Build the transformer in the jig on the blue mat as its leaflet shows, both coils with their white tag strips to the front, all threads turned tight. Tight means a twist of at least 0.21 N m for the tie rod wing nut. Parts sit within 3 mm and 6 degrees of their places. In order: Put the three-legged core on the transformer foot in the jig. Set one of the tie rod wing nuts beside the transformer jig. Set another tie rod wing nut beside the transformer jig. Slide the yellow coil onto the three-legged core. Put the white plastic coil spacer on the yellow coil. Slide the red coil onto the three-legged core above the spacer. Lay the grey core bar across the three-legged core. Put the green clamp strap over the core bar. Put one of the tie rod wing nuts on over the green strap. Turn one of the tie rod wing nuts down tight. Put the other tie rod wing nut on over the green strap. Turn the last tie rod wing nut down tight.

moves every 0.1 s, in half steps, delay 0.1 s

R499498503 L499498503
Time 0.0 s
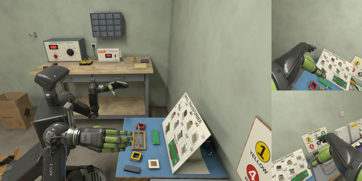C526 R485598365581536546558460429096t515488623i521606624m504606625r487607622l472604602e425660327 L473624506575520437435539435096t515512623i521394624m504394625r487393622l472396602e403695542

R499494503 L501494502
R501484502e500486500 L501486502e500486500
R501470502e498474501 L501472502e497474499
R500458504e500462500 L499460503e497462499
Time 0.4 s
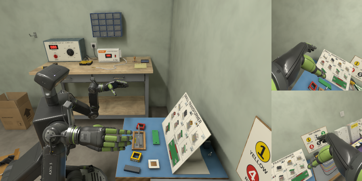C526 R485596364581535546558460429096t515488623i521606624m504606625r487607622l472604602e425659327 L473621506575520437435539435096t515512623i521394624m504394625r487393622l472396602e404694542

R500450504e502452499 L499450503e507454500
R499446503e503450498 L499448503e510450501
R501448502e502452499 L501450502e507452500
R501454502e500458500 L501456502e500456500
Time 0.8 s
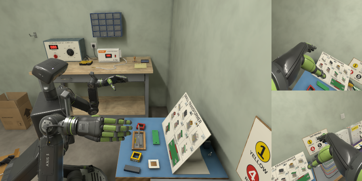C526 R485584365581536546558460429096t515488623i521606624m504606625r487607622l472604602e426646327 L473610506575520437435539435096t515512623i521394624m504394625r487393622l472396602e405682543

R499454503e500458500 L499456503e501456502
R499458503e500462500 L499458503e500460500
R499458503e498462501 L499458503e499462498
R499456503e498460501 L499458503e499460498
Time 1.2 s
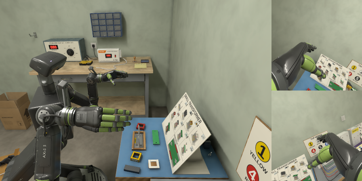C526 R485576365581536546558460429096t515488623i521606624m504606625r487607622l472604602e426639327 L473602506575520437435539435096t515512623i521394624m504394625r487393622l472396602e405675543

R499456503e500458500 L499456503e500458500
R499456503e500460500 L499456503e502458499
R498456501e500460500 L501458502e500458500
R498458501e498464501 L500462500e497462499
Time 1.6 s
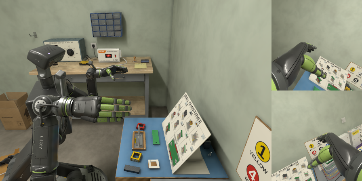C526 R485566365581536546558460429096t515488623i521606624m504606625r487607622l472604602e426628327 L473592506575520437435539435096t515512623i521394624m504394625r487393622l472396602e405664543

R499468503e495472503 L498468501e489468497
R499482503e495486503 L498482504e488482495
R499492503 Le493494497
L499498503
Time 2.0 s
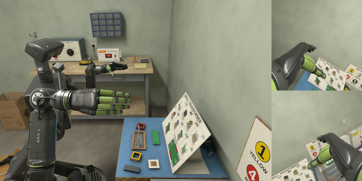C526 R485562365581536546558460429096t515488623i521606624m504606625r487607622l472604602e425624327 L473588506575521437435539435096t515512623i521394624m504394625r487393622l472396602e403659542

hold
hold
hold
B500502499
B500506494
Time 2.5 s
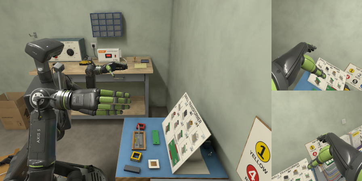C526 R485562365581536546558460429096t515488623i521606624m504606625r487607622l472604602e425624327 L473588506575520437435539435096t515512623i521394624m504394625r487393622l472396602e403659542

B500513487
B500521480
B501528474
B501534468
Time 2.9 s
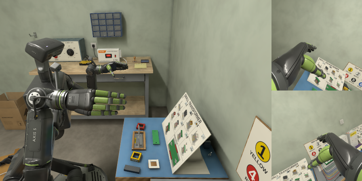C526 R481562365583536543555460427096t515488623i521606624m504606625r487607622l472604602e419624330 L473588507573521435433539437096t515512623i521394624m504394625r487393622l472396602e404659546

B502541462
B502546456
B502552451
B503556447
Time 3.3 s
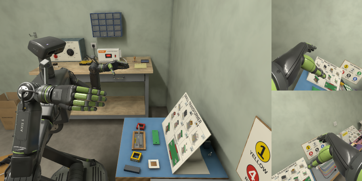C526 R466562371587536533547460421096t515488623i521606624m504606625r487607622l472604602e401624343 L474588513565520427426539445096t515512623i521394624m504394625r487393622l472396602e411659559

B504561442
B504564439
B504567436
B504570434
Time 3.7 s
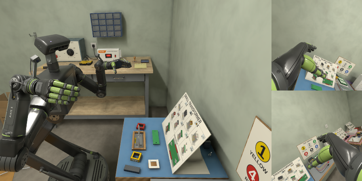C526 R445562382592535518532460414096t515488623i521606624m504606625r487607622l472604602e376624365 L477587520552520417418539458096t515512623i521394624m504394625r487393622l472396602e422659576

B504572432
B505572432
B505573431
L504500500 B505572432
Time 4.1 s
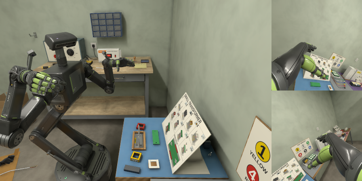C526 R422562399594535499514460410096t515488623i521606624m504606625r487607622l472604602e352624397 L482587528534520408411539476096t515512623i521394624m504394625r487393622l472396602e440659594

B505570433
B504569434
B504566437
B504563440
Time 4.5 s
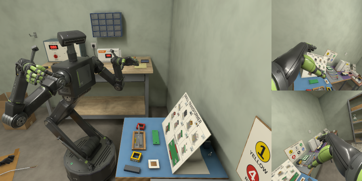C526 R404562421591535480496460409096t515488623i521606624m504606625r487607622l472604602e334624433 L489588535514520403408539495096t515512623i521394624m504394625r487393622l472396602e461659607

B503559444
B502555448
B502550453
B502544458
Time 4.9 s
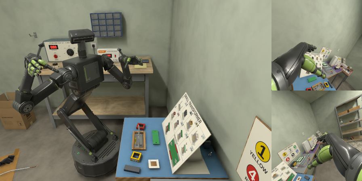C526 R393562442587535465480460411096t515488623i521606624m504606625r487607622l472604602e325624465 L496588539497520402408539510096t515512623i521394624m504394625r487393622l472396602e480659616

B502539463
B501533469
B501525476
B500518483
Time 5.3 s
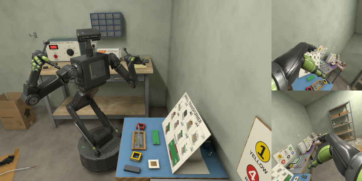C526 R387562456582536455470460414096t515488623i521606624m504606625r487607622l472604602e323624488 L501588542486520403410539521096t515512623i521394624m504394625r487393622l472396602e494659619

B500511489
B500505495
B501504494
B503508487
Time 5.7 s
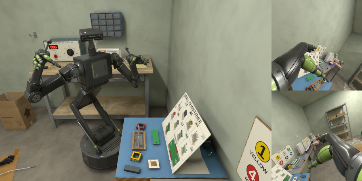C526 R385562461580536452467460415096t515488623i521606624m504606625r487607622l472604602e323624495 L502588542483520404411539524096t515512623i521394624m504394625r487393622l472396602e498659620

B505514477
B506520468
B508525459
B511530450
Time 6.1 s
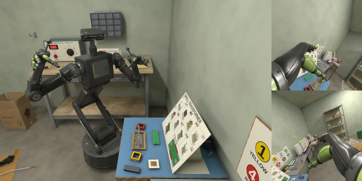C526 R381562465577536447462460417096t515488623i521606624m504606625r487607622l472604602e321624503 L503587539477521405413539530096t515512623i521394624m504394625r487393622l472396602e505659617

B512535443
B514539436
B516542431
B517544426
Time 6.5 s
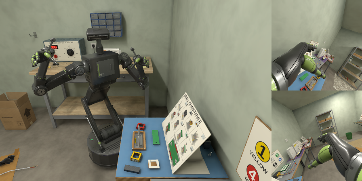C526 R373562478567535435448460425096t515488623i521606624m504606625r487607622l472604602e320624525 L505587530461520410419539544096t515512623i521394624m504394625r487393622l472396602e520659607

B517546422
B518548420
B519549419
B519548419
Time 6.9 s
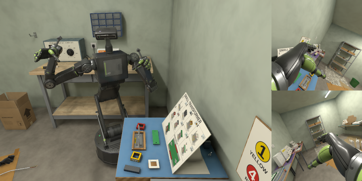C526 R365562498550535421432460438096t515488623i521606624m504606625r487607622l472604602e325624556 L506587518441520422431539561096t515512623i521394624m504394625r487393622l472396602e538659589

B518548420
B517546423
B516544426
B516542430
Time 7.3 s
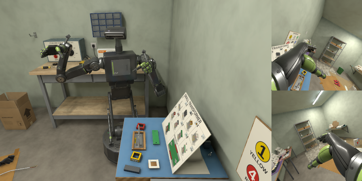C526 R363562519530535412420460456096t515488623i521606624m504606625r487607622l472604602e337624585 L505588505424520438448539576096t515512623i521394624m504394625r487393622l472396602e552659567

B514539436
B512535443
B510529451
B509525458
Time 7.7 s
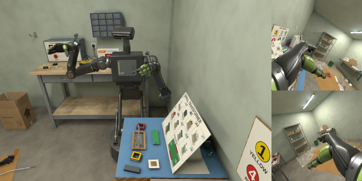C526 R365562537512536407413460473096t515488623i521606624m504606625r487607622l472604602e352624607 L501588495414520454464539585096t515512623i521394624m504394625r487393622l472396602e560659547

B507520467
B505514476
B503508486
hold
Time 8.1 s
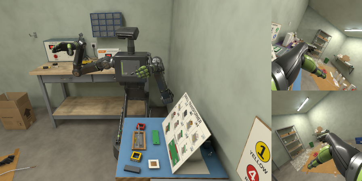C526 R367562546502536407410460483096t515488623i521606624m504606625r487607622l472604602e362624618 L498588490409520464473539588096t515512623i521394624m504394625r487393622l472396602e562659534

hold
hold
hold
hold
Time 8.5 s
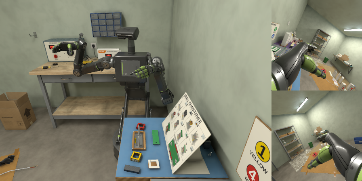C526 R366562547502536407410460483096t515488623i521606624m504606625r487607622l472604602e362624618 L497588490409521464474539588096t515512623i521394624m504394625r487393622l472396602e562659534

hold
hold
Li501500500r500513502l500503502
Li502500500m501500500r501546492l502524507
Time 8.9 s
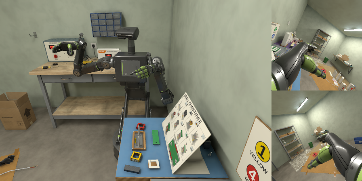C526 R367562546502536407410460483096t515488623i521606624m504606625r487607622l472604602e362624618 L497588490409520464474539588096t515512623i521394624m504394625r487393622l472396602e562659534

Li502500500m502500500r502560468l506556494
Lr502547450l507560465
Lr502519457l504535454
Lr501504477l501507468
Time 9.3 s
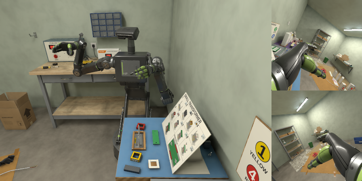C526 R367562547502536407410460483096t515488623i521606624m504606625r487607622l472604602e362624618 L497588490409520464474539588096t515512623i523394624m506394625r490459581l479460583e562659534

Lr500500492l500499487
Lt500498501i500503501m500502500r500500497l501499495
L524504497495502499500t500488501i500515501m500512500
L555514495486506497500t500489501
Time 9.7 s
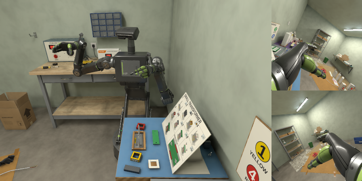C526 R366562547502536407410460483096t515488623i521606624m504606625r487607622l472604602e362624618 L497588490409520464474539588096t515511624i523397625m506395625r490460567l479461561e564660536

L586522496481510495500t500487500i501511500m500512500
L604524494476510495500t500488500m500512500
L606526495474510495500t500494500i500504500m500505500
L601528498474510495500t500495500i500504500m500505500e600482613
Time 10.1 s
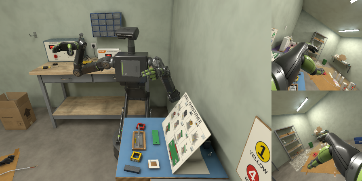C526 R367562546502536407410460483096t515488623i521606624m504606625r487607622l472604602e362624618 L513592489408520467481551584070t515495624i524411626m506410625r490460566l479461560e581662551

L599532502474506492500i500504500e574480605
L600538508476500487500t500493500i500501500m500504500r500500499l500500499e537496594
L596548520479496480500t500499500m500501500r500500499e497518581
L586556531480492475500i500501500r500499500
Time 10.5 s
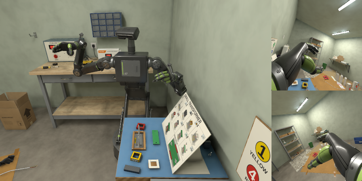C526 R367562547502535407410460483096t515488623i521606624m504606625r487607622l472604602e362624618 L535599490408521466488567573059t515490624i524415626m506415625r490460566l479461560e597659573

L573564540482486469500i500501500r500500501
L562572549486480464500
L554574556487476463500
L551576558486474462500
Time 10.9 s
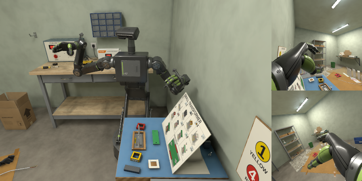C526 R367562547502536407410460483096t515488623i521606624m504606625r487607622l472604602e362624618 L552613498419535453497578563059t515490624i524416626m506416625r490460566l479461559e590665591

L546580558486472462500
L546582558486470464500
L545582557484470465500
L545582557484470465500
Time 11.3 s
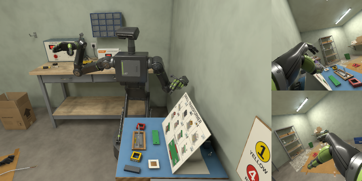C526 R367562547502535407410460483096t515488623i521606624m504606625r487607622l472604602e362624618 L566632512447548430507585553059t515490624i524416626m506416625r490460566l479461559e567671615

L547584551484470465500e396498555
L551586542486470464500e422482556
L555580518493470460500e468474552
L557572487507470456500e516472539
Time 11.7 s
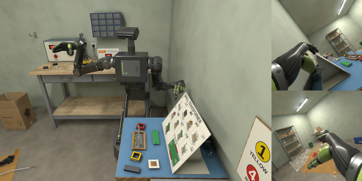C526 R366562547502535407410460483096t515488623i521606624m504606625r487607622l472604602e362624618 L577648521474549417517587546059t515490624i524416626m506416625r490460566l479461559e552670624

L552556455519474458500e554482517
L543534435528480465500
L532518425533484469500
L526508422532486472500e593498449
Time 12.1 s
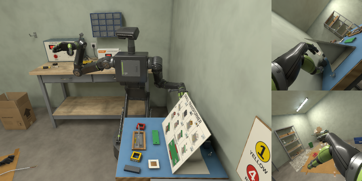C526 R367562547502535407410460483096t515488623i521606624m504606625r487607622l472604602e362624618 L590661512508564423533571562059t515490624i524416626m506416625r490460566l479461559e568664627

L522502419531486474500e559526411
L522502419532486476500e538538384
L524502416534484475500
L525502420531484477500
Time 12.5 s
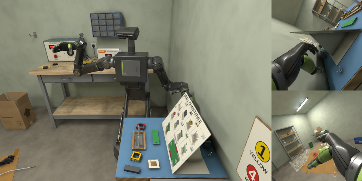C526 R367562547502536407410460483096t515488623i521606624m504606625r487607622l472604602e362624618 L595663498526575439537550578059t515490624i524416626m506416625r490460566l479461559e577668611

L517498450519490484500
hold
L500498500
L500498500500500500500
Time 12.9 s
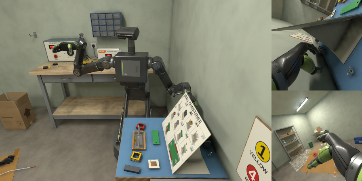C526 R367562546502536407410460483096t515488623i521606624m504606625r487607622l472604602e362624618 L600664488539579453536534587059t515490624i524416626m506416625r490460566l479461559e583670595

hold
hold
hold
hold
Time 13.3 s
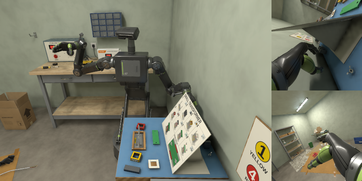C526 R367562547502535407410460483096t515488623i521606624m504606625r487607622l472604602e362624618 L600664488539579453536533587059t515490624i524416626m506416625r490460566l479461559e583670595

hold
hold
hold
L501498497
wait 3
L502504468501500497500
L505510439502500496500
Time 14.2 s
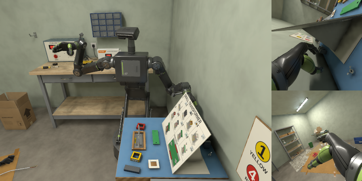C526 R367562547502535407410460483096t515488623i521606624m504606625r487607622l472604602e362624618 L600664488539579453536533587059t515490624i524416626m506416625r490460566l479461559e584670593

L509512420503502493500
L508512416504504491500
L508514416506506490500e510488427
L508514416506510487500
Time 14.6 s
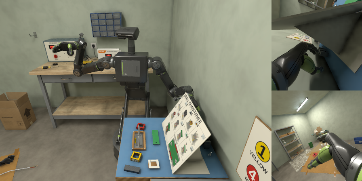C526 R367562547502536407410460483096t515488623i521606624m504606625r487607622l472604602e362624618 L601666473542578455539530587059t515490624i524416626m506416625r490460566l479461559e586668581

L507512417508522479500
L510510422511532472500
L510508438513540467500
L510506454515544466500
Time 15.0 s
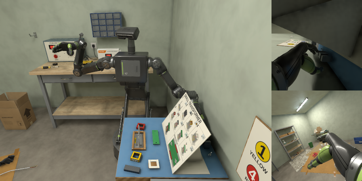C526 R367562547502536407410460483096t515488623i521606624m504606625r487607622l472604602e362624618 L603669455547575454555517582059t515490624i524416626m506416625r490460566l479461559e593661566

L509504472513542467500
L506500483512538470500
L503500489511532472500
L505498492510526478500
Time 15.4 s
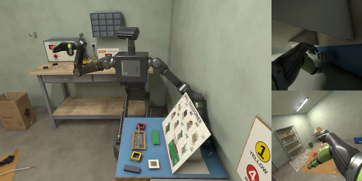C526 R367562546502536407410460483096t515488623i521606624m504606625r487607622l472604602e362624618 L605670448550568446578492562059t515490624i524416626m506416625r490460566l479461559e601650559

L502498496506514487500
hold
L500498500
hold
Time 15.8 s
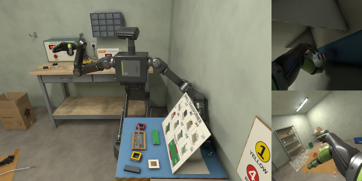C526 R367562547502536407410460483096t515488623i521606624m504606625r487607622l472604602e362624618 L605670446550566444583481552059t515490624i524416626m506416625r490460566l479461559e603646556

hold
Le484518496
L499498498500502500500e461538489
Le445548482
L499496498500500500500e438546478
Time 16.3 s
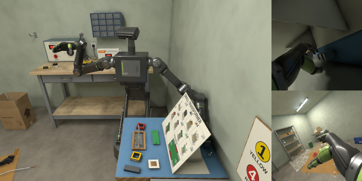C526 R367562547502536407410460483096t515488623i521606624m504606625r487607622l472604602e362624618 L605670446550566443584481551059t515490624i524416626m506416625r490460566l479461559e599650555

Le434542474
Le432534471
Le432528468
Le431520466
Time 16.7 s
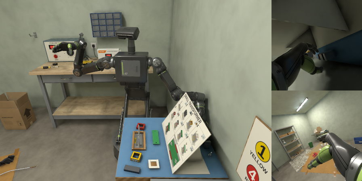C526 R367562546502536407410460483096t515488623i521606624m504606625r487607622l472604602e362624618 L605670446549566443584482552059t515490624i524416626m506416625r490460566l479461559e585659550

Le436514466
hold
hold
hold
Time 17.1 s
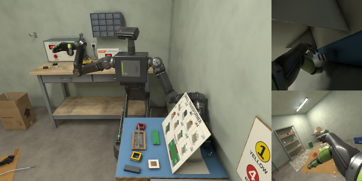C526 R367562546502536407410460483096t515488623i521606624m504606625r487607622l472604602e362624618 L605670446550566443584481552059t515490624i524416626m506416625r490460566l479461559e574662544

hold
hold
L498510501
L498524501500498500500
L500530496e488506503
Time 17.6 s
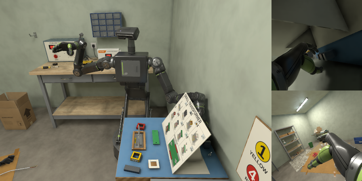C526 R367562546502536407410460483096t515488623i521606624m504606625r487607622l472604602e362624618 L605671446550566444583481552059t515490624i524416626m506416625r490460566l479461559e574662544

L500526488
L501522486
L500518488
L501510495
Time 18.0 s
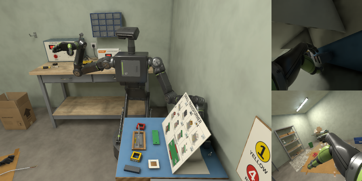C526 R367562546502536407410460483096t515488623i521606624m504606625r487607622l472604602e362624618 L605677444550566444583481553059t515490624i524416626m506416625r490460566l479461559e572663544

hold
hold
hold
hold
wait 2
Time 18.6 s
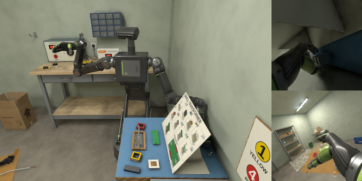C526 R367562546502536407410460483096t515488623i521606624m504606625r487607622l472604602e362624618 L605679444550566444583481552059t515490624i524416626m506416625r490460566l479461559e572663544

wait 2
Lt500495500i500504500m500505500
hold
Lt500495500i500505500m500505500
Lt500496500i500505500m500505500
Lt500496500i500505500m500505500
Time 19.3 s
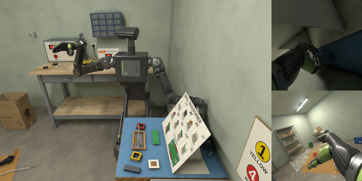C526 R367562546502536407410460483096t515488623i521606624m504606625r487607622l472604602e362624618 L605679444550566444583481552049t515485624i524421626m506421625r490460566l479461559e572663544

Lt500496500i500506500m500505500
Lt500496500i500506500m501505500
Lt500496500i500506500m501500500
Lt500501500i500506500
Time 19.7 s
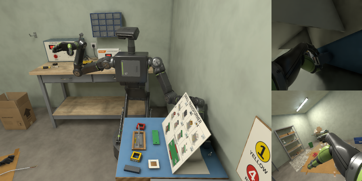C526 R367562546502536407410460483096t515488623i521606624m504606625r487607622l472604602e362624618 L605679444550566444583481552039t515481624i524428626m506426626r490460566l479461559e572663544

Li500506500
Lt500493499i499504499m499505499r500500499
L503498501t501478495i498511497m499512497r500500497l500500498
Lt503467490i498516495m499516495
Lt504468489i498517494m500516494r500500497l501500497
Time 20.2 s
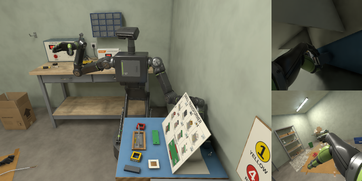C526 R367562546502536407410460483096t515488623i521606624m504606625r487607622l472604602e362624618 L605679444550566444583481552033t514478624i523432626m506428625r490460565l479461559e572663544

Lt504469489i498518494r500500497
L500498500r500500497l501499498
Li498517494r500500497l500500498
Lr500500497l500500498
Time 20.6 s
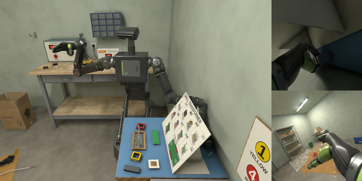C526 R367562547502536407410460483096t515488623i521606624m504606625r487607622l472604602e362624618 L605679444550566444583481552029t515475624i523433625m507430624r490460561l479460555e572663544

hold
L500498500t502477493i498513496m499510497r500499497l500499498
L500494500t502479494i499512496m499509497l500499498
L500488500
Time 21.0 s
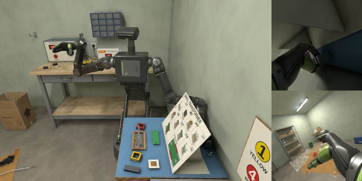C526 R367562546502536407410460483096t515488623i521606624m504606625r487607622l472604602e362624618 L605679444550566444583481552028t515475624i523434625m507431624r490460558l479460553e572663544

L499480503r500499499l500499499
L498476508t501475492i498514496m499510497
L497474511t500474490i497516495m499511496r499498499
L497482511t501475489m499509496
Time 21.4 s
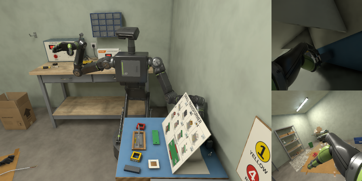C526 R367562546502536407410460483096t515488623i521606624m504606625r487607622l472604602e362624618 L604676445550566444583481552018t517468622i524436624m506435623r490458556l478458551e572663544

hold
Lt502482492i499513496m500510497
Lt501490497i499512497m500507499r500499500
Lt502489496i498513496m500507499
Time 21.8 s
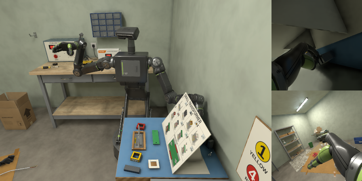C526 R367562547502536407410460483096t515488623i521606624m504606625r487607622l472604602e362624618 L604674446550566444583481553000t517450616i523444623m506445619r490458556l478458551e572663544

Lt498512508i501498503m501495506r500502510l501503508
Lt498511507i501499502m501496505
Lt499507505i501501501m500499503
Lt500499502i501503501m500503501l500500502
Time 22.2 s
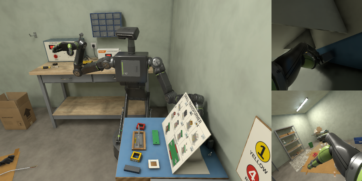C526 R367562547502536407410460483096t515488623i521606624m504606625r487607622l472604602e362624618 L604674446550566444583481553001t515460623i523445625m507443625r490460565l479461558e572663544

L502498499t500509501i501492501m500493501
L503492501t500522500i502473500m500481500
L503486501t500525500i501464499m500478500
L500486500499498503500i499478498
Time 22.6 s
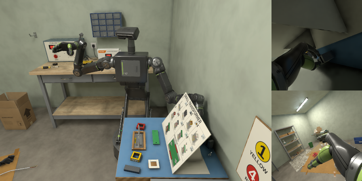C526 R367562547502536407410460483096t515488623i521606624m504606625r487607622l472604602e362624618 L604673446550566444583481552028t515474625i525430626m506432625r490459566l478461559e572663544

L499490503500496504500i499496500m500493500
L500494504500496504500i499505501
L500496504499496505500
L499498505500494507500
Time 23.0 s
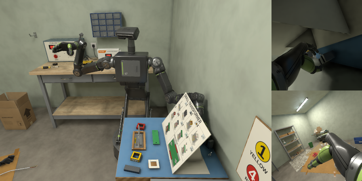C526 R367562546502536407410460483096t515488623i521606624m504606625r487607622l472604602e362624618 L604671447550567445582484555050t515486625i524420626m506421625r490459566l478461559e572663544

L500500507501492509500
L501500506499492510500
L501500506498494508500
L501500506500494507500
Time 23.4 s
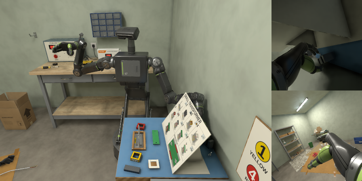C526 R367562546502536407410460483096t515488623i521606624m504606625r487607622l472604602e362624618 L604672448548570447580490559050t515486625i523421626m506421625r490459566l478461559e571664545

L501500506501494509500
L501500506501494509500
L500500504500494507500
L501502502
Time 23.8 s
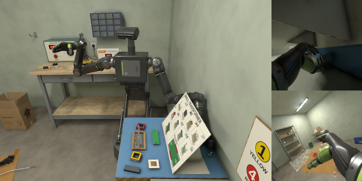C526 R367562546502536407410460483096t515488623i521606624m504606625r487607622l472604602e362624618 L604672449546573450578494563050t515486625i523421626m506421625r490459566l478461559e570664545

L501504502
L501508502
L500512500
L502522499
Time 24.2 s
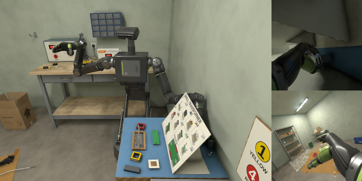C526 R367562546502536407410460483096t515488623i521606624m504606625r487607622l472604602e362624618 L604674450546573450577495563050t515486625i523421626m506421625r490459566l478461559e570665545

L500532500
L500534500
L500530500e489508504
L502522499
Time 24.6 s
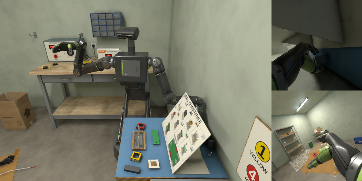C526 R367562546502536407410460483096t515488623i521606624m504606625r487607622l472604602e362624618 L604680449546573450577495563050t515486625i523421626m506421625r490459566l478461559e569666547

L500514496
L494506494498498501500
L487500494
L485496495499496503500
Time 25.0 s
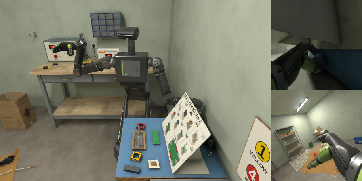C526 R367562546502536407410460483096t515488623i521606624m504606625r487607622l472604602e362624618 L603683448546573450577495564050t515486625i523421626m506421625r490459566l479461559e567667547

L485496495500494504500
L483496494500494504500
L483496494500494504500t501497500
L484496493499496503500t501497499
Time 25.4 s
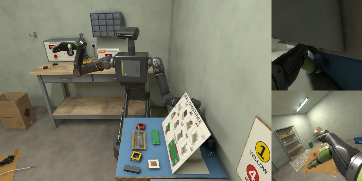C526 R367562546502536407410460483096t515488623i521606624m504606625r487607622l472604602e362624618 L600683447546574452574497567052t515488625i523421626m506421625r490459566l479461559e565667546

L484496493499496503500t500496499
L487496494499496503500
L491498493499496503500
L495498496
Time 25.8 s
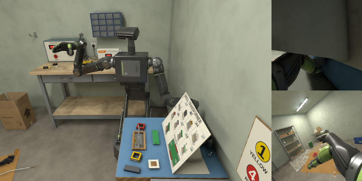C526 R367562546502536407410460483096t515488623i521606624m504606625r487607622l472604602e362624618 L597683446546575453572499569051t515486624i523421626m506421625r490459566l479461559e562667546

Lt500497500
hold
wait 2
L511494498499502498500t500496500
L523490496500506496500
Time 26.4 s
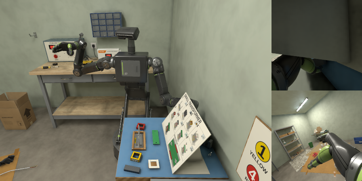C526 R367562547502536407410460483096t515488623i521606624m504606625r487607622l472604602e362624618 L596683446546575453572500570051t515486624i523421626m506421625r490459566l479461559e561667545

L529490490500508496500
L527492486500508496500t500501500
L524494486500506496500t500503500
L519496489501506497500
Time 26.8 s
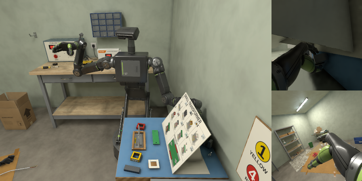C526 R367562546502536407410460483096t515488623i521606624m504606625r487607622l472604602e362624618 L602681443546573450576497565048t515483624i523421626m506421625r490459566l479461559e567664543

L510496494
L503498498
hold
hold
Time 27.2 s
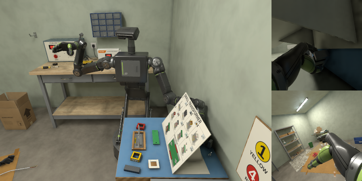C526 R367562546502536407410460483096t515488623i521606624m504606625r487607622l472604602e362624618 L604681442545573449577496564050t515486624i523421626m506421625r490459566l479461559e569663542

hold
Lt500495500i500505500m500505500
hold
Lt500495500i500506500m500505500
Lt500496500i500506500m500505500
Lt500496500i500506500m500505500
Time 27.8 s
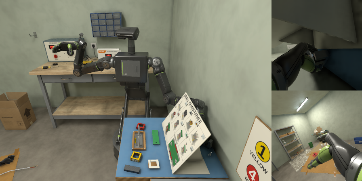C526 R367562546502536407410460483096t515488623i521606624m504606625r487607622l472604602e362624618 L604681442545573449577496564039t515481624i523427626m506426625r490459566l479461559e569663542

Li500506500m500505500
Lt500496500i500506500m500505500
Lt500496500i500501500m500505500
L503498501t500496500m500506500
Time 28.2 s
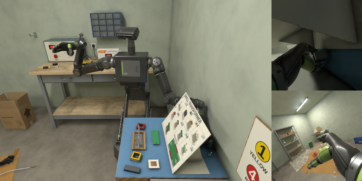C526 R367562546502536407410460483096t515488623i521606624m504606625r487607622l472604602e362624618 L603681442545573449577496564029t515476624i524432626m506432626r490459566l479461559e569663542

Lt499500500i500503499m500501499
Lt501487497i499511498m500507497r500500499l500499499
Lt502473491i498517495m499514494r500500497l501500497
Lt504464485i497521493m499519492l501499497
Lm499518492r500500497
Lt504464485i497521492m499519492r500500497l501499498
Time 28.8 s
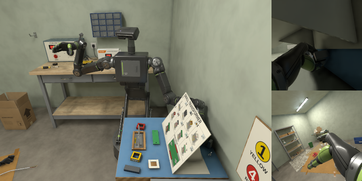C526 R367562546502536407410460483096t515488623i521606624m504606625r487607622l472604602e362624618 L604681442545573449577496564024t516473624i523434626m507435625r490459563l479460556e569663542

Ll500500498
Lr500500497l500500498
hold
Lr500499497l500499498
hold
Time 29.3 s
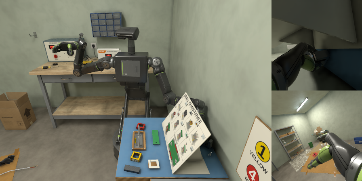C526 R367562546502536407410460483096t515488623i521606624m504606625r487607622l472604602e362624618 L604681442545573449577496564024t516473624i522434626m507435625r490459558l478459553e569663542

hold
L501496502r500499498l500499498
L501494502
L501490502
L501484502
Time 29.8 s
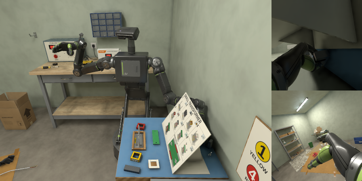C526 R367562546502536407410460483096t515488623i521606624m504606625r487607622l472604602e362624618 L604681442545574450577496564024t516473624i522434626m507435625r490458556l478458551e569663542

L499478503
L499472505e493498497
L500476507
L497480507t500464484r500499500
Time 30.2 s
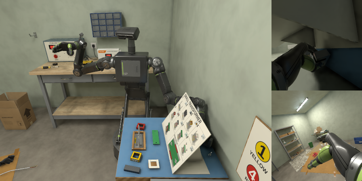C526 R367562546502536407410460483096t515488623i521606624m504606625r487607622l472604602e362624618 L604678442545574450577496564024t518474624i522434626m507436626r490458556l478458551e568662541

hold
hold
hold
hold
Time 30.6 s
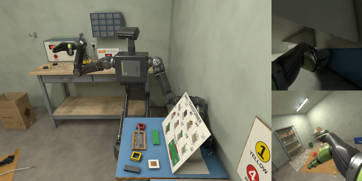C526 R367562546502536407410460483096t515488623i521606624m504606625r487607622l472604602e362624618 L603677443545574450577496564023t517474624i522434625m507436626r490457556l478458551e568662541

hold
hold
Lt499464485i499521493
hold
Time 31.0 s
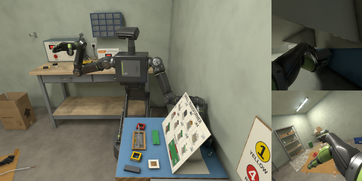C526 R367562546502536407410460483096t515488623i521606624m504606625r487607622l472604602e362624618 L603677443545573449577496564023t517474624i522434625m507436626r490457556l478458551e568662541

hold
hold
L500494512i498519493
L501494521
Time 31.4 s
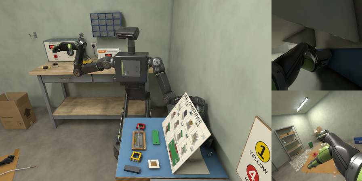C526 R367562546502536407410460483096t515488623i521606624m504606625r487607622l472604602e362624618 L603677443545573449577496564024t516474624i524435626m507435626r490457556l478458551e568662541

L501492530
L503492536
L504494546
L505494555
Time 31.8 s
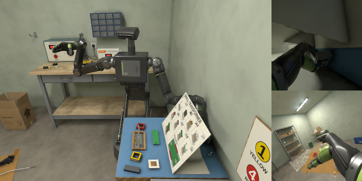C526 R367562546502536407410460483096t515488623i521606624m504606625r487607622l472604602e362624618 L604677449545573449577497564024t516474624i525436626m507435626r490457556l478458551e568665545

L504494561
L503494563e492522542
L504496565
L502496566500498500500
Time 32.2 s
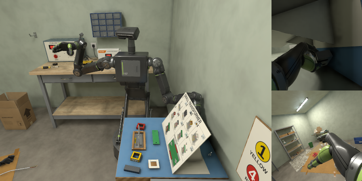C526 R367562546502536407410460483096t515488623i521606624m504606625r487607622l472604602e362624618 L605677464545573449577497564024t515474624i525436626m507435626r490457556l478458551e568671557

L500496563500492500500
L499494557500484500500
L497496550502474499500e475518540
L496496544502466499500e478516541
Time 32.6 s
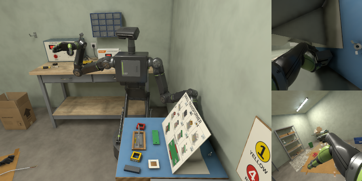C526 R367562546502536407410460483096t515488623i521606624m504606625r487607622l472604602e362624618 L605677477551573455569497572024t515474624i525436626m507435626r490457556l478458551e564675567

L495496538500462500500t502463484m498518491e482514541
L496496533500464500500e484510535
L496496525500466500500e487506524
L497498518500468500500e490504518
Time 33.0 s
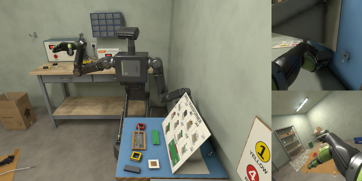C526 R367562547502536407410460483096t515488623i521606624m504606625r487607622l472604602e362624618 L605677484560573468550497587024t515474624i525436626m506435626r490457556l478458551e561678573

L498500513500474500500e494504510
L500502507500482500500e498502508
L499502503
L501504502503498501500e512498509
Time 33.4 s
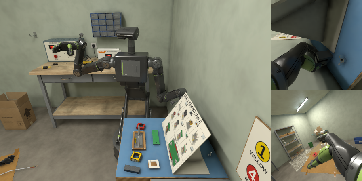C526 R367562547502536407410460483096t515488623i521606624m504606625r487607622l472604602e362624618 L604678486565573478535497594024t515474624i525436626m506435625r490457556l478458551e559678577

Le514498508
Lt503463484
hold
hold
hold
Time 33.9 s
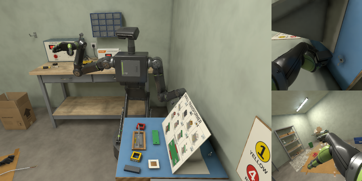C526 R367562547502536407410460483096t515488623i521606624m504606625r487607622l472604602e362624618 L604678487565573478535497594024t515474624i525436626m506435625r490457556l478458551e561678578

Lt501480494i498510497m500509497e509498504
Lt500499500i500501500m500501500
L502500499t500502500i500498500m500498500e514498503
Lt499503500i500496500m500495500
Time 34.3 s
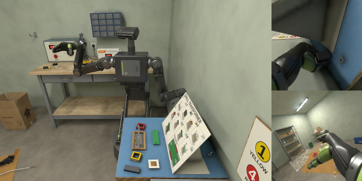C526 R367562547502536407410460483096t515488623i521606624m504606625r487607622l472604602e362624618 L604678487565573479535497594026t516477625i525435626m506435625r490457556l478458551e562678579

Lt500508499i500489499m500489500r500501502l500501501
Lt500512499i499485499m500486500r500502504l501503503
L503498498501500506500t500508500i499490500m500491500r500501503l501502505
L506500499505500516500t500502500i499496500r500501506e524494490
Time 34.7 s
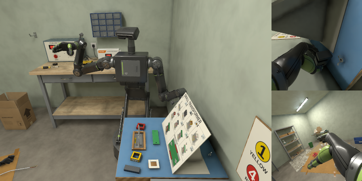C526 R367562547502536407410460483096t515488623i521606624m504606625r487607622l472604602e362624618 L604678487564573479535496594049t515486624i525422625m506422625r490459559l478461553e563678579

L508500498507498524500l500500502
L511502498508498530500r500501505l500500502
L511502498509498534500r500500502
L512500497510498533500r500500502l500500502
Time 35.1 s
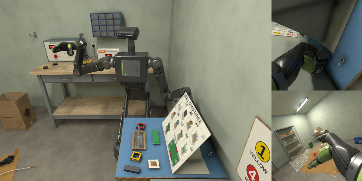C526 R367562547502536407410460483096t515488623i521606624m504606625r487607622l472604602e362624618 L606679487550585483534498594051t515486624i524420625m506421625r490460565l478461557e568676575

L510500497507500528500
L508500498506500522500l500500502
L504500500505500516500
L503498498503500510500l501500501
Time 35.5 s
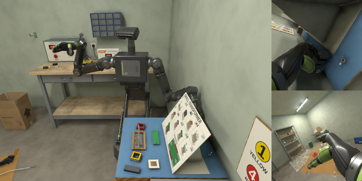C526 R367562547502536407410460483096t515488623i521606624m504606625r487607622l472604602e362624618 L607680486532594489534500594051t515486624i524420625m506421625r490460566l478461559e572673569

hold
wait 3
L500500500
hold
hold
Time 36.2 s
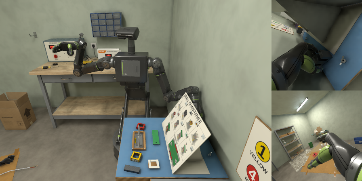C526 R367562547502536407410460483096t515488623i521606624m504606625r487607622l472604602e362624618 L607680486530595490534500594051t515486624i524420625m506421625r490460566l479461559e573673567

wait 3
L502500499
hold
L501500497
hold
hold
L499498503501500502500t500495500i499505500m500505500
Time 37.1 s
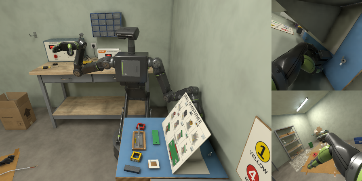C526 R367562547502536407410460483096t515488623i521606624m504606625r487607622l472604602e362624618 L607680486530595490534500594051t515486624i524420625m506421625r490460566l479461559e573673567

L496498505
Lt500495500i500505500m500505500
L498500501t500496500i500505500m500504500
Lt500497500m500504500
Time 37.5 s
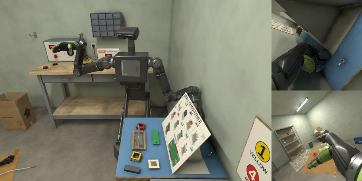C526 R367562547502536407410460483096t515488623i521606624m504606625r487607622l472604602e362624618 L606680487529595490534500594040t515481624i524426625m506426625r490460566l479461559e573673567

Lt500497500i500504500m500504500
Lt500497500i500504500m500504500
Lt500496500i500504500m500504500
Li500504500m500502500
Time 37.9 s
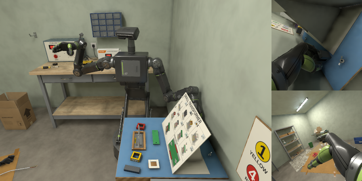C526 R367562547502536407410460483096t515488623i521606624m504606625r487607622l472604602e362624618 L606680487529595490534500594031t516477624i524431625m506431625r490460566l479461559e573673568

Lt499496500i500499500m500499500
Lt499496500i500499500
Lt500501500i500501500m500501500
Lt501488497i499509498m500508498r500500498l500500499
Lt503474491i498516496m500515495r500500497l500500497
Lt504465485i498520493m499518492
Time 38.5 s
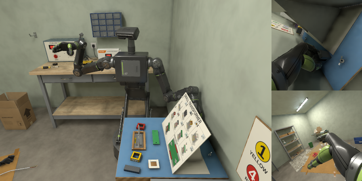C526 R367562547502536407410460483096t515488623i521606624m504606625r487607622l472604602e362624618 L606680487529595490534500594027t515473624i524432625m506431625r490460566l479461559e573673568

Li498518494r500500497l501500497
Lt504465485i497519493m499518492r500500497
Lr500500497l501499498
Lr500500497l500500498
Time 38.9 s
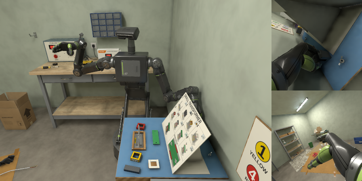C526 R367562547502536407410460483096t515488623i521606624m504606625r487607622l472604602e362624618 L606680487529595490534500594024t515472624i523433625m506433625r491460561l479460555e573673568

hold
Li498519494r500500497l500500498
L502494499
L500488500498500501500
L498482501r499499499l500499499
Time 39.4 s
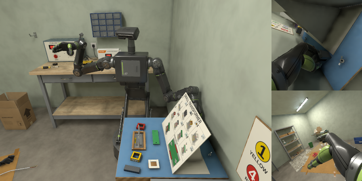C526 R367562547502536407410460483096t515488623i521606624m504606625r487607622l472604602e362624618 L606680487529595490534500594024t515472624i523433625m506433625r491460558l479460552e573673567

L497474502
L494470501
L492468502t503465485r500499499l500499499
L496474500
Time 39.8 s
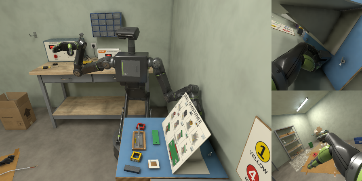C526 R367562546502536407410460483096t515488623i521606624m504606625r487607622l472604602e362624618 L605677487528595489534500594024t516472624i523433625m506433625r490459557l479459551e573672567

hold
Lm499517493r500498499
hold
hold
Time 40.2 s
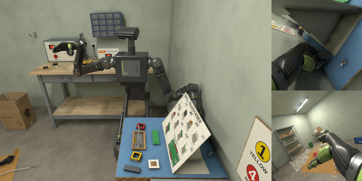C526 R367562546502536407410460483096t515488623i521606624m504606625r487607622l472604602e362624618 L605675487528595489534500594024t516472624i523433625m506433625r490457556l478458551e574672566

hold
hold
L498492501
hold
L498492501
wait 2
L481484527502512503500
L463476552506526506500t502465485
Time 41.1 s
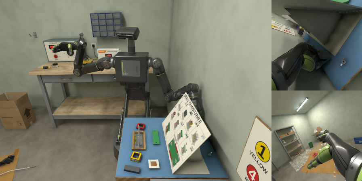C526 R367562546502536407410460483096t515488623i521606624m504606625r487607622l472604602e362624618 L604675488528595489535500594024t516472624i523433625m506433625r490457556l478458551e574672566

L450472565504532507500e515502537
L442472567503534510500e534496557
L433476563504536511500e549488571
L427480557503536512500e551480574
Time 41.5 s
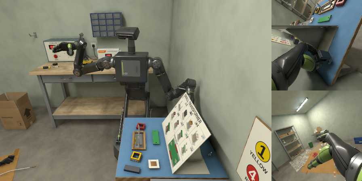C526 R367562547502536407410460483096t515488623i521606624m504606625r487607622l472604602e362624618 L591670502518597486559501581024t515472624i523433625m506433625r490457556l478458551e581671578

L420488545501536513500e546478570
L415492537499532514500e527484554
L409496526498530515500e500500531
L408500517497526514500e478514513
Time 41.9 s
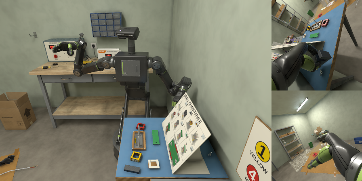C526 R367562547502536407410460483096t515488623i521606624m504606625r487607622l472604602e362624618 L575669510507598482574507567024t515472624i523433625m506433625r490457556l478458551e586668588

L407504509495524515500e470518504
L409504503495524515500e468520501
L411502495494522513500e469518491
L410496486493520511500e472518480
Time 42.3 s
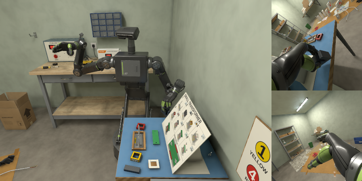C526 R367562547502536407410460483096t515488623i521606624m504606625r487607622l472604602e362624618 L555671511494597479584517552024t515472624i523433625m506433625r490457556l478458551e580671590

L415488474493516511500e473514463
L421480461493514509500e474510445
L431472446496512505500e480506423
L442466437498508504500e482498411
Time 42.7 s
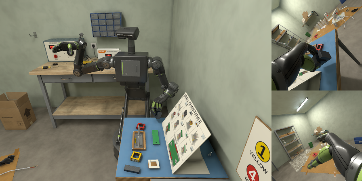C526 R367562547502536407410460483096t515488623i521606624m504606625r487607622l472604602e362624618 L536669504485596475588524540024t515472624i523433625m506433625r490457556l478458551e574674582

L455460429498504501500e483490405
L462456425e480482405
L467454422497500499500e480476405
L467454422499500498500e478470408
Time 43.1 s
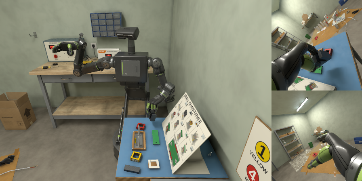C526 R367562546502536407410460483096t515488623i521606624m504606625r487607622l472604602e362624618 L525661486484595475589525537024t515472624i523433625m506433625r490457556l478458551e569671557

L466456423498502497500e476464412
L463458422497506495500e473460416
L458464422495512491500e471456420
L455470424492520486500e469448421
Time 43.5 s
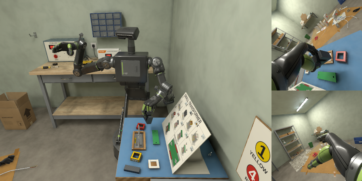C526 R367562546502536407410460483096t515488623i521606624m504606625r487607622l472604602e362624618 L518655471487596475592522534024t515472624i523433625m506433625r490457556l478458551e565664543

L450482427490530480500
L447494434491536477500
L450502448490538476500
L460504463491536477500
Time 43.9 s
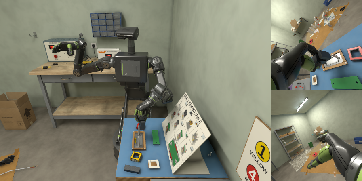C526 R366562546502536407410460483096t515488623i521606624m504606625r487607622l472604602e362624618 L507654456496596472599508511024t515472624i523433625m506433625r490457556l478458551e558652526

L478498483495522487500
L496494498
hold
hold
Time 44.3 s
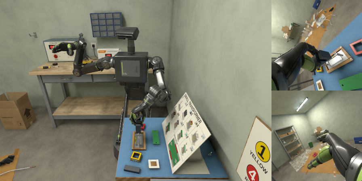C526 R366562546502536407410460483096t515488623i521606624m504606625r487607622l472604602e362624618 L503655452500595470600499498024t515472624i523433625m506433625r490457556l478458551e554645520

hold
hold
L500514500502498499500
L502538499503498498500
L503556501
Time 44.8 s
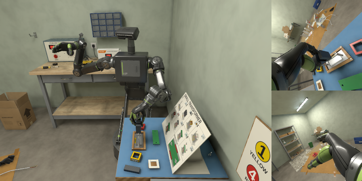C526 R366562546502536407410460483096t515488623i521606624m504606625r487607622l472604602e362624618 L503657452500595470600499499024t515472624i523433625m506433625r490457556l478458551e554646521

L503556501500498500500
L502550503
L502538503
L502518503
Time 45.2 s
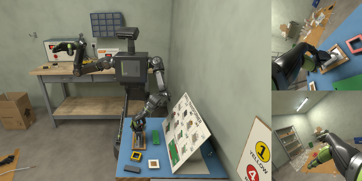C526 R367562546502536407410460483096t515488623i521606624m504606625r487607622l472604602e362624618 L503670451501596471600498500024t515472624i523433625m506433625r490457556l478458551e554650524

hold
hold
hold
hold
L501492502
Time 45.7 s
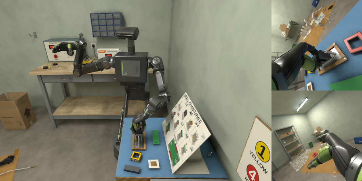C526 R366562546502536407410460483096t515488623i521606624m504606625r487607622l472604602e362624618 L503673452501596471600499500024t515472624i523433625m506433625r490457556l478458551e554652525

L501494502
L503504505500502500500
L504514507503502501500
L503512505
L501502502
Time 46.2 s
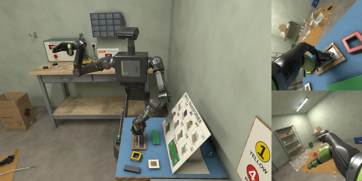C526 R366562546502536407410460483096t515488623i521606624m504606625r487607622l472604602e362624618 L503677452501596473600499499024t515472624i523433625m506433625r490457556l478458551e554652526

L500496500
L499496498
L499496498
L500496500
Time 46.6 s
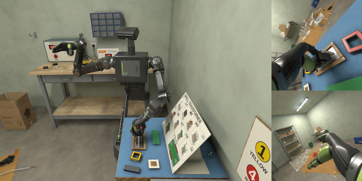C526 R366562546502536407410460483096t515488623i521606624m504606625r487607622l472604602e362624618 L503678451501596473600499499024t515472624i523433625m506433625r490457556l478458551e554652526

L500496500
hold
L501496502
L502498503
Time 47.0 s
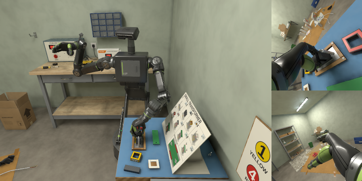C526 R367562546502536407410460483096t515488623i521606624m504606625r487607622l472604602e362624618 L503679451501596473600499499024t515472624i523433625m506433625r490457556l478458551e553652526

L503502505
L503502505
hold
hold
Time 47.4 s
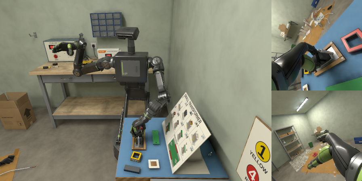C526 R367562546502536407410460483096t515488623i521606624m504606625r487607622l472604602e362624618 L503680452501596472600499499024t515472624i523433625m506433625r490457556l478458551e554653526

hold
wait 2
L503502501t502482494i499510497m500510496
Lt501500500i500501500m500501500
Lt500502500i500498500m500498500
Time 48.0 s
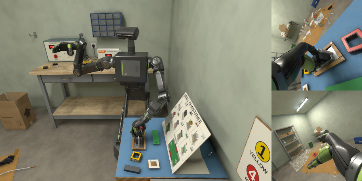C526 R366562546502536407410460483096t515488623i521606624m504606625r487607622l472604602e362624618 L503680451500596472600499499025t515473624i523433625m506433625r490457556l478458551e554653526

Lt500503500i500495500m500495500
Lt500510500i500489500m500489500r500501502l500501501
Lt500514500i500487500m500487500r500504503l500502505
Lt500510500i500492500m500492500r500501505l500501504
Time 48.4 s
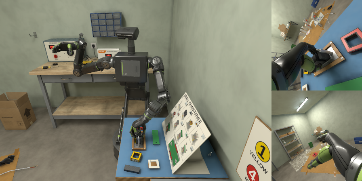C526 R367562546502536407410460483096t515488623i521606624m504606625r487607622l472604602e362624618 L503681451501596472600499499046t515483624i523422626m506422625r490459557l478460552e554653527

Lt500504500r500501503l500501503
Lr500499505l501501504
Lm500501500l501501504
Lr500499503
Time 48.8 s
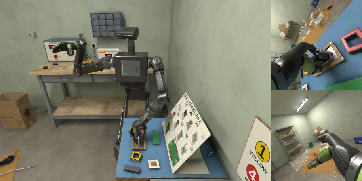C526 R366562546502536407410460483096t515488623i521606624m504606625r487607622l472604602e362624618 L503681452501596472600499499053t515487624i523419626m506419625r490459562l478461557e554653527

Lr500500502
Ll500500501
hold
L501486502r500501501
L501466502
L503444501
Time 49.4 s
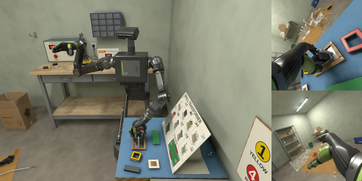C526 R367562546502536407410460483096t515488623i521606624m504606625r487607622l472604602e362624618 L503679452501596472600499499053t515487624i523419626m506420625r490459566l479461560e554652526

L503430501
L503440501
L501468502
hold
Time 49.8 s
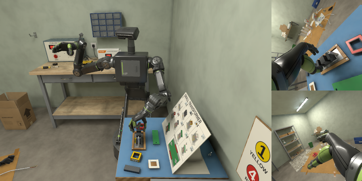C526 R366562546502536407410460483096t515488623i521606624m504606625r487607622l472604602e362624618 L503667452501596472600499499053t515487624i523419626m506420625r490460566l479461560e554649523

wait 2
Li500499500
Lt500506501i498493501m499511495
Lt500515501i495484501m499526481
Lt500521499i494480499m500532462
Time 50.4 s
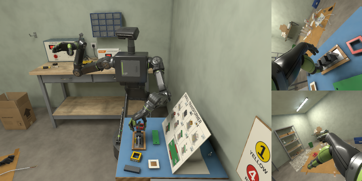C526 R366562546502536407410460483096t515488623i521606624m504606625r487607622l472604602e362624618 L503667452501596472600499499054t515489625i523417626m506423624r490460566l479461560e554649523

Lt501518498i494484497m501522459
Lm501509472
hold
Lm500501496
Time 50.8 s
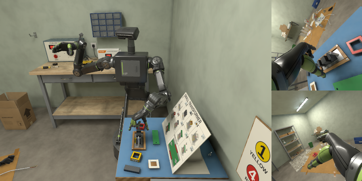C526 R366562546502536407410460483096t515488623i521606624m504606625r487607622l472604602e362624618 L503667452501596472600499499071t515511623i516395624m506456579r490460566l479461560e554649523

hold
L515494505498492508500t500484501i500511501m500500499
L534490515495478519500e522540538
L559490532495466531500t500487500i500514500
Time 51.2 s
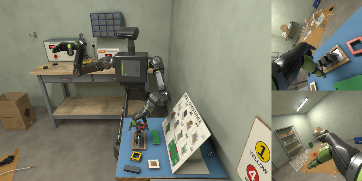C526 R366562546502536407410460483096t515488623i521606624m504606625r487607622l472604602e362624618 L503666452499596472600501501066t515508624i515398625m506456575r490460566l479461560e555650524

L577492555495458538500t500488500i500513500
L582494572496456537500t500486500i500514500
L581498585499460533500t500486500i500513500e539568624
L575500591500464528500t500489500i500513500e525556625
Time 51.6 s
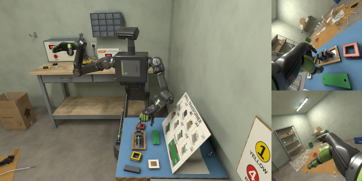C526 R367562546502536407410460483096t515488623i521606624m504606625r487607622l472604602e362624618 L517665462485593466592526529037t515488624i515417625m506456575r490460566l479461560e565665543

L570504594501468525500t500491500i500512500e517546627
L569506592503472524500t500492500i500510500e511534628
L569508592503474524500t500496500i500504500e501524630
L569508592504472523500t500497500i500503500e490514632
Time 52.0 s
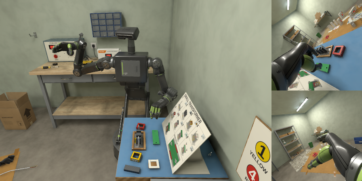C526 R366562547502536407410460483096t515488623i521606624m504606625r487607622l472604602e362624618 L532665482476589460576543550016t515476624i515432625m506456575r490460566l479461560e569675570

L570512591506470522500t500498499i500503499e487504631
L577514582510466520500t501488497i502513497m500500498r500500498l500499498e502486632
L583518574513462518500t500496499i500504499m500500499r499500500l501500500e515470626
L591524560515456514500t501489497i501509497m500500498r500500498l501500498e515462612
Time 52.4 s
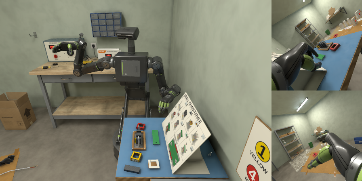C526 R367562547502535407410460483096t515488623i521606624m504606625r487607622l472604602e362624618 L548667501471586457554551566008t516470623i516438624m506456574r490460565l478461559e568675599

L596530541518450508500t499505502i498493502m500500501r500500501l500500501e515462589
L599532522522446501500l500500501e507474554
L599532506522444498500e509484527
L594530493524444493500e506500494
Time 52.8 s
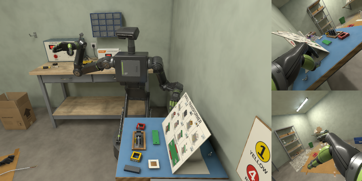C526 R367562547502535406410460483096t515488623i521606624m504606625r487607622l472604602e362624618 L568673512481589460523544587007t515469624i515438625m506456574r490460565l479461559e570668618

L590524484529448485500i500499500e505518457
L579514472533454481500
L564502459537464476500
L549500457537474476500
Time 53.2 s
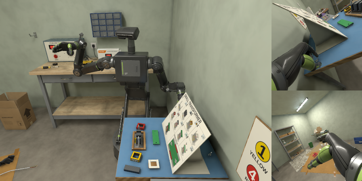C526 R367562547502535407410460483096t515488623i521606624m504606625r487607622l472604602e362624618 L588678510502597475491525596010t515471625i515436625m506456574r490460566l479461560e573670611

L534508463530482480500
L519510477520490486500
hold
L501500497
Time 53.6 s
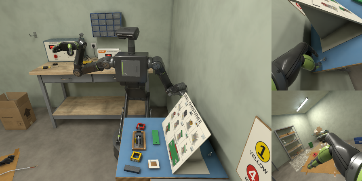C526 R367562547502536407410460483096t515488623i521606624m504606625r487607622l472604602e362624618 L596680503518598497479507598011t515472625i515436625m506456574r490460566l479461560e582671594

L502500499500500500500
L501500497
hold
hold
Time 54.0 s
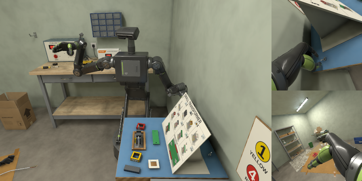C526 R367562547502535407410460483096t515488623i521606624m504606625r487607622l472604602e362624618 L596680503518598498479506598011t515472625i515436625m506456574r490460566l479461560e582670593

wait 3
L502500499
hold
hold
L501500497
hold
hold
L498514501500498500500
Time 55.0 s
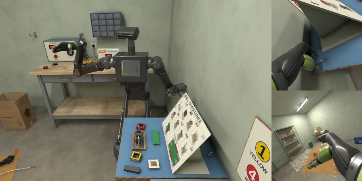C526 R367562547502535407410460483096t515488623i521606624m504606625r487607622l472604602e362624618 L596680503518598498479506598011t515472625i515436625m506456574r490460566l479461560e582671593

L497530502500496500500
L498534501
L502528499
L502516499
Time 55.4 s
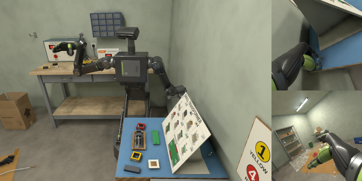C526 R367562547502535407410460483096t515488623i521606624m504606625r487607622l472604602e362624618 L596686504518598498477506597011t515472625i515436625m506456574r490460566l479461560e579672595

hold
hold
Lt501500500
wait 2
L500498500t501495500i500504500
L500492500
L500492500t500495500i500505500
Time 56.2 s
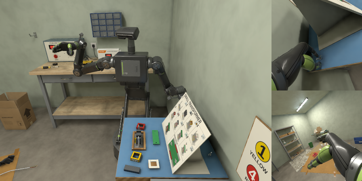C526 R367562547502535407410460483096t515488623i521606624m504606625r487607622l472604602e362624618 L596686504518598498477506597009t515470624i515436625m506456574r490460566l479461560e579672596

Lt500496500i501505500
Lt500496500i501505500
Lt500496500i501505500
Lt500496500i500505500
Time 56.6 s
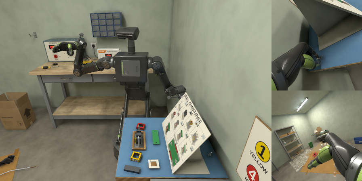C526 R367562547502535407410460483096t515488623i521606624m504606625r487607622l472604602e362624618 L596686504518598498477506597000t515464624i516443625m506456574r490460566l479461560e579672596

Lt500495500i500505500
Lt500498499i500502499
Lt500494498i501507497m500500498r500500498l500500499
Lt501493497i502508496m500500497r500500497l501500497
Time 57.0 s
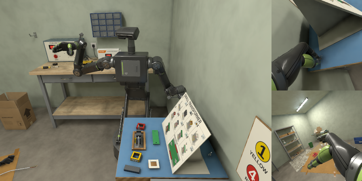C526 R367562547502535407410460483096t515488623i521606624m504606625r487607622l472604602e362624618 L596685504518598498477506597000t515461625i516445626m506456574r490460566l479461560e579672596

Lt501488497i501507498m500500497r500500497
Lm500500497r500500497l501500497
Lt501491497m500500497r500500497
Lt502492498i502510497m500500497r500500497l500500498
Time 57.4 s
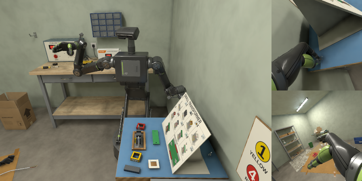C526 R367562547502535407410460483096t515488623i521606624m504606625r487607622l472604602e362624618 L596686504518598498477506597000t514460625i516446626m506456571r490460562l479461556e579672596

hold
Lt502491497m500500497r500499498l500499498
hold
hold
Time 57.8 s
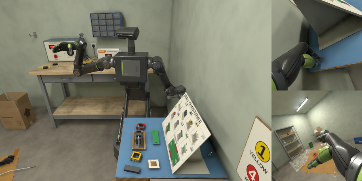C526 R367562547502535407410460483096t515488623i521606624m504606625r487607622l472604602e362624618 L596685504518598498477506597000t515461625i517447626m506456567r490460559l479461554e579672596

L501496497i501508497m500499498r499499499l500499499
L501492497
L501488497
L500486500
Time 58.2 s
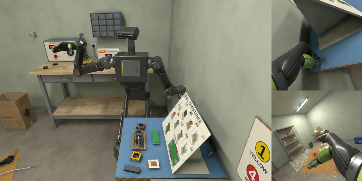C526 R367562547502535407410460483096t515488623i521606624m504606625r487607622l472604602e362624618 L596685504518598498477506597000t514462625i517448626m506455564r490459558l479459553e579672596

L500484500
L499482498t503489497i501505498r500499499
L501486497
hold
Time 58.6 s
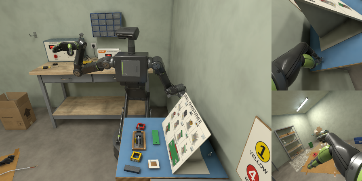C526 R367562547502535407410460483096t515488623i521606624m504606625r487607622l472604602e362624618 L595682504518598498477506597000t515463625i517449625m506455564r490458558l478459552e580671594

hold
hold
L478496506492514507500
L455490515484528516500
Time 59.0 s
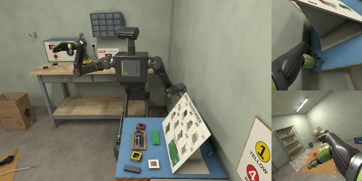C526 R367562547502535407410460483096t515488623i521606624m504606625r487607622l472604602e362624618 L595681504518598497478507597000t515463625i518449626m506455564r490458557l478459552e580671594

L435488520479540519500
L422488518476548519500
L410488514476554514500
L403488509480558510500e505486536
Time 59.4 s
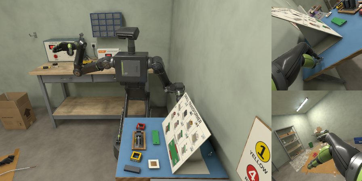C526 R367562547502535406410460483096t515488623i521606624m504606625r487607622l472604602e362624618 L579678507501598479508521597000t515463625i518449626m506455564r490458557l478459552e578670606

L397492503484560505500e516488511
L393492496487560501500e523492488
L391492488489554497500
L390492484492546495500
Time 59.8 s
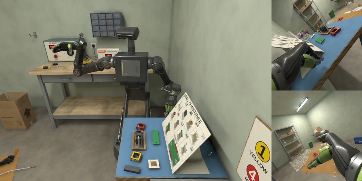C526 R367562547502535407410460483096t515488623i521606624m504606625r487607622l472604602e362624618 L553676507487594470551532580000t515463625i518449626m506455564r490458557l478459552e582667607

L392494478496536493500
L390496472499528494500t504488496i500504498e481526418
L391496465500518493500e459532408
L393496461502510492500e443530404
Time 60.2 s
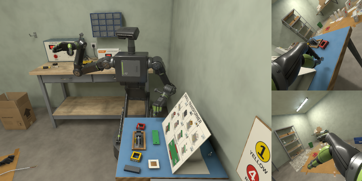C526 R367562547502536407410460483096t515488623i521606624m504606625r487607622l472604602e362624618 L529676501486595471568530567000t516463625i517449625m506455564r490458557l478459552e578672590

L397496459504504491500e432526405
L396496457507500491500e420518408
L396496455507500491500e413510412
L397496452507500491500e429496407
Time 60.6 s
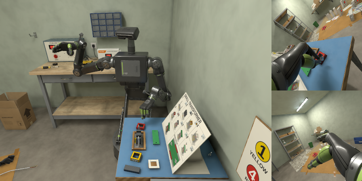C526 R367562547502536407410460483096t515488623i521606624m504606625r487607622l472604602e362624618 L509676494491596475571524567000t516463625i517449625m506455564r490458557l478459552e567676575

L404498443506500490500e458478395
L415500432504502491500e470464390
L435502418504502491500e478452392
L454504407505504488500e484442395
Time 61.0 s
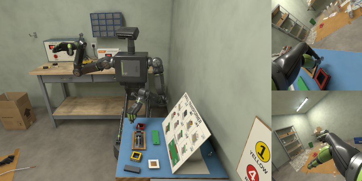C526 R367562547502536407410460483096t515488623i521606624m504606625r487607622l472604602e362624618 L489676480499598480573515567000t516463625i517449625m506455564r490458557l478459552e555672553

L478506404504504491500e491440410
L494508411503504493500
L502518433502504496500
L502526460501502497500e495482480
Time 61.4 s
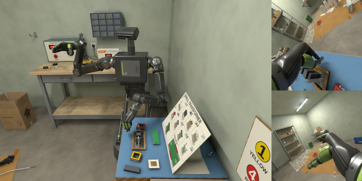C526 R367562546502536407410460483096t515488623i521606624m504606625r487607622l472604602e362624618 L484678461506598483576507565000t516463625i517449625m506455564r490458557l478459552e551660533

L504518479e506490490
L505504492
hold
hold
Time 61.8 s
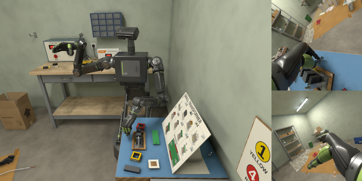C526 R367562546502536407410460483096t515488623i521606624m504606625r487607622l472604602e362624618 L485682457507598483576506565000t516463625i517449626m506455564r490458557l478459552e551658530

hold
Lt502488496
hold
L502496503
hold
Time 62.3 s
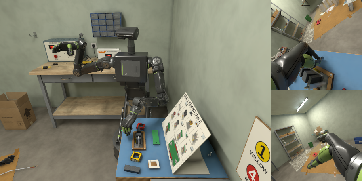C526 R366562546502536407410460483096t515488623i521606624m504606625r487607622l472604602e362624618 L485682457507598483576506565000t516462625i517449626m506455564r490458557l478459552e551658530

hold
hold
L503508501
L503518501
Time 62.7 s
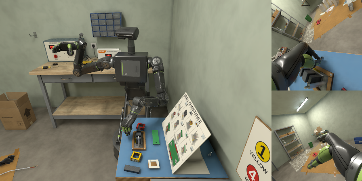C526 R366562546502536407410460483096t515488623i521606624m504606625r487607622l472604602e362624618 L485682457507598483576506565000t516462625i517449626m506455564r490458557l478459552e551658530

L503520501
L501514502
L501506502
L500500500
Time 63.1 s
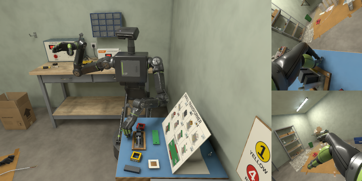C526 R367562546502536407410460483096t515488623i521606624m504606625r487607622l472604602e362624618 L485686457507598483576506565000t516462625i517448626m506455564r490458557l478459552e551659532

hold
hold
hold
Lt501494498i500502499
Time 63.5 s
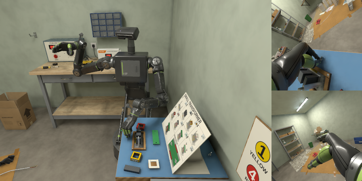C526 R367562546502536407410460483096t515488623i521606624m504606625r487607622l472604602e362624618 L485686457507598483576506565000t516462625i517449626m506455564r490458557l478459552e551659532

Lt501500500i500499500
Lt500502500i500498501
Lt500503500i499495501
Lt500509499i498486500m500501502r500500502l500500502
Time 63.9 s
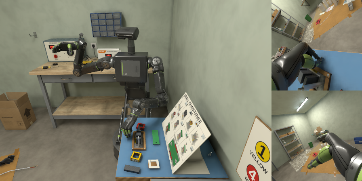C526 R366562546502536407410460483096t515488623i521606624m504606625r487607622l472604602e362624618 L485686457507598483576506565000t515465625i517448626m506455564r490458557l478459552e551659532

Lt500521499i498473499m500501505l500500503
Lt500516499i499481498m500501504r500503504l500501503
Lt500508500i500489499m500500502r500503504l500500503
Lm500500505r500502504l500500502
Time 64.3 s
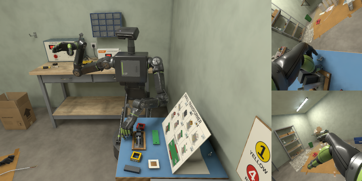C526 R366562546502536407410460483096t515488623i521606624m504606625r487607622l472604602e362624618 L485686457507598483576506565026t515482624i515425625m506456568r490460562l478460556e551659532

Lt500499500m500500505l500500502
Lm500500504r500500502
L503498501i500501500m500500502
L504480502501502502500r500499502l501500501
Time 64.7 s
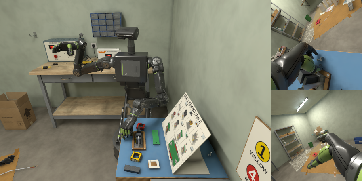C526 R367562546502536407410460483096t515488623i521606624m504606625r487607622l472604602e362624618 L485686457507598483576506565026t515481624i515425625m506456573r490461564l478460558e551659532

L505450504
L510422506508508505500l501501501
L520404514518516510500
L531396521523522514500
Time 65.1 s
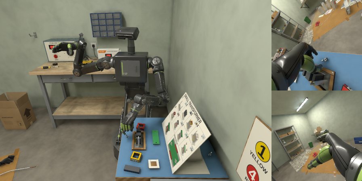C526 R366562546502536407410460483096t515488623i521606624m504606625r487607622l472604602e362624618 L486672459502599489580505560025t515481624i515425625m506457574r490460566l479460559e553654527

L537396527523524519500
L543404537514522531500
L552420553499518545500
L559446565488512554500
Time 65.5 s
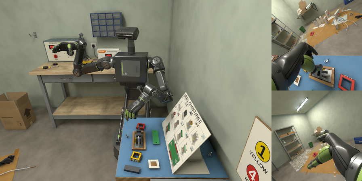C526 R366562546502536407410460483096t515488623i521606624m504606625r487607622l472604602e362624618 L494652467478598498586520547025t515481624i515425625m506457574r490460566l479461559e562652527

L559470567478506557500e552576607
L557488568471500557500e537584632
L557500568468496556500e521580648
L565508571471490552500e505568657
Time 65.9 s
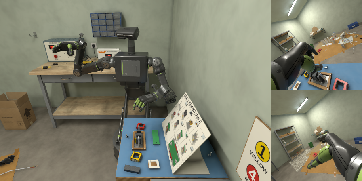C526 R367562546502536407410460483096t515488623i521606624m504606625r487607622l472604602e362624618 L503647480445582482573557539025t515481624i515425625m506457574r490460566l479461559e570665546

L580512571474486546500e493552660
L591516567480482533500e490530648
L598520558487478517500e494512627
L599524548496474505500
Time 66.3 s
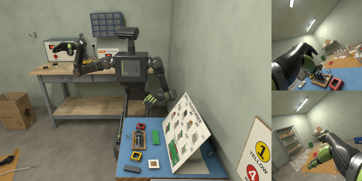C526 R367562547502535407410460483096t515488623i521606624m504606625r487607622l472604602e362624618 L520649494428558462549581533025t515481624i515425625m506457574r490460566l479461559e569676579

L600526543501472495500
L601524537505470488500
L603524536505468488500
L600526536503468486500
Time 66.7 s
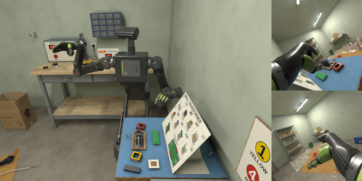C526 R367562547502535407410460483096t515488623i521606624m504606625r487607622l472604602e362624618 L541654503441561448545579542025t515481624i515425625m506457574r490460566l479461559e571674600

L600528536502466487500e498476578
L602528530501466486500e502470573
L603528525501466486500e509466567
L602528507502466480500e521468548
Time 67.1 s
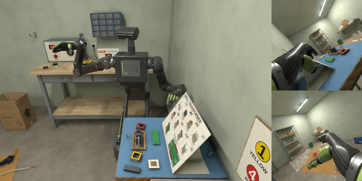C526 R367562547502535406410460483096t515488623i521606624m504606625r487607622l472604602e362624618 L564659510462567436540574553025t515481624i515425625m506457574r490460566l479461559e570669616

L600528485504466472500e526480520
L589526459508468463500
L577524438511470456500
L566522419514472452500
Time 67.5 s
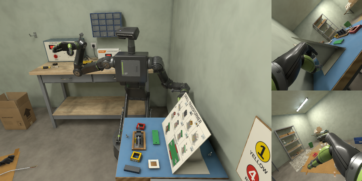C526 R367562547502535407410460483096t515488623i521606624m504606625r487607622l472604602e362624618 L585666505494574433542563566025t515481624i515425625m506457574r490460566l479461559e576665620

L555520409517476450500e540514415
L548516409515480451500e523522402
L540514415514480457500
L529510439509486469500
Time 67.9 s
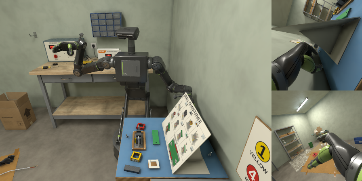C526 R367562547502536407410460483096t515488623i521606624m504606625r487607622l472604602e362624618 L598670487531576443548539579025t515481624i515425625m506457574r490460566l479461559e585667604

L513502471504492484500
hold
hold
hold
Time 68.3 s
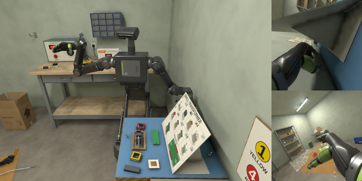C526 R367562547502535407410460483096t515488623i521606624m504606625r487607622l472604602e362624618 L601671482542574448547531582025t515481624i515425625m506457574r490460566l479461559e585668595

L501500497
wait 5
L499500498
hold
hold
L501500497
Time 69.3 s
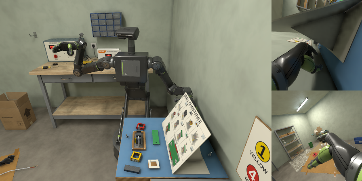C526 R367562547502535407410460483096t515488623i521606624m504606625r487607622l472604602e362624618 L601671482542574448547531582025t515481624i515425625m506457574r490460566l479461559e585669595

hold
L501500495
L509508472496502498500
L514516445491502493500
L515520428490502492500
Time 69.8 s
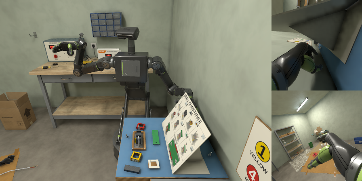C526 R367562547502535407410460483096t515488623i521606624m504606625r487607622l472604602e362624618 L602672478542573446548532581025t515481624i515425625m506457574r490460566l479461559e586668593

L516520421491504489500
L514518417494506482500
L508514416502508476500
L500508414515512466500e514476410
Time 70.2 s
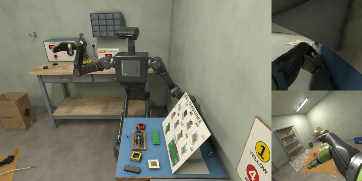C526 R367562547502536407410460483096t515488623i521606624m504606625r487607622l472604602e362624618 L606677461548565441554530578025t515481624i515425625m506457574r490460566l479461559e588667581

L493500414526518457500e517464399
L490494417533524457500e525446397
L491492422535532461500e528432398
L495488429531538470500e521428406
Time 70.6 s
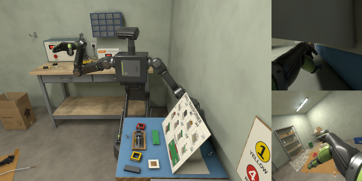C526 R367562547502536407410460483096t515488623i521606624m504606625r487607622l472604602e362624618 L605677442558561446570497571025t515481624i515425625m506457574r490460566l479461559e591660560

L498488434522538482500
L501492432508520502500
L499500428495498519500
L498508445491482528500
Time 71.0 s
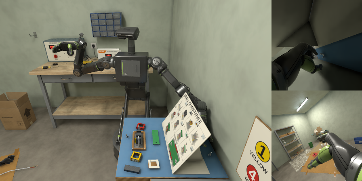C526 R367562546502536407410460483096t515488623i521606624m504606625r487607622l472604602e362624618 L604676427552564443581484556025t515481624i515425625m506457574r490460566l479461559e592647541

L497510467492474530500
L500508484495474526500
L500506493499478522500
L501502497498488513500
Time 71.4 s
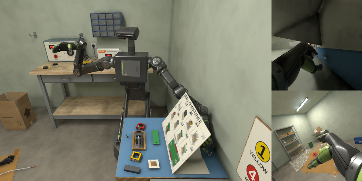C526 R367562546502536407410460483096t515488623i521606624m504606625r487607622l472604602e362624618 L604679420548571449572502570025t515481624i515425625m506457574r490460566l479461559e585645533

hold
L501500502500500500500
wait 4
L501496502
hold
hold
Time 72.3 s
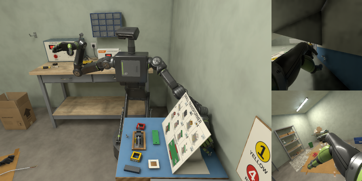C526 R367562546502536407410460483096t515488623i521606624m504606625r487607622l472604602e362624618 L604679420547573450569505572025t515481624i515425625m506457574r490460566l479461559e584645533

hold
L499510503501500497500
L499524503501500495500
L499530503501500495500
L501524502
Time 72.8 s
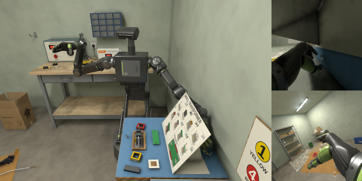C526 R367562546502536407410460483096t515488623i521606624m504606625r487607622l472604602e362624618 L604683421549572451569503572025t515481624i515425625m506457574r490460566l479461559e584646533

L501520502
L501516502
L500508500
hold
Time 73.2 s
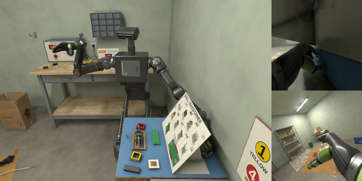C526 R367562546502536407410460483096t515488623i521606624m504606625r487607622l472604602e362624618 L604688421549572451569502572025t515481624i515425625m506457574r490460566l479461559e582647533

hold
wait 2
L502498496503506498500
L504498491505510497500
L505500492
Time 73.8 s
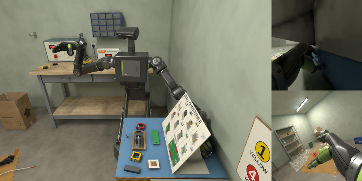C526 R367562546502536407410460483096t515488623i521606624m504606625r487607622l472604602e362624618 L604688420549572451570501571025t515481624i515425625m506457574r490460566l479461559e582646532

L501502497
hold
hold
hold
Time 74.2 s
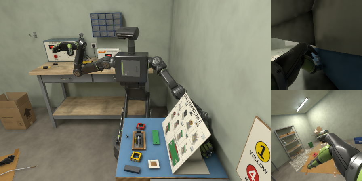C526 R367562546502536407410460483096t515488623i521606624m504606625r487607622l472604602e362624618 L604688419548572450572500569025t515482624i515426625m506457574r490460566l479461559e582644530

hold
Li500499501
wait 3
L499500503497506499500t500495500i500506500
L500496504495510499500
L500496504496508498500i500507499
L502496503t500496500i500507499
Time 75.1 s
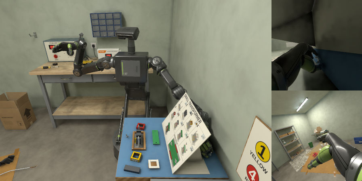C526 R367562546502536407410460483096t515488623i521606624m504606625r487607622l472604602e362624618 L604688419546571447575501566020t515478624i515430626m506457574r490460566l479461559e582645531

Lt500496500i500506500
Lt500496500
Lt500496500i500505500
Lt500496500i501506500
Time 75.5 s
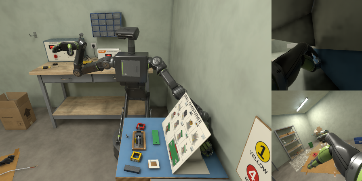C526 R367562546502536407410460483096t515488623i521606624m504606625r487607622l472604602e362624618 L604688420546570446576500565012t515474624i515437626m506457574r490460566l479461559e583645531

Lt500496500i501506500
Lt500496500i501506500
Lt500495500i500506500
Lt500495500i501506500
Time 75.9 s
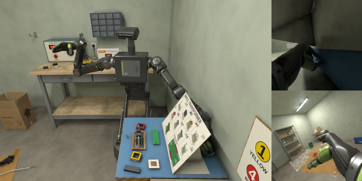C526 R367562546502536407410460483096t515488623i521606624m504606625r487607622l472604602e362624618 L604688420546570446576500565004t515469624i516443626m506457574r490460566l479461559e583645531

Lt500495500
Lt500495500
Lt500495500
Lt500495500
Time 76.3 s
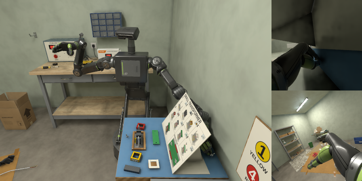C526 R367562546502536407410460483096t515488623i521606624m504606625r487607622l472604602e362624618 L604687420546570446576500565000t515463625i517450625m506457574r490460566l479461559e583645531

Lt500494500
Lt500495498i500504499
Lt501494497i501506498m500500498r500500498l500500499
Lt501493497i501507497m500500497r500500497l500500497
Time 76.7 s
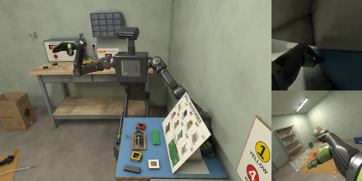C526 R367562546502536407410460483096t515488623i521606624m504606625r487607622l472604602e362624618 L604687420546570446576500565000t515460625i517449626m506457574r490460566l479461559e583645531

Li501508497m500500497r500500497
Lm500500497r500500498
Lt500497499i500502500m500500499
Lt500509500i499489501m500500502r500500501l501500502
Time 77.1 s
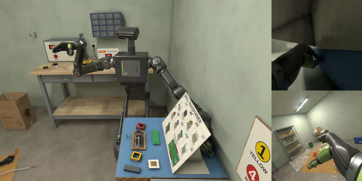C526 R367562546502536407410460483096t515488623i521606624m504606625r487607622l472604602e362624618 L604687420546570446576500565000t515461624i517450625m506456570r490460563l479461556e583645531

Lt500519500i498477500m500500504r500500502l501501502
Lt500520500i498477500r500500502l500501502
Lt500513500r500500502l500500502
hold
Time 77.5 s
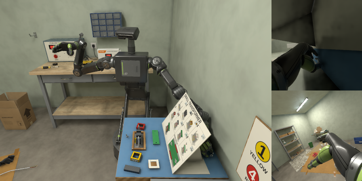C526 R367562546502536407410460483096t515488623i521606624m504606625r487607622l472604602e362624618 L604687420546570446576500565021t515479624i515428626m506456574r490460565l479461558e583645531

hold
hold
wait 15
L502496496499490503500
L505494492499482505500
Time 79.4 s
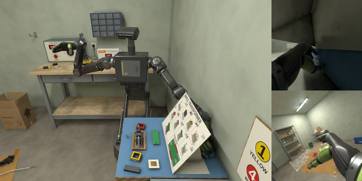C526 R367562546502536407410460483096t515488623i521606624m504606625r487607622l472604602e362624618 L604688420546570446575501566026t515482624i515425626m506456574r490460566l479461560e582645531

L507494491499480505500
L508496493500480504500
L506498494500480504500
L503496493500482504500
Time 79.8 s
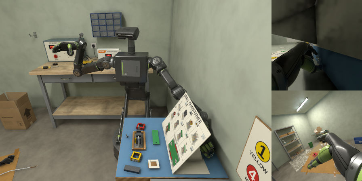C526 R367562546502536407410460483096t515488623i521606624m504606625r487607622l472604602e362624618 L606687418551572453564504576026t515482624i515425626m506456574r490460566l479461560e580644529

L502496496
hold
hold
hold
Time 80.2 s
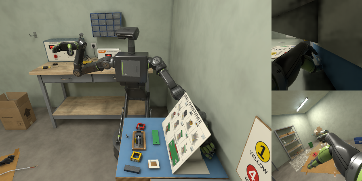C526 R367562546502536407410460483096t515488623i521606624m504606625r487607622l472604602e362624618 L606687417553573457560504580026t515482624i515425626m506456574r490460566l479461560e580644529

hold
L503498501t500495500i500505500
L503500501502500499500
Lt500495500i500505500
Lt500496500i500506500
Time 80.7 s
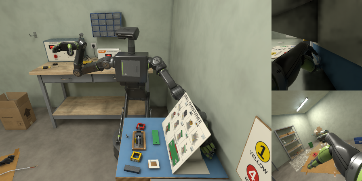C526 R367562546502536407410460483096t515488623i521606624m504606625r487607622l472604602e362624618 L607687417553573457560504580020t515477624i515429626m506456574r490460566l479461560e580644528

Lt500496500i500506500
Lt500496500i500506500
Lt500496500i500506500
Lt500496500i501506500
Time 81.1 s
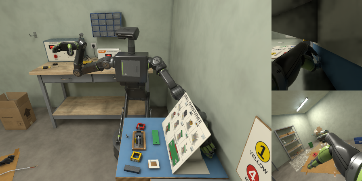C526 R367562546502536407410460483096t515488623i521606624m504606625r487607622l472604602e362624618 L607687417553573457560504580012t515473624i515435626m506456574r490460566l479461560e579644528

L501500502t500496500i501507500
Lt500496500i501507500
Lt500495500i501507500
L500498500t500495500i500506500
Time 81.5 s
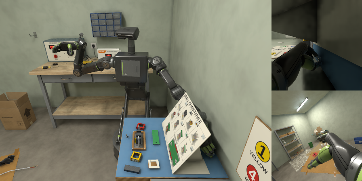C526 R367562546502536407410460483096t515488623i521606624m504606625r487607622l472604602e362624618 L607688417553573457560504580004t515469625i516443626m506456574r490460566l479461560e579644528

Lt501496499i501506498
Lt501494498i501508497m500500497r500500497l500500498
Lt502492497i501505497
Lm500500497r500500497l501500497
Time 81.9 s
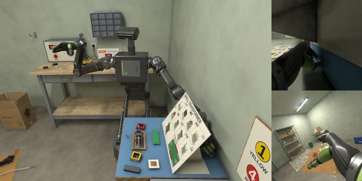C526 R367562546502536407410460483096t515488623i521606624m504606625r487607622l472604602e362624618 L607688417553573457560504580003t514470625i516448626m506456572r490460564l479461558e579643528

Lm500500497r500500497
Li501506498m500500497r500500497l501499498
L501496502t500499500i500502500m500500497l500500498
L501494502r500499499l500499498
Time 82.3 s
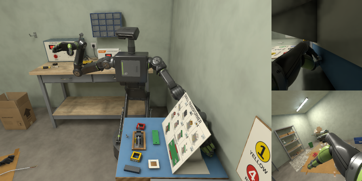C526 R367562546502536407410460483096t515488623i521606624m504606625r487607622l472604602e362624618 L607688417553573457560503580000t515464623i517448625m506456569r490460561l479460555e579643528

L501490502t500499500i500502499
L499488503500506500500t500498500r500498500l500499500
L498488504500510500500t500497500m500500501
L499488505500514500500i500502500
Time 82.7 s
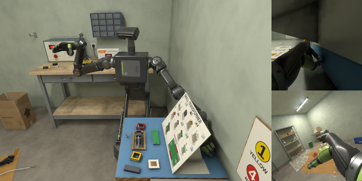C526 R367562546502536407410460483096t515488623i521606624m504606625r487607622l472604602e362624618 L606686418552573455563503578000t515465624i517448624m506456567r490459560l479459554e580643529

L499490505500514500500
Li500504499
Lt501497499i501504499
hold
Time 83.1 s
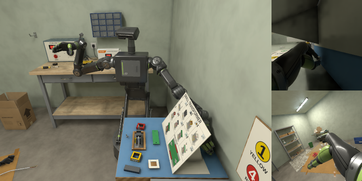C526 R367562546502536407410460483096t515488623i521606624m504606625r487607622l472604602e362624618 L606685418549573452567503574000t515465624i517448625m506456568r490458560l479459555e582643529

hold
Lt500496499
hold
hold
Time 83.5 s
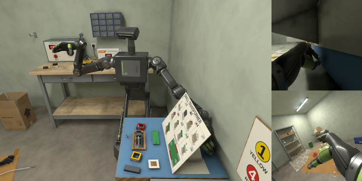C526 R367562546502536407410460483096t515488623i521606624m504606625r487607622l472604602e362624618 L606685418549573452567503574000t515464624i517449625m506456568r490458560l479459555e582643529

L497492511500514488500
L493488520500528477500
L494486529499536468500
L495488535497536464500
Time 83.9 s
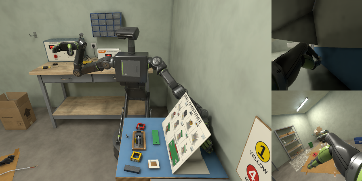C526 R367562546502536407410460483096t515488623i521606624m504606625r487607622l472604602e362624618 L605683421550565444579492561000t515464624i517449625m506456568r490458560l479459555e586646534

L504494549488524465500
L509500562479508473500
L506498569472488496500t501496499i500505499e517556599
L500492567468472521500t501495498m500500499e485568593
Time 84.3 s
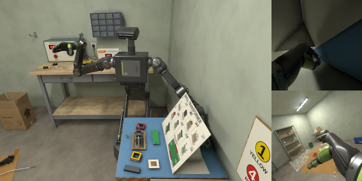C526 R367562546502536407410460483096t515488623i521606624m504606625r487607622l472604602e362624618 L606682431556549433581483555000t515464624i517449625m506456568r490458560l479459555e592651547

L503488568470466539500t501494499i501507498r499500499l500500499e467568585
L510484571472468547500t501493498i501507497m500499498r499500498e457562581
L518482580476470554500m500499498l500500498
L518484589481474558500t501492498r500499498
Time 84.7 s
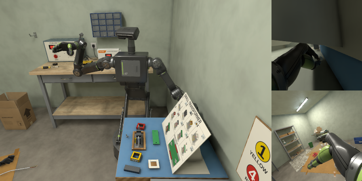C526 R367562547502536407410460483096t515488623i521606624m504606625r487607622l472604602e362624618 L606679447556551435567518572000t515464624i517450625m506456567r490459559l478459554e587665566

L503488598487484549500m500500498
L485496604493492535500
L470502606497498523500e469514600
L464504603501502518500
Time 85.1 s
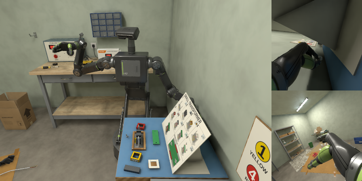C526 R367562547502536407410460483096t515488623i521606624m504606625r487607622l472604602e362624618 L605677469545562435550543576000t515464624i517449625m506455564r490458558l478459552e582671586

L461504602505504516500
L463506601506504515500
L462506600507506516500
L458506597507508519500e486462601
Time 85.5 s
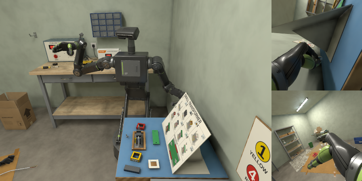C526 R367562547502535407410460483096t515488623i521606624m504606625r487607622l472604602e362624618 L596678491536568436547546575000t515463624i517449625m506455564r490458558l478459552e577669608

L443504585503510517500e482460592
L425502566499514514500e483460577
L406502537494516510500e482472552
L396498513491518505500e480488528
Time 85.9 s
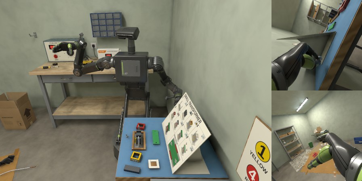C526 R367562547502535406410460483096t515488623i521606624m504606625r487607622l472604602e362624618 L581679508523571434549550571000t515463624i517449625m506455564r490458558l478459552e574661628

L392496494489518502500t501494498i501506498e488500507
L393496484490518499500t501496499i501504499m500500501r500500501l501500501e493510492
L393496477493518497500m500501502e487524478
L393492473495518496500i501505499m500501503r500501502l501500502e477534465
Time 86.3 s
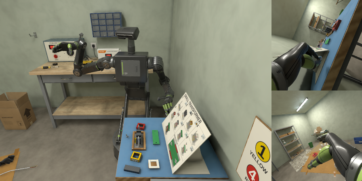C526 R367562547502536407410460483096t515488623i521606624m504606625r487607622l472604602e362624618 L558678507514566426557555561000t515464624i517448626m506456565r490458558l479459553e570661631

L394492467499516494500e470540453
L396492462502514492500e467544441
L397490456506514490500t501495499i500506498e468544426
L401492454508514490500t501494498e473540416
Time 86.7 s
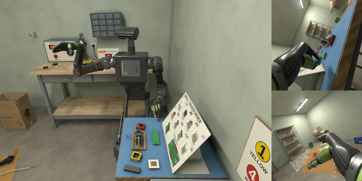C526 R366562547502536407410460483096t515488623i521606624m504606625r487607622l472604602e362624618 L534677499510565425567552554000t515464624i517449626m506456567r490459560l479459554e563670621

L401492454508514490500t501492498i501508498m500499499r500500499l500500499e480536407
L399492455508514490500m500499498r500499498e485530397
L400490457509514488500l500500498e492522388
L401492454509516488500e493512379
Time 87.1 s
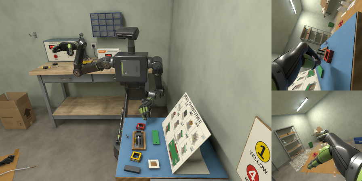C526 R367562547502536407410460483096t515488623i521606624m504606625r487607622l472604602e362624618 L512676490508569428576543550000t515465625i517450625m506455566r490458559l479459553e557678601

L401494454509516488500m500500499r500500499e493502371
L403494455511516487500e494492364
L415500455511518479500e496478360
L434512460513518471500e495466370
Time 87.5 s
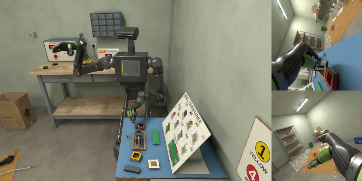C526 R367562547502536407410460483096t515488623i521606624m504606625r487607622l472604602e362624618 L490675480508573433585530543000t515465625i517450625m506455565r490458558l478459552e555678573

L465530472512514474500e498472415
L492542486509510480500
L502530496
L501508502502502499500t502492498i501504499
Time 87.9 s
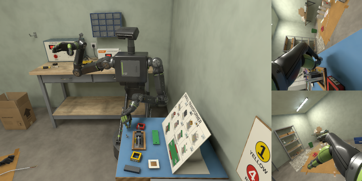C526 R366562546502536407410460483096t515488623i521606624m504606625r487607622l472604602e362624618 L484682475516576437592511537000t515465625i517450625m506455565r490458558l478459552e555673555

Lt502494498i501502499m500500501r500500501l500500501
Lm500500502r500500502
L502498499t501494498i500504498l500500502
Lm500501502
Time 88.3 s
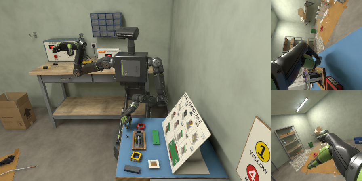C526 R367562547502536407410460483096t515488623i521606624m504606625r487607622l472604602e362624618 L484682475515577438592511537000t516464624i517448625m506455566r490458559l478459553e555673555

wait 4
L502498499
hold
hold
L502506499504502502500
L503512501508504505500
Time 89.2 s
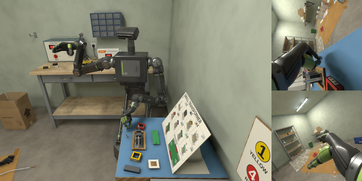C526 R367562547502536407410460483096t515488623i521606624m504606625r487607622l472604602e362624618 L484682475515577438592511537000t516463624i517448625m506456568r490458560l478459554e555673554

L504514500509506504500
L504514500509506504500
L504512500508504505500
L503508501508502505500
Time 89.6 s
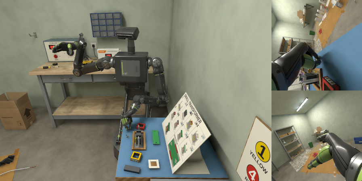C526 R367562547502536407410460483096t515488623i521606624m504606625r487607622l472604602e362624618 L484686475511581442593512534000t516463624i517448625m506456568r490458560l478459554e557672554

L503506501504502502500
hold
Lt500496499i501506499r500501501
hold
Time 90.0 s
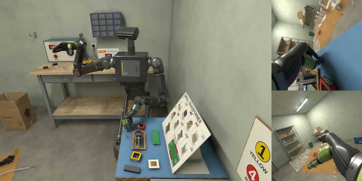C526 R367562547502536407410460483096t515488623i521606624m504606625r487607622l472604602e362624618 L484687475508582444594513533000t515463624i517448625m506456568r490458560l478459554e558672554

hold
hold
hold
hold
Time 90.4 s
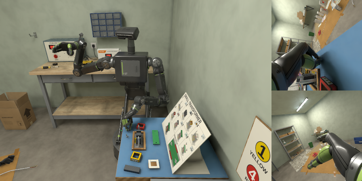C526 R366562547502536407410460483096t515488623i521606624m504606625r487607622l472604602e362624618 L484687476508582444594513533000t515463624i517448626m506456568r490459560l478459554e558672554

Lt500498499i500503499
Lt501500500i500501500
Lt500502500i500498500
Lt500504500i500496500
Lt500511500i498485500m500500502r500500501l500500501
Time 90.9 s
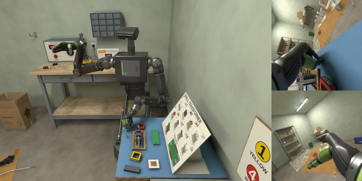C526 R367562547502536407410460483096t515488623i521606624m504606625r487607622l472604602e362624618 L484687476509582444594513533000t515464624i517448626m506456568r490459560l478459554e558672554

Lt501512500i498480499m500500504r500500502l501501503
Lt501512500i498486499m500500505r500500503l501502503
Lt502509500i500497499l501501503
Li500503500m500500502r500500502l500500502
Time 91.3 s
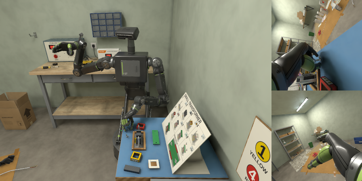C526 R367562547502536407410460483096t515488623i521606624m504606625r487607622l472604602e362624618 L484687475509582444594513533015t514475624i515432625m506457572r490459563l479461557e558672553

Lr500500502
L503486501501500502500t503503501m500500501l500500501
L508460502505500504500t503502501r500501501
L521436504511498510500t501497501r500501501
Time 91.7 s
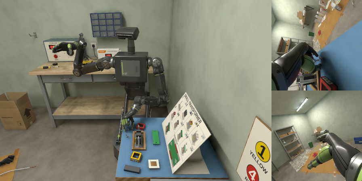C526 R367562547502536407410460483096t515488623i521606624m504606625r487607622l472604602e362624618 L484686476508583444594513533019t515479624i515434625m507457573r490459565l479461559e558672553

L538426510521496520500t499492500
L553422515527494526500
L561424517527492526500
L565428519524490521500
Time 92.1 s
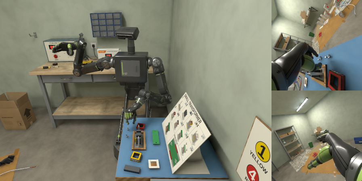C526 R367562546502536407410460483096t515488623i521606624m504606625r487607622l472604602e362624618 L491672478499590456590520538013t515474624i515434625m507457574r490460566l479461559e563669549

L566432521522488517500
L551448516515490514500
L526474505509496507500
L507494500
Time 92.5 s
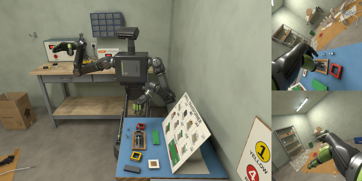C526 R367562547502536407410460483096t515488623i521606624m504606625r487607622l472604602e362624618 L503658483489594469584526547012t515472624i515434625m507457574r490460566l479461559e570666548

hold
hold
B500498503
B500494511
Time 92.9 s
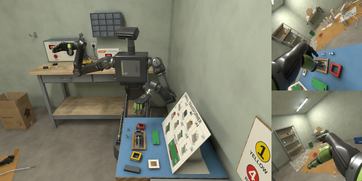C526 R366562547502536407410460483096t515488623i521606624m504606625r487607622l472604602e362624618 L504658483488595470584526548012t515472624i515434625m507457574r490460566l479461559e571666548

B501487523
B502479535
B503473546
B504467555
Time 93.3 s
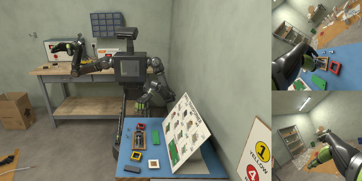C526 R366561539507536407411459478096t515488623i521606624m504606625r487607622l472604602e356624610 L507658484490595469581526553012t515472624i515434625m507457574r490460566l479461559e569666553

B505463563
B505459570
B506456575
B506455578
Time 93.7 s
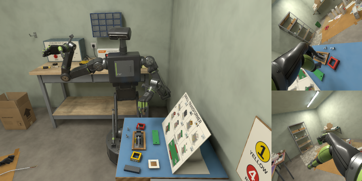C526 R364562517525536410417460462096t515488623i521606624m504606625r487607622l472604602e342624584 L512658489496595468570526567012t515472624i515434625m507457574r490460566l479461559e561666568

B506455578
B506456576
B506457573
B505460569
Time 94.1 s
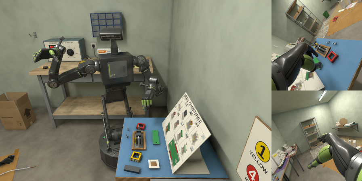C526 R368562486547535419430460441096t515488623i521606624m504606625r487607622l472604602e329624541 L519658497504595468550526583012t515472624i515434625m507457574r490460566l479461559e544666588

B505464561
B504469553
B503475543
B502482532
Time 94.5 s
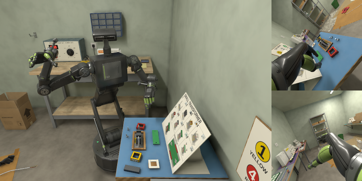C526 R375562467559536428440460431096t515488623i521606624m504606625r487607622l472604602e328624520 L522658502510595469536526590012t515472624i515434625m507457574r490460566l479461559e535666595

B501488520
B500495509
B499497507
B499495516
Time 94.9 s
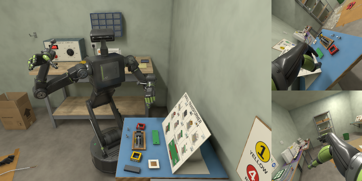C526 R379562459564536432445460427096t515488623i521606624m504606625r487607622l472604602e328624508 L524658505512595470530526592012t515472624i515434625m507457574r490460566l479461559e529666599

B498490529
B498485540
B497480550
B497477559
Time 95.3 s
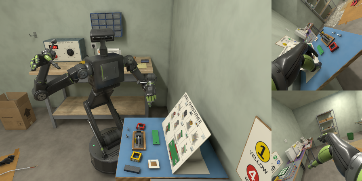C526 R388562453570536439452460422096t515488623i521606624m504606625r487607622l472604602e332624494 L527658512514595471521526594012t515472624i515434625m507457574r490460566l479461559e522666606

B497475567
B497473573
B497471576
B497471577
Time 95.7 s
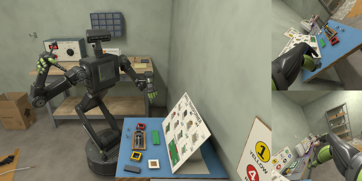C526 R403562442580536452467460415096t515488623i521606624m504606625r487607622l472604602e340624476 L530658525519595474504526597012t515472624i515434625m507457574r490460566l479461559e510666616

B497471577
B497471575
B497473571
B497476565
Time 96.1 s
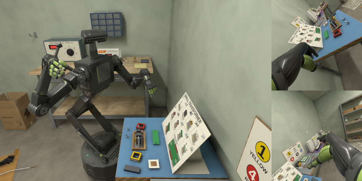C526 R426562432589536472487460409096t515488623i521606624m504606625r487607622l472604602e357624451 L530658542525595479481526595012t515472624i515434625m507457574r490460566l479461559e490666626

B497479558
B497482548
B498486537
B499490526
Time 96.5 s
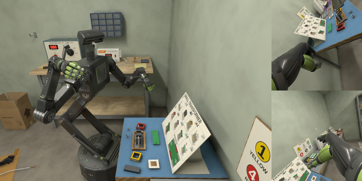C526 R445562429593536488504460409096t515488623i521606624m504606625r487607622l472604602e374624435 L528658555528595484465526590012t515472624i515434625m507457574r490460566l479461559e474666631

B499495514
hold
hold
hold
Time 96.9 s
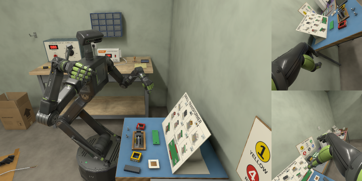C526 R450562428593536493508460409096t515488623i521606624m504606625r487607622l472604602e379624431 L527658559529595485460526588012t515472624i515434625m507457574r490460566l479461559e469666632

hold
hold
hold
Ri501500500r500492501l500499501
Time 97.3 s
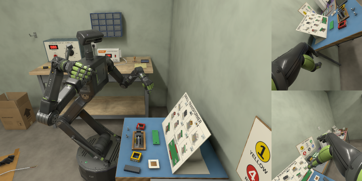C526 R450562428593536493508460409096t515488623i521606624m504606625r487607622l472604602e379624431 L527658559529595485461525588012t515472624i515434625m507457574r490460566l479461559e469666632

Ri502500500m501500500r500462496l502480507
R500496504m502500500r502438471l505448498
Ri502500500m502500500r502448450l507438471
Rr503476452l505461452
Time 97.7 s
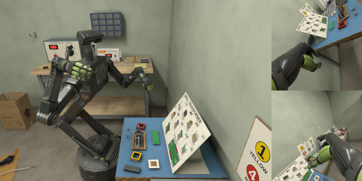C526 R450562429593536492508460409096t515488623i523605624m505606625r487564614l474578609e379624431 L527658559529595485461526588012t515472624i515434625m507457574r490460566l479461559e469666632

Rl502488465
Rl500501484
hold
R510506497492498507500t500511501i500485501m500488500l500501497
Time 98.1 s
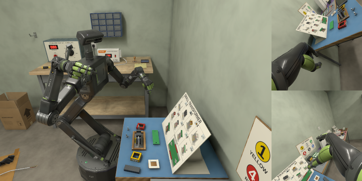C526 R450562429593536492508460409096t515488623i524605624m506606625r490540567l479538563e379624431 L527658559529595485461526588012t515472624i515434625m507457574r490460566l479461559e469666632

R522520487480494517500t500512501
R536534474468488528500t500513501i500488500m500488500
R547544465460482538500t500505500m500495500
R554550461456478543500t500505500i500498500m500495500
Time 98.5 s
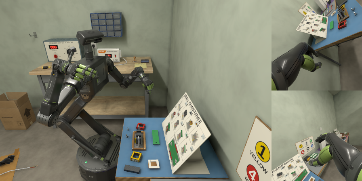C526 R454567425589546491518449416077t515500624i524590625m506594625r490540567l478539560e378627432 L527658559529595485461526588012t515472624i515434625m507457574r490460566l479461559e469666632

R555554460455474545500i500498500m500499500
R556558462455470545500t500514500i499493500m500494499r500500498l501500498
R557564464458466543500t500505500i500497500m500497500r500500499l501500499
R559574470462462541500t500499500i500502500
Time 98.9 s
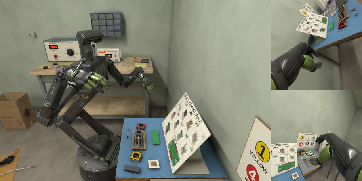C526 R466580416571569488551437442065t515507624i524586625m506589625r490540566l479539559e376626433 L527658559529595485461526588012t515472624i515434625m507457574r490460566l479461559e469666632

R558588477466458537500t500494500r500500501l500500501e495480496
R556600488471454529500e493488500
R552608497476452522500e496496500
R548612506479452515500
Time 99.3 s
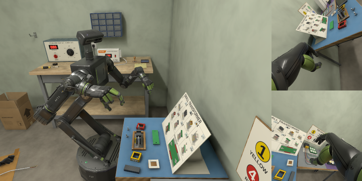C526 R479603410553584488583446484067t515506625i524588625m506587625r490540566l479539560e375622432 L527658559529595485461526588012t515472624i515434625m507457574r490460566l479461559e469666632

R547616512483454510500
R545614513485454509500
R546614515485454506500
R538594513487460505500e528472484
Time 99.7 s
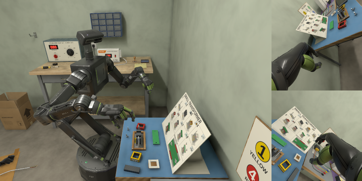C526 R487625412548587494587453516067t515506625i524588625m506587625r490540566l479539560e377622431 L527658559529595485461526588012t515472624i515434625m507457574r490460566l479461559e469666632

R521556508490474503500e520466486
R510528506494482501500e513470490
R507520508495486503500e514478492
R509520507495486503500e518478491
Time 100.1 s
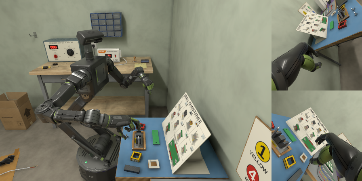C526 R493641414547589498582457538067t515506625i524588625m506587625r490540566l479539560e382615428 L527658559529595485461526588012t515472624i515434625m507457574r490460566l479461559e469666632

R509520507495486503500
R508522505495488503500
R508524505495488503500e522488494
R508522505495486503500e526512496 L499498503
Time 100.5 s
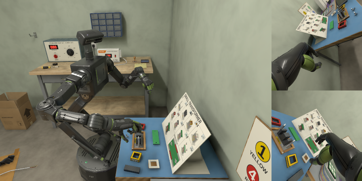C526 R495646414544590499579461547067t515506625i524588625m506587625r490540566l479539560e386610426 L527658559529595485461525588012t515472624i515434625m507457574r490460566l479461559e469666632

R511528507490478506500e538548501
R512538509486468511500e555576507
R513540511484464512500e568570509
R512542512482458517500
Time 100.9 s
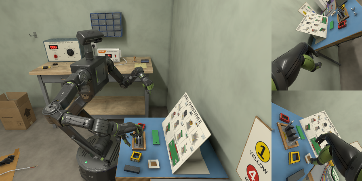C526 R496653415540592500572469562067t515506625i524588625m506587625r490540566l479539560e394619427 L527658559529595485461525588012t515472624i515434625m507457574r490460566l479461559e469666632

R509540511478450522500
R507536512478446525500
R504536511479446524500
R501544509484458521500
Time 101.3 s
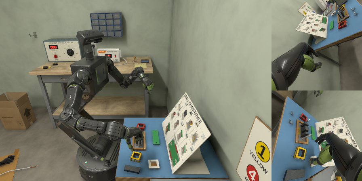C526 R498663416526596498548489587067t515506625i524588625m506587625r490540566l479539560e413626429 L527658559529595486460525588012t515472624i515434625m507457574r490460566l479461559e469666632

R499556505491474512500
R498542504496488505500
R497516502
hold
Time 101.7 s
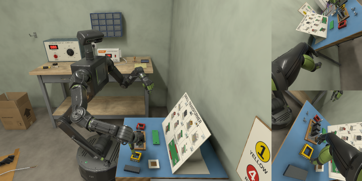C526 R498674417517598496528499596067t515506625i524588625m506587625r490540566l479539560e424628432 L527658559529595485460525588012t515472624i515434625m507457574r490460566l479461559e469666632

R499496503
hold
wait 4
R498494504
R498492504
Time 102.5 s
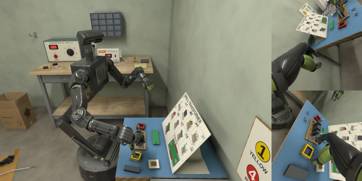C526 R498674417517598495528500596067t515506625i524588625m506587625r490540566l479539560e423628432 L527658559529595485461525588012t515472624i515434625m507457574r490460566l479461559e469666632

hold
hold
hold
R489514502500504500500
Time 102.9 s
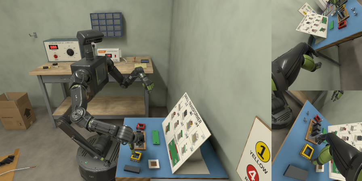C526 R498674417517598495528500596067t515506625i524588625m506587625r490540566l479539560e423628432 L527658559529595485461525588012t515472624i515434625m507457574r490460566l479461559e469666632

R481530500500506500500
R484536500500506500500
R494534501
R499530503
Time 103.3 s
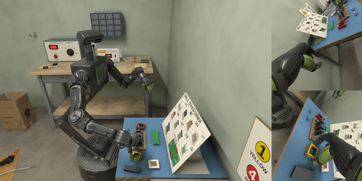C526 R495681417517598495531500595067t515506625i524588625m506587625r490540566l479539560e420630432 L527658559529595485461525588012t515472624i515434625m507457574r490460566l479461559e469666632

R499524503
R497512502
R497502502
R498496501
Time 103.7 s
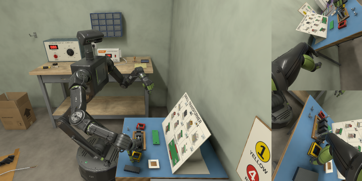C526 R495686417517598495531499595067t515506625i524588625m506587625r490540566l479539560e421632433 L527658559529595485461525588012t515472624i515434625m507457574r490460566l479461559e469666632

hold
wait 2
R501496502498500501500t500505500i500495500m500495500
R501498502
R501498502i500495500m500495500
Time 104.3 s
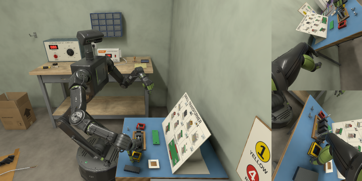C526 R496685417517598495531500595065t515507625i524587625m506586625r490540566l479539560e421632433 L527658559529595485461525588012t515472624i515434625m507457574r490460566l479461559e469666632

Rt500504500i500495500m500495500
R498496501500498500500t500504500i500495500m500495500
Rt500504500i500495500m501500500
Rt500502500i500499500m500499500
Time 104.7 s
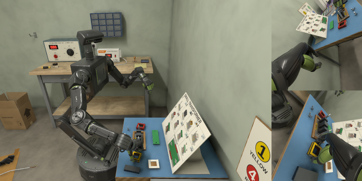C526 R496686417516598494531500595054t515511625i524580625m506580626r490540566l479539560e422632433 L527658559529595485461525588012t515472624i515434625m507457574r490460566l479461559e469666632

Rt500509499i500497500m500495499r500501498l500500498
R499490503t501516498i499493499m500492498r500500497
R499480503t501518498i499492499m500492498l501500497
R498458501t501518498i499490499m500490498r500500497
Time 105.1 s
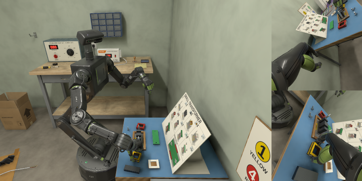C526 R496685417516599495531500595051t515513624i524580625m507580625r490540564l479539558e422632433 L527658559529595485461525588012t515472624i515434625m507457574r490460566l479461559e469666632

R498434501500502500500r500500497l501501498
R499412505500504500500t501518497r500500497l500500498
R500400512499510498500r500500497l500500498e480466482
R502404527496526493500
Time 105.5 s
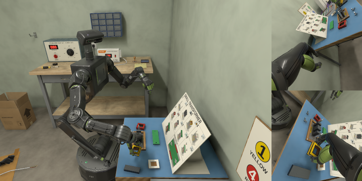C526 R496671417516598494533500594051t515513625i524579625m507579625r491540561l479540555e420628431 L527658559529595485461525588012t515472624i515434625m507457574r490460566l479461559e469666632

R505416544496544489500r500501497l500501498
R505434555498556485500
R506450561500560484500
R507466563505562485500r499501499l500501498
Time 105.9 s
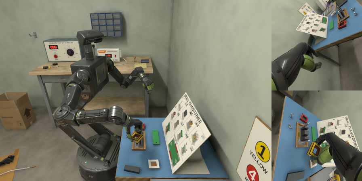C526 R497655426520597485562499578051t515513624i524579625m507579625r491541558l479541553e406622427 L527658559529595485461525588012t515472624i515434625m507457574r490460566l479461559e469666632

R510474564512562488500
R510484564515560494500
R512494563514560501500r500501499
R513504562510560508500
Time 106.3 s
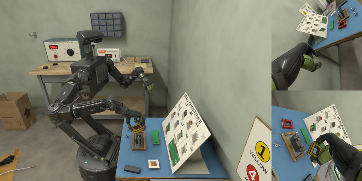C526 R499651439518597482590491543051t515513624i524579625m507579625r490542557l478541551e396615426 L527658559529595485461525588012t515472624i515434625m507457574r490460566l479461559e469666632

R513512557507560512500
R511532547505552513500
R508552537502540511500
R504562523500522507500
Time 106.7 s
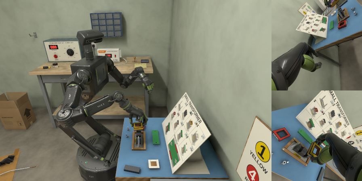C526 R501658450502599483600498503051t515513624i524579625m507579625r490542556l478541551e406625428 L527658559529595485460525588012t515472624i515434625m507457574r490460566l479461559e469666632

R499558510
R497536502
hold
hold
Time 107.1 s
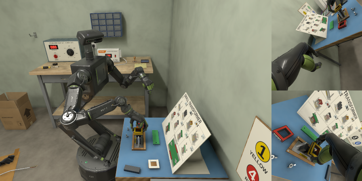C526 R501668452499598483600500497051t515513624i524579626m507579625r490542556l478541551e409631431 L527658559529595485461526588012t515472624i515434625m507457574r490460566l479461559e469666632

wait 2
R501504502
R501512502499498498500
R499512503
R499506503499500498500
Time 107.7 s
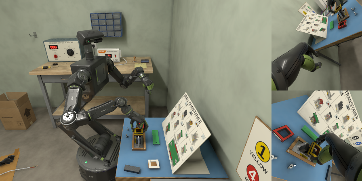C526 R502670452500598483600500498051t515513624i524579626m507579625r490542556l478541551e408632431 L527658559529595485461525588012t515472624i515434625m507457574r490460566l479461559e469666632

R499502503
R498500504
R497498502
R496498500
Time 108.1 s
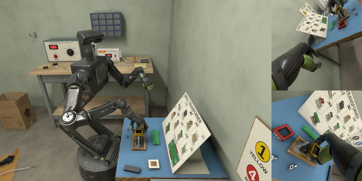C526 R502671452501598482600499498051t515513624i524579626m507579625r490542556l478541551e408633431 L527658559529595485461525588012t515472624i515434625m507457574r490460566l479461559e469666632

R499496498
R502498499
R501500502
R498500504
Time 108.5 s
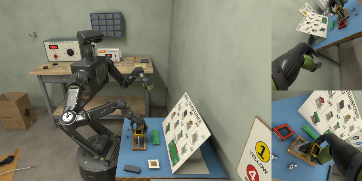C526 R502672452501598482600499498051t515513624i524579625m507579625r490542556l478541551e408633431 L527658559529595485461525588012t515472624i515434625m507457574r490460566l479461559e469666632

R498498504
hold
R499496503
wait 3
R499510503
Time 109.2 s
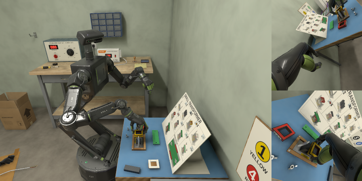C526 R502673452501598482600499498051t515513624i524579626m507579625r490542556l478541551e408633431 L527658559529595485461525588012t515472624i515434625m507457574r490460566l479461559e469666632

R499526503
R497532502
R498528501t500518497r500501499
R499522503
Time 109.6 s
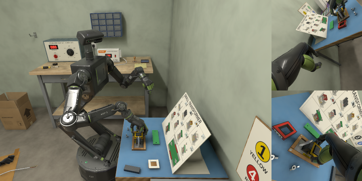C526 R502678452501598482600499498051t515513624i524579626m507579625r490542556l478541551e407635432 L527658559529595485461525588012t515472624i515434625m507457574r490460566l479461559e469666632

R499516503
R499506503
hold
R497498502
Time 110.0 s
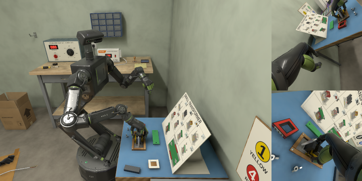C526 R502682452501598482600499498051t515513624i524579626m507579625r490543556l478541551e407636433 L527658559529595485461525588012t515472624i515434625m507457574r490460566l479461559e469666632

hold
Rt501514499i500493499m499493499
Rt500505500i500498500m500498500
Rt500499500i500501500m500501500
R498500501t500497500i500503500m500503500
Rt500495500i500505500m500505500
Rt500485500i500515500m500515500r500498504l500500503
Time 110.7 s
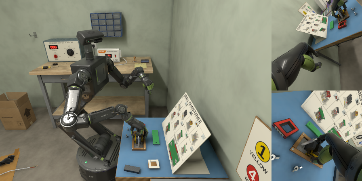C526 R502682452501598482600499498055t514511624i524581626m507581626r490543556l478541551e407636433 L527658559529595485461526588012t515472624i515434625m507457574r490460566l479461559e469666632

Rt501489500i500512500m500512500l500499503
Rr500498507l501498506
Rl500499504
Rr500500504l500500503
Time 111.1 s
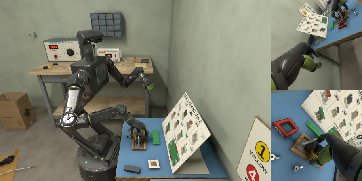C526 R502682452501598482600499498080t515499624i524594626m507594626r490541560l478540555e407636433 L527658559529595485461525588012t515472624i515434625m507457574r490460566l479461559e469666632

R499490503r500500502l500500502
R499466503r500500502
R501438497r500500502
R507420480502500499500l500500501
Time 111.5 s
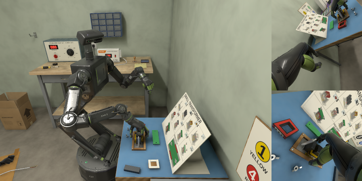C526 R502680452500598482600499498081t515499624i524594626m507595626r490540565l478540558e407635432 L527658559529595485461525588012t515472624i515434625m507457574r490460566l479461559e469666632

R515418459504500500500
R525438432507500500500
R533462415510498501500l501499501
R536482404510498501500
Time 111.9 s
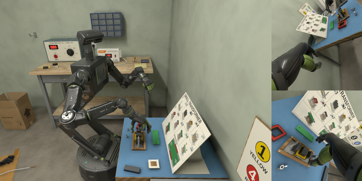C526 R505665443501599485600499498081t515499624i524594626m507595626r490540566l478540559e409629430 L527658559529595485461526588012t515472624i515434625m507457574r490460566l479461559e469666632

R537494401510498501500
R538506403509498499500
R537514406509498499500
R535526407509498499500
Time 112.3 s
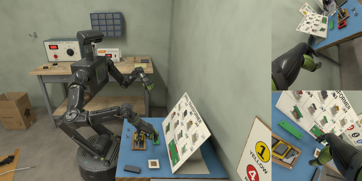C526 R514664422500600494600500499081t515499624i524594626m507595626r490540566l479539560e416629431 L527658559529595485461525588012t515472624i515434625m507457574r490460566l479461559e469666632

R532536416509500499500
R519552447504500500500
R509562476
R500542493
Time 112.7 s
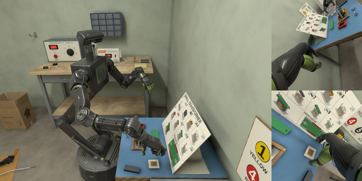C526 R520672405500600501600500500081t515499624i524594626m507595626r490540566l479539560e430630435 L527658559529595485461525588012t515472624i515434625m507457574r490460566l479461559e469666632

hold
hold
hold
hold
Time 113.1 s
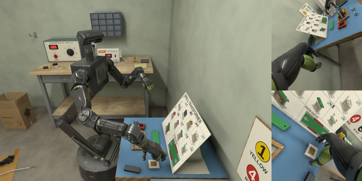C526 R521678404500600500600500500081t515499624i524594626m507595626r490540566l479539560e431632436 L527658559529595485461525588012t515472624i515434625m507457574r490460566l479461559e469666632

R499512503t500505500i500496500m500496500
R499526503
R499532503i500496500m500495500
R499528503t500509500i500497500m500496499r500500499l500500499
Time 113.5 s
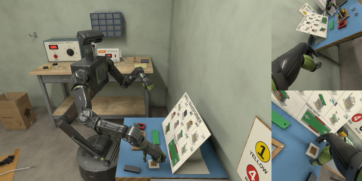C526 R521682404500600500600500500073t515503624i524591626m506591626r490540566l479539560e431633437 L527658559529595485461525588012t515472624i515434625m507457574r490460566l479461559e469666632

R499522503t500501500i500501500m500500499r499500500
R499518503i500499500m500501500
R499508503m500501500
Ri500499500
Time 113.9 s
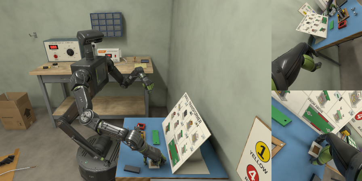C526 R521687404500600500600500500069t515505624i524589626m506589625r490540566l479539559e432635438 L527658559529595485461526588012t515472624i515434625m507457574r490460566l479461559e469666632

Rr501500500
R498500501m500500501
hold
Rt499500500
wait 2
R499494503501502502500t500505500i500496500m500495500
R499490503
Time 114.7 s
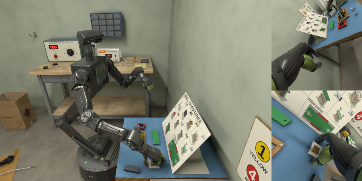C526 R521687404501600500600499500069t515505624i524589626m507589625r491540566l479539559e432635438 L527658559529595485461526588012t515472624i515434625m507457574r490460566l479461559e469666632

R499490503t500505500i500496500m500495500
Rt500505500i500496500m500495500
Rt500505500i500495500m500495500
Rt500504500i500495500m500495500
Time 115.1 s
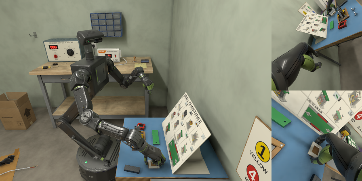C526 R521686404500600500600500499056t515511624i524583626m507582625r491540566l479539559e432634438 L527658559529595485461526588012t515472624i515434625m507457574r490460566l479461559e469666632

Rt500499500i500495500m500499500
Ri499500500
Rt500505500i500499500m500498500r500500499
R499490503t500508500m500497500r500500497l500501498
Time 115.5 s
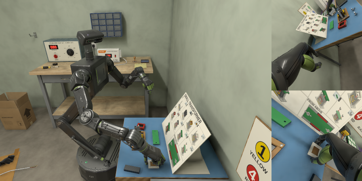C526 R521686404500600500600500499055t515510624i524580626m507580626r491540566l479539559e432634438 L527658559529595485461525588012t515472624i515434625m507457574r490460566l479461559e469666632

R499480503i500497499m500497499l501500497
R498456501i499496500m500496499r500500497l501500497
R497432502499500498500r499500497l500500498
R493410509497500495500l500501498e474472476
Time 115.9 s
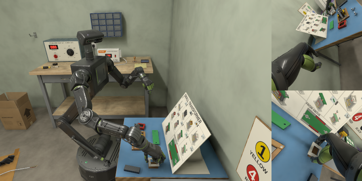C526 R521678404500600500600500499052t515512625i523580626m507580625r490540562l479539556e431632436 L527658559529595485461525588012t515472624i515434625m507457574r490460566l479461559e469666632

R491400520492500491500r500501498
R482412536487502482500
R472434551482502474500
R467446566480500470500t501506499i500497499r499501499l500501499
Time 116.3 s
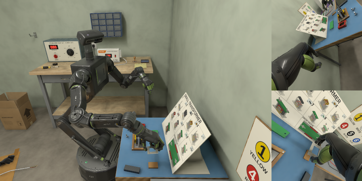C526 R519662409510599492599490499052t515512625i523580626m507580625r490541560l479540554e422629432 L527658559529595485461526588012t515472624i515434625m507457574r490460566l479461559e469666632

R461454584480500470500
R459462599486500476500
R460476605499500491500
R464490603511500510500
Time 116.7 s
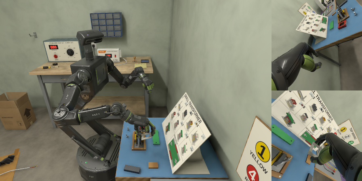C526 R511653427529594480596471501052t515512624i523580625m507580625r490542559l478541554e401624428 L527658559529595485461526588012t515472624i515434625m507457574r490460566l479461559e469666632

R465506598522500529500
R469524588527500537500
R476548573524500537500
R484564551518500526500
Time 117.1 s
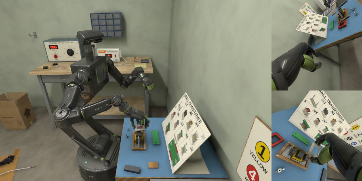C526 R503659449506600496600494497052t515512624i523580625m507580625r490542559l478541554e405627429 L527658559529595485460525588012t515472624i515434625m507457574r490460566l479461559e469666632

R491568524
R495554508502500503500
R498526501
hold
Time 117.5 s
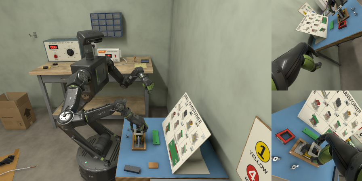C526 R501670452500600500600500497052t515512624i523580625m507580625r490542559l478541554e405631430 L527658559529595485461526588012t515472624i515434625m507457574r490460566l479461559e469666632

hold
hold
hold
R499506503499498498500
R501516502498498497500
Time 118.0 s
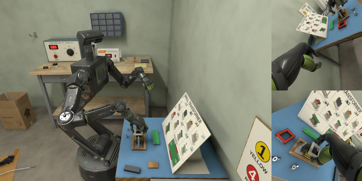C526 R502671451500600500600500497052t515512624i523580625m507580625r490542559l478541554e405631430 L527658559529595485461525588012t515472624i515434625m507457574r490460566l479461559e469666632

R501516502
R501506502
R499502503
hold
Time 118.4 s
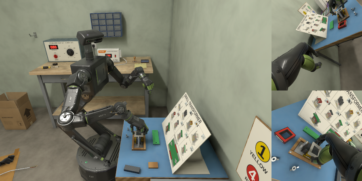C526 R502674451502600499600498498052t515512624i523580625m507580625r490542559l478541554e405633431 L527658559529595485461525588012t515472624i515434625m507457574r490460566l479461559e469666632

R497498502
R496498500
R497498499
R500500500
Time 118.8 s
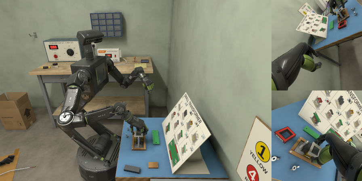C526 R502675451502600499600498498052t515512624i523580625m507580625r490542559l478541554e404633431 L527658559529595485461525588012t515472624i515434625m507457574r490460566l479461559e469666632

R501502502
R499502503t499506500
hold
hold
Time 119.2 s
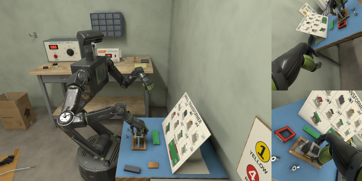C526 R502676451502600499600498498053t515512624i523580625m507580625r490542559l478541554e404633431 L527658559529595485461525588012t515472624i515434625m507457574r490460566l479461559e469666632

hold
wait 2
R499508503
R499518503
R499522503
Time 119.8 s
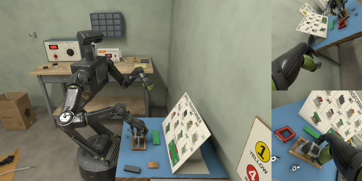C526 R502677451501600499600499498053t514512624i523580625m507580625r490542559l478541554e404634431 L527658559529595485461525588012t515472624i515434625m507457574r490460566l479461559e469666632

R499516503
R497508502t501507499i500498500
hold
hold
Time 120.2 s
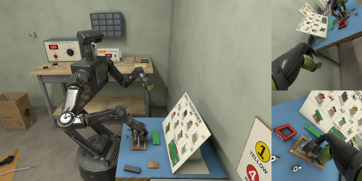C526 R502680451502600499600498498052t514512624i523579625m507579625r490542559l478541554e404635432 L527658559529595485461526588012t515472624i515434625m507457574r490460566l479461559e469666632

hold
Rt501503500i500499500m500498500
Rt500500501i499500500m500500501
Rt500498500i500502500m500502500
Rt500496500i500504500m500504500
Rt500490499i500511500m500511499r500500502l500499501
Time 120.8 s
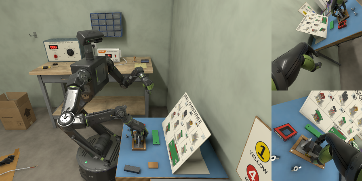C526 R502681451502600499600498498056t514511624i523581625m507581626r490542559l478541554e404635432 L527658559529595485461525588012t515472624i515434625m507457574r490460566l479461559e469666632

Rt500489500i500512500m500513500r500498503l501498503
Rr500499505l500499504
Rl501499504
Rt501499500r500500502l500500502
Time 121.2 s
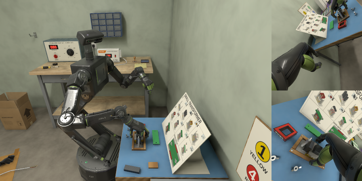C526 R502681451502600499600498498080t514499624i523594625m507595626r490540564l478539558e404635432 L527658559529595485461525588012t515472624i515434625m507457574r490460566l479461559e469666632

Rr500500502l501500502
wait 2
R499482503
R499456503499500498500
R501442521497504490500
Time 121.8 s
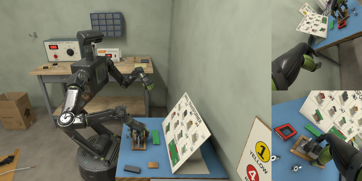C526 R502678451502600499600498498080t515499624i523594625m507595626r490540566l479539560e404633431 L527658559529595485461525588012t515472624i515434625m507457574r490460566l479461559e469666632

R501444553489510478500
R501462581487516475500
R504482597492518479500
R511500601493520497500
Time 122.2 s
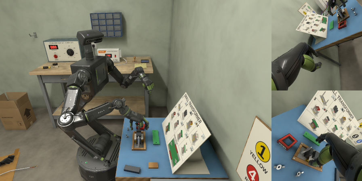C526 R503669463516598492598483490080t515499624i523594625m507595626r490540566l479539560e406640435 L527658559529595485461526588012t515472624i515434625m507457574r490460566l479461559e469666632

R515508600492524518500
R514518587491520528500
R510536564491514528500
R504536537493508520500
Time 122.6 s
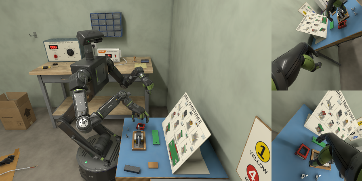C526 R505672481505599486597492477080t515499624i523594625m507595626r490540566l479539560e424651446 L527658559529595485460525588012t515472624i515434625m507457574r490460566l479461559e469666632

R499516514
R499502503499500503500
hold
R498498501
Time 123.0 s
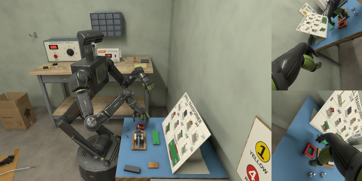C526 R506677485495598483596500473080t515499624i523594625m507595626r490540566l479539560e430654452 L527658559529595485461526588012t515472624i515434625m507457574r490460566l479461559e469666632

hold
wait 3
R499498498
hold
hold
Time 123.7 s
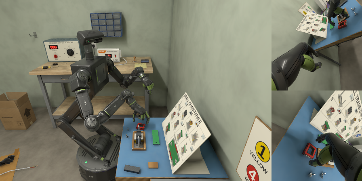C526 R506677485495598483596500473080t515499624i523594625m507595626r490540566l479539560e430654452 L527658559529595485461526588012t515472624i515434625m507457574r490460566l479461559e469666632

hold
R498514501t500505500i500496500m500495500
R500528500
R500532500t500503500i500498500m500500499
R500528500t500501500i500499500m500499500
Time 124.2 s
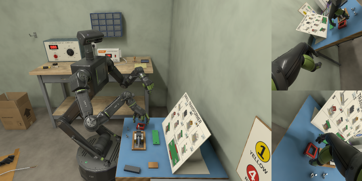C526 R506680485495598483596500473073t515503624i523591625m507591626r490540566l479539560e429655452 L527658559529595485461526588012t515472624i515434625m507457574r490460566l479461559e469666632

R500524500
R498520501
R498510501500502500500
hold
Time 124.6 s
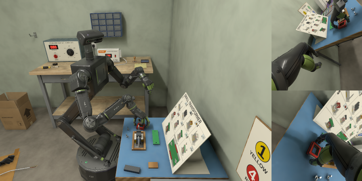C526 R506686485495598483596500473072t515503624i523590625m507590625r490540566l479539560e427656453 L527658559529595485461526588012t515472624i515434625m507457574r490460566l479461559e469666632

hold
hold
hold
R498496501499500498500t500506500i500494500m500495500
hold
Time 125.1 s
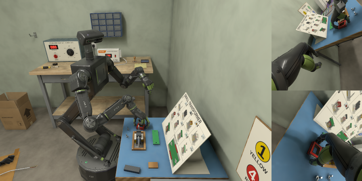C526 R506687485495598483596500473071t515504624i523590625m507590625r490540566l479539560e427657453 L527658559529595485461526588012t515472624i515434625m507457574r490460566l479461559e469666632

Rt500506500i500494500m500495500
Rt499505500i500495500m500495500
Rt499505500i500495500m500495500
Rt500505500i500495500m500495500
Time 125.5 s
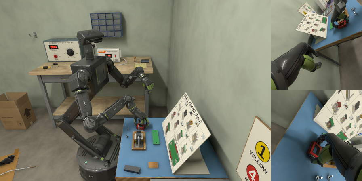C526 R506686485495598483596500473056t515511624i523582625m507583626r490540566l479539560e427657453 L527658559529595485461526588012t515472624i515434625m507457574r490460566l479461559e469666632

Rt500499500i501500500m500495500
Rt500503500i500499500m500498499
R499496503t501511499i500496500m500496499r500500498l500500498
R499492503t501519498i499492499m499494498r500500497
R498482501i499492499m499493498l501500497
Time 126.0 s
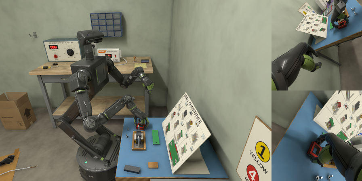C526 R506686485495598483596500473052t515513624i524580625m507580625r490540565l479539559e427657453 L527658559529595485461526588012t515472624i515434625m507457574r490460566l479461559e469666632

R498458501t501518498i499490499m500491498r500500497e513484490
R497434499r500500497l501501497
R498412497501498497500
R497402490501496495500r500500497l500500498
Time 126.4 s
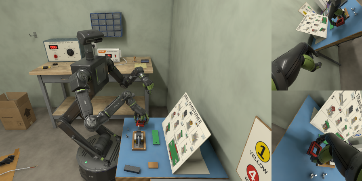C526 R506677485496598483596499473051t515514624i523580625m507580625r490540561l479540555e430654452 L527658559529595485461526588012t515472624i515434625m507457574r490460566l479461559e469665632

R493402472504492484500l500500498
R486412450506488475500r500501497l500500498
R482430427505484474500
R483450412501482478500t500518497r500501498l500501498
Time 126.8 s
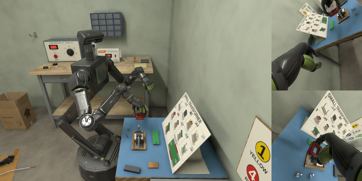C526 R505657477510599486597487480051t515514624i524580625m507580625r490541558l479540553e427648445 L527658559528595485461526588012t515472624i515434625m507457574r490460566l479461559e469666632

R485474404495480499500
R489498407491482520500
R494530424493486527500r500501499l500501499
R496556446495492526500
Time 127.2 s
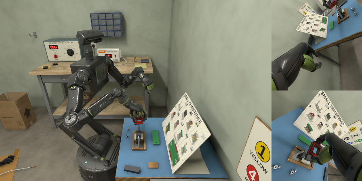C526 R502654457509598484599490494051t514514624i524579625m507580625r490541557l478541551e411636433 L527658559529595485461526588012t515472624i515434625m507457574r490460566l479461559e469666632

R495568473496496516500
R498560492
R497534502
R498508504
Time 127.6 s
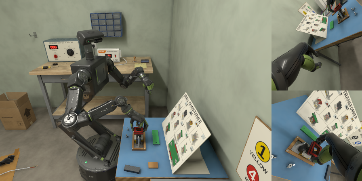C526 R502668451499599483600500497051t514514624i524579625m507580625r490542556l478542551e409637433 L527658559529595485461526588012t515472624i515434625m507457574r490460566l479461559e469666632

hold
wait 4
R499494503
hold
R499494503
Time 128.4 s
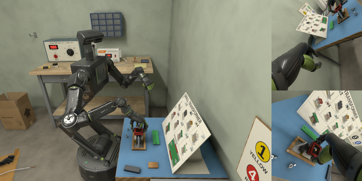C526 R502669452500598483600500497051t514514624i524579625m507580625r490542556l478542551e409637433 L527658559529595485461525588012t515472624i515434625m507457574r490460566l479461559e469666632

Rt502518497m499491499r499501500
hold
hold
R498502501502500499500
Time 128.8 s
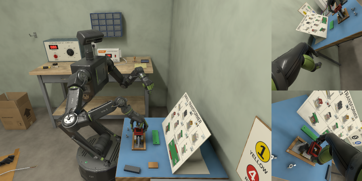C526 R502669452500598483600500497051t515514624i523580625m506580626r490543556l478542551e409637433 L527658559529595485461525588012t515472624i515434625m507457574r490460566l479461559e469666632

R498506501
R498506501502498499500
R499504503
R499502503500500500500
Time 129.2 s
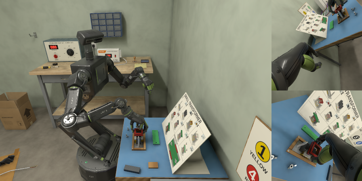C526 R502670451500599484600499497051t515514624i523580625m506580626r489543556l478542551e408637433 L527658559529595485461525588012t515472624i515434625m507457574r490460566l479461559e469666632

R498500504
R497498502
hold
R500496500
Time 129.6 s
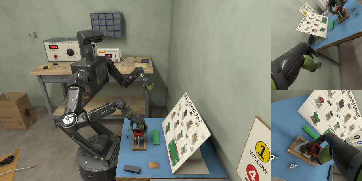C526 R501671452500599484600500497051t515514624i523580625m506580626r489543556l478542551e407638434 L527658559529595485461525588012t515472624i515434625m507457574r490460566l479461559e469666632

R500498500
R501500502
R499502503
hold
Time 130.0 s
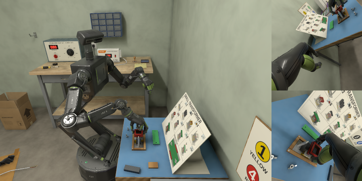C526 R502672451500599484600499497051t515514624i523580625m506580626r489543556l478542551e407638434 L527658559529595485461525588012t515472624i515434625m507457574r490460566l479461559e469666632

R498496504
hold
Rt500518497
hold
hold
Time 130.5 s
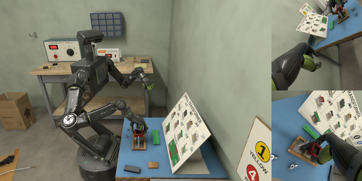C526 R502672452500599484600499497051t515514624i523580625m506580626r489543556l478542551e407638434 L527658559529595485461525588012t515472624i515434625m507457574r490460566l479461559e469666632

R498504501
R498512501
R499516503
R499512503
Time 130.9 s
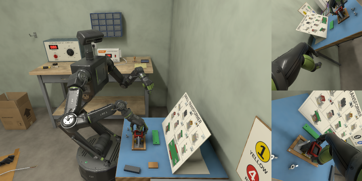C526 R502675451500599484600499497051t514514624i523580625m506580626r489543556l478542551e407639434 L527658559529595485461525588012t515472624i515434625m507457574r490460566l479461559e469666632

R498506501
hold
hold
hold
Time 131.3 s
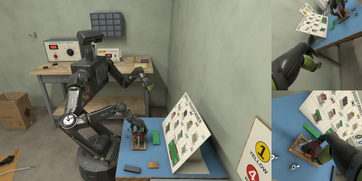C526 R502676451500599484600499497051t514514624i523580625m506580626r489543556l478542551e407639434 L527658559529595485461525588012t515472624i515434625m507457574r490460566l479461559e469666632

R499496503t500509499i500495500m500496499
Rt501500500i500499500m500499500
Rt500498500i500502500m500502500
Rt500496500i500504500m500504500
Rt500491500i500511500m500511500r500499502l500499501
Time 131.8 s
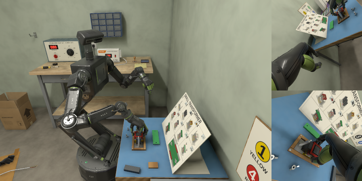C526 R502676451500599484600499497054t515512624i524581626m506581626r489543556l478542551e407639434 L527658559529595485461525588012t515472624i515434625m507457574r490460566l479461559e469666632

Rt500491500i500509500m500509500r500500504l501498505
Rt500495500i500505500r500499504l500499504
Rr501497504l501498504
Rr501498504l501499504
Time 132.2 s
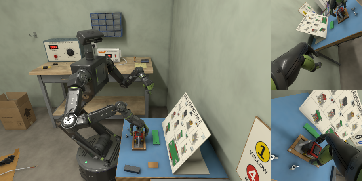C526 R502676452500599484600499497072t514503624i524590626m506591626r490542560l478540554e407639434 L527658559529595485461525588012t515472624i515434625m507457574r490460566l479461559e469666632

Rr500498503l501499504
R496482498501504497500m500499500r500500502
R495456487500514496500r500500502
R491448468501530490500l500500501
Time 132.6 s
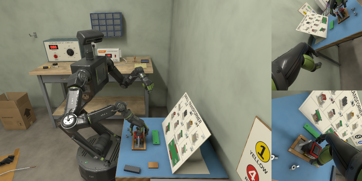C526 R502675451501599484600499496072t514503624i524590626m506591626r490539564l479539559e406639434 L527658559529595485461525588012t515472624i515434625m507457574r490460566l479461559e469666632

R486464445502550480500e472486491
R482484431505562476500r500501501
R482490427505566476500
R482494427507570480500
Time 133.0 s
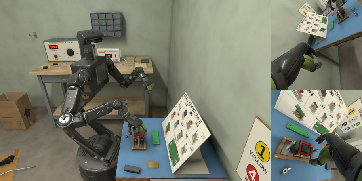C526 R499668441508599485592487464072t514503624i524590626m506590626r490540565l479539560e402637433 L527658559529595485461526588012t515472624i515434625m507457574r490460566l479461559e469666632

R484496426509570483500
R485498428509570488500
R485502428509570492500
R487506427511570496500
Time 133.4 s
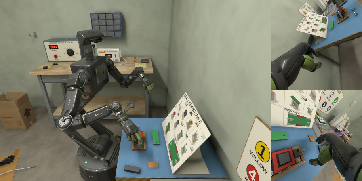C526 R496667424513598486560481422072t514503624i524590626m506590626r490541566l479539560e402642436 L527658559529595485461526588012t515472624i515434625m507457574r490460566l479461559e469666632

R488508426516570500500
R487510427519568505500e565506512
R488512428520568509500e573496510
R489522439515560510500
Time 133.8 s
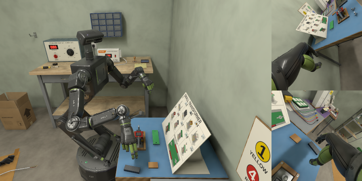C526 R493670407508599492512491401072t514503624i524590626m506590626r490541566l479539560e413646439 L527658559529595485461525588012t515472624i515434625m507457574r490460566l479461559e469666632

R492536456512546509500
R495534473507528508500
R497516490502512503500
hold
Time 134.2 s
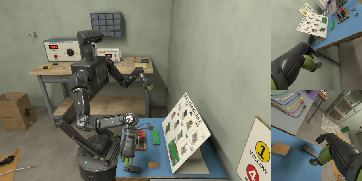C526 R491677396500600500476500403072t514503624i524590626m506590626r490541566l479539560e425645442 L527658559529595485461525588012t515472624i515434625m507457574r490460566l479461559e469666632

hold
hold
hold
R502502499t501512500i500489500m500488500
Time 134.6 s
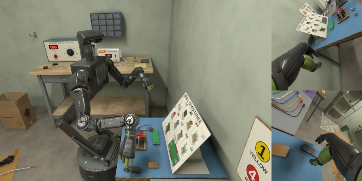C526 R491677397500600500476500403072t514503624i524590626m506590626r490541566l479539560e425645442 L527658559529595485461525588012t515472624i515434625m507457574r490460566l479461559e469666632

R502508496500502500500
R502512499t500510500i500490500m500494500
R500512500t500503500m500497500
R499512503m500497499
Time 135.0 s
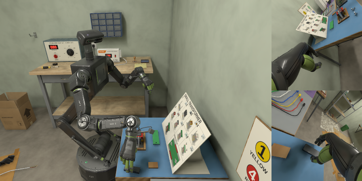C526 R492680396500600500475500403050t515515624i524579626m506580626r490541566l479539560e426645442 L527658559529595485461525588012t515472624i515434625m507457574r490460566l479461559e469666632

R499512503t501509499i500495499m500492498r500500498l500501498
R499512503t500503499i500498499m500497499r499500500l501500500
R498512501t500499500i500501500m500502500r500500501
R498512501l500500501
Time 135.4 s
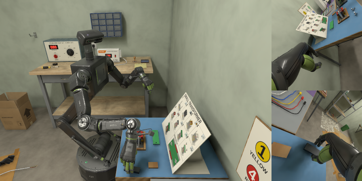C526 R492683396500600500475500403040t516519624i524575625m506574624r490540565l479539559e426647443 L527658559529595485461526588012t515472624i515434625m507457574r490460566l479461559e469666632

R499512503
R499512503
R498512501
R498506501
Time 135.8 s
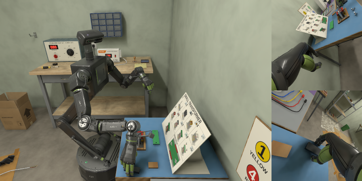C526 R492687396500600500475500403046t515516624i523577625m506578625r490541566l479539560e425648444 L527658559529595485461526588012t515472624i515434625m507457574r490460566l479461559e469666632

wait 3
Rt499500500
Ri501502500
hold
hold
R498498504t500505500i500496500m500496500
R499494505
R499494503t500505500m500496500
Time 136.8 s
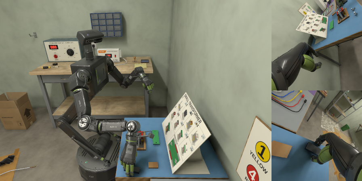C526 R492687396500600500475500403045t515517624i524577625m506577625r490541566l479539560e426648444 L527658559529595485461526588012t515472624i515434625m507457574r490460566l479461559e469666632

Rt500504500i500495500m500496500
Rt500504500i500496500m500496500
Ri500496500m500496500
Rt500504500i500496500m500496500
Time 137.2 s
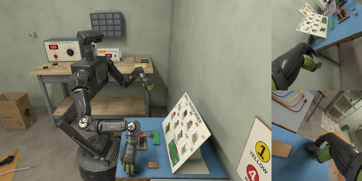C526 R492687396500600500475500403032t515524624i524570625m506570625r490541566l479539560e426648444 L527658559529595485461526588012t515472624i515434625m507457574r490460566l479461559e469666632

Rt500504500i500496500m500496500
Rt500504500i500496500m500496500
Rt500504499i500499500m500499500r500500499
Rt501511497i499496498m500496498r500500497l500500498
Rt501518495i499492498m500493497l501500497
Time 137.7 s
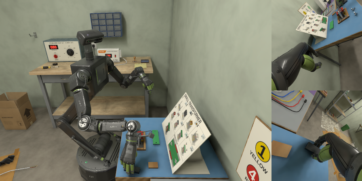C526 R492687396500600500475500403027t515525625i524568626m506568625r490541566l479539560e426648444 L527658559529595485461525588012t515472624i515434625m507457574r490460566l479461559e469666632

Ri499492498m500492497r500500497
Rt501518495i499491498m500491497r500500497l501501497
R499492503
R499486503r499500497l500500498
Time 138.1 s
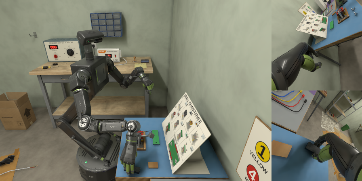C526 R492687396500600500475500403025t515527624i524567625m507567625r491541562l479540556e426648444 L527658559529595485461525588012t515472624i515434625m507457574r490460566l479461559e469666632

R499468503r499500497l500500498
R498440501
R500422512495490496500t502518495r500501497l500501498
R501418532487472489500e459490478
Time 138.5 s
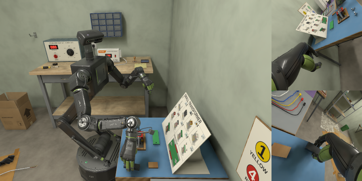C526 R492679396500600500476500403025t515527624i524567625m507567625r490540559l479540553e426646443 L527658559529595485461525588012t515472624i515434625m507457574r490460566l479461559e469666632

R503430552479456484500e434496479
R504446561474448480500r500501499l500501499e420500483
R505460567472442484500e419496485
R507466570472440489500e425488484
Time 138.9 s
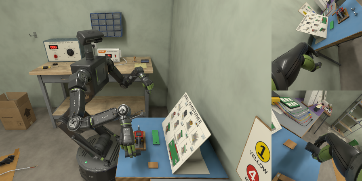C526 R494666407515598486508484402025t515527624i524567625m507567625r490542557l478541552e413645439 L527658559529595485461526588012t515472624i515434625m507457574r490460566l479461559e469666632

R510468571474438495500r500501499l500500499e436476482
R510470571477436500500e444466480
R511474573482436506500e456458477
R511478573489436513500
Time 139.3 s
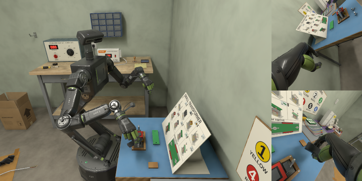C526 R497660424526594477556466424025t515527624i524567625m507567625r490543556l478542551e397638434 L527658559529595485461525588012t515472624i515434625m507457574r490460566l479461559e469666632

R511482570495436519500
R515484568500436523500
R516488565505438527500
R516490562508438530500
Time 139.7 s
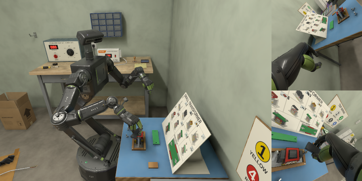C526 R499658439517598487589479459025t515527624i524567625m507567625r490543556l478542551e398630430 L527658559529595485461525588012t515472624i515434625m507457574r490460566l479461559e469666632

R514502559513442530500
R515518556515446526500
R511536542513460518500
R505552520505480509500
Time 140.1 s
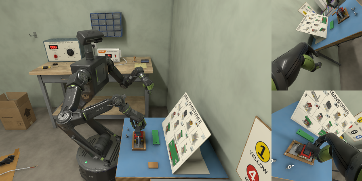C526 R501663450501600499600499495025t516527624i524567625m507567625r490543556l478542551e406631430 L527658559529595485461525588012t515472624i515434625m507457574r490460566l479461559e469666632

R499546505
R498522504
hold
hold
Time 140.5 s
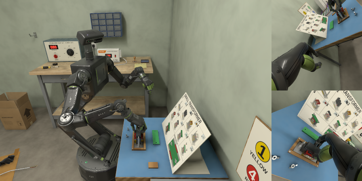C526 R501670451500600500600500498025t516527624i524567625m507567625r490543556l478542551e405633431 L527658559529595485461525588012t515472624i515434625m507457574r490460566l479461559e469666632

hold
hold
R501500502502502499500
R504508502502504499500
R501510502
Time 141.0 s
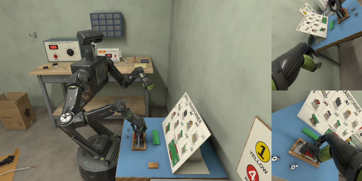C526 R502670451500600501600500497025t516527624i524567625m507567625r490543556l478542551e405634431 L527658559529595485461525588012t515472624i515434625m507457574r490460566l479461559e469666632

R498508501
hold
R499498503
hold
hold
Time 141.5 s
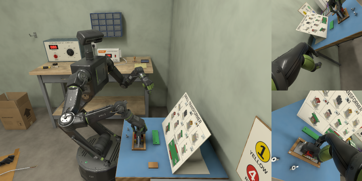C526 R502672451500600501600500496025t516527624i524567625m507567625r490543556l478542551e405635432 L527658559529595485461525588012t515472624i515434625m507457574r490460566l479461559e469666632

hold
R499500503t501509498i499496499m499496499
Rt500499500i500499500m500499500
Rt500498500i500502500m500502500
Rt500496500i500504500m501504500
Rt500490500i500511500m500511500r500499502l500499501
Rt500483500i500517500m500517500r500497503l501498505
Rt500487500i500513500m499513500r500498506l501499504
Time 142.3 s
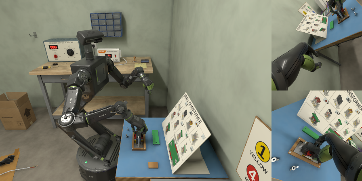C526 R502673451500600501600500496036t515521624i524572625m507572625r490542556l478541551e405635432 L527658559529595485461525588012t515472624i515434625m507457574r490460566l479461559e469666632

Rr500499504l501498504
Rl500499504
Rr500500502l500499504
Rr500500502
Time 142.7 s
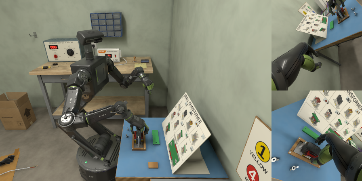C526 R502673451500600501600500496062t515508624i524585625m506585625r490540562l478539557e405635432 L527658559529595485461525588012t515472624i515434625m507457574r490460566l479461559e469666632

Rr500500502
R498482501r500500502
R499456503r500500502
R516442507495500491500r500500502
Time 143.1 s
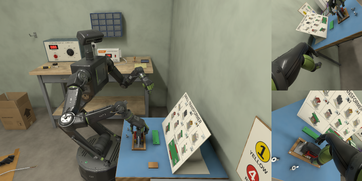C526 R502672451500600501600500496062t515508624i524585625m506585625r490540564l478539559e405635432 L527658559529595485461525588012t515472624i515434625m507457574r490460566l479461559e469666632

R542446512488500477500
R567468518488500477500
R582496521494500485500
R586522519500500500500
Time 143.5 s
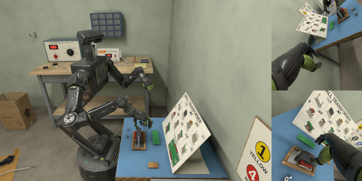C526 R511662453512599495599488496062t515508624i524585625m506585625r490540566l478539559e411636433 L527658559529595485461526588012t515472624i515434625m507457574r490460566l479461559e469666632

R582542516507500516500
R562554514510500520500
R531562509507500512500
R507550503503500505500
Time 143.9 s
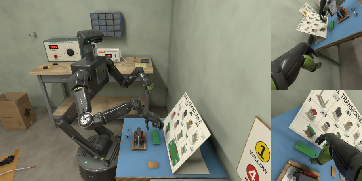C526 R528671456504600499600496496062t515508624i524585625m506585625r490540566l478539559e430642442 L527658559529595486460525588012t515472624i515434625m507457574r490460566l479461559e469666632

R498524501
hold
hold
hold
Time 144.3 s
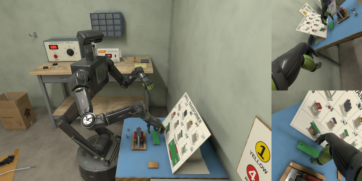C526 R529677456502600500600498496062t515508624i524585625m506585625r490540566l478539559e431644444 L527658559529595485461526588012t515472624i515434625m507457574r490460566l479461559e469666632

hold
hold
R500512504t500505500i500496500m500496500
R501526506t500510500i500495500r500500499
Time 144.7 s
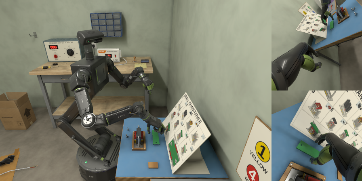C526 R529678456502600500600498496062t515508624i524585625m506585625r490540566l478539559e431644444 L527658559529595485461526588012t515472624i515434625m507457574r490460566l479461559e469666632

R500532504t500504500i500497500r499500500
R498528501t500511499i499494500m500494499r500500499l501501499
R498524501t500498500i499500500m500499500r500500501l501500500
R498520501i500501500
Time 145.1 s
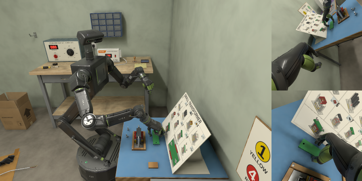C526 R529685457502600500600498496045t515518624i523579625m506579625r490540565l479539559e430647445 L527658559529595485461526588012t515472624i515434625m507457574r490460566l479461559e469666632

R498510501m500503501l500500501
hold
Rt500498500
Rt500497500
hold
Rt500497500
Rt500497500
Rt500497500
Rt500504500i500495500m500495500
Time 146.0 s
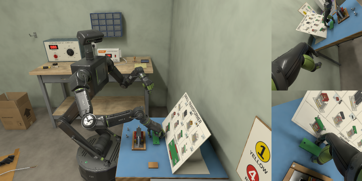C526 R529687457502600500600498496053t515513624i524581625m506581626r490540566l479539560e430648446 L527658559529595485461526588012t515472624i515434625m507457574r490460566l479461559e469666632

R498496501t500505500
Ri500495500m500495500
R498494501t500504500i500495500m500495500
Rt500504500i500495500m500495500
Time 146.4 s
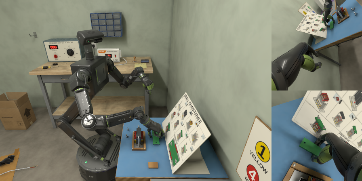C526 R529687457502600500600498496044t515517624i524576625m506576626r490540566l479539560e430648446 L527658559529595485461526588012t515472624i515434625m507457574r490460566l479461559e469666632

Rt500504500i500495500m500494500
Rt500504500i500495500m500494500
Ri500498500m500498499r500500499
R498492501t501511498i499496499m500496498r500500497l500500498
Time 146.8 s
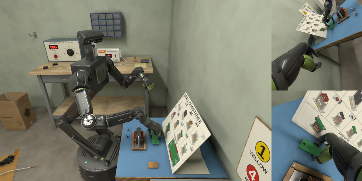C526 R529687457502600500600498496037t515519625i524571626m506571626r490540566l479539560e430647446 L527658559529595485461526588012t515472624i515434625m507457574r490460566l479461559e469666632

R498482501t501519496i499493498m500493497l501500497
R500454500t501519496i499492498m500492497r500500497
R496426500498502497500t501519496i499489498m500490497r500500497l501501497
R476408498494500490500r500500497
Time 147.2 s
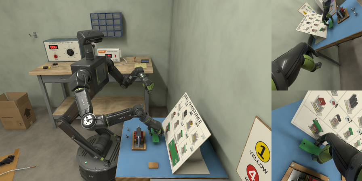C526 R529678457503600500600497495035t515521624i523571625m506571625r490540562l479539556e430645444 L527658559529595485461525588012t515472624i515434625m507457574r490460566l479461559e469666632

R454402493491500482500r500500497l500500498
R429412486490500480500r500500497l500500498
R413428482494500485500
R405450482503498505500r500501498l500501498
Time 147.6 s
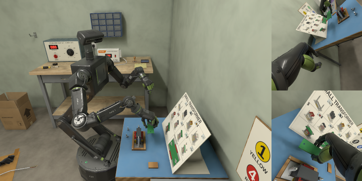C526 R518662454515599494599485496035t515521624i523570626m506571625r490540559l479540554e420641438 L527658559529595485461526588012t515472624i515434625m507457574r490460566l479461559e469666632

R410472481511498522500
R438512486511498522500
R470544492506498515500r499501498l500501499
R490536499
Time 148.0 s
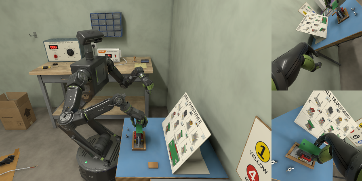C526 R502661451504600499600496497035t515520624i523570626m506570625r490541558l479541552e406632431 L527658559529595485461526588012t515472624i515434625m507457574r490460566l479461559e469666632

R497510502
Rt502520495r500502499l500500499
hold
hold
hold
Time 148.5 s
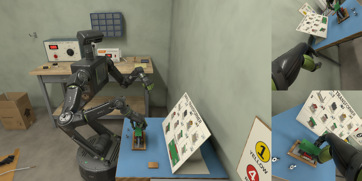C526 R502664451502600500600498497035t515521624i523570626m506571625r490543556l478541551e405633431 L527658559529595485461526588012t515472624i515434625m507457574r490460566l479461559e469666632

R501504502503504501500
R501510502503506501500
R499510503
R499506503500500500500
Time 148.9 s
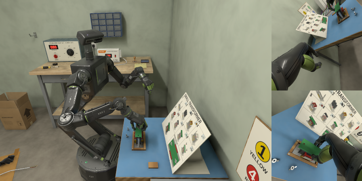C526 R502666451502600501600498494035t516521624i523570626m506571625r490543556l478541551e405633431 L527658559529595485461525588012t515472624i515434625m507457574r490460566l479461559e469666632

R500502504
R498498504
R495496503
R496498500499502498500
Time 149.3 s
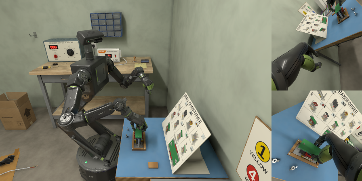C526 R502667451502600501600498495035t516521624i523570626m506571625r490543556l478541551e405634432 L527658559529595485461525588012t515472624i515434625m507457574r490460566l479461559e469666632

R497498499
R499498498500502500500
R502498499500498500500
R503498501500496500500
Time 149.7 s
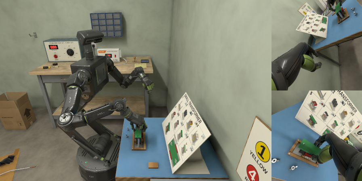C526 R502668451502600501600498494035t516521624i523570626m506570625r490543556l478541551e404634431 L527658559529595485461525588012t515472624i515434625m507457574r490460566l479461559e469666632

R501498502
R500498504
R498502504500502500500
R495506503
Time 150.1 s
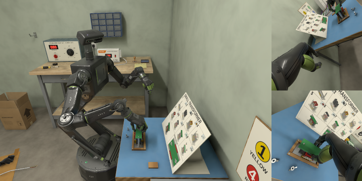C526 R502668451502600501600498495035t516521624i523570626m506571625r490543556l478541551e405634432 L527658559529595485461525588012t515472624i515434625m507457574r490460566l479461559e469666632

R497504502
hold
hold
hold
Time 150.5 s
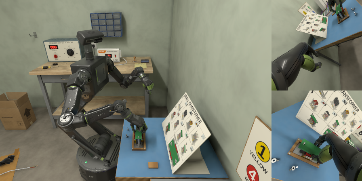C526 R502670451502600501600498494035t516521624i523570626m506571625r490543556l478541551e404635432 L527658559529595485461525588012t515472624i515434625m507457574r490460566l479461559e469666632

hold
R499500503
R498502501
R498502501
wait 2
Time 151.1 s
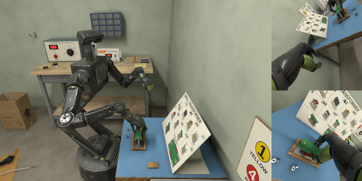C526 R502671451502600501600498494035t516520624i524571626m507571626r490543556l478541551e404635432 L527658559529595485461526588012t515472624i515434625m507457574r490460566l479461559e469666632

Rt500510498i500495499m500495499
Rt500499500i500499500m500499500
Rt500498500i500502500m500502500
Rt500496500i500504500m500504500
Rt500491500i500512500m500511500r500499502l500499501
Rr500497503l501498505
Rt500496500i500507499r500498506l501499504
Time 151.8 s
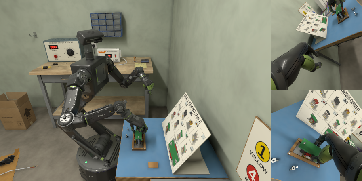C526 R502671451502600501600498494051t515513624i524579626m507579626r490542557l478541551e404635432 L527658559529595485461525588012t515472624i515434625m507457574r490460566l479461559e469666632

Ri500501499r500499504
Rl500499504
Rr500500502l500499504
Rr500500502
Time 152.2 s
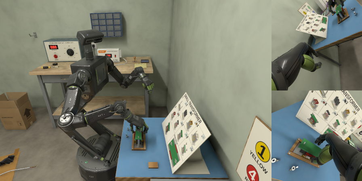C526 R502671451502600501600498494056t515511624i524582625m507583626r490540561l478540556e404635432 L527658559529595485461525588012t515472624i515434625m507457574r490460566l479461559e469666632

Rr500500502l501500502
Rr500500502
Rr500500502
R498490504r500500502
R498478504
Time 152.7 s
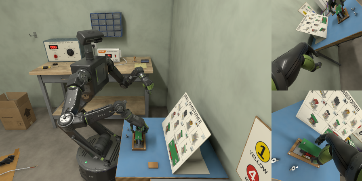C526 R502671451502600501600498494056t515511624i524582625m507583626r490540565l479539560e404635432 L527658559529595485461525588012t515472624i515434625m507457574r490460566l479461559e469666632

R498464501
R498458501
R498464501
R499480503
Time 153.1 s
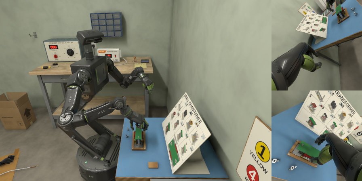C526 R502664451502600501600498494056t515511624i524582625m507583626r490540566l479539560e405633431 L527658559529595485461525588012t515472624i515434625m507457574r490460566l479461559e469666632

hold
hold
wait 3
Rt500498500i499504501m499495498
Rt500491501i497511501m498481489
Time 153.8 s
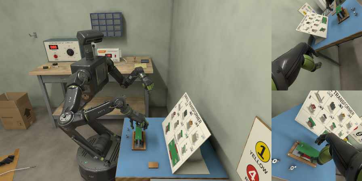C526 R502663451502600501600498494056t515511624i524583625m506581625r490540566l479539560e406633431 L527658559529595485461525588012t515472624i515434625m507457574r490460566l479461559e469666632

Rt499483500i494517500m499468472
Rt500480499i494515499m500469461
Rt500486498i495512498m503483463
hold
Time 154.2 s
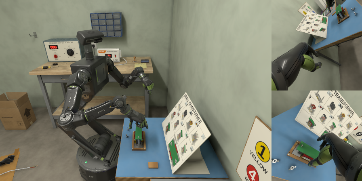C526 R502663451502600501600498494067t515492624i517602625m506546590r490540566l479539560e406633431 L527658559529595485461525588012t515472624i515434625m507457574r490460566l479461559e469666632

hold
hold
R488482514496494493500t500505501i499494501m500500499
R473470530492488486500t500512501i499488501e461468486
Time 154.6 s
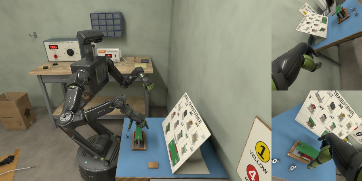C526 R502663451503600501600497495071t515488623i516604624m506544575r490540566l479539560e406633431 L527658559529595485461525588012t515472624i515434625m507457574r490460566l479461559e469666632

R456480547486478480500t500515501i500488500e440456485
R445502563485470479500t500513500i500493499e433452489
R444524570492466491500t500512500i500491499e448458491
R449538567501468506500t500513500i500488500
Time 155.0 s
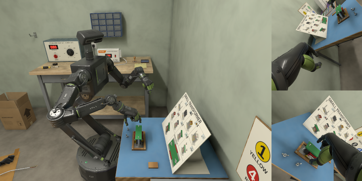C526 R492661462517598494598484514047t515505624i515590625m506544574r490540566l479539560e394624428 L527658559529595485461526588012t515472624i515434625m507457574r490460566l479461559e469666632

R456550559508470514500t500513500i500488500
R463558548510474517500t500511500i500488500
R476562530508484514500t500509500i500488500
R488560514t500508500i500489500
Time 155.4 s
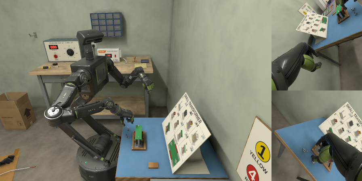C526 R483673473507600501594493533024t515520624i515574625m506544574r490540566l479539560e391622428 L527658559529595485461526588012t515472624i515434625m507457574r490460566l479461559e469665632

R496538505501498502500t500508500i500495500
Rt500503500i500497500
Rt500499500
Rt501505498i501492498m500500499r500500499l500500499
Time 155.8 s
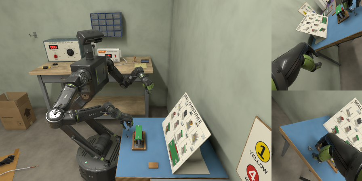C526 R482680474506600503594494535013t515526624i515566626m506544574r490540566l479539560e391626429 L527658559529595485461526588012t515472624i515434625m507457574r490460566l479461559e469665632

Rt500501500i500499500m500499500r500499500l500501500
Rt500506499i500495499m500500499r500500499l500500499
Rt500510498i501491498m500500497r500500497l500500498
Rt500499501i500503501m500500501r500500501l500500501
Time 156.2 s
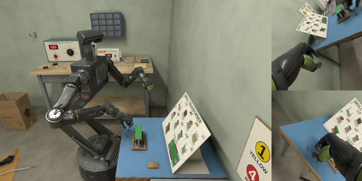C526 R482680474506600502594494535006t515531624i516561625m506544573r490540565l479539559e391626429 L527658559529595485461526588012t515472624i515434625m507457574r490460566l479461559e469665632

R499498503500502500500t500496501m500500502l500500501
R503504505500512500500r500500502
R505510509500520500500i499502500
R502518508500516500500
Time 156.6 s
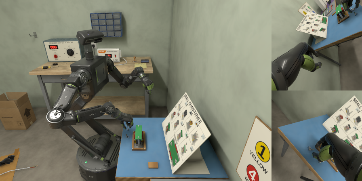C526 R483681475506600502596494527010t515529624i516564626m506544575r490540566l478539559e391630431 L527658559529595485461526588012t515472624i515434625m507457574r490460566l479461559e469665632

R500524504
R499526503
R499520503
R499510503
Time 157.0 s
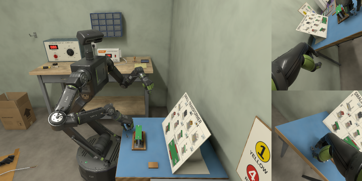C526 R483687475506600502597494524010t515529624i515564625m507544575r490540566l478539559e391634432 L527658559529595485461526588012t515472624i515434625m507457574r490460566l479461559e469665632

hold
R498500501
hold
Rt500499501
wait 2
R501494502t500505500i501495500
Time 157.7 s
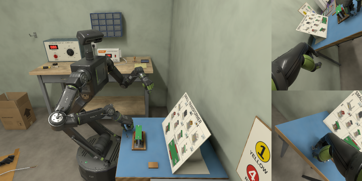C526 R483687475506600502597494524009t515530624i515564625m507544575r490540566l478539559e391634432 L527658559529595485461526588012t515472624i515434625m507457574r490460566l479461559e469665632

R501488502
R501488502t500506500i501495500
Rt500505500i500495500
Rt500505500i500495500
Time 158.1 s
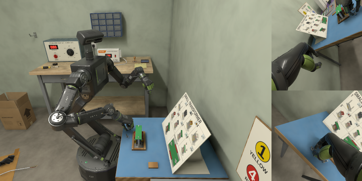C526 R484685475506600502597494525002t515534625i516559625m507544575r490540566l478539559e391634432 L527658559529595485461525588012t515472624i515434625m507457574r490460566l479461559e469665632

Rt500505500i501495500
Rt500505500i501495500
Rt500502499i500497499
Rt501506497i501493497m500500498r500501498l501500499
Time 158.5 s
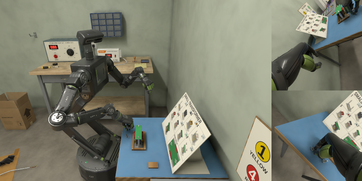C526 R484685475506600502597494525000t515539625i516555626m506544575r490540566l478539559e391633432 L527658559529595485461526588012t515472624i515434625m507457574r490460566l479461559e469665632

Rt501507497i501492496m500500497r500500497l501500497
Rt501510497i501496498m500500497r500500497
Rm500500497r500500497l501500497
Rt501508498m500500497r500500497
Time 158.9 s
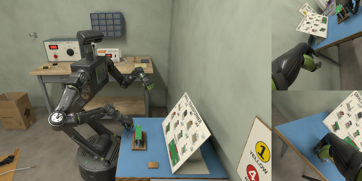C526 R484685475506600502597494525000t515539624i516553626m507544572r490540563l479539557e391633432 L527658559529595485461526588012t515472624i515434625m507457574r490460566l479461559e469665632

Rt501506498i501492497m500500497r500500497l500500498
hold
Rm500500497r500501498l500501498
hold
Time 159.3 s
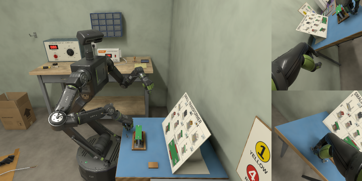C526 R484685475506600502597494525000t515540624i516554626m507544568r490540560l479539555e391633432 L527658559529595485461526588012t515472624i515434625m507457574r490460566l479461559e469665632

Ri501494498m500500497r499501498
R500494500l500501499
R500488500
R499470503r500502499
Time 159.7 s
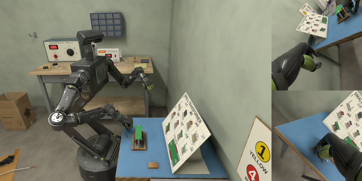C526 R484685475506600502597494525000t515540624i516554626m507544565r490541558l479541553e391633432 L527658559529595485461526588012t515472624i515434625m507457574r490460566l479461559e469665632

R499442503
R507418496496492498500
R521404488493480492500
R540404476491464489500
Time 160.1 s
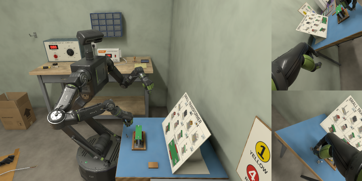C526 R484674475507600501596493527000t515540624i516554626m507544565r490543557l478541552e392628430 L527658559529595485461526588012t515472624i515434625m507457574r490460566l479461559e469665632

R556412465489448490500
R566430458493438497500e579528507
R570452458502434508500
R557486471506444510500
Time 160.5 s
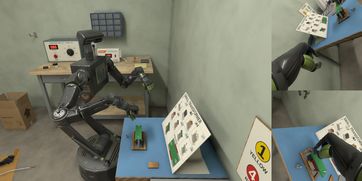C526 R496657467512599498581491558000t515540624i516554626m507544565r490543557l478541552e403626428 L527658559529595485461526588012t515472624i515434625m507457574r490460566l479461559e469666632

R533528485504466507500
R511542496500486504500
R500522500
R498502501
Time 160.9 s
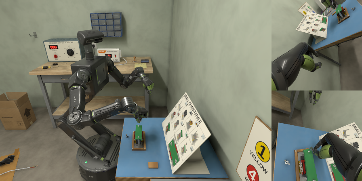C526 R504660463505600505562493578000t515540624i516554626m507544565r490543557l478541552e418633433 L527658559529595485461526588012t515472624i515434625m507457574r490460566l479461559e469666632

hold
hold
hold
hold
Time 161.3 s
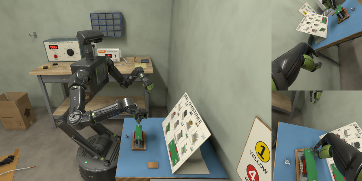C526 R504661463506600504562493578000t515540624i516554626m507544565r490543557l478541552e417633433 L527658559529595485461525588012t515472624i515434625m507457574r490460566l479461559e469666632

Rt502506498
hold
R498502501
R496510500496500498500
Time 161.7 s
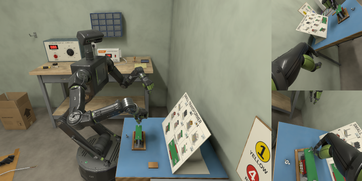C526 R504661463506600504562493578000t515540624i516554626m507544565r490543557l478541552e417633433 L527658559529595485461526588012t515472624i515434625m507457574r490460566l479461559e469666632

R496512500495500499500
R498506501
R501502502
R501500502
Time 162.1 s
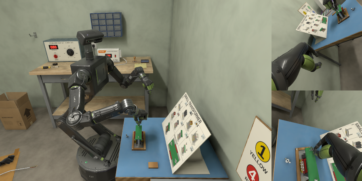C526 R504663462506600502562495578000t515540624i516554626m507544565r490543557l478541552e417633433 L527658559529595485461526588012t515472624i515434625m507457574r490460566l479461559e469666632

R499500503
R499500503
R499500503
R502498503
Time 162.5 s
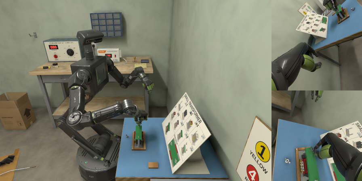C526 R504664462506600502562495578000t515540624i516554626m507544565r490543557l478541552e417634433 L527658559529595485461526588012t515472624i515434625m507457574r490460566l479461559e469666632

hold
R498498504
hold
R494498501
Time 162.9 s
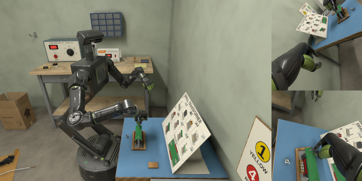C526 R504664463506600502562495578000t515540624i516554626m507544565r490543557l478541552e417634433 L527658559529595485461525588012t515472624i515434625m507457574r490460566l479461559e469666632

hold
R497498499
R501498497
R502498499
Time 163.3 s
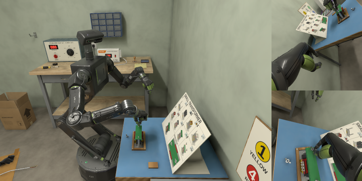C526 R504665462506600502562495578000t516540624i516554626m507544565r490543557l478541552e416634433 L527658559529595485461526588012t515472624i515434625m507457574r490460566l479461559e469666632

hold
R502496503
R500498504
R498498504
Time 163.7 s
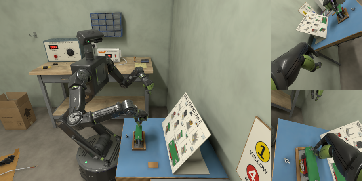C526 R504665462506600502562495578000t516540624i516554626m507544565r490543557l478541552e417634433 L527658559529595485461525588012t515472624i515434625m507457574r490460566l479461559e469666632

R497498502
hold
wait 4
R498500501
R498502501
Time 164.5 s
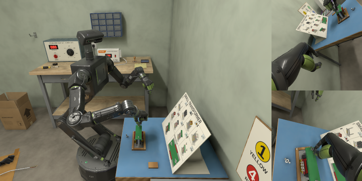C526 R504665462506600502562495578000t516540624i516554626m507544565r490543557l478541552e417634433 L527658559529595485461525588012t515472624i515434625m507457574r490460566l479461559e469666632

R498502501
R498500504
Ri501492497
hold
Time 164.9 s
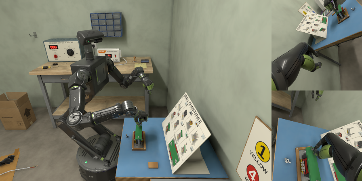C526 R504666462506600502562495578000t516540624i516554626m507544565r490543557l478541552e416634433 L527658559529595485461525588012t515472624i515434625m507457574r490460566l479461559e469666632

R498498501
hold
Rt501504499i501495498
Rt500501500i500498500
Rt500499500i500501500
Rt500497500i500503500
Rt500495500i499505500
R499496503t500494500i499507500m500501503r500500502l500498502
Ri499504500m500500504r500497504l501498503
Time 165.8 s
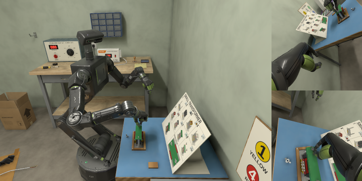C526 R504666462506600502562495578000t515536624i516558626m507544565r490543557l478541552e416635433 L527658559529595485461525588012t515472624i515434625m507457574r490460566l479461559e469666632

Rr500497504l501498503
Rm500500502r500499502l500500504
R496496505m500500502r500500502
R494496506500504500500r500500502l500501503
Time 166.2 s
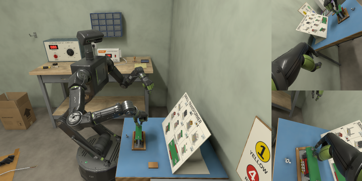C526 R504666462506600502562495578005t515532624i515562626m507544569r490540562l479539556e416635433 L527658559529595485461525588012t515472624i515434625m507457574r490460566l479461559e469666632

R489494509497516507500m500500502r500500502
R486492511498532513500m499500502r500500502l501500501
R491494508499558510500m499500502r500500502
R496496505500582504500m500500502r500500502e467502496
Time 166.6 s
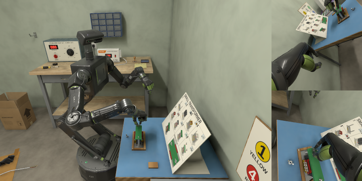C526 R502665464501600500575499566005t515532624i515562626m506544572r490540564l479539559e413633432 L527658559529595485461525588012t515472624i515434625m507457574r490460566l479461559e469666632

R498496504500594500500m500500502
R499496503500598500500
R501496502500600500500
R501498502500602500500
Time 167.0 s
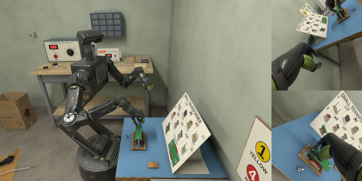C526 R501665464499600500599501512005t515532624i515562626m506544574r490540566l479539559e410635432 L527658559529595485461526588012t515472624i515434625m507457574r490460566l479461559e469666632

R500496500500606500500
R500496500500608500500
R498496501497590499500
R498496501498562501500
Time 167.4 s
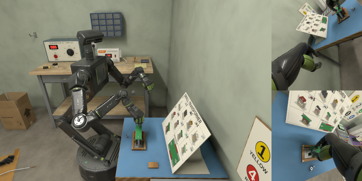C526 R502665464500600501574500433006t515532624i515562626m506544574r490540566l479539559e425646443 L527658559529595485460525588012t515472624i515434625m507457574r490460566l479461559e469666632

R498496501498544501500i500500499e542498517
R499496503498538501500e540442476
R499496503500538500500e541400455
R497496499500542500500e542390461
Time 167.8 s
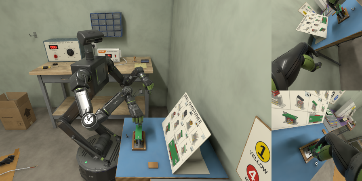C526 R502665465500600500550500414007t515531624i515563625m506544574r490540566l479539559e432642443 L527658559529595485461526588012t515472624i515434625m507457574r490460566l479461559e469666632

R497496499501548502500t501503500e551390479
R497496499501554502500t501507498i501495499m500499499r500500499l500500499e555396495
R497496499500558500500t501510497i501492498m500500497r500500497l500500497e550414505
R497496499500546500500t500505499i500496499e537444511
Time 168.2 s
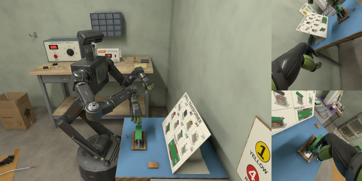C526 R502665464500600500517500401005t515533624i516562625m506544574r490540566l479539559e442619438 L527658559529595485460525588012t515472624i515434625m507457574r490460566l479461559e469666632

R498494501500522500500t501501500m500500497r500500497l500500497
R498496501i499500500m500500497r500500497
Rm500500497r500501498l500501498
Rt501501500i500499500
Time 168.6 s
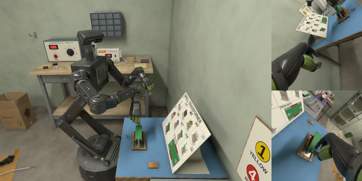C526 R502665464500600500496500400001t514536623i516559624m506544570r490540562l479540556e447612439 L527658559529595485461526588012t515472624i515434625m507457574r490460566l479461559e469666632

hold
Ri500500501l501500501
Rt501500500i500501500m500499501r500500501
Rt501499500m500499502r500500502l500499502
R500496500500474500500m500500502e489480490
R503494501500428500500m500500502r500500502l500499502
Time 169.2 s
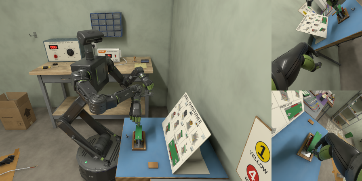C526 R502665464500600500499500400001t514535624i516560625m506543570r490541562l479540556e447612439 L527658559529595485461526588012t515472624i515434625m507457574r490460566l479461559e469666632

R503488501500396500500t501499500i500501500m500500502
R498486501500386500500t500497501i499502501m500499503r500500502l500500502e409474452
R497486499500384500500t500497501m500500502r500500502e396472455
R497484502500384500500m500500502l500500502
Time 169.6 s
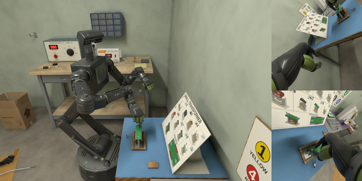C526 R502664464499600500567501426004t515533624i515562625m506543573r490541564l479539558e434606431 L527658559529595485461526588012t515472624i515434625m507457574r490460566l479461559e469666632

R497484502501390497500r500500501
R498486501501404497500
R500488500502414499500
R501490502502420499500
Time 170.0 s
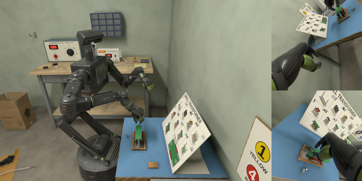C526 R502662464499600500600501501006t515532625i515562626m506543574r490541566l478539560e413603425 L527658559529595485461526588012t515472624i515434625m507457574r490460566l479461559e469666632

R498494501502426499500
R498496501502428499500
R498496501499426498500
R499496503499424498500
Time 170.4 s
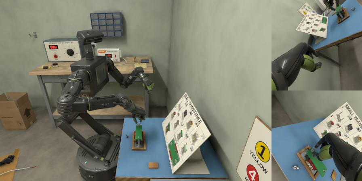C526 R502661464500600500588500547006t515532625i515562626m506543574r490541566l478539560e412603425 L527658559529595485461525588012t515472624i515434625m507457574r490460566l479461559e469665632

R499496503500422500500
R498498504500414500500
R498500504500398500500
R498506504500388500500
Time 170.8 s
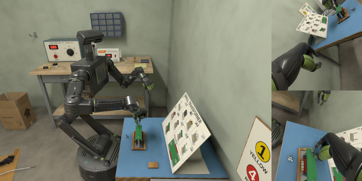C526 R502661464500600500544500590006t515532625i515562626m506543574r490541566l478539560e420605426 L527658559529595485461525588012t515472624i515434625m507457574r490460566l479461559e469665632

R498514504500384500500
R497518502498434501500
R498512501498526501500
R497506499498592501500
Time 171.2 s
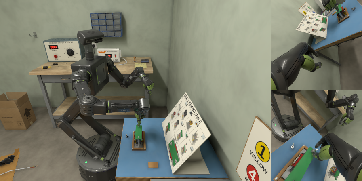C526 R502665464500600500488500599006t515532625i515562626m506543574r490541566l478539560e436609432 L528658559528595485460525588012t515472624i515434625m507457574r490460566l479461559e469666632

R495500499500614500500
R498496501499608498500
R499496503499594498500e437480484
R502496503501582497500
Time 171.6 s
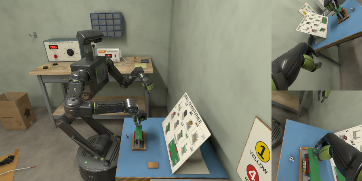C526 R501665464499600499561501579007t514531625i515563626m506543574r490541566l478539560e419608426 L527658559529595485461525588012t515472624i515434625m507457574r490460566l479461559e469666632

R501496502501578497500i500498499
R501496502501574497500t501501499
R500496500502572499500t501501499
R498496501500574500500t502501500e504492500
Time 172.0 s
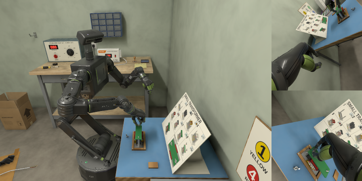C526 R502666464500600500594500534006t514531624i515562625m506543574r490541566l478539560e412605425 L527658559529595485461525588012t515472624i515434625m507457574r490460566l479461559e469665632

R501496502500580500500t502502500i500499500
R501494502499582498500t501501500
R501496502499590498500
R501496502500604500500
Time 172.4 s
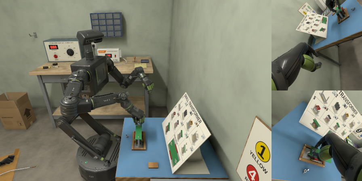C526 R502665464500600500597500475006t515531624i516562625m506543574r490541566l478539560e415605425 L527658559529595485461525588012t515472624i515434625m507457574r490460566l479461559e469666632

R501496502500614500500e600516531
R501494502500616500500
R499494503500618500500t501503500e603512548
R499496503499616503500e598488551
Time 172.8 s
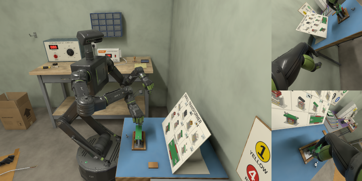C526 R502665464501600501547501412007t514530625i516561625m506543574r490541566l478539560e433609431 L527658559529595485461525588012t515472624i515434625m507457574r490460566l479461559e469666632

R499494503498564501500i500501500e558470531
R499494503498474501500t502503499
R497492499499410503500
R495488499499388503500t502502499
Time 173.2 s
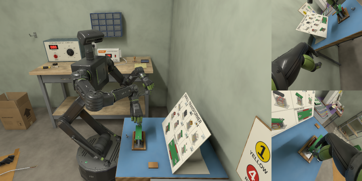C526 R503665464500600500530500405005t515532624i516562625m506543574r490541566l478539560e443606436 L527658559528595485461526588012t515472624i515434625m507457574r490460566l479461559e469666632

R496486500500384500500t501500500e397482456
R497486502500382500500t500498500e395484465
R498486501500390500500t499498500e407486474
R498488501500406500500
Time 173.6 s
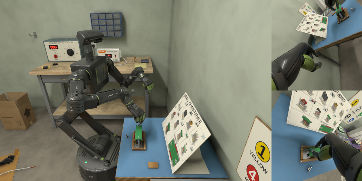C526 R502662464499600499595501469005t516532624i516562625m506543574r490541566l478539560e419601426 L527658559529595485461526588012t515472624i515434625m507457574r490460566l479461559e469666632

R498488501502416499500
R498492501502420499500
R498494501502424499500
R499496503502428499500
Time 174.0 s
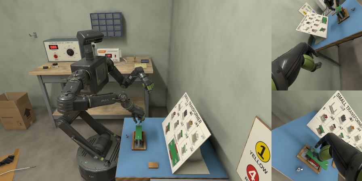C526 R502661464499600499596501528006t515532624i516562625m506543574r490541566l478539560e412601425 L527658559529595485461525588012t515472624i515434625m507457574r490460566l479461559e469666632

R501496502502428499500
R499496503500424500500
R499496503500422500500e535520507
R498498504500414500500e548532511
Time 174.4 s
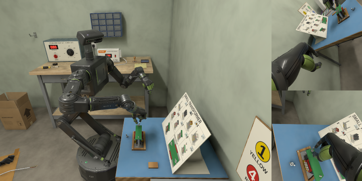C526 R502661464500600500567500574006t515532624i516562625m506543574r490541566l478539560e417603425 L527658559529595485461526588012t515472624i515434625m507457574r490460566l479461559e469666632

R497500502500400500500
R497504502500390500500
R498512504500386500500
R498516504498406501500
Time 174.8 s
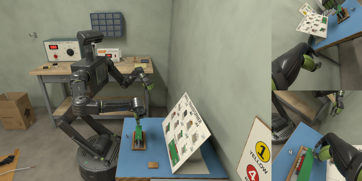C526 R501662464500600501505499600006t515532624i516562625m506543574r490541566l478539560e428607429 L527658559529595485461525588012t515472624i515434625m507457574r490460566l479461559e469666632

R499508503498450501500
hold
hold
hold
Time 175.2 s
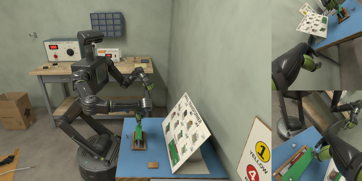C526 R501664464500600501473499596006t515532624i516562625m506543574r490541566l478539560e439610434 L527658559529595485461526588012t515472624i515434625m507457574r490460566l479461559e469666632

hold
R501502502498548501500t500500501
R500504500500596500500e420492464
R496502498499616498500
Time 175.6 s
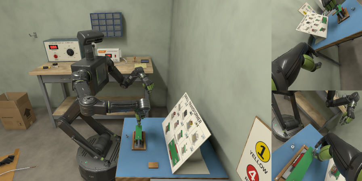C526 R502665464499600499496501600006t515531624i516562625m506543574r490541566l478539560e437610432 L527658559528595485460526588012t515472624i515434625m507457574r490460566l479461559e469666632

R496498500501614497500t501501500
R499496503502600499500i500499500
R499496503502586499500
R501496502501580497500t502501499i500498500
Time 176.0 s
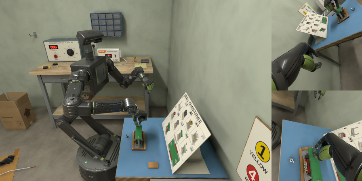C526 R502666464499600500567501574007t514531625i516563626m506543574r490541566l478539560e418607426 L527658559529595485461526588012t515472624i515434625m507457574r490460566l479461559e469666632

R501496502501576497500
R499496503501574497500
R499496503500572500500i499499500
R499496503500576500500t501502500
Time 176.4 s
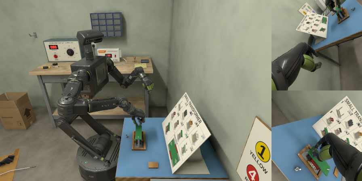C526 R502666464499600500598501521006t515531624i516562626m506543574r490541566l478539560e412606425 L527658559529595485461525588012t515472624i515434625m507457574r490460566l479461559e469666632

R501496502499582498500i499499499
R501496502499586498500
R501496502500596500500
R500496500502610499500e587518525
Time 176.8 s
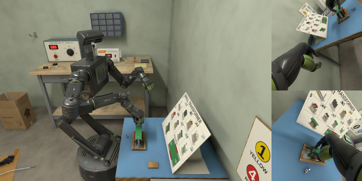C526 R502666464499600500591501458006t515531624i515562625m506543574r490541566l478539560e420609427 L527658559529595485461525588012t515472624i515434625m507457574r490460566l479461559e469666632

R500494500500616500500
R501494502498618501500e605520544
R500496504498618501500e605504552
R500496504498600501500e587466544
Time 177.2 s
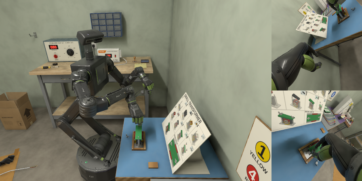C526 R502665464501600501526500403006t514531624i515561625m506543574r490541566l478539560e441612435 L527658559529595486461525588012t515472624i515434625m507457574r490460566l479461559e469666632

R500494500498520501500e527444510
R499490498498436501500t503502500
R495490499501394502500
R496488500501384502500i500501501
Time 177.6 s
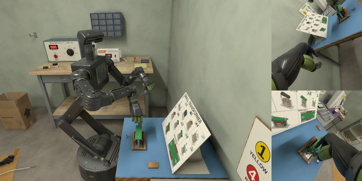C526 R502664464500600500549500413004t516533624i515561625m506543574r490541566l478539560e437604432 L527658559529595485461526588012t515472624i515434625m507457574r490460566l479461559e469665632

R498486501498382501500t499499500
R498484501500386500500
R498486501500398500500
R498488501502412499500
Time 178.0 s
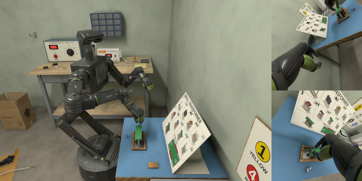C526 R502662464499600500595501469005t516532624i516562626m506543574r490541566l478539560e421602426 L527658559529595485461526588012t515472624i515434625m507457574r490460566l479461559e469665632

R498490501502420499500
R498492501502424499500e479488496 Le500502500
R500494500502426499500
R501494502502428499500
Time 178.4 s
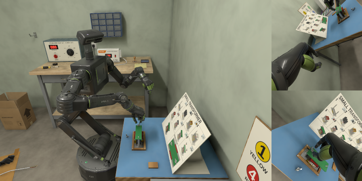C526 R502661464499600500594501534005t515532624i516562626m506543574r490541566l478539560e412600425 L527658559529595485461525588012t515472624i515434625m507457574r490460566l479461559e469665632

R499496503500426500500
R497498502500422500500
R498496501500420500500
R498498504500410500500
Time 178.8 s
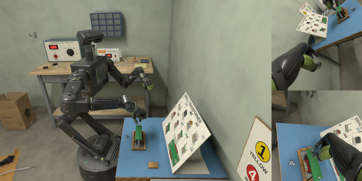C526 R502661464499600500567500574005t515532624i516562626m506543574r490541566l478539560e416601425 L527658559529595485461525588012t515472624i515434625m507457574r490460566l479461559e469665632

R498502504500398500500
R499508503500390500500
R499516503500392500500
R498516504500460500500e540504516
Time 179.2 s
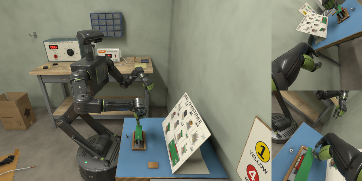C526 R502663464500600500497500600005t515532624i516562626m506543574r490541566l478539560e431605430 L527658559529595485461525588012t515472624i515434625m507457574r490460566l479461559e469665632

R498512501498550501500
R496504498498602501500
R495498499499612498500i500500499
R498496501499602498500i500499499e424476478
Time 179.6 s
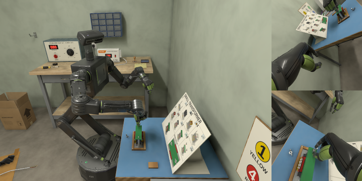C526 R502666464499600500533500595006t514532624i516563626m506543574r490541566l478539560e428606428 L527658559529595485461526588012t515472624i515434625m507457574r490460566l479461559e469666632

R499496503501586497500
R502496503501576497500
R501496502500572500500
R500496500500570500500
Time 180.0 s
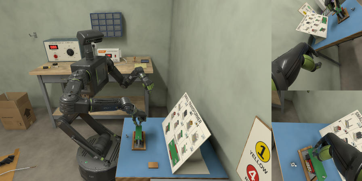C526 R502666464499600500586501552006t515531625i516562625m506543574r490541566l478539560e414601425 L527658559529595485461525588012t515472624i515434625m507457574r490460566l479461559e469666632

R498496501499568498500t501501500i499499500e490492499
R498496501499570498500
R501496502499574498500t501501500
R503496501501578497500e527502503
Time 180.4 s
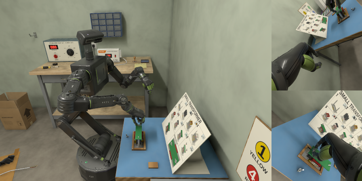C526 R502666464499600500600501509006t515532625i515562625m506543574r490541566l478539560e413601425 L527658559529595485461526588012t515472624i515434625m507457574r490460566l479461559e469665632

R500496500501586497500
R501494502500600500500
R501496502500610500500e594500525
R501496502500616500500
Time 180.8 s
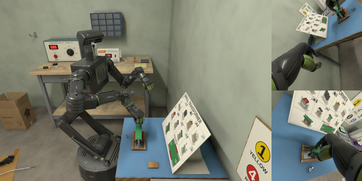C526 R502666464500600501583501444006t515531625i515562625m506543574r490541566l478539560e423602427 L527658559529595485461525588012t515472624i515434625m507457574r490460566l479461559e469666632

R501496502500616500500
R499496503500616500500e595508550
R498496504498602501500t502503499e582484549
R499496503499560503500
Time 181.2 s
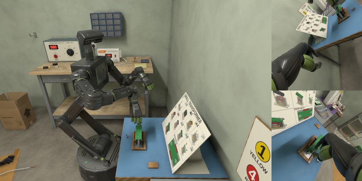C526 R502665464501600500513500401007t514530625i515561625m506543574r490541566l478539560e443603436 L527658559529595485461525588012t515472624i515434625m507457574r490460566l479461559e469666632

Rt503503499i500501500
R498496501t503503499
R498496501500500500500
hold
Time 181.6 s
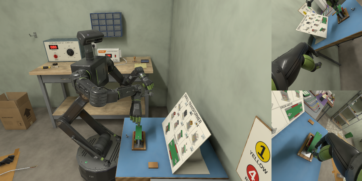C526 R502665464500600500496500400006t515532624i515562625m506543574r490541566l478539560e449601439 L527658559529595485461526588012t515472624i515434625m507457574r490460566l479461559e469666632

hold
R500496500500452500500t503503500e473488481
R500494500500404500500
R497490499500386500500e412480450
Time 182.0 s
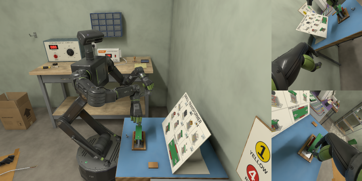C526 R503665464500600500520500402005t515532624i515562625m506543574r490541566l478539560e447600438 L527658559528595485461526588012t515472624i515434625m507457574r490460566l479461559e469666632

R496488500500386500500e399484451
R496486500500386500500t499499500e394490458
R497486502501390502500t498498500e400500469
R498486501500402500500e418496479
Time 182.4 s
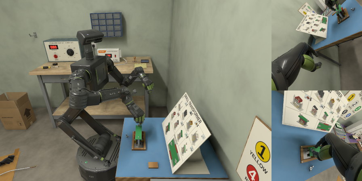C526 R502663464499600500587500450004t517534624i515562625m506543574r490541566l478539560e427597428 L527658559529595485461526588012t515472624i515434625m507457574r490460566l479461559e469665632

R497490502502414499500e439494487
R498488501502422499500
R498494501500428500500
R498498501500430500500
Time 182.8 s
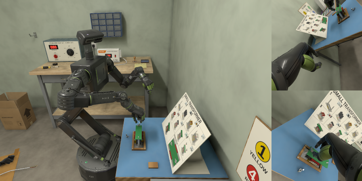C526 R502661464499600499599501512005t515532624i515562625m506543574r490541566l478539560e414596425 L527658559529595485461526588012t515472624i515434625m507457574r490460566l479461559e469665632

R498496501502432499500
R498496501502432499500
R498496501500428500500e523516503
R498496504500426500500e532532502
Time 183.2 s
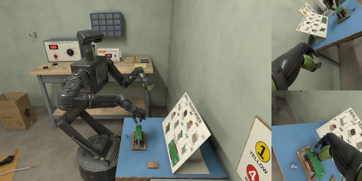C526 R502662464500600500581500559005t515532624i515562625m506543574r490541566l478539560e414597425 L527658559529595485461525588012t515472624i515434625m507457574r490460566l479461559e469665632

R499498505500420500500e543542509 Le502500499
R498500504500404500500
R497506502500390500500
R498512504500384500500
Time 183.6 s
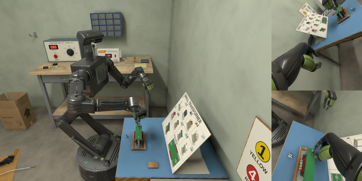C526 R502662464500600500528500596005t515532624i515562625m506543574r490541566l478539560e423604427 L527658559529595485461525588012t515472624i515434625m507457574r490460566l479461559e469666632

R498516504498420501500
R499514503498508501500
R497508499498582501500e433496473
R496502498498608501500e413486468
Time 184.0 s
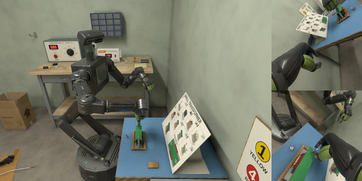C526 R502666464500600500503500600006t515532624i515562625m506543574r490541566l478539560e435607431 L528658559528595485460525588012t515472624i515434625m507457574r490460566l479461559e469666632

R497498499499608498500
R499496503501594497500i500499500
R501494502501582497500t502500501
R501496502501576497500
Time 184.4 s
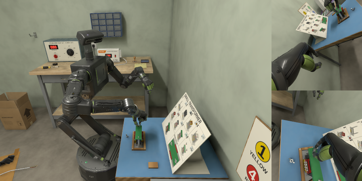C526 R501666464499600500569501572007t514531624i516563626m506543574r490541566l478539560e418604426 L527658559529595485461526588012t515472624i515434625m507457574r490460566l479461559e469666632

R501496502499572498500
R499496503500570500500t501501500
R499496503502570499500i499499500
R501496502502572499500t501501499
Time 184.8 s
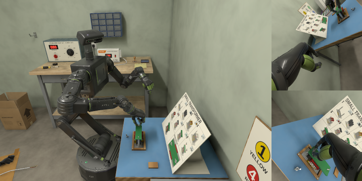C526 R502666464499600500596501527007t515531625i516562626m506543574r490541566l478539560e412603425 L527658559529595485461525588012t515472624i515434625m507457574r490460566l479461559e469666632

R501496502499576498500
R501494502499582498500i500499499
R500494500500592500500t501502499e562506514
R501496502500606500500
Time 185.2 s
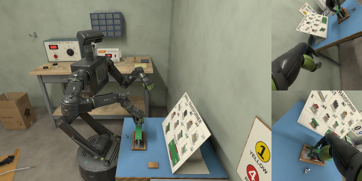C526 R502666464500600500595500470006t515531624i515561625m506543574r490541566l478539560e416605425 L527658559529595485461525588012t515472624i515434625m507457574r490460566l479461559e469666632

R501496502499614498500t501502500
R501496502500616500500e604516543
R499496503501618502500e601510549
R499496503498610501500e588506550
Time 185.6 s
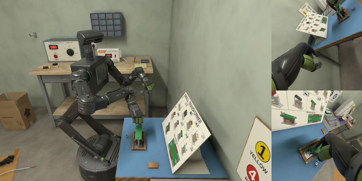C526 R502666464501600501541501409007t514530625i515561625m506543574r490541566l478539560e435608432 L527658559529595485461525588012t515472624i515434625m507457574r490460566l479461559e469666632

R499494503498538501500t502503500i500501501
R499494503499448503500
R497492499501398502500t502503499
R495488499500386500500e405476454
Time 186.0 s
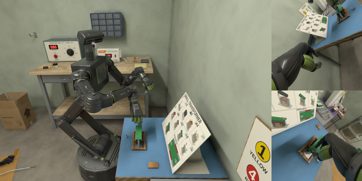C526 R503665464500600500536500407005t515532625i516562626m506543574r490541566l478539560e442607435 L527658559528595485461526588012t515472624i515434625m507457574r490460566l479461559e469666632

R496486500500384500500t500499500e396474457
R498484504500384500500
R499486503500394500500t499498501
R498488501500406500500t499499500
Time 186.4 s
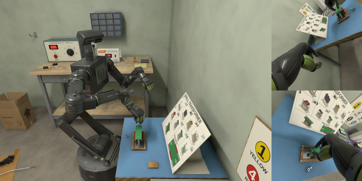C526 R502663464499600499597501474005t516532624i516562626m506543574r490541566l478539560e418603426 L527658559529595485461526588012t515472624i515434625m507457574r490460566l479461559e469666632

R498490501502414499500
R498492501502422499500
R498494501502426499500
R499496503502428499500
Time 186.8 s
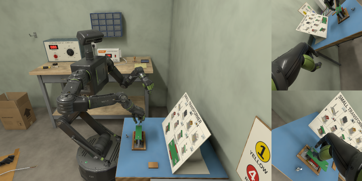C526 R502662464499600499596501526006t515532624i516562626m506543574r490541566l478539560e412602425 L527658559529595485461525588012t515472624i515434625m507457574r490460566l479461559e469666632

R499496503502426499500
R499496503502424499500
R498496501500422500500e540526509
R498500501500410500500
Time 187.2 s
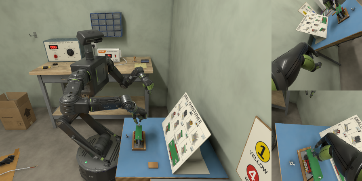C526 R502661464500600500563500578006t515532624i516562626m506543574r490541566l478539560e417605426 L527658559529595485461525588012t515472624i515434625m507457574r490460566l479461559e469666632

R497502502500394500500
R498508504500384500500
R499516505498386501500
R498512504498422501500e571506533
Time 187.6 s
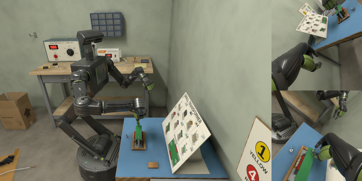C526 R501663464500600501497499600006t515532624i516562626m506543574r490541566l478539560e431609430 L527658559529595485461525588012t515472624i515434625m507457574r490460566l479461559e469666632

R498502501498468501500e530496515
hold
hold
R498504501499548498500
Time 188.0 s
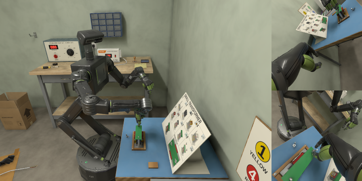C526 R501665464500600500473499596006t515532624i516562626m506543574r490541566l478539560e439609434 L527658559529595485461526588012t515472624i515434625m507457574r490460566l479461559e469666632

R501506502499596498500
R497502499500616500500t501500500e403492462
R498498501502614499500
R498496501502602499500i500499499
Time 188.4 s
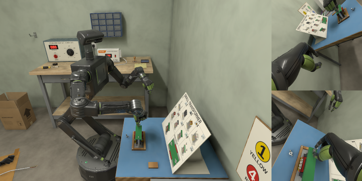C526 R502666464499600499547501589007t514531624i516563626m506543574r490541566l478539560e422608427 L527658559529595485461526588012t515472624i515434625m507457574r490460566l479461559e469666632

R499496503502588499500
R501496502501580497500t503501500
R501496502501576497500
R499496503499574498500i499499500
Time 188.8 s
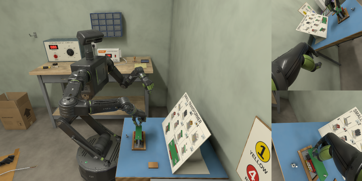C526 R502666464499600500586500551007t515531624i516562625m506543574r490541566l478539560e414606425 L527658559529595485461525588012t515472624i515434625m507457574r490460566l479461559e469666632

R499496503500572500500t501502500
R501496502500576500500
R501494502499580498500
R501494502501586497500i500498500
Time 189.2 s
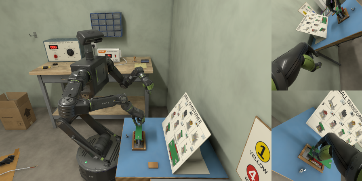C526 R502666464499600500600501498006t516531625i515562625m506543574r490541566l478539560e413607425 L527658559529595485461525588012t515472624i515434625m507457574r490460566l479461559e469666632

R501496502502598499500e564510513
R501496502500610500500t500502500
R501494502498616501500i500499499
R501496502498616501500
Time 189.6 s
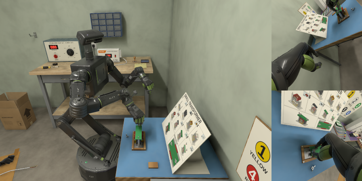C526 R502666464500600501572500431006t515531625i515561626m506543574r490541566l478539560e425609428 L527658559529595485461525588012t515472624i515434625m507457574r490460566l479461559e469666632

R499498503498616501500t501503499e599508548
R499496503498600501500t502504499e587464544
R500492500498520501500i499501501e529438510
R499492498499436503500t502503499e459452471
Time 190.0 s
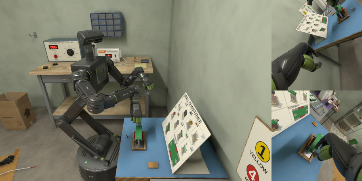C526 R503666464501600500508500400005t514532625i516561625m506543574r490541566l478539560e445610437 L527658559529595485460525588012t515472624i515434625m507457574r490460566l479461559e469666632

R495490499501394502500i500501500
R496488500501384502500t502502499
R497486502500382500500t500499500
R497486502500384500500t499498500
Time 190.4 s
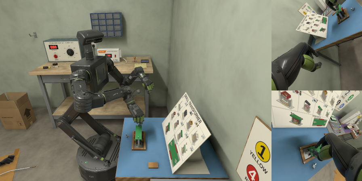C526 R502664464499600500574501433003t516534624i516561625m506543574r490541566l478539560e431603430 L527658559529595485461526588012t515472624i515434625m507457574r490460566l479461559e469666632

R498486501500398500500t499498501
R498488501500412500500
R498490501502418499500
R498492501502424499500e478490494
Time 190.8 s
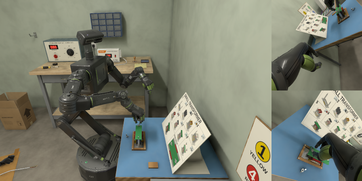C526 R502662464499600499600501508005t515532625i516561625m506543574r490541566l478539560e413601425 L527658559529595485461526588012t515472624i515434625m507457574r490460566l479461559e469666632

R500494500502428499500
R500496500502430499500
R499498503502428499500
R499496503500426500500
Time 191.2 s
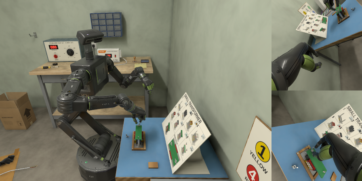C526 R502662464499600500582501557005t515532625i516561625m506543574r490541566l478539560e414601425 L527658559529595485461525588012t515472624i515434625m507457574r490460566l479461559e469665632

R498496501500422500500
R497498502500412500500
R498500504500398500500
R498508504500390500500
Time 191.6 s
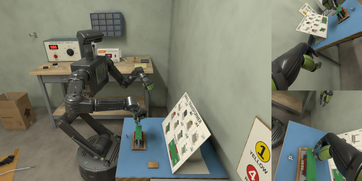C526 R501662464500600500540500592005t515532625i516561625m506543574r490541566l478539560e421603426 L527658559529595485461526588012t515472624i515434625m507457574r490460566l479461559e469665632

R498516504500388500500e595512539
R499516503500452500500
R501510502498544501500
R496506498498598501500
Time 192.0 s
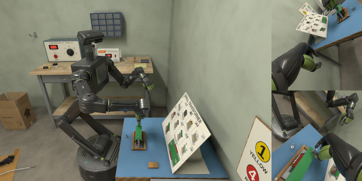C526 R502665464500600501492499600005t515532625i516562625m506543574r490541566l478539560e437606432 L528658559528595485460525588012t515472624i515434625m507457574r490460566l479461559e469666632

R495500499499610498500e412484469
R497498499499602498500
R499496503501588497500
R502496503501578497500e460484491
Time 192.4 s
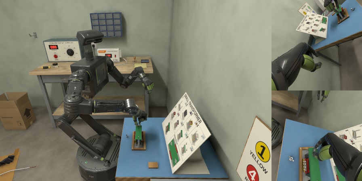C526 R501666464499600500562501578006t514532625i516563625m506543574r490541566l478539560e420604426 L527658559529595485461526588012t515472624i515434625m507457574r490460566l479461559e469666632

R501496502502572499500t502500499
R501496502500570500500
R498496501500568500500i499499500
R498496501499570498500e499494498
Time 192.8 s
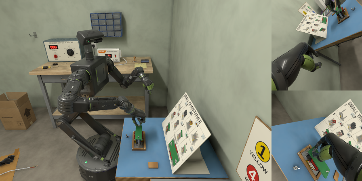C526 R502666464499600500593501536006t515531624i516562625m506543574r490541566l478539560e413601425 L527658559529595485461525588012t515472624i515434625m507457574r490460566l479461559e469666632

R499496503499574498500t501501500
R501496502499578498500
R502496499502584499500t500501500
R503494501500596500500e573502517
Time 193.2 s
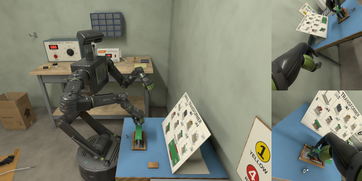C526 R502666464500600500596501473006t515531624i515562625m506543574r490541566l478539560e418602426 L527658559529595485461525588012t515472624i515434625m507457574r490460566l479461559e469666632

R501496502500610500500
R501496502499616498500t500502500e602504535
R499496503500616500500
R499496503498616501500t501503500e597506549
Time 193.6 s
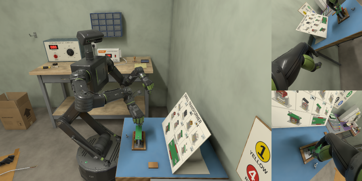C526 R502666464501600501545500411007t514530624i515561625m506543574r490541566l478539560e438603433 L527658559529595485461525588012t515472624i515434625m507457574r490460566l479461559e469666632

R499496503499606503500e586486551
R499496503498564501500t502503500
R499496503500524500500t503503500
Rt503503500
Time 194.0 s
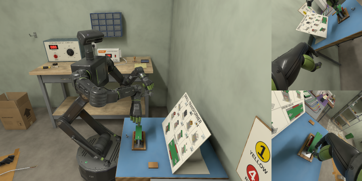C526 R502666464500600499497499400006t513531625i515561625m506543574r490541566l478539560e449602439 L527658559529595485461526588012t515472624i515434625m507457574r490460566l479461559e469666632

Rt503503500
R498498501501498502500t503503500i500501500
R500496500500464500500e481488488
R500494500500420500500t503502499
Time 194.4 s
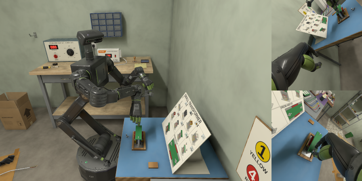C526 R502666464500600500500500400005t514532625i515562625m506543574r490541566l478539560e449602439 L527658559529595485461526588012t515472624i515434625m507457574r490460566l479461559e469666632

R497492499500394500500
R496488500500386500500e404486452
R496486500500386500500t500499500e395488456
R497484502500386500500t498498500e399490467
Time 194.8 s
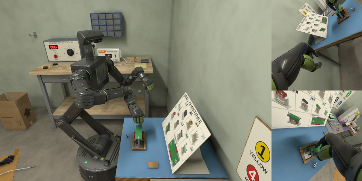C526 R502664464499600500570501429003t517534624i515562625m506543574r490541566l478539560e434598431 L527658559529595485461526588012t515472624i515434625m507457574r490460566l479461559e469666632

R498486501499398498500e414490477
R498488501501412497500e434494486
R498490501500420500500e453496491
R498494501501424502500e472496496
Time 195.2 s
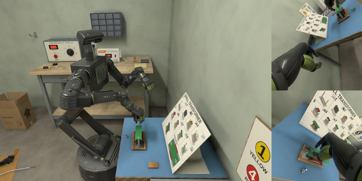C526 R502662464500600499600500493005t515532624i515562625m506543574r490541566l478539560e416596425 L527658559529595485461525588012t515472624i515434625m507457574r490460566l479461559e469666632

R498494501503428501500
R498496501502432499500
R498496501499432498500
R498496501500430500500
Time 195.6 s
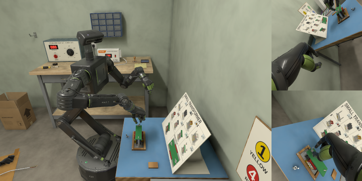C526 R502662464500600500590500545005t515532624i515562625m506543574r490541566l478539560e413596425 L527658559529595485461526588012t515472624i515434625m507457574r490460566l479461559e469666632

R499496503500428500500e529530501
R498496504500424500500
R495502503500412500500
R498502504500398500500
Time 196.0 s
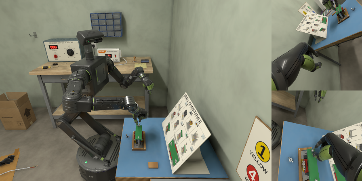C526 R501662464500600500553500585005t515532624i515562625m506543574r490541566l478539560e419601426 L527658559529595485461525588012t515472624i515434625m507457574r490460566l479461559e469666632

R499510503500388500500
R499516503500396500500e595510539
R499514503498470501500
R498508501498558501500
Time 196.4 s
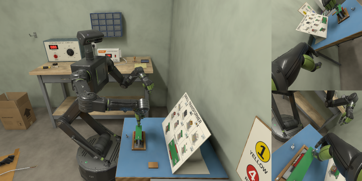C526 R502665464500600501483499599005t515532624i515562625m506543574r490541566l478539560e436604432 L527658559529595485460525588012t515472624i515434625m507457574r490460566l479461559e469666632

R495504499500604500500
R496500500499610498500e413486470
R498498501499600498500i500499500
R501496502501584497500t502500500e448478487 Le500500500
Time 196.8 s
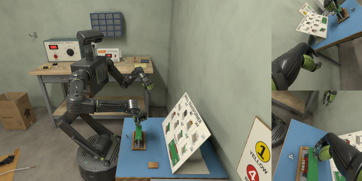C526 R501666464499600499552501586006t513532624i515563625m506543574r490541566l478539560e423603427 L527658559529595485461526588012t515472624i515434625m507457574r490460566l479461559e469666632

R501496502501576497500
R501496502499572498500t502500501
R498496501500568500500
R499496503502566499500
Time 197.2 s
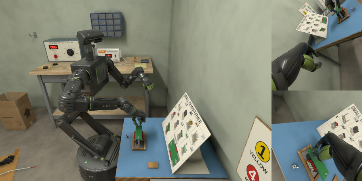C526 R502666464499600499589501545007t515531625i516562626m506543574r490541566l478539560e414599425 L527658559529595485460526588012t515472624i515434625m507457574r490460566l479461559e469666632

R501496502502568499500t501501500i499499500
R500496500499574498500
R500496500499578498500t501502499
R501494502499584498500
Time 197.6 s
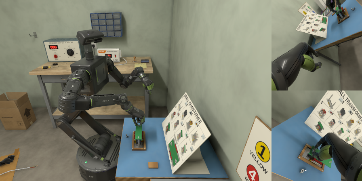C526 R502666464500600500600500494006t515531625i515562626m506543574r490541566l478539560e414600425 L527658559529595485461525588012t515472624i515434625m507457574r490460566l479461559e469666632

R501494502500598500500
R501496502500610500500e595504527
R501496502500616500500
R501496502500618500500i500500499e605510547
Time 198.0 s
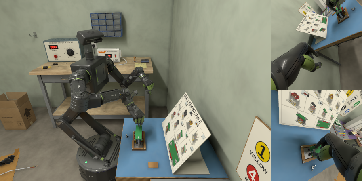C526 R502666464500600501569501428006t515531625i515561626m506543574r490541566l478539560e428601428 L527658559529595486460525588012t515472624i515434625m507457574r490460566l479461559e469666632

R499496503500616500500e596512552
R499496503498602501500t502503499e580494548
R499496503498560501500
Rt502503499
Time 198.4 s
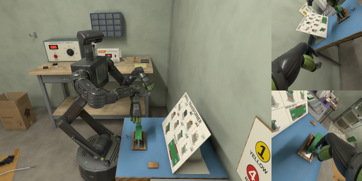C526 R502666464500600500500500400006t514531624i516561625m506543574r490541566l478539560e447602438 L527658559529595485461525588012t515472624i515434625m507457574r490460566l479461559e469666632

Ri500501501
hold
Rt502503500
hold
hold
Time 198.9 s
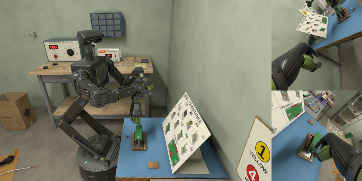C526 R502666464500600499497499400006t514532624i516562626m506543574r490541566l478539560e449602439 L527658559529595485461526588012t515472624i515434625m507457574r490460566l479461559e469666632

Rt503503500
R500496500500486500500
R500496500500444500500
R500494500500404500500e433482458
R497490499500388500500
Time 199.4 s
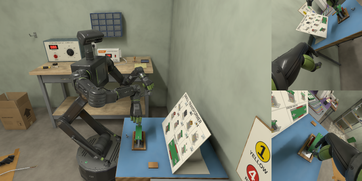C526 R503666464500600500515500401005t515533625i516562626m506543574r490541566l478539560e446601437 L527658559528595485460526588012t515472624i515434625m507457574r490460566l479461559e469666632

R496486500500386500500t501501499e397484452
R497486502500386500500t499499500e395486460
R497486502500392500500t498498500
R497488502500404500500
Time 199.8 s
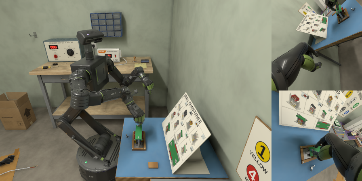C526 R502664464500600500584500445004t517534624i516562626m506543574r490541566l478539560e426597428 L527658559529595485461526588012t515472624i515434625m507457574r490460566l479461559e469665632

R498488501500416500500e444494489
R498492501500422500500e467490496
R498494501502428499500t500499500
R498494501503432501500
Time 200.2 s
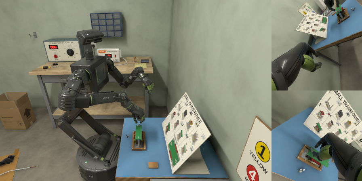C526 R502662464499600499600501508005t515532624i516562626m506543574r490541566l478539560e414596425 L527658559529595485460525588012t515472624i515434625m507457574r490460566l479461559e469666632

R497494499500432500500
R498496501500432500500
R499498503500430500500e522522501
R499496505502428499500
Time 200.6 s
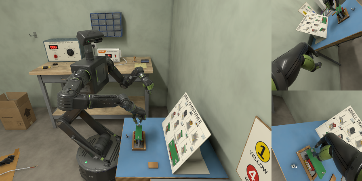C526 R502662464499600500583501555006t515532624i516562626m506543574r490541566l478539560e414597425 L527658559529595485461526588012t515472624i515434625m507457574r490460566l479461559e469666632

R495500503500422500500
R497500502500406500500
R499504503500392500500
R500512504500386500500
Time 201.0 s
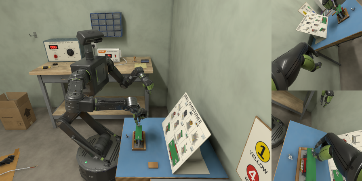C526 R502662464500600500528500596006t515532624i516562626m506543574r490541566l478539560e429602429 L527658559529595485461526588012t515472624i515434625m507457574r490460566l479461559e469666632

R498516504500420500500
R497514502498508501500
R497508499498582501500e437494472
R496500498497610499500e411488467
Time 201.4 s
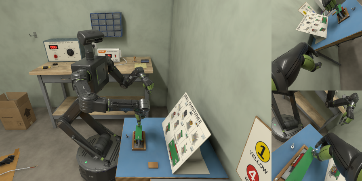C526 R502666464500600500493500600006t515532624i516562626m506543574r490541566l478539560e435605431 L528658559528595485460525588012t515472624i515434625m507457574r490460566l479461559e469666632

R498496501499608498500e419482474
R499496503501592497500t501501500
R501496502501578497500i500498499
R501496502502572499500e465486495
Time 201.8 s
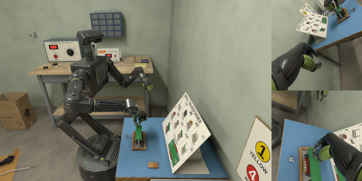C526 R502666464499600500563501578007t514531624i516563626m506543574r490541566l478539560e419602426 L527658559529595485461525588012t515472624i515434625m507457574r490460566l479461559e469666632

R501496502500570500500t502501500
R499496503499568498500i499499500
R499496503499566498500t501501500e496492500
R498496501502568499500
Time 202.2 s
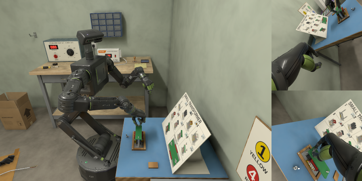C526 R502666464499600500593501536006t515531624i516562625m506543574r490541566l478539560e413599425 L527658559529595485461525588012t515472624i515434625m507457574r490460566l479461559e469665632

R501496502502572499500
R501496502499578498500
R501496502499586498500e553498511
R501496502500600500500t501502500
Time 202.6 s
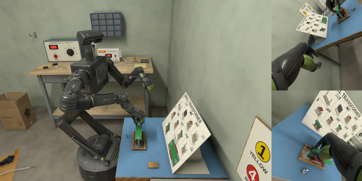C526 R502666464499600500599501484006t515531625i515562626m506543574r490541566l478539560e417600425 L527658559529595485461525588012t515472624i515434625m507457574r490460566l479461559e469666632

R501496502500612500500
R501496502500618500500i500499499e606504542 Le500502500
R501496502500618500500t502503499
R499496503498616501500e593510551
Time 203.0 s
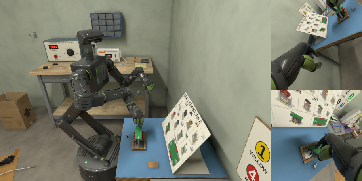C526 R502666464500600501558501418007t513530625i515562625m506543574r490541566l478539560e435600431 L527658559529595486461525588012t515472624i515434625m507457574r490460566l479461559e469666632

R498496504498594501500t504505499e570502544
R499496503498550501500t505505499
R498496501t506505499
Rt507505499i499498500
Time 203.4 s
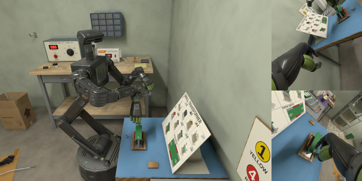C526 R503666464500600499497499400008t511530624i516562625m506543574r490541566l478539560e449601439 L527658559529595485461526588012t515472624i515434625m507457574r490460566l479461559e469665632

Rt508505499
Rt508506499
Rt509506499
hold
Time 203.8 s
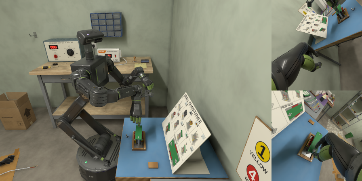C526 R502666464500600499497499400007t512530624i515562626m506543574r490541566l478539560e449601440 L527658559529595485461526588012t515472624i515434625m507457574r490460566l479461559e468665632

Rt509506499
hold
Rt509507499i500497500
R498496501500498500500t509504499i499500500
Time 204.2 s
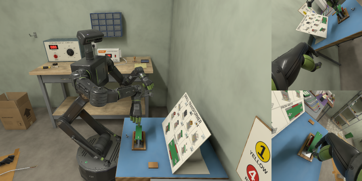C526 R502666464500600499497499400007t514531625i515562626m506543574r490541566l478539560e449601440 L527658559529595485461526588012t515472624i515434625m507457574r490460566l479461559e469665632

R500494500500480500500t509503498i499501499
R500486500500462500500t509503498i499501499
R498460501502466499500t508503498i499501499
R497438499501480497500i499502500
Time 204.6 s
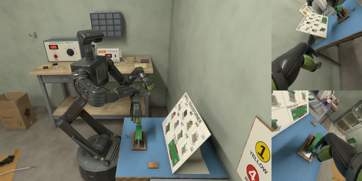C526 R502665464500600500512500401008t518530624i515563625m506543574r490541566l478539560e447600438 L527658559529595485461526588012t515472624i515434625m507457574r490460566l479461559e469665632

R488452495498468497500t497499500i500502500e462474479
R480478493497446495500t493496502e436482466
R474496492496434493500t493496502
R474504492493432492500
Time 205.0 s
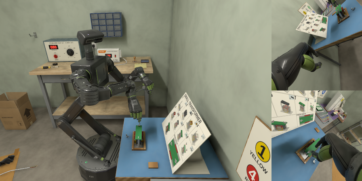C526 R501657463503600499538498408008t519531623i515565625m506543574r490541566l478539560e438595433 L527658559528595485461526588012t515472624i515434625m507457574r490460566l479461559e469666632

R474510492494432494500
R474514492495432496500
R474514492493432497500
R474516492495430499500
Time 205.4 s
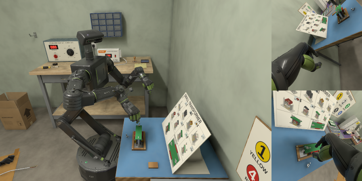C526 R496659461508600498579493439010t515529625i515565625m506543574r490541566l478539560e417598426 L527658559529595485461526588012t515472624i515434625m507457574r490460566l479461559e469666632

R476520491496430500500
R476524491497430502500
R479524492498434504500
R479524492500438504500
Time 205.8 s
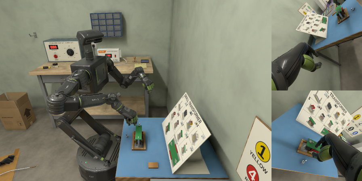C526 R490664459508600498599491487010t515529625i515565625m506543574r490541566l478539560e398601424 L527658559529595485461526588012t515472624i515434625m507457574r490460566l479461559e469666632

R482524492499442503500
R484524493501446502500
R484528493501450502500
R488546495500462500500
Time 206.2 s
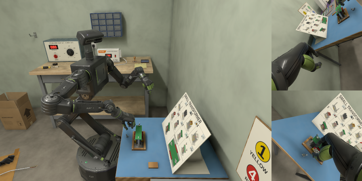C526 R486669458506600502595494530010t515529625i515565625m506543574r490541566l478539560e393602425 L527658559529595485461526588012t515472624i515434625m507457574r490460566l479461559e469666632

R493562500500476500500
R497544502
R498514501e510498497
R498498501e503494498
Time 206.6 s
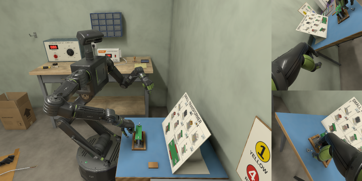C526 R485680457505600503588494547010t515529625i515565625m506543574r490541566l478539560e396603424 L527658559529595485461525588012t515472624i515434625m507457574r490460566l479461559e469666632

hold
hold
hold
R496500505498488501500
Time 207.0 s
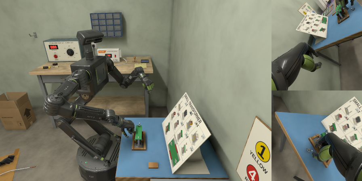C526 R485680457506600503588493547010t515529625i515565625m506543574r490541566l478539560e396602424 L527658559529595485461525588012t515472624i515434625m507457574r490460566l479461559e469666632

R492506507498476501500
R493516509500482500500
R496522505500492500500
R498524501
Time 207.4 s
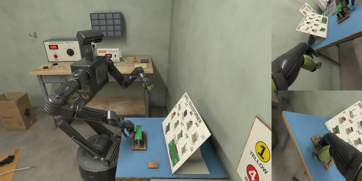C526 R484683458505600504582494557010t515529625i515565625m506543574r490541566l478539560e399603424 L527658559529595485461525588012t515472624i515434625m507457574r490460566l479461559e469666632

R499520503
R499510503
hold
hold
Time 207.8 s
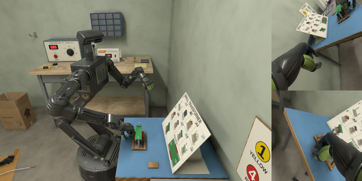C526 R484687458505600503581494558010t515529625i515565625m506543574r490541566l479539560e400603424 L527658559529595485461525588012t515472624i515434625m507457574r490460566l479461559e469666632

hold
Rl501500500
Rt499500499
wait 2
R499500503
R499502503t500500501
hold
R499504503
hold
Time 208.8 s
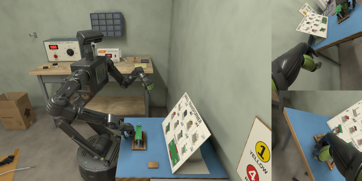C526 R484687458505600503582494557010t515529624i515565625m506543574r490541566l479539560e400603424 L527658559529595485461526588012t515472624i515434625m507457574r490460566l479461559e469666632

Rt500499500l499500500
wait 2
R497494502t500504500i500497500
R497488502
R499486503t500505500i500497500l501500500
Rt500504500i500497500
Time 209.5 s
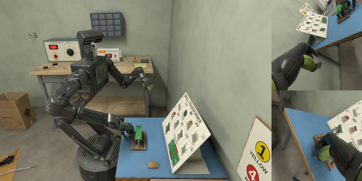C526 R483686457505600503582494558006t515532624i515563625m506543574r490541566l478539560e399603424 L527658559529595485461525588012t515472624i515434625m507457574r490460566l479461559e469666632

Rt500504500i500497500
Rt500504500i500496500
Rt500504500i500496500
Rt500504500i500496500
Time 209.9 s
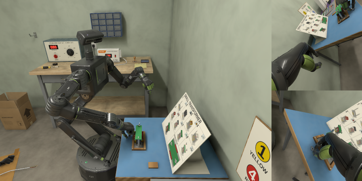C526 R483685458505600503582494558000t515537624i516559625m506543574r490541566l479539559e399603424 L527658559529595485461525588012t515472624i515434625m507457574r490460566l479461559e469666632

Rt500504500i501496500
Rt500504500i501496500
Rt500503499i500497499
Rt501507497i501494497m500500497r500500498l500500498
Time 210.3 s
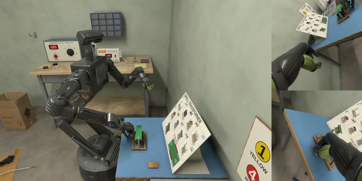C526 R483685458505600503582494558000t515540625i516556626m506543574r490541566l479539559e399603424 L527658559529595485461525588012t515472624i515434625m507457574r490460566l479461559e469666632

R498496501i501494497r500500497
R498492501t500508498i501492498m500500497l501500497
R499482503m500500497r500500497
R499460503t501507498m500500497l500500498
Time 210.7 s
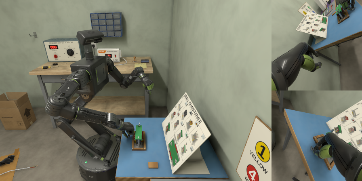C526 R483685457505600503582494558000t515541624i516556625m506543571r491541563l479539557e399603424 L527658559529595485461525588012t515472624i515434625m507457574r490460566l479461559e469666632

R500440500m500500497r499500497l500500498
R506422494497500495500
R514412485492498491500t501508497m500500497r500501497l500501498
R527416470486494488500
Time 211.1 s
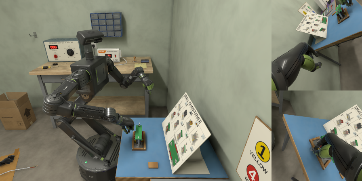C526 R484674457506600503581493558000t515540625i516555626m506543568r490540560l479539555e394602424 L527658559529595485461525588012t515472624i515434625m507457574r490460566l479461559e469666632

R540428458484490484500
R550438447487488489500m500501499r499501499l500501499
R555448440496488500500e552480497 Le501500502
R559468435508486514500
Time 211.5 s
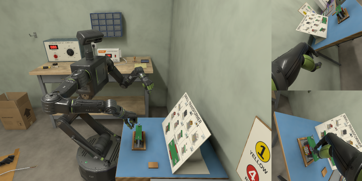C526 R492658447516598493577492564000t515540624i516555626m507544565r490541558l479540553e395600424 L527658559529595485461526588012t515472624i515434625m507457574r490460566l479461559e469666632

R558486440515486521500
R538518466514492515500
R515540486506498506500
R498532497
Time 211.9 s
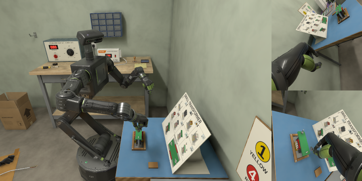C526 R503656436505600503571494570000t515540624i516555626m507544565r490542558l478541553e413597425 L527658559529595485460525588012t515472624i515434625m507457574r490460566l479461559e469666632

hold
hold
hold
R501498502
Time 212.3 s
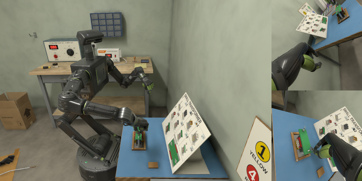C526 R503661435505600503572494570000t515540624i516555626m507544565r490542558l478541553e414599425 L527658559529595485461526588012t515472624i515434625m507457574r490460566l479461559e469666632

hold
hold
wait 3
R498494504
hold
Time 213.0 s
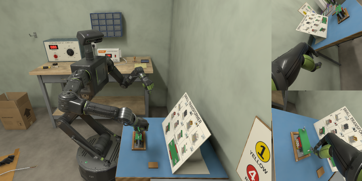C526 R503661435505600503572495570000t515540624i516555626m507544565r490542558l478541553e414599425 L527658559529595485461525588012t515472624i515434625m507457574r490460566l479461559e469666632

hold
hold
R496508500506504506500
R493516500510510508500t502507498
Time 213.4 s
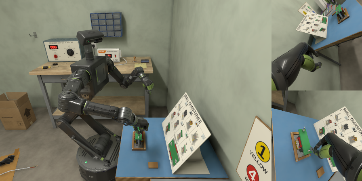C526 R503661435504600503572495569000t515540624i516555626m507544565r490542558l478541553e414599425 L527658559529595485461526588012t515472624i515434625m507457574r490460566l479461559e469666632

R496514500508508505500
hold
R499500503
R502498503
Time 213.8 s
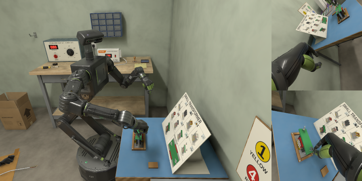C526 R502664435501600508575494566000t515540624i516555626m507544565r490542558l478541553e415600425 L527658559529595485461525588012t515472624i515434625m507457574r490460566l479461559e469666632

R502500503
hold
R499498503
R501498502
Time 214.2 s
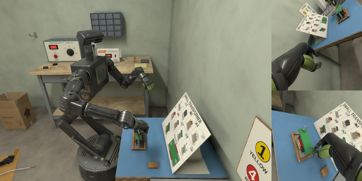C526 R503664435501600508575494566000t515540625i516555626m507544565r490542558l478541553e415600425 L527658559529595485461525588012t515472624i515434625m507457574r490460566l479461559e469666632

R499498503
R496498505
hold
R497498502
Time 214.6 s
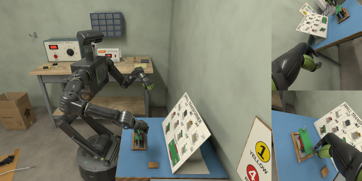C526 R503665435501600508575494566000t515540625i516555626m507544565r490542558l478541553e415600425 L527658559529595485461525588012t515472624i515434625m507457574r490460566l479461559e469666632

R497498499
hold
R499496498
R500496500
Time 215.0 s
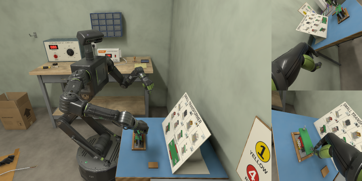C526 R503665435501600508575494566000t516540625i516555626m507544565r490542558l478541553e415600425 L527658559529595485461525588012t515472624i515434625m507457574r490460566l479461559e469666632

R502496503
R503498505
R499498503
R497498502
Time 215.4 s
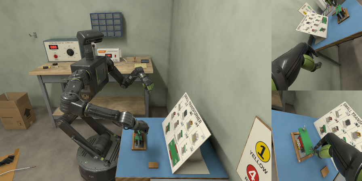C526 R503665435501600508575494566000t516540625i516555626m507544565r490542558l478541553e416600425 L527658559529595485461525588012t515472624i515434625m507457574r490460566l479461559e469666632

hold
hold
hold
hold
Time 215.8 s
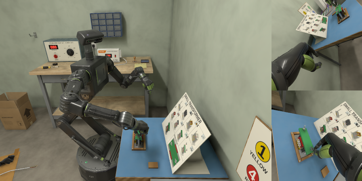C526 R503665435501600508575494566000t516540625i516555626m507544565r490542558l478541553e416600425 L527658559529595485461525588012t515472624i515434625m507457574r490460566l479461559e469666632

hold
R498498504
R498500504
R498502501
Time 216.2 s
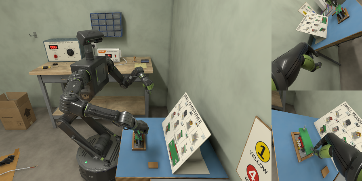C526 R503666435501600508575494566000t516540625i516555626m507544565r490542558l478541553e415600425 L527658559529595485461525588012t515472624i515434625m507457574r490460566l479461559e469666632

hold
R499500503
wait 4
Rt500504499i500497499
Rt500501500i500499500
Rt500498500i500502500
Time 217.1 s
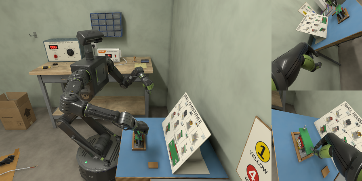C526 R503666435501600508575494566000t516539625i516555626m507544565r490542558l478541553e416601425 L527658559529595485461525588012t515472624i515434625m507457574r490460566l479461559e469666632

Rt500496500i499504500
Rt500492499i499508499m500500502r500500502l500500502
Ri499506500m500501504r500500503l500500503
Rt500496500m500501504r500499504l500500503
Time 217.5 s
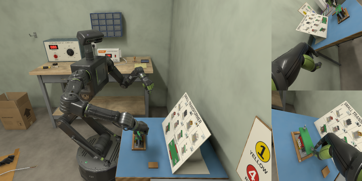C526 R503666435501600508575494566005t515532624i515561625m507545567r490542559l478541554e416601425 L527658559529595485461525588012t515472624i515434625m507457574r490460566l479461559e469666632

Rm500499506r500500504
R498494504r500500502l501498503
R496494505t500501500i500499500m500499504r500500502l501498503
R491494508495510503500r500500502l501499503
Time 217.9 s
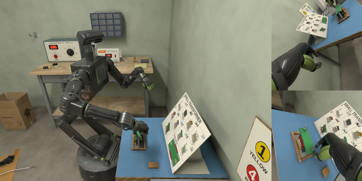C526 R503666435501600508575494566007t515531625i515562626m507544573r490541563l478540557e415601425 L527658559529595485461525588012t515472624i515434625m507457574r490460566l479461559e469666632

R485492514486528504500e466482497
R486490515485546502500r500500501e456478496
R493492509493556500500r500499501
R498496504500562500500
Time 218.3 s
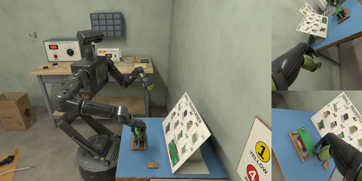C526 R500665437500600500589500546006t515532624i515562626m507544574r490541565l479539559e409598424 L527658559529595485461526588012t515472624i515434625m507457574r490460566l479461559e469665632

R499498503500564500500r500499501
R501496502500564500500
R501494502500564500500
R499496503499566498500
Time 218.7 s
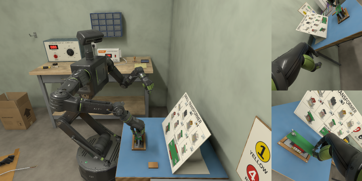C526 R500665437499600500600501495006t515532625i515562626m507544574r490540566l479539560e405597424 L527658559529595485461525588012t515472624i515434625m507457574r490460566l479461559e469665632

R499496503499574498500
R500496500499582498500
R502496499499588498500
R500496500500598500500e577486512
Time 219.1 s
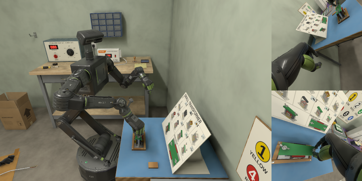C526 R501665437500600500585500447006t515532625i515562626m507544574r490540566l479539560e409596424 L527658559529595485460525588012t515472624i515434625m507457574r490460566l479461559e469665632

R500494500502604499500i500500499
R500494500500606500500
R498496501500608500500e599494534
R499496503500608500500
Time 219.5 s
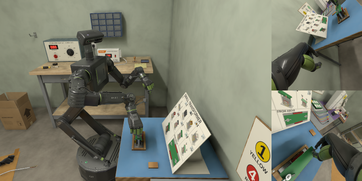C526 R501665437500600500515500401007t514531625i516562625m507544574r490540566l479539560e431594430 L527658559529595485461525588012t515472624i515434625m507457574r490460566l479461559e469666632

R498496504500586500500
R498496504501544502500t501503499i499501500
R499496503501514502500t501507498i500497499m500500499r500500499l500500499
Ri500496499m500500497r500500497l500500497
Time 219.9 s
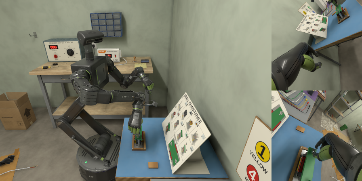C526 R501665437500600500475500403007t514532624i515563625m507544574r490540566l479539560e439595434 L527658559529595485461525588012t515472624i515434625m507457574r490460566l479461559e469666632

Rt502506499
Rt502505499i501496499m500500497r500500497l501501497
R498498501m500500497r500500497
Rt501502500i500498500m500500497l501501498
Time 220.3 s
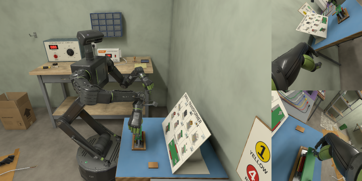C526 R501665437500600500475500403001t514536623i516559624m507544570r490540562l479540556e440595434 L527658559529595485461526588012t515472624i515434625m507457574r490460566l479461559e469666632

Rt501501500i499500500m500500497r500501498l500501498
Rl500500499
R498498501500494500500i500499500
R500498500500456500500m499500500
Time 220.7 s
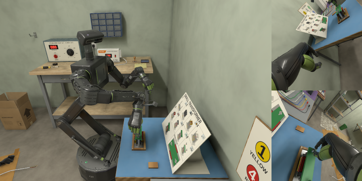C526 R501665437500600500476500403001t514536624i516559624m507544567r490541560l479541554e440595434 L527658559529595485461526588012t515472624i515434625m507457574r490460566l479461559e469666632

R500496500500412500500t501500500i500500501m499500501l500500501e436492471
R499492498500390500500t501501500i500501500m500500502r500500501
R498488501499386498500t501496501i500503501m500498505r500498504l501498504
R497484502499388498500e396504474
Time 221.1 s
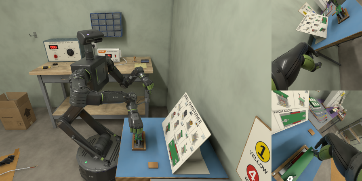C526 R501665437499600501538501408001t515536624i516559625m506544569r490541561l478540555e428594429 L527658559529595485461526588012t515472624i515434625m507457574r490460566l479461559e469665632

R497482502500392500500m500499503r500499503e405506482
R499484503500404500500m500501502l500500502e427510490
R499488503499416498500i499500500r500501501e446508495
R498490501501422497500r500501501e462502499
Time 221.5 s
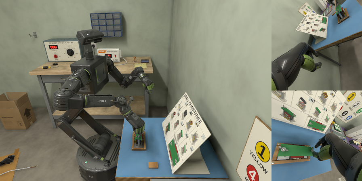C526 R501662437499600500591501459005t515532625i516562626m506543573r490539565l479538559e409596424 L527658559529595485461525588012t515472624i515434625m507457574r490460566l479461559e469665632

R498490501502426499500m500501501r500501501e478502499
R498492501500430500500
R498494501500432500500
R499496503500432500500
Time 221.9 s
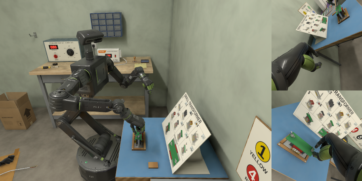C526 R501661437499600500598501518006t515532625i515562626m506544574r490540566l479539560e405597424 L527658559529595485461526588012t515472624i515434625m507457574r490460566l479461559e469665632

R500496504500428500500e528514500
R498496504502422499500e535526500
R498498504502416499500e550532505 Le503502498
R498500504500404500500
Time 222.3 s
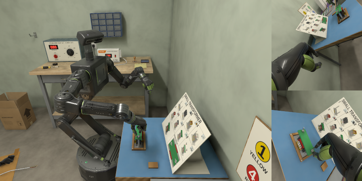C526 R500661437500600500573500569006t515532625i515562626m506544574r490540566l479539560e412601425 L527658559529595485461525588012t515472624i515434625m507457574r490460566l479461559e469666632

R498504504500390500500
R498512504500384500500
R498516504500412500500
R499514503498498501500
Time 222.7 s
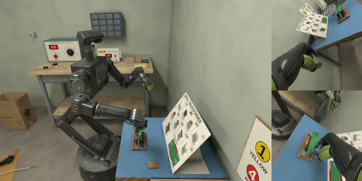C526 R500664437500600501511499599006t515532625i515562626m506544574r490540566l479539560e428604429 L527658559529595485460525588012t515472624i515434625m507457574r490460566l479461559e469666632

R497508499497578502500
R495500499498612501500e394488470
R496496500499612498500
R499496503501598497500
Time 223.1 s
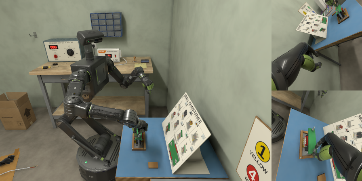C526 R500665437499600500560501580007t514531625i515562626m506544574r490540566l479539560e419605426 L527658559529595485461526588012t515472624i515434625m507457574r490460566l479461559e469666632

R502496503501586497500t502501499
R504496502499578498500i500499499
R503496501499572498500i500499499
R500496500501570497500t501502500
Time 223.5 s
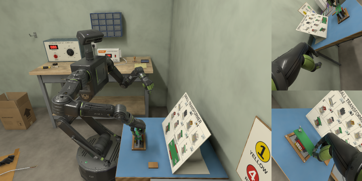C526 R501666437499600500595501530007t515531624i515561625m506544574r490540566l479539560e406603424 L527658559529595485461525588012t515472624i515434625m507457574r490460566l479461559e469665632

R498496501501570497500
R499496503500572500500t501502500
R501496502500576500500
R501496502499578498500e527520503 Le500502500
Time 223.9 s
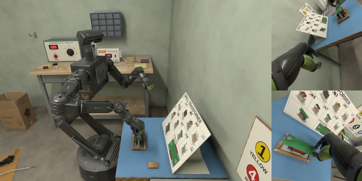C526 R501666437499600500598501478006t515532624i515562625m506544574r490540566l479539560e404602424 L527658559529595485461525588012t515472624i515434625m507457574r490460566l479461559e469665632

R501496502499590498500
R500496500500606500500
R502496499500616500500t500501500i500500501
R501496502500616500500e607512527
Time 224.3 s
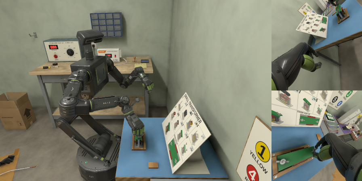C526 R501666437500600501560500420006t515532624i515562625m506544574r490540566l479539560e414606425 L527658559529595485461525588012t515472624i515434625m507457574r490460566l479461559e469666632

R499496503500616500500
R499496503499610503500t502503500
R499496503499540503500
R499494503499470503500i500500499
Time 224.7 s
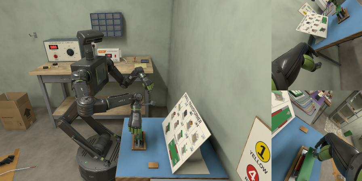C526 R501666437500600500489500401006t514532625i515562626m506544574r490540566l479539560e434610432 L527658559528595485460525588012t515472624i515434625m507457574r490460566l479461559e469666632

R496494500500466500500t503502499
R497496502500488500500
hold
hold
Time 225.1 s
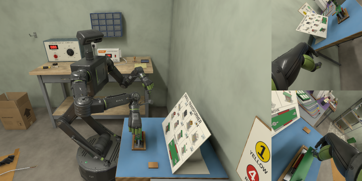C526 R501665437500600500505500400004t516533624i516562625m506544574r490540566l479539560e431609430 L527658559529595485461525588012t515472624i515434625m507457574r490460566l479461559e469666632

R501498502500486500500
R501496502500464500500
R498492501500430500500t501500500
R498488501500402500500
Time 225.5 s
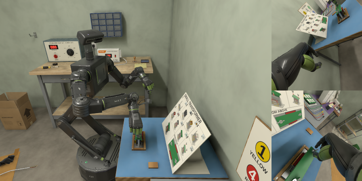C526 R502665437500600500524500403005t516533624i516562625m506544574r490540566l479539560e429609429 L527658559529595485461526588012t515472624i515434625m507457574r490460566l479461559e469666632

R497486502500390500500t500499500
R497484502500390500500t499499500
R497484502499400498500
R498486501501412497500 L499498503
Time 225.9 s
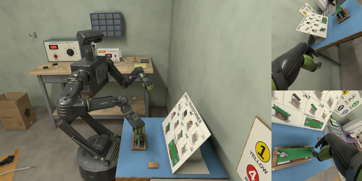C526 R501663437499600499586501449005t516532624i516562625m506544574r490540566l479539560e410606425 L527658559529595485461526588012t515472624i515434625m507457574r490460566l479461559e469666632

R499490503502420499500
R498492504502424499500
R497494502502426499500e499492498
R498496501500428500500
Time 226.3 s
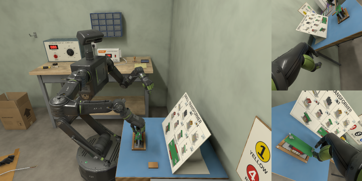C526 R501662437500600500600500505006t515532624i516562625m506544574r490540566l479539560e403604424 L527658559529595485461526588012t515472624i515434625m507457574r490460566l479461559e469666632

R499494503499426498500
R498498504500420500500
R499496503500418500500
R498498504500406500500
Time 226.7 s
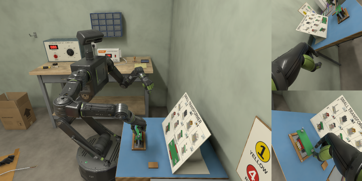C526 R501662437500600500581500558006t515532624i516562625m506544574r490540566l479539560e408605424 L527658559529595485461526588012t515472624i515434625m507457574r490460566l479461559e469666632

R498502504500392500500
R498510504500386500500
R498516504500390500500
R498512504498426501500
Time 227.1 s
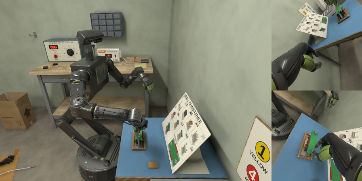C526 R501663437501600501516499599006t515532624i516562625m506544574r490540566l479539560e426609428 L527658559529595485461525588012t515472624i515434625m507457574r490460566l479461559e469666632

R498502504498470501500
Rt500500501
hold
hold
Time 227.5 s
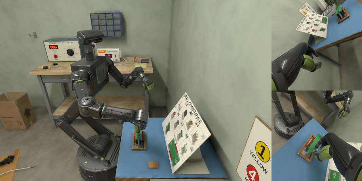C526 R501664437501600501494499600006t514531624i516562625m506544574r490540566l479539560e435610432 L527658559529595485461525588012t515472624i515434625m507457574r490460566l479461559e469666632

R498498501
R498498501
R498500501
hold
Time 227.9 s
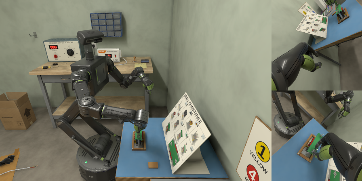C526 R501665437500600500494500600006t514531625i516562625m506544574r490540566l479539560e435610432 L527658559529595485461525588012t515472624i515434625m507457574r490460566l479461559e469666632

Rt501501499
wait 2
R498500501500548500500e455494480
R498504501500596500500
R496500500500614500500
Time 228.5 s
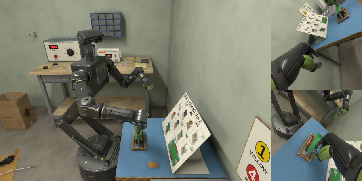C526 R501666437500600500517500599006t514532624i516562625m506544574r490540566l479539560e426610428 L527658559528595485460525588012t515472624i515434625m507457574r490460566l479461559e469666632

R498496501500614500500t502501500
R499496503501602497500
R501496502501590497500t503501500
R501494502501582497500
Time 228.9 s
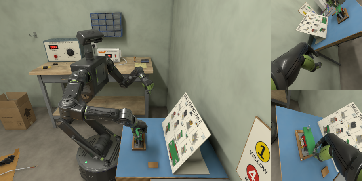C526 R501666437499600499577501564006t514532624i516562625m506544574r490540566l479539560e411608425 L527658559529595485461526588012t515472624i515434625m507457574r490460566l479461559e469666632

R501494502501576497500e463482496
R501496502501572497500
R501496502499570498500
R499496503500574500500i499499501
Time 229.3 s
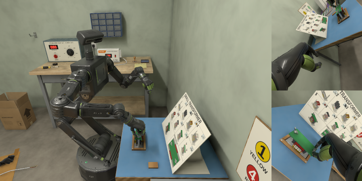C526 R501666437500600500600500506006t516531624i516562625m506544574r490540566l479539560e404605424 L527658559529595485461526588012t515472624i515434625m507457574r490460566l479461559e469666632

R500496500500576500500
R502496499499578498500t501501500
R501496502499592498500
R501496502500608500500
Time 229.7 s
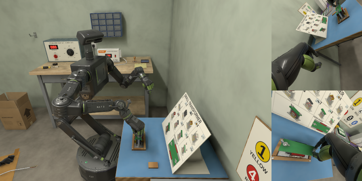C526 R501666437500600500591500458006t516531624i515562626m506544574r490540566l479539560e407606424 L527658559529595485460525588012t515472624i515434625m507457574r490460566l479461559e469666632

R501496502500614500500i500500499
R501496502500616500500t501502500e601518526
R501496502500616500500
R501496502498610501500t501503500
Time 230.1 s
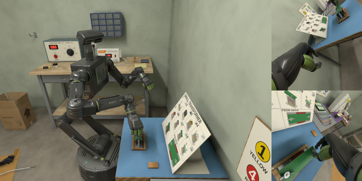C526 R501666437500600500531500405007t515530625i515561625m506544574r490540566l479539560e424610428 L527658559529595486461525588012t515472624i515434625m507457574r490460566l479461559e469666632

R499496503499540503500
R499494503501450502500t502504499
R496490500500398500500
R496486500500384500500
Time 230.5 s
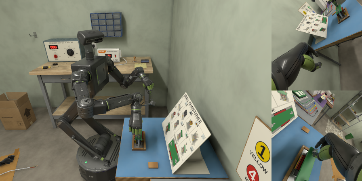C526 R502666437500600500505500400006t515532625i515561625m506544574r490540566l479539560e431612430 L527658559528595485461526588012t515472624i515434625m507457574r490460566l479461559e469666632

R497486502500382500500t501500500
R499484503500384500500t500499500
R498484504500394500500t499498500
R498486504502408499500
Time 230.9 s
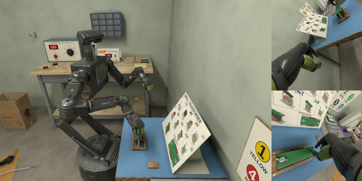C526 R501663437499600499584500446004t516533624i515561625m506544574r490540566l479539560e407607424 L527658559529595485461525588012t515472624i515434625m507457574r490460566l479461559e469666632

R499490503502418499500
R498492501501422497500
R498494501501424497500
R498494501502426499500e509496499
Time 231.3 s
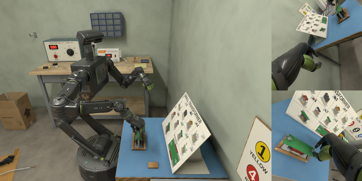C526 R501662437499600499600501498006t515532624i515561625m506544574r490540566l479539560e403606424 L527658559529595485461525588012t515472624i515434625m507457574r490460566l479461559e469666632

R499496503502422499500
R499494503500418500500
R499498503500416500500
R499498503500404500500
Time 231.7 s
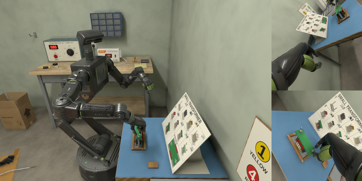C526 R501662437500600500585500553006t515532624i515561625m506544574r490540566l479539560e408606425 L527658559529595485461526588012t515472624i515434625m507457574r490460566l479461559e469666632

R498502504500390500500
R498510504500384500500e610516532
R498516504500400500500e600510536
R499514503498480501500e524502509
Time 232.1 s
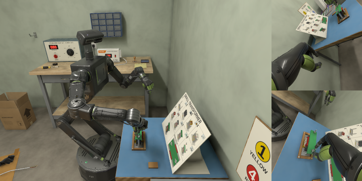C526 R501664437501600501515499599006t515532624i515561625m506544574r490540566l479539560e432611431 L527658559529595485460525588012t515472624i515434625m507457574r490460566l479461559e469665632

R498510501498564501500e438498478
R493504497498608501500e394488467
R495498499500616500500
R498496501499604498500
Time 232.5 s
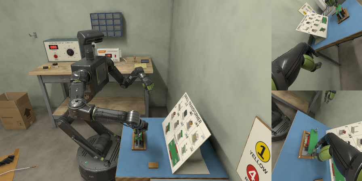C526 R501666437500600500547500589007t514531624i515562625m506544574r490540566l479539560e420610427 L527658559529595485461526588012t515472624i515434625m507457574r490460566l479461559e469666632

R502496503499588498500t502501501
R502496503499582498500
R501496502501578497500
R500496500501572497500t502502500
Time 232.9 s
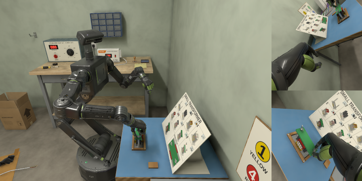C526 R501666437499600500595501531007t515531625i515562625m506544574r490540566l479539560e405606424 L527658559529595485461526588012t515472624i515434625m507457574r490460566l479461559e469666632

R498496501499570498500
R499496503500574500500t501501499e504494500
R501496502500576500500t501501499
R503496501499578498500
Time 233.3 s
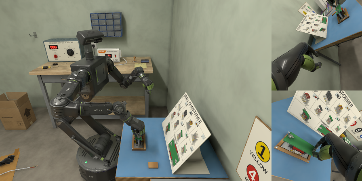C526 R501666437499600500599501485006t515532625i515562625m506544574r490540566l479539560e404605424 L527658559529595485461525588012t515472624i515434625m507457574r490460566l479461559e469665632

R501496502499592498500
R500496500500608500500
R501496502500614500500e591516516
R501496502500616500500
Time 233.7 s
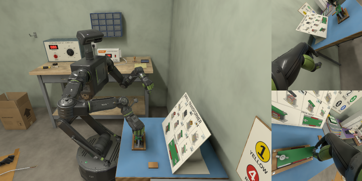C526 R501666437500600500568500427007t515531625i515562625m506544574r490540566l479539560e414608425 L527658559529595485461525588012t515472624i515434625m507457574r490460566l479461559e469665632

R501496502498616501500t501503499
R499496503499614503500e598514539
R499496503501578502500
R499496503500532500500
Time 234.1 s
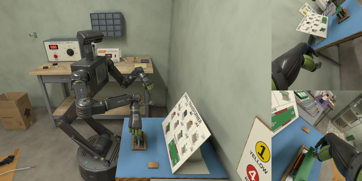C526 R501666437500600500489500401007t514531624i515562625m506544574r490540566l479539560e434612432 L527658559529595485461525588012t515472624i515434625m507457574r490460566l479461559e469666632

R498496501
Rt502503500
hold
R501496502501478502500
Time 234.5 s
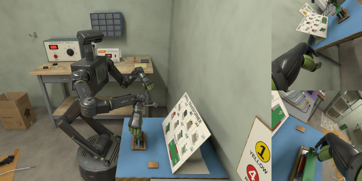C526 R501666437500600500475500403006t514531624i515562625m506544574r490540566l479539560e437612433 L527658559529595485461526588012t515472624i515434625m507457574r490460566l479461559e469666632

R500494500500434500500t503504499e453482476
R497492499500398500500
R496488500500386500500
R497486502500384500500t501501500
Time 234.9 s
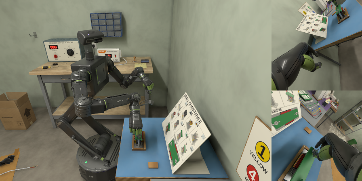C526 R502666437500600500518500402004t516533624i515562625m506544574r490540566l479539560e428609429 L527658559528595485461526588012t515472624i515434625m507457574r490460566l479461559e469666632

R498484504500386500500t499499500
R498484504499394498500t498497501
R498486504501406497500
R497488502502416499500
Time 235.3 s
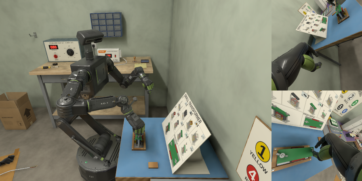C526 R501663437499600499585500447004t516533624i515562625m506544574r490540566l479539560e409606425 L527658559529595485461526588012t515472624i515434625m507457574r490460566l479461559e469666632

R497490502502420499500
R498492501501424497500e492488498
R498496501501426497500e504492500
R499494503500426500500
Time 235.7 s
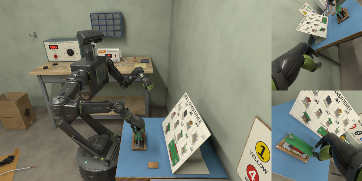C526 R501662437500600500599500511006t515532625i515562625m506544574r490540566l479539560e403603424 L527658559529595485461525588012t515472624i515434625m507457574r490460566l479461559e469665632

R498498504500424500500
R499496503500422500500
R498498504500414500500
R498500504500400500500
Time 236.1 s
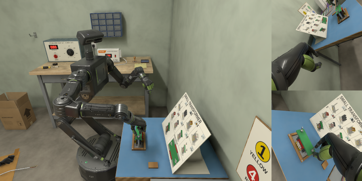C526 R501662437500600500583500556006t515532625i515562625m506544574r490540566l479539560e409605425 L527658559529595485461526588012t515472624i515434625m507457574r490460566l479461559e469666632

R498504504500388500500
R498512504500384500500
R498516504500420500500
R499514503498508501500
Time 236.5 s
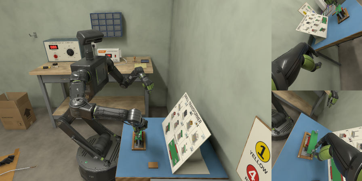C526 R501664437501600501518499598006t515532625i515562625m506544574r490540566l479539560e429609429 L527658559529595485461525588012t515472624i515434625m507457574r490460566l479461559e469666632

R497508499497582502500
R495500499498612501500
R496496500501612497500
R499496503501598497500
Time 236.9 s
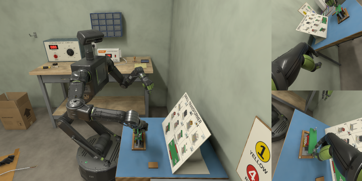C526 R501666437499600500552501585006t513531625i515562625m506544574r490540566l479539560e419610426 L527658559529595485461526588012t515472624i515434625m507457574r490460566l479461559e469666632

R502496503501586497500t502501500
R503496501499580498500
R501494502499576498500t502501499
R501494502501572497500
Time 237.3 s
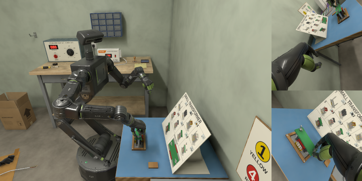C526 R501666437499600500594501534007t515531625i515562625m506544574r490540566l479539560e405607424 L527658559529595485461526588012t515472624i515434625m507457574r490460566l479461559e469666632

R498496501502572499500
R498496501500574500500e509494499
R501496502500578500500t501501500
R503496501499586498500t501501500
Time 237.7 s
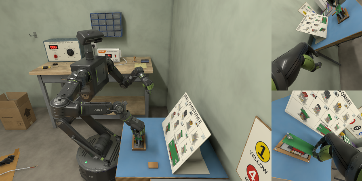C526 R501666437499600500598501481006t515532624i515562625m506544574r490540566l479539560e404606424 L527658559529595485461525588012t515472624i515434625m507457574r490460566l479461559e469666632

R501498502500600500500e561508505
R501496502500610500500t501502500
R501496502500616500500
R501496502498616501500
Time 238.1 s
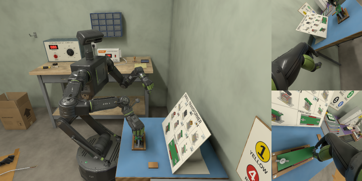C526 R501666437500600501562500421007t515531624i515562625m506544574r490540566l479539560e416607426 L527658559529595485461525588012t515472624i515434625m507457574r490460566l479461559e469666632

R499496503498616501500
R499496503498588501500t502504499
R499496503501504502500e505494501
R498492501501424502500t503504499
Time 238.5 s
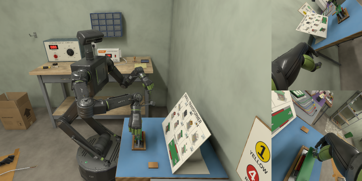C526 R501666437501600499488499401007t514530624i515562625m506544574r490540566l479539560e435613432 L527658559529595485460525588012t515472624i515434625m507457574r490460566l479461559e469666632

R496488500501390502500t503503500
R497486502500384500500t502503500
R498486504500382500500t499500500
R498484504500386500500t498498500
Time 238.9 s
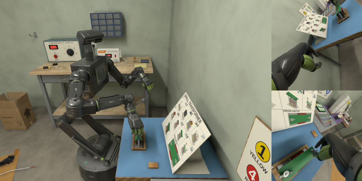C526 R501665437500600500553500415003t517534624i515562625m506544574r490540566l479539560e418608426 L527658559529595485461526588012t515472624i515434625m507457574r490460566l479461559e469666632

R499486503500400500500
R498488501502414499500
R498490501502420499500
R498492501501422497500
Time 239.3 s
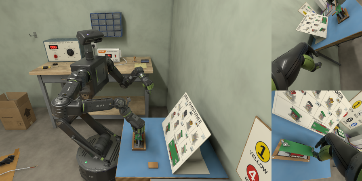C526 R501663437499600500597501475005t515532624i515562625m506544574r490540566l479539560e405605424 L527658559529595485461525588012t515472624i515434625m507457574r490460566l479461559e469666632

R499494503501424497500
R498496501502426499500
R499496503500422500500
R498496504500418500500
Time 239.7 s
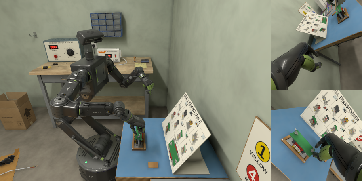C526 R501662437500600500595500531005t515532624i515562625m506544574r490540566l479539560e405605424 L527658559529595485461526588012t515472624i515434625m507457574r490460566l479461559e469666632

R498498504500410500500e562512507
R498500504500398500500
R499504503500388500500
R498512504500384500500e616512535
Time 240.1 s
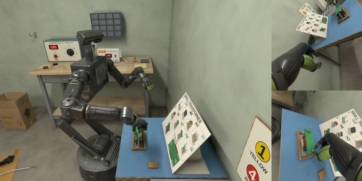C526 R500663437500600500555500583005t515532624i515562625m506544574r490540566l479539560e417608426 L527658559529595485461525588012t515472624i515434625m507457574r490460566l479461559e469666632

R498514504500406500500e598498535
R498506504498450501500e553498522
hold
hold
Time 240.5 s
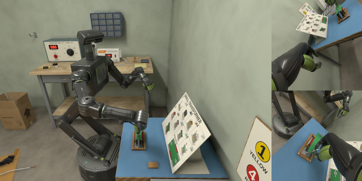C526 R501665437500600501494499600006t515532624i515562625m506544574r490540566l479539560e435610432 L527658559528595485460525588012t515472624i515434625m507457574r490460566l479461559e469665632

hold
R500502500498548501500
R501504502500596500500
R497502499499616498500t501500501e385486464
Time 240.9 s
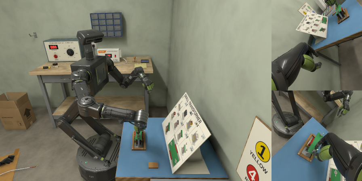C526 R501666437500600500506500600006t514532624i515562625m506544574r490540566l479539560e432610431 L527658559528595485460525588012t515472624i515434625m507457574r490460566l479461559e469665632

R497498502499614498500t502500501
R499494503501602497500
R501496502502588496500t503501500
R501496502501580497500
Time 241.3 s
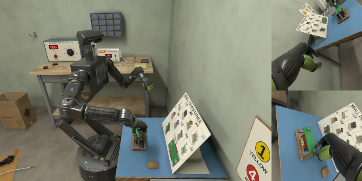C526 R501666437499600499576501565007t514531625i515562625m506544574r490540566l479539560e411607425 L527658559529595485461526588012t515472624i515434625m507457574r490460566l479461559e469666632

R501496502501574497500
R500496500501572497500
R498496501500572500500t501502499
R499496503500574500500
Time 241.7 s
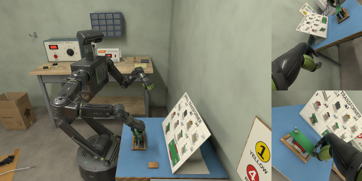C526 R501667437500600500599500514007t516531625i515562625m506544574r490540566l479539560e404605424 L527658559529595485461525588012t515472624i515434625m507457574r490460566l479461559e469666632

R501494502500576500500
R503494501499578498500t500501499
R501496502499590498500
R501496502500604500500
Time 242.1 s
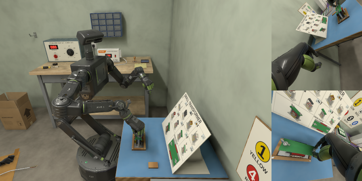C526 R501667437500600500588500452007t515531624i515562625m506544574r490540566l479539560e409607425 L527658559529595485461525588012t515472624i515434625m507457574r490460566l479461559e469666632

R501496502500614500500e591516516
R500496500500618500500t501502500
R501496502498618501500t501503500
R499498503499614503500
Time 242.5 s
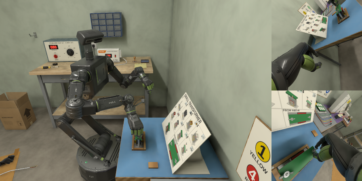C526 R501666437501600500533500406008t514530624i515562625m506544574r490540566l479539560e424610428 L527658559529595485461525588012t515472624i515434625m507457574r490460566l479461559e469666632

R499496503499548503500
R499494503501456502500t503504500
R497490499500400500500
R496488500500384500500
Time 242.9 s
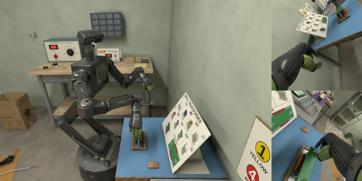C526 R502666437500600500503500400006t514532624i515562625m506544574r490540566l479539560e431612431 L527658559528595485461526588012t515472624i515434625m507457574r490460566l479461559e469666632

R497486502500382500500
R498484504500384500500t499499500
R498484504500394500500t499498500
R498486501500408500500
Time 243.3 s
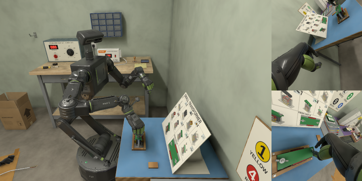C526 R501664437499600500578500437004t516534624i515562625m506544574r490540566l479539560e411608425 L527658559529595485461526588012t515472624i515434625m507457574r490460566l479461559e469666632

R498488501502418499500
R499490503502422499500e480488498
R499494503501424497500e497492499
R498496501501424497500
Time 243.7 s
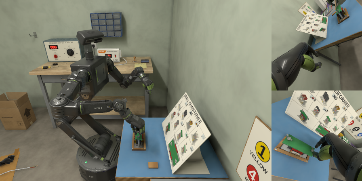C526 R501662437499600499600501496005t516532624i515562625m506544574r490540566l479539560e403605424 L527658559529595485461525588012t515472624i515434625m507457574r490460566l479461559e469666632

R498496501502424499500
R499496503500420500500
R498496504500416500500
R498498504500404500500
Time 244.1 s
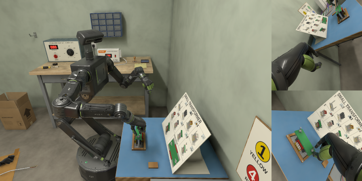C526 R501662437500600500586500551005t516532624i515562625m506544574r490540566l479539560e408606424 L527658559529595485461526588012t515472624i515434625m507457574r490460566l479461559e469666632

R498502504500392500500
R498510504500384500500e615510529
R498516504500394500500e608506536
R499514503498470501500
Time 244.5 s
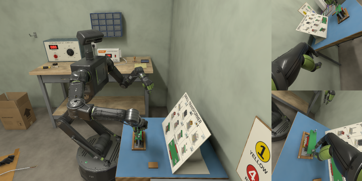C526 R500664437500600501526499597005t516532624i515562625m506544574r490540566l479539560e426610428 L527658559529595486460525588012t515472624i515434625m507457574r490460566l479461559e469666632

R498512501497558502500
R495504499498606501500
R495498499500616500500e398478472
R498496501500604500500
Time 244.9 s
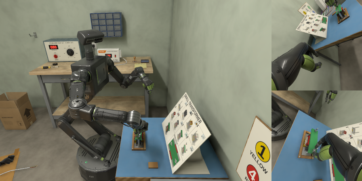C526 R501667437500600500545500589006t514532624i515562625m506544574r490540566l479539560e421611427 L527658559529595485461526588012t515472624i515434625m507457574r490460566l479461559e469666632

R502496503501588497500
R501496502501580497500
R501496502499576498500
R501494502499572498500t502501499
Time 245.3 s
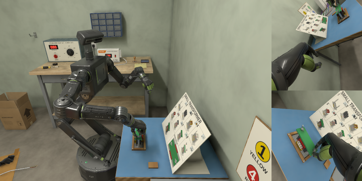C526 R501667437499600500592500540007t514531625i515562625m506544574r490540566l479539560e406606424 L527658559529595485460525588012t515472624i515434625m507457574r490460566l479461559e469666632

R498496501499570498500
R498496501500572500500
R500496500500576500500t501501500
R501496502499578498500
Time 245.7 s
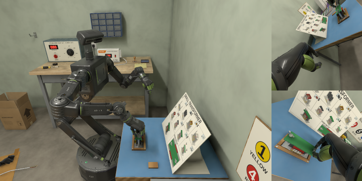C526 R501667437499600500598501481006t516532624i515562625m506544574r490540566l479539560e405606424 L527658559529595485461525588012t515472624i515434625m507457574r490460566l479461559e469666632

R501496502499588498500e546504503
R501496502500604500500
R503496501500612500500
R501496502500616500500
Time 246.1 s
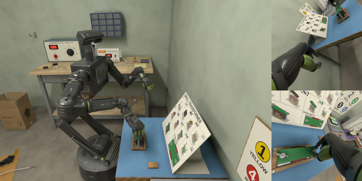C526 R501667437500600500571500429007t515531624i515562625m506544574r490540566l479539560e413607425 L527658559529595485461525588012t515472624i515434625m507457574r490460566l479461559e469666632

R501496502500618500500t501503500
R501496502498616501500e601518540
R499496503499586503500t502504500
R498496504499540503500t502505499
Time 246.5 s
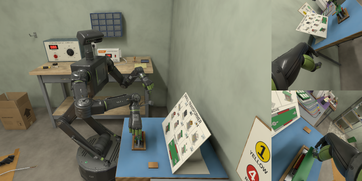C526 R501667436501600500493500400008t514530625i515562625m506544574r490540566l479539560e433612431 L527658559529595485461525588012t515472624i515434625m507457574r490460566l479461559e469666632

hold
R498498501
Rt502503499
R500498500502490499500
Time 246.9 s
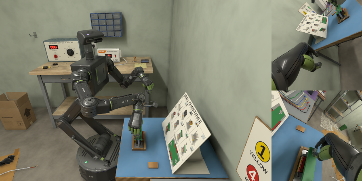C526 R501666437499600499476499403006t514532624i515562625m506544574r490540566l479539560e438613434 L527658559529595485461526588012t515472624i515434625m507457574r490460566l479461559e469665632

R500496500502448499500
R500494500500406500500t503503500
R496488500500388500500t503502500
R497484502500384500500e400472469
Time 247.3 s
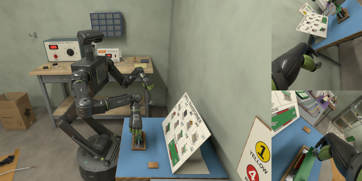C526 R502666437500600500512500401005t515533624i515562625m506544574r490540566l479539560e430611430 L527658559528595485461526588012t515472624i515434625m507457574r490460566l479461559e469665632

R497484502500384500500t500499500e400472476
R498484504500386500500t498498500e409476484
R498486504501400497500
R499486503501414497500
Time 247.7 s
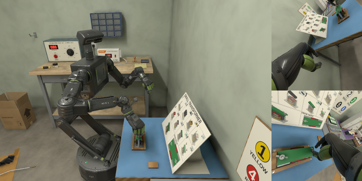C526 R501664437499600500583501444005t516533624i515562625m506544574r490540566l479539560e410606425 L527658559529595485461525588012t515472624i515434625m507457574r490460566l479461559e469666632

R499490503502420499500
R498492501502424499500
R498494501501426497500
R498494501501426497500
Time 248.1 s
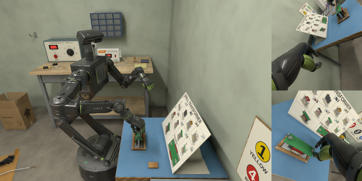C526 R501663437499600500600501501005t515532624i515562625m506544574r490540566l479539560e403604424 L527658559529595485461525588012t515472624i515434625m507457574r490460566l479461559e469665632

R498496504500424500500
R498496504500422500500
R498496504500416500500
R498500504500404500500
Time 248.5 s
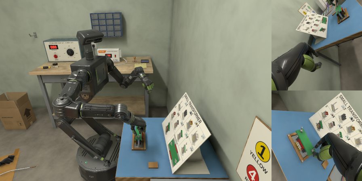C526 R501662437500600500584500554005t515532624i515562625m506544574r490540566l479539560e408606425 L527658559529595485461526588012t515472624i515434625m507457574r490460566l479461559e469666632

R498504504500392500500
R499510503500384500500
R499516503498404501500
R500514504498488501500
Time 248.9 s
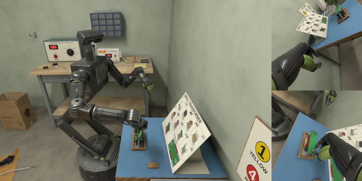C526 R500664437500600501522499598005t515532624i515562625m506544574r490540566l479539560e427611429 L527658559529595485461525588012t515472624i515434625m507457574r490460566l479461559e469666632

R497508502498572501500
R495500499498610501500e390486468
R496496500499614498500t501500500
R499496503501602497500t502500500
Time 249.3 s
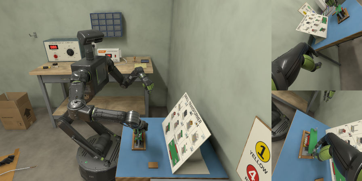C526 R501667437499600500549501587006t513532624i515562625m506544574r490540566l479539560e420611427 L527658559529595485461526588012t515472624i515434625m507457574r490460566l479461559e469666632

R501496502501588497500
R501496502499582498500t502500500
R501496502501576497500t502500500
R501496502501572497500t502501500
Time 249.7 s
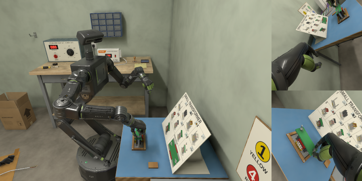C526 R501667437499600499593501536007t515531624i515562625m506544574r490540566l479539560e406607424 L527658559529595485460526588012t515472624i515434625m507457574r490460566l479461559e469666632

R499496503500570500500
R500496500500574500500e509492499
R500496500500578500500
R501496502499582498500
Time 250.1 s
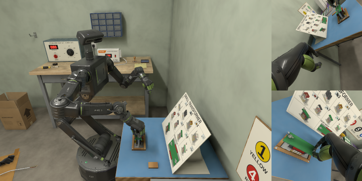C526 R501667437499600500599501484006t516531624i515562625m506544574r490540566l479539560e404606424 L527658559529595485461525588012t515472624i515434625m507457574r490460566l479461559e469666632

R501498502499596498500t500501500
R501496502500610500500
R501496502500616500500t500502500
R501496502500616500500e602516528
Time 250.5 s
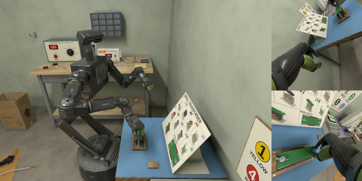C526 R501667437500600500556500417007t515530625i515562625m506544574r490540566l479539560e420610427 L527658559529595485461525588012t515472624i515434625m507457574r490460566l479461559e469666632

R501496502500616500500
R499496503499610503500e592512538
R498498504499570503500t503504499
Rt503504499
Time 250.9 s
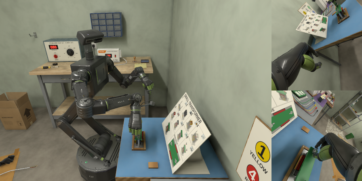C526 R501667437500600500486500401008t513530625i515562625m506544574r490540566l479539560e435612432 L527658559529595485461525588012t515472624i515434625m507457574r490460566l479461559e469666632

Rt503504499
hold
Rt503504499
hold
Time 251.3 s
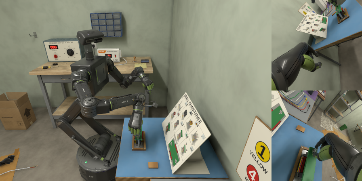C526 R501667437500600499476499403006t514531625i515562625m506544574r490540566l479539560e437613433 L527658559529595485461526588012t515472624i515434625m507457574r490460566l479461559e469666632

hold
hold
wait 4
Rt503503499
R500496500500494500500
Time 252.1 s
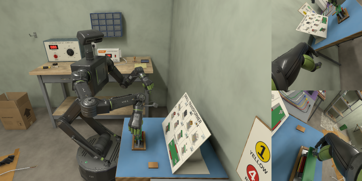C526 R501667437500600499476499403006t515532624i515562625m506544574r490540566l479539560e438613433 L527658559529595485461526588012t515472624i515434625m507457574r490460566l479461559e469666632

R500494500500454500500t503503500
R502492499500410500500
R497488499500388500500t503502500e409476464
R497486502500384500500e399472467
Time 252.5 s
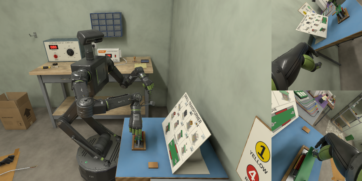C526 R502666437499600500509500400005t516532625i515562625m506544574r490540566l479539560e431611430 L527658559528595485461526588012t515472624i515434625m507457574r490460566l479461559e469666632

R498484504502382499500t500501499e400474476
R498484504502384499500t498499500
R498486501501398497500t497498500
R498488501501412497500
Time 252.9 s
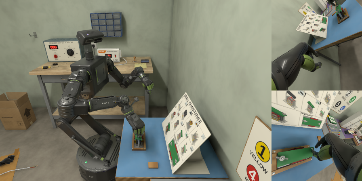C526 R501664437499600500587500450004t517534624i515562625m506544574r490540566l479539560e407605424 L527658559529595485461526588012t515472624i515434625m507457574r490460566l479461559e469665632

R499490503500420500500
R499492503500424500500
R499494503502426499500
R497496502502428499500
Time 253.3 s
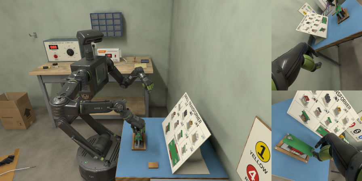C526 R501663437499600499600501500005t515532624i515562625m506544574r490540566l479539560e404604424 L527658559529595485461525588012t515472624i515434625m507457574r490460566l479461559e469666632

R497496502500426500500
R498496504500422500500
R498496504500416500500
R498500504500404500500
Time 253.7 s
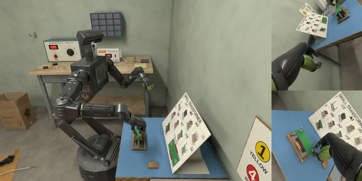C526 R501662437500600500585500553005t515532624i515562625m506544574r490540566l479539560e408606425 L527658559529595485461526588012t515472624i515434625m507457574r490460566l479461559e469665632

R498502504500392500500
R498510504500386500500
R498516504500400500500
R499514503500478500500
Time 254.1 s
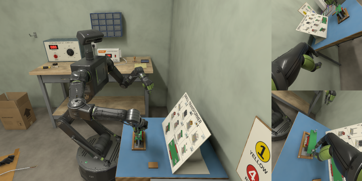C526 R501664437500600500524500597005t515532624i515562625m506544574r490540566l479539560e427611429 L527658559529595485461525588012t515472624i515434625m507457574r490460566l479461559e469665632

R498508501498564501500e438496478
R495502499498608501500e396484466
R496498500498616501500
R498498501500604500500
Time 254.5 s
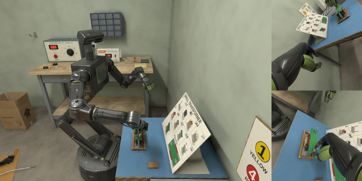C526 R501667437500600500547500588006t514532624i515562625m506544574r490540566l479539560e420610427 L527658559529595485461526588012t515472624i515434625m507457574r490460566l479461559e469665632

R501496502499590498500t502500501
R501496502499582498500
R501496502501576497500t502500500
R500496500501572497500
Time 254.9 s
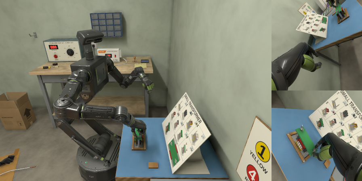C526 R501667437499600500593501538007t514531625i515562625m506544574r490540566l479539560e406607424 L527658559529595485460525588012t515472624i515434625m507457574r490460566l479461559e469665632

R500496500499570498500
R501496502499574498500
R501496502499578498500t501501500e519498500
R501496502500582500500
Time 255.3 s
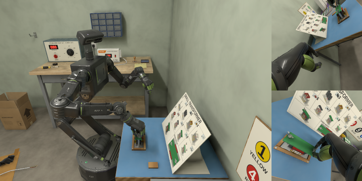C526 R501667437500600500598500478007t515531625i515562625m506544574r490540566l479539560e405606424 L527658559529595485461525588012t515472624i515434625m507457574r490460566l479461559e469665632

R501496502500594500500t501502500
R501496502500608500500
R501496502500616500500e595516518
R501496502500618500500t502503499
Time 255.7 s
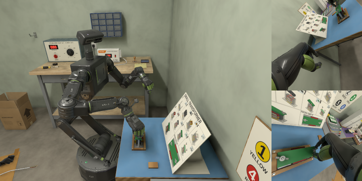C526 R501667437500600500567500426008t514530625i515562625m506544574r490540566l479539560e414609425 L527658559529595485461525588012t515472624i515434625m507457574r490460566l479461559e469665632

R501496502498618501500t502504499
R499498503499612503500t504505499
R499496503499574503500t505506499
Rt507506499
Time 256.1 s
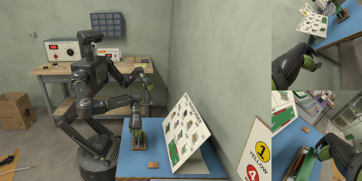C526 R502667437500600500481500402008t511530625i516562625m506544574r490540566l479539560e437614433 L527658559529595485460525588012t515472624i515434625m507457574r490460566l479461559e469666632

Rt508506499
Rt509506499i499499500
Rt510507498
R499496503502502499500
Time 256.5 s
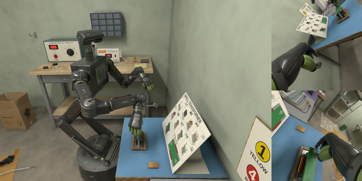C526 R501667437500600499476499403008t511530624i516562626m506544574r490540566l479539560e438614434 L527658559529595485461526588012t515472624i515434625m507457574r490460566l479461559e469666632

Rt510507499
Rt510507499
R500496500500498500500t510504499i499501500
R500494500500480500500t510504499
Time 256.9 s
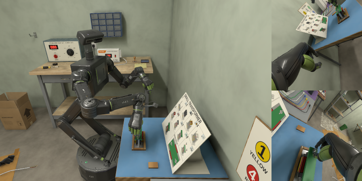C526 R501667437500600500476500403007t513531624i515563626m506544574r490540566l479539560e437614434 L527658559529595485461526588012t515472624i515434625m507457574r490460566l479461559e469666632

R500488500500462500500t510504498i499501499e475482485
R500476500500468500500t510504498
R501464502
R501456502i500501500
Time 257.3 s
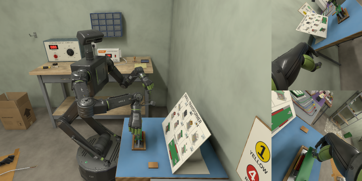C526 R501665437499600499495499400009t518530624i515563625m506544574r490540566l479539560e434611431 L527658559529595485461526588012t515472624i515434625m507457574r490460566l479461559e469666632

R499454503t496498501
R498466501t492496502
hold
hold
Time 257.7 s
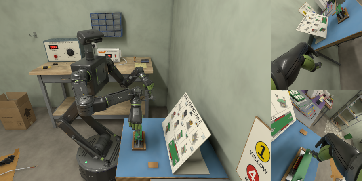C526 R502657437500600499496499400007t519531624i515564625m506544574r490540566l479539560e433609431 L527658559529595485461526588012t515472624i515434625m507457574r490460566l479461559e469666632

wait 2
Rt499500500
R498496504
R500496504
hold
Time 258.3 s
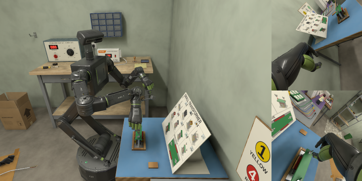C526 R501657437500600500496500400009t515530625i515564625m506544574r490540566l479539560e433609431 L527658559529595485461525588012t515472624i515434625m507457574r490460566l479461559e469666632

R499496503
hold
hold
Rt511497500i504509500m499497502r500495499l502497500
Ri504513501m499501507
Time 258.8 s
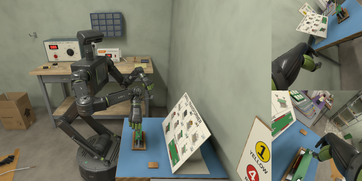C526 R502657437500600500496500400009t515529625i515564625m506544574r490540566l479538560e434609431 L527658559529595485461526588012t515472624i515434625m507457574r490460566l479461559e469666632

Ri504514502m499503509r500495500l502497501
Rt502499500i502515501m500504509r500496502l501498502
Ri501512499m500505509l501498503
Ri501510499m500505509l501499502
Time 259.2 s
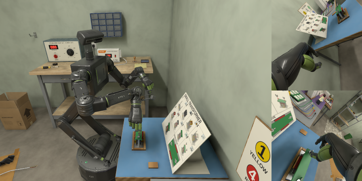C526 R502657437500600500496500400021t526527625i520581627m505546584r491534567l480535561e434609431 L527658559529595485461525588012t515472624i515434625m507457574r490460566l479461559e469666632

Rm499506509
Rm499505508r500500499
Rm499504506
Rm500502505
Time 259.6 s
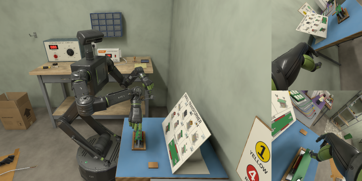C526 R502657437500600500496500400030t525526625i521591626m505552596r491533568l480533562e434609431 L527658559529595485461526588012t515472624i515434625m507457574r490460566l479461559e469666632

Rm500501505
Rm500501505
R498496501500496500500m500501505
R498498501500482500500m500501505
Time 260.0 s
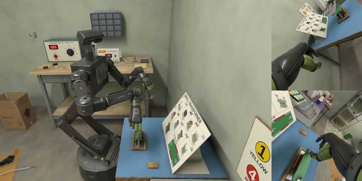C526 R502657437500600500496500400031t525526625i521591626m505555603r491533568l480533562e434609431 L527658559529595485461526588012t515472624i515434625m507457574r490460566l479461559e469666632

R499502503500468500500m500502505
R498506504500454500500m500502505
R498506501500446500500m500502504
R498506501500442500500m500502504
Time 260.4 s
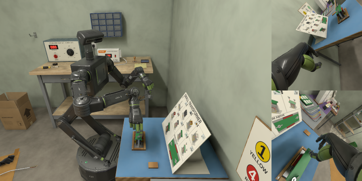C526 R502658437499600500523500403032t526526625i521591626m505557610r491533568l480533562e426608428 L527658559529595485461526588012t515472624i515434625m507457574r490460566l479461559e469666632

R499504503499442498500m500502504
R498504504501446497500m500503504
R498504501502450499500m500503504e454488490
R498504501500458500500m500503504
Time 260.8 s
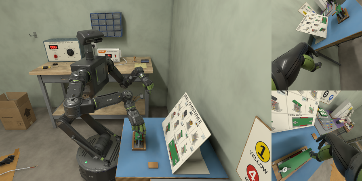C526 R502660437500600500557500418034t526526625i521591626m505560615r491533568l480533562e418608426 L527658559529595485461526588012t515472624i515434625m507457574r490460566l479461559e469666632

R499500503499468498500m500503504
R499500503499482498500m500503504
R498496501500494500500m500503504
Rm500503503
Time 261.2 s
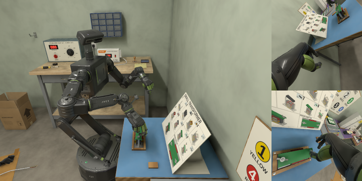C526 R502661437500600499575499434036t526527625i521591626m504564620r491533568l480533562e412606425 L527658559529595485461525588012t515472624i515434625m507457574r490460566l479461559e469666632

R499496503m500504503
hold
hold
R498510504500506500500
R498524504502512499500
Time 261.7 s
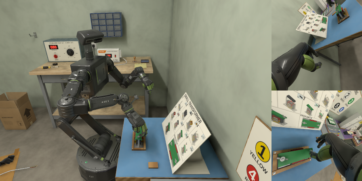C526 R502661437500600500575500434038t525526625i521591626m504569625r491533568l480533562e412606425 L527658559529595485461525588012t515472624i515434625m507457574r490460566l479461559e469666632

R498528504502514499500
R497520502500512500500
R497510502
hold
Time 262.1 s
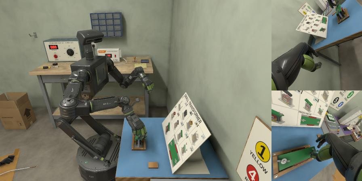C526 R501666437500600500569500428038t525526625i521591626m504569625r491533568l480533562e414608425 L527658559529595485461525588012t515472624i515434625m507457574r490460566l479461559e469666632

hold
R499496503
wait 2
Rt500506500m500492500
Rt500521497m500486494
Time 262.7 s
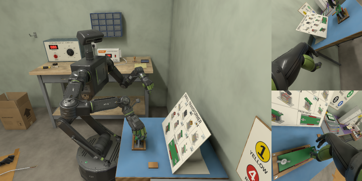C526 R501667437500600500569500427038t525527625i521591626m504569625r491533568l480533562e414609425 L527658559529595485461525588012t515472624i515434625m507457574r490460566l479461559e469666632

Rm500486494
Rm500487493
Rt501517494m500488493
Rt501522491m501487492
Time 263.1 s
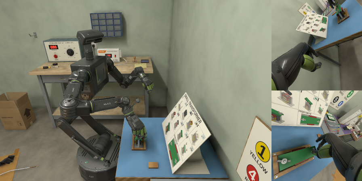C526 R501667438500600500569500427020t525539624i521591626m504557621r491533568l480533562e414609425 L527658559529595485461526588012t515472624i515434625m507457574r490460566l479461559e469666632

Rt501525490
R498496501499502498500t501527488
Rt501527487
R502494499
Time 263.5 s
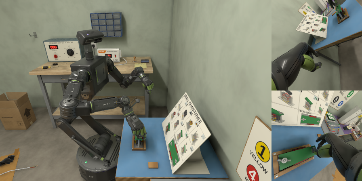C526 R501667438500600500569500427014t526545623i521591626m506556620r491533568l480533562e414609425 L527658559529595485461526588012t515472624i515434625m507457574r490460566l479461559e469666632

hold
hold
R502494499500514500500
R502494499499524498500
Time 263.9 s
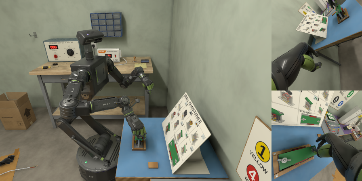C526 R501667438500600500568500427013t527545623i521591626m506556620r491533568l480533562e414609425 L527658559529595485461526588012t515472624i515434625m507457574r490460566l479461559e469666632

R504494500499518498500
hold
hold
R502494499t505488503m500504499
Rt510478502m501507499
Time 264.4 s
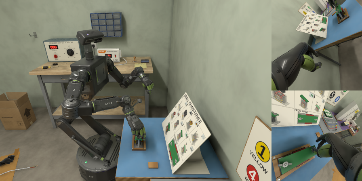C526 R501667438500600500561500421014t526545623i521591626m506556620r491533568l480533562e416609426 L527658559529595485461526588012t515472624i515434625m507457574r490460566l479461559e469666632

Rt514479500m502507499
Rt504483499m501510501
Rt493494500m499505504
Rt489501501m498500503
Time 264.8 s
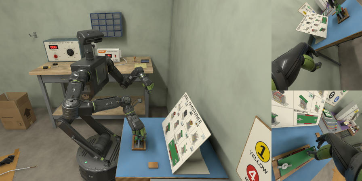C526 R502667437500600500561500420039t538523624i521591626m507565619r491533568l480533562e417609426 L527658559529595485460525588012t515472624i515434625m507457574r490460566l479461559e469666632

Rt492504500m498497502
Rt496504500m499499503
Rm499501503
Rt499502500
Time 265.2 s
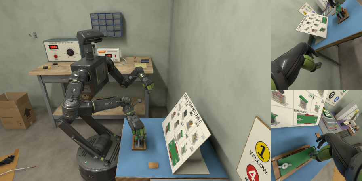C526 R501667438500600500560500420039t527524625i521591626m505565623r491533568l480533562e417609426 L527658559529595485461525588012t515472624i515434625m507457574r490460566l479461559e469666632

Rt499501500
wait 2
R498490501
R499482503
R499466514497498495500
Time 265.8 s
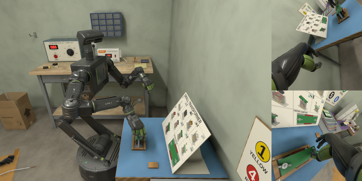C526 R501666437500600500560500420038t526526625i521591626m504567625r491533568l480533562e416609426 L527658559529595485461525588012t515472624i515434625m507457574r490460566l479461559e469666632

R499456529494492490500
R499460557488484484500
R500472582487478482500e510496501
R502486590494474494500
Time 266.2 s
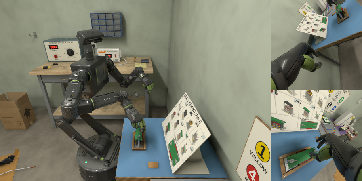C526 R502658448511599494568488428038t526526625i521591626m504567625r491533568l480533562e417608426 L527658559529595485461525588012t515472624i515434625m507457574r490460566l479461559e469666632

R505496583503476510500
R506508569509480518500
R505514551509484518500
R501510530505492513500
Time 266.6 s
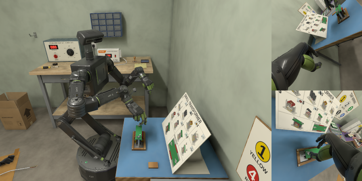C526 R503660462504600498578496438038t526526625i521591626m504567625r491533568l480533562e423608427 L527658559529595485460525588012t515472624i515434625m507457574r490460566l479461559e469666632

hold
hold
hold
hold
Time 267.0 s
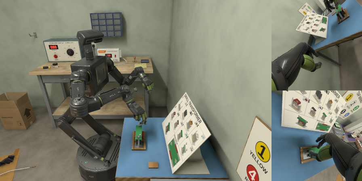C526 R503661464500600500580500439038t526526625i521591626m504567625r491533568l480533562e426609428 L527658559529595485461526588012t515472624i515434625m507457574r490460566l479461559e469666632

R498512501500498500500
R496524500502496499500
R496526500
R496520500499498498500
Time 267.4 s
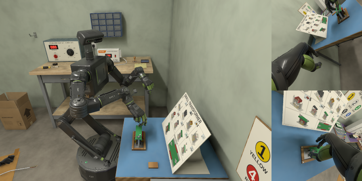C526 R502665464500600501581500441038t526526625i521591626m504567625r491533568l480533562e425610428 L527658559529595485461526588012t515472624i515434625m507457574r490460566l479461559e469666632

R497512502
hold
hold
hold
Rt500516499m500490499
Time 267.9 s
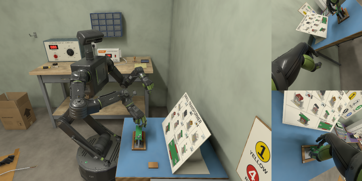C526 R502667464500600500581500441038t526526625i521591626m504567625r491533568l480533562e425611428 L527658559529595485461526588012t515472624i515434625m507457574r490460566l479461559e469666632

Rt500522497m500486494
Rt500518496m500486493
Rt501513496m501487492
Rt501519492m501487492
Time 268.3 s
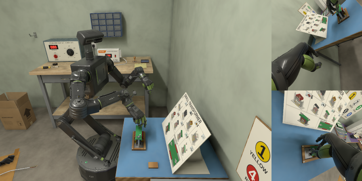C526 R502667464500600500581500442020t525539624i521591626m504558622r491533568l480533562e425611428 L527658559529595485461526588012t515472624i515434625m507457574r490460566l479461559e469666632

Rt501522491
Rt500524490
Rt501526488
Rt501526488
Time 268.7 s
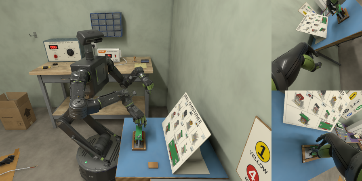C526 R502667465500600500581500442015t526544623i521591626m503556621r491533568l480533562e424611428 L527658559529595485461526588012t515472624i515434625m507457574r490460566l479461559e469666632

hold
hold
hold
R503494498499516498500
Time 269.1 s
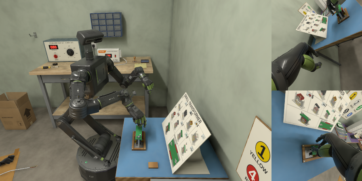C526 R502667465500600500582500442012t526547623i521591626m503556621r491533568l480533562e424611428 L527658559529595485461526588012t515472624i515434625m507457574r490460566l479461559e469666632

R503494498499528498500
R503492498499522498500
hold
hold
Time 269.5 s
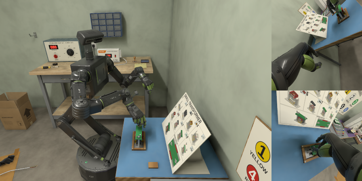C526 R502667465500600500574500433012t526546623i521591626m503557621r491533568l480533562e427612429 L527658559529595485461526588012t515472624i515434625m507457574r490460566l479461559e469666632

hold
Rt507480502m500507499
Rt513477501
R502494499t514470501m501508499
Rt503472500m501510501
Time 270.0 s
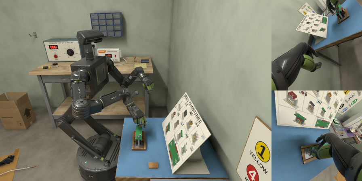C526 R502667464501600500573499432033t536529624i521591626m503562620r491533568l480533562e428612429 L527658559529595485461526588012t515472624i515434625m507457574r490460566l479461559e469666632

Rt492476499m500513504
Rt489487500m500515504
Rt492496500m500515503
Rt496501500m500512501
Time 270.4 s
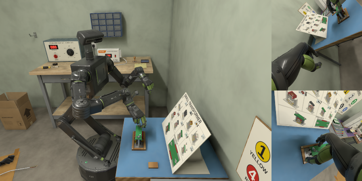C526 R502667464501600500573499432067t530503624i521591626m504578624r491533568l480533562e428612429 L527658559529595485461526588012t515472624i515434625m507457574r490460566l479461559e469666632

Rm500508501
hold
Rt499500500
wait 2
R498492501
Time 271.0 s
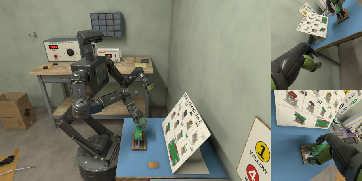C526 R502667464501600500573499432070t527504624i521591626m504588625r491533568l480533562e428612429 L527658559529595485461526588012t515472624i515434625m507457574r490460566l479461559e469666632

R497482499
R490460492497498495500
R481444479492496486500
R463438457485492474500
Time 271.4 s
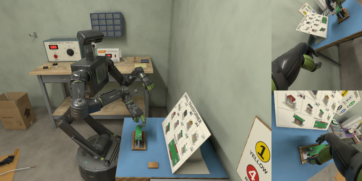C526 R501661463503600498574496433070t527504624i521591626m504588625r491533568l480533562e426611429 L527658559529595485461525588012t515472624i515434625m507457574r490460566l479461559e469666632

R445440439478488467500
R438444430477486474500
R440448426480486486500
R441454421485486498500
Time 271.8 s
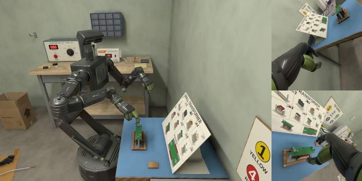C526 R491649449523596485576472442070t527504624i521591626m504588625r491533568l480533562e403605424 L527658559529595485461526588012t515472624i515434625m507457574r490460566l479461559e469666632

R443458420489486504500
R445464423490486506500
R450470432490488506500e410482528
R468482458e448494519
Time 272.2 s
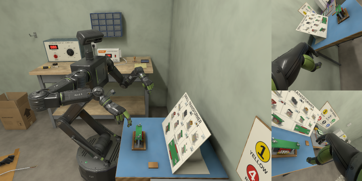C526 R478641430523595478583469454070t527504624i521591626m504588625r491533568l480533562e373597430 L527658559529595485461526588012t515472624i515434625m507457574r490460566l479461559e469666632

R488492488498498501500
hold
hold
R501496502
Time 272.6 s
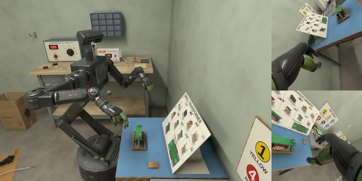C526 R476640428522595477584469455070t527504624i521591626m504588625r491533568l480533562e370597431 L527658559529595485461526588012t515472624i515434625m507457574r490460566l479461559e469666632

hold
hold
hold
hold
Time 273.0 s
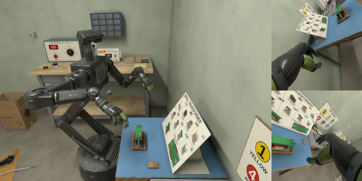C526 R476640428522595477584469455070t527504624i521591626m504588625r491533568l480533562e371597431 L527658559529595485461526588012t515472624i515434625m507457574r490460566l479461559e469665632

hold
hold
hold
hold
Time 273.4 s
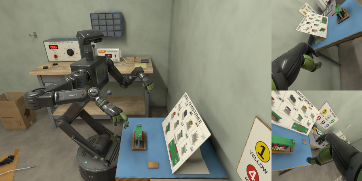C526 R476640428522595477584469455070t527504624i521591626m504588625r491533568l480533562e371597431 L527658559529595485461526588012t515472624i515434625m507457574r490460566l479461559e469665632

done
